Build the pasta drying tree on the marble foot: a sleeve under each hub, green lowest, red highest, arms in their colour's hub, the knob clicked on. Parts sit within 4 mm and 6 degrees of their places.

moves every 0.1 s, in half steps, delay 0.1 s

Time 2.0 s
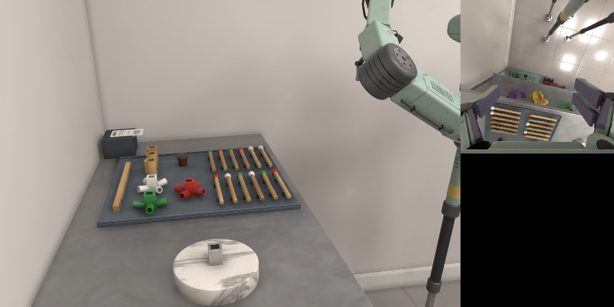C521 R602561557500600500536500407120e582539478

hold
B501499501
B502495502
B504491505
B506486507
B508482509
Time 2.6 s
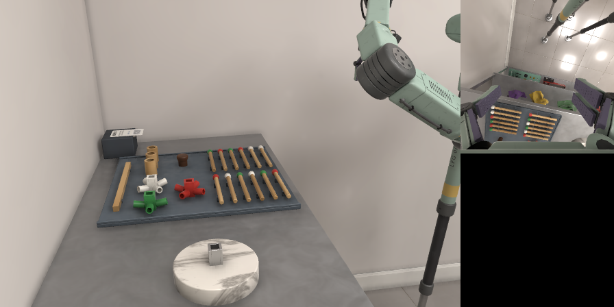C521 R600561558500600500537500407120e581539478

B510478511
B513473514
B514470516
B515468517
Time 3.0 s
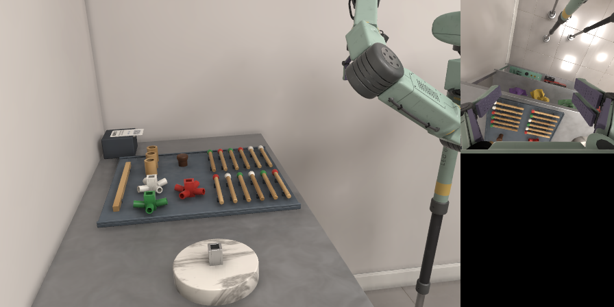C521 R592561561500600500540500408120e575539481

B517465519
B518462520
B519459521
B520458521
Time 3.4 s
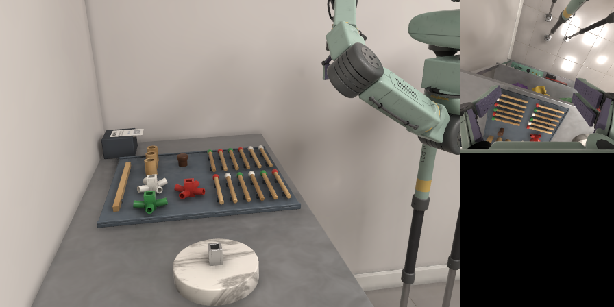C521 R577561566500600500545500411120e565539485

B520458522
B520457523
B520457523
B520458522
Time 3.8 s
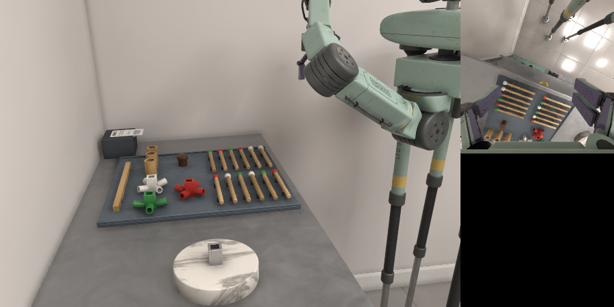C521 R559561571500600500551500414120e552539490

B520458522
B519460520
B518462519
B517465519
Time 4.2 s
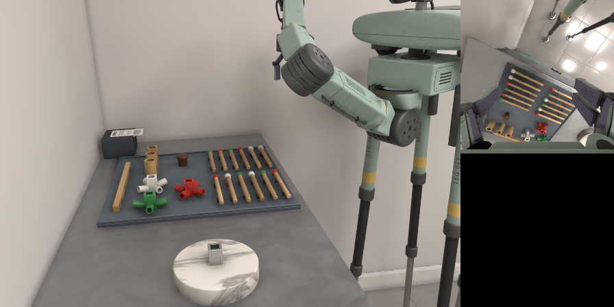C521 R541561575500600500557500417120e540539493

B516467518
B513471515
B512473514
B510477512
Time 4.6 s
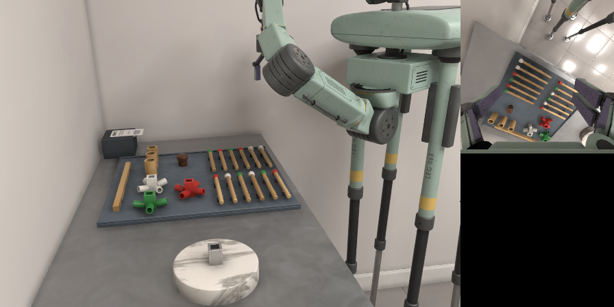C521 R526561577500600500561500421120e530539495

B509481510
B507486507
B504491505
B502495503
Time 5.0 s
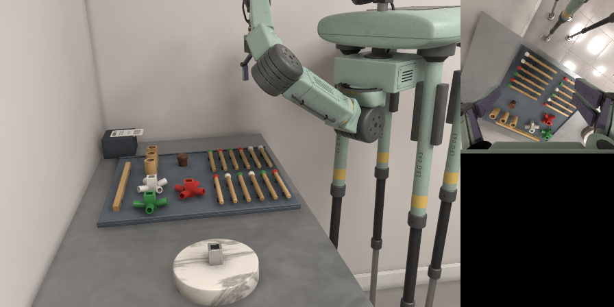C521 R518562578500600500563500423120e524539496

hold
hold
R494500496506490500460
R484502493512478497460
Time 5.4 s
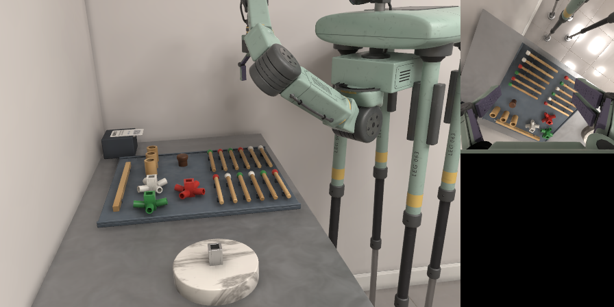C521 R517561578500600500564500423120e523539496

R461510483517472495460
R438520473519470495460
R419530463517472495460
R408536457515474494460
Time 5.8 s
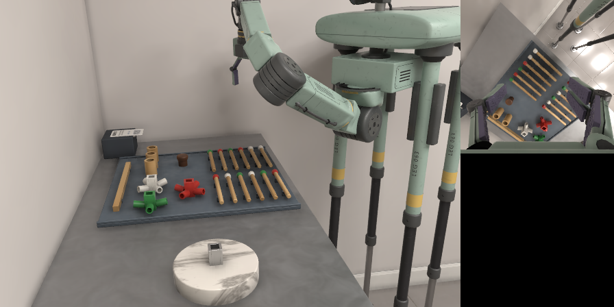C521 R509564574502599512577506437102e525544488

R402540452511476496460
R401540451509478496460e504534477
R404540452507482495460e514508482
R403540450505482496465e508506488
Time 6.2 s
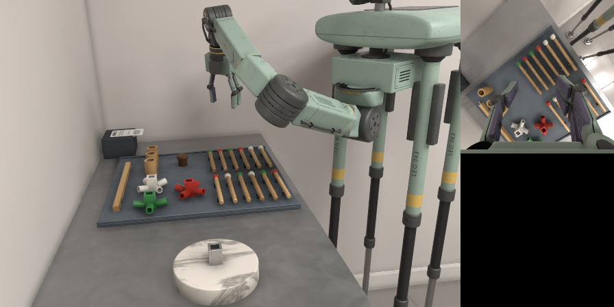C521 R488572564503598522588507453065e525554481

R405538449501482497500
R407540448501484497500
R406542447499484498500
R405542443497484499500
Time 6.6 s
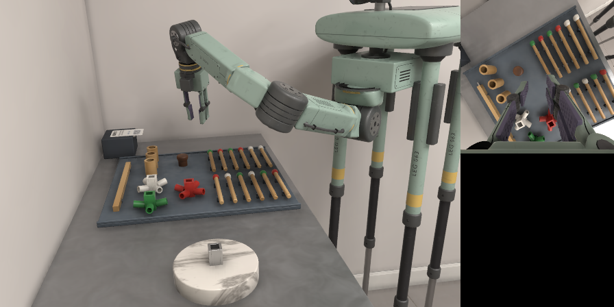C521 R467581553504597525593505465030e525558481

R410540445496484500500
R409542443494484500500
R408544441493484498500
R408544441491484499500
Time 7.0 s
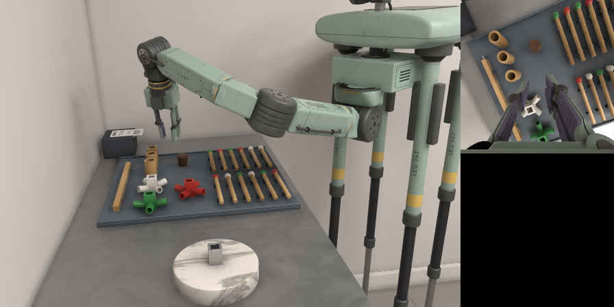C521 R450589542504597524597502475030e519561485

R410544441489482500500
R412544440486480501500
R418542444483478500500
R428540453481476501500
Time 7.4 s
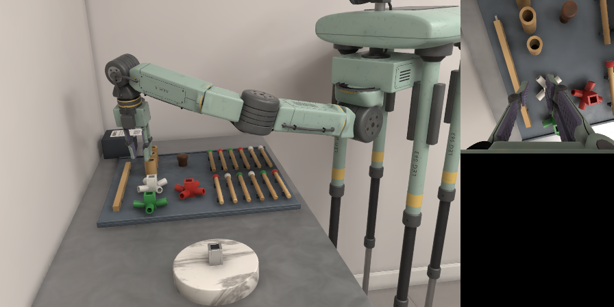C521 R430599529503598518599499488030e511563497

R445536464480474504500
R463532476480476504500
R480522488486484503500
R491514499493490503500
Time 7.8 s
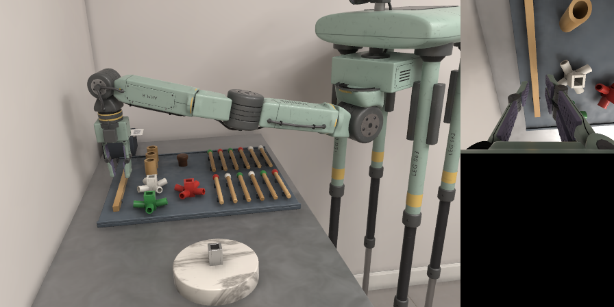C521 R416609518501600504600498508030e504565511

R498506501
R500502500498498501500
hold
hold
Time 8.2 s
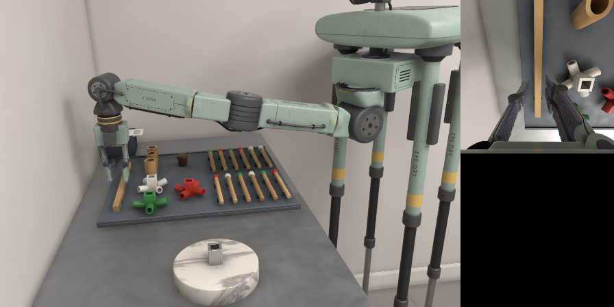C521 R415611518500600500599500513030e503566511

hold
hold
R501514502
R503530501
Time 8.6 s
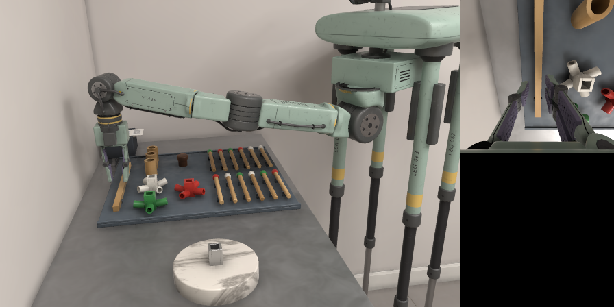C521 R415611518500600500599500513030e503566511

R504540499
R502540499
R500532500
R501522502
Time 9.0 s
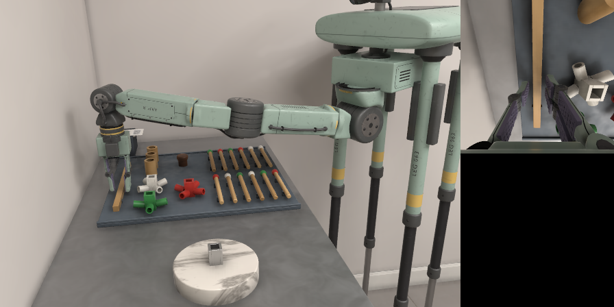C521 R415619518500600500599500513030e504570507

hold
hold
R500500500
R500500500500500500477
hold
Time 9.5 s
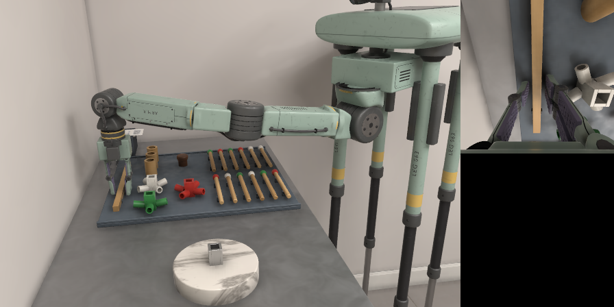C521 R415621518500600500599500513030e504571506

hold
R500500500
hold
hold
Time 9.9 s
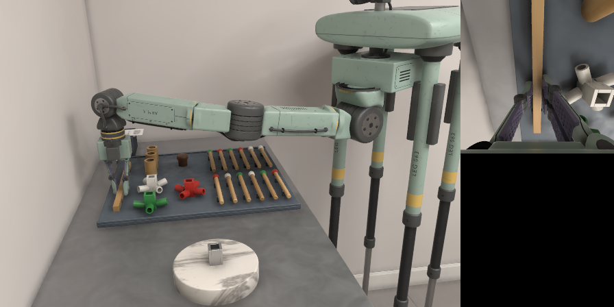C521 R415621518500600500599500513016e504571506

hold
hold
hold
hold
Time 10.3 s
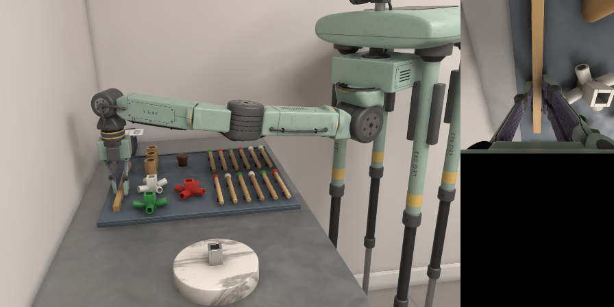C521 R415621518500600500599500513015e504571506

R500486500503496501500
R501470497508490503500
R505454491514478509500
R512450480521464515500
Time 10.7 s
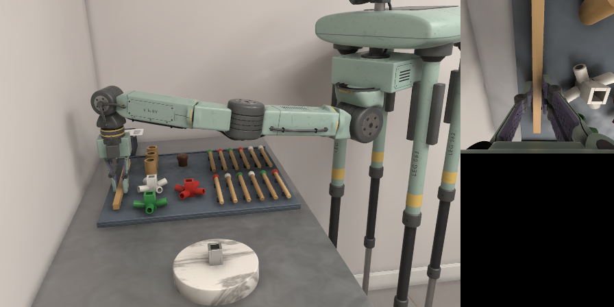C521 R415618518499600502599501515015e505570505

R522450457525460525500
R535452435527458530500
R548454419528460532500
R555458410525466531500
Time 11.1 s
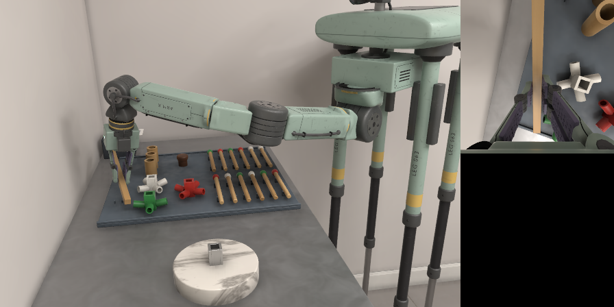C521 R420608509479597516589512544015e519568483

R557462405522472530500
R559466404521474531500
R562468405518476529500
R564468406518480529500
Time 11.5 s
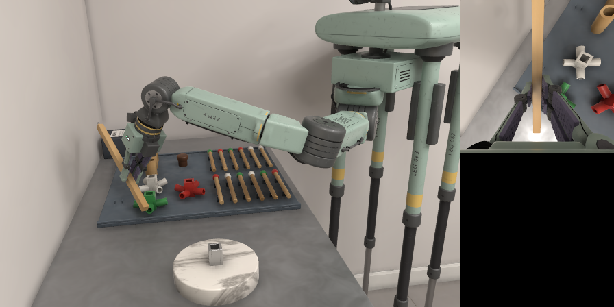C521 R432599489452585523572522566015e547573460

R569468407518480529500
R569468408519482527500e609560472
R572468410519482527500e604566485
R575470411519482527500
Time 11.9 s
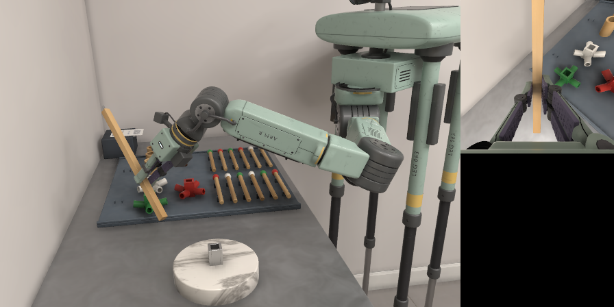C521 R447592469432569525555526579015e573584451

R580468413519480527500
R579470417519480527500
R579470416520480529500
R578472420522480528500
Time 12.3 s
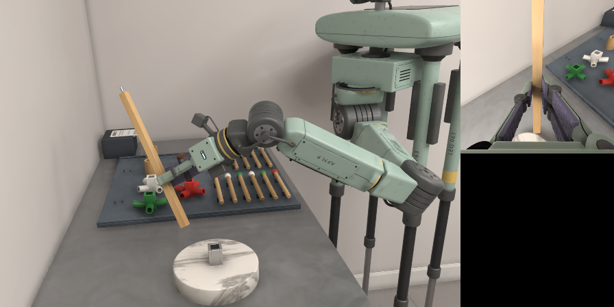C521 R464585450416549521537524590015e594598452

R580474419522476530500
R577478427523472532500
R565486436524468534500
R548496451521468532500
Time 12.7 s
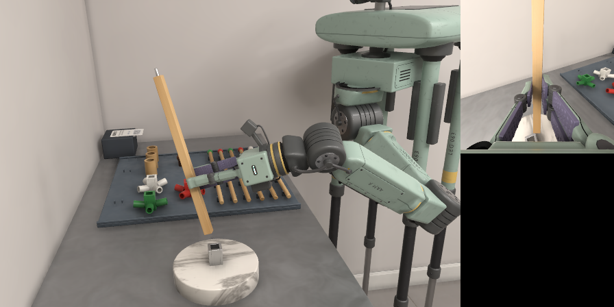C521 R482579432404525511515513598015e609613458

R529508469515470528500
R516514485511476523500
R506516493506484515500
R501514497501492508500
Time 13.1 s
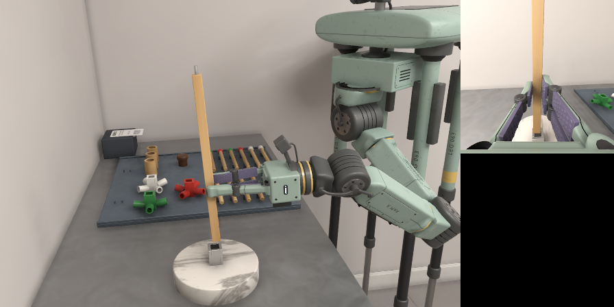C521 R489580425400503491491501600015e616628467

R500510500
hold
hold
hold
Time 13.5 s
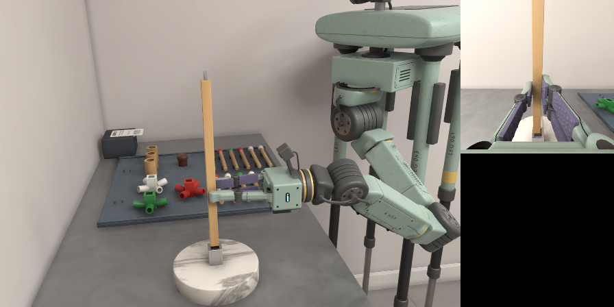C521 R490582424401500488488500599015e616632470

R501502502
R501504504
R501508504
R501512502
R500516500
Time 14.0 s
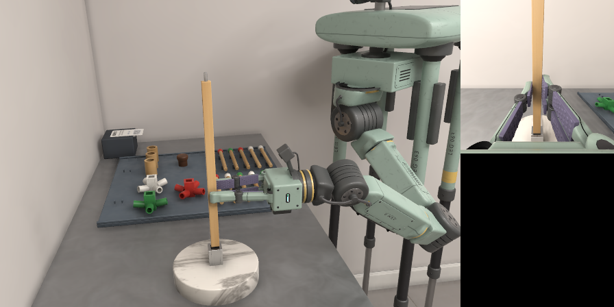C521 R490583425401500488488500599015e617632470

R500520500
R500532500502500499500
R499536498
R500528500
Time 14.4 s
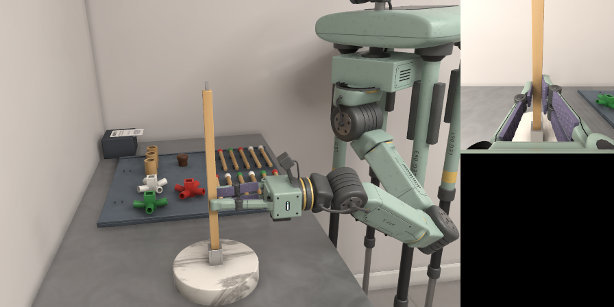C521 R490588425401499488488500599015e616636473

R500518500
R500512500
R502506499
hold
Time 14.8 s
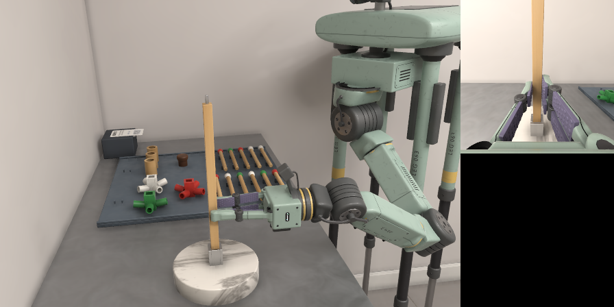C521 R490593425401500488488500599015e616639475

hold
R500502500500500500517
hold
hold
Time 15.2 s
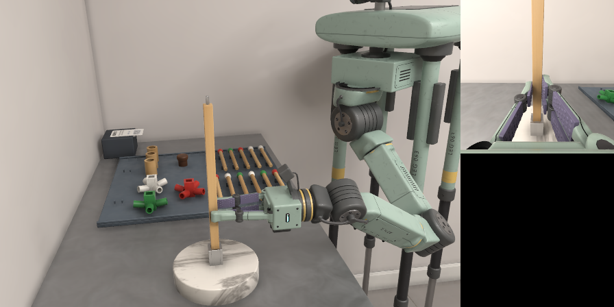C521 R490593425401499488488500599015e616639475

hold
hold
hold
R510500503501500497500
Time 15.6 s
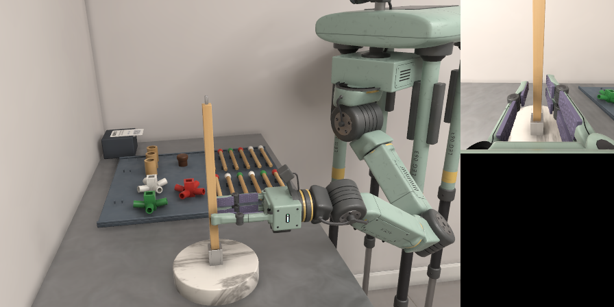C521 R490593425401500488488500599032e616639475

R528500506502504493500
R535500523503510486500
R527500547503516475500
R503502574504518471500
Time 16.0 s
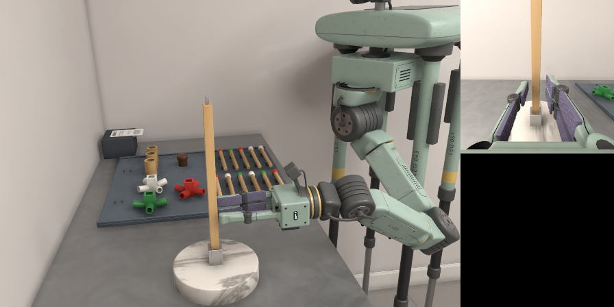C521 R495593427401505491491499600032e620637475

R476502593504516473500
R457502605503516475500
R449502610502514478500
R448502608502510482516
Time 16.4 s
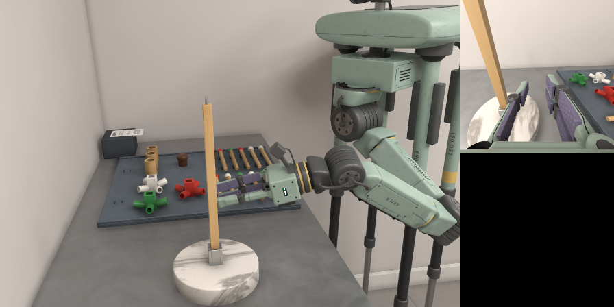C521 R491593446403525503503497600032e623626469

R445502607500510485500
R443502608501510487500
R442502604499508487500
R443502602500506489500
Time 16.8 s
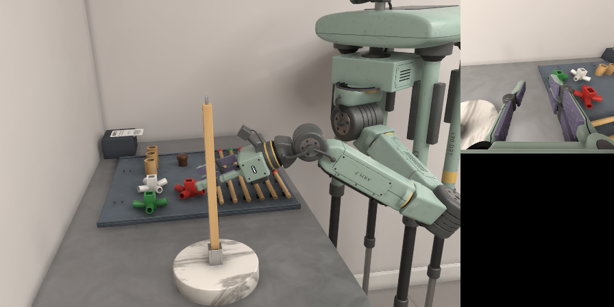C521 R479594470408537511509495599047e614615461

R442502604500506489500
R443504602501504491500
R442504604499504492500
R439504603499504492500
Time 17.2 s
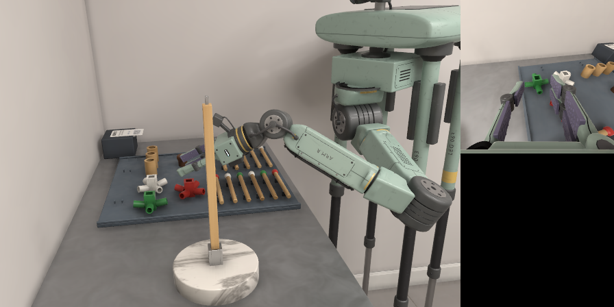C521 R466595493412545514513495599048e596606454

R439502603498504494500
R439504603498502494500
R439506603498502494500
R439506601498500494500
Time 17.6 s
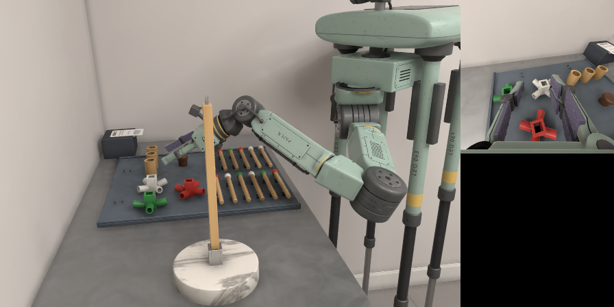C521 R453595515415550515515496599048e571599453

R439508601498500494500
R441510596496500495500e389468546
R445512590496498495500e399472550
R454516576496498495500e416480550
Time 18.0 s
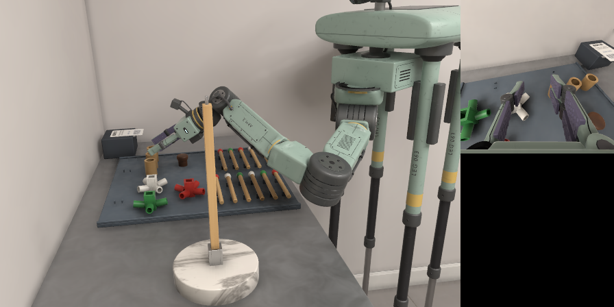C521 R440597537417554514515497599048e544592461

R465522554496498495500
R477526535496498495500
R491524514497500497500
R499514503499500498500
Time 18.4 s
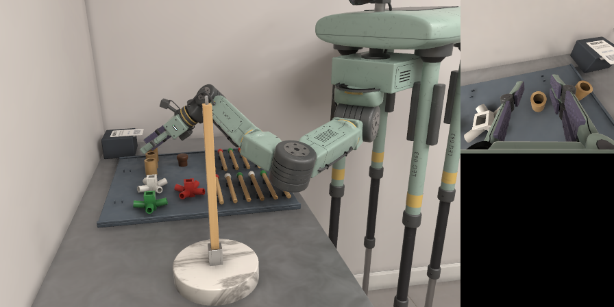C521 R432602550419558511513500599048e530589471

hold
hold
hold
R500514500
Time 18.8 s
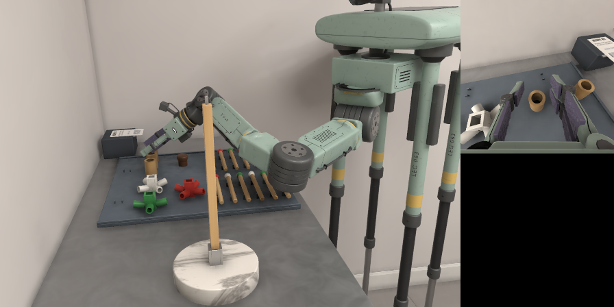C521 R432604551420559511513500599048e529590471

R500530500
R500542500
R500546500
R501544502
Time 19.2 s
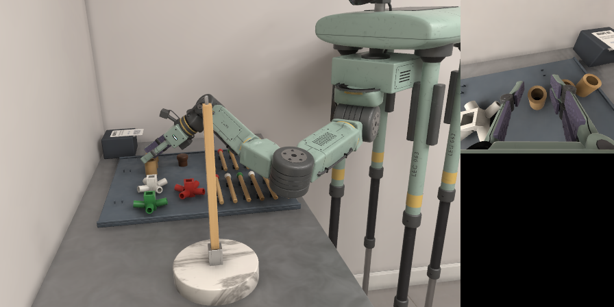C521 R432611551420559511513500599048e530593471

R500536500
R500526500
R502516499
R502508499
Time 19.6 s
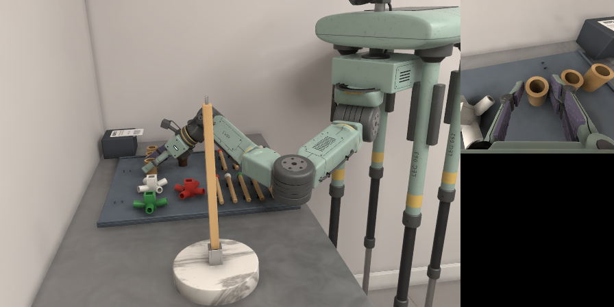C521 R432618551420559511513500599048e531598471

hold
hold
R500500500500500500476
hold
hold
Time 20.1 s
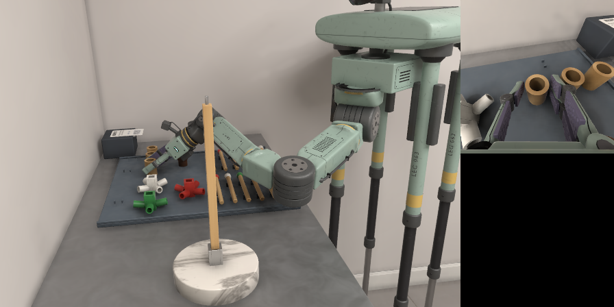C521 R432618551420559511513500599047e531599471

hold
hold
hold
hold
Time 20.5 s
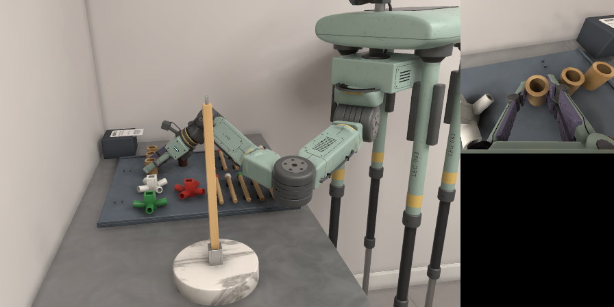C521 R432618551420559511513500599033e531599471

hold
hold
hold
R499484498500496500500
R500466496499492498500
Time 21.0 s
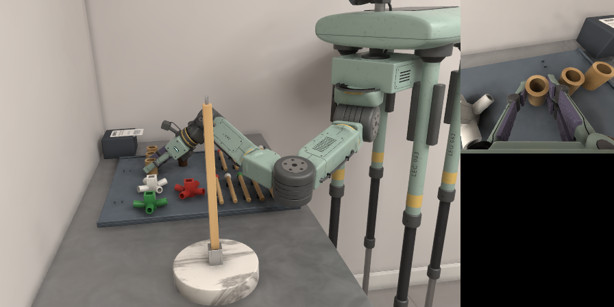C521 R432618551420559511513500599032e531599471

R507450480499482498500
R515440462501474497500e497458497
R524432435501470497500e513450484
R532430412501470497500
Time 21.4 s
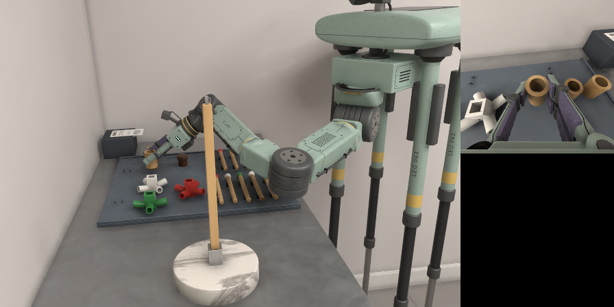C521 R433608546420560501501499600032e530592471

R538430399501474497500
R539432397500478496500
R538434395499480496500
R540436399499482498500
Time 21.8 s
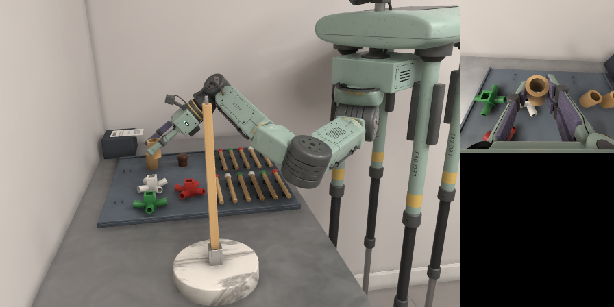C521 R441593526422561486481499598032e539584464

R540436399500484500500
R541436396499484498500
R541434396499484498500
R541434400499486498500
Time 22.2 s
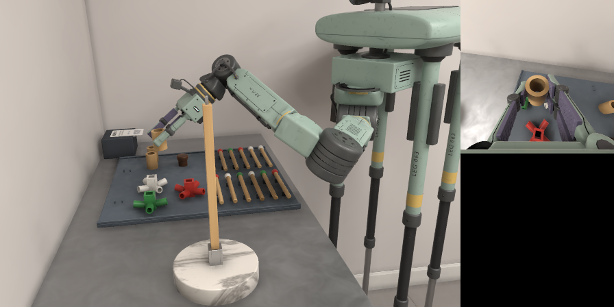C521 R450579503425562477469499595032e552578457

R542432400498486501500
R544430399498486501500
R544430399500488500500
R545430401500488500500e545482493
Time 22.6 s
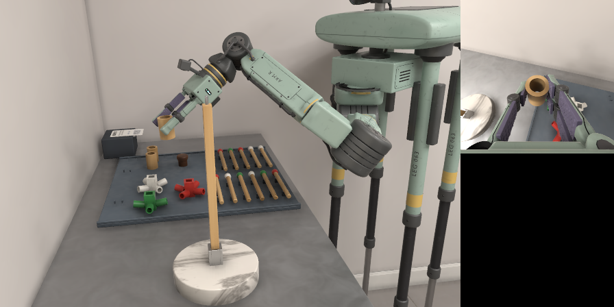C521 R459564481428562469460500592032e565573454

R545432405498488501500
R544430403498488501500
R546428403498488501500
R546428405498488501500
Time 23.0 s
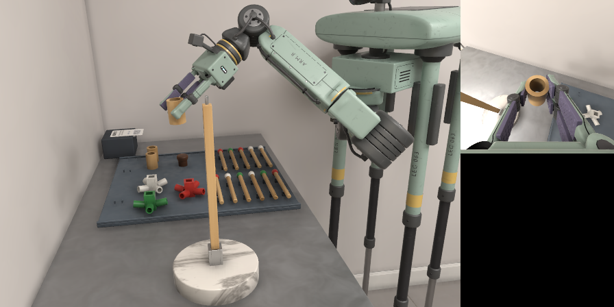C521 R469549460431562463452500588032e574568453

R545430405498488501500
R546430405496486501500
R546436409497484503500e517472506
R543446417497482503500
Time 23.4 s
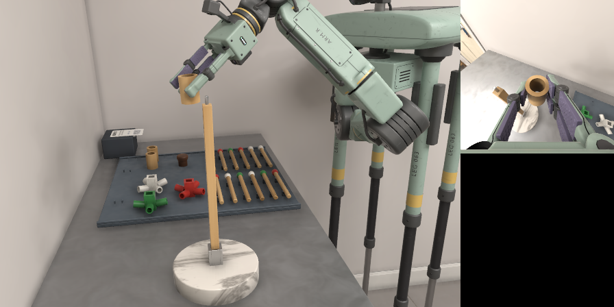C521 R479533439434562456445500583032e581560454

R531478436497480503500
R519508460497480503500
R508520482
R502520495498496501500
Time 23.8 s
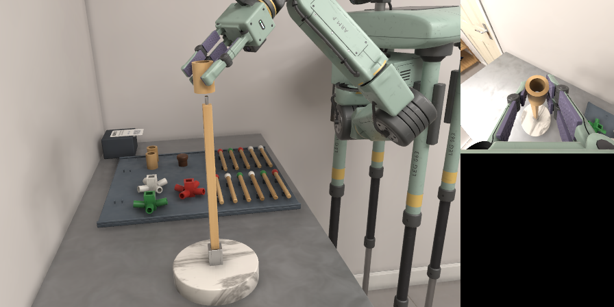C521 R486528425440559447434500575032e584558454

hold
R500504500
hold
hold
R501504502502500499500
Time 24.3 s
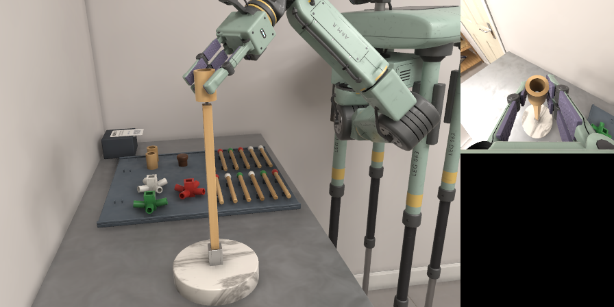C521 R486530424440559445432500574032e586559454

R501506502503500501500
R501510502
R500512500
R500518500
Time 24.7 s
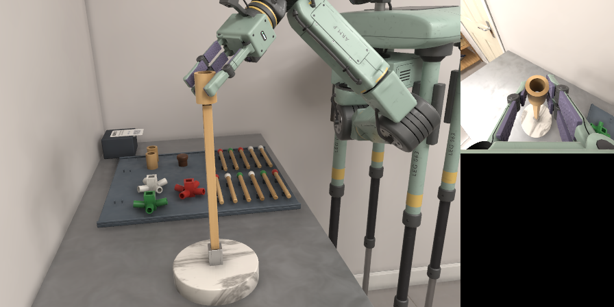C521 R487532424440559446432499574032e586561454

R500526500
R500536500
R500548500
R500564500
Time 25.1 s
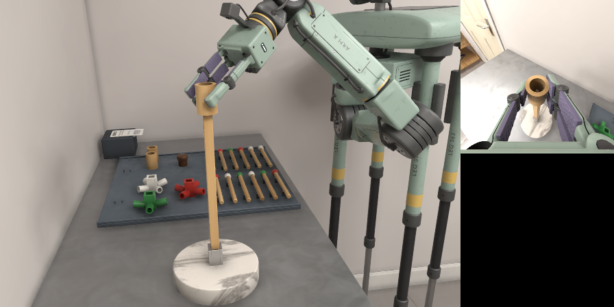C521 R487537424440559446432499574032e588564453

R500580500e518562491
R500596500
R500606500
R502610499
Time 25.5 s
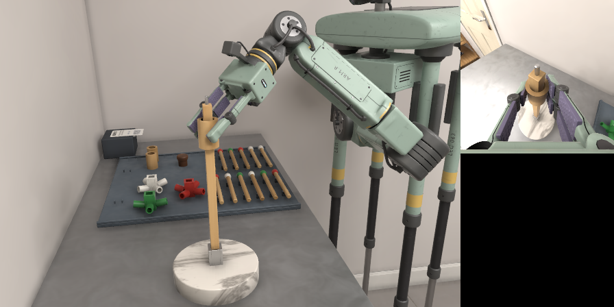C521 R487554424440559446432499574032e592577451

R500612500
R500610500
R500610500
R500598500
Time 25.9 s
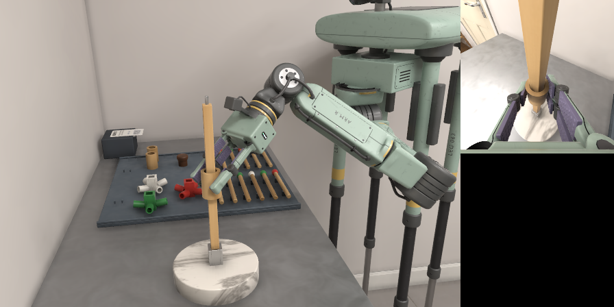C521 R487579424440559446432499574032e598594451

R500586500
R501566502
R502550499
R500532500
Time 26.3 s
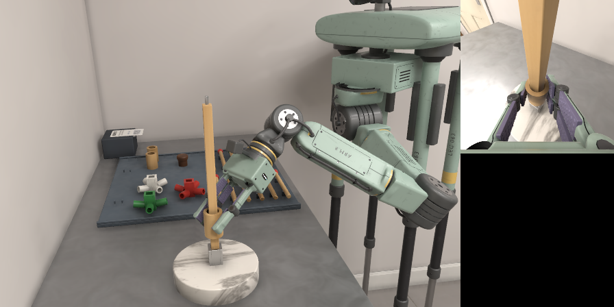C521 R487598424440559446432499574032e602607454

R500520500
R501514502
R502508499
hold
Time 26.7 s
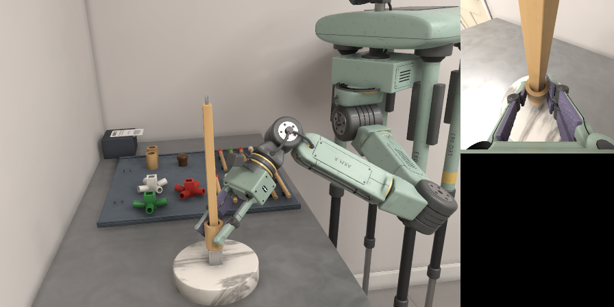C521 R487603425440559446432499574032e603610455

hold
R499502498502500499518
hold
hold
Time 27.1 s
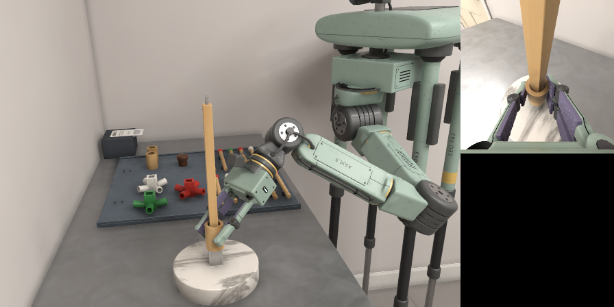C521 R487603424440559446433499574033e603610456

hold
hold
hold
R507494508
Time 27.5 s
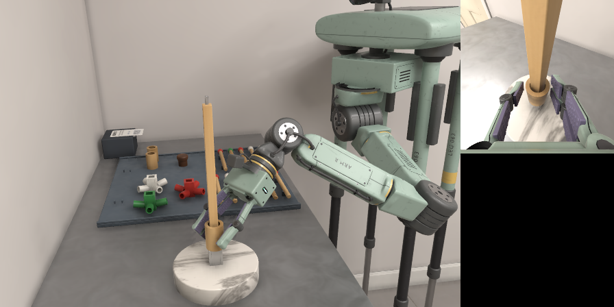C521 R487603424440559446433499574050e603610456

R520482518
R533466530501502497500
R543454543502504495500
R549444560508506488500
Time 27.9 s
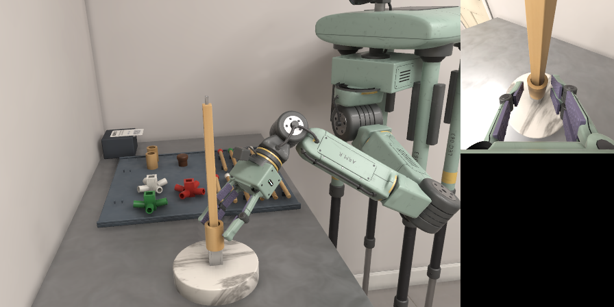C521 R491600428440560447433499574050e605609456

R545438577514508482500
R520442591517510478500
R485452605521512477500e449394479
R453470606520512479490e434386485
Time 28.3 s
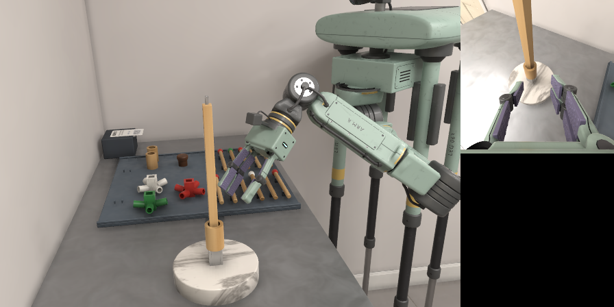C521 R499587444445570455437500578050e605596453

R432486600518512485500e431398493
R418500592513514490500
R409510587509516496500
R407520579505518502500
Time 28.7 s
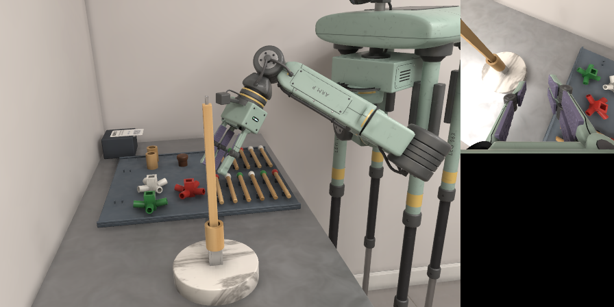C521 R486583466450581470445497583040e589575451

R402528575502518506500
R400536569498520511500
R401542565496524517500
R410544556491526521500
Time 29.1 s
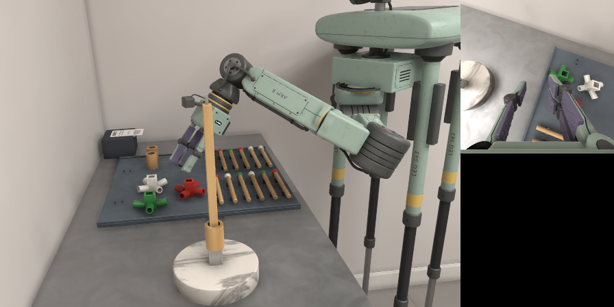C521 R465589482444580478456494590040e570575452

R418548549488530524500
R435546538486530525500
R459542522488528524500
R479532512490522519500
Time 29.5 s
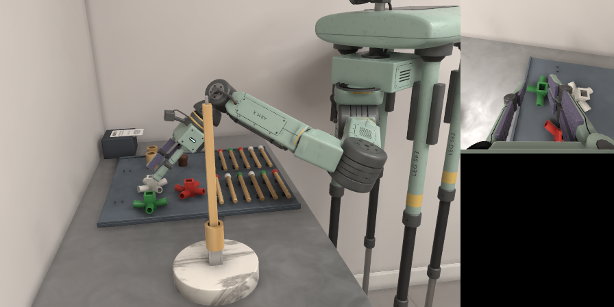C521 R448599493429569485476497597040e562584454

R493524505494512511500
R500514500498506505500
R500508500
hold
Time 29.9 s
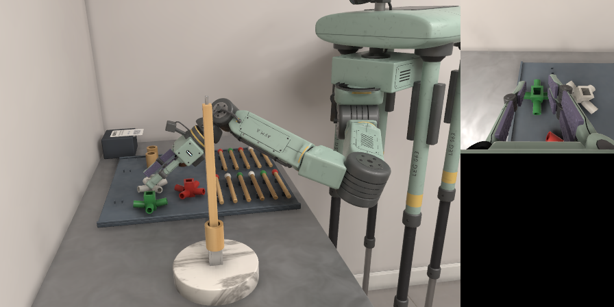C521 R445604495422562490487500599040e566591453

hold
hold
R500514500
R500530500
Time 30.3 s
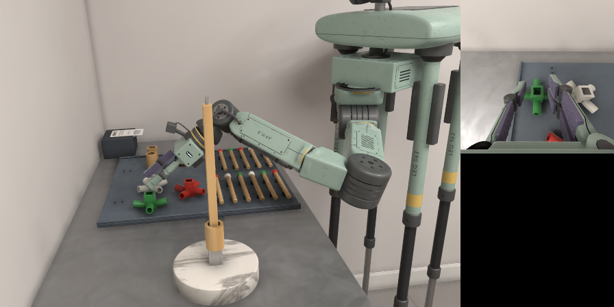C521 R445605495422561490487500599040e566592453

R500538500
R500540500
R500532500
R500524500
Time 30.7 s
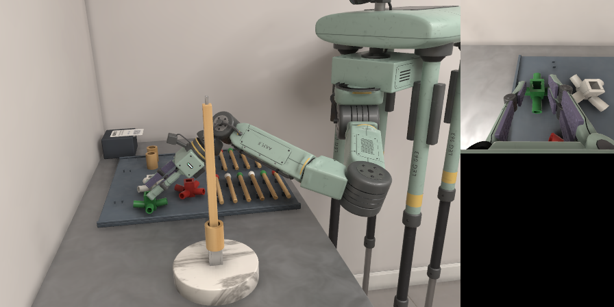C521 R445613495422562490487500599040e567596453

hold
hold
R500500500
R500500500500500500476
hold
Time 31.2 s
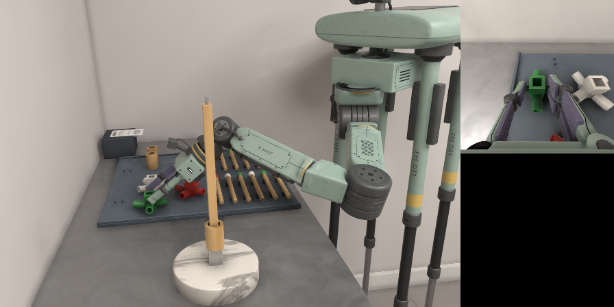C521 R445615495422561490487500599040e567598454

hold
hold
hold
hold
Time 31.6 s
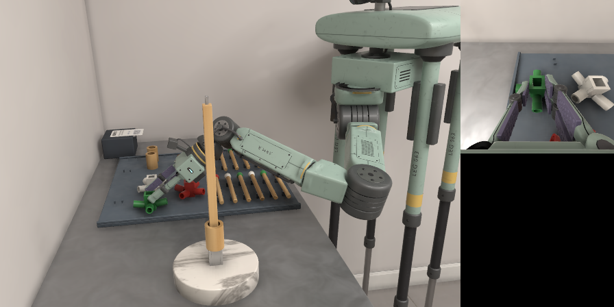C521 R445615495422561490487500599028e567598454

hold
hold
hold
hold
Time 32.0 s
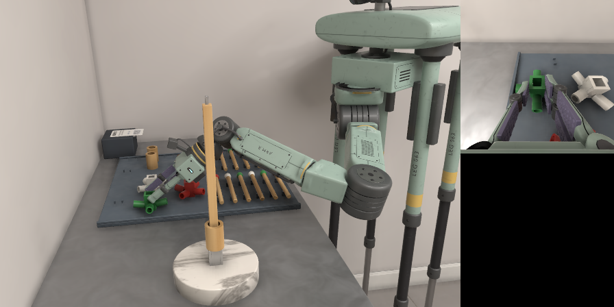C521 R445615495422561490487500599027e567598454

R500486500
R501468497
R506448487498500501500
R511434474
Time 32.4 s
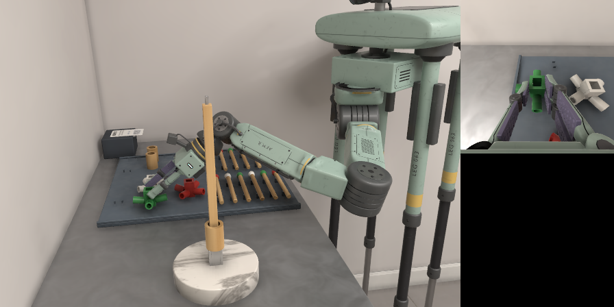C521 R445611494422561490488500599027e567597453

R519422456496500501500
R526412440
R531410432
R532410429499500503500
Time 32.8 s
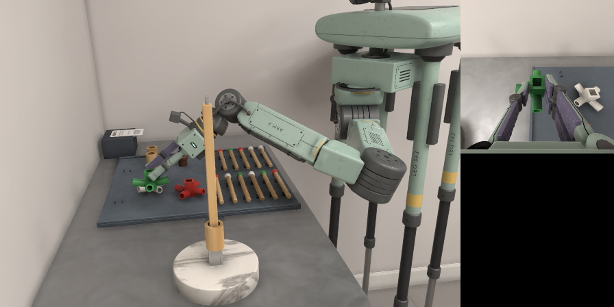C521 R450593484421561489488502599027e572588452

R532414429
R534416429
R534416429498500501500
R536416428
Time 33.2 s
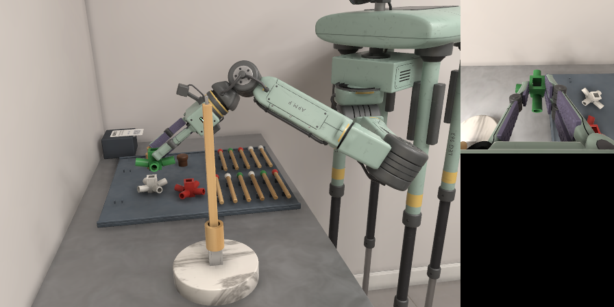C521 R457574468421560489488502599027e581581451

R537418430
R540414426
R541414430
R544416431
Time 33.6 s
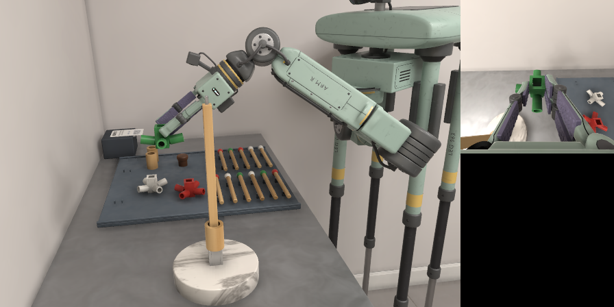C521 R466556452421560489488503599027e587573451

R545418435
R549416434
R553416438
R556416440502498499500
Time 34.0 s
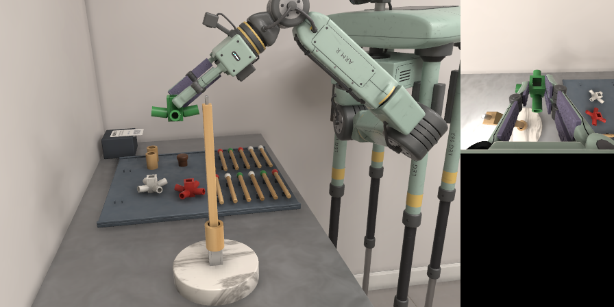C521 R476537438421560489488503599027e589565453

R558426445
R554440451501498497500e498464511
R539476463501498497500
R524512478503498497500
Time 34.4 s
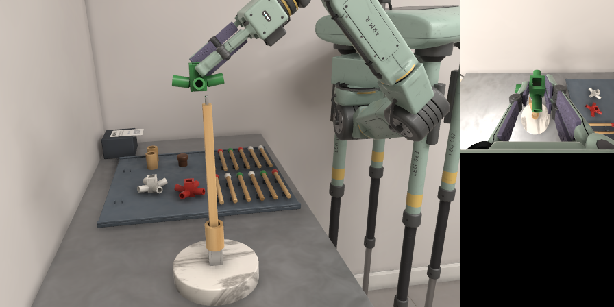C521 R488522427421561489488501599027e590555455

R511526489
R503522497
R500512500
hold
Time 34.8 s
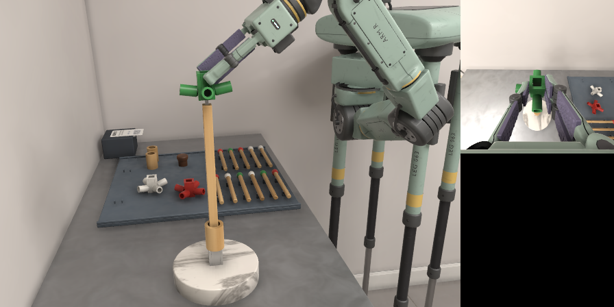C521 R490527425422562489487500599027e592557455

hold
R498502501500502500500
R501506502
R501510502
R500514500
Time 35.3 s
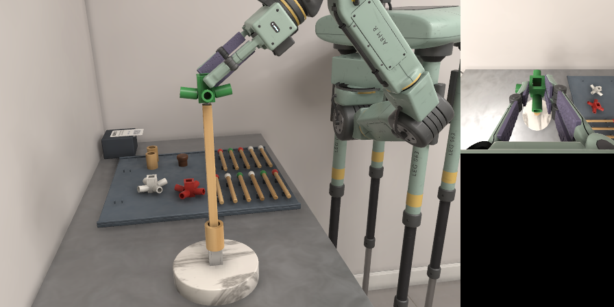C521 R490528425422562490488500599027e592558454

R500520500
R500524500
R500534500
R502546499
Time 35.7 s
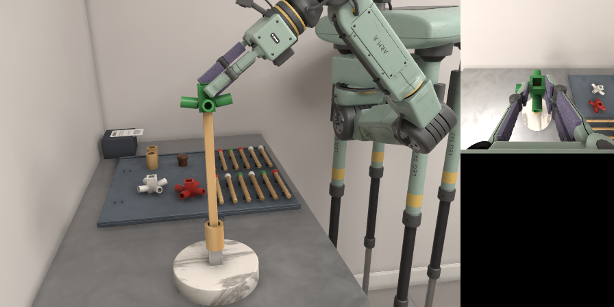C521 R490532425422562490488500599027e594561454

R502564499
R500580500
R499598498
R500604500
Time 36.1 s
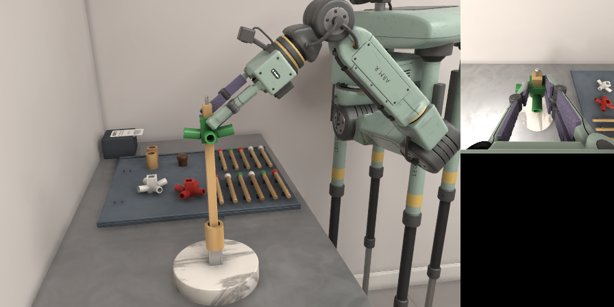C521 R490548425422562490487500599027e599572452

R502610499
R500610500
R500598500e516574507
R500584500
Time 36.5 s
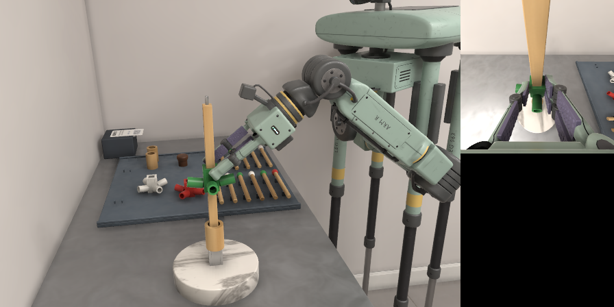C521 R490572425422562490487500599027e605589452

R500566500
R501550502
R502532499
R502522499
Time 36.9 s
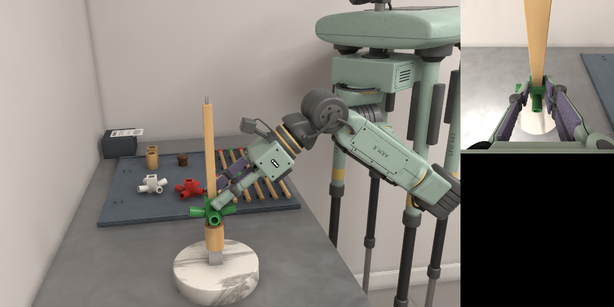C521 R490585425422562490488500599027e607600454

R500512500
R500506500
R500502500
hold
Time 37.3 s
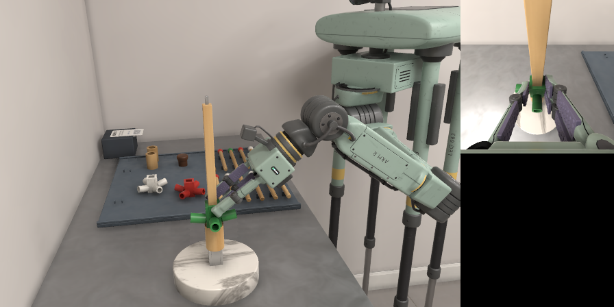C521 R491588425422562490488500599027e608602455

hold
R500500500500500500515
hold
hold
hold
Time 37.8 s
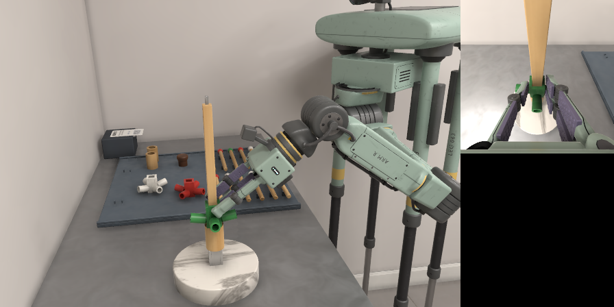C521 R491588425422562490488500599034e608602455

hold
hold
R509494501
R523482504
R533470519500502500500
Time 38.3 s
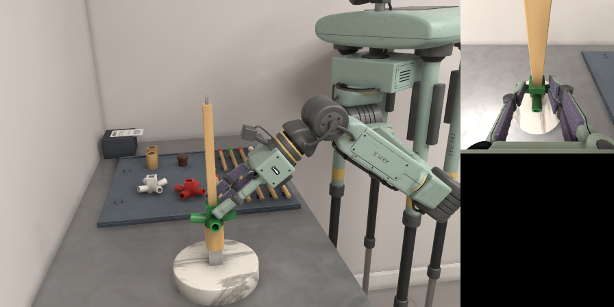C521 R491587425422562490488500599042e609602455

R532464543502506499500
R511474571501508497500
R478494592499508498500
R453510604499506498500
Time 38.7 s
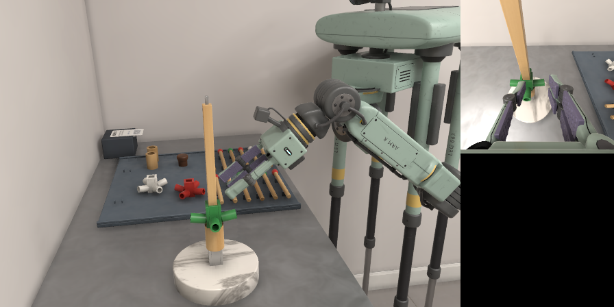C521 R497581434422562493491500600042e613599455

R441518607501506497500
R439518608502506499506
R441518602e446496489
R441518602500504500500
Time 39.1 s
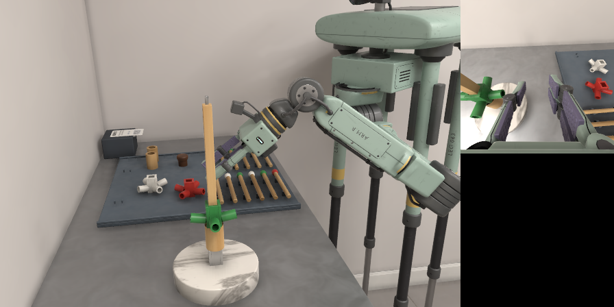C521 R485584457423563496495500600043e606598453

R438520606500504500500
R441518602501504502500
R441518607501504502500
R442516604500504500500
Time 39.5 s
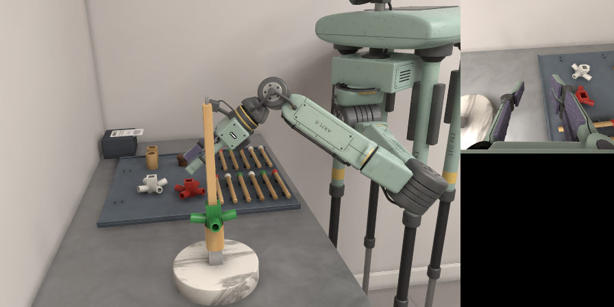C521 R472588480422563498497500600048e592595451

R445516605500504500500
R445514605501504502500
R444514610501506502500
R447514607
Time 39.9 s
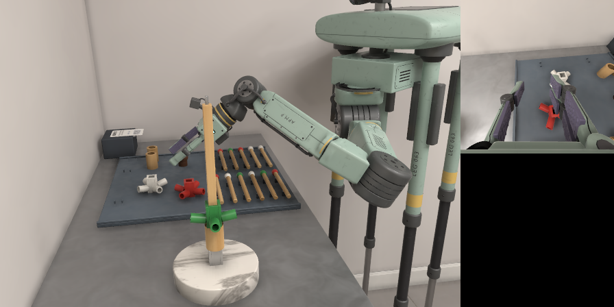C521 R459592503422563500500500600048e572590452

R448514608501504502500
R447512607501504502500
R446512609501506502500
R449512610499506503500
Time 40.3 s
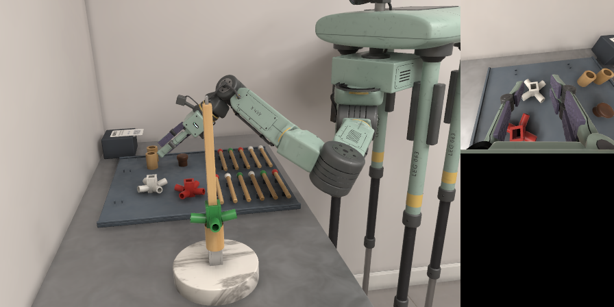C521 R448594527422562503503500600048e549585458

R450512608499506503500
R452512607501506504500
R455516599501506504500
R460518584500508504500
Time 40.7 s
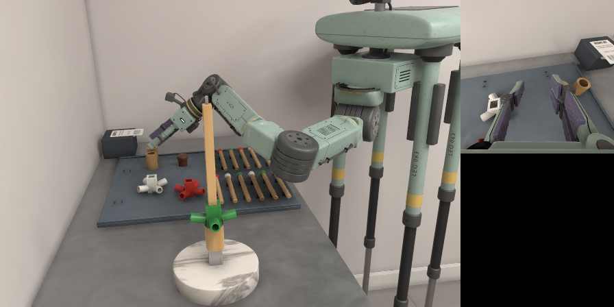C521 R437597550421561506507500600048e529583471

R470522561500508504500
R483524539501508504500
R493522516
R499514503
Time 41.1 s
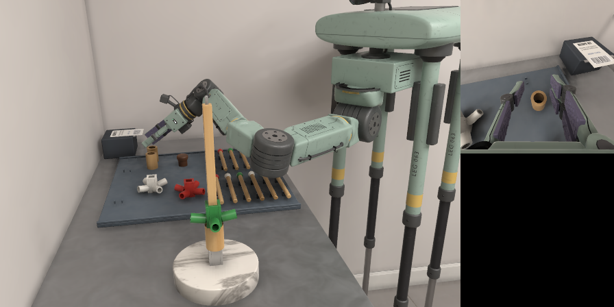C521 R430602565420559510512500599048e519585480

hold
hold
hold
R500514500
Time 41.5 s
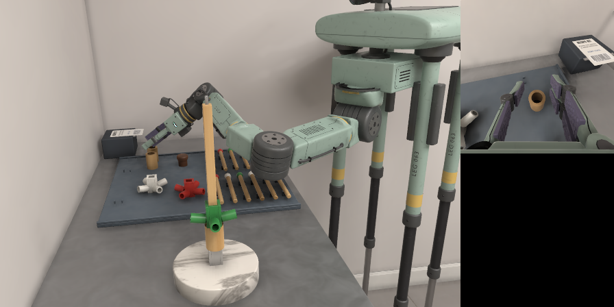C521 R430604566420559511513500599048e519586480

R498530501
R497540499
R499544498
R502544499
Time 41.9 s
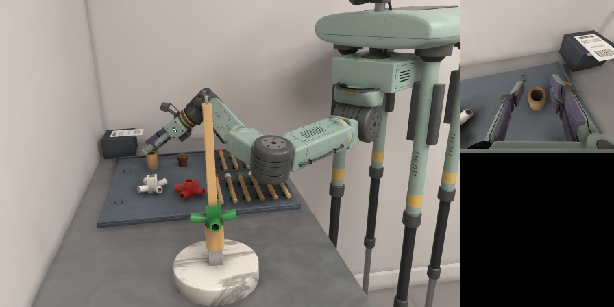C521 R429609566420559511513500599048e520589480

R500538500
R500528500
R499516498
R500506500
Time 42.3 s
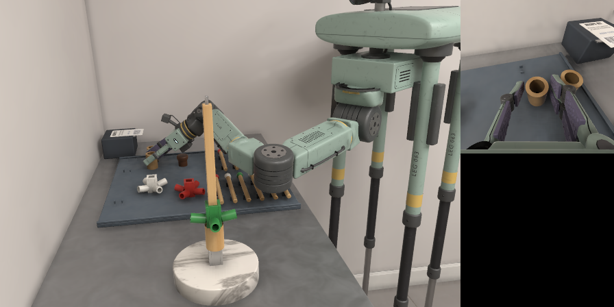C521 R430617566420559511513500599048e520594480

R500502500
R500502500500500500476
hold
hold
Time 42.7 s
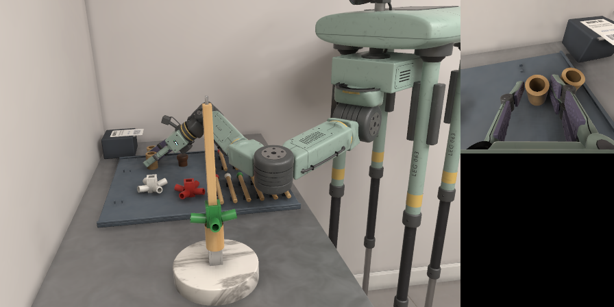C521 R430618566420559511513500599048e521595480

hold
hold
hold
hold
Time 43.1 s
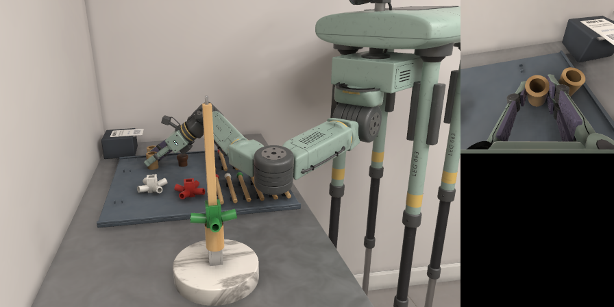C521 R430618566420559511513500599033e521595480

hold
hold
hold
R501484497500498500490
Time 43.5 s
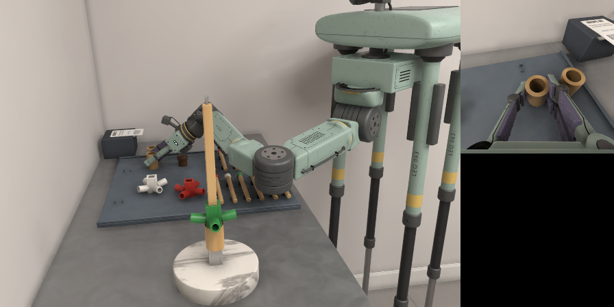C521 R430618566420559511513500599032e521595480

R502466495499496498500
R509450479501492497500
R516440457501488497500
R524434430501488497500
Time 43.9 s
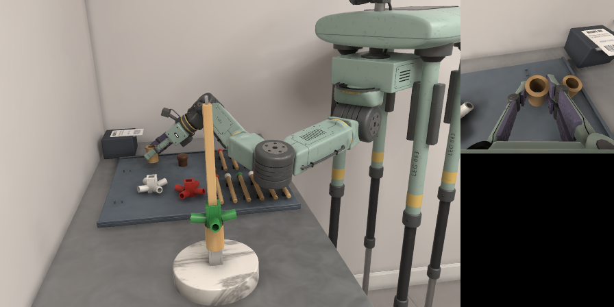C521 R431610562420559507509499600032e521591479

R532432410501488497500
R534436401501488497500
R536438394499490498500
R536440394499492498500
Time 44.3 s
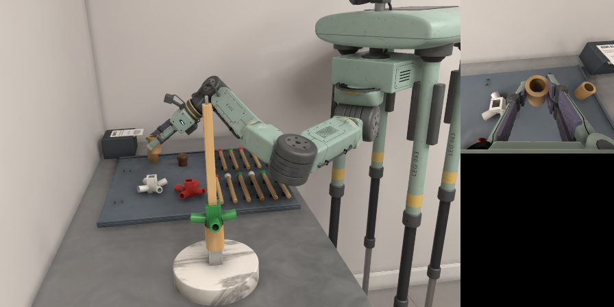C521 R438596542421561501500498600032e530585470

R536440396499492498500
R539438392499490498500
R538440395499492498500
R539442397499492498500
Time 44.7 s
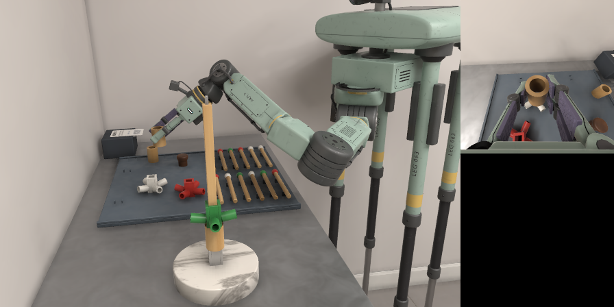C521 R445584522421561496495499600032e546581460

R540442399499492498500
R540440399500492500500
R538438399500494500500
R540438399500494500500
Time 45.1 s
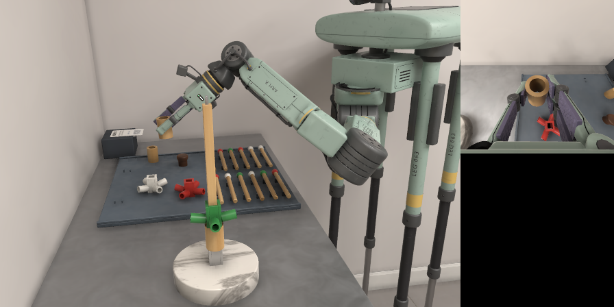C521 R455569497422562492489499599032e562578454

R542438398500492500500
R541438400498492501500
R541436402498492501500
R543436402500492500500
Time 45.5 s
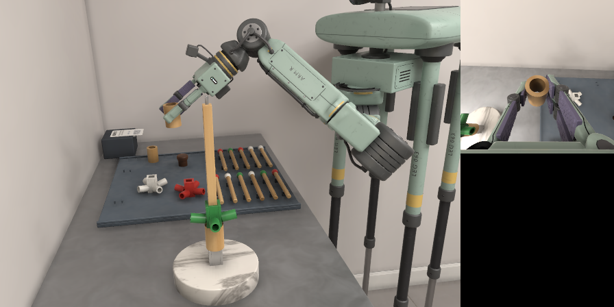C521 R464555475422562488484499599032e574575452

R541436402500492500500
R541436402498492501500e524478501
R545434401498490501500
R545436401499490503500
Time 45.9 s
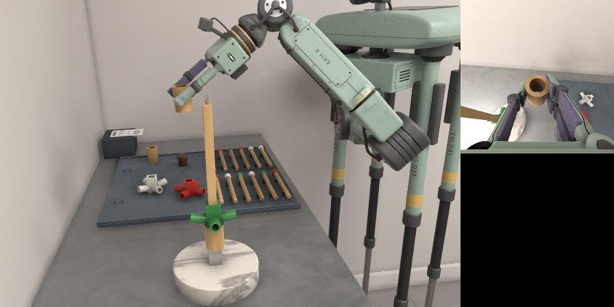C521 R474541453423562483478499598032e581570452

R544438403497488503500
R543442406497486503500
R538452416497486503500
R528482435497484503500
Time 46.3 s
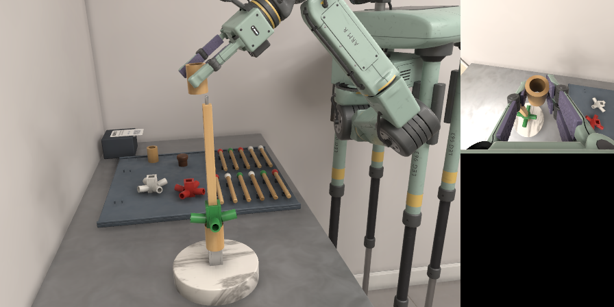C521 R483528432424560476470499595032e586562453

R519508456497484503500
R509522479498490501500
R502520495500496500500
R500512500
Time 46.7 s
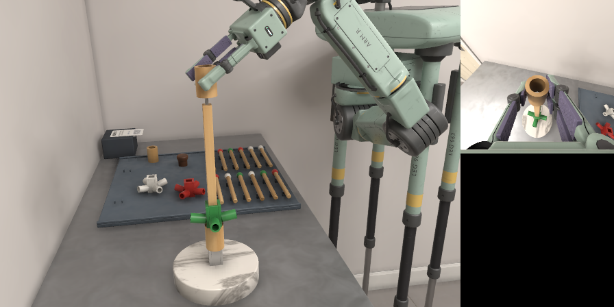C521 R487529424425559469462500592032e589562453

hold
hold
hold
R498502501502500499500e496506500
R498504501503500501500e490510497
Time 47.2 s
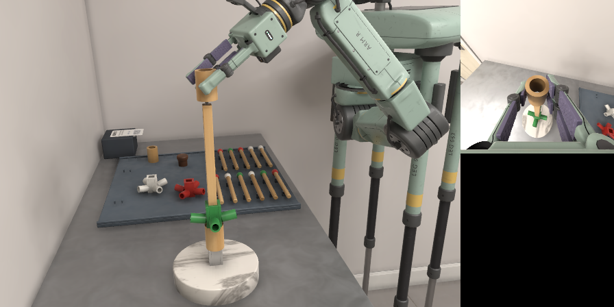C521 R487530424425559469462500592032e590563453

R498508501503500501500e499510498
R500512500e504508499
R500514500
R500520500
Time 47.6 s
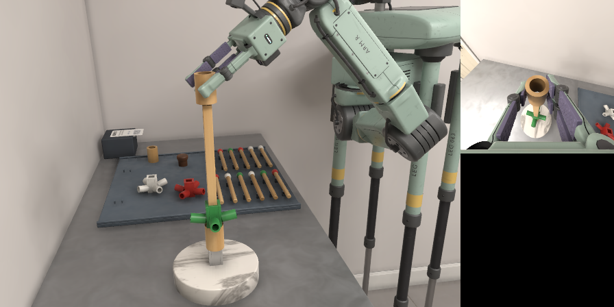C521 R486532424425559470462499592032e589565452

R500528500
R500540500
R500554500
R500566500
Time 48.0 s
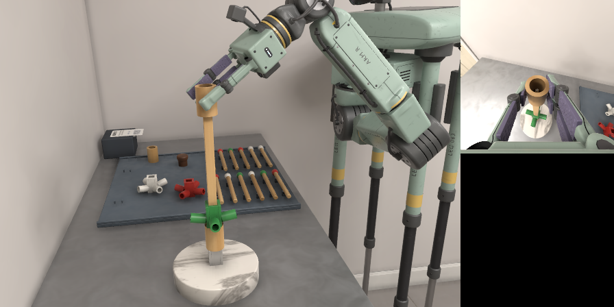C521 R486538424425559470462499592032e591570452

R500578500
R500586500
R502590499
R500590500e519570503
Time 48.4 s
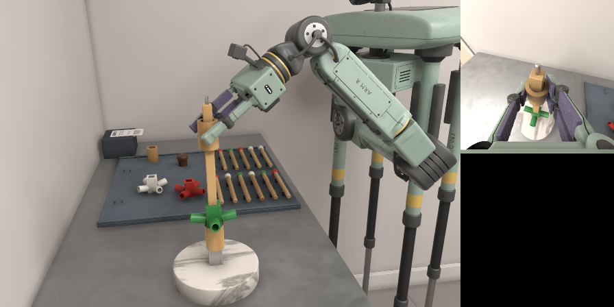C521 R486555424425559469461499592032e596582451

R500582500e513566506
R500570500
R500552500
R500540500
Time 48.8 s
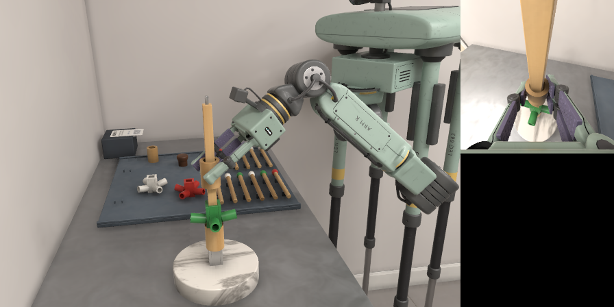C521 R486572424425559470462499592032e600596452

R500526500
R500520500
R500510500
R502506499
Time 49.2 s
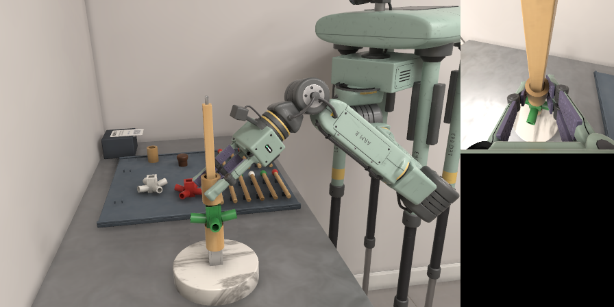C521 R486579424425559470462499592032e601601453

hold
hold
hold
R500502500500500500518
hold
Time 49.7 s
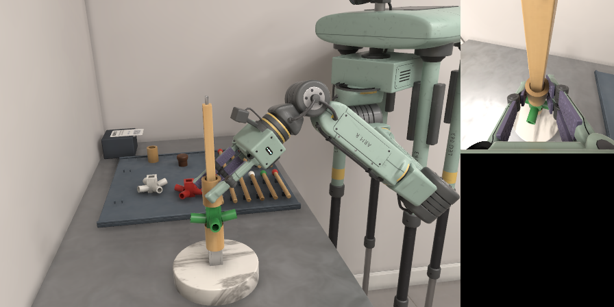C521 R487580424425559470462499592032e601602453

hold
hold
hold
hold
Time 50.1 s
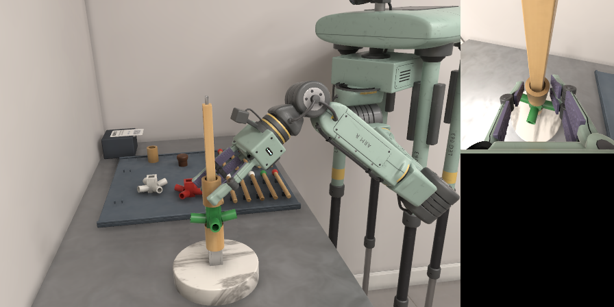C521 R487580424425559470462499592050e601602453

R503496501
R516486507
R531474514
R549460522501502497500
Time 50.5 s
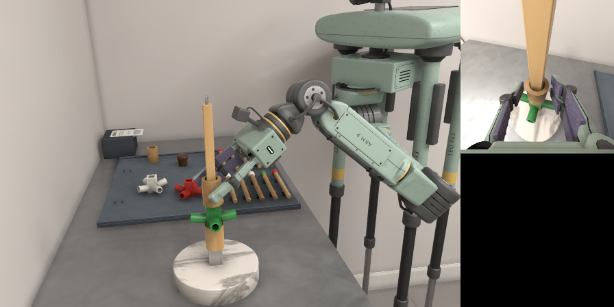C521 R488579425425559470462499592050e602601453

R561450534503502497500
R561448558507504495500
R549454582510504492500
R508478598511504489500
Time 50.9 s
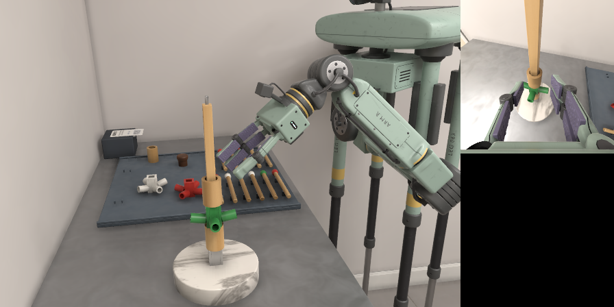C521 R500569433426561472463497593050e609596454

R469504609510506492490
R443524606509506494500e448482488
R433532603507504495500e433484488
R429534599505504496500
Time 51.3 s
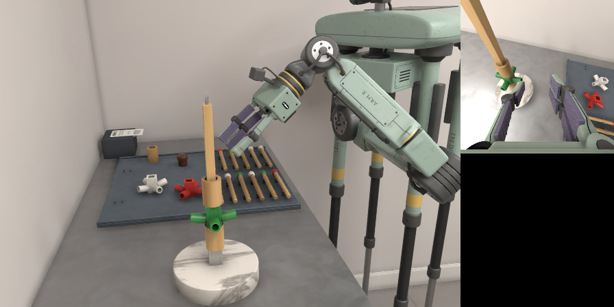C521 R496568455428567479466493594043e604589452

R427536593503506497500
R424538592504506499500
R424540592502506499500
R424540590
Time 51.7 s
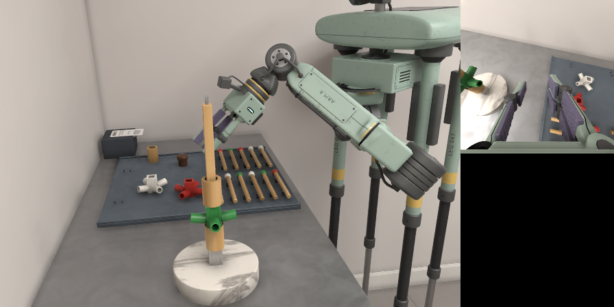C521 R480576475430569483468492595040e589585450

R425540587500506500500e410498507
R423540588501508502500
R420542587499508503500
R421542584495508504500
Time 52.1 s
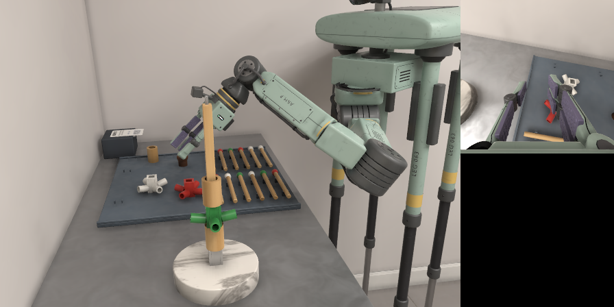C521 R464585495429569486472491596040e569584452

R421544584496508506500
R427544578494510507500
R434544569492512507500
R451540549490512508500
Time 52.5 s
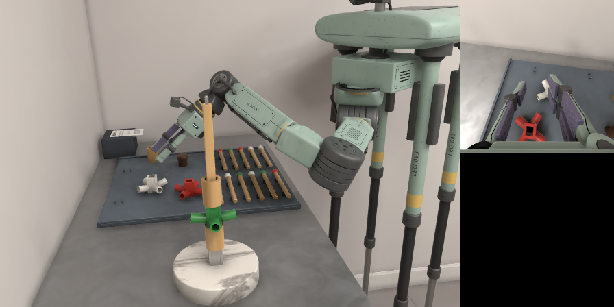C521 R447595513426566488479494598040e550584458

R466540535490512508500
R484532515494508507500
R495522504497504503500
R499510498
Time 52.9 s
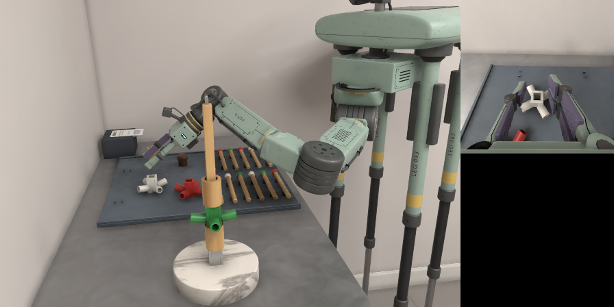C521 R439603522422562490486500599040e543587461

hold
hold
R500516500
R500532500
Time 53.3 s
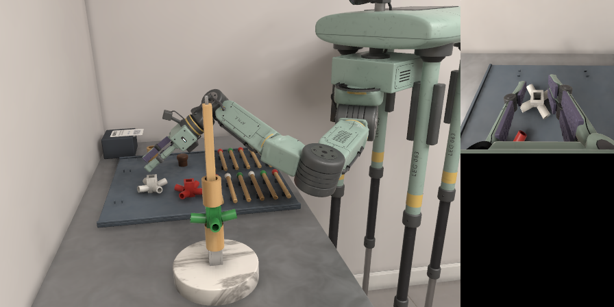C521 R439604522422562489487500599040e544588461

R500538500
R499536498
R500532500
R500524500
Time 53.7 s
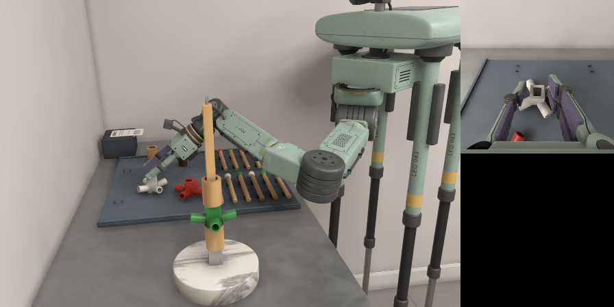C521 R439612521422561490487500599040e545593461

hold
hold
R500500500
R500500500500500500476
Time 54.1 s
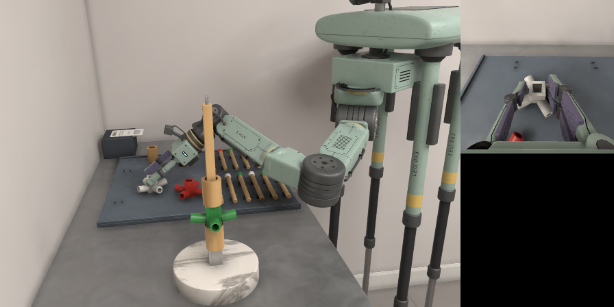C521 R439615521422561490487500599040e545594461

hold
hold
hold
hold
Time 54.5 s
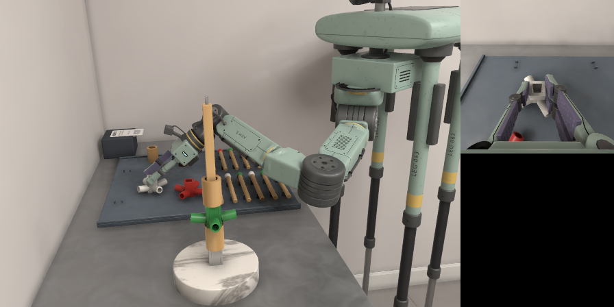C521 R439615522422561490487500599028e545594461

hold
hold
hold
hold
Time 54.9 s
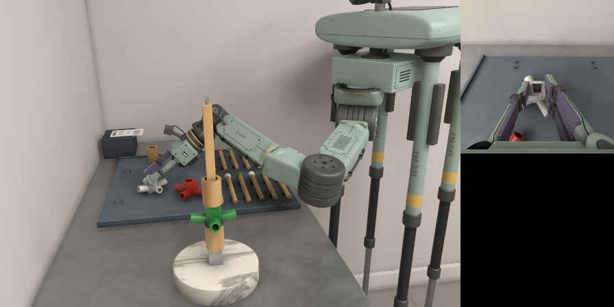C521 R439615521422561490487500599027e545594461

hold
R499486498
R502468495
R508446486
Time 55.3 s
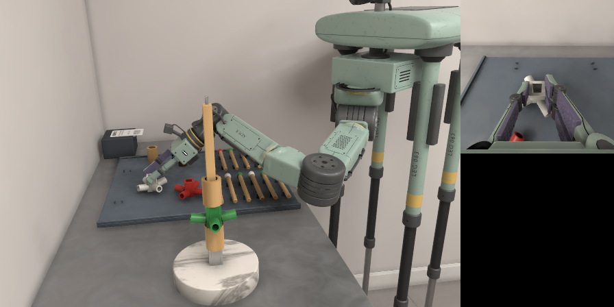C521 R439613521422561490487500599027e545594461

R516434474
R527422455
R534412439
R540408426
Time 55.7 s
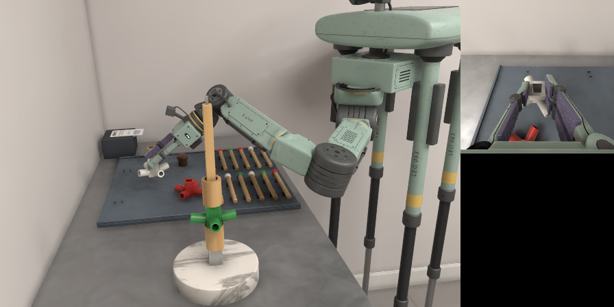C521 R443597514422561489487500599027e549587458

R540414426
R541414424
R542414421
R543416419
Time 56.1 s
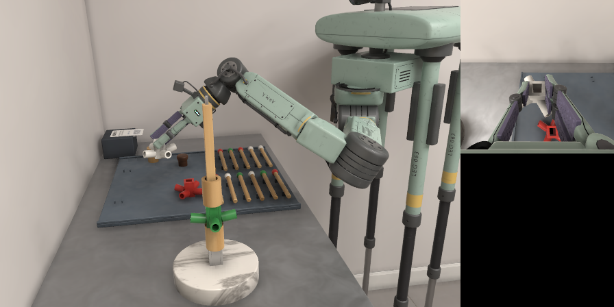C521 R452578497422561490487500599027e563580454

R542420421500500500500
R541420417
R543420417
R543424417
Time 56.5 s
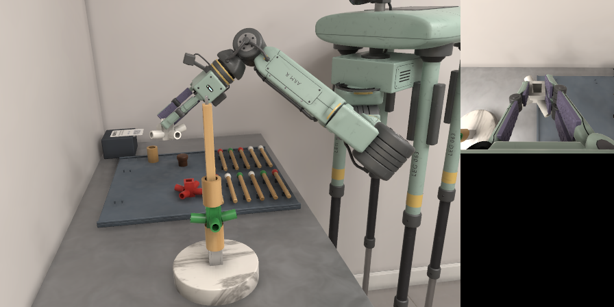C521 R462560479422562490487500599027e574575452

R542426415
R540424411
R542426410
R542430410e512474504
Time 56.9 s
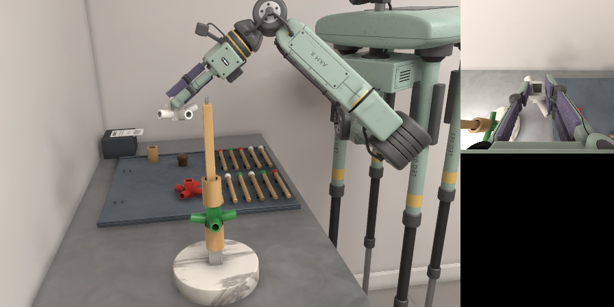C521 R471543461422562490488500599027e582569452

R542432410
R543432406
R542434409
R539444412
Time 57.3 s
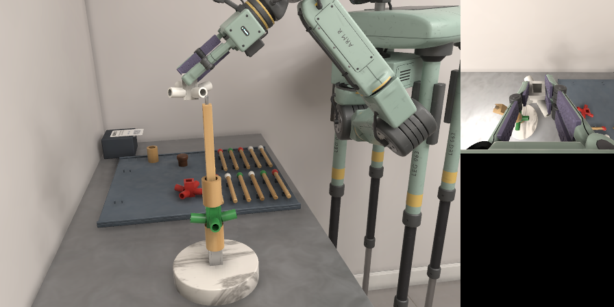C521 R480528440422562491488500599027e584562453

R535458420
R526490440
R515524468
R505532485
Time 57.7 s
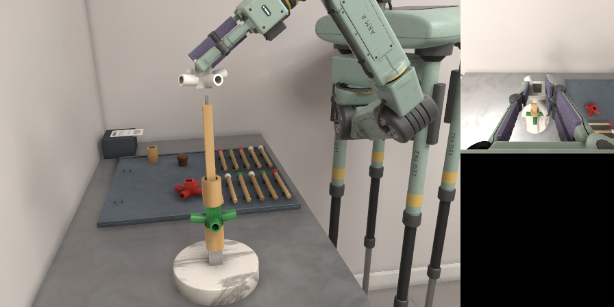C521 R487522426422561490487500599027e585556455

R500524496
hold
R500502500
R500500500
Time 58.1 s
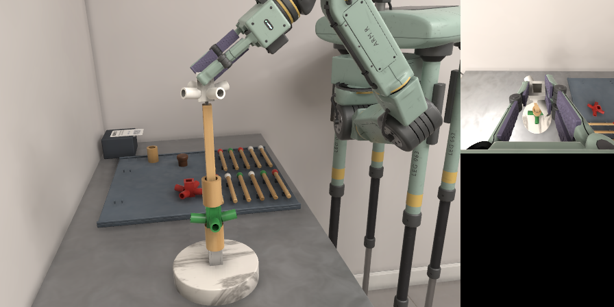C521 R488527424422561490487500599027e587560454

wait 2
R500502500
R501504502499498498500
R502508499
R500510500500500500500
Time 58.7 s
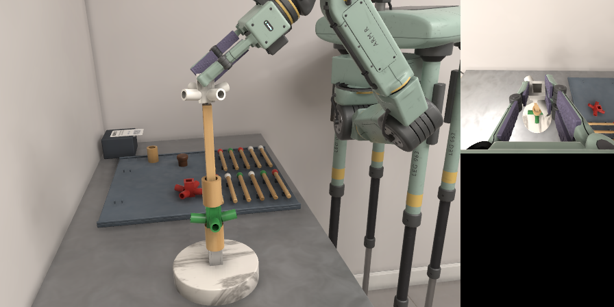C521 R488527425422562489486501599027e587560454

R500514500
R500518500e500520496
R500526500
R500536500
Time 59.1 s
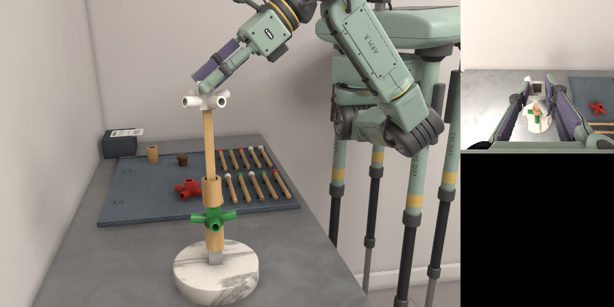C521 R488531424422562489486500599027e588563453

R500550500
R502560499
R502572499
R500578500
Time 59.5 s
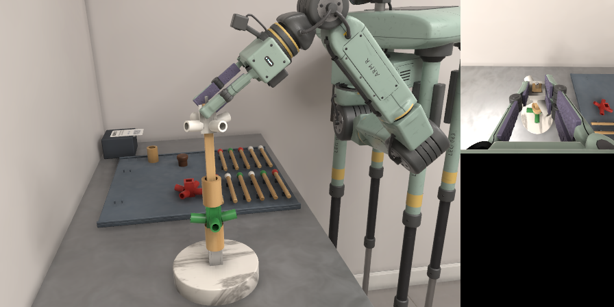C521 R488542424422562489486501599027e591571451

R500576500
R500564500
R500548500
R500538500e503534501
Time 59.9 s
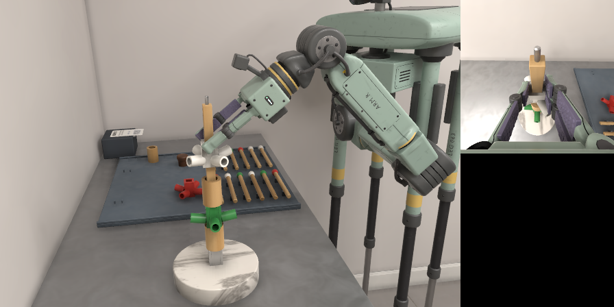C521 R488558424422562489486500599027e595584451

R500526500
R500518500
R500510500
R500504500
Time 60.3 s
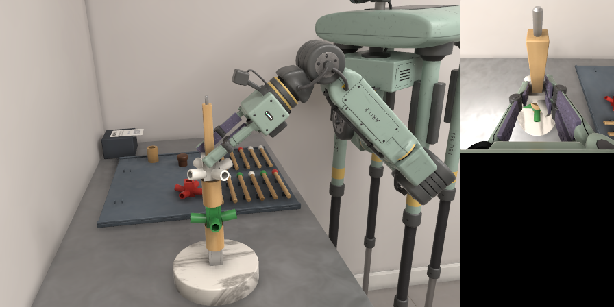C521 R488563424422562489487500599027e596589451

R500502500
hold
hold
R500500500500500500515
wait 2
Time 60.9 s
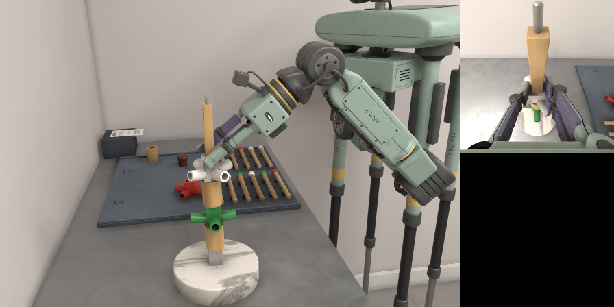C521 R488563424422562489487500599028e596590451

hold
R500500500
hold
R509494501
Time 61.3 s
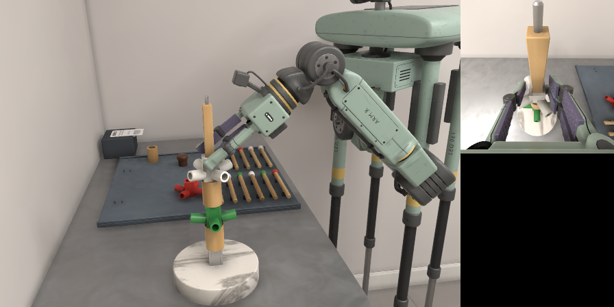C521 R488563424422562489487500599042e596590451

R525482503
R541466512504502499500
R553454526507504497500
R540458553509504496500
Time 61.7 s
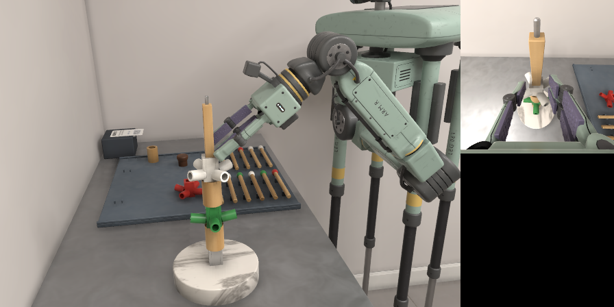C521 R494558426422562491487498599042e599588451

R508478587512504497500
R476496610512506497500
R459510615510506498500
R450520610507504497506
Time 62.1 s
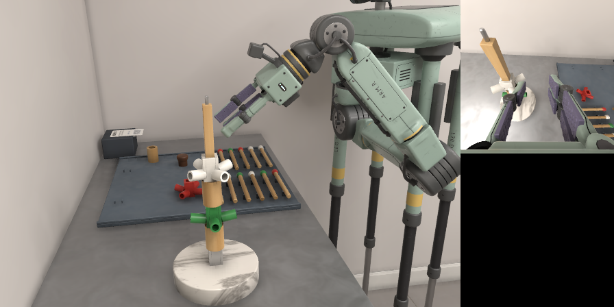C521 R494554446423564498491491599042e600584451

R446524605506504498500e459504494
R443524606506504500500
R442526604506504500500
R442526604504506500500
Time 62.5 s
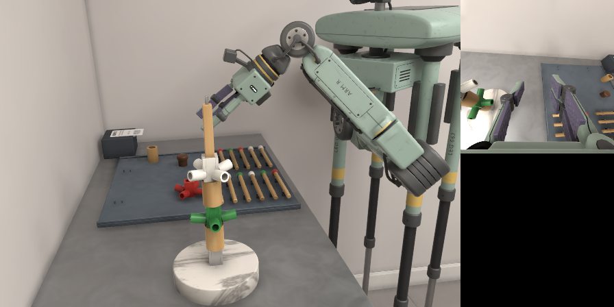C521 R483559469424565503492487599048e592584450

R444528604504506500500
R445528601503504501500
R444530604503504501500e431494505
R446530603503506501500
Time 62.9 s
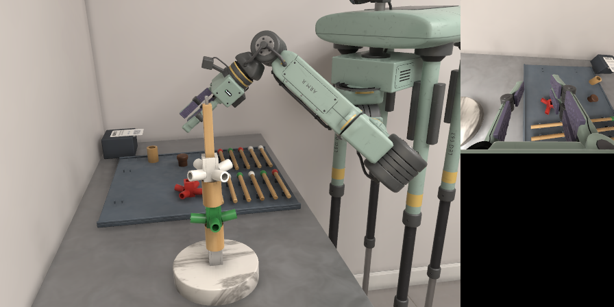C521 R470566492424565507496485599048e581581451

R445532601503506501500
R447532600501506502500
R448532602501508504500
R448534602499508503500
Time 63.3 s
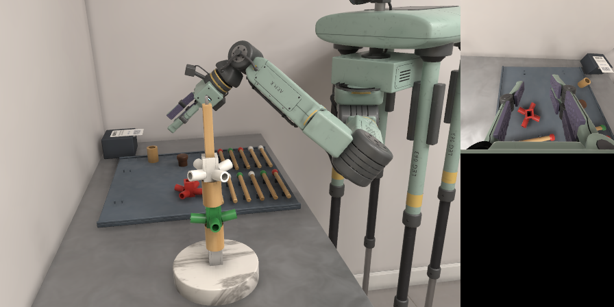C521 R458573514424564511500483599048e564579453

R448534604499508503500
R450534603500510504500
R450536603498510505500
R449538601495510504500
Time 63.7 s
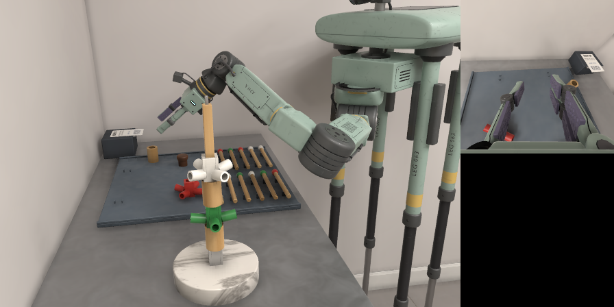C521 R447581537424563516507484598048e547577460

R451538601495512504500
R454540602495514504500
R453542600496516506500
R456544597494518507500
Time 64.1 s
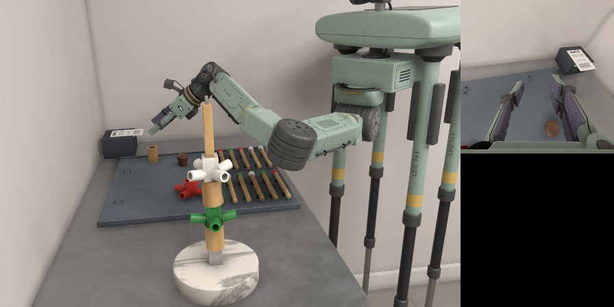C521 R437589560424561520517488598048e530576471

R460544589490520506500
R466542573488522507500
R477542550490522508500
R487536527492518507500
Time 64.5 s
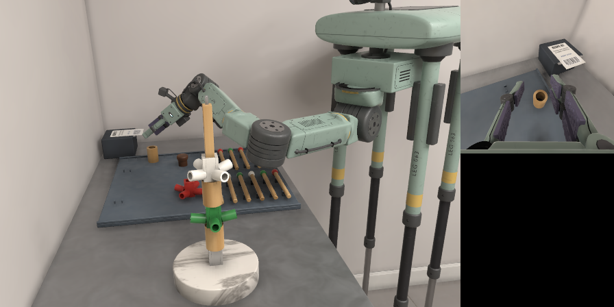C521 R429599578425560527532496595048e518579482

R493528509495512504500
R496516501
hold
hold
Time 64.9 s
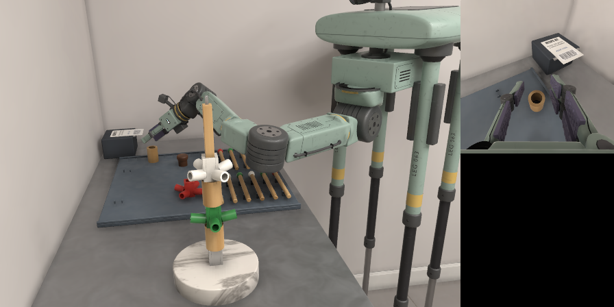C521 R428604581425558531539500592048e517583483

hold
hold
hold
R499500498
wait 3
R499514498
R499528498
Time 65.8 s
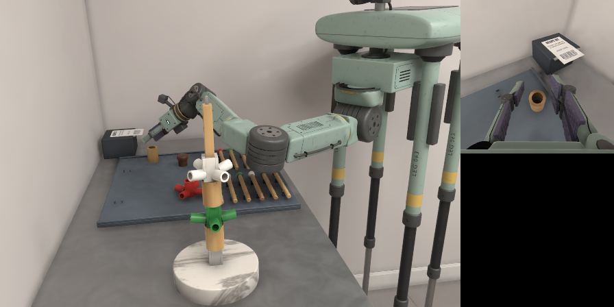C521 R428604580425558531538500592048e517583483

R500540500
R500544500
R500544500
R500536500
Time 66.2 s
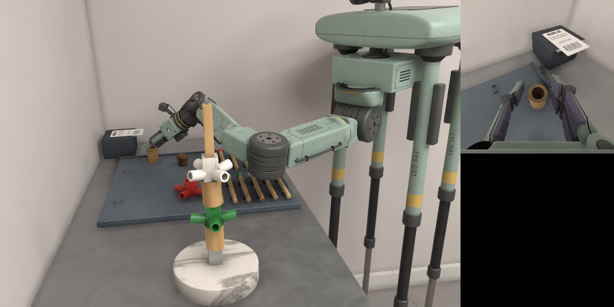C521 R428612580425559531538500592048e517588483

R500528500
R500518500
hold
hold
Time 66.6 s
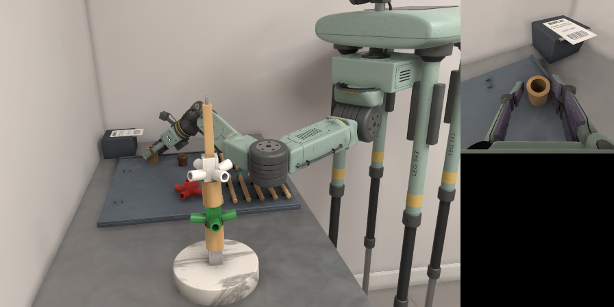C521 R427618580425558531538500592048e518592483

R501500502500500500476
hold
hold
hold
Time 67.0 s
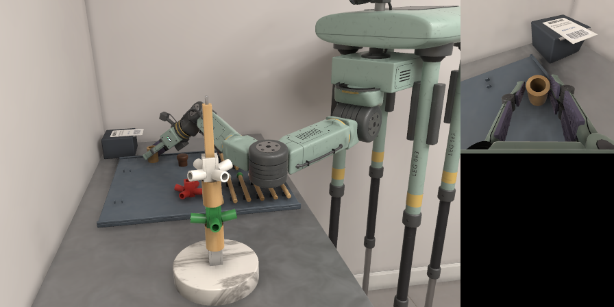C521 R427618580425558531538500592042e518592483

hold
hold
hold
hold
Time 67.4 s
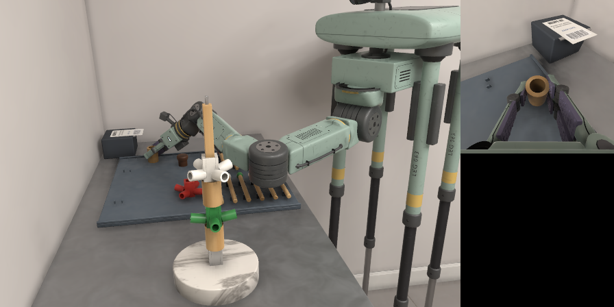C521 R427618580425558531538500592032e518592483

hold
hold
R501486497499498498500
R502468493499494498500
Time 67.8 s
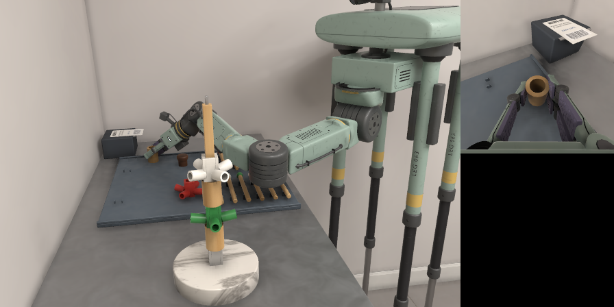C521 R428618580425559531538500592032e518592483

R506452478499488498500
R513442456501484497500
R523436427500482496500
R530436407500482496500
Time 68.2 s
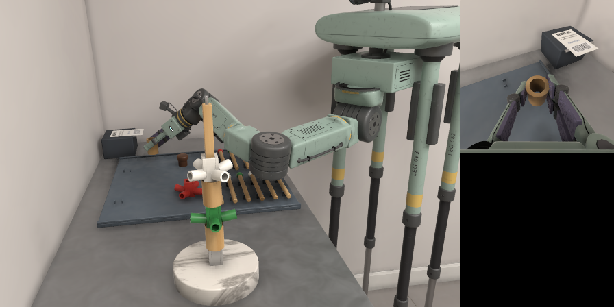C521 R430607573424560524529499596032e519587481

R533440397500484496500
R535440392500486496500
R535442392499488498500
R535444392499488498500
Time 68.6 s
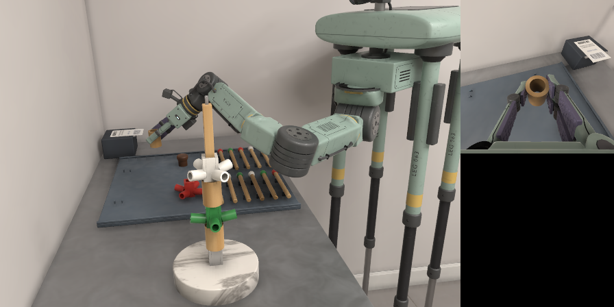C521 R437594551423562516518498598032e531580470

R536444389499488498500
R537446391499490498500
R538444393499490498500
R536444396499490498500
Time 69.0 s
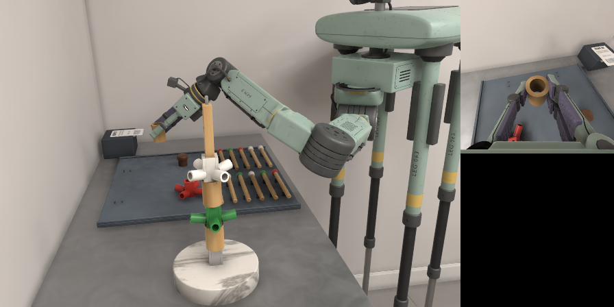C521 R445581527423563509510498599032e547576460

R538444393499492498500
R538444393500492500500
R536444396500490500500
R538442395498490501500
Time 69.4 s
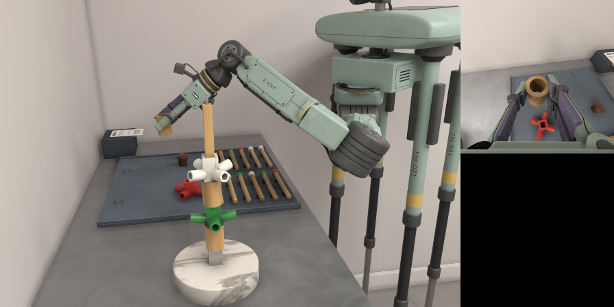C521 R454569504423563504504498600032e563574454

R540442399498492501500
R540442399500492500500
R540442399500492500500
R542440398498490501500
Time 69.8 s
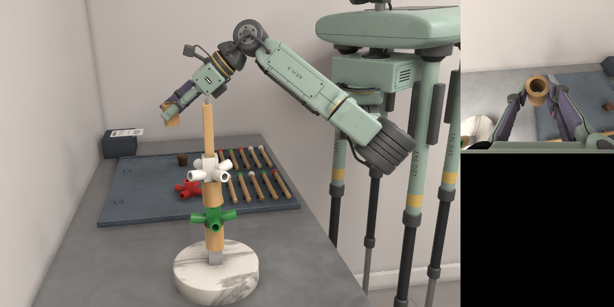C521 R462556481422563499498498600032e575572452

R542440398498490501500
R542440400498490501500
R542440400498490501500
R544440397498490501500e521478505
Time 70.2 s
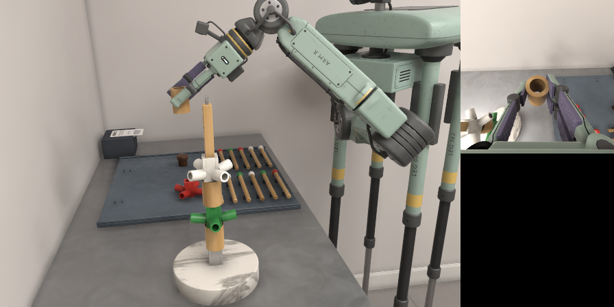C521 R472543459422563493491499600032e583567452

R542440398499488503500e513476506
R542442400499486503500
R542446404497484503500
R539456412497484503500
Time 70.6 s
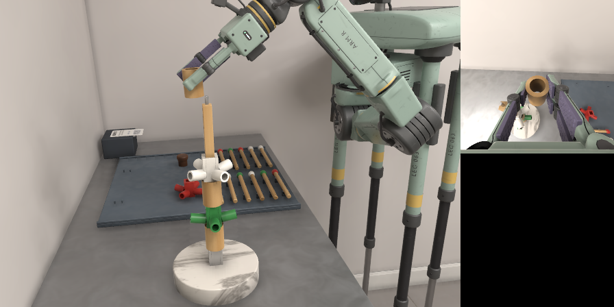C521 R481530437422562487483499598032e587562453

R528484433498482505500
R517512457498482505500
R507522480497488503500
R502520495
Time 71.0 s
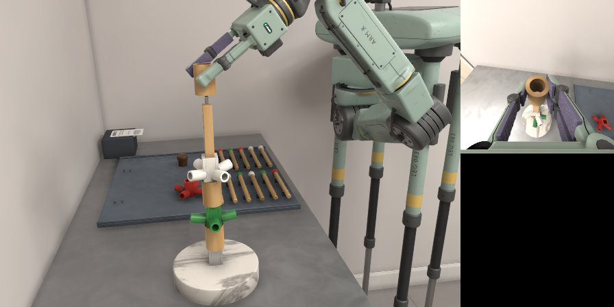C521 R487528424423559476471500596032e591560454

R500512500
R498504501502500499500
hold
hold
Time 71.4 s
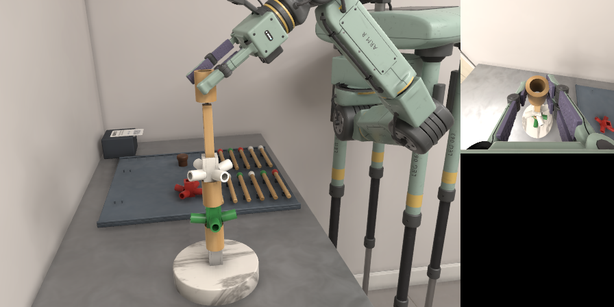C521 R486530424423559476470500595032e592562454

hold
hold
R501500502
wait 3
R503504501
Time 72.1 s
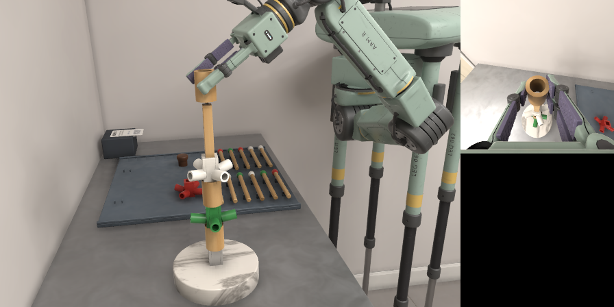C521 R487530424423559476470500595032e592561454

R503506501502500499500
R500508500
R500512500
R500518500
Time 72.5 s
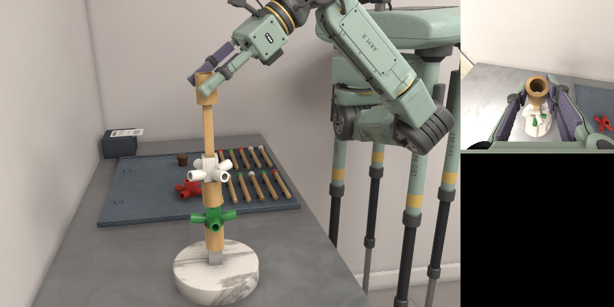C521 R487532424423559476470499595032e593562453

R500524500
R500532500
R500544500
R500560500e510550492
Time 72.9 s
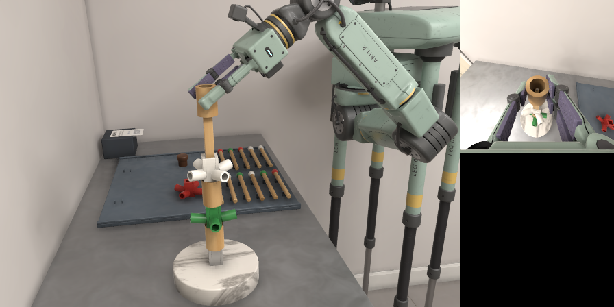C521 R487538425423559476470499595032e595566453

R500570500e517558493
R500562500e516546496
R502546499
R500532500
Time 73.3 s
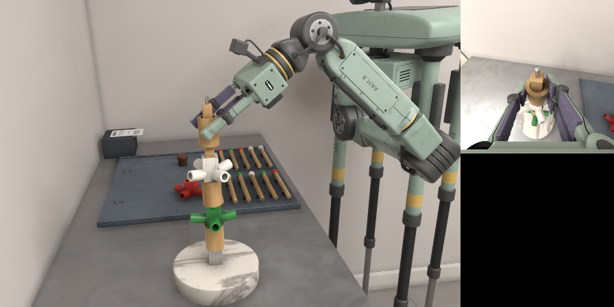C521 R487551424423559476470499595032e598577451

R500522500
R500512500
R500506500
hold
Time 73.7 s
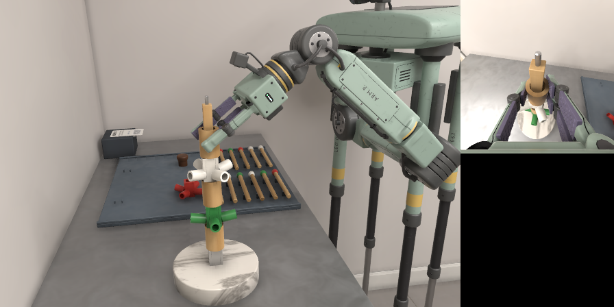C521 R487556424423559476470499595032e599580451

hold
R500502500500500500518
hold
hold
hold
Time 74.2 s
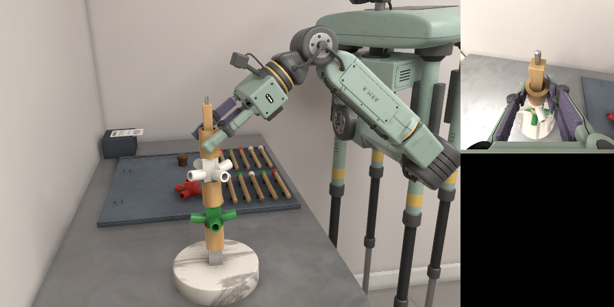C521 R487556425423559476470499595036e599581451

hold
hold
R510492503
R524480508
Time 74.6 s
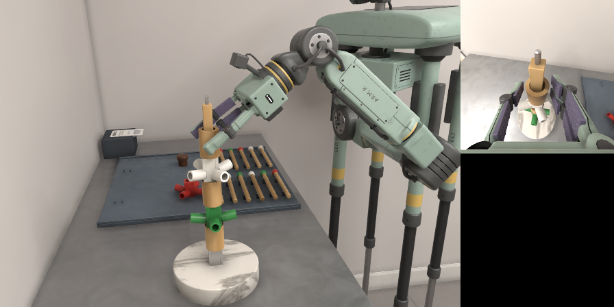C521 R487556425423559476470499595050e599581451

R543466516
R561456524501500497500
R561462545502502495500
R551476577503502492500
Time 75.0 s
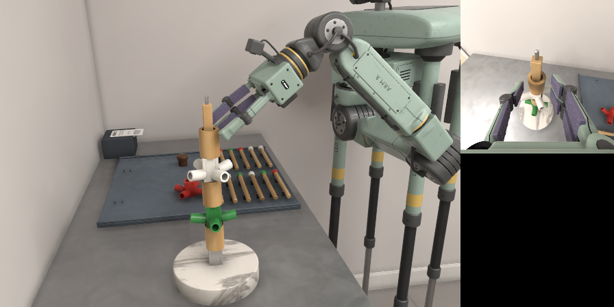C521 R496549428423560476470499595050e605578452

R523504598503500490500
R492534606503500492500
R466556606504502494490e483506496
R456566601504502494500e471510492
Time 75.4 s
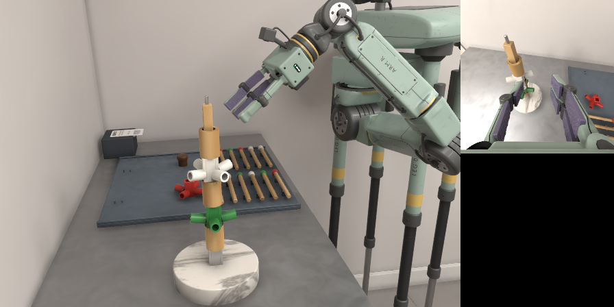C521 R501549447427564477470499595050e610574454

R452566596502502495500e462506491
R451564594503504497500e460502492
R449568595e456504491
R448568591501504497500
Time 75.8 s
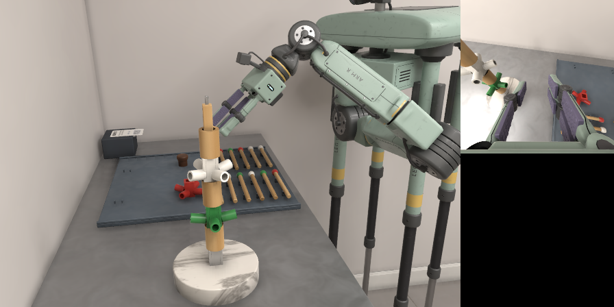C521 R491563468428567479471499596040e603576452

R448568591
R447568589502504499500
R447568589501506502500
R448568587499508503500
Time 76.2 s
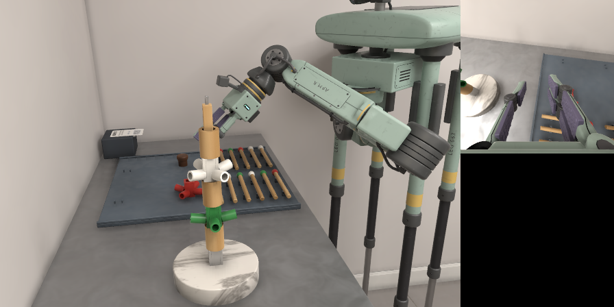C521 R480579488429568481473498596040e590575451

R449568584499510503500
R453564577498510505500
R461560560497512508500
R473556541497514510500
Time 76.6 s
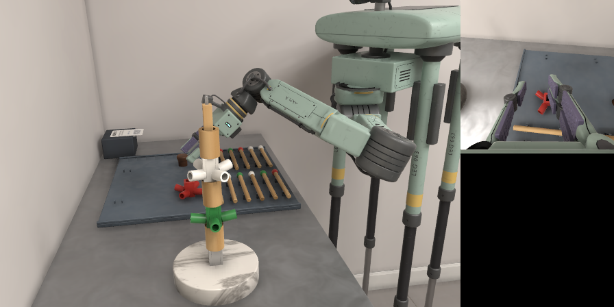C521 R469593506426566485479499598040e573576452

R485546523498512507500
R494530507500506504500
R500516500
R502506499500502500500
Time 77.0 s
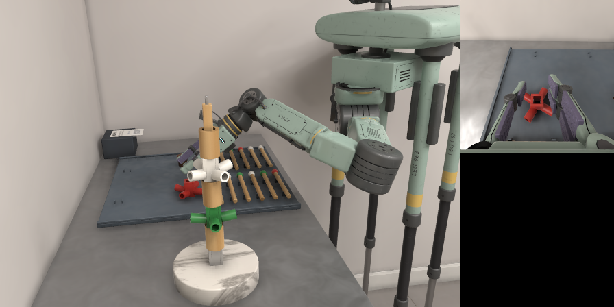C521 R465603512422562489487500599040e571584452

hold
hold
hold
hold
R500514500
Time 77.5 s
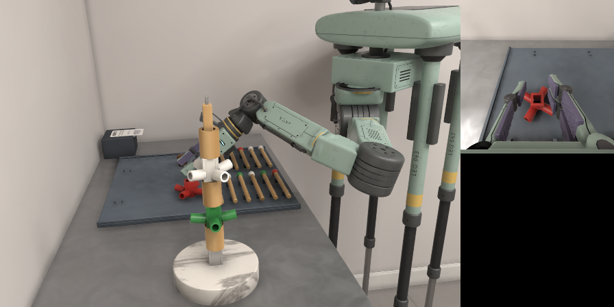C521 R465604512422562490487500599040e571584452

R498530501
R497540499
R499538498
R502530499
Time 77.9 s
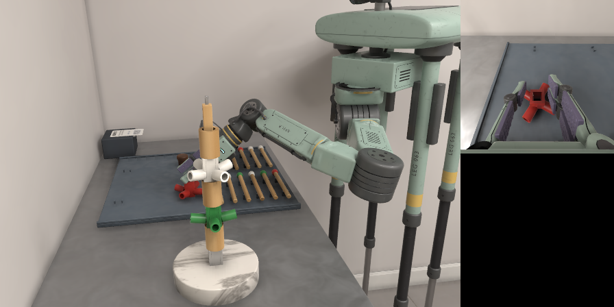C521 R464611512422562490487500599040e571588452

R501522502
R500512500
hold
hold
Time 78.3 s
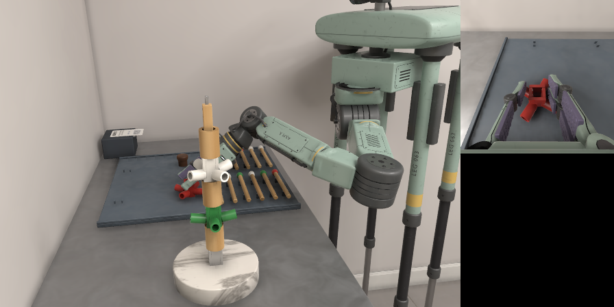C521 R465615512422562490487500599040e572591452

R500498500500500500476
hold
R500500500
hold
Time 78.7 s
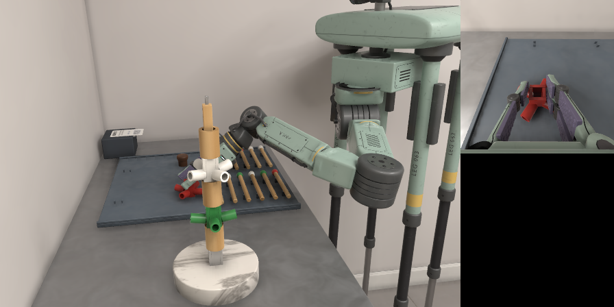C521 R465614512422562490487500599029e572591452

hold
hold
hold
hold
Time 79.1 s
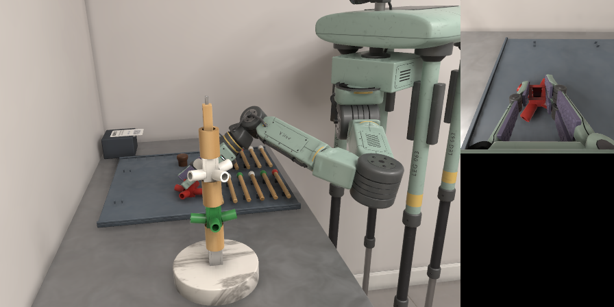C521 R465614512422561490487500599027e572591452

hold
hold
R500486500
R501468497
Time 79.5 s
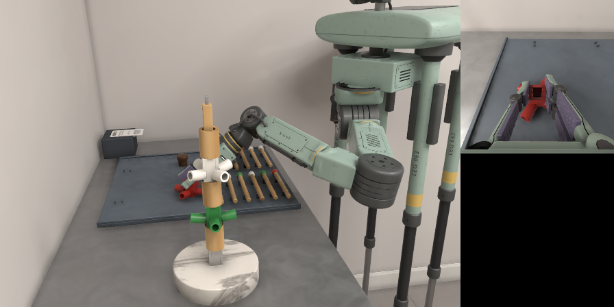C521 R465614512422562490487500599027e572591452

R502446489
R501430476
R505418453
R509412434
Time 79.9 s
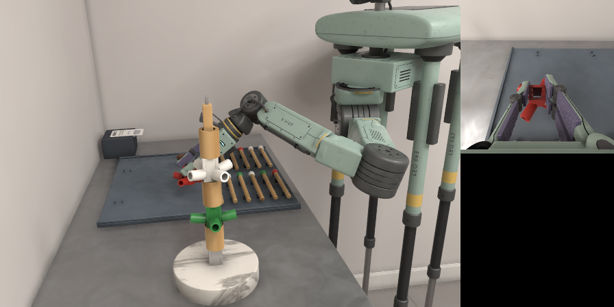C521 R465601508422562490487500599027e573585451

R510410421
R510410417
R511414418
R512416416
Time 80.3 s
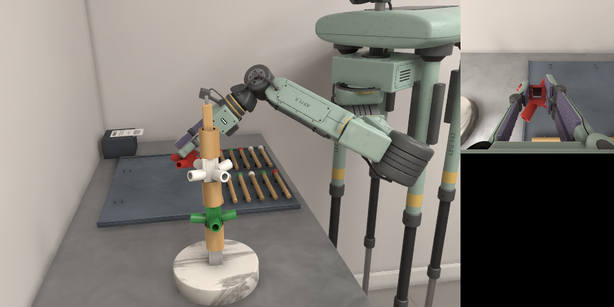C521 R467582491422562491488500599027e584579451

R515416412
R516418414
R518418415
R520418415
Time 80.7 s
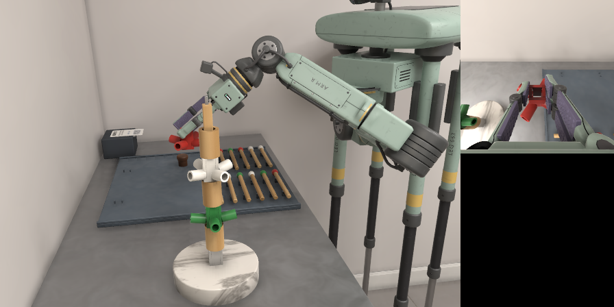C521 R471563472422562491488500599027e590573451

R523418416
R523418416
R525418415
R525420415
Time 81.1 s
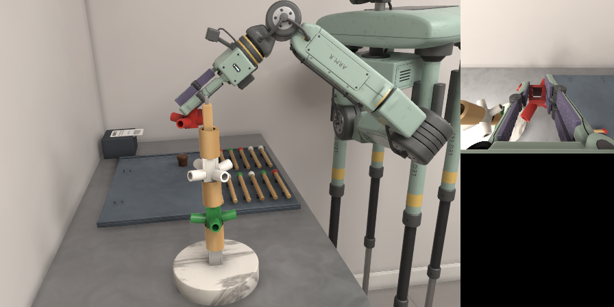C521 R476545454422562491488499599027e592567452

R529418414
R528422418
R528428418
R527442425
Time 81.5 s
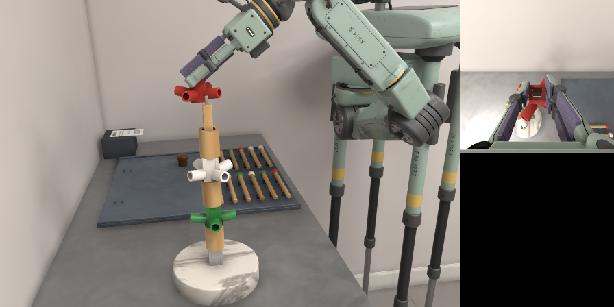C521 R482528435422562491488499599027e590558454

R521476443
R513510463498496501500
R505524481e508522493
R500520496e502520493
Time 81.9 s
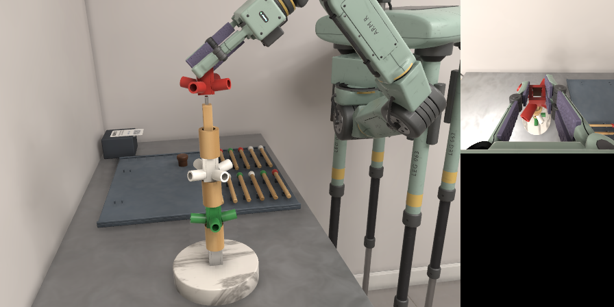C521 R486524424422561489487500599027e589553456

R498510501
hold
hold
R500504500501502497500
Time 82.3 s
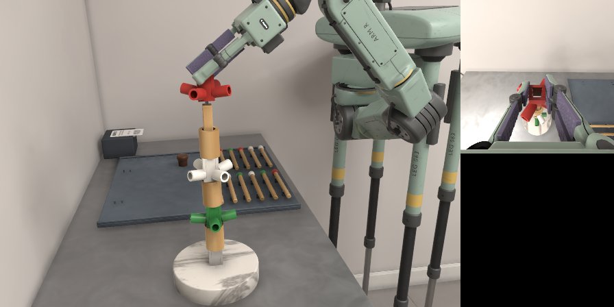C521 R486526424422561489487500599027e589556455

R500506500
R500506500
R502508499
R502514499
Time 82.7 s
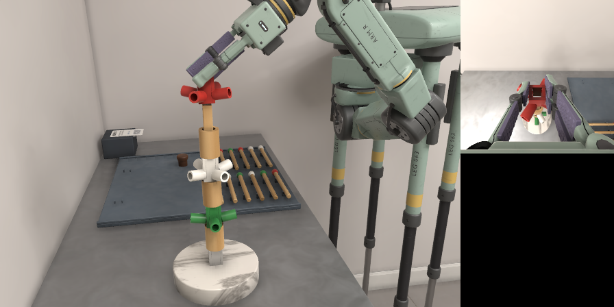C521 R486528424422562490487500599027e589556455

R500518500
R498526501
R500532500
R502534499
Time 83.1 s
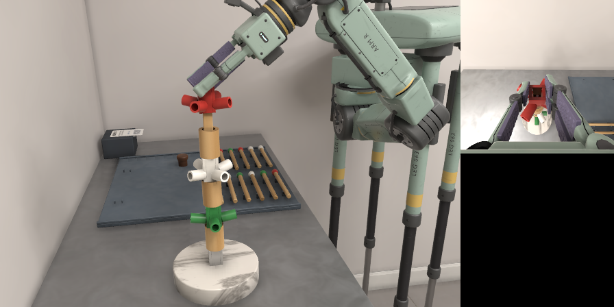C521 R486531424422562490487500599027e590559454

R502532499
R501524502
R499516503
R500510500
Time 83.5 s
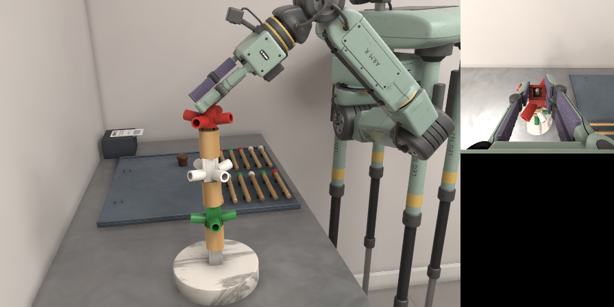C521 R486538424422562490487500599027e593565453

hold
R500502500
hold
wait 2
R500502500500500500515
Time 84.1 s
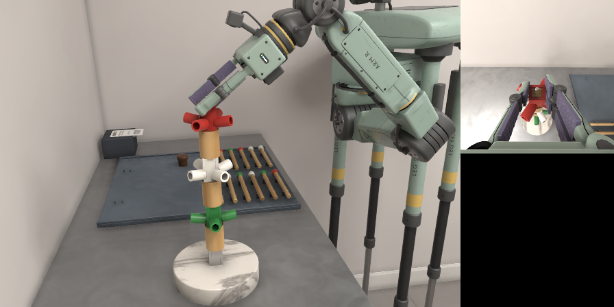C521 R486539424422562490487500599027e593566453

hold
hold
hold
hold
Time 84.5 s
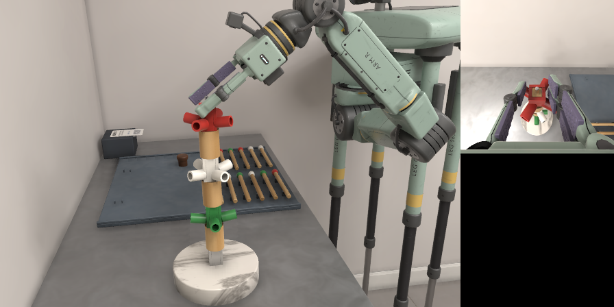C521 R486540424422562490487500599042e594566453

hold
R509492501500502500500
R525480503501504497500
R544466509500510494500
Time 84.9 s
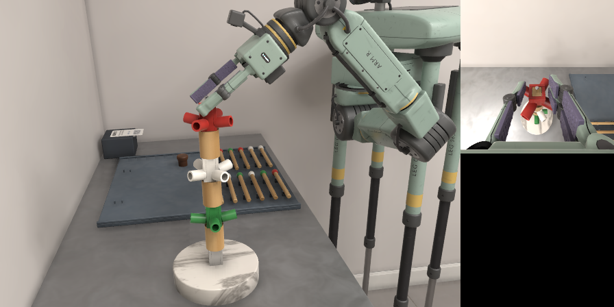C521 R487539425422562491488500599042e594566453

R559456518496520491500
R558466539492532484500
R545490572487542477500
R522516595486544475500
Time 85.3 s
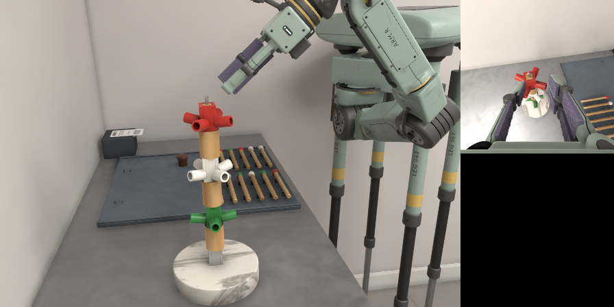C521 R499531431428569502507505600042e596559454

R501538607486540475500e500488504
R487554610488534479480e501494502
R479560607489528483500e493504498
R475562606492526484500
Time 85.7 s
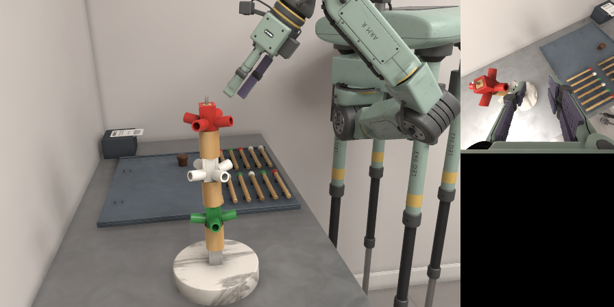C521 R499540454442581512535512593039e596557455

R472564605492524484500
R472566605490522487500
R472566605491522488500
R472566605493520488500
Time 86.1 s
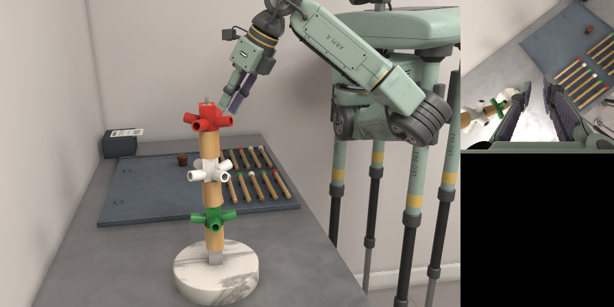C521 R494554476453587514551514585022e591558454

R472564605492520486500
R474562603491520488500
R474564605491520488500
R476564604493520488500
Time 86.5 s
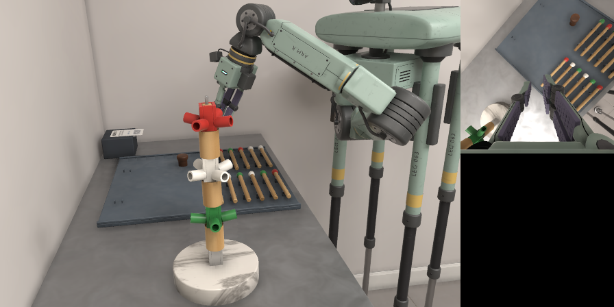C521 R488568499464592514565514575022e581557455

R479564605493520488500
R481560604491520488500
R482560603491520488500
R484562607493522488500
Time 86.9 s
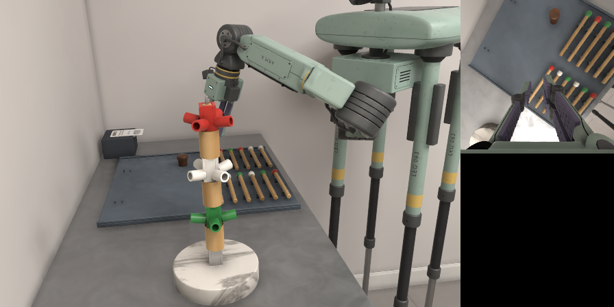C521 R483582522475596512576512563022e565554458

R486562606493522488500
R487560604493524488500
R488560606493526488500e401506554
R490560601491530488500
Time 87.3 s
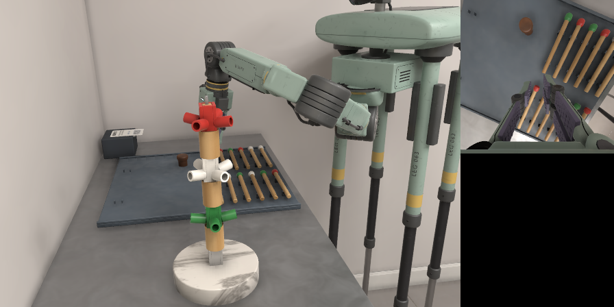C521 R480595546487599509587507548022e545551468

R493558591490534487500
R495550571491534488500
R497542548490534491500
R498532527491528495500
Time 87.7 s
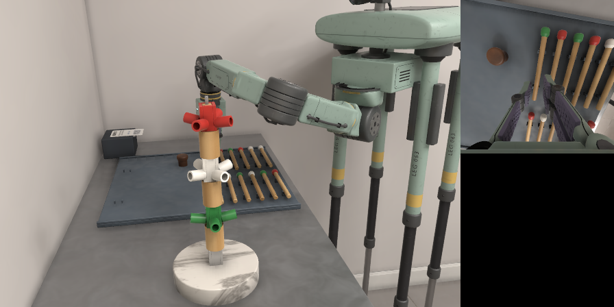C521 R479607564498600503597501525022e526554482

R500522511495518498500
R500514500497508499500
R500506500500504500500
hold
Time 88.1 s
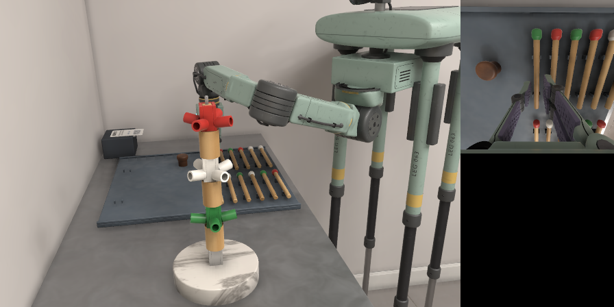C521 R479612566500600499599500513022e521556486

hold
hold
R500512500
R500526500
R497534499
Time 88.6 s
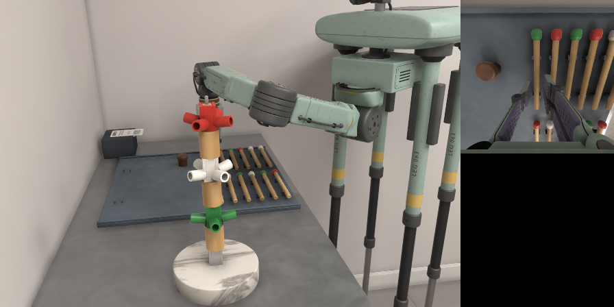C521 R479613566500600500599500512022e521556486

R498532501
R500524500
R502518499
hold
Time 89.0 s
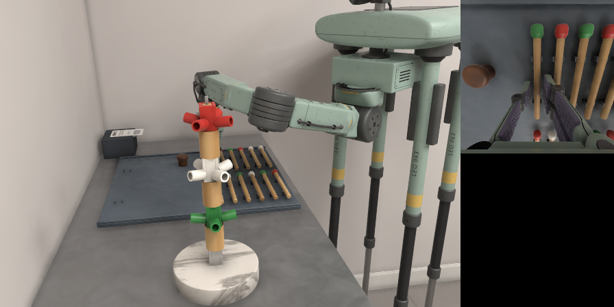C521 R479619566500600500599500512022e520559486

hold
R498500501500500500478
hold
R500500500
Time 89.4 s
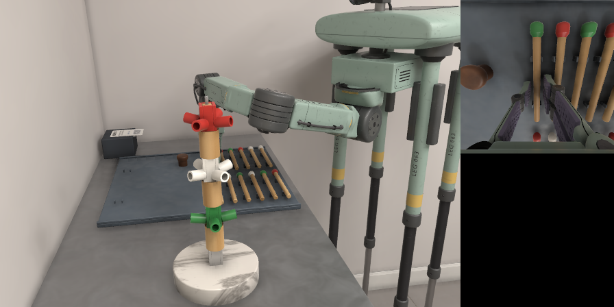C521 R479621566500600500599500513022e520560485

hold
hold
hold
hold
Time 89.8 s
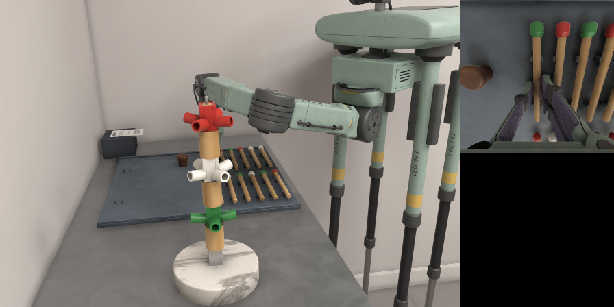C521 R479621566500600500599500513012e520560485

hold
hold
hold
hold
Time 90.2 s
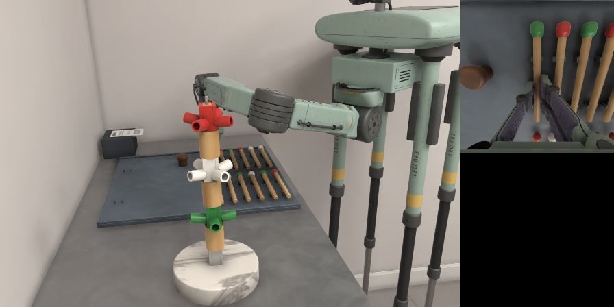C521 R479621566500600500599500513010e520560485

hold
R499486498501494504500
R498470494500486506500
R497460482496474512500
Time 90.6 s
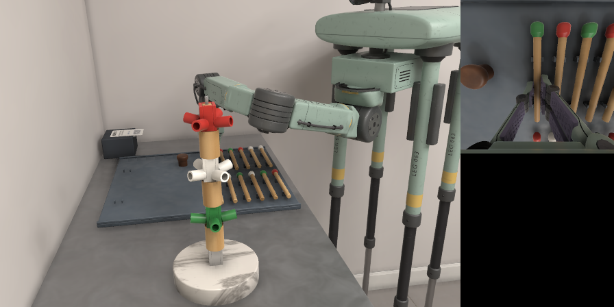C521 R478620566499600500599501514010e520559485

R495460461493464516500e531468481
R490462431491458516500e536492466
R484466403488456518500e546494458
R482472387485460517500e557480458
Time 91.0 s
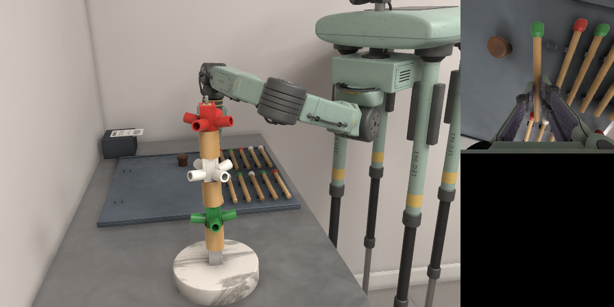C521 R477611557489599495592512538010e526554481

R482474382484466515500e561474463
R482478382484470515500e558480467
R479480381484472513500
R480480383484476513500
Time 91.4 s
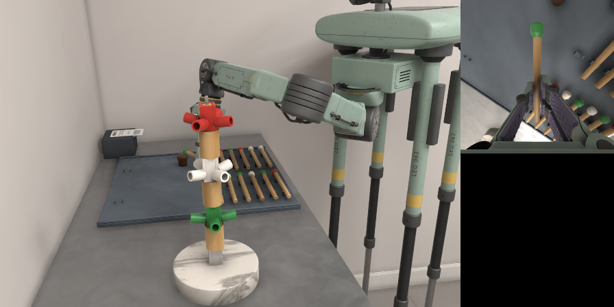C521 R473605532480596480576528559010e539550472

R479482379484476513500
R478482382485478512500e541502478
R477482380485478512500e530524473
R477482380484478513500e526520479
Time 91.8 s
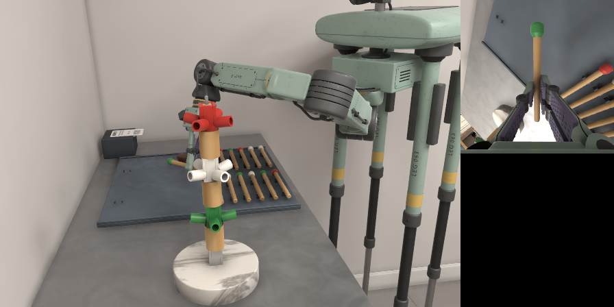C521 R468601506477591466561541568010e550548466

R476484383484478513500e527504487
R475482381484478513500e524498491
R473482382484478515500
R474484384484478515500
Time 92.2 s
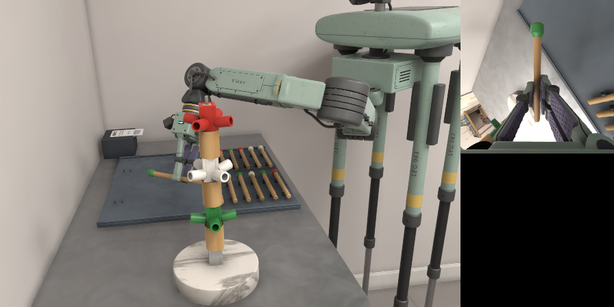C521 R463597479476584452544554572010e556551463

R474484384484478515500
R473484382482476515500
R474484384481474516500
R476484383479470517500
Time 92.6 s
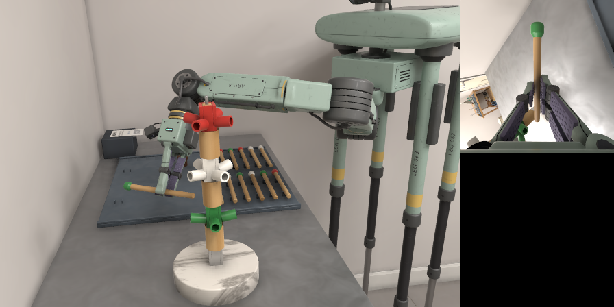C521 R458594454477575438525566571010e557551462

R478486388479468517500
R484488403477464518500
R492490424474460517500
R503494452475464514500
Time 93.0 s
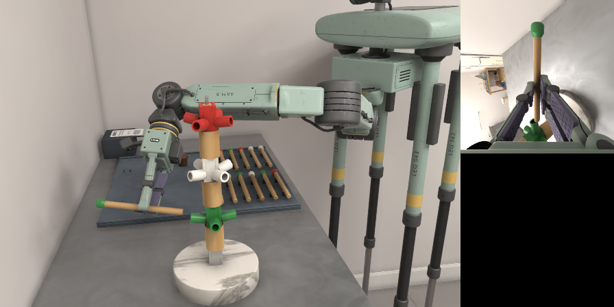C521 R454590429486562423499578563010e551552464

R509500475481470512500
R512502493488480507500
R511502500493488503500
hold
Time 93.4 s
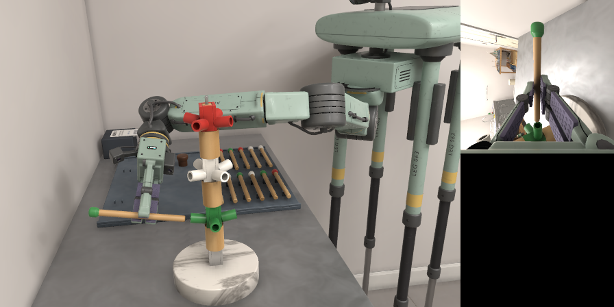C521 R455590422500550414480585549010e545554466

R503500501500498500500
hold
hold
hold
R503500501
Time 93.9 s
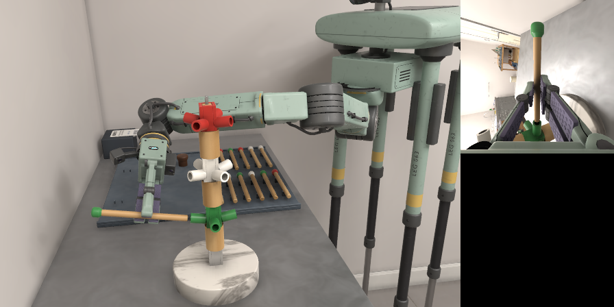C521 R456590422502549413478585548010e545554467

R507498502
R510498503500498500500
R511502502
R510504503
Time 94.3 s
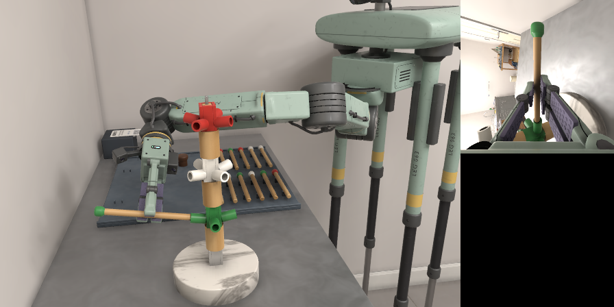C521 R458590422503549413478585547010e546554466

R511502500
R509502501
R509502501
R510504503
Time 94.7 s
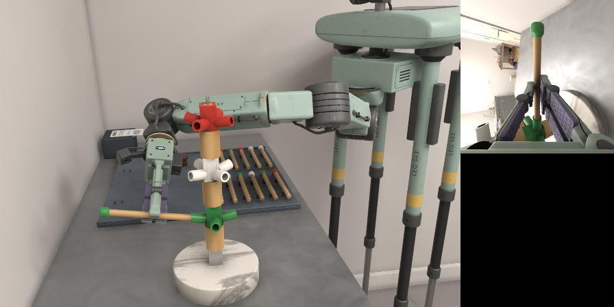C521 R460590423503549413478585547010e547553466

R511502502
R511502500
R509502501
R509502501
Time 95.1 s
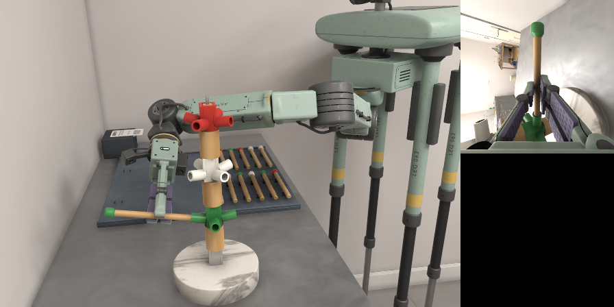C521 R462591423503549413478585547010e549553465

R509502501
R509500501
R505500502
hold
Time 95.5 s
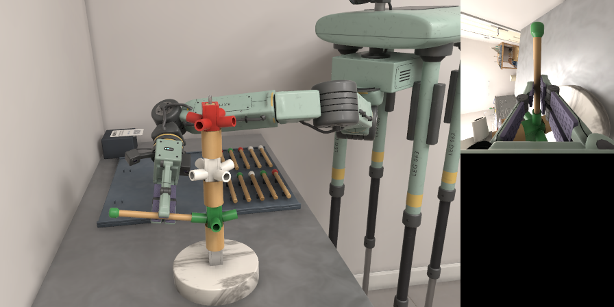C521 R464591423503549413478585547010e551553464

hold
hold
R502502499502500499514
hold
R502500499
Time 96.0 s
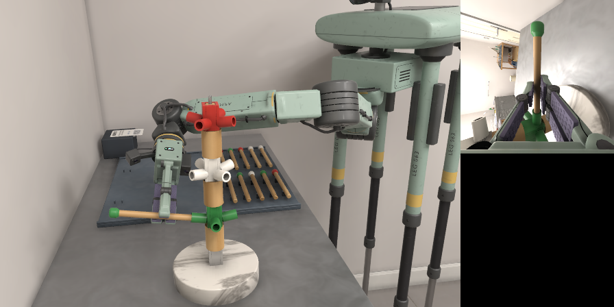C521 R464591423503550413479585548013e551552464

hold
hold
hold
R500496506502504499500
R499490520506512498500
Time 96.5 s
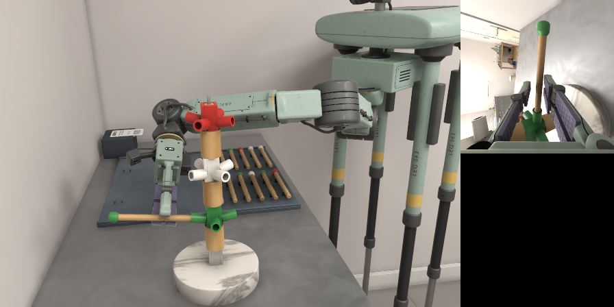C521 R464591423503550413479585548024e552552464

R502488533510522494500
R508494542517532489500
R515502554523540482500e557498482
R525512570528544478500e557528471
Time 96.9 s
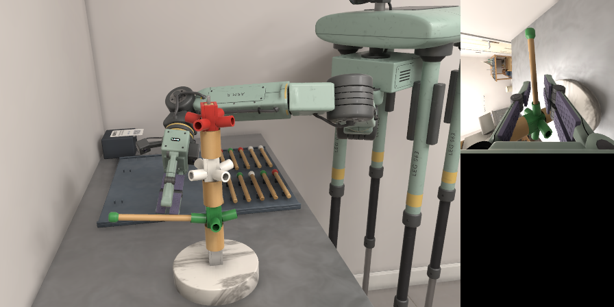C521 R465589431490558419494581559024e558549462

R535520579527542476500e554532473
R542526585525540477500e549516483
R545528592525536477500
R549530597525534477500
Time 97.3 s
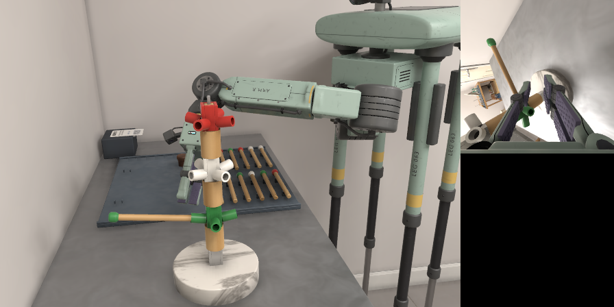C521 R473594449478575438528566570024e570554457

R549530597524532478497
R549530597524532478500
R549528599524532478500
R548524600524530480500
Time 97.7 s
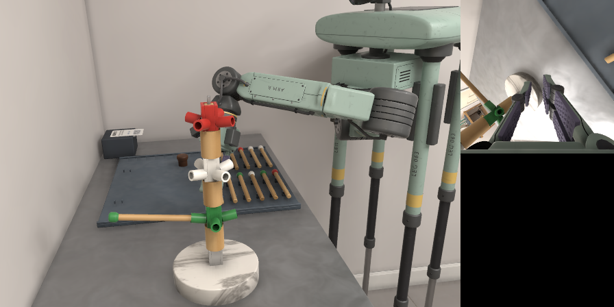C521 R484600470478587457554548569021e577556456

R549522603524532480500e499526492
R549520603522534480500
R544518601522536480500
R543516599524540478500e487502501
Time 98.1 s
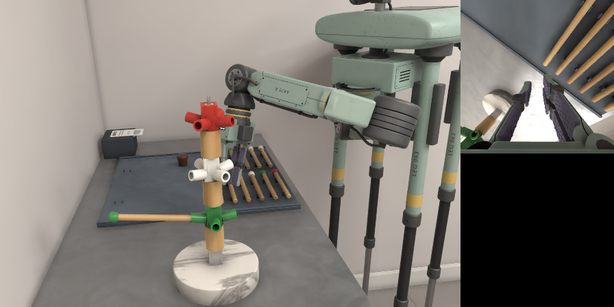C521 R494604492482596476576529559021e578560454

R539516590522544479500e489490504
R533518579520548479500
R525520559516546481500
R514522535511540485500
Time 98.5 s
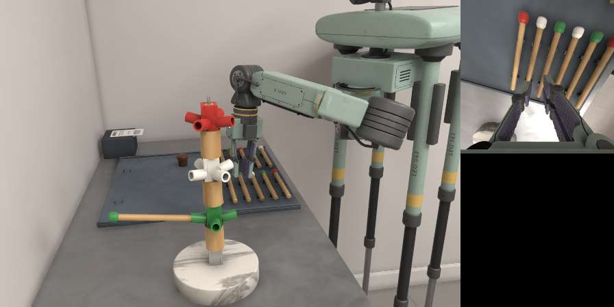C521 R502607510492600495594509532021e574561454

R507520519508532488500
R502518506503520492500
R501512502500508496500
R500504500501502497500
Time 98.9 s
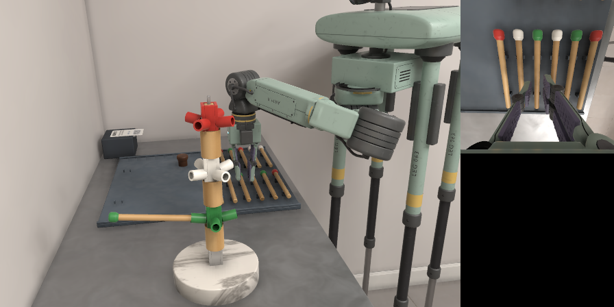C521 R504612514499600500599501513021e570566454

hold
R500500500500500500500
R500500500
R500508500
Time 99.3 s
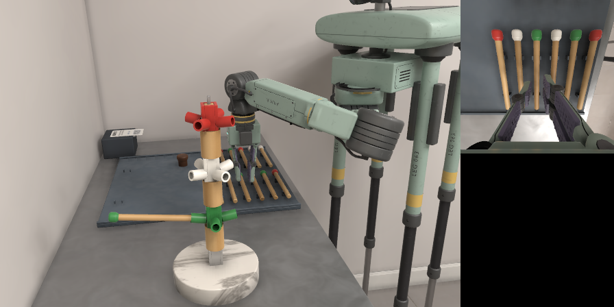C521 R504612514500600500599500512021e570566454

R499520498
R499528498
R500532500
R500530500
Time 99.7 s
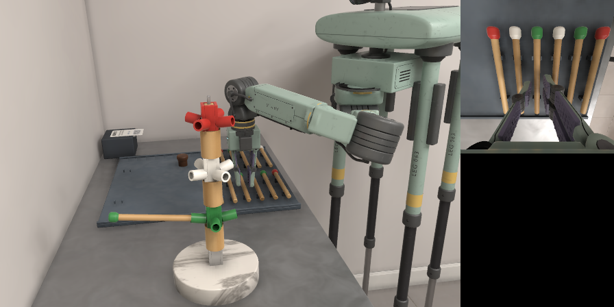C521 R504615514500600500599500513021e570568454

R500522500
R500512500
R500506500
hold
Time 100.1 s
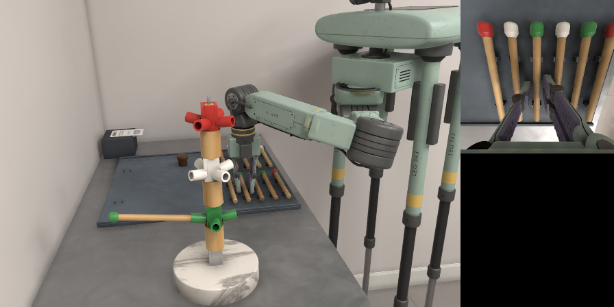C521 R504620514500600500599500513021e570570453

hold
R500500500500500500479
hold
hold
hold
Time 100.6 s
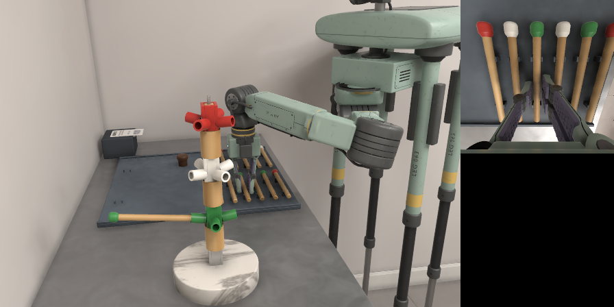C521 R504621514500600500599500513015e570570453

hold
hold
hold
hold
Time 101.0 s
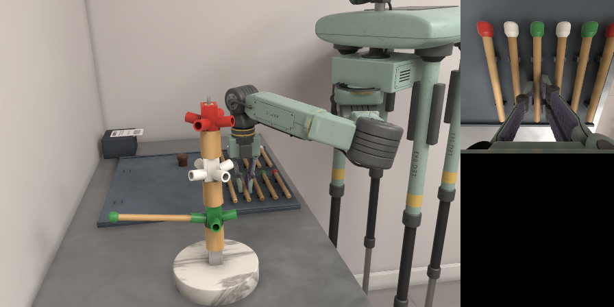C521 R504621514500600500599500513010e570570453

hold
hold
R500488500499490498500
R502474499499480496500
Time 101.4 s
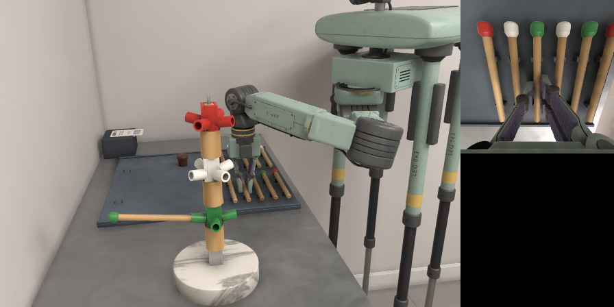C521 R504621514500600500599500513010e570570453

R502468495499464496500
R504468488502448499500
R509468473505434502500
R514468460509424505500
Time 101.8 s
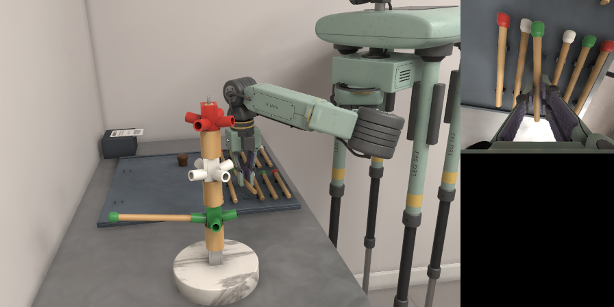C521 R504615512502600500592498538010e571565454

R519470445513422510500
R523474433517426515500
R527476421520434518500
R529474414521440522500
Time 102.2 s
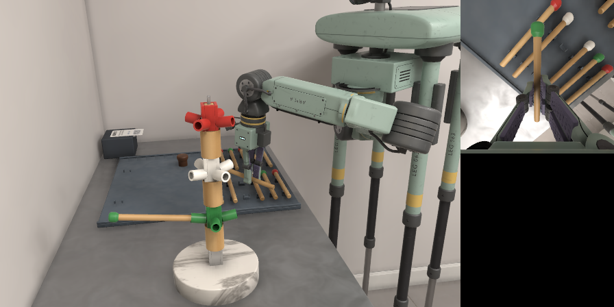C521 R508608501492599509556497582010e591564453

R526476408524444523500
R525476400525448525500
R523478399525454527500
R520480398525458527500
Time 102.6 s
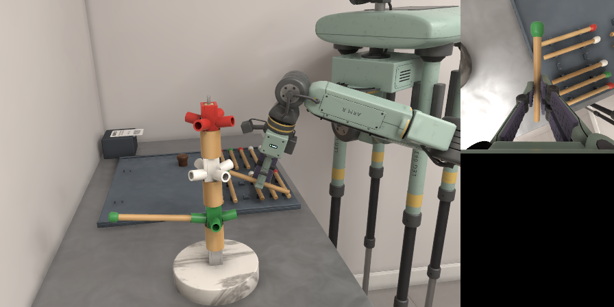C521 R514602480469593518518487597010e617574456

R514480394526462528500
R509480396526464528500
R503482392527464530500
R497482387529466530500
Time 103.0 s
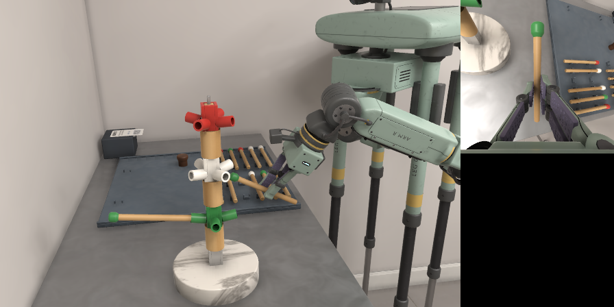C521 R517598460447582523496470595010e631588462

R487484389530470527500
R477484391530472527500
R467486393530472527500
R460488391534472527500
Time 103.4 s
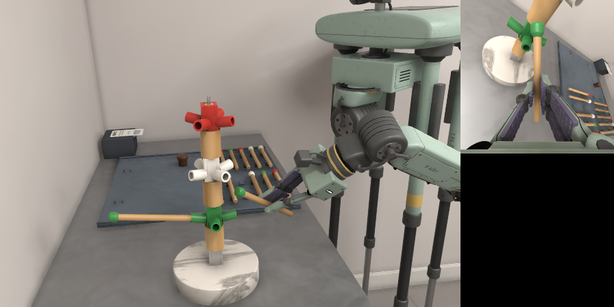C521 R515594433424560524482444581010e629599462

R454490393535472525500
R448488396535470525500
R444490402537466522500
R442492407540462521500
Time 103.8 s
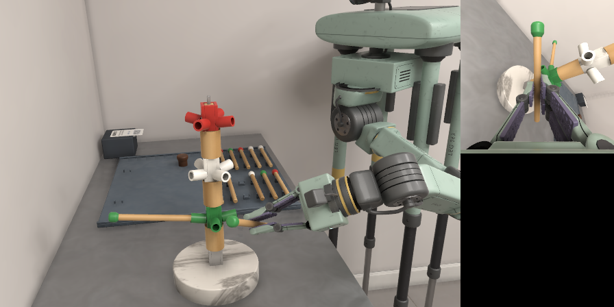C521 R506591409410538520480422559010e618604458

R448494428540460519500
R458496448536456516500
R474498478526460511500
R483498500516468509500
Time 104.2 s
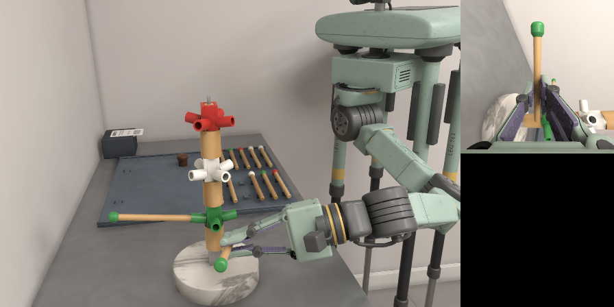C521 R496591393402522501479406527010e611607457

R490498513509478505500
R494500513503488503500
R498500507
hold
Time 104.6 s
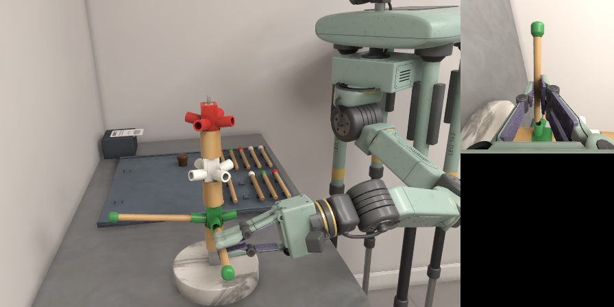C521 R494591393403518484480403515010e618608459

hold
hold
R499498503
R497496508
R495496510
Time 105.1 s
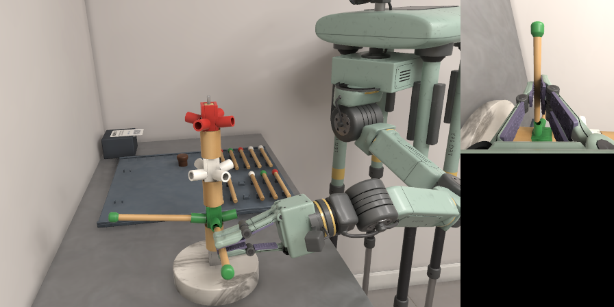C521 R493591394403517484480403515010e618608459

R497500510
R499502509
R500502511
R498502511
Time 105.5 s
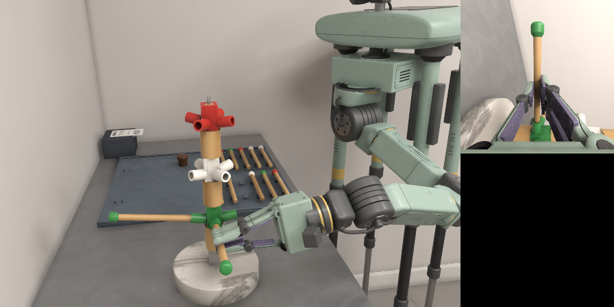C521 R493590396403518484480403515010e619608460

R498504511
R498504511
R498502511
R500502511
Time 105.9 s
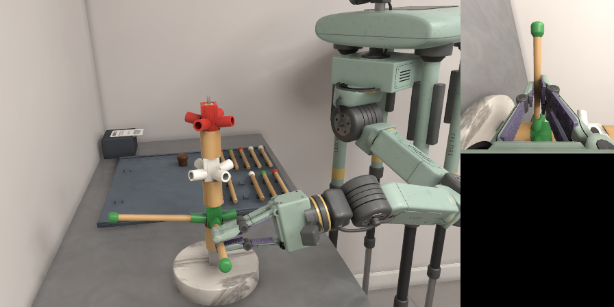C521 R492591398403517484480403515010e620608460

R499502509
R497502510
R498502511
R499502509
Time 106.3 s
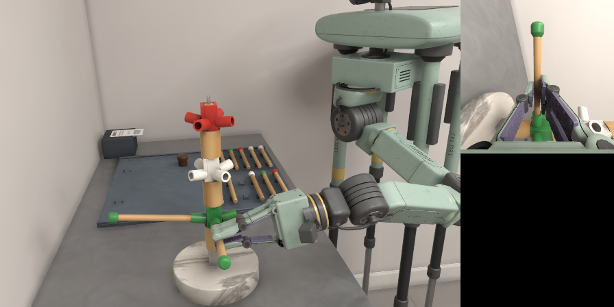C521 R492591400403518484480403515010e621608461

R500500506
R498500505
hold
R499500503
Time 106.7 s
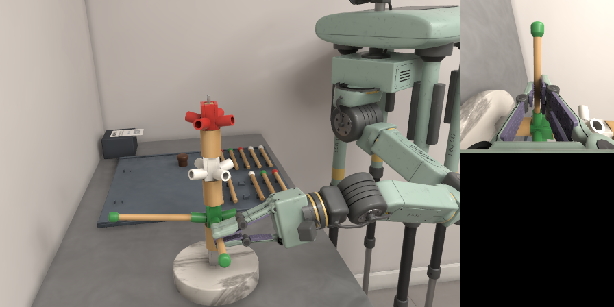C521 R492591402403517484480403515010e622608461

hold
hold
R499500503500500500514
hold
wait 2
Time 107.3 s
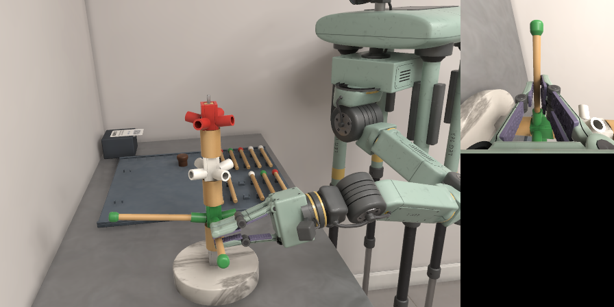C521 R492592403403518484480403515016e622608461

hold
hold
R509500501500504500500
R526496505499512496500
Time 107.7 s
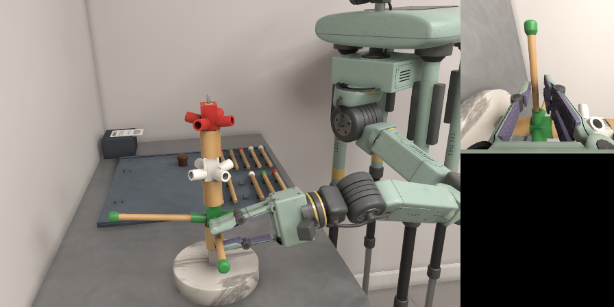C521 R492591402403517484480403515024e622608461

R537494511493524492500
R541494523486534491500
R541496538479544489500
R543494556471550488500
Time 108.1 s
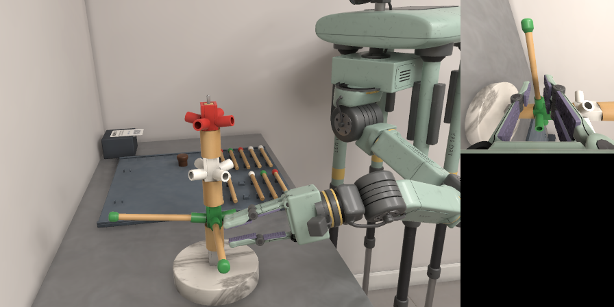C521 R499590405402522499479405524024e622610461

R544494573464552486500
R543496588461550483500
R540498596462546480500
R537500601462542480500
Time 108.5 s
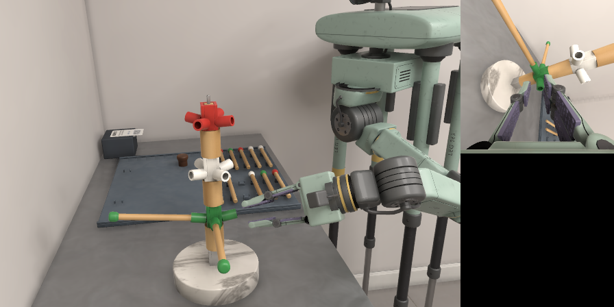C521 R507590417408532524483415550024e623606461

R533504605462540480497
R529506607465540482500
R525510608464540480500
R523512607464540480500
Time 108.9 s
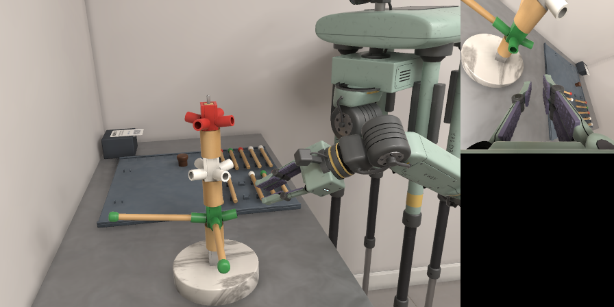C521 R516590443426556538493437578021e627600461

R517514609466540479500
R514518606469540480500
R511520605469544482500
R509522606469546482500
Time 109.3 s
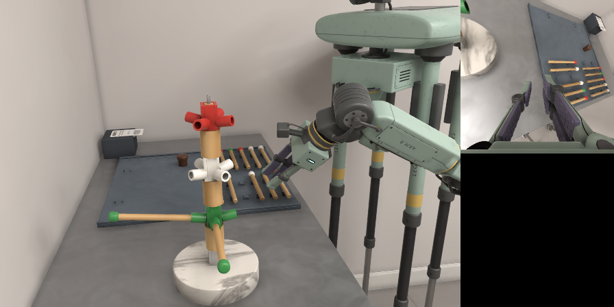C521 R520593466447575539510460591021e628592461

R505524606470546484500
R504524604470550484500
R504524597473552485500
R501526596474558489500
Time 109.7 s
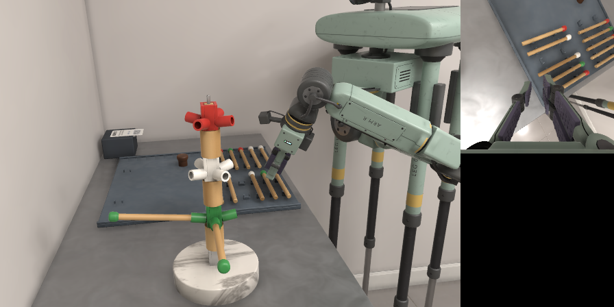C521 R521598489471590534539479590021e619583456

R499528586476564492500
R500528577477570496500
R501526564482572498500
R499524548488570503500
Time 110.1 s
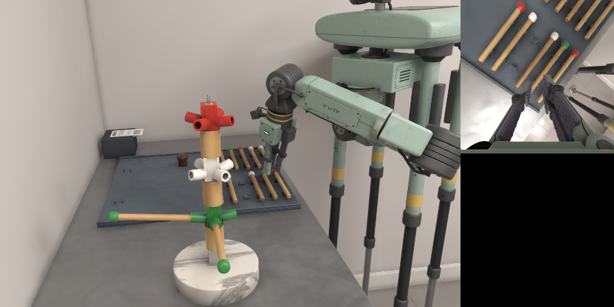C521 R522604508491597524576491565021e601576452

R498522529491562506500e457512493
R500522515497552508500e489496500
R501518508500536506500e503498501
R501514504500522504500e501514497
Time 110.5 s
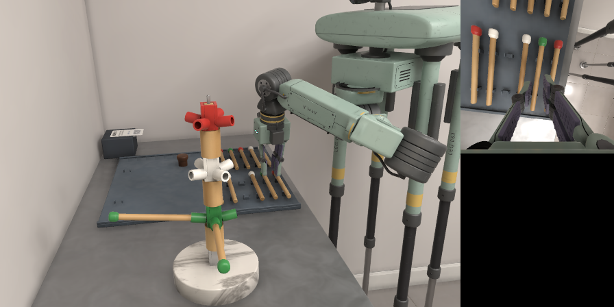C521 R522609515498598519597498523021e591576451

R500510500500510504500e500514500
hold
R500500500500500500500
hold
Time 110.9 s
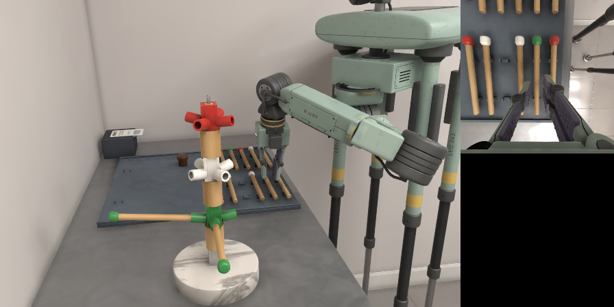C521 R522611516497598519599500513021e591578451

hold
R500514500
R499526498
R499532498
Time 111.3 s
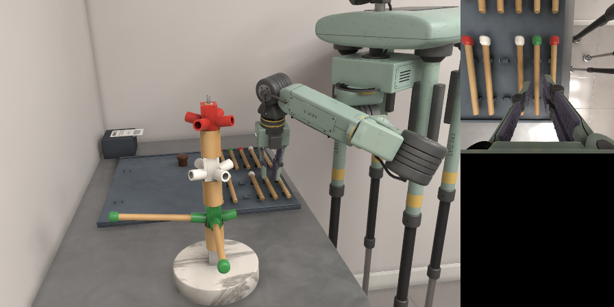C521 R522612516498598519599500513021e591579451

R500532500
R500526500
R500518500
hold
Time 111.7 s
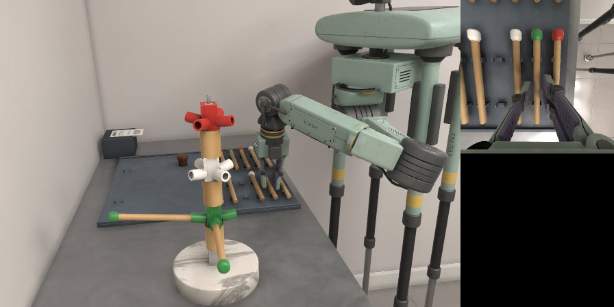C521 R522619515498598519599500513021e592583450

R500502500
R500500500500500500479
hold
hold
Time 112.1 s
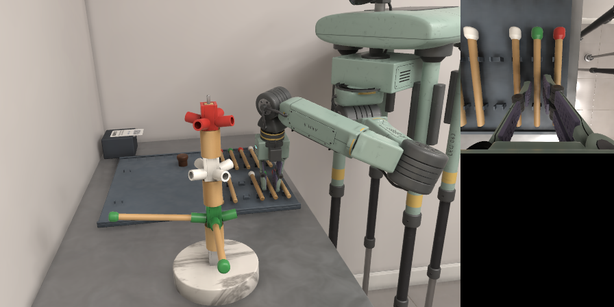C521 R522620515497598519599500513021e592583450

hold
hold
hold
hold
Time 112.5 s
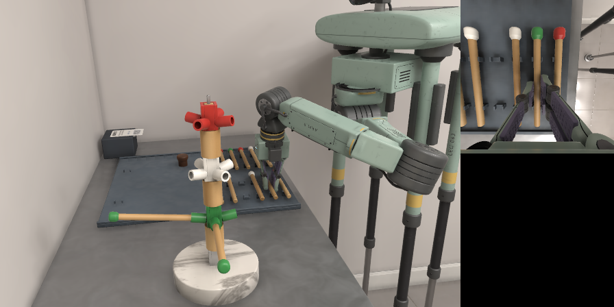C521 R521620515497598519599500513011e592583450

hold
hold
hold
R499484498501500504500
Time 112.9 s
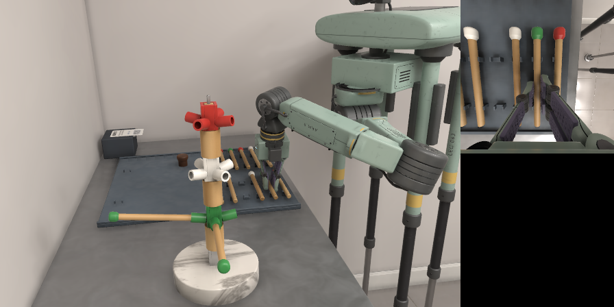C521 R521620515497598519599500513010e592583450

R499468496503498507500
R489458483508496514500
R474454467513496523500
R457456439515494528500
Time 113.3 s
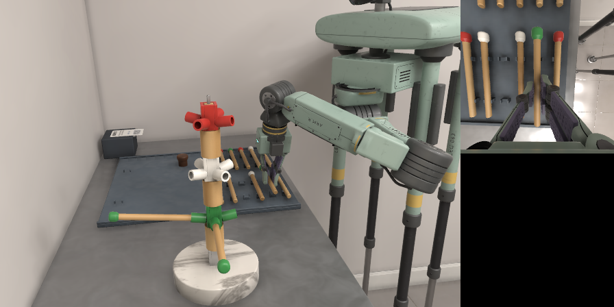C521 R521614514491597521599506514010e595584451

R444464417514494529500
R434466403509494529500
R432466402505494528500
R432462404501494530500
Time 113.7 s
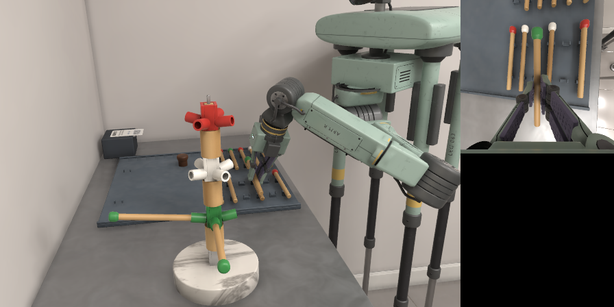C521 R509606497471591531595524519010e602593452

R436460407497494531500
R435456405494494534500
R438454408492494535500
R447458413491494538500
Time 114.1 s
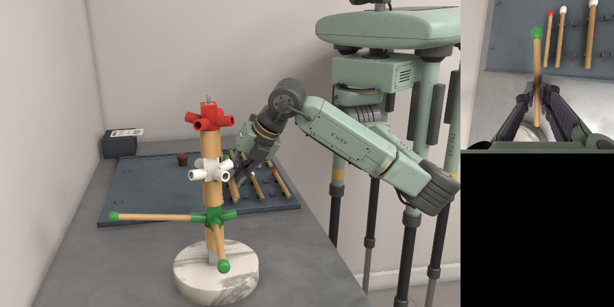C521 R495597477450581529586545523010e601597452

R458468424490494540500
R473480437491494538500
R486490452491496531500
R494498468495498519500
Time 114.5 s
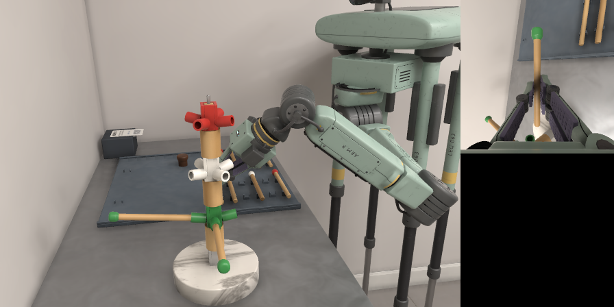C521 R486590460428566522570568522010e601604454

R499502481497498510500
R501502491
hold
R500500500
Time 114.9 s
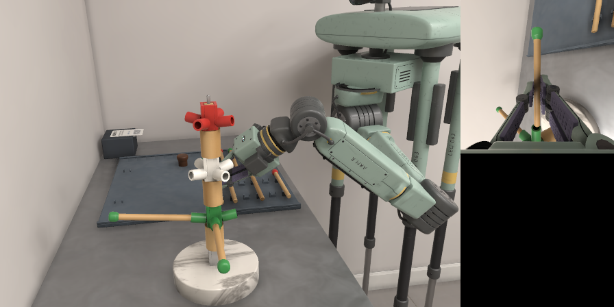C521 R485590455422559519562575521010e603610455

hold
hold
R499498496501502502500
R499496492
R500498489
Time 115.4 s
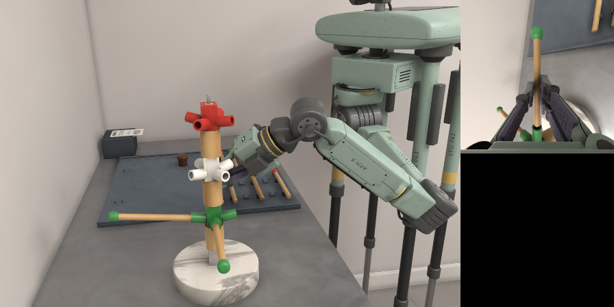C521 R485589454422559520562576521010e603610455

R501500491
R501502491
R501504491
R503504490
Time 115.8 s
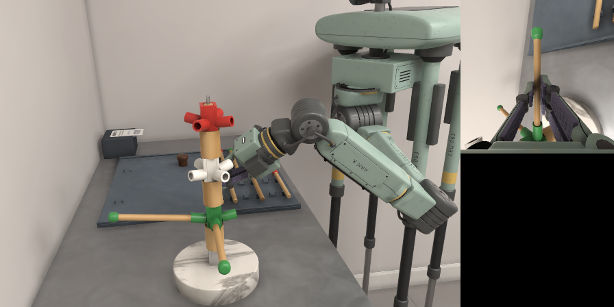C521 R485589452421558520562576521010e603610455

R502502489
R500502489
R501502491
R501502491
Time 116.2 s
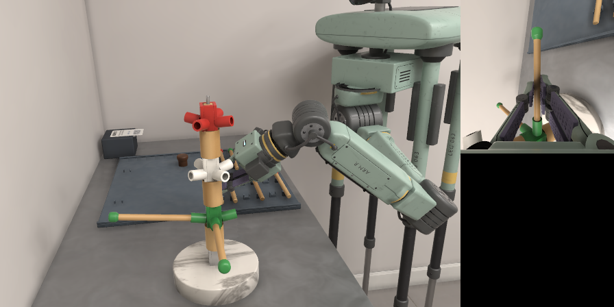C521 R486590450422559520562576521010e603610455

R503502490
R501502491
R501500491
R501500491
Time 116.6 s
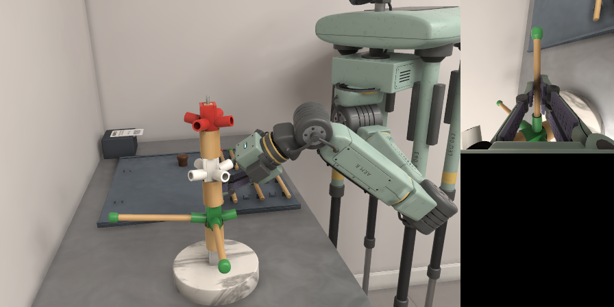C521 R486590448421558520562576521010e603610455

hold
R501500497
hold
hold
R500500500500500500513
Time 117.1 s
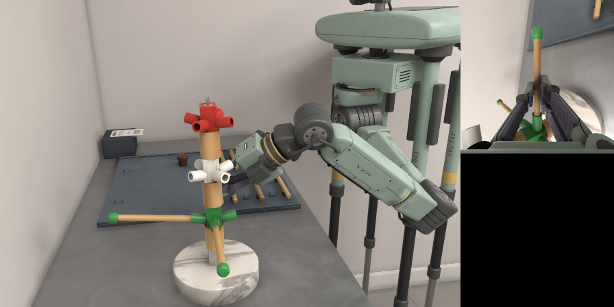C521 R486590447421558520562576521010e603610455

hold
hold
hold
R500500500499500498500
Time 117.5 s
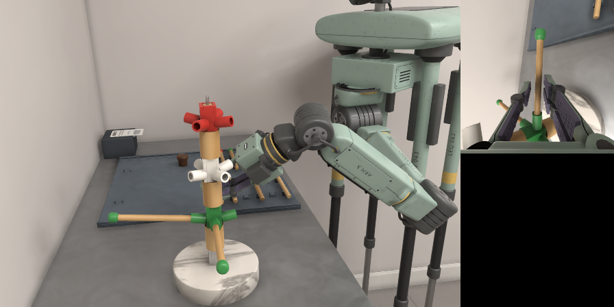C521 R486590447421558520562576521024e603610455

R511492500498498494500
R525484503495498487500
R534482526494496479500
R534486553494494472500
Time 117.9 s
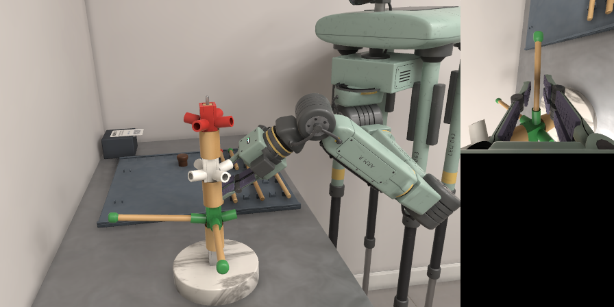C521 R490588448425564518567572520024e604606455

R529494581493494471500
R527498601494496472500
R524502615495496476500
R520504617494498479500
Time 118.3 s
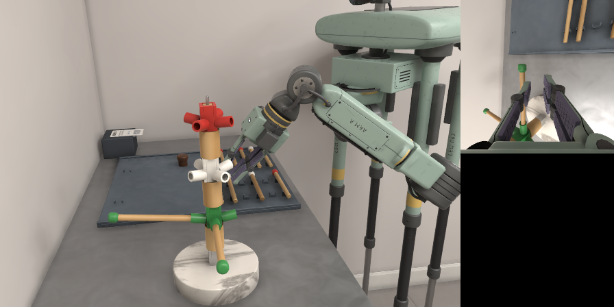C521 R496587466440579511579558520024e606593453

R516506618495498481500
R514508619497498482500
R511512620497500482500
R507514617495500483500
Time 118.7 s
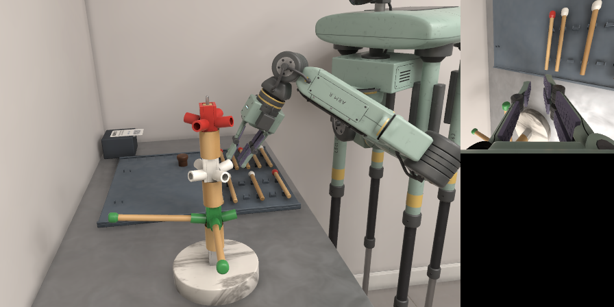C521 R500589492451587506586547519024e602580452

R505518616496500484500
R503520617496500484500
R498522617496502484500
R495524618495502483500
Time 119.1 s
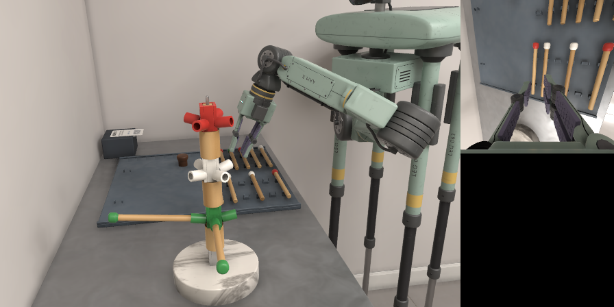C521 R501593517462593501591537518024e586564453

R493528619493500483500e369436543
R492530612493500483500e354468550
R490532611493502481500e342492564
R486536613490502480500e343498581
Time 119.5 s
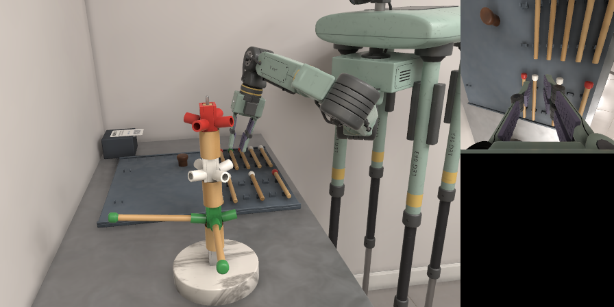C521 R500599542475597496595526516024e558551462

R488536606489502478500e367488595
R490536596489502477500e391480601
R493530569488502479500e419488585
R496526545488502479500
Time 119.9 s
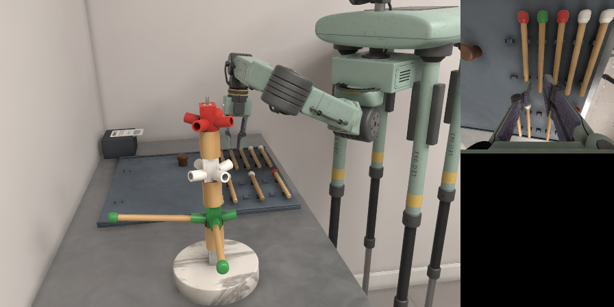C521 R497607564492599487599510513024e528548482

R499522524492500484500
R499516509496500491500
R500508500
R500502500499500498500
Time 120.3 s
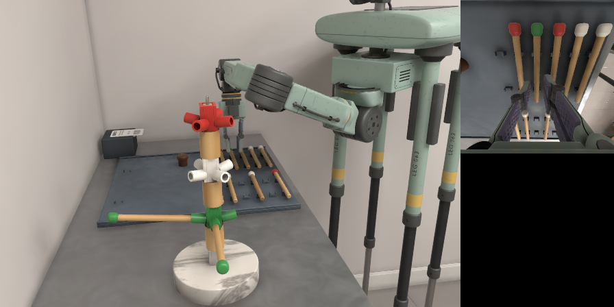C521 R497611569502598481599501513024e519548493

hold
hold
R499514498
R499526498
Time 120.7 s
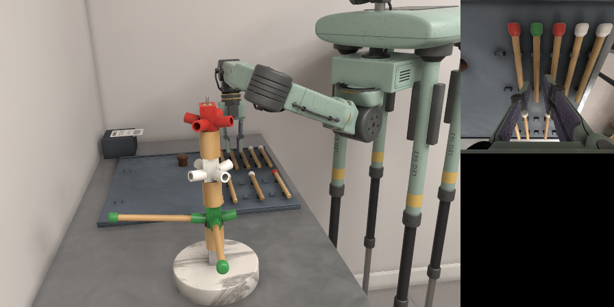C521 R497611569502598481599500513024e519548493

R500532500
R501532502
R500526500
R500518500
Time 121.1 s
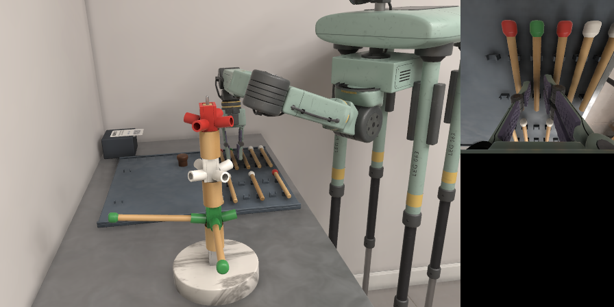C521 R497618569502598480599500513024e517551493

hold
R500502500
R500500500502500499476
hold
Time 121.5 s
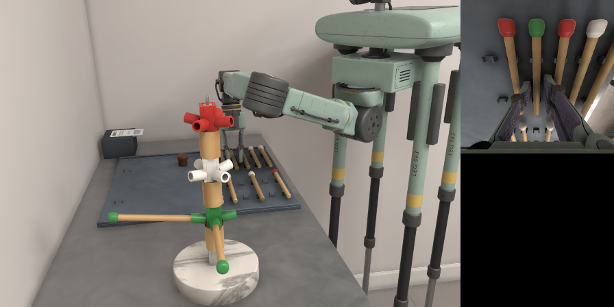C521 R497620569502598481599500513023e517552493

hold
hold
hold
hold
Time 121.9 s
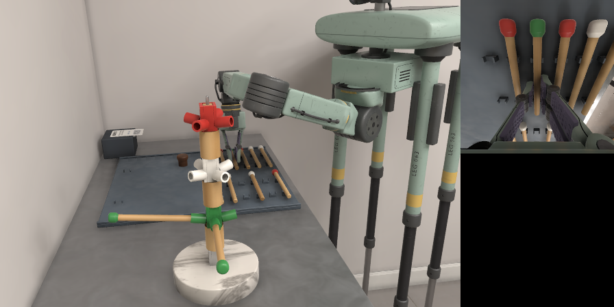C521 R496620569503598481599500513011e517552493

hold
hold
hold
hold
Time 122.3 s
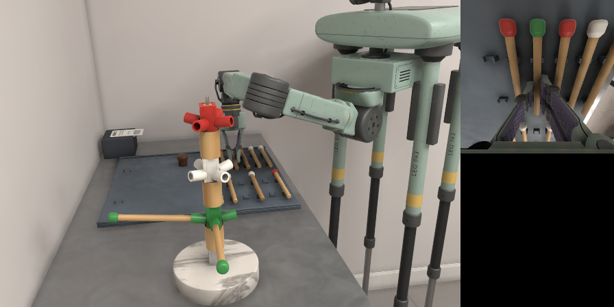C521 R496620569503598481599500513010e517552493

R502488499501510497500
R501478497502520495500
R503470490504536494500
R503470480503550492500
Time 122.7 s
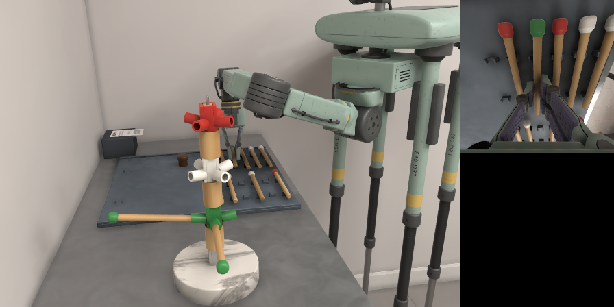C521 R497617568503598482600498503010e518552492

R504470460500564489500
R506470438497572488500
R508470415493572488500
R511474401489564489500e564484445
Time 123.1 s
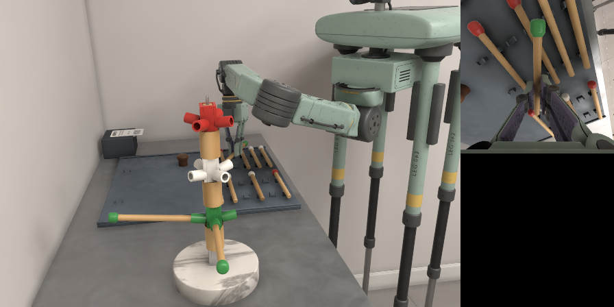C521 R498610558501598482589490455010e522555484

R512476394486558491500e575476445
R514474387484552491500e587472447
R513476385483546494500e594474448
R514478383481542495500e592488451
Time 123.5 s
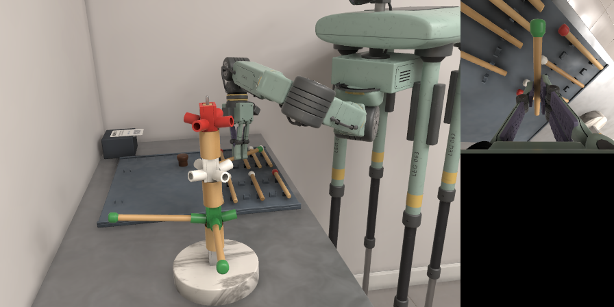C521 R500605534498596472562479425010e538552472

R516478382481538495500e602480460
R517480384481532495500e605480467
R520480381480528493500e602496469
R522482380480524493500e601504473
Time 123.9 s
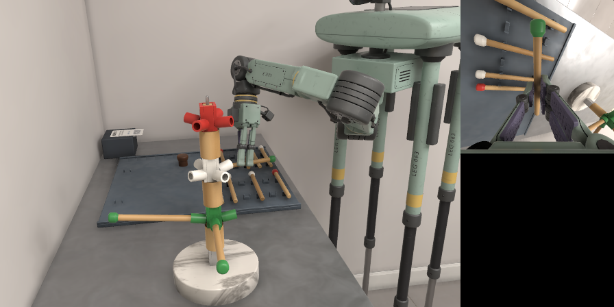C521 R504600508492591460539466414010e561549462

R522482382481520495500e608484490
R524482381478520494500e606484497
R526482385477516492500
R527484382477514492500
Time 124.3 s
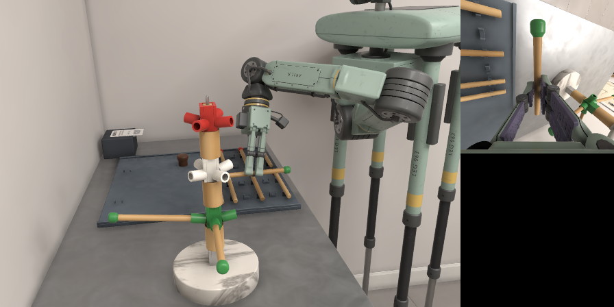C521 R509596482490585449523452415010e584547458

R528484384479512491500
R530484383477510490500
R528484384476506488500
R527484387473506485500
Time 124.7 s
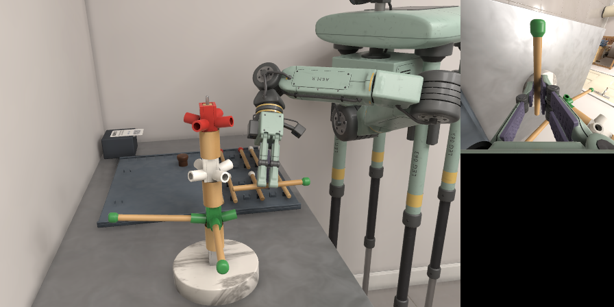C521 R516593457492577436513438423010e602549459

R524486390469506482500e529490512
R517488405469504480500e510486509
R505492431469504480500e490482506
R493496460474504482500e478492498
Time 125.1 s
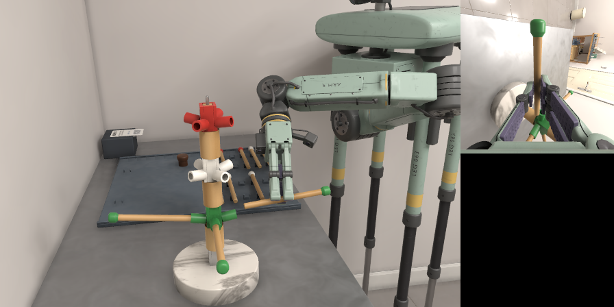C521 R520590434499562422500422438010e609547462

R486500480480504488500e474500493
R486502491489504494500
R491502499
hold
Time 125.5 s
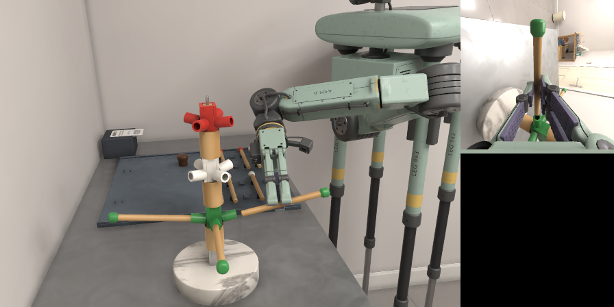C521 R518590430502552414492415448010e604546461

hold
hold
R496500501
R492498501
R491498499
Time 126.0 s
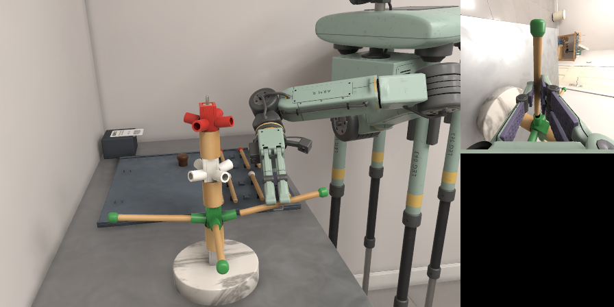C521 R517590431501552415492415448010e604546461

R491500499
R489502500
R489502498
R489502498
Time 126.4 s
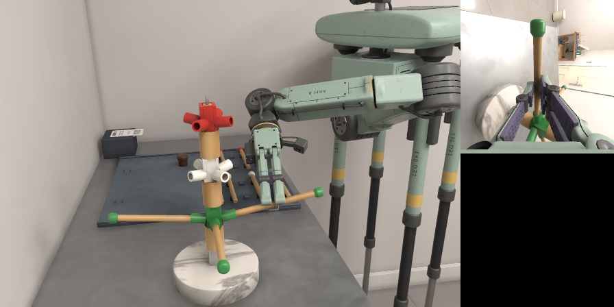C521 R515590430501552415492415448010e601545461

R489502500
R491502499
R490502497
R489502498
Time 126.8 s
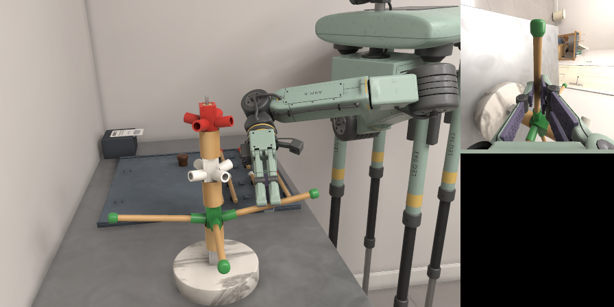C521 R513590430501552415492415448010e599545460

R489504500
R489504500
R489502498
R491502499
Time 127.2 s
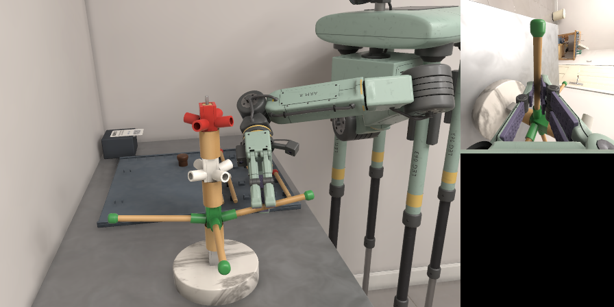C521 R510591430501552414492415448010e597546460

R493500498
R496500500
hold
R498502501500502500500
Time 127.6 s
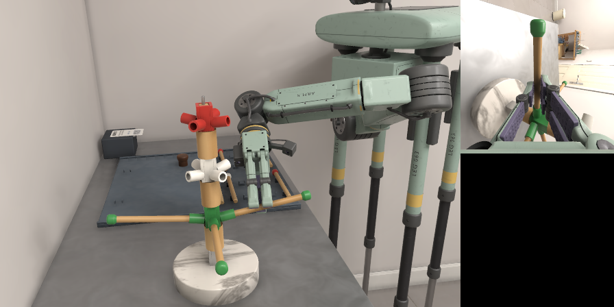C521 R509591430501552414492415448010e595546460

hold
hold
R498502501500500500513
hold
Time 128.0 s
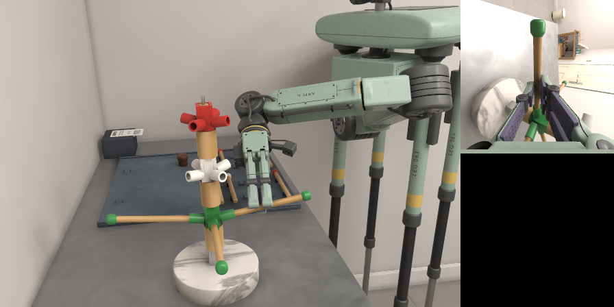C521 R509591430501552414492415449010e595546460

hold
hold
hold
R500494511506496504500
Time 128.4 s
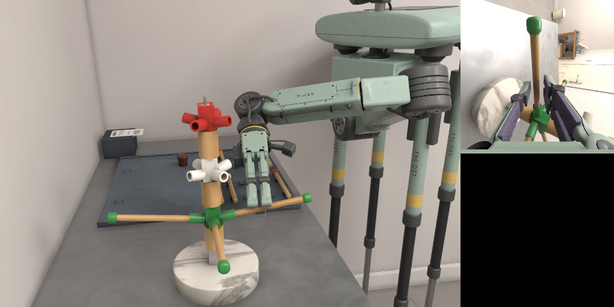C521 R509591430501552414492415449024e595546460

R500488528511492511500e499508496
R500488543519488521500e501520491
R499496552529486530500
R498508567537484535500e514522492
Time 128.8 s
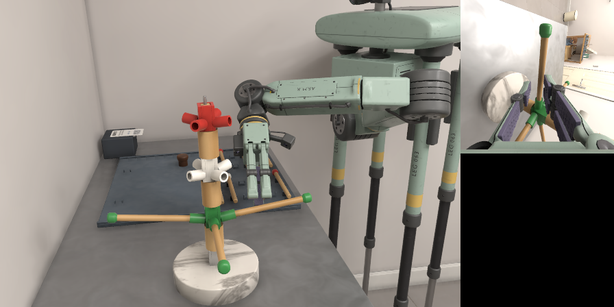C521 R509589437500561421505421439024e595548459

R497518585542484537500e516510498
R497526602544484535500e510518494
R497530608543486526500
R495534609542484520500e492522490
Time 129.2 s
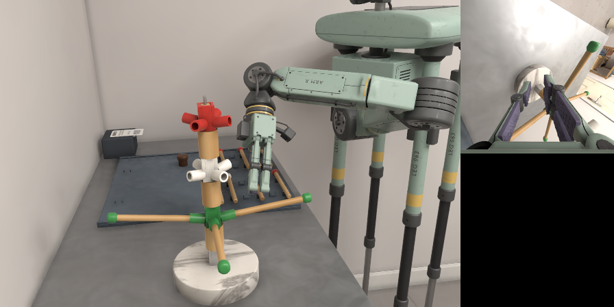C521 R509593456490581442531447421024e598552457

R499534612544482515500e489500500
R502532611544476509500e480498499
R504528610546472501500
R506524603546466497500
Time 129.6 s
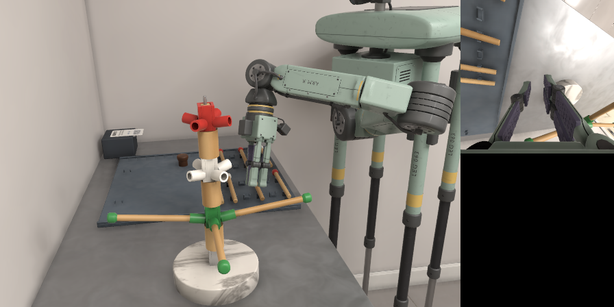C521 R509600480488594468548477415024e595554456

R510520597546458493500
R512518590543450490500
R511516582540444487500
R509516572535436486500
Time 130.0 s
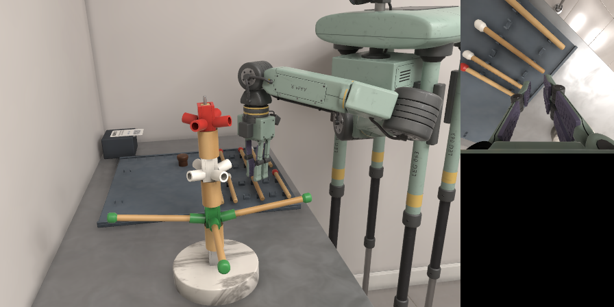C521 R511604501499600498574499432024e588556455

R509514561532430488500e499514496
R507514546523426489500e510506498
R503516531513430490500
R503518518504440494500
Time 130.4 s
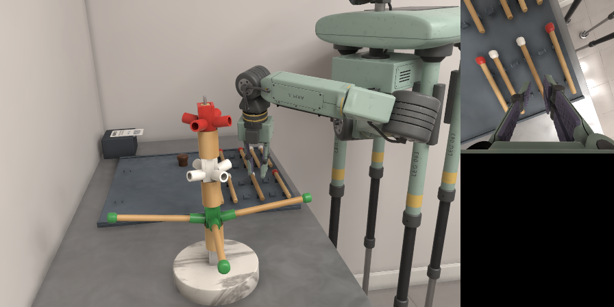C521 R513607512503598518598501479024e587558454

R501518508501452497500
R501514502500468500500
R500512500499482503500
R500508500499492503500
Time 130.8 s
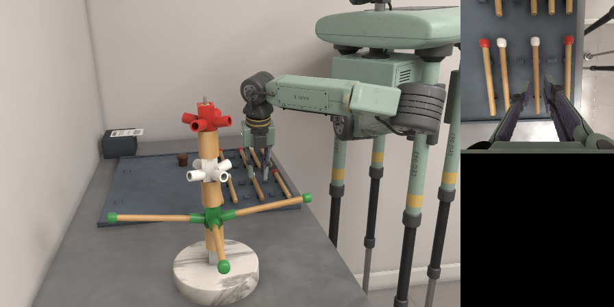C521 R513611514498598519599500510024e591554456

hold
hold
R498514501500500500500
R500526500500498500500
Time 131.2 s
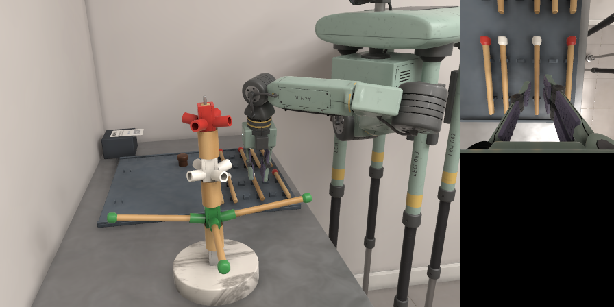C521 R513612514497598519599500513024e592554456

R499532498
R500532500
R500526500
R500518500
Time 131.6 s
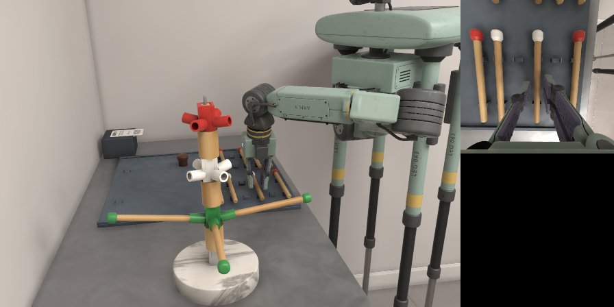C521 R513618514497598519599500514024e591556455

R500508500
hold
hold
R500500500500500500476
hold
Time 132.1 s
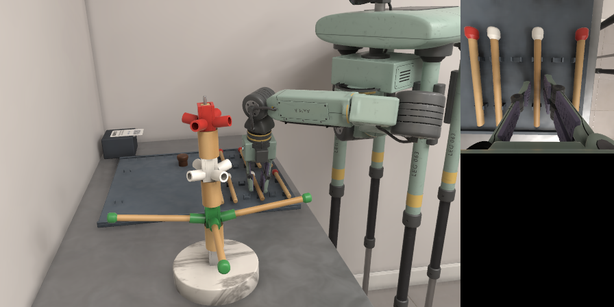C521 R513620514497598519599500514024e591557455

hold
hold
hold
hold
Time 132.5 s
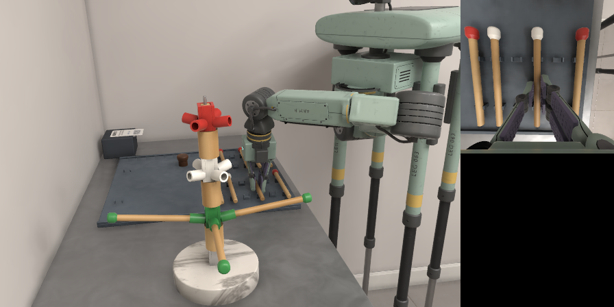C521 R513620514497598519599500513011e591557455

hold
hold
hold
R502500499
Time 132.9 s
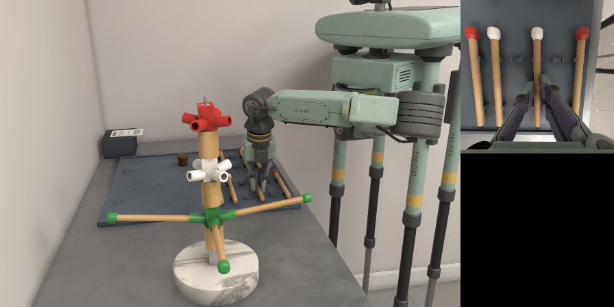C521 R513620514497598519599500513010e591557455

hold
hold
R500486500500492500500
R497472499500482504500
R487458494498468507500
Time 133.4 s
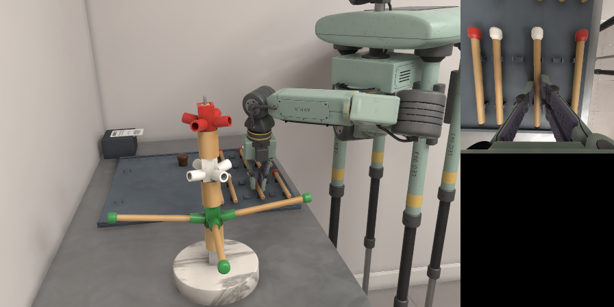C521 R512618514496598519599501517010e591557455

R475452491497458510500e509488505
R452442480492448512500e487496499
R430436469488442513500e458502497
R416434460485446512500e439488502
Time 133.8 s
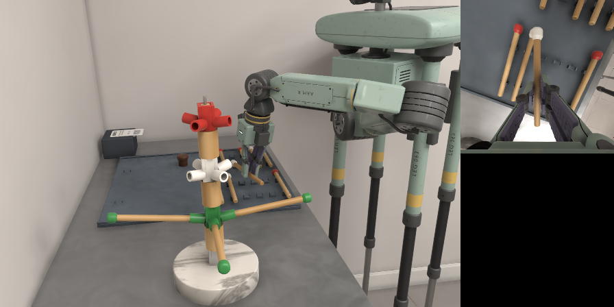C521 R505607511483598511587510549010e593553456

R412436455485452510500e429486506
R409436448483456511500e420496505
R413442442481460512500e430488512
R417444430480462510500e441478519
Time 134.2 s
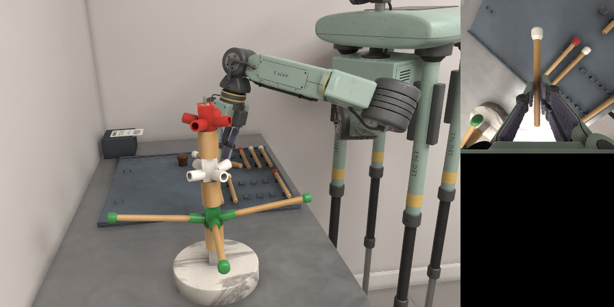C521 R485593501475596492563522574010e577552457

R424446420480464510500e443486518
R430450409480464510500e455482517
R438456402480466510500e468472521
R448460394480468510500e478472520
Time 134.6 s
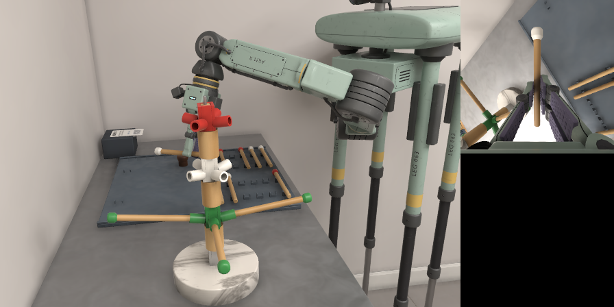C521 R469581483474592472539536585010e565548461

R456464388478468511500e474494510
R464468381480468510500e474510504
R473476382481470507500e479506506
R479478379481470507500e482496509
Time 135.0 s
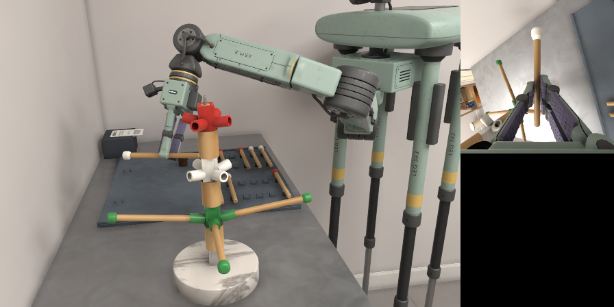C521 R460574458477586454515549586010e559546464

R482476378480470508500e481492512
R486478377480468508500e475498512
R489482373480466508500
R494484376478462509500
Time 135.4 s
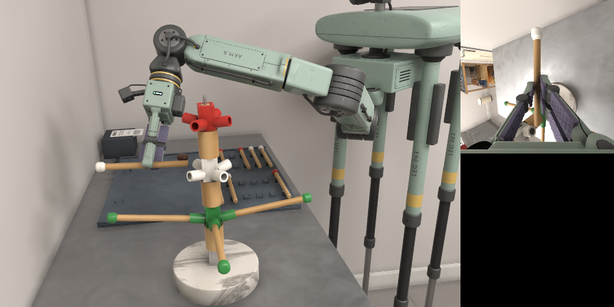C521 R457569432485578439491561579010e554545466

R500486384475458508500
R506488405475452508500
R511494429476450505500
R515496462479456502500
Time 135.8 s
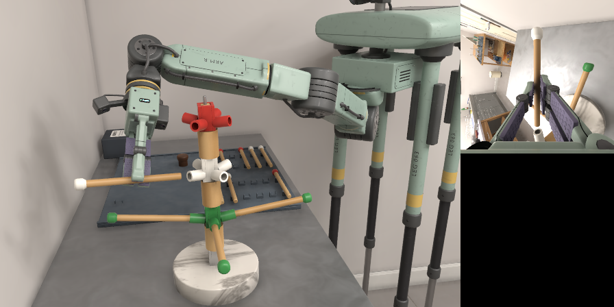C521 R457566409504567426463570561010e542547472

R520500486484464502500
R518502502489478500500
R516502507495488498500
R509502505499494498500
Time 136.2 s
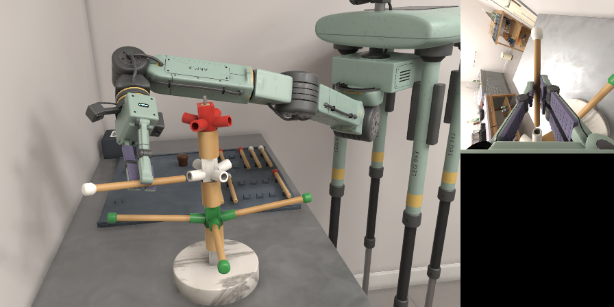C521 R461566407521559422451575544010e533550477

hold
hold
hold
R501500502
R504498505
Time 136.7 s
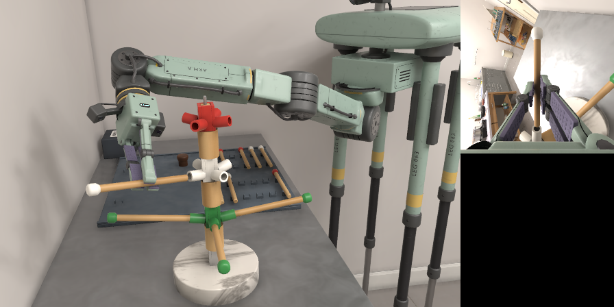C521 R461566407523559423450575543010e533550477

R507498506
R509500505
R507502508
R507502506
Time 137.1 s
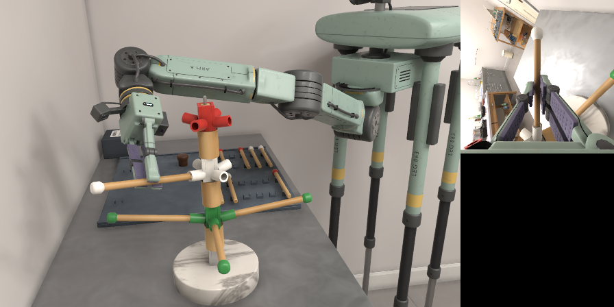C521 R463566408523559422450576543010e535549476

R509502505
R509502507
R509502505
R507502506
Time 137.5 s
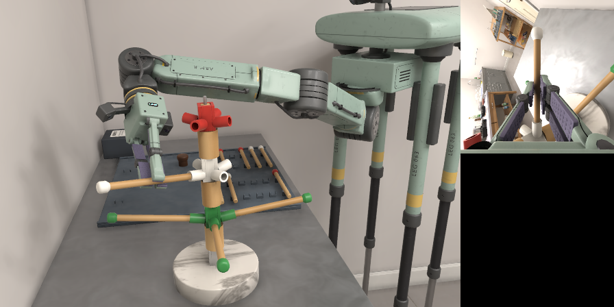C521 R464566410523559422450576543010e537548474

R507502506
R509502507
R509502505
R509502505
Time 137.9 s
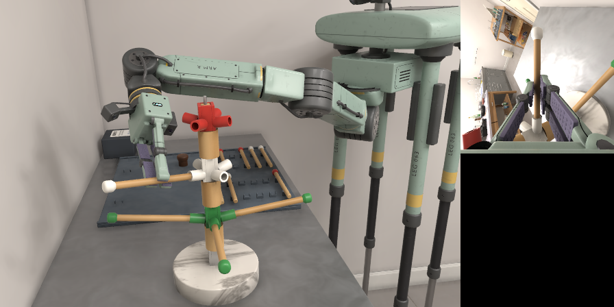C521 R466567411523559422450576543010e540547473

R507502506
R506502504
hold
hold
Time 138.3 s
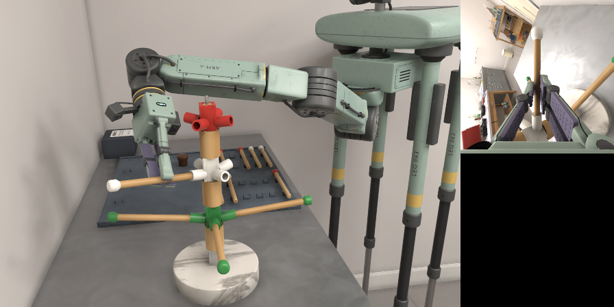C521 R468567412523559422450576543010e542547472

hold
R500502500500500500513
hold
R500500500
hold
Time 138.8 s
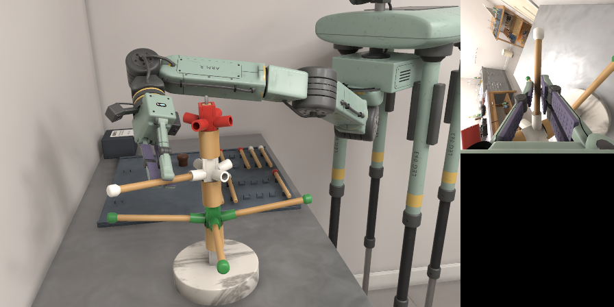C521 R468567412523559423451576543017e542547472

hold
hold
R497494510502504499500
R494484524506510498500
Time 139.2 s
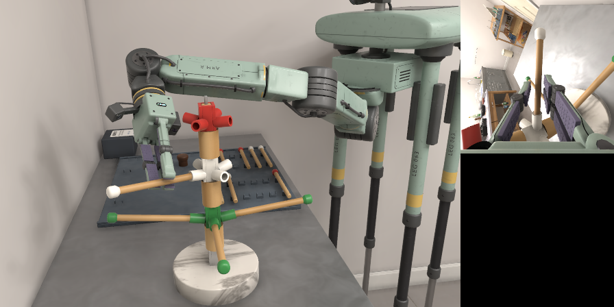C521 R468567412523559423451576543024e542547472

R491480538510520498500
R490482551516534498500
R496494566522544496500
R500506584527548492500
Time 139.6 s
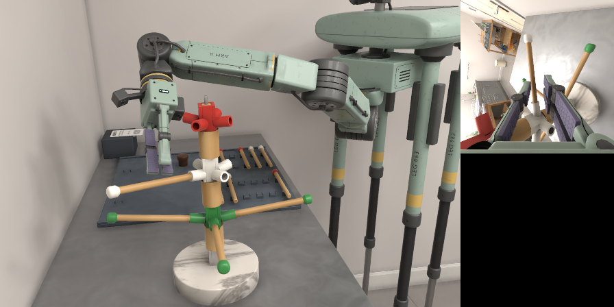C521 R466563422509566425462572559024e547543471

R506518598526548490500
R509528606523546489500e543510477
R512536607522540489500
R515540610520536490500
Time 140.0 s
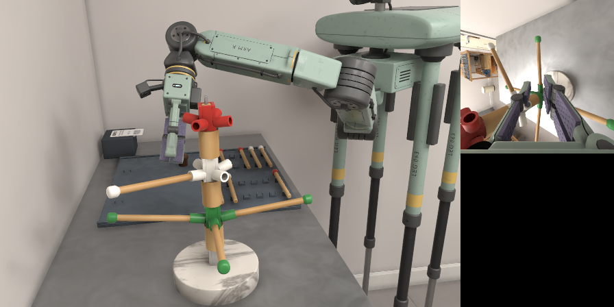C521 R467568444490578438492561579024e559542466

R518540611517532489500
R520542612516532487500
R525544613516530487500
R527542612515528488500
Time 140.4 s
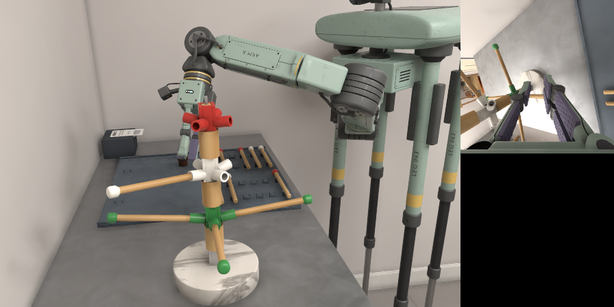C521 R472576468482585451517552584024e563545463

R528540611515528488500e488524492
R532540610513526489500
R534538609513526489500
R539536609513526489500
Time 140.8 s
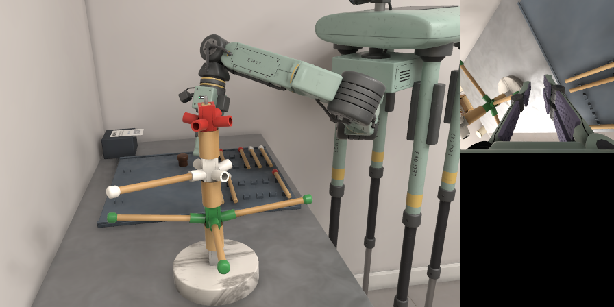C521 R478585492481591462538542582024e561549462

R541536611511526489500
R545534609510524487500
R549532610510524487500
R552530606508524488500e458508514
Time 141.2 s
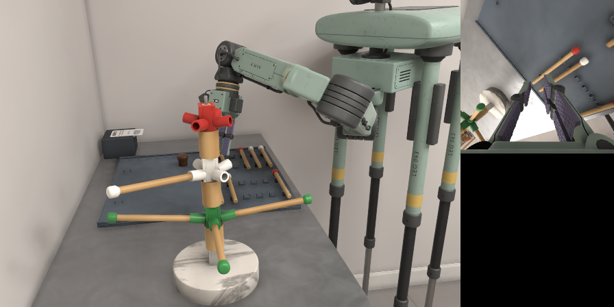C521 R488592515482594472557533576024e556551463

R557530607508526488500e452510519
R558528604508526486500
R559526601506526487500
R561524601506528487500
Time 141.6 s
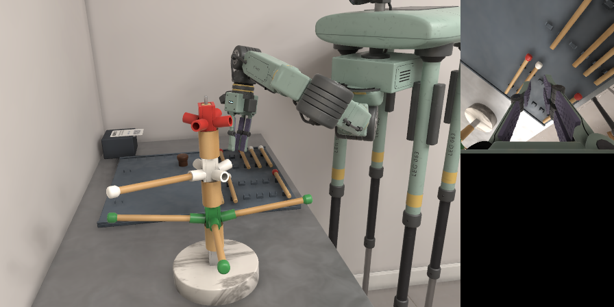C521 R500598538486597480573524564024e546551467

R563524602505530485500
R565526601504532483500
R562526592502534482500e426502563
R559526586499540481500
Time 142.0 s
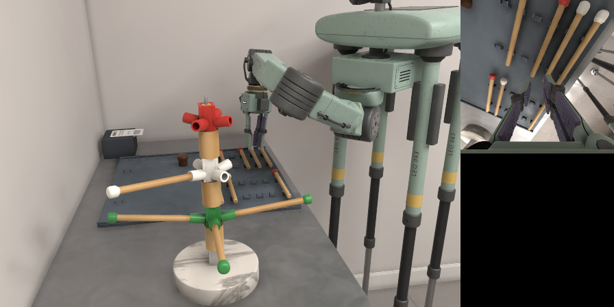C521 R514604559492598484588515546024e533549477

R545526566497540482500
R530526544496538480500
R515522522496528484500
R506518509498518490500
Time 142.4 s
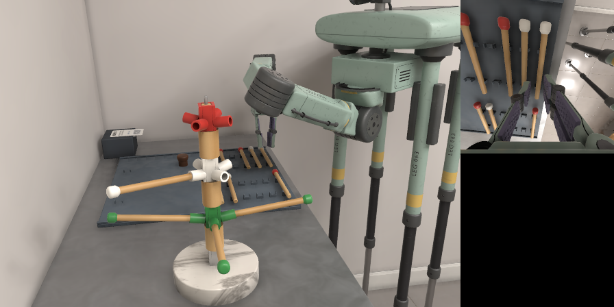C521 R523609571501598482598503519024e519550491

R501512502500510496500
hold
R500500500500500500500
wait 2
R500512500
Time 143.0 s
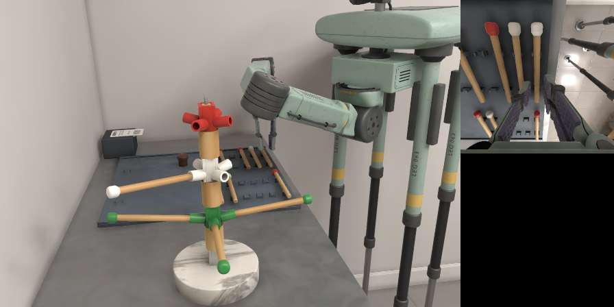C521 R523611572502598481599500513024e517553493

R500526500
R500534500
R500532500
R500526500
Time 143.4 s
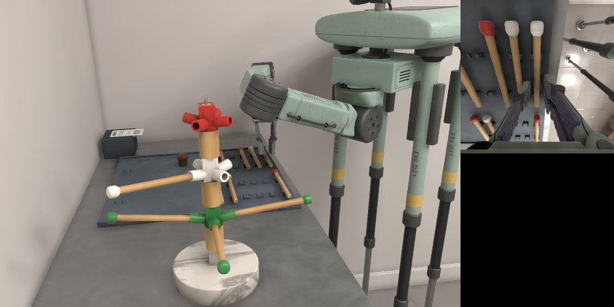C521 R523616572502598481599500513024e516555493

R500518500
R500510500
hold
hold
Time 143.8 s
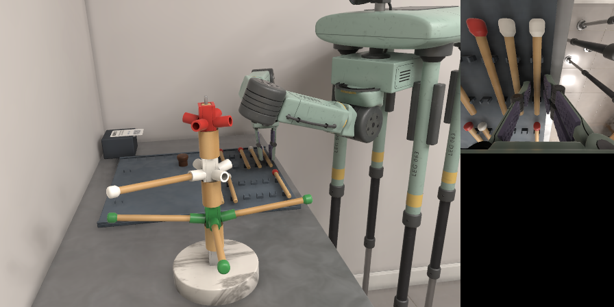C521 R523620572502598481599500513024e515556493

R500498500500500500476
hold
R500500500
hold
hold
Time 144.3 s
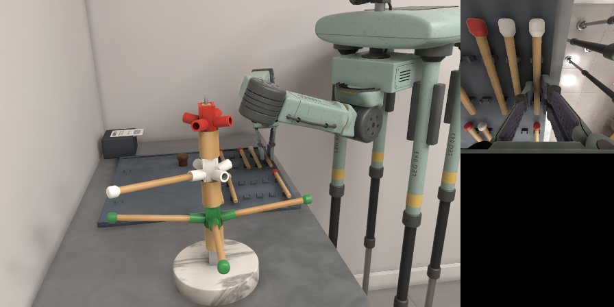C521 R523620572502598481599500513012e515556493

hold
hold
hold
hold
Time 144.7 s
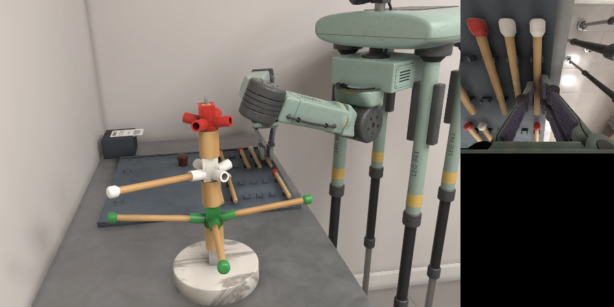C521 R523620572502598481599500513011e515556493

hold
R502490499499490498500
R501478497499480498500
R502470493501464497500
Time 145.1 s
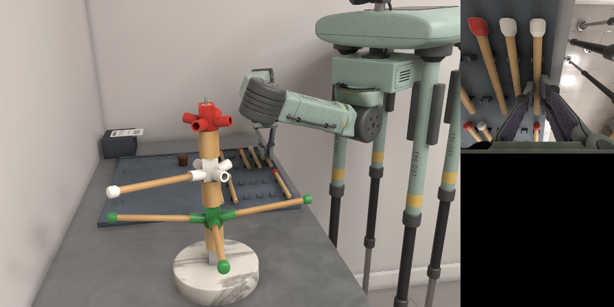C521 R523619572503598481599500515010e515556493

R500468485501448497500
R499466470503434497500
R499464453504424499500
R498464434506420500500e589492416
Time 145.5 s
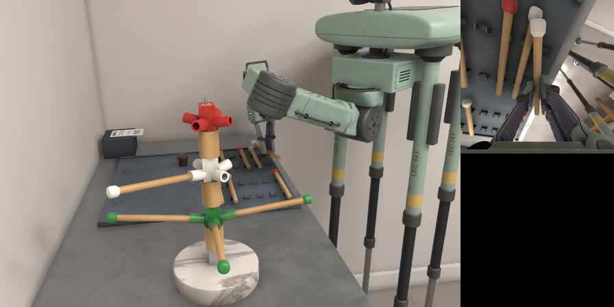C521 R524613568511598485587497550010e522551487

R497466420508426503500e608502408
R495466405509430507500e630508410
R496466401507436508500e638514420
R493466395508440510500
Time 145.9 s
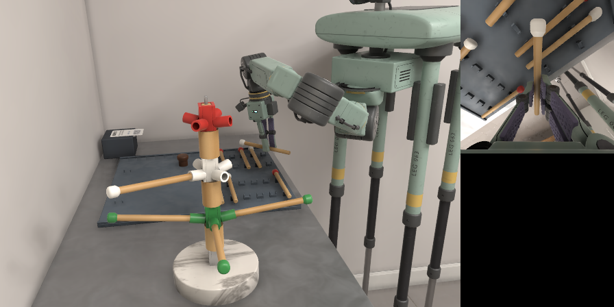C521 R523605551513599500546494589010e546551467

R492468391508444510500
R492468387509446512500
R492468385509450512500
R492470385510454513500
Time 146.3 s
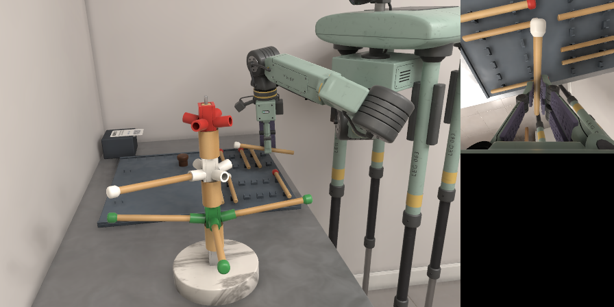C521 R521597528503599511504489599010e578557455

R492470385508456514500
R491470383508456514500
R490470386508458514500
R488470382508458514500
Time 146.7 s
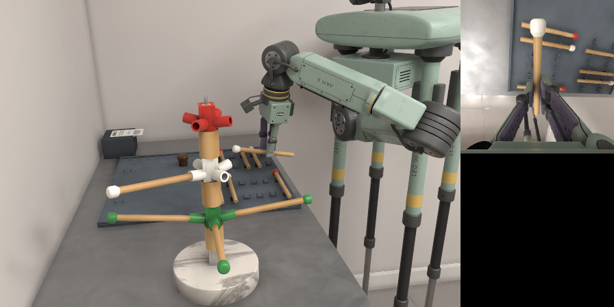C521 R520590503488598518472480594010e601565454

R490470381508458514500
R489470380510458513500e537520507
R489472384510462513500
R488472382508462514500
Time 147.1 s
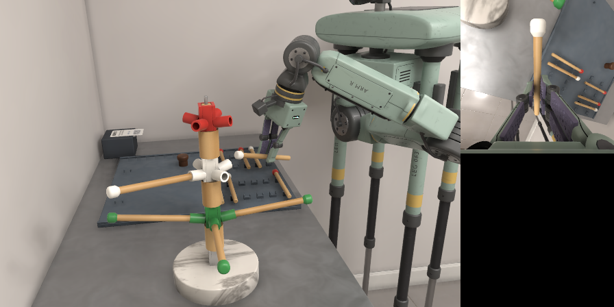C521 R518584477472594519446468578010e613570455

R488470380508460514500
R486470381508460514500
R485472379507458512500
R486474383507458512500
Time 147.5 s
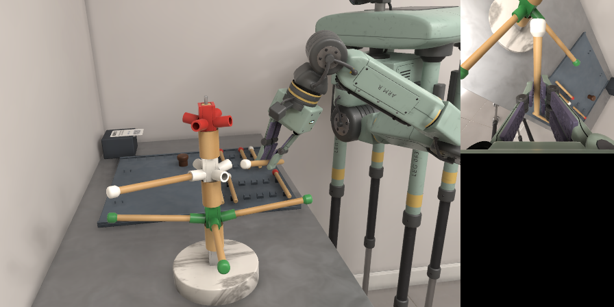C521 R515577451457589515430457557010e616571456

R484472382507456512500
R485472384507454512500
R483472384508450514500
R483474391508444514500
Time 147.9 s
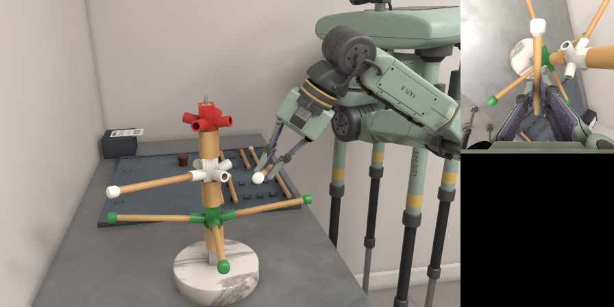C521 R513572428448585507421448532010e614568456

R482476400507438512500
R482480421506436510500
R483488446503438507500e498478505
R485494474500446506500e501484504
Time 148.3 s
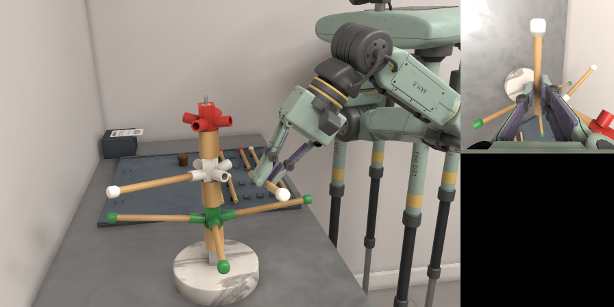C521 R510566403441579485421439488010e611563456

R484498493500456504500e505480507
R486500503499472503500
R491500506498486501500
R495500504
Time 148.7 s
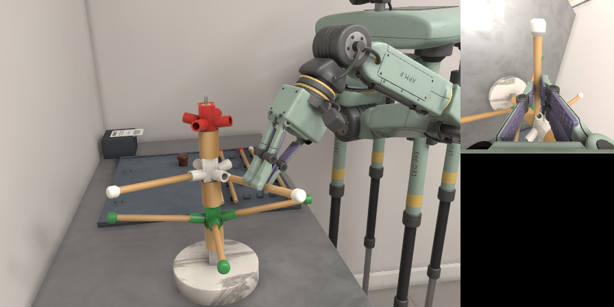C521 R508565400446578467432437463010e612560458

R497500503
hold
hold
hold
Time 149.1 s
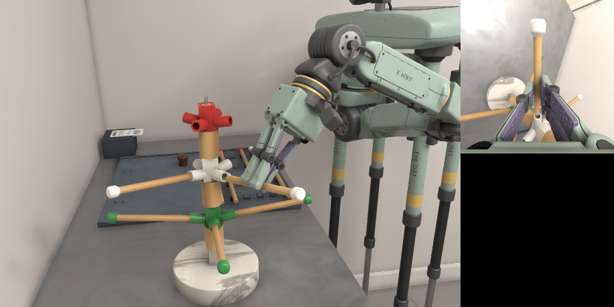C521 R507565401447577465433437462010e612559458

R497500503501498502500
R496498506
R494498507
R494500507
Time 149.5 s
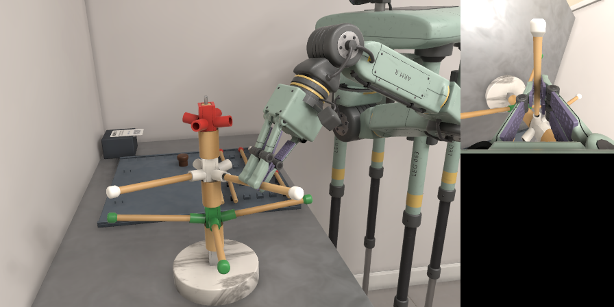C521 R507565401447577465433436461010e612559458

R493502509
R493502509
R494502507
R494502507502500499500
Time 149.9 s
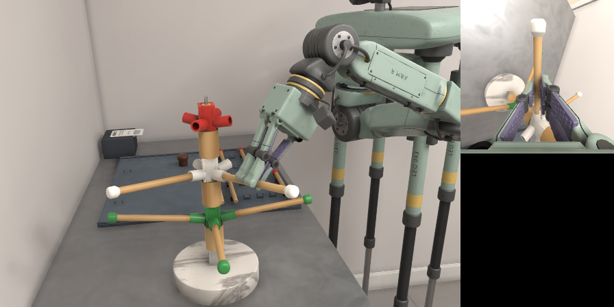C521 R505565403447577465433436461010e612559458

R495502509
R495502509
R494502507
R494502507
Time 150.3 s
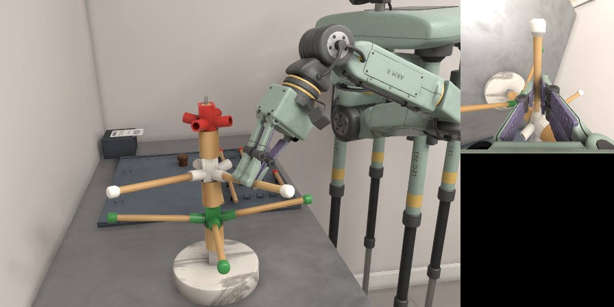C521 R504566405447577466433437461010e611558458

R495502509
R495502509
R494502507
R492502507
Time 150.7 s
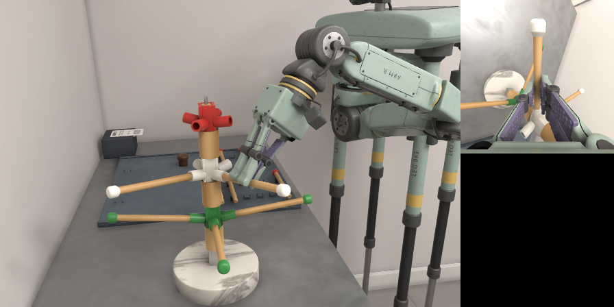C521 R503566407447577466433437461010e611558458

R494500507
R498500505
R499500503
hold
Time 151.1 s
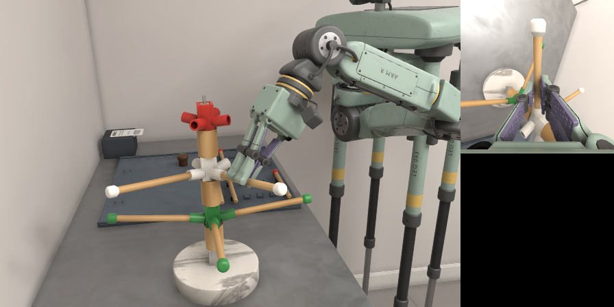C521 R502566408447577466433437461010e611558458

hold
R500500500500500500513
hold
hold
hold
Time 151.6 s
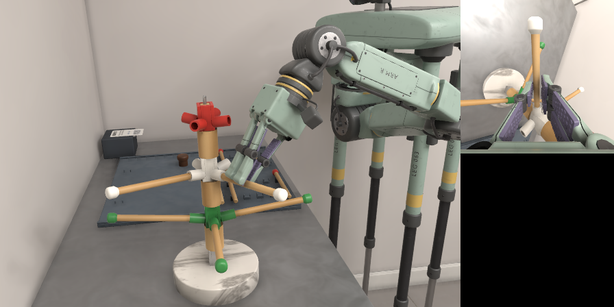C521 R502566408447577466433437461019e610558458

hold
R504494505499508498500
R511484511497520499500
R517480517496536500500
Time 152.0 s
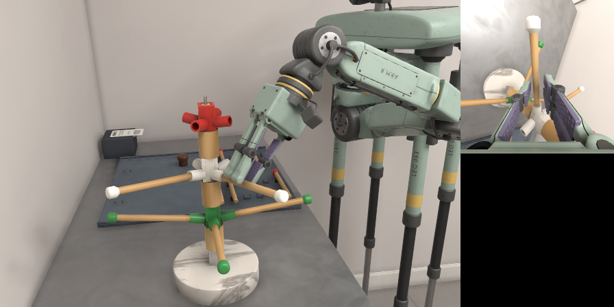C521 R502566408447577466433437461024e611558458

R519484527493550498500
R517494545488560496500
R518504562483570494500
R517514577480572493500
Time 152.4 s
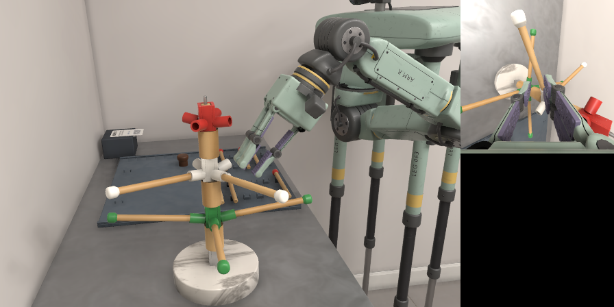C521 R506563415438577483423437492024e614563457

R519524592477572490500
R513532598474566489500
R506536603474564489500
R498542604475562486500e491524493
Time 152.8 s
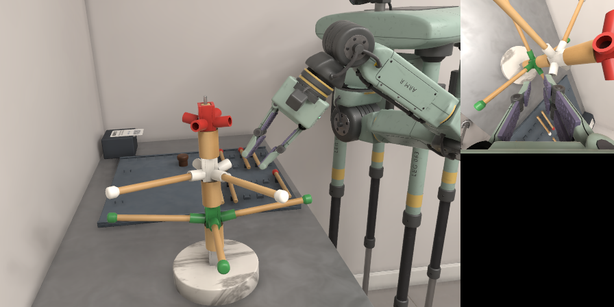C521 R510567433439580501428445543024e617570457

R491544602475560486500e477516490
R482546603475560486500e470512488
R478548603477560485500
R473548596479558485500
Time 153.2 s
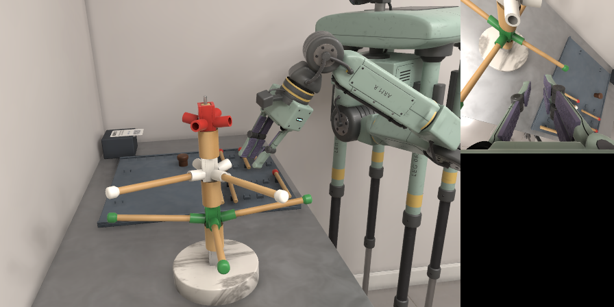C521 R508576456450586510453464580024e613574455

R468548594480558486500
R464550596480560488500
R464550594480562488500
R463548587481562490500
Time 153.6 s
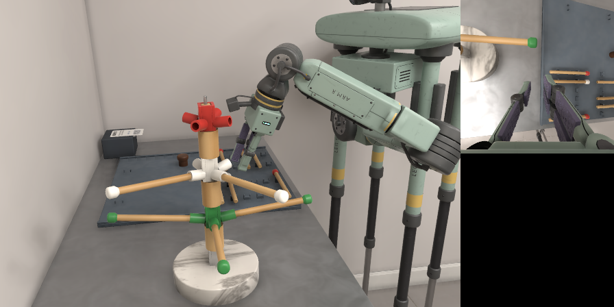C521 R502586475463592514486480597024e600573452

R461548586484566491500
R462546579484570493500
R464544572484572493500
R468540566488578496500
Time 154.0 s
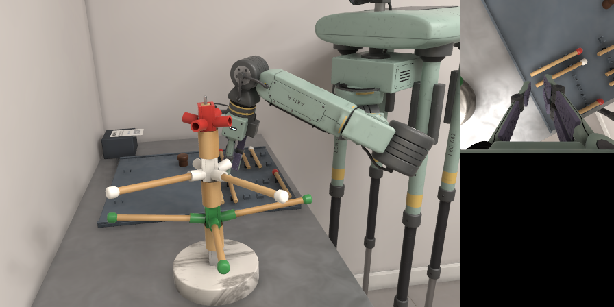C521 R493598496479597515539494592024e581573451

R474536555490580497500e433502511
R480534542493580498500e449494511
R486528529498576501500
R492522518501564502500
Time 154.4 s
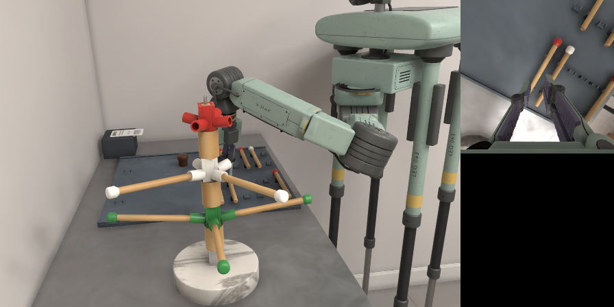C521 R487606508492598516584498554024e566574454

R497520510501552502500
R500514504501536502500
R498510501501520504500e502502499
R498506501501510502500e506494498
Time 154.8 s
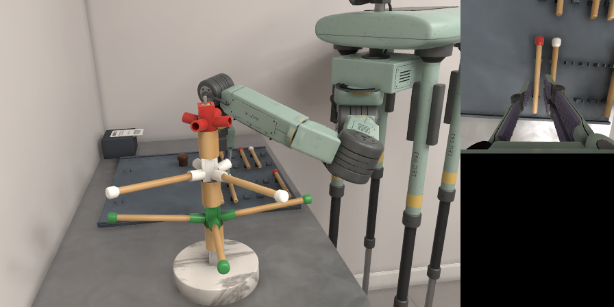C521 R486610511498598518599499517024e561578454

hold
R500502500
hold
hold
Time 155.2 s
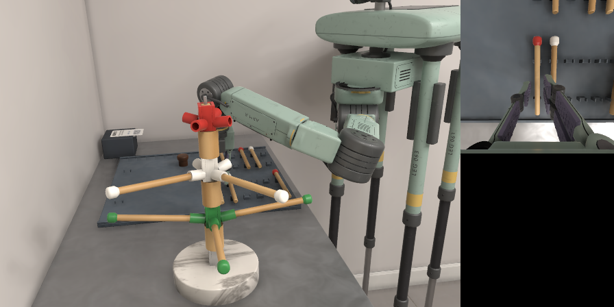C521 R486611511498598519599500512024e561578454

R502508499
R502522499
R500532500
R500532500
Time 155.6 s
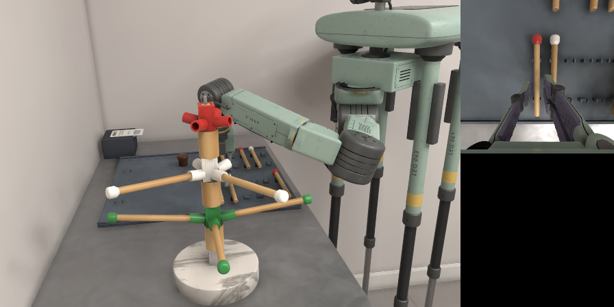C521 R486614511498598519599500512024e561579454

R500528500
R500520500
R500512500
R500506500
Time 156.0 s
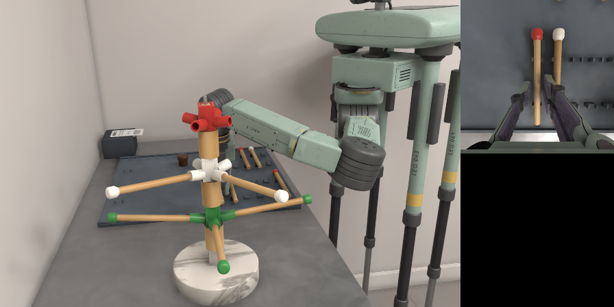C521 R486620511498598519599500512024e562582454

hold
R500500500500500500476
hold
hold
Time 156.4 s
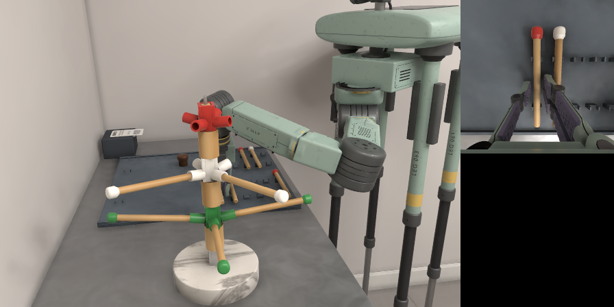C521 R486620511498598519599500512023e562582454

hold
hold
hold
hold
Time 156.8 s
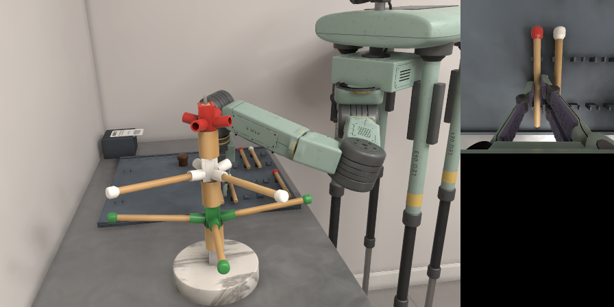C521 R486620511498598519599500512011e562582454

hold
hold
hold
R500490500501490497500
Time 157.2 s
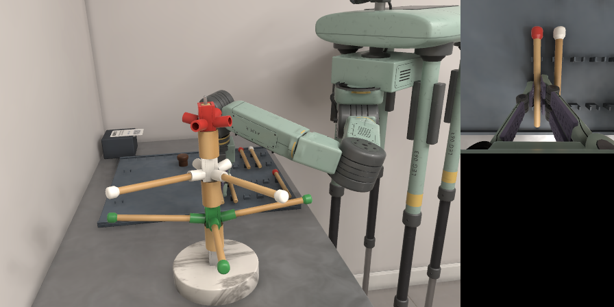C521 R486620511498598519599500512010e562582454

R500480500502478495500
R500470496503462492500
R497466488506450493500
R493454477510438494500
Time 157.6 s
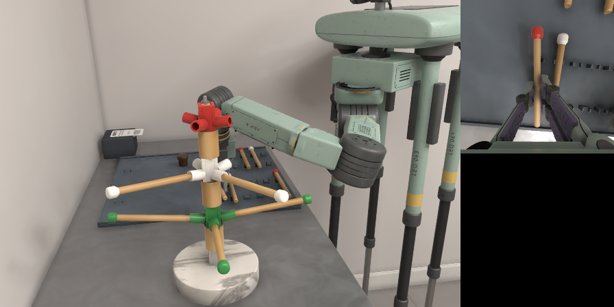C521 R486617510498598520596496528010e562579454

R489442468515430494500
R488432458519432499500
R487424449520434503500
R484418442521440505500
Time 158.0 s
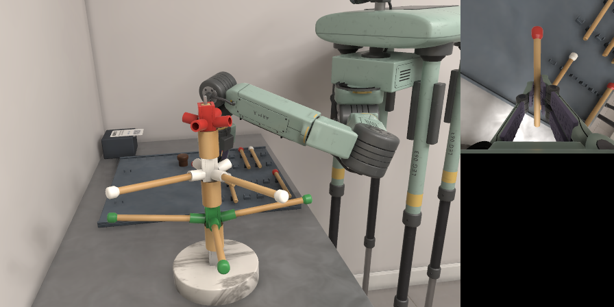C521 R484604504490596527571488569010e569574453

R482416438523446508500
R481414434523452510500
R482412432521454511500
R480412433522458513500
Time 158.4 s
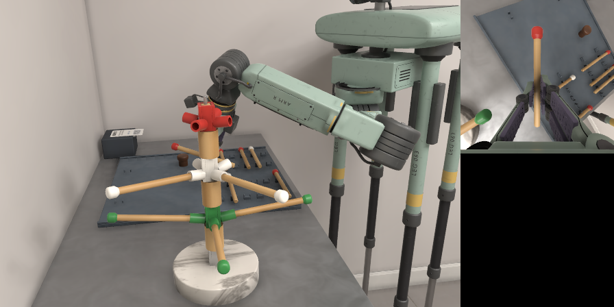C521 R480586490472589535538476590010e578569452

R479414431521462515500
R480412426521464515500
R481414424521464515500
R483416423522466517500
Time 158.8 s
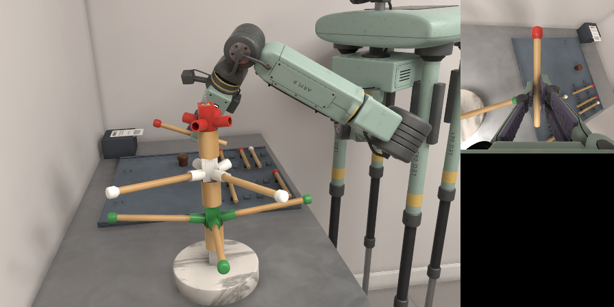C521 R476566475452579538513464592010e582565452

R482416421521466520500
R483420419520468518500
R484422416520468518500
R485426411521468520500
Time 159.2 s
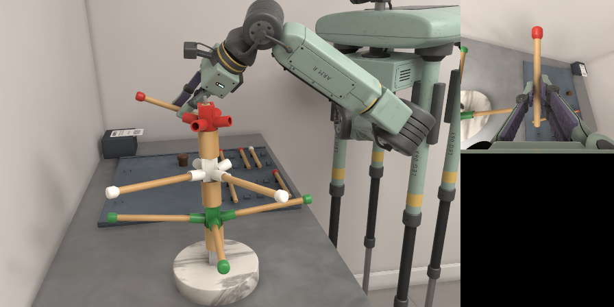C521 R472548458434566536496449586010e583562453

R487430406521470522500
R490440403521472522500
R494454397521472520500
R499470387523472519500
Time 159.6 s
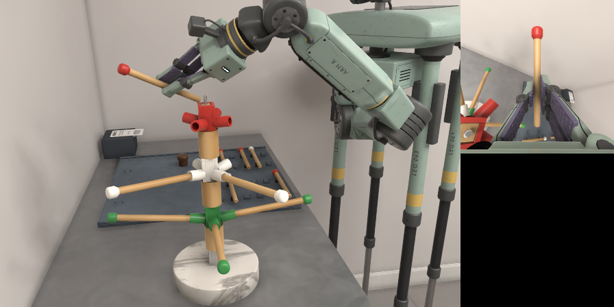C521 R470533437418549529487434574010e581559454

R504488385524474518500
R511514384527476513500
R515534391527480509500
R520550402527482504500
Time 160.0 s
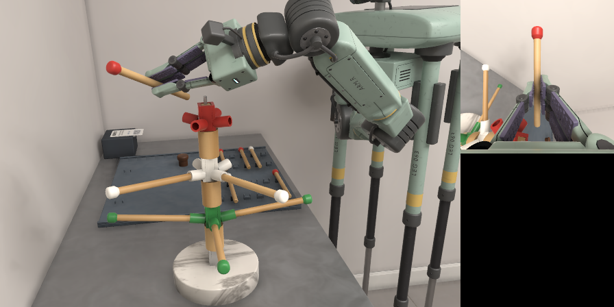C521 R471530413408534520483420558010e578561454

R521556421528484500500
R520548447528486495500
R519536471528486494500
R514520492517488495500
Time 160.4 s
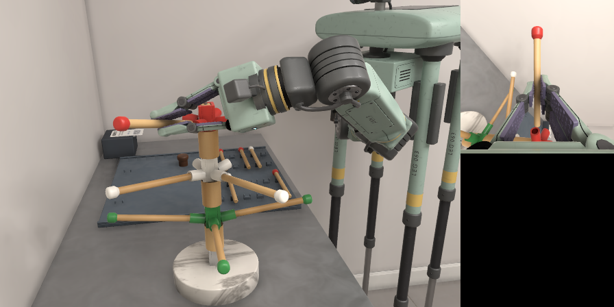C521 R475540395406529516478410536010e575565453

R509510507507492497500
R504502509502496499500
hold
hold
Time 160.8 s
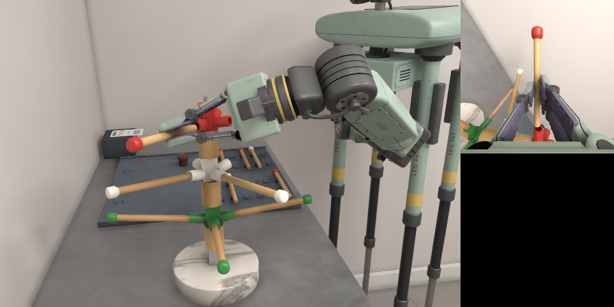C521 R477543395405530512474407527010e581568452

hold
R500498504500502500500
R499496509
R500498511
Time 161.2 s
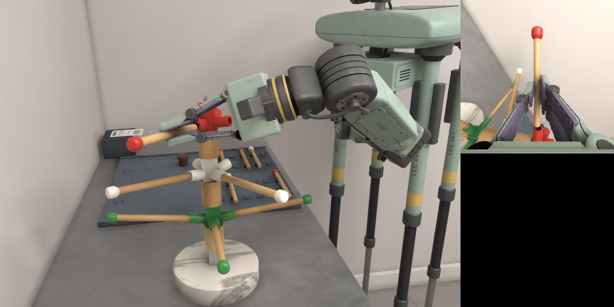C521 R477543396406530513474407527010e581568452

R504500509
R506502509
R504502511
R504502511
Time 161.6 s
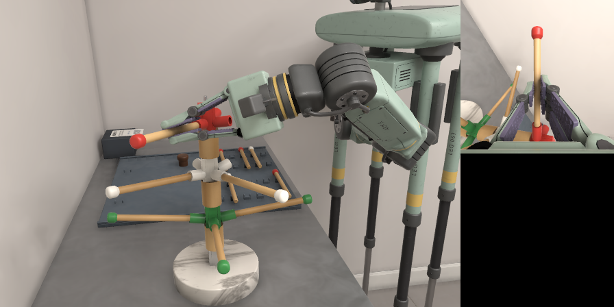C521 R478543398406530513474407527010e584569452

R504502509
R504502509
R504504509
R504504511
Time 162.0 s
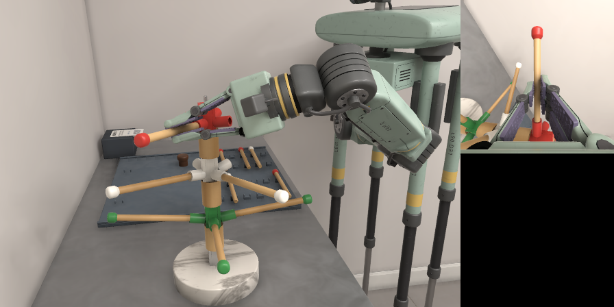C521 R479543400406530513474407527010e587571451

R504502509
R504500509
R504500511
R504500509
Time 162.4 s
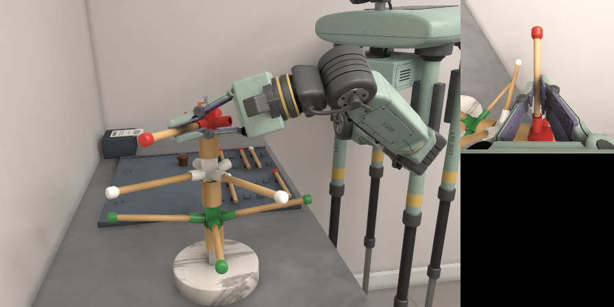C521 R479544402406530513474407527010e589572451

R502500506
hold
hold
hold
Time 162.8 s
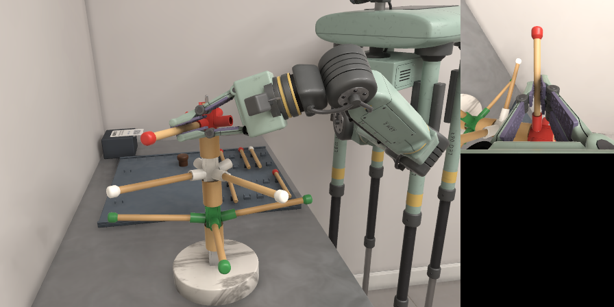C521 R480544403406530513474407527010e591573451

R500500500500500500514
hold
hold
hold
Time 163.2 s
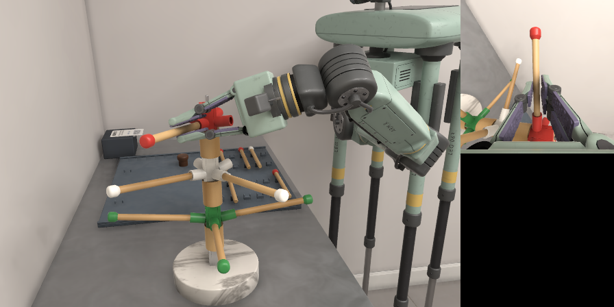C521 R480544403406530513474407527018e591573451

hold
hold
R504500500500502500500
R521494498499508498500
R540488499496512495500
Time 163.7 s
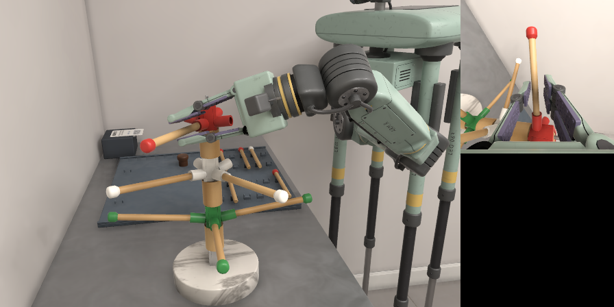C521 R480544403406530513474407527024e591573451

R559482509488520492500
R571478524480528488500
R576478546471530486500
R576482569463532482500
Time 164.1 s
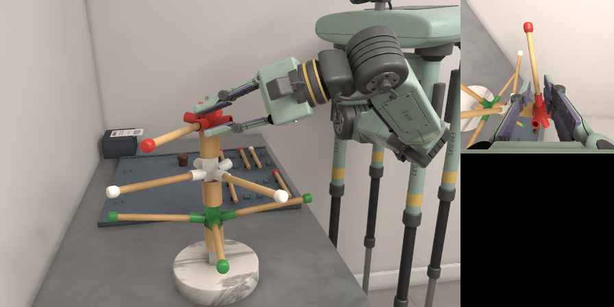C521 R492541405410537524474412539024e592567452

R565496584460534479500
R551512596462534479497
R533530601466534479500
R520542602468534478500
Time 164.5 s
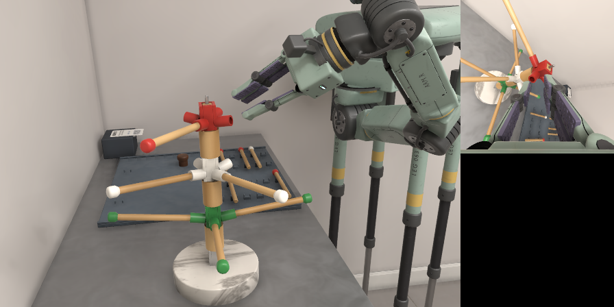C521 R506539422423556530476430568024e601563454

R508552602470536479500
R500560603473536480500
R494566599474534482500
R490568596476534482500
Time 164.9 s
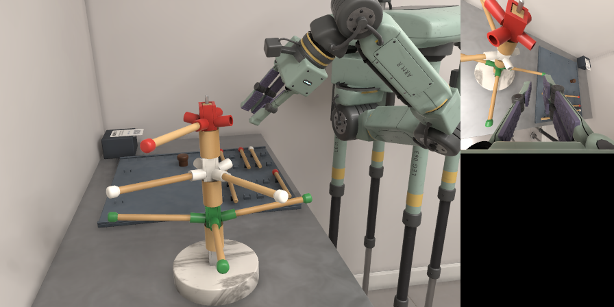C521 R509550444440573532486451586021e606564455

R488570595478536483500
R483572595479538485500
R483572593479538485500
R482572591479538485500
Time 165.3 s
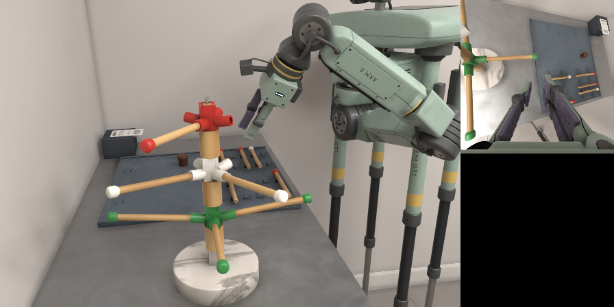C521 R506565465458585531505468595021e604566454

R480570587480540486500
R480572587479542489500
R481570583479544489500
R480570581479548489500
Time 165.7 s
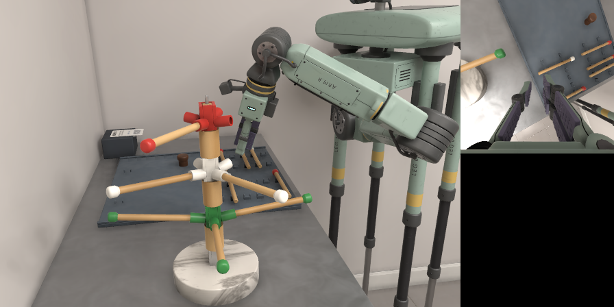C521 R502581484476594526532482593021e594567452

R480568576479552491500e429488504
R482566574479558491500e433476509
R483562567479564491500e426486509
R483556556481566495500e425500510
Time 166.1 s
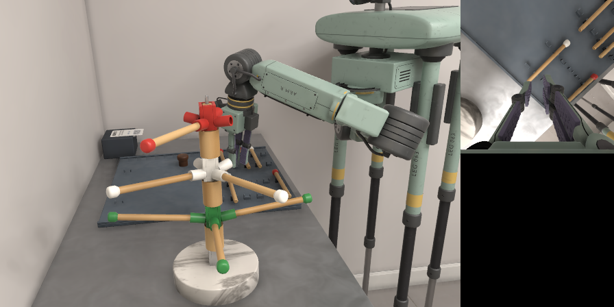C521 R498596501493599516565493576021e579564453

R488548541484568498500e440502511
R493540531487566499500e460484513
R497532519489554500500e480486508
R497526510494542500500e486500503
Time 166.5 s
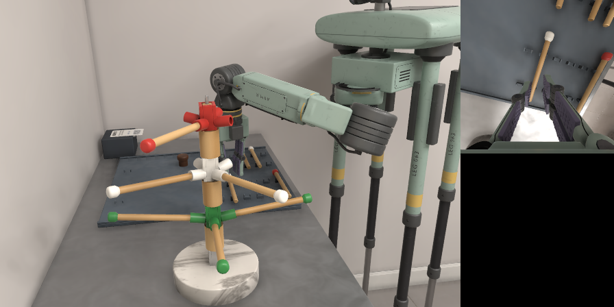C521 R495607511501600504594498535021e566563456

R497518503496526501500e495510498
R498512501499514503500
hold
hold
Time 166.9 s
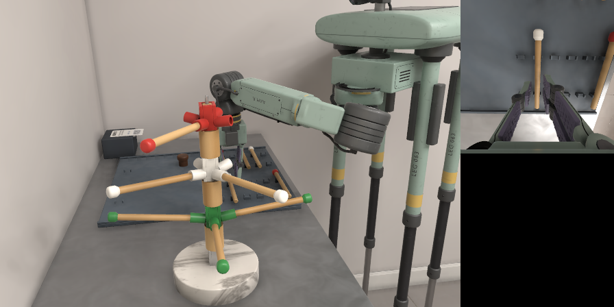C521 R495612513500600500599500513021e564563456

R502502499
R502514499500500500500
R500526500500502500500
R500532500
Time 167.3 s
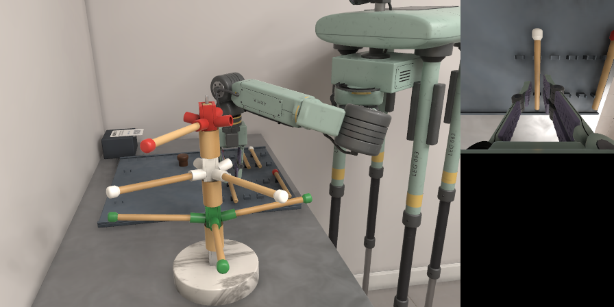C521 R495613513500600500599500513022e564564456

R501530502
R502526499
R500518500
R500510500
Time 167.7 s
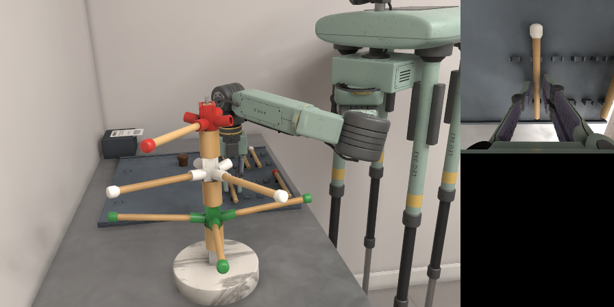C521 R495619513500600500599500512021e564567455

hold
hold
R500500500500500500479
hold
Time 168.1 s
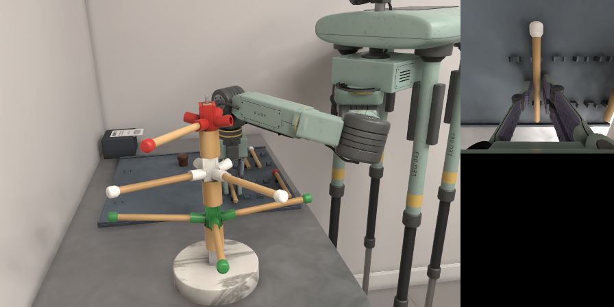C521 R495621513500600500599500512021e564568455

hold
hold
hold
hold
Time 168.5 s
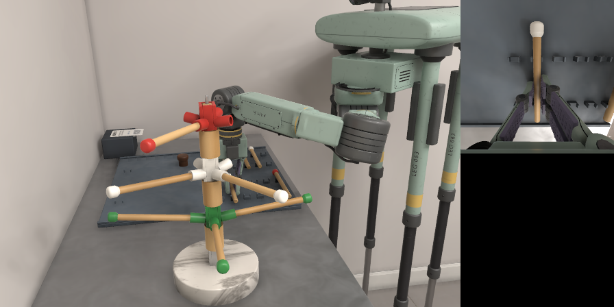C521 R495621513500600500599500512011e564568455

hold
hold
hold
hold
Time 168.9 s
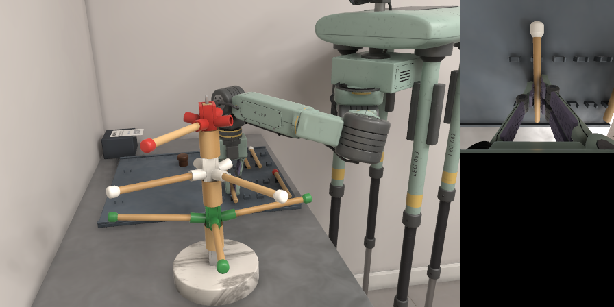C521 R495621513500600500599500512010e564568455

R500484500500498504500
R499468498498494507500
R496454491495486515500
R491442482490480523500
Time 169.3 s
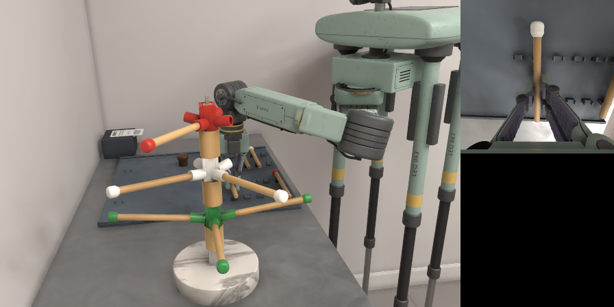C521 R495616512496600499599504516010e565566455

R484426463488476529500
R477416447485474534500
R470414434486476531500
R467416427488478529500
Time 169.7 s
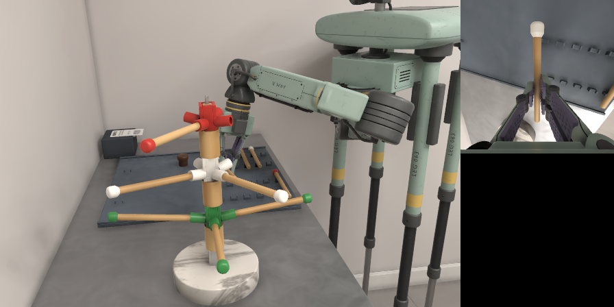C521 R491600503475596487591528532010e574558455

R463420422489482526500
R462424418489484526500
R458428414491486527500
R455436412493488526500
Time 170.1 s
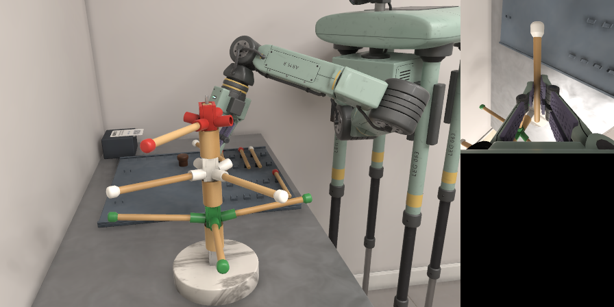C521 R482582486459588475578548540010e582553456

R451442408494488528500
R449448404496488529500e508520493
R454458409499488530500e508532488
R462466414500488532500
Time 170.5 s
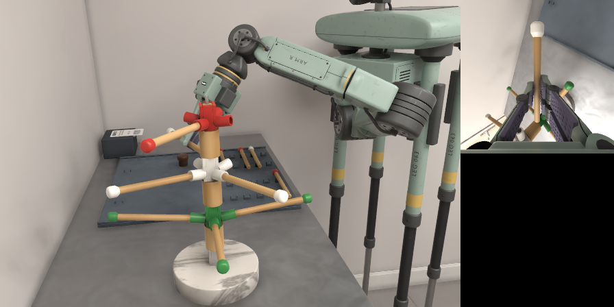C521 R472570466445578469563563545010e585554456

R479478429499488530500
R497490448499490526500
R505498468498492518500
R507502480499496509500
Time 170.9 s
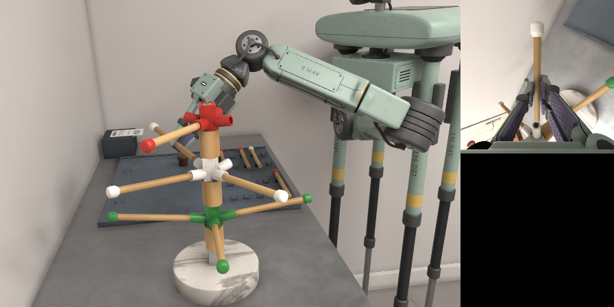C521 R469565452433565464545574550010e589561453

hold
R502502499501500502500
hold
hold
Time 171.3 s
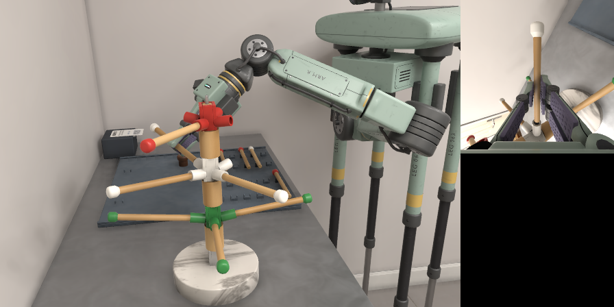C521 R469566450432563463542576550010e591564453

hold
R501500497
R503498492
R505500491
R508502493
R508502493
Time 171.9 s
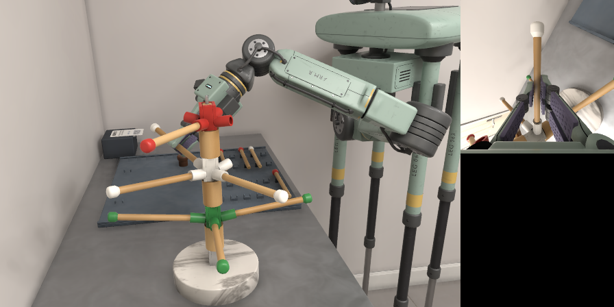C521 R470566449432563463542575550010e592564453

R505502491
R505502491
R505502491
R506502493
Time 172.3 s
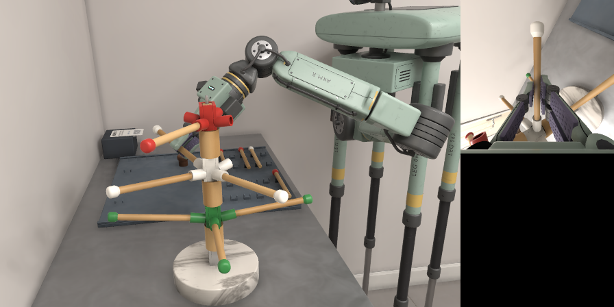C521 R471566447432563463542575550010e594565453

R506502493
R506502493
R505502491
R507502491
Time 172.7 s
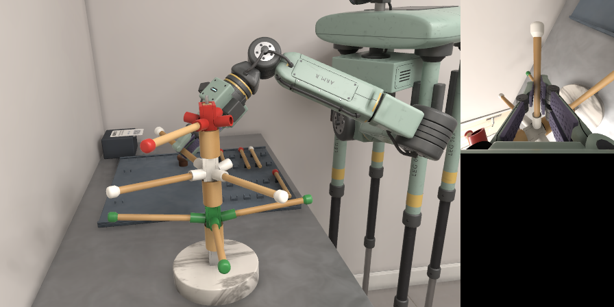C521 R473567446432563463542575550010e595566453

R507502491
R504500494
R503500497
hold
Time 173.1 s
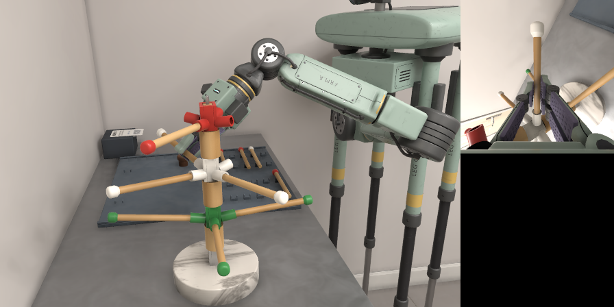C521 R474567444432563463542575550010e597567453

hold
hold
R500500500500498500514
hold
hold
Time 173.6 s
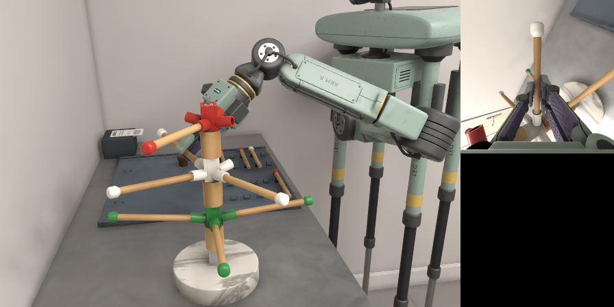C521 R474567444432563463542576550011e597566453

hold
hold
hold
R507496506501502497500
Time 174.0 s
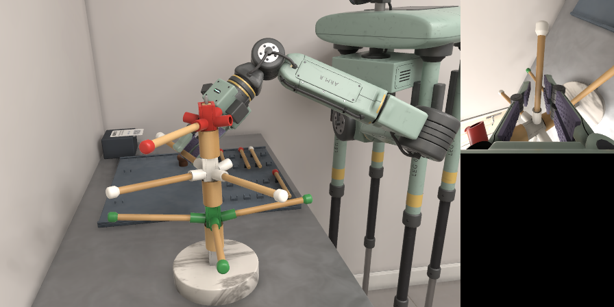C521 R474567444432563462542576550024e597566453

R519486516503506492500
R529486536507510484500
R532498560509514475500
R529516585509516473500
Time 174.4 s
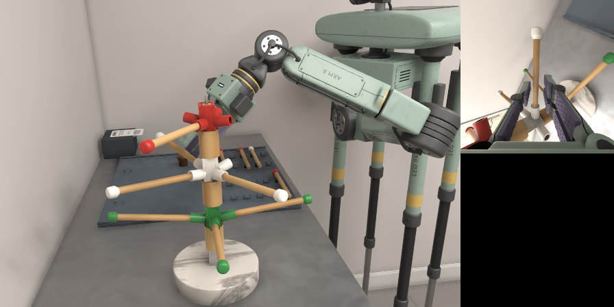C521 R478565448434568467548571550024e598564453

R526534604509514473500
R524544615508514476500
R523546620505512479500
R522546618505512481497
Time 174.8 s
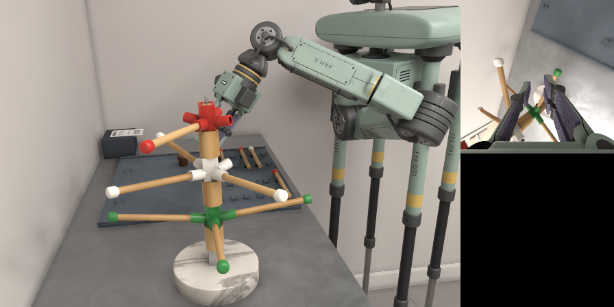C521 R484571469446581478566558548024e595558455

R522548618503512481500
R525548619503510481500e455482505
R526546616504510483500
R528546620502510484500
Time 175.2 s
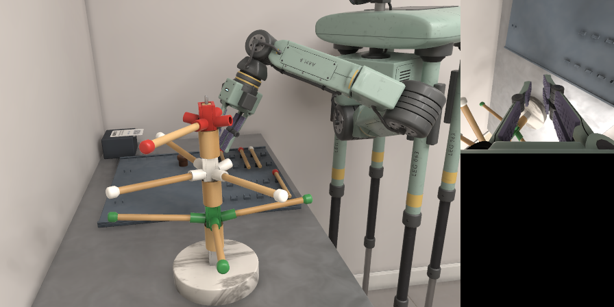C521 R489581494455588483577547543021e588554456

R531544619500510483500
R533540616500510483500e415488514
R534540615502510484500e401500517
R536540615502510482500e398492529
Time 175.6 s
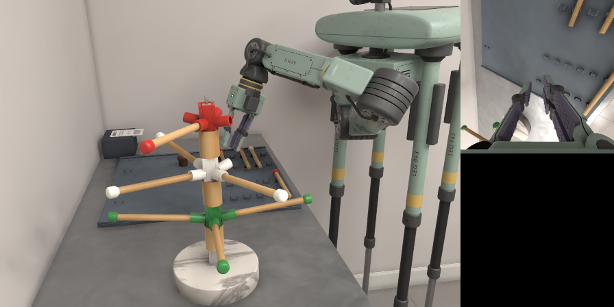C521 R496590520465593486585538537021e573548459

R539538616500510483500e385496541
R540536613497512482500e386492553
R540536613496512480500e375502566
R540536607496512480500e380506577
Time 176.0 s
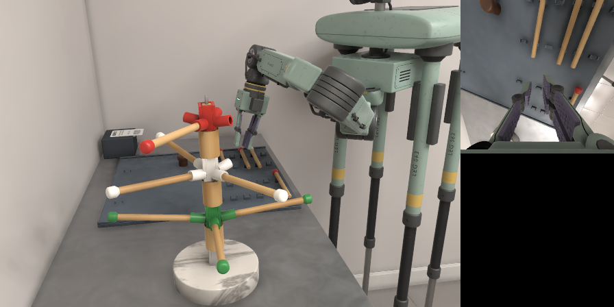C521 R505599545477596487592526530021e549546468

R537536601497514475500e396496586
R532534582494516474500e420494581
R523532558494516474500
R512526532496512478500
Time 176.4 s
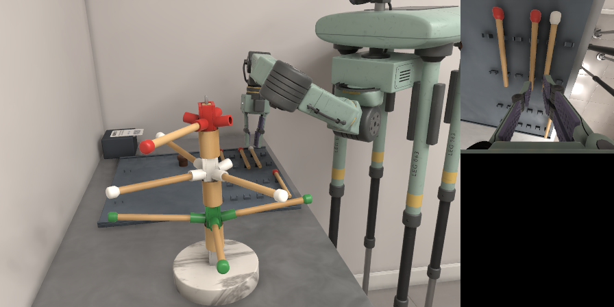C521 R513607567492598484597511519021e526546486

R505520513497508486500
R501514504
R500506500499502498500
hold
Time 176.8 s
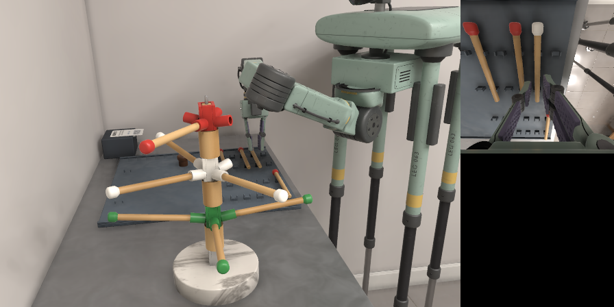C521 R515611571502598481599501513021e520548492

hold
R500512500
R502526499
R502532499
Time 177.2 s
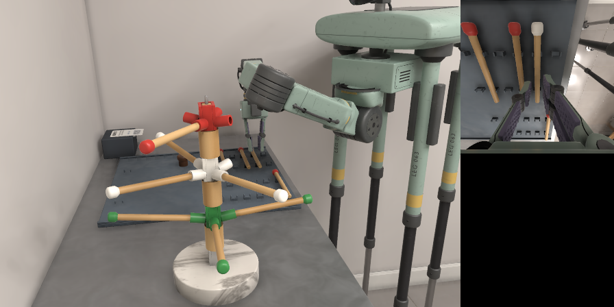C521 R515612571502598481599500512021e519549493

R500532500
R500526500
R500520500
hold
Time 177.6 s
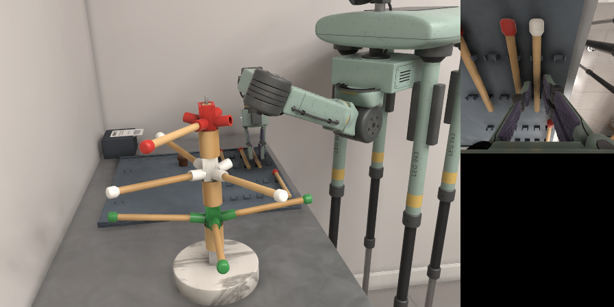C521 R515619571502598481599500512021e518551493

R500502500
R500500500500500500479
hold
hold
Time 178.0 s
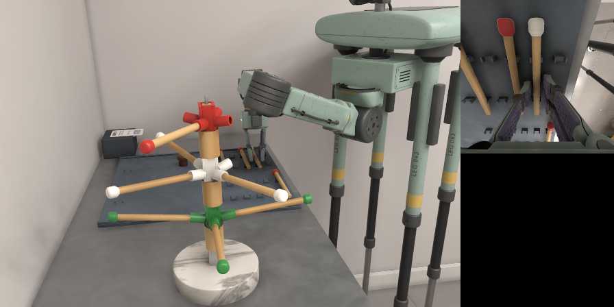C521 R515620571502598481599500512020e518552493

hold
hold
hold
hold
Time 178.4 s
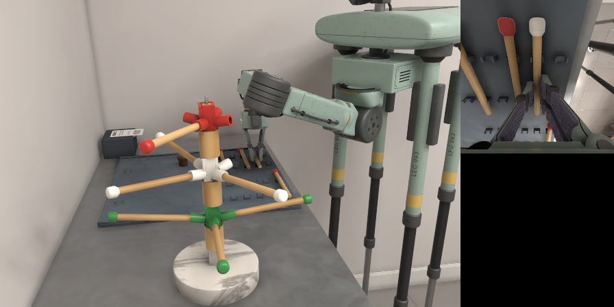C521 R515620571502598481599500513011e518552493

hold
hold
hold
R502486499503506501500
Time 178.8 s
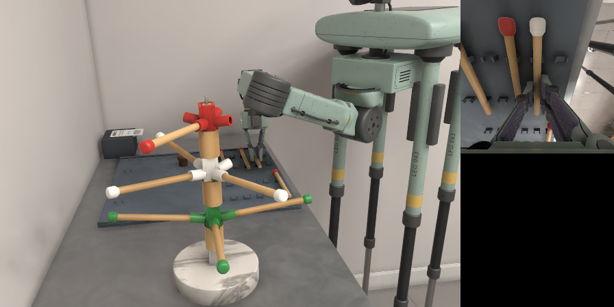C521 R515620571502598481599500513010e518552493

R500470494506512504500
R498460477512520508500
R496456457516526509500
R491454428519528510500
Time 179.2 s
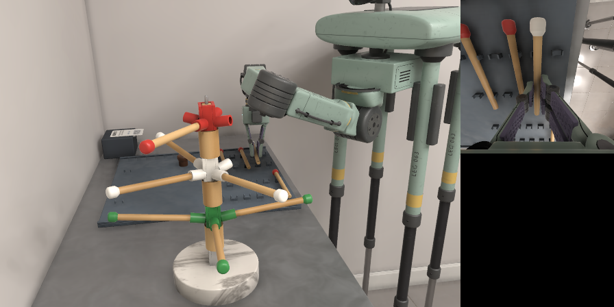C521 R515615569497599485600503504010e522552487

R489454406519526510500
R490454392517524511500e630554393
R491456390514520509500e636548413
R494458391512516508500e643534431
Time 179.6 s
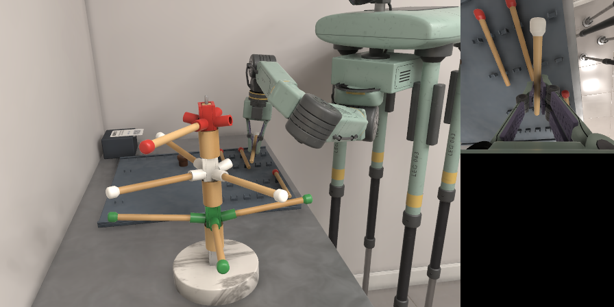C521 R512605550488599502598512485010e545563464

R494460391512514508500e635538449
R496460390513514510500e631534466
R497460387513514510500e619532479
R501458386511512511500e610520491
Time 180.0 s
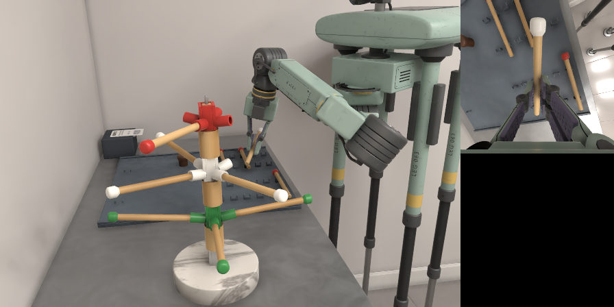C521 R511596526482597514595521476010e574571452

R503460392509512512500e598514498
R505458391510512513500e588510504
R506456388510510515500e574510508
R507458392508510516500e564504509
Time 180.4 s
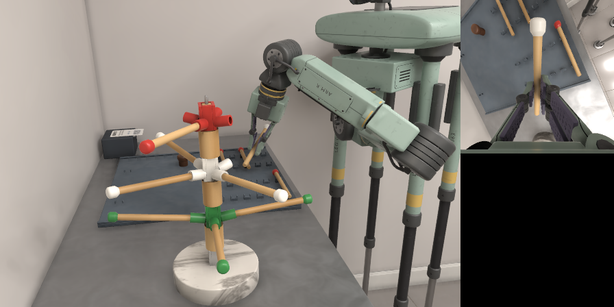C521 R512586501474593525589533469010e597576451

R509460391507510517500e547500510
R511458391507512517500e545494510
R511458391507512519500e529492508
R511458391508512520500e520486507
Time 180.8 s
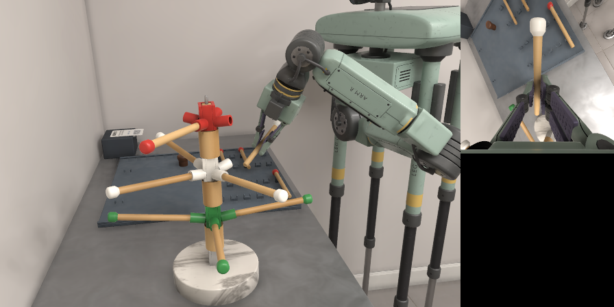C521 R514577477465588534582546465010e608576453

R509460391509514522500e505494502
R504464402510516526500e493496498
R499470415509518529500e485498495
R492480435508518527500e473506491
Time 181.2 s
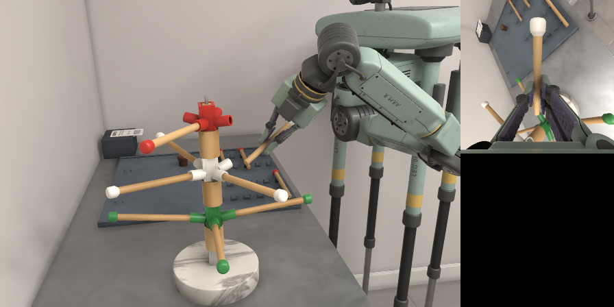C521 R516568453455577544568562461010e610575454

R484490455509518522500
R482500475506512515500
R484504487503506507500
hold
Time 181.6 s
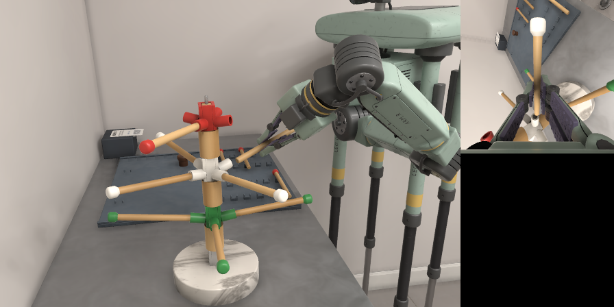C521 R514565442449566555551575458010e604577452

hold
R498500501
hold
hold
R496498500
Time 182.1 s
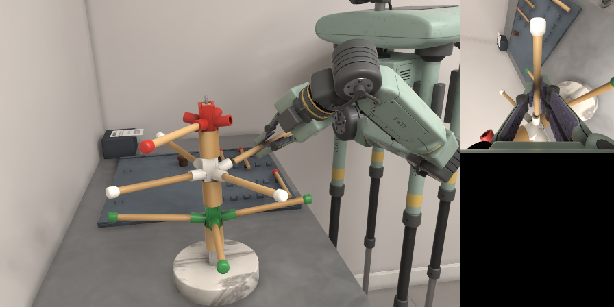C521 R513565442449565556550575458010e603577452

R491496499
R490498497
R491502495
R491504493
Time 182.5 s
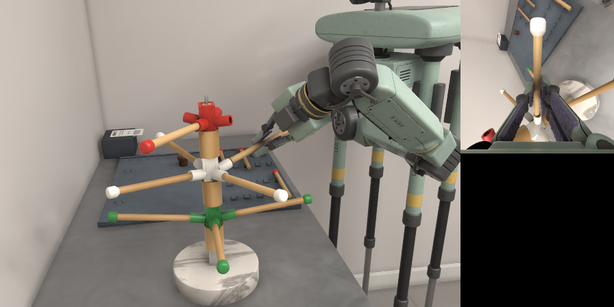C521 R511565441449566556550575458010e601577452

R491502493
R491502493
R491504495
R491504495
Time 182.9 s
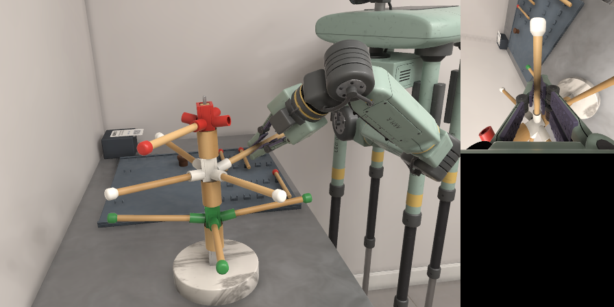C521 R509565440449566556550575458010e599576452

R491502493
R493502492
R491502495
R491502495
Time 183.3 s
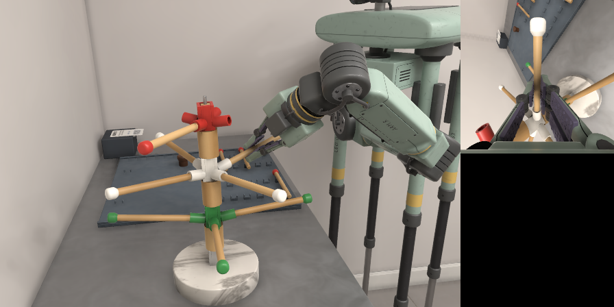C521 R508566438449565556550575458010e597576451

R491502495
R493500494
R496500495
hold
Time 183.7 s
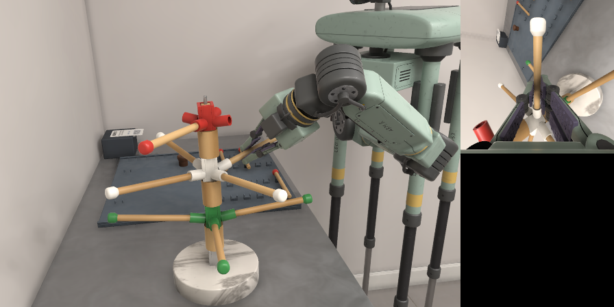C521 R506566437449565556550575458010e596576451

hold
R500500500502500499514
hold
hold
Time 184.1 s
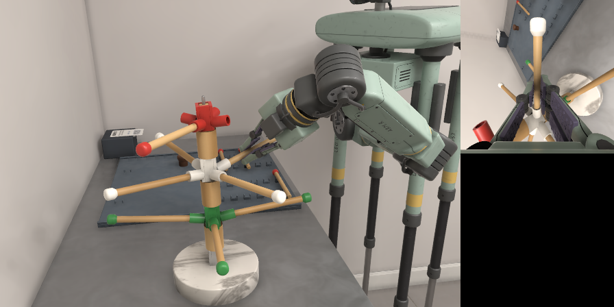C521 R506566437449565556550575458011e595576451

hold
hold
hold
R502498499497500499500
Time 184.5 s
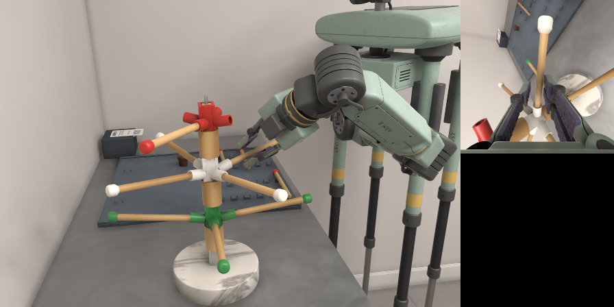C521 R506566437449565556551575458024e595576451

R509486490495496498500
R517472483491490495500
R518464491484480491500
R511460511475472486500
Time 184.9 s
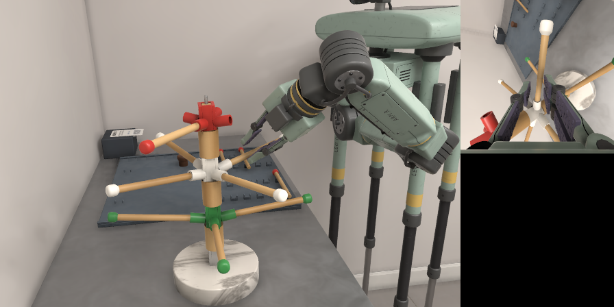C521 R508562434448569550555572457025e596572452

R497458548472466483500
R483460582474464482500e547434527
R474476605479470485500e534436527
R473492613486476486500e518442525
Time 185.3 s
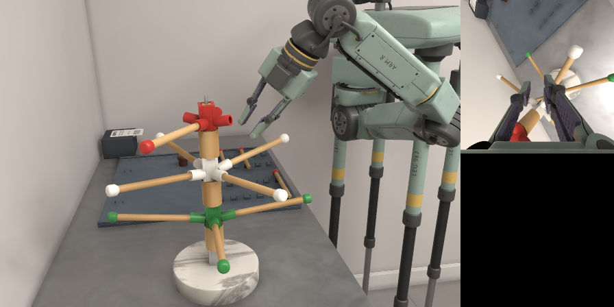C521 R506554447449583521573555461025e605560456

R474508620491478488500
R476518619496482489497
R477526616497486488500e471478503
R479534616498486490500e451498489
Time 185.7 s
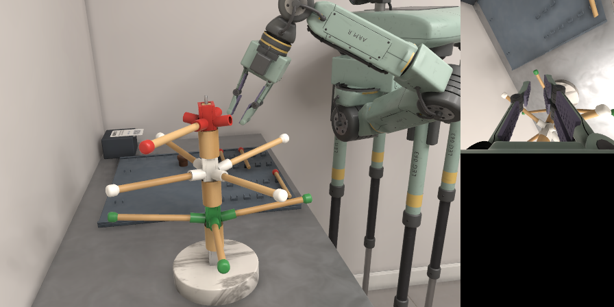C521 R501556473455589507584545469023e607548461

R480540613498488490500e444500490
R482542614500488489500e432500490
R482546614500488489500e422500492
R483548610501490491500e415498497
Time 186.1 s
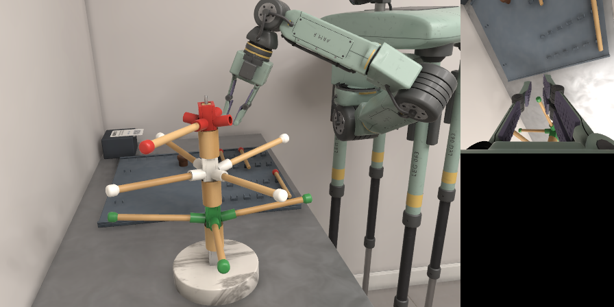C521 R497565498461592501590538477022e595547459

R485550609503490490500e404504501
R485552611502490489500e396500508
R484556612502490489500e385502519
R484554607502488489500e381508525
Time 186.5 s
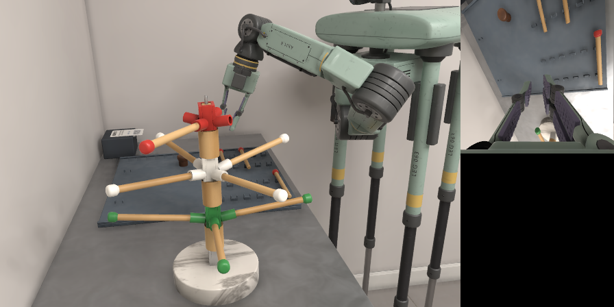C521 R493577523469595499594530485022e574546460

R486558606502488489500e383508535
R486560606502488489500e383512546
R488562606503488486500e386516553
R486562602504486483500e397508562
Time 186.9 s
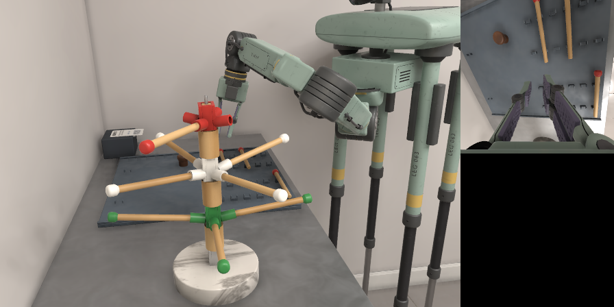C521 R490590546478598497597522494021e548548468

R489566592505482481500e413506562
R491566576507482480500
R494562550508484482500
R497556525505486485500
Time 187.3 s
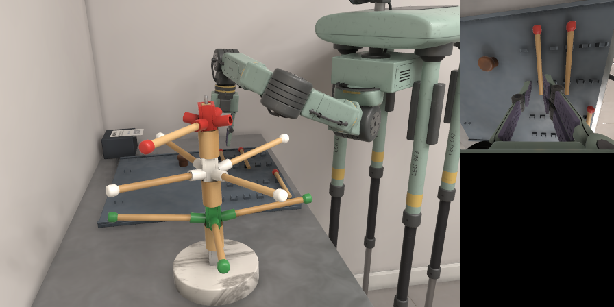C521 R488604565493600498600507507022e528550482

R499538509503492490500
R499522503502496495500
hold
hold
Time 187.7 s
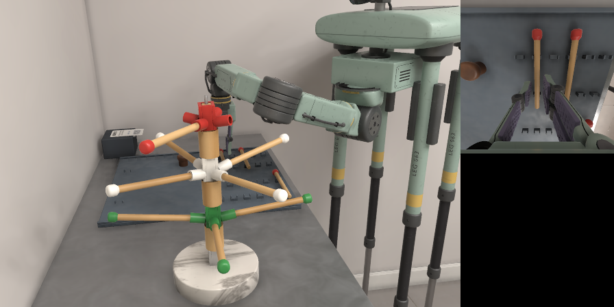C521 R488612567500600500599500513021e523554484

R500500500
hold
R499502498
R499514498
R500526500
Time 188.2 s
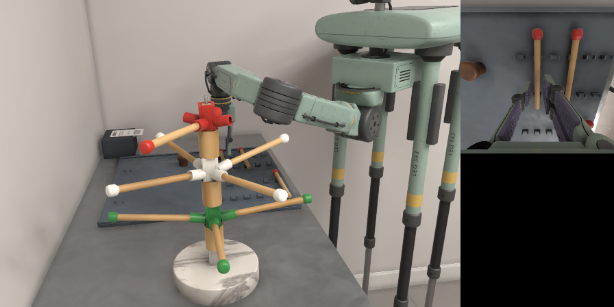C521 R488612567500600500599500512022e523554484

R502532499
R502530499
R500526500
R500518500
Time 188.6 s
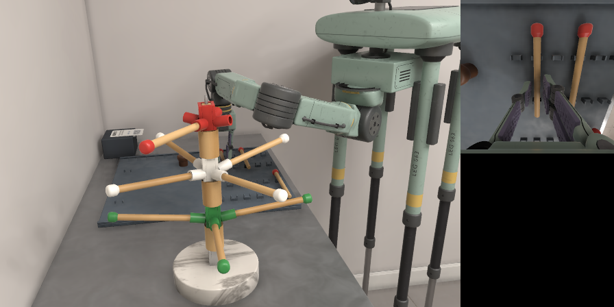C521 R488619567500600500599500512022e523557483

R500508500
hold
hold
R500500500500500500479
hold
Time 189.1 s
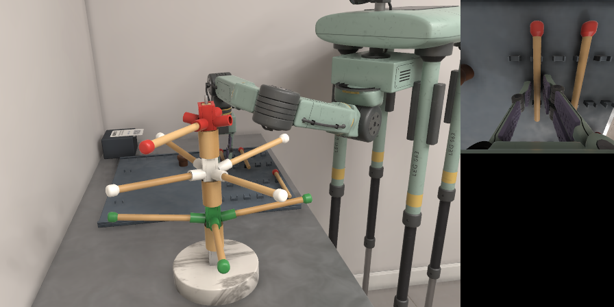C521 R488621567500600500599500512022e522558483

hold
hold
hold
hold
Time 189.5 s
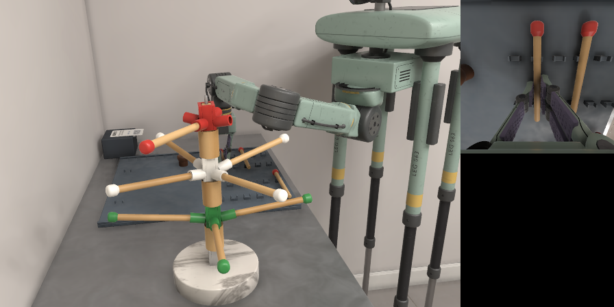C521 R488621567500600500599500512011e522558483

hold
hold
hold
hold
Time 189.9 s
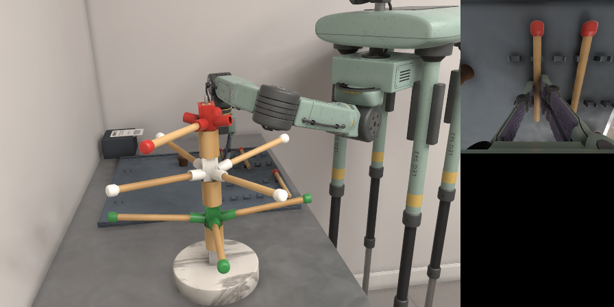C521 R488621567500600500599500513010e522558483

R500486500500496504500
R499470496497492510500
R497458486493488520500e519472495
R493450471489484528500e521484488
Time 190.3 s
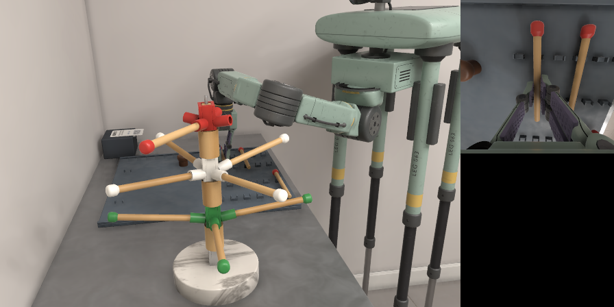C521 R488616566494600498598506517010e523555483

R488438447486480531500e538472477
R482430426485478534500e547478467
R480430411485480532500e550494459
R478432405488482529500e559492458
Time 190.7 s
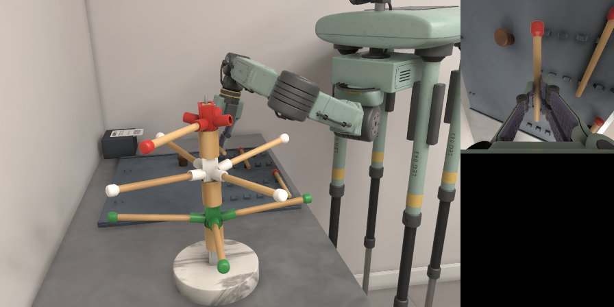C521 R485602553472595486591531529010e531550478

R476432400487484527500e570482460
R478436401488486524500e570484464
R475436398489486521500
R474438396491484521500
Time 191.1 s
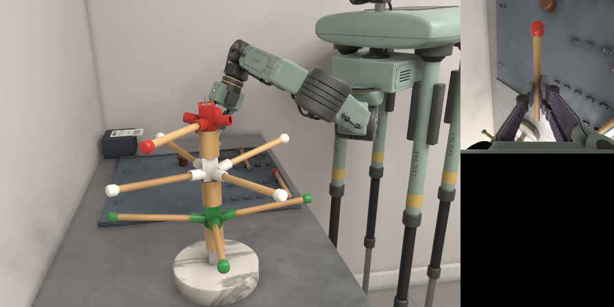C521 R480588532456586475579550535010e546548469

R474440396491486521500
R473440397491486521500
R471444398491484521500
R470444396491484521500
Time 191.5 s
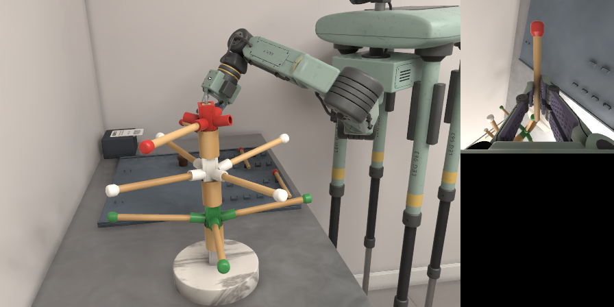C521 R474574509447577464566563540010e560547463

R469446394493484520500e540508487
R469448392493484520500e532512488
R467450393493484520500
R467448393493482520500
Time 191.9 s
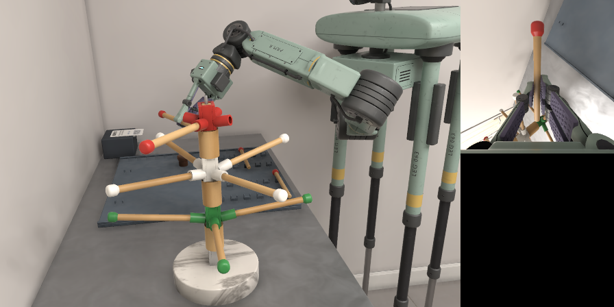C521 R467563486442567454551574543010e569549460

R467450395493480520500
R467452393490478519500
R467454395490476519500e487506501
R470454396489472521500e471524496
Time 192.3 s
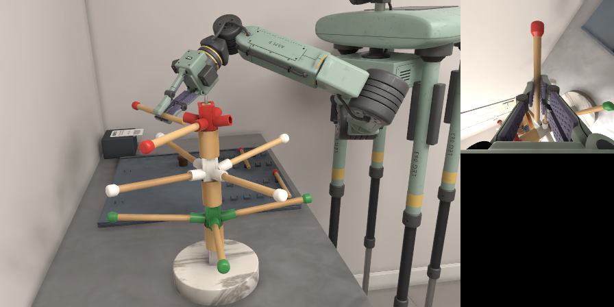C521 R460552462442556441533583546010e572548459

R478464405487468522500e470514501
R485470418485464521500e473494508
R498480445483466517500e480488510
R508488467485472512500
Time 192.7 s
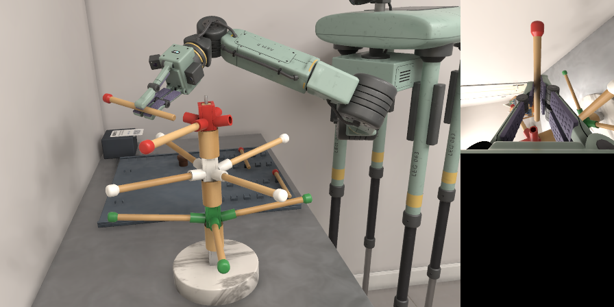C521 R456544442451542423509590543010e566550460

R512498482490482508500
R512502491493490505500
R507502497
R502500499500498500500
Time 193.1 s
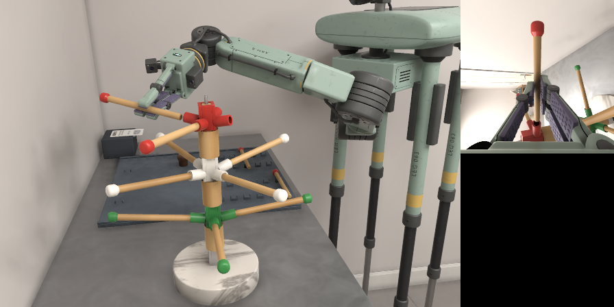C521 R459543438459533415499593537010e565549461

hold
hold
hold
R504500500
R508498499
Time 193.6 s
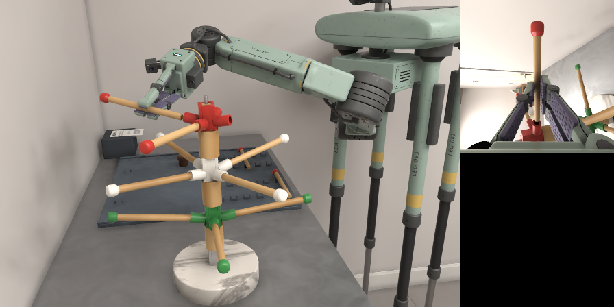C521 R459543438459534415499593537010e565548461

R510498498
R509500496
R509502496
R509502496
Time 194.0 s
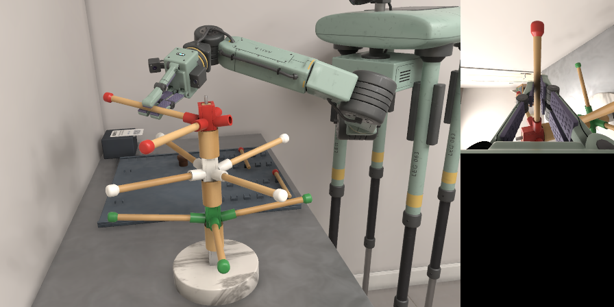C521 R461543438459534415499593537010e567548460

R509502496
R509502496
R509502496
R509502496
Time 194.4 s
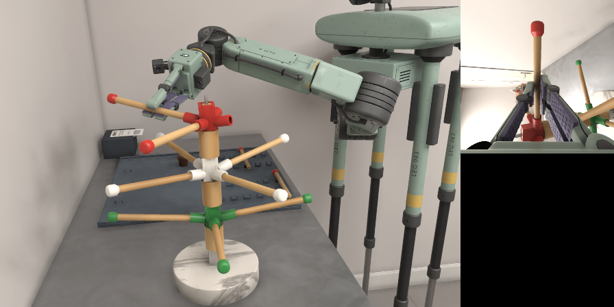C521 R463544437459534415499593537010e569549460

R509502494
R509502494
R509502496
R509502496
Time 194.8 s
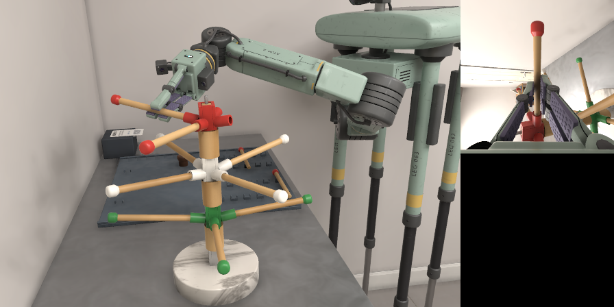C521 R465544436459534415499593537010e571549459

R507502497
R506500498
hold
hold
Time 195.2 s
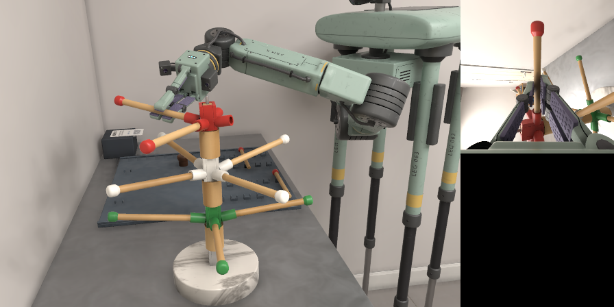C521 R466544436459534415499593537010e573550459

hold
R500500500500500500514
hold
hold
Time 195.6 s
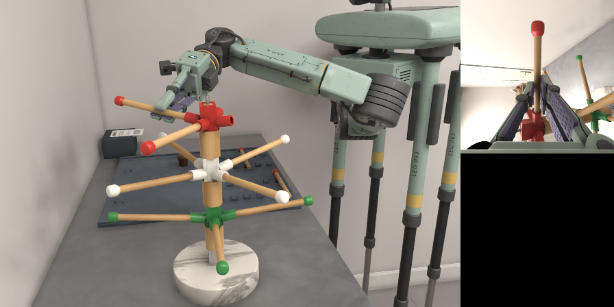C521 R466544435459534415499593537014e573550459

hold
hold
hold
R503498507504502499500
R509494522507508495500
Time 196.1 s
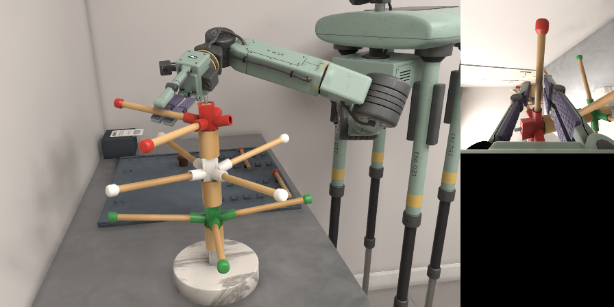C521 R466544435459534415499593537024e573550459

R516496541513516489500
R521506554518524485500
R523522570520528479500
R526538584521528477500e512516491
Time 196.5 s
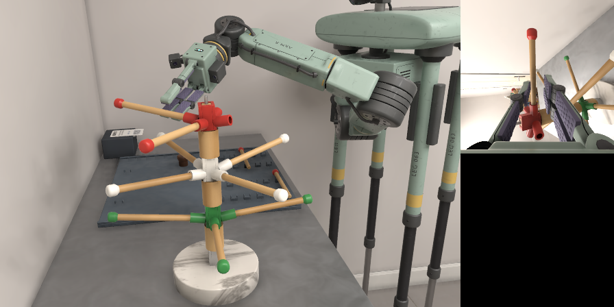C521 R470544444453544424511589545024e577549458

R527548597521528477500
R529554601517526478500
R530558600514522480497
R531560602514520480500
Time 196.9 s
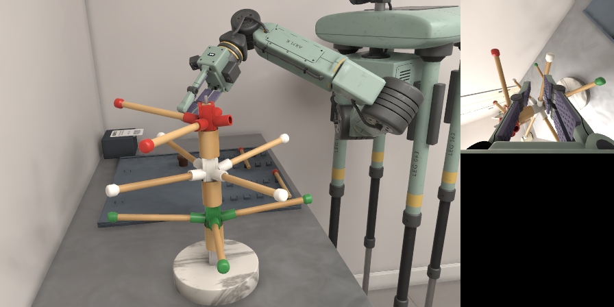C521 R476553463447561441534579551024e578552457

R527558601512518480500e493492503
R527558603512518480500e493478509
R529556602510518481500
R530558604510516481500
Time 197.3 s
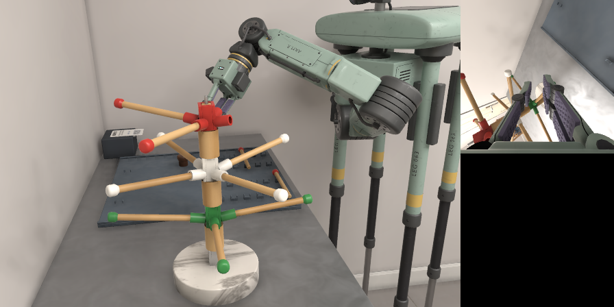C521 R482566485449573454552569551021e577551457

R527556603508514482500
R527554603508516482500
R528552605508516482500
R528552605507514480500
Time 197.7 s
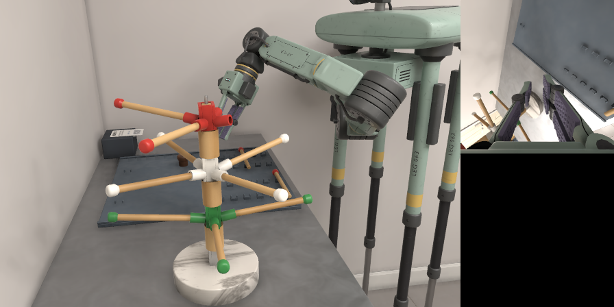C521 R489578508454581464566558547021e569549459

R527550603507514480500
R526550606507516480500e423490534
R527550608506516478500e411500541
R527548608506516478500e403508549
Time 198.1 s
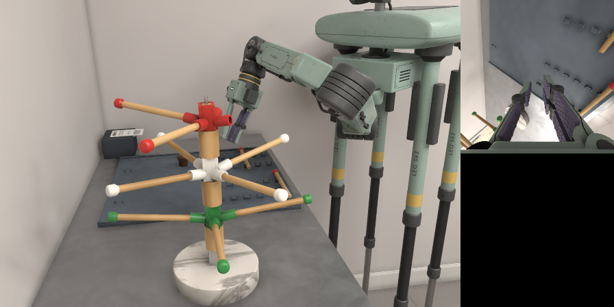C521 R495589530463589472579546541021e554546466

R529548607506516476500e404506557
R527546603505516474500e411500565
R526548599504520471500e416506570
R523546587503522469500e424518564
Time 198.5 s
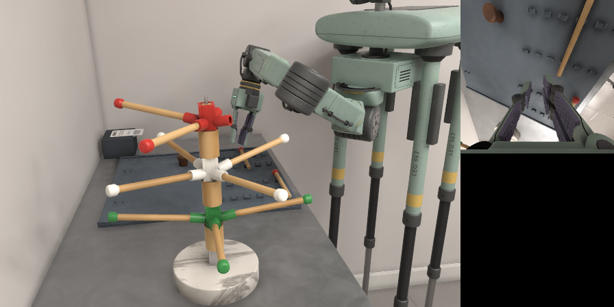C521 R501599554477595478590530532021e534546479

R518542568502522467500e435528553
R512534542501520470500
R507528523501516476500
R503520507501510487500
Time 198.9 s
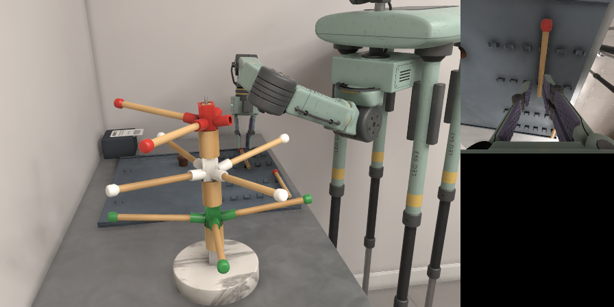C521 R505608569496598481598507517021e519550491

R501512502500504494500
hold
hold
hold
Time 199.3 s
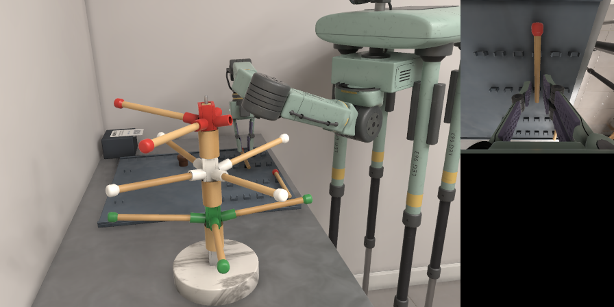C521 R506611570503598481599500513021e517553492

hold
R499512498
R499526498
R502532499
R503532501
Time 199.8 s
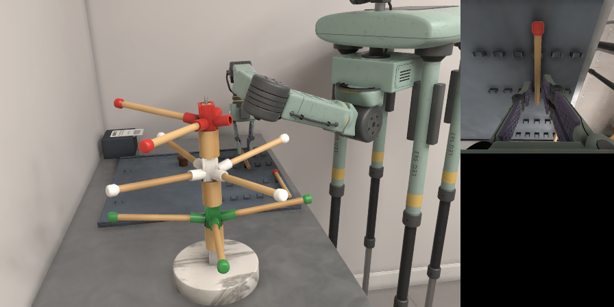C521 R505614570502598481599500513021e517554492

R500526500
R500518500
R500510500
hold
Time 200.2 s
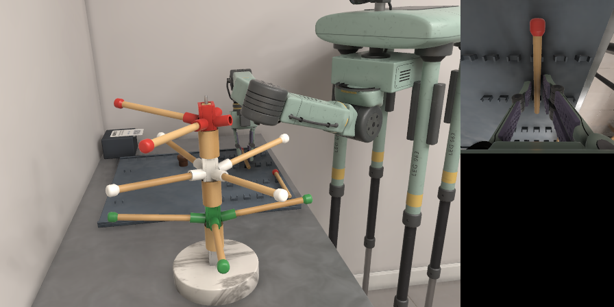C521 R506620570502598481599500513021e516557492

hold
R500500500500500500479
hold
hold
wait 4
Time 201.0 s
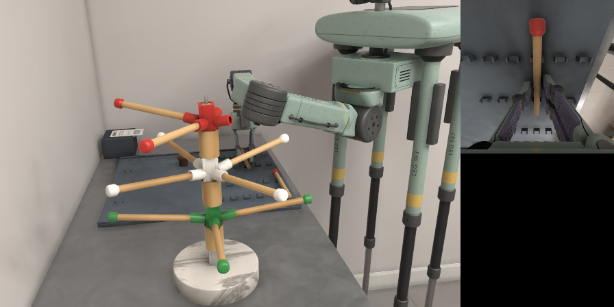C521 R506620570502598481599500513020e516557492

hold
hold
hold
hold
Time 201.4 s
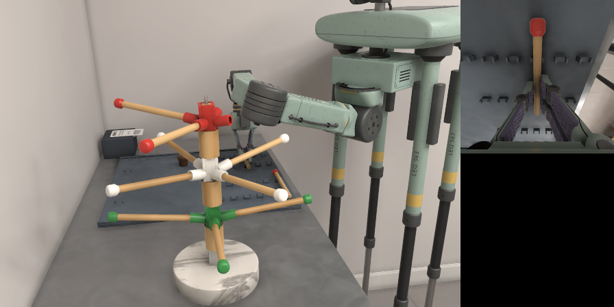C521 R506620570502598481599500513011e516557492

hold
hold
hold
R500490500501492497500
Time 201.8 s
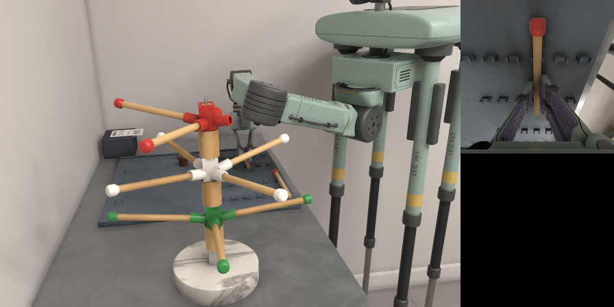C521 R506620570502598481599500513010e516557492

R502478499500480496500
R502472495498464494500
R501470491496452495500
R502468482497436497500
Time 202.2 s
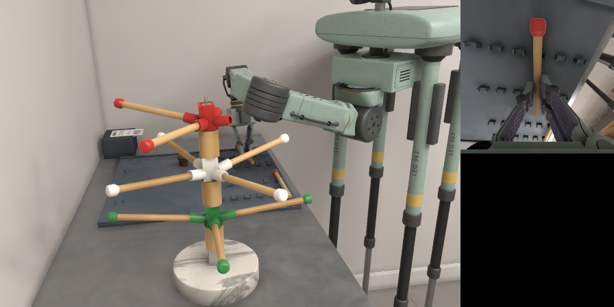C521 R506616569509598481595497532010e517555492

R504464471496422500500
R505460457500420504500e555470455
R503458447502420510500e561498435
R503458437505424513500e576506425
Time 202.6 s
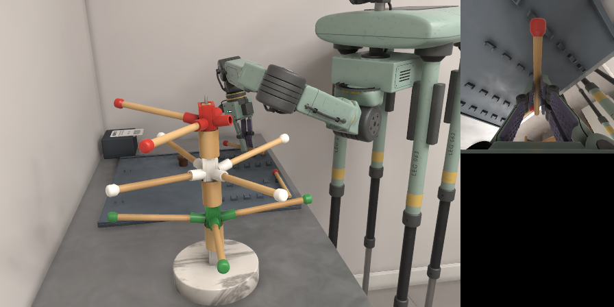C521 R507607562516598488562499578010e525548485

R503456426507426517500e599492425
R505452419506432521500
R506452416508438525500
R506452410508444527500
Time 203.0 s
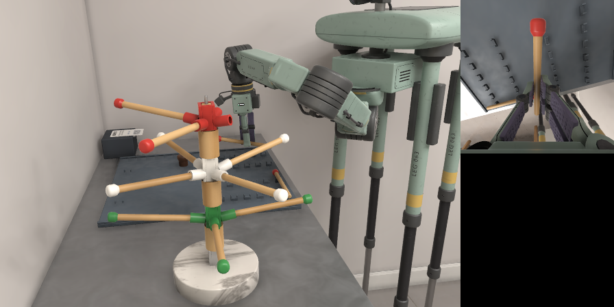C521 R507599547507600499518500598010e546547469

R504452406508446527500
R504452406509450529500
R504450402510452531500
R505452403508456531500e617538480
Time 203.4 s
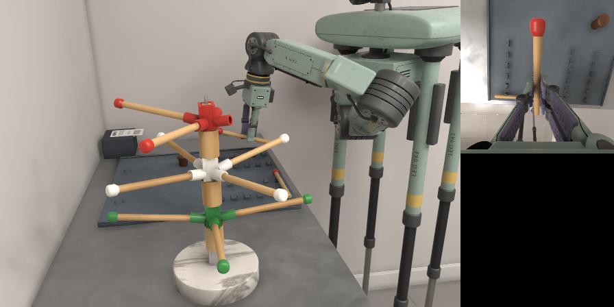C521 R509586525481598505474490596010e576549458

R506452399508456531500e615538492
R506454401508458531500e614530505
R507452396508460531500e607534510
R507452398510462531500
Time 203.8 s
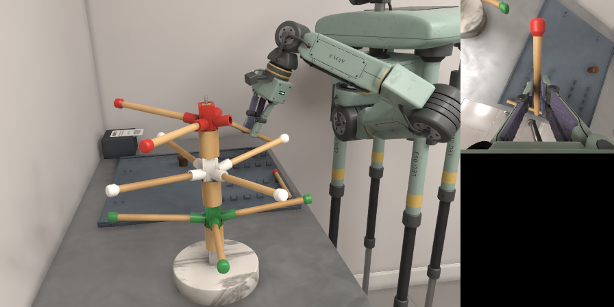C521 R510576502457590502448474582010e603557456

R507452396511462532500
R509454396509462533500
R511454391509462533500
R511456391510462531500
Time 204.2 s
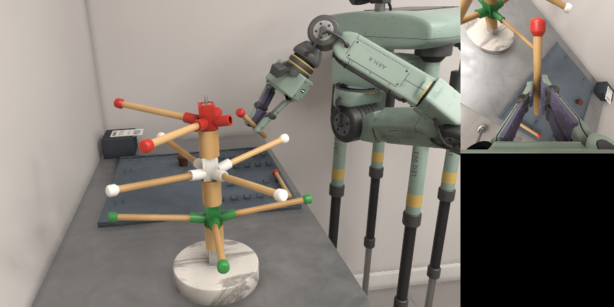C521 R512565479437577493436453562010e620566459

R512458394511462528500
R512458392513462527500
R513458392513462527500e520524507
R513458392513460527500
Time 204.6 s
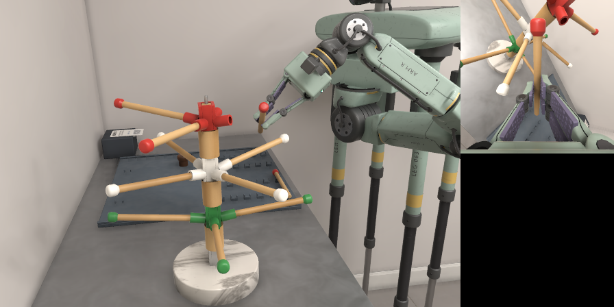C521 R514557458426565482434437541010e629573462

R513460392513456527500
R514462394514452525500
R513464401515450522500
R509468408516444519500
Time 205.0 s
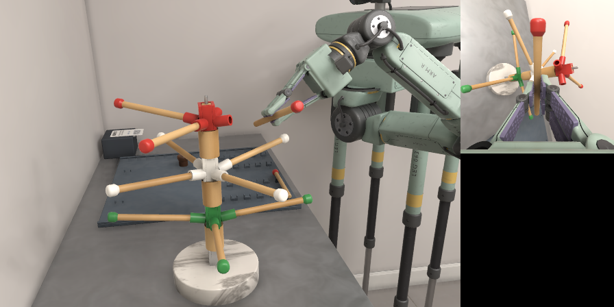C521 R518547432424553462441420508010e632575463

R505472419518438519500
R499480442514438514500
R495488461512442508500e465434499
R491494482508452503500e456452491
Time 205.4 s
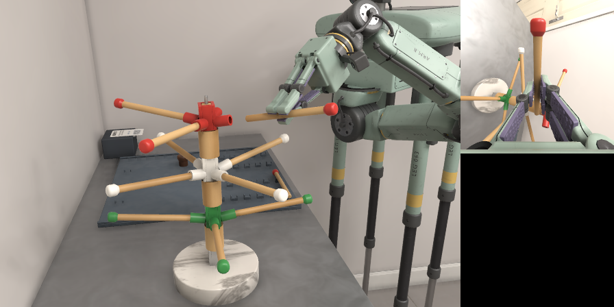C521 R519542416441550437455415474010e630564464

R486498497505462502500e456462491
R486502503503476501500
R491500504500486500500
R494500502
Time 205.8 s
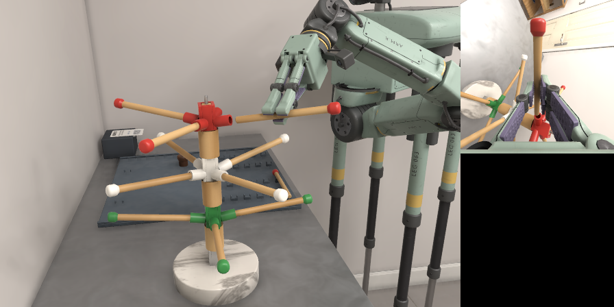C521 R517541414457552426465415461010e622556463

hold
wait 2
R498500501
R494500502
R491500504
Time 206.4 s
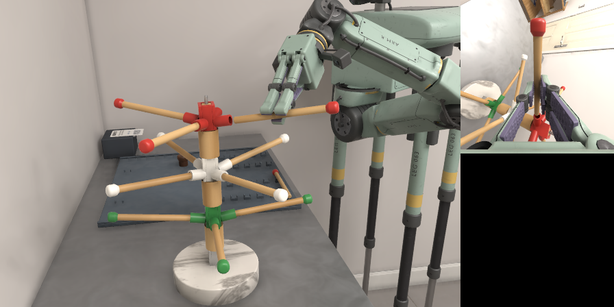C521 R516541415458552426465415461010e621554463

R489500504
R489502504
R489502504
R491502506
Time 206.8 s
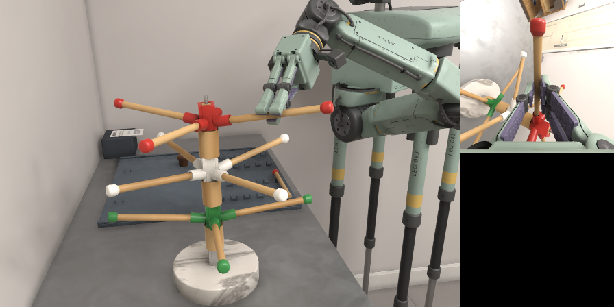C521 R514542415458552426465415461010e619554462

R491504506
R489504504
R487504505
R504502499
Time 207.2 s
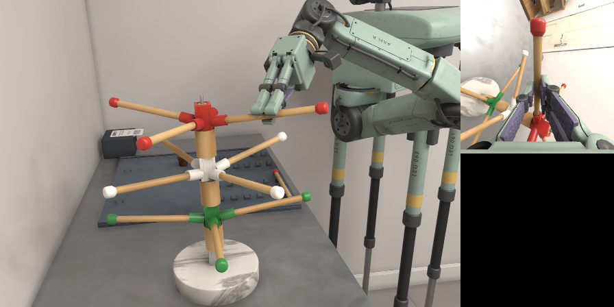C521 R512542416458551425466415461010e618553462

R506502498
hold
hold
hold
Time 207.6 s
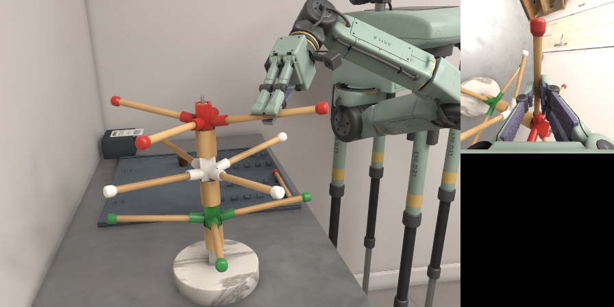C521 R513542416458552426465415461010e618553462

hold
R503500497
R509500494
R511500496
R511498496
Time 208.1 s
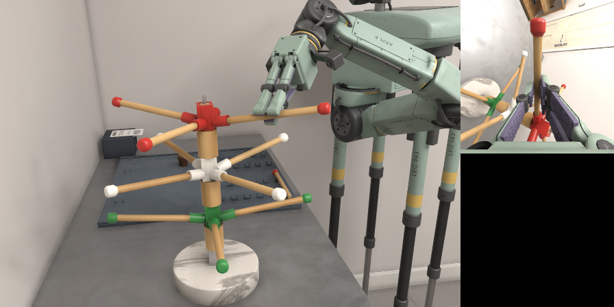C521 R514542416458552426465415461010e618554462

hold
hold
hold
R500498500500498500500
R503494501501498502500
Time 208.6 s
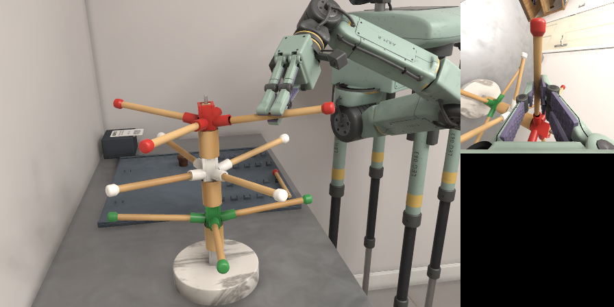C521 R515542415458552426465415461010e619554462

R501494502
R496498501
R491502504
R489504504
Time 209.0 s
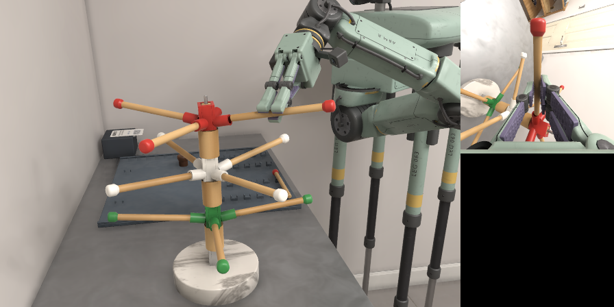C521 R515541415458552425466415460010e619553462

R491504504
R491504504
R491502504
R489502504
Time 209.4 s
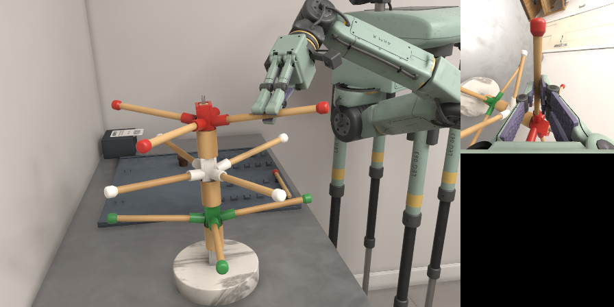C521 R512542416458552425466415460010e618553462

R489502504
R491504504
R491502504
R491502504
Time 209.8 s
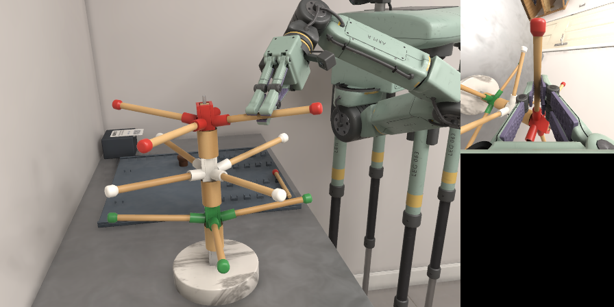C521 R510542417458552425466415460010e616553461

R493502503
R495500504
R495500504
hold
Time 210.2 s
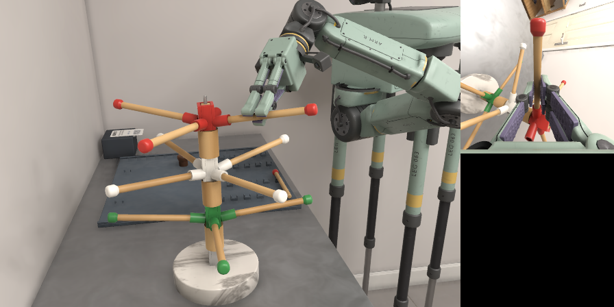C521 R509543418458552425466415460010e615552461

hold
hold
R500500500500500500514
hold
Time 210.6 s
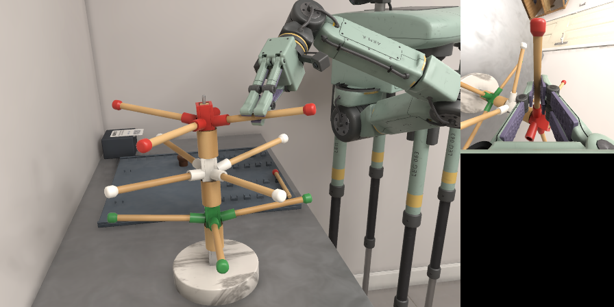C521 R508543418458552425466415460010e614552461

hold
hold
R502498499
R507492512503504497500
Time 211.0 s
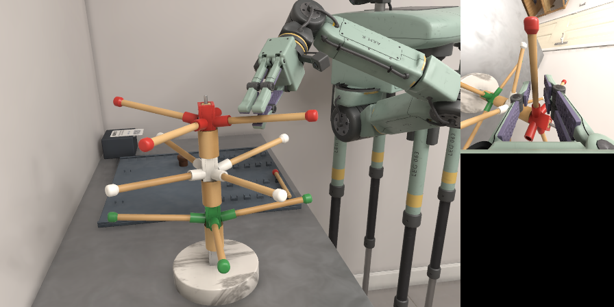C521 R508543418458552425466415460024e614552461

R514486529510508494500
R516494552516514487500
R514508570522520480500
R510528586525522477500
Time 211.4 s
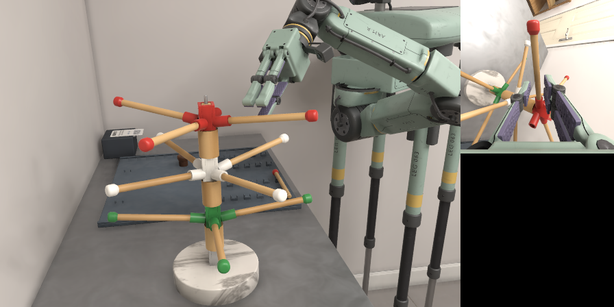C521 R511541424457559432459420457025e615550462

R503548602525522475500
R500564610522520474500
R501568607521518477497
R502572609519518477500
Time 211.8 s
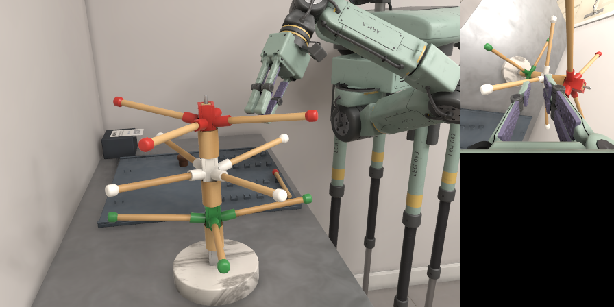C521 R512548442458574448442434453024e614549462

R504576608519516477500
R507576605517514478500
R510576603517516476500
R515578599518516476500
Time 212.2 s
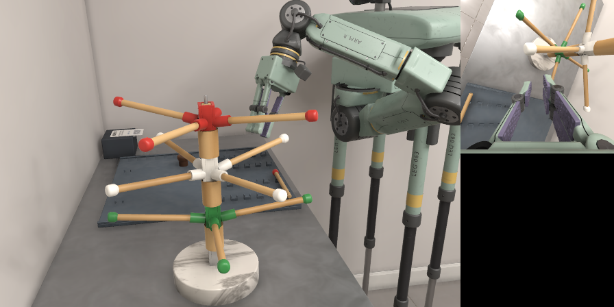C521 R513566468467588465425453454021e610549461

R517582599518516476500e464512486
R522584599518516474500e457514484
R526582595519518471500
R529582592521520470500
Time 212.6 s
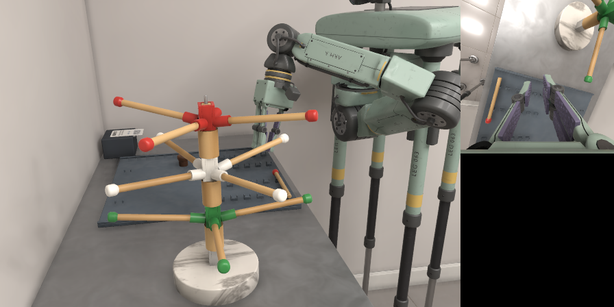C521 R517583490481596479413473459022e603551458

R532580586520520469500
R531578578520522464500
R526566561521524462500e433526488
R521554543518522465500e439530487
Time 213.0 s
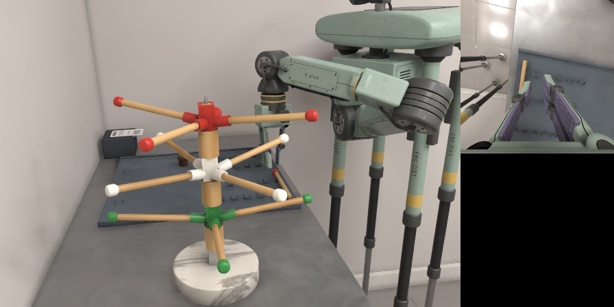C521 R523601508503600494404501471022e591553456

R516542524514518471500e455512496
R511528511508512482500e480492504
R508520503505508490500e494486507
R503510501e500490504
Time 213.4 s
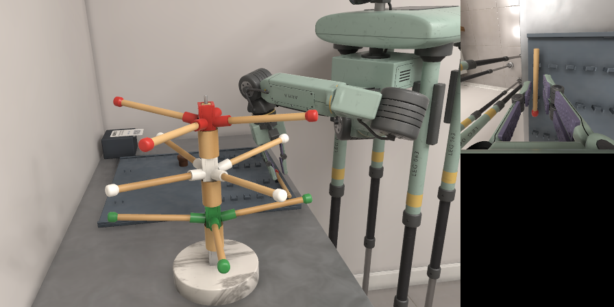C521 R527610515524597502404524486021e582556455

R500502500502500499500e501494502
Re502500499
R500500500500500500500
hold
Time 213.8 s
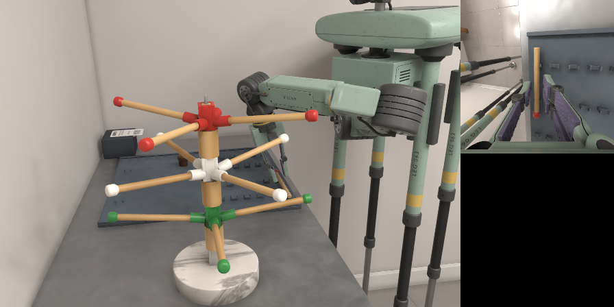C521 R528611515526597503404526488021e582554456

R503510501
R507522502
R509530501
R509532501
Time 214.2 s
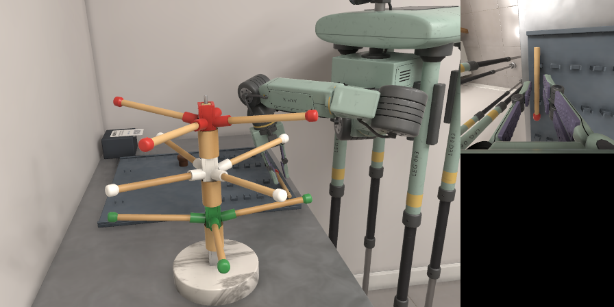C521 R528614515526597503404526488022e582555455

R509526501
R507518502
R503510501
hold
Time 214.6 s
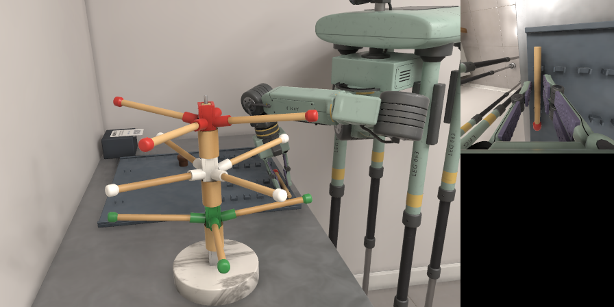C521 R530619515526596503404526488021e583557455

hold
R500500500500500500479
hold
hold
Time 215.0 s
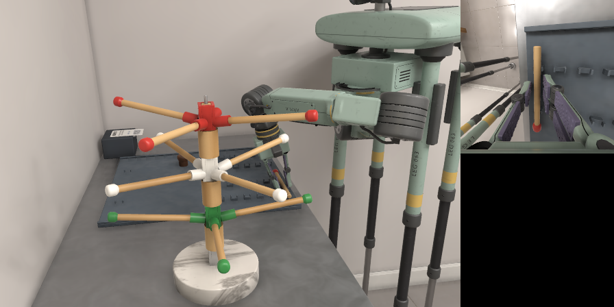C521 R530620515526597503404526488021e583558455

hold
hold
hold
hold
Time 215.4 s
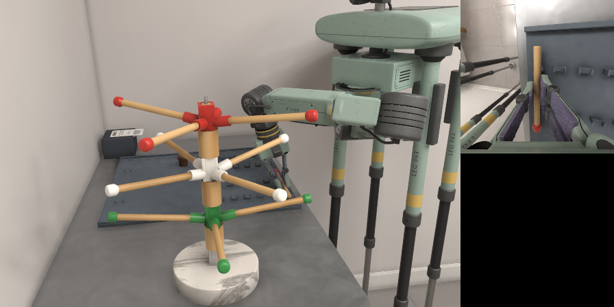C521 R530620515526597503404526488011e583558455

hold
hold
hold
R499484498501502504500
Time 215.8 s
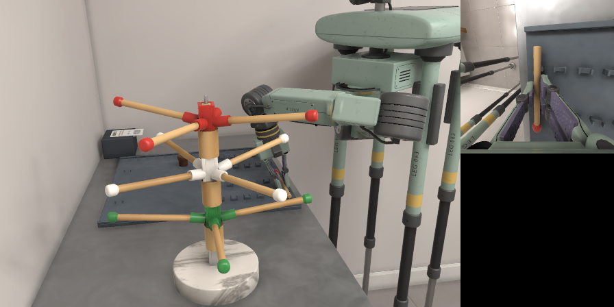C521 R530620515526597503404526488010e583558455

R499468496504504509500
R494454490508506520500
R488444479512508530500e569530495
R477430457516510535500e575546494
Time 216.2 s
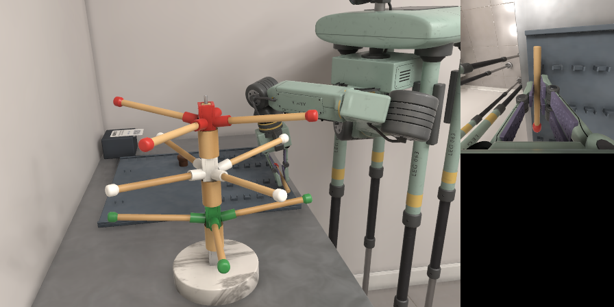C521 R529614514518598505402518491010e589558454

R468420440518512536500e571556494
R465416428516510535500e555548498
R463416422512508532500e550508508
R460414419512508530500e538494509
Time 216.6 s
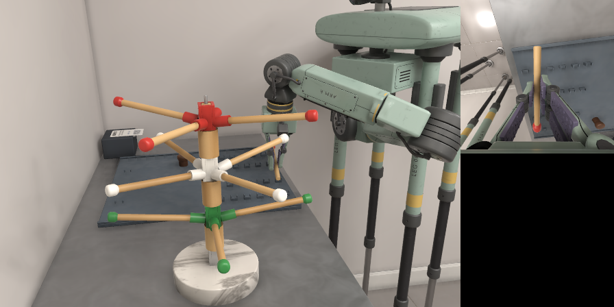C521 R523597502492598517400492499010e603568453

R461414421510506531500e516506502
R463414422507504529500e501512497
R463408422507506529500
R466406423505506530500
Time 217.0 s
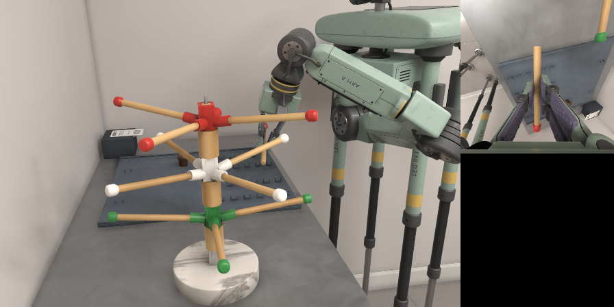C521 R515578485472593526405470503010e608568454

R466408425506504532500
R466406425505506535500
R465408426504506537500
R467420431505508539500
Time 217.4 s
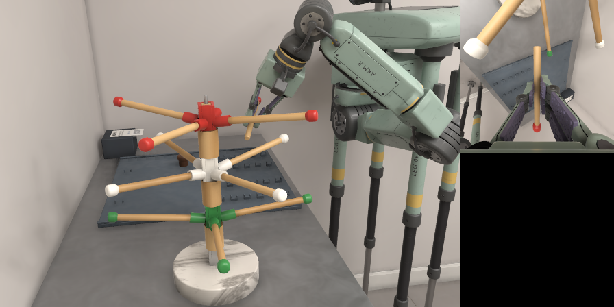C521 R508557468453582532414449505010e604568454

R472436438505508539500
R475458447506508536500
R480478459504508533500
R485494472504504522500
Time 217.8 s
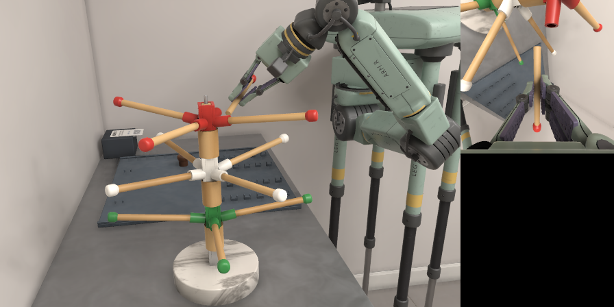C521 R502543455434565538432427508010e599571452

R489500483503502512500
R495500493
hold
R500500500
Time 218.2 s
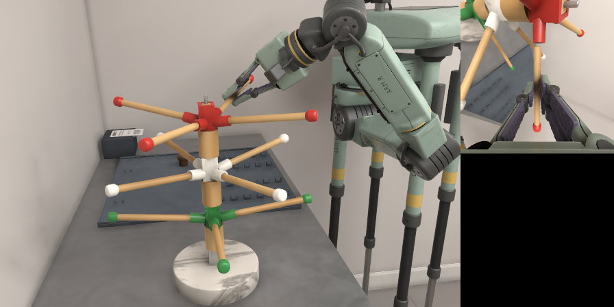C521 R500542451429557541441420508010e597575451

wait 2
R497500497
R495498493
R494498491
R494500491
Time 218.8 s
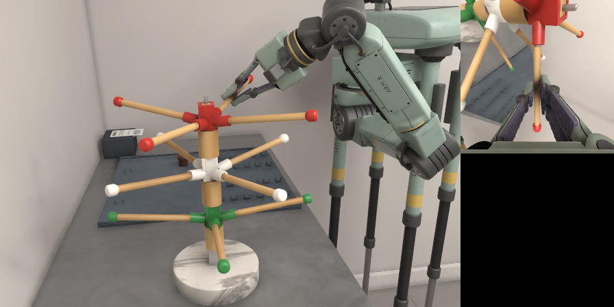C521 R499542450429557541441420508010e596575451

R496502491
R496502491
R497502493
R497502493
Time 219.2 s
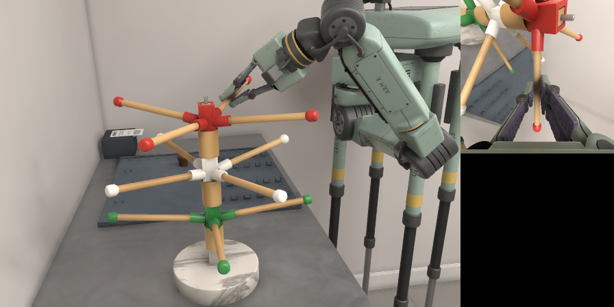C521 R498542448429557541441420508010e595574451

R496502491
R496502491
R496502491
R496502491
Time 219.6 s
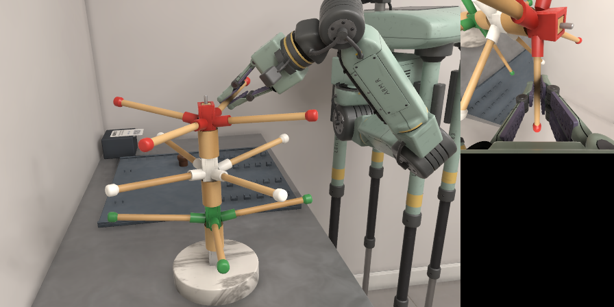C521 R497543446429557541441420508010e594574451

R496502491
R496502491
R497502493
hold
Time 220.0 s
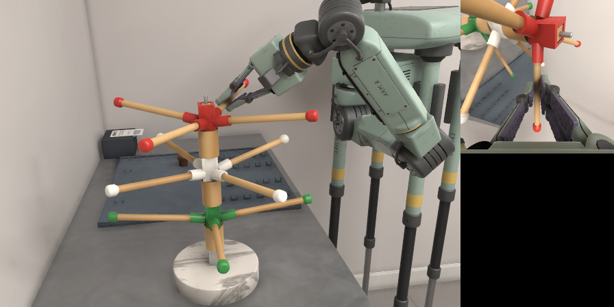C521 R497543444429557541441420508010e593574451

R499500498
hold
hold
hold
R500500500500500500514
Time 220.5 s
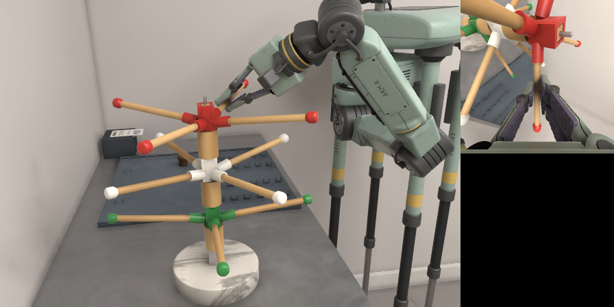C521 R496543443429557541441420508010e593573451

hold
hold
hold
hold
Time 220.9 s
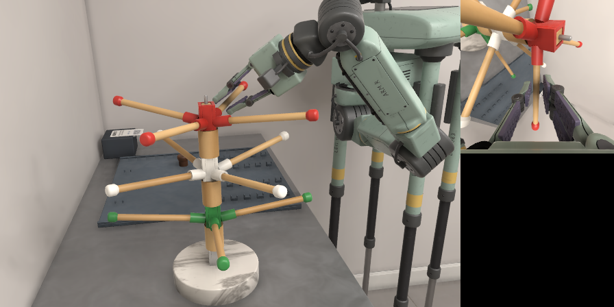C521 R496543443429557541441420508025e593573451

hold
R504496499497506503500
R511488496492516507500
R515478500485526517500
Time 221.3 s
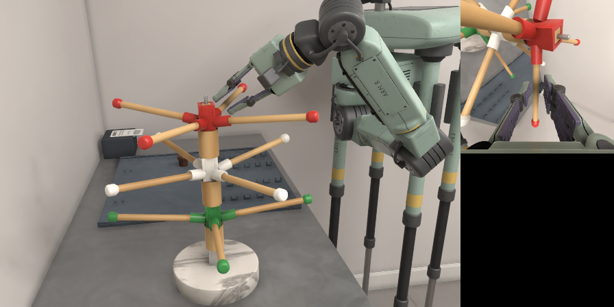C521 R497542443429556543442419511024e593573451

R516468513479534530500
R512456532474540538500e478514498
R508438553466542545500e471508498
R499434575466538545500e474506499
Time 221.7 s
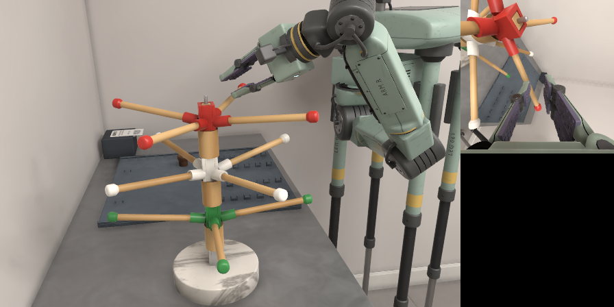C521 R500534447430548552469413538024e589574451

R493440597465532544500e471510498
R484462607468526538500e478516498
R475486613468522534500e476528499
R469510617470516529527
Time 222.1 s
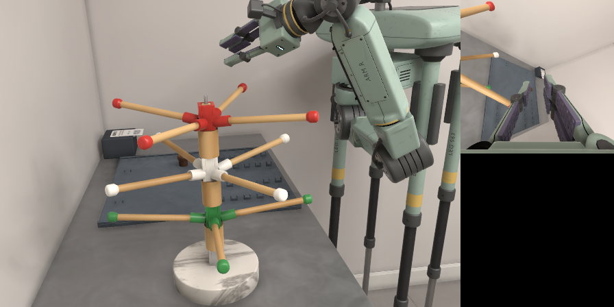C521 R498523469428540557507423563024e584576451

R465532613476512520500
R462548607478512515500
R459560604479510512500
R457568598480508510500
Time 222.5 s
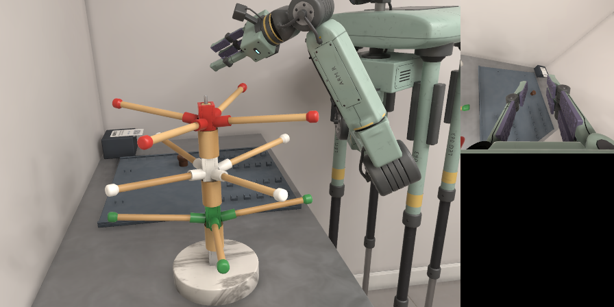C521 R490531493428540556524439576040e579584451

R459572593481506507500
R458576591483506507500e468534506
R457580592483506507500e462530508
R456582590483506505500e462524508
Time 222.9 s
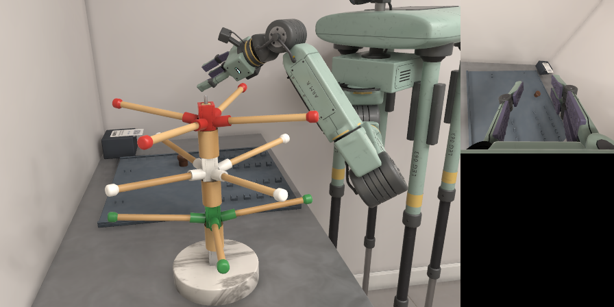C521 R481547514428544553532452582051e573591452

R461580586484506504500
R460584584484506502500
R457586583482506503500
R457586583482508503500
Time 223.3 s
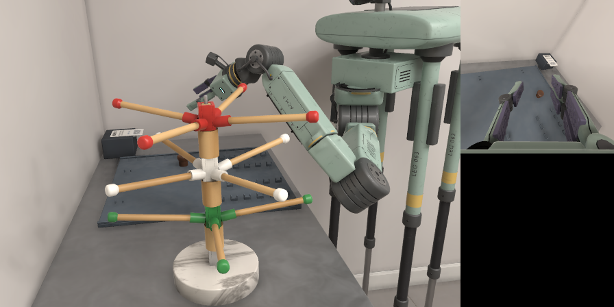C521 R472564533429548551537465586051e564595454

R459586583483508500500
R459588583481508501500
R459590581479510502500
R459590576477512501500e433506531
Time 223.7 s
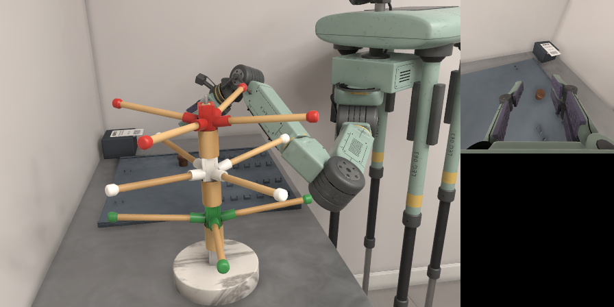C521 R463583552431554549544478587051e553595458

R462584568477514501500e436500534
R469574557477516501500e444496533
R479562540477518501500e460494524
R487546522481516501500e480496510
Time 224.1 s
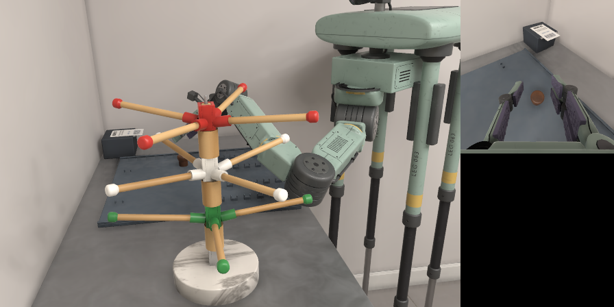C521 R456600566436562547555493584052e539595465

R493530509490512502500
R496516501496506501500
R499506498498502501500
hold
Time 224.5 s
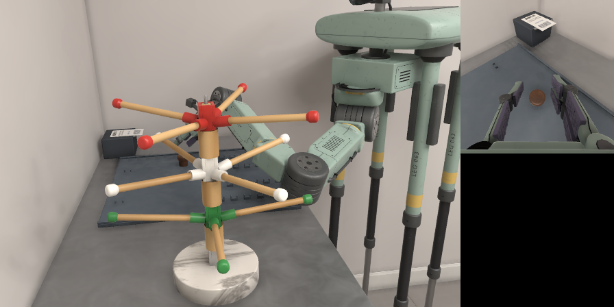C521 R455605568439564547561500579052e536595466

R500500500
hold
R500510500
R502526499
R502538499
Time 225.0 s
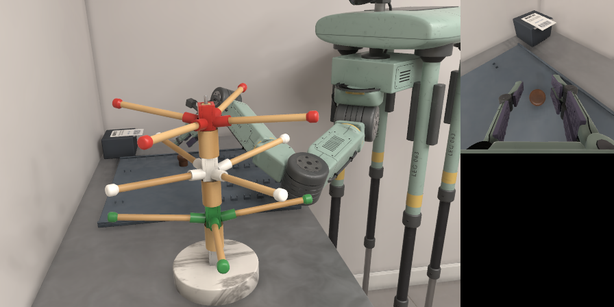C521 R455606568439564547561500579051e537596466

R500544500
R500540500
R502530499
R502518499
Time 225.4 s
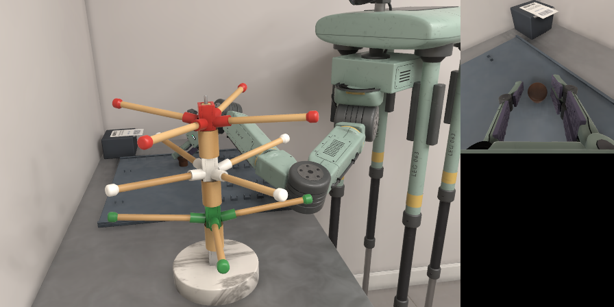C521 R455615568439564547561500579052e538601466

R500508500
hold
hold
R500500500500500500474
hold
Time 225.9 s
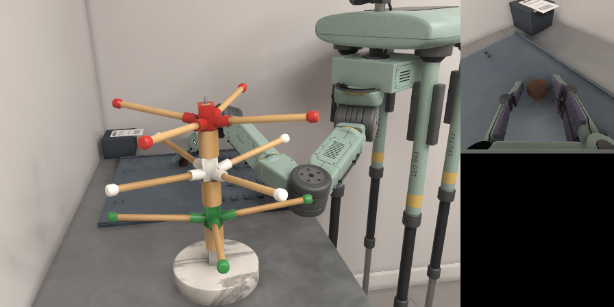C521 R455617568439564547561500579052e539603466

hold
hold
hold
hold
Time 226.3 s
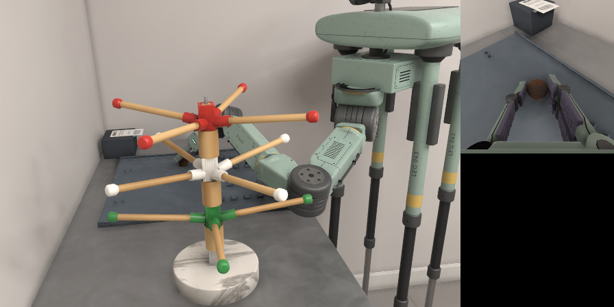C521 R455617568439564547561500579036e539603466

hold
hold
hold
hold
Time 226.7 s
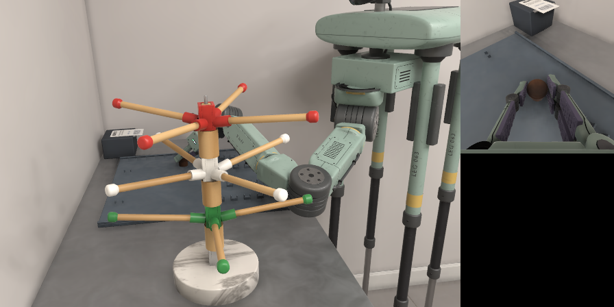C521 R455617568439564547561500579035e539603466

R499484498
R500466496499498503500
R503448481498496505500
R508436465498496507500
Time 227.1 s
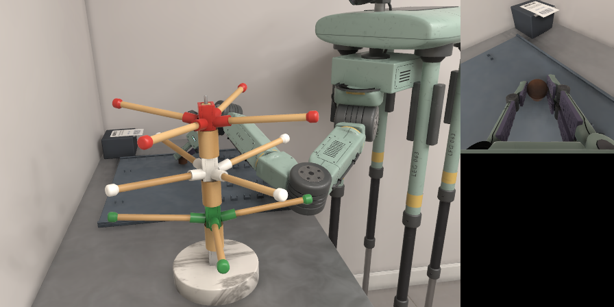C521 R455614568438564546560501580035e539601466

R511424440498496507500
R514416421497496508500
R517416412498496505500
R516420410498496505500
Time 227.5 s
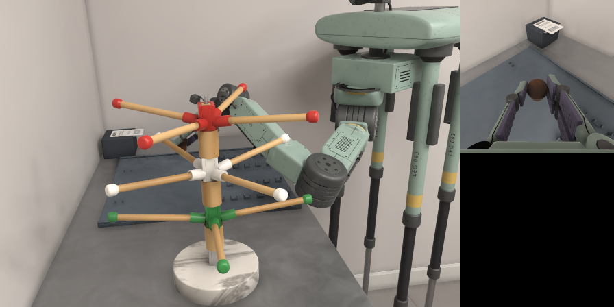C521 R458597555433561543558506582035e547593460

R517420405
R518418403499498503500
R518422403499496503500
R517426405500496504500
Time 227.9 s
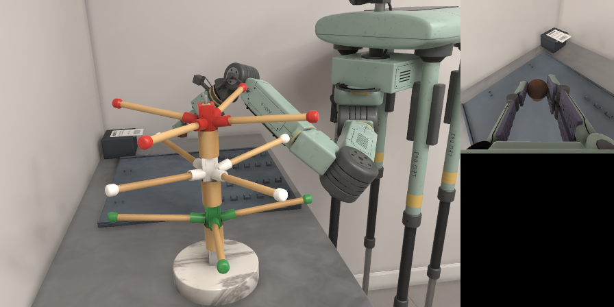C521 R462580535431560541556508583035e560588454

R518426403
R519426400499496503500
R519428400e528484494
R520432402500496500500e520486496
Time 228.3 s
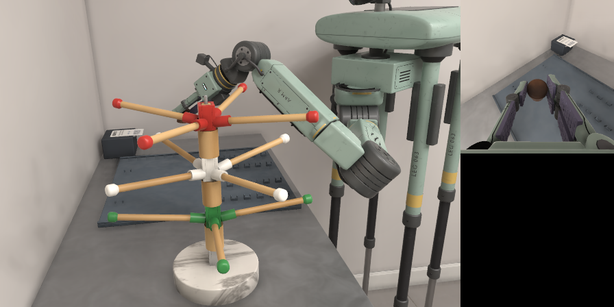C521 R466563514428558539553510584035e569584452

R519434400500496500500e525474497
R520434398501494502500e521470498
R523434394500494500500
R523440394500494500500
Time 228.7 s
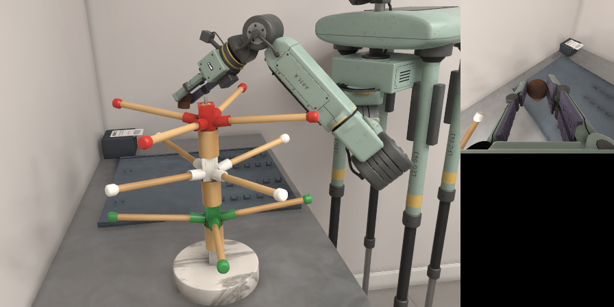C521 R470548492427557537551510585035e574579451

R523444394500494500500
R526446391500492500500
R525448389499492498500
R527452388500492496500
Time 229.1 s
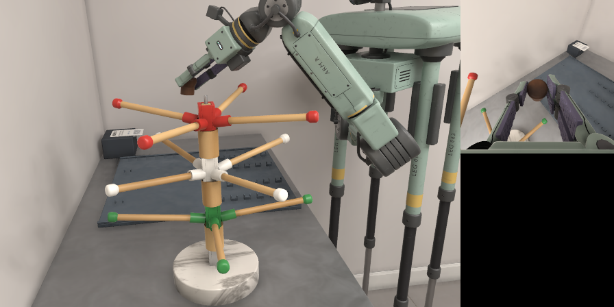C521 R476535468426557534548509587035e577571452

R527458388502490495500
R527462387502488495500
R525468394502486495500
R524478403502484493500
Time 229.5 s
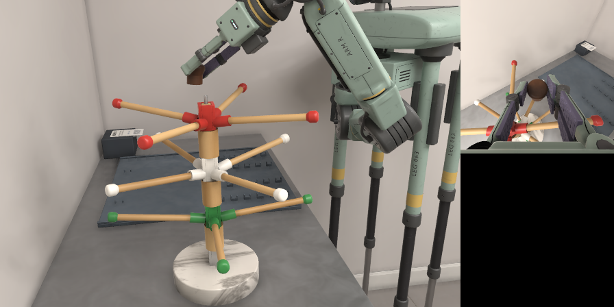C521 R482526443426559531543506590035e577559455

R520496419502482489500
R513512441502482489500
R504518471502488493500
R500520489500494496500
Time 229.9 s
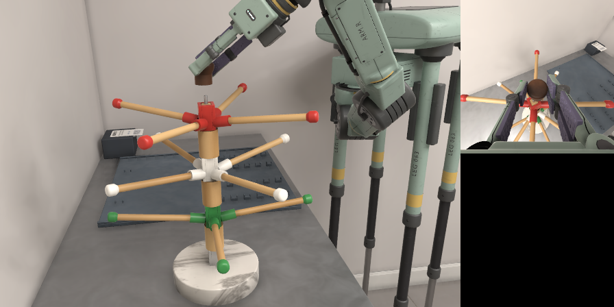C521 R487524426427563524532501595035e574549458

R499512498
hold
hold
hold
R500504500
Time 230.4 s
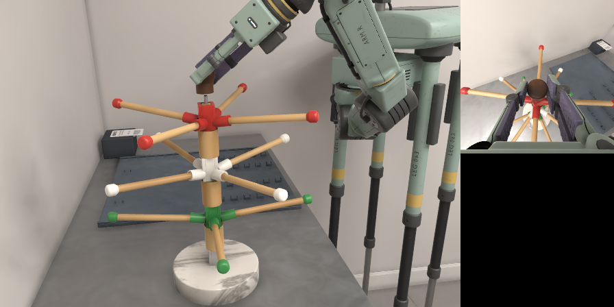C521 R487526425427565523530500595035e575551458

R500506500499500498500
R500508500
R500510500
R500510500
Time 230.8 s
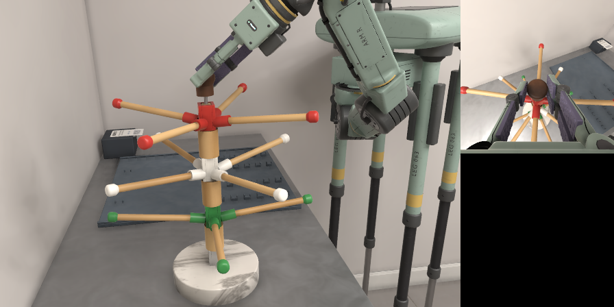C521 R487528425428565522530501595035e575551457

R500510500
R500508500
R500508500
R500510500
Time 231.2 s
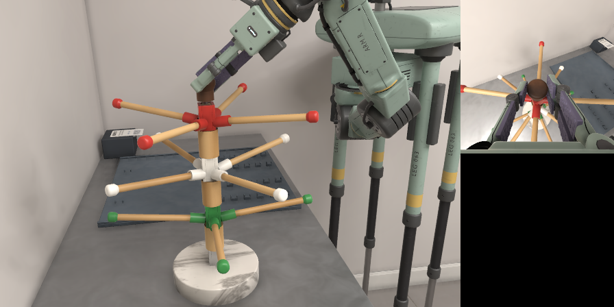C521 R487530425428565522530501595035e577553456

R500510500
R500510500
R500510500
R499510498
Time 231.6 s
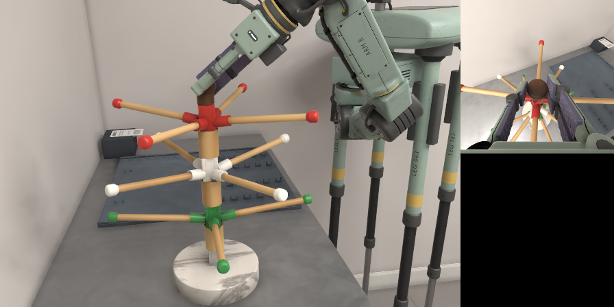C521 R487531425427565522530501595035e578555456

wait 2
R499506498
R499500496
R500498496
R501494497502500499500
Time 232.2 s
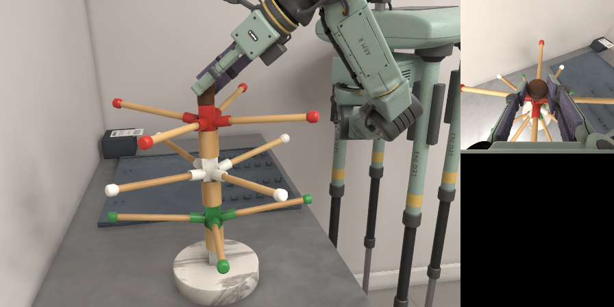C521 R487531425427565523530500595035e577555456

R502494499
hold
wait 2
R502502499
R502504499500500500519
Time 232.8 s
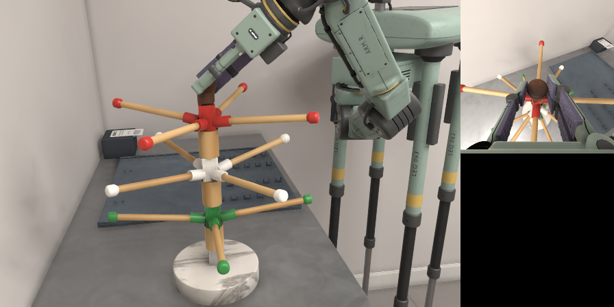C521 R488530424427565523530500595035e577554456

R500504500
R500502500
hold
hold
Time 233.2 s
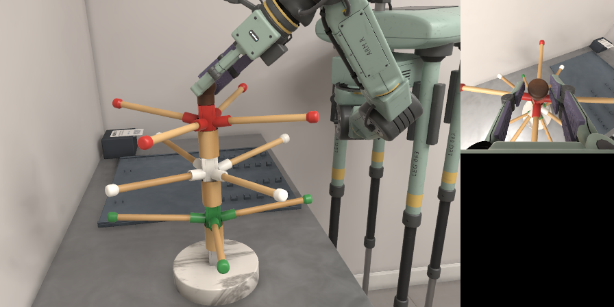C521 R488531424427565523530500595050e577555456

hold
R502498499
R516486496
R535474495
R558464499
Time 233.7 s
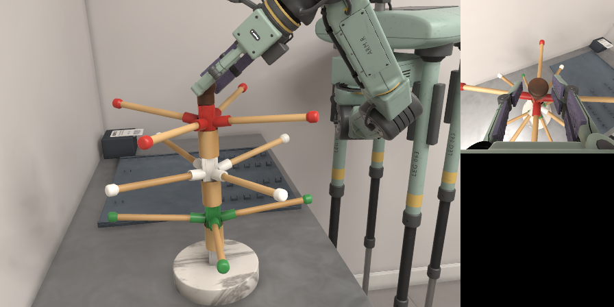C521 R489530424428565523530500595054e578554456

R577462504500498500540
R587470520500500500540e555508498
R590482533500500500540e573516495
R577494537500500500540e579516499
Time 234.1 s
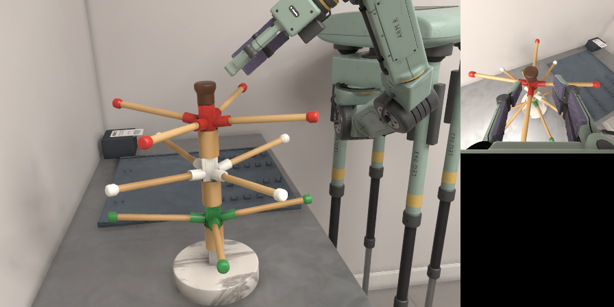C521 R505522426427565522529500596060e587552457

R559502535500502500540e572510504
R535506525502502499540e550504506
R518504514502502499535e531500507
R507502508
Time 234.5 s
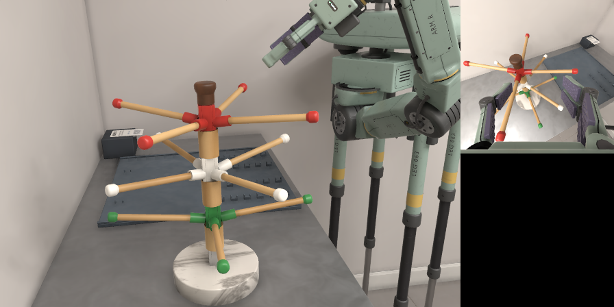C521 R518522432427565522529501596094e602554457

hold
hold
hold
hold
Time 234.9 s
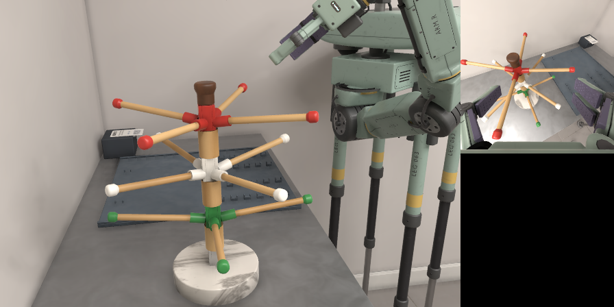C521 R519522433427565522530500595120e604554457

hold
hold
hold
hold
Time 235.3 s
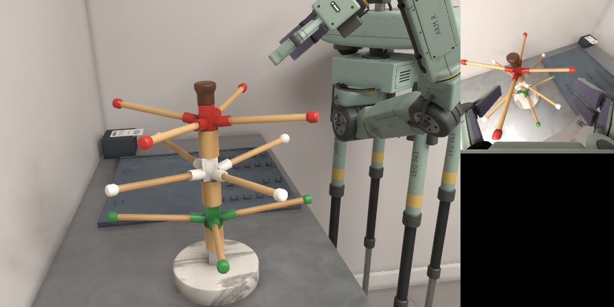C521 R519522433427565523530500595120e604554457

hold
hold
hold
hold
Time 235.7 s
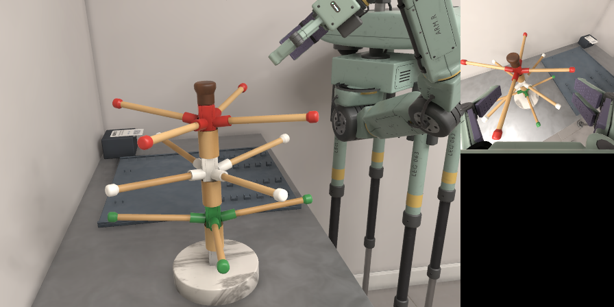C521 R519522433427565523530500595120e604554457

done
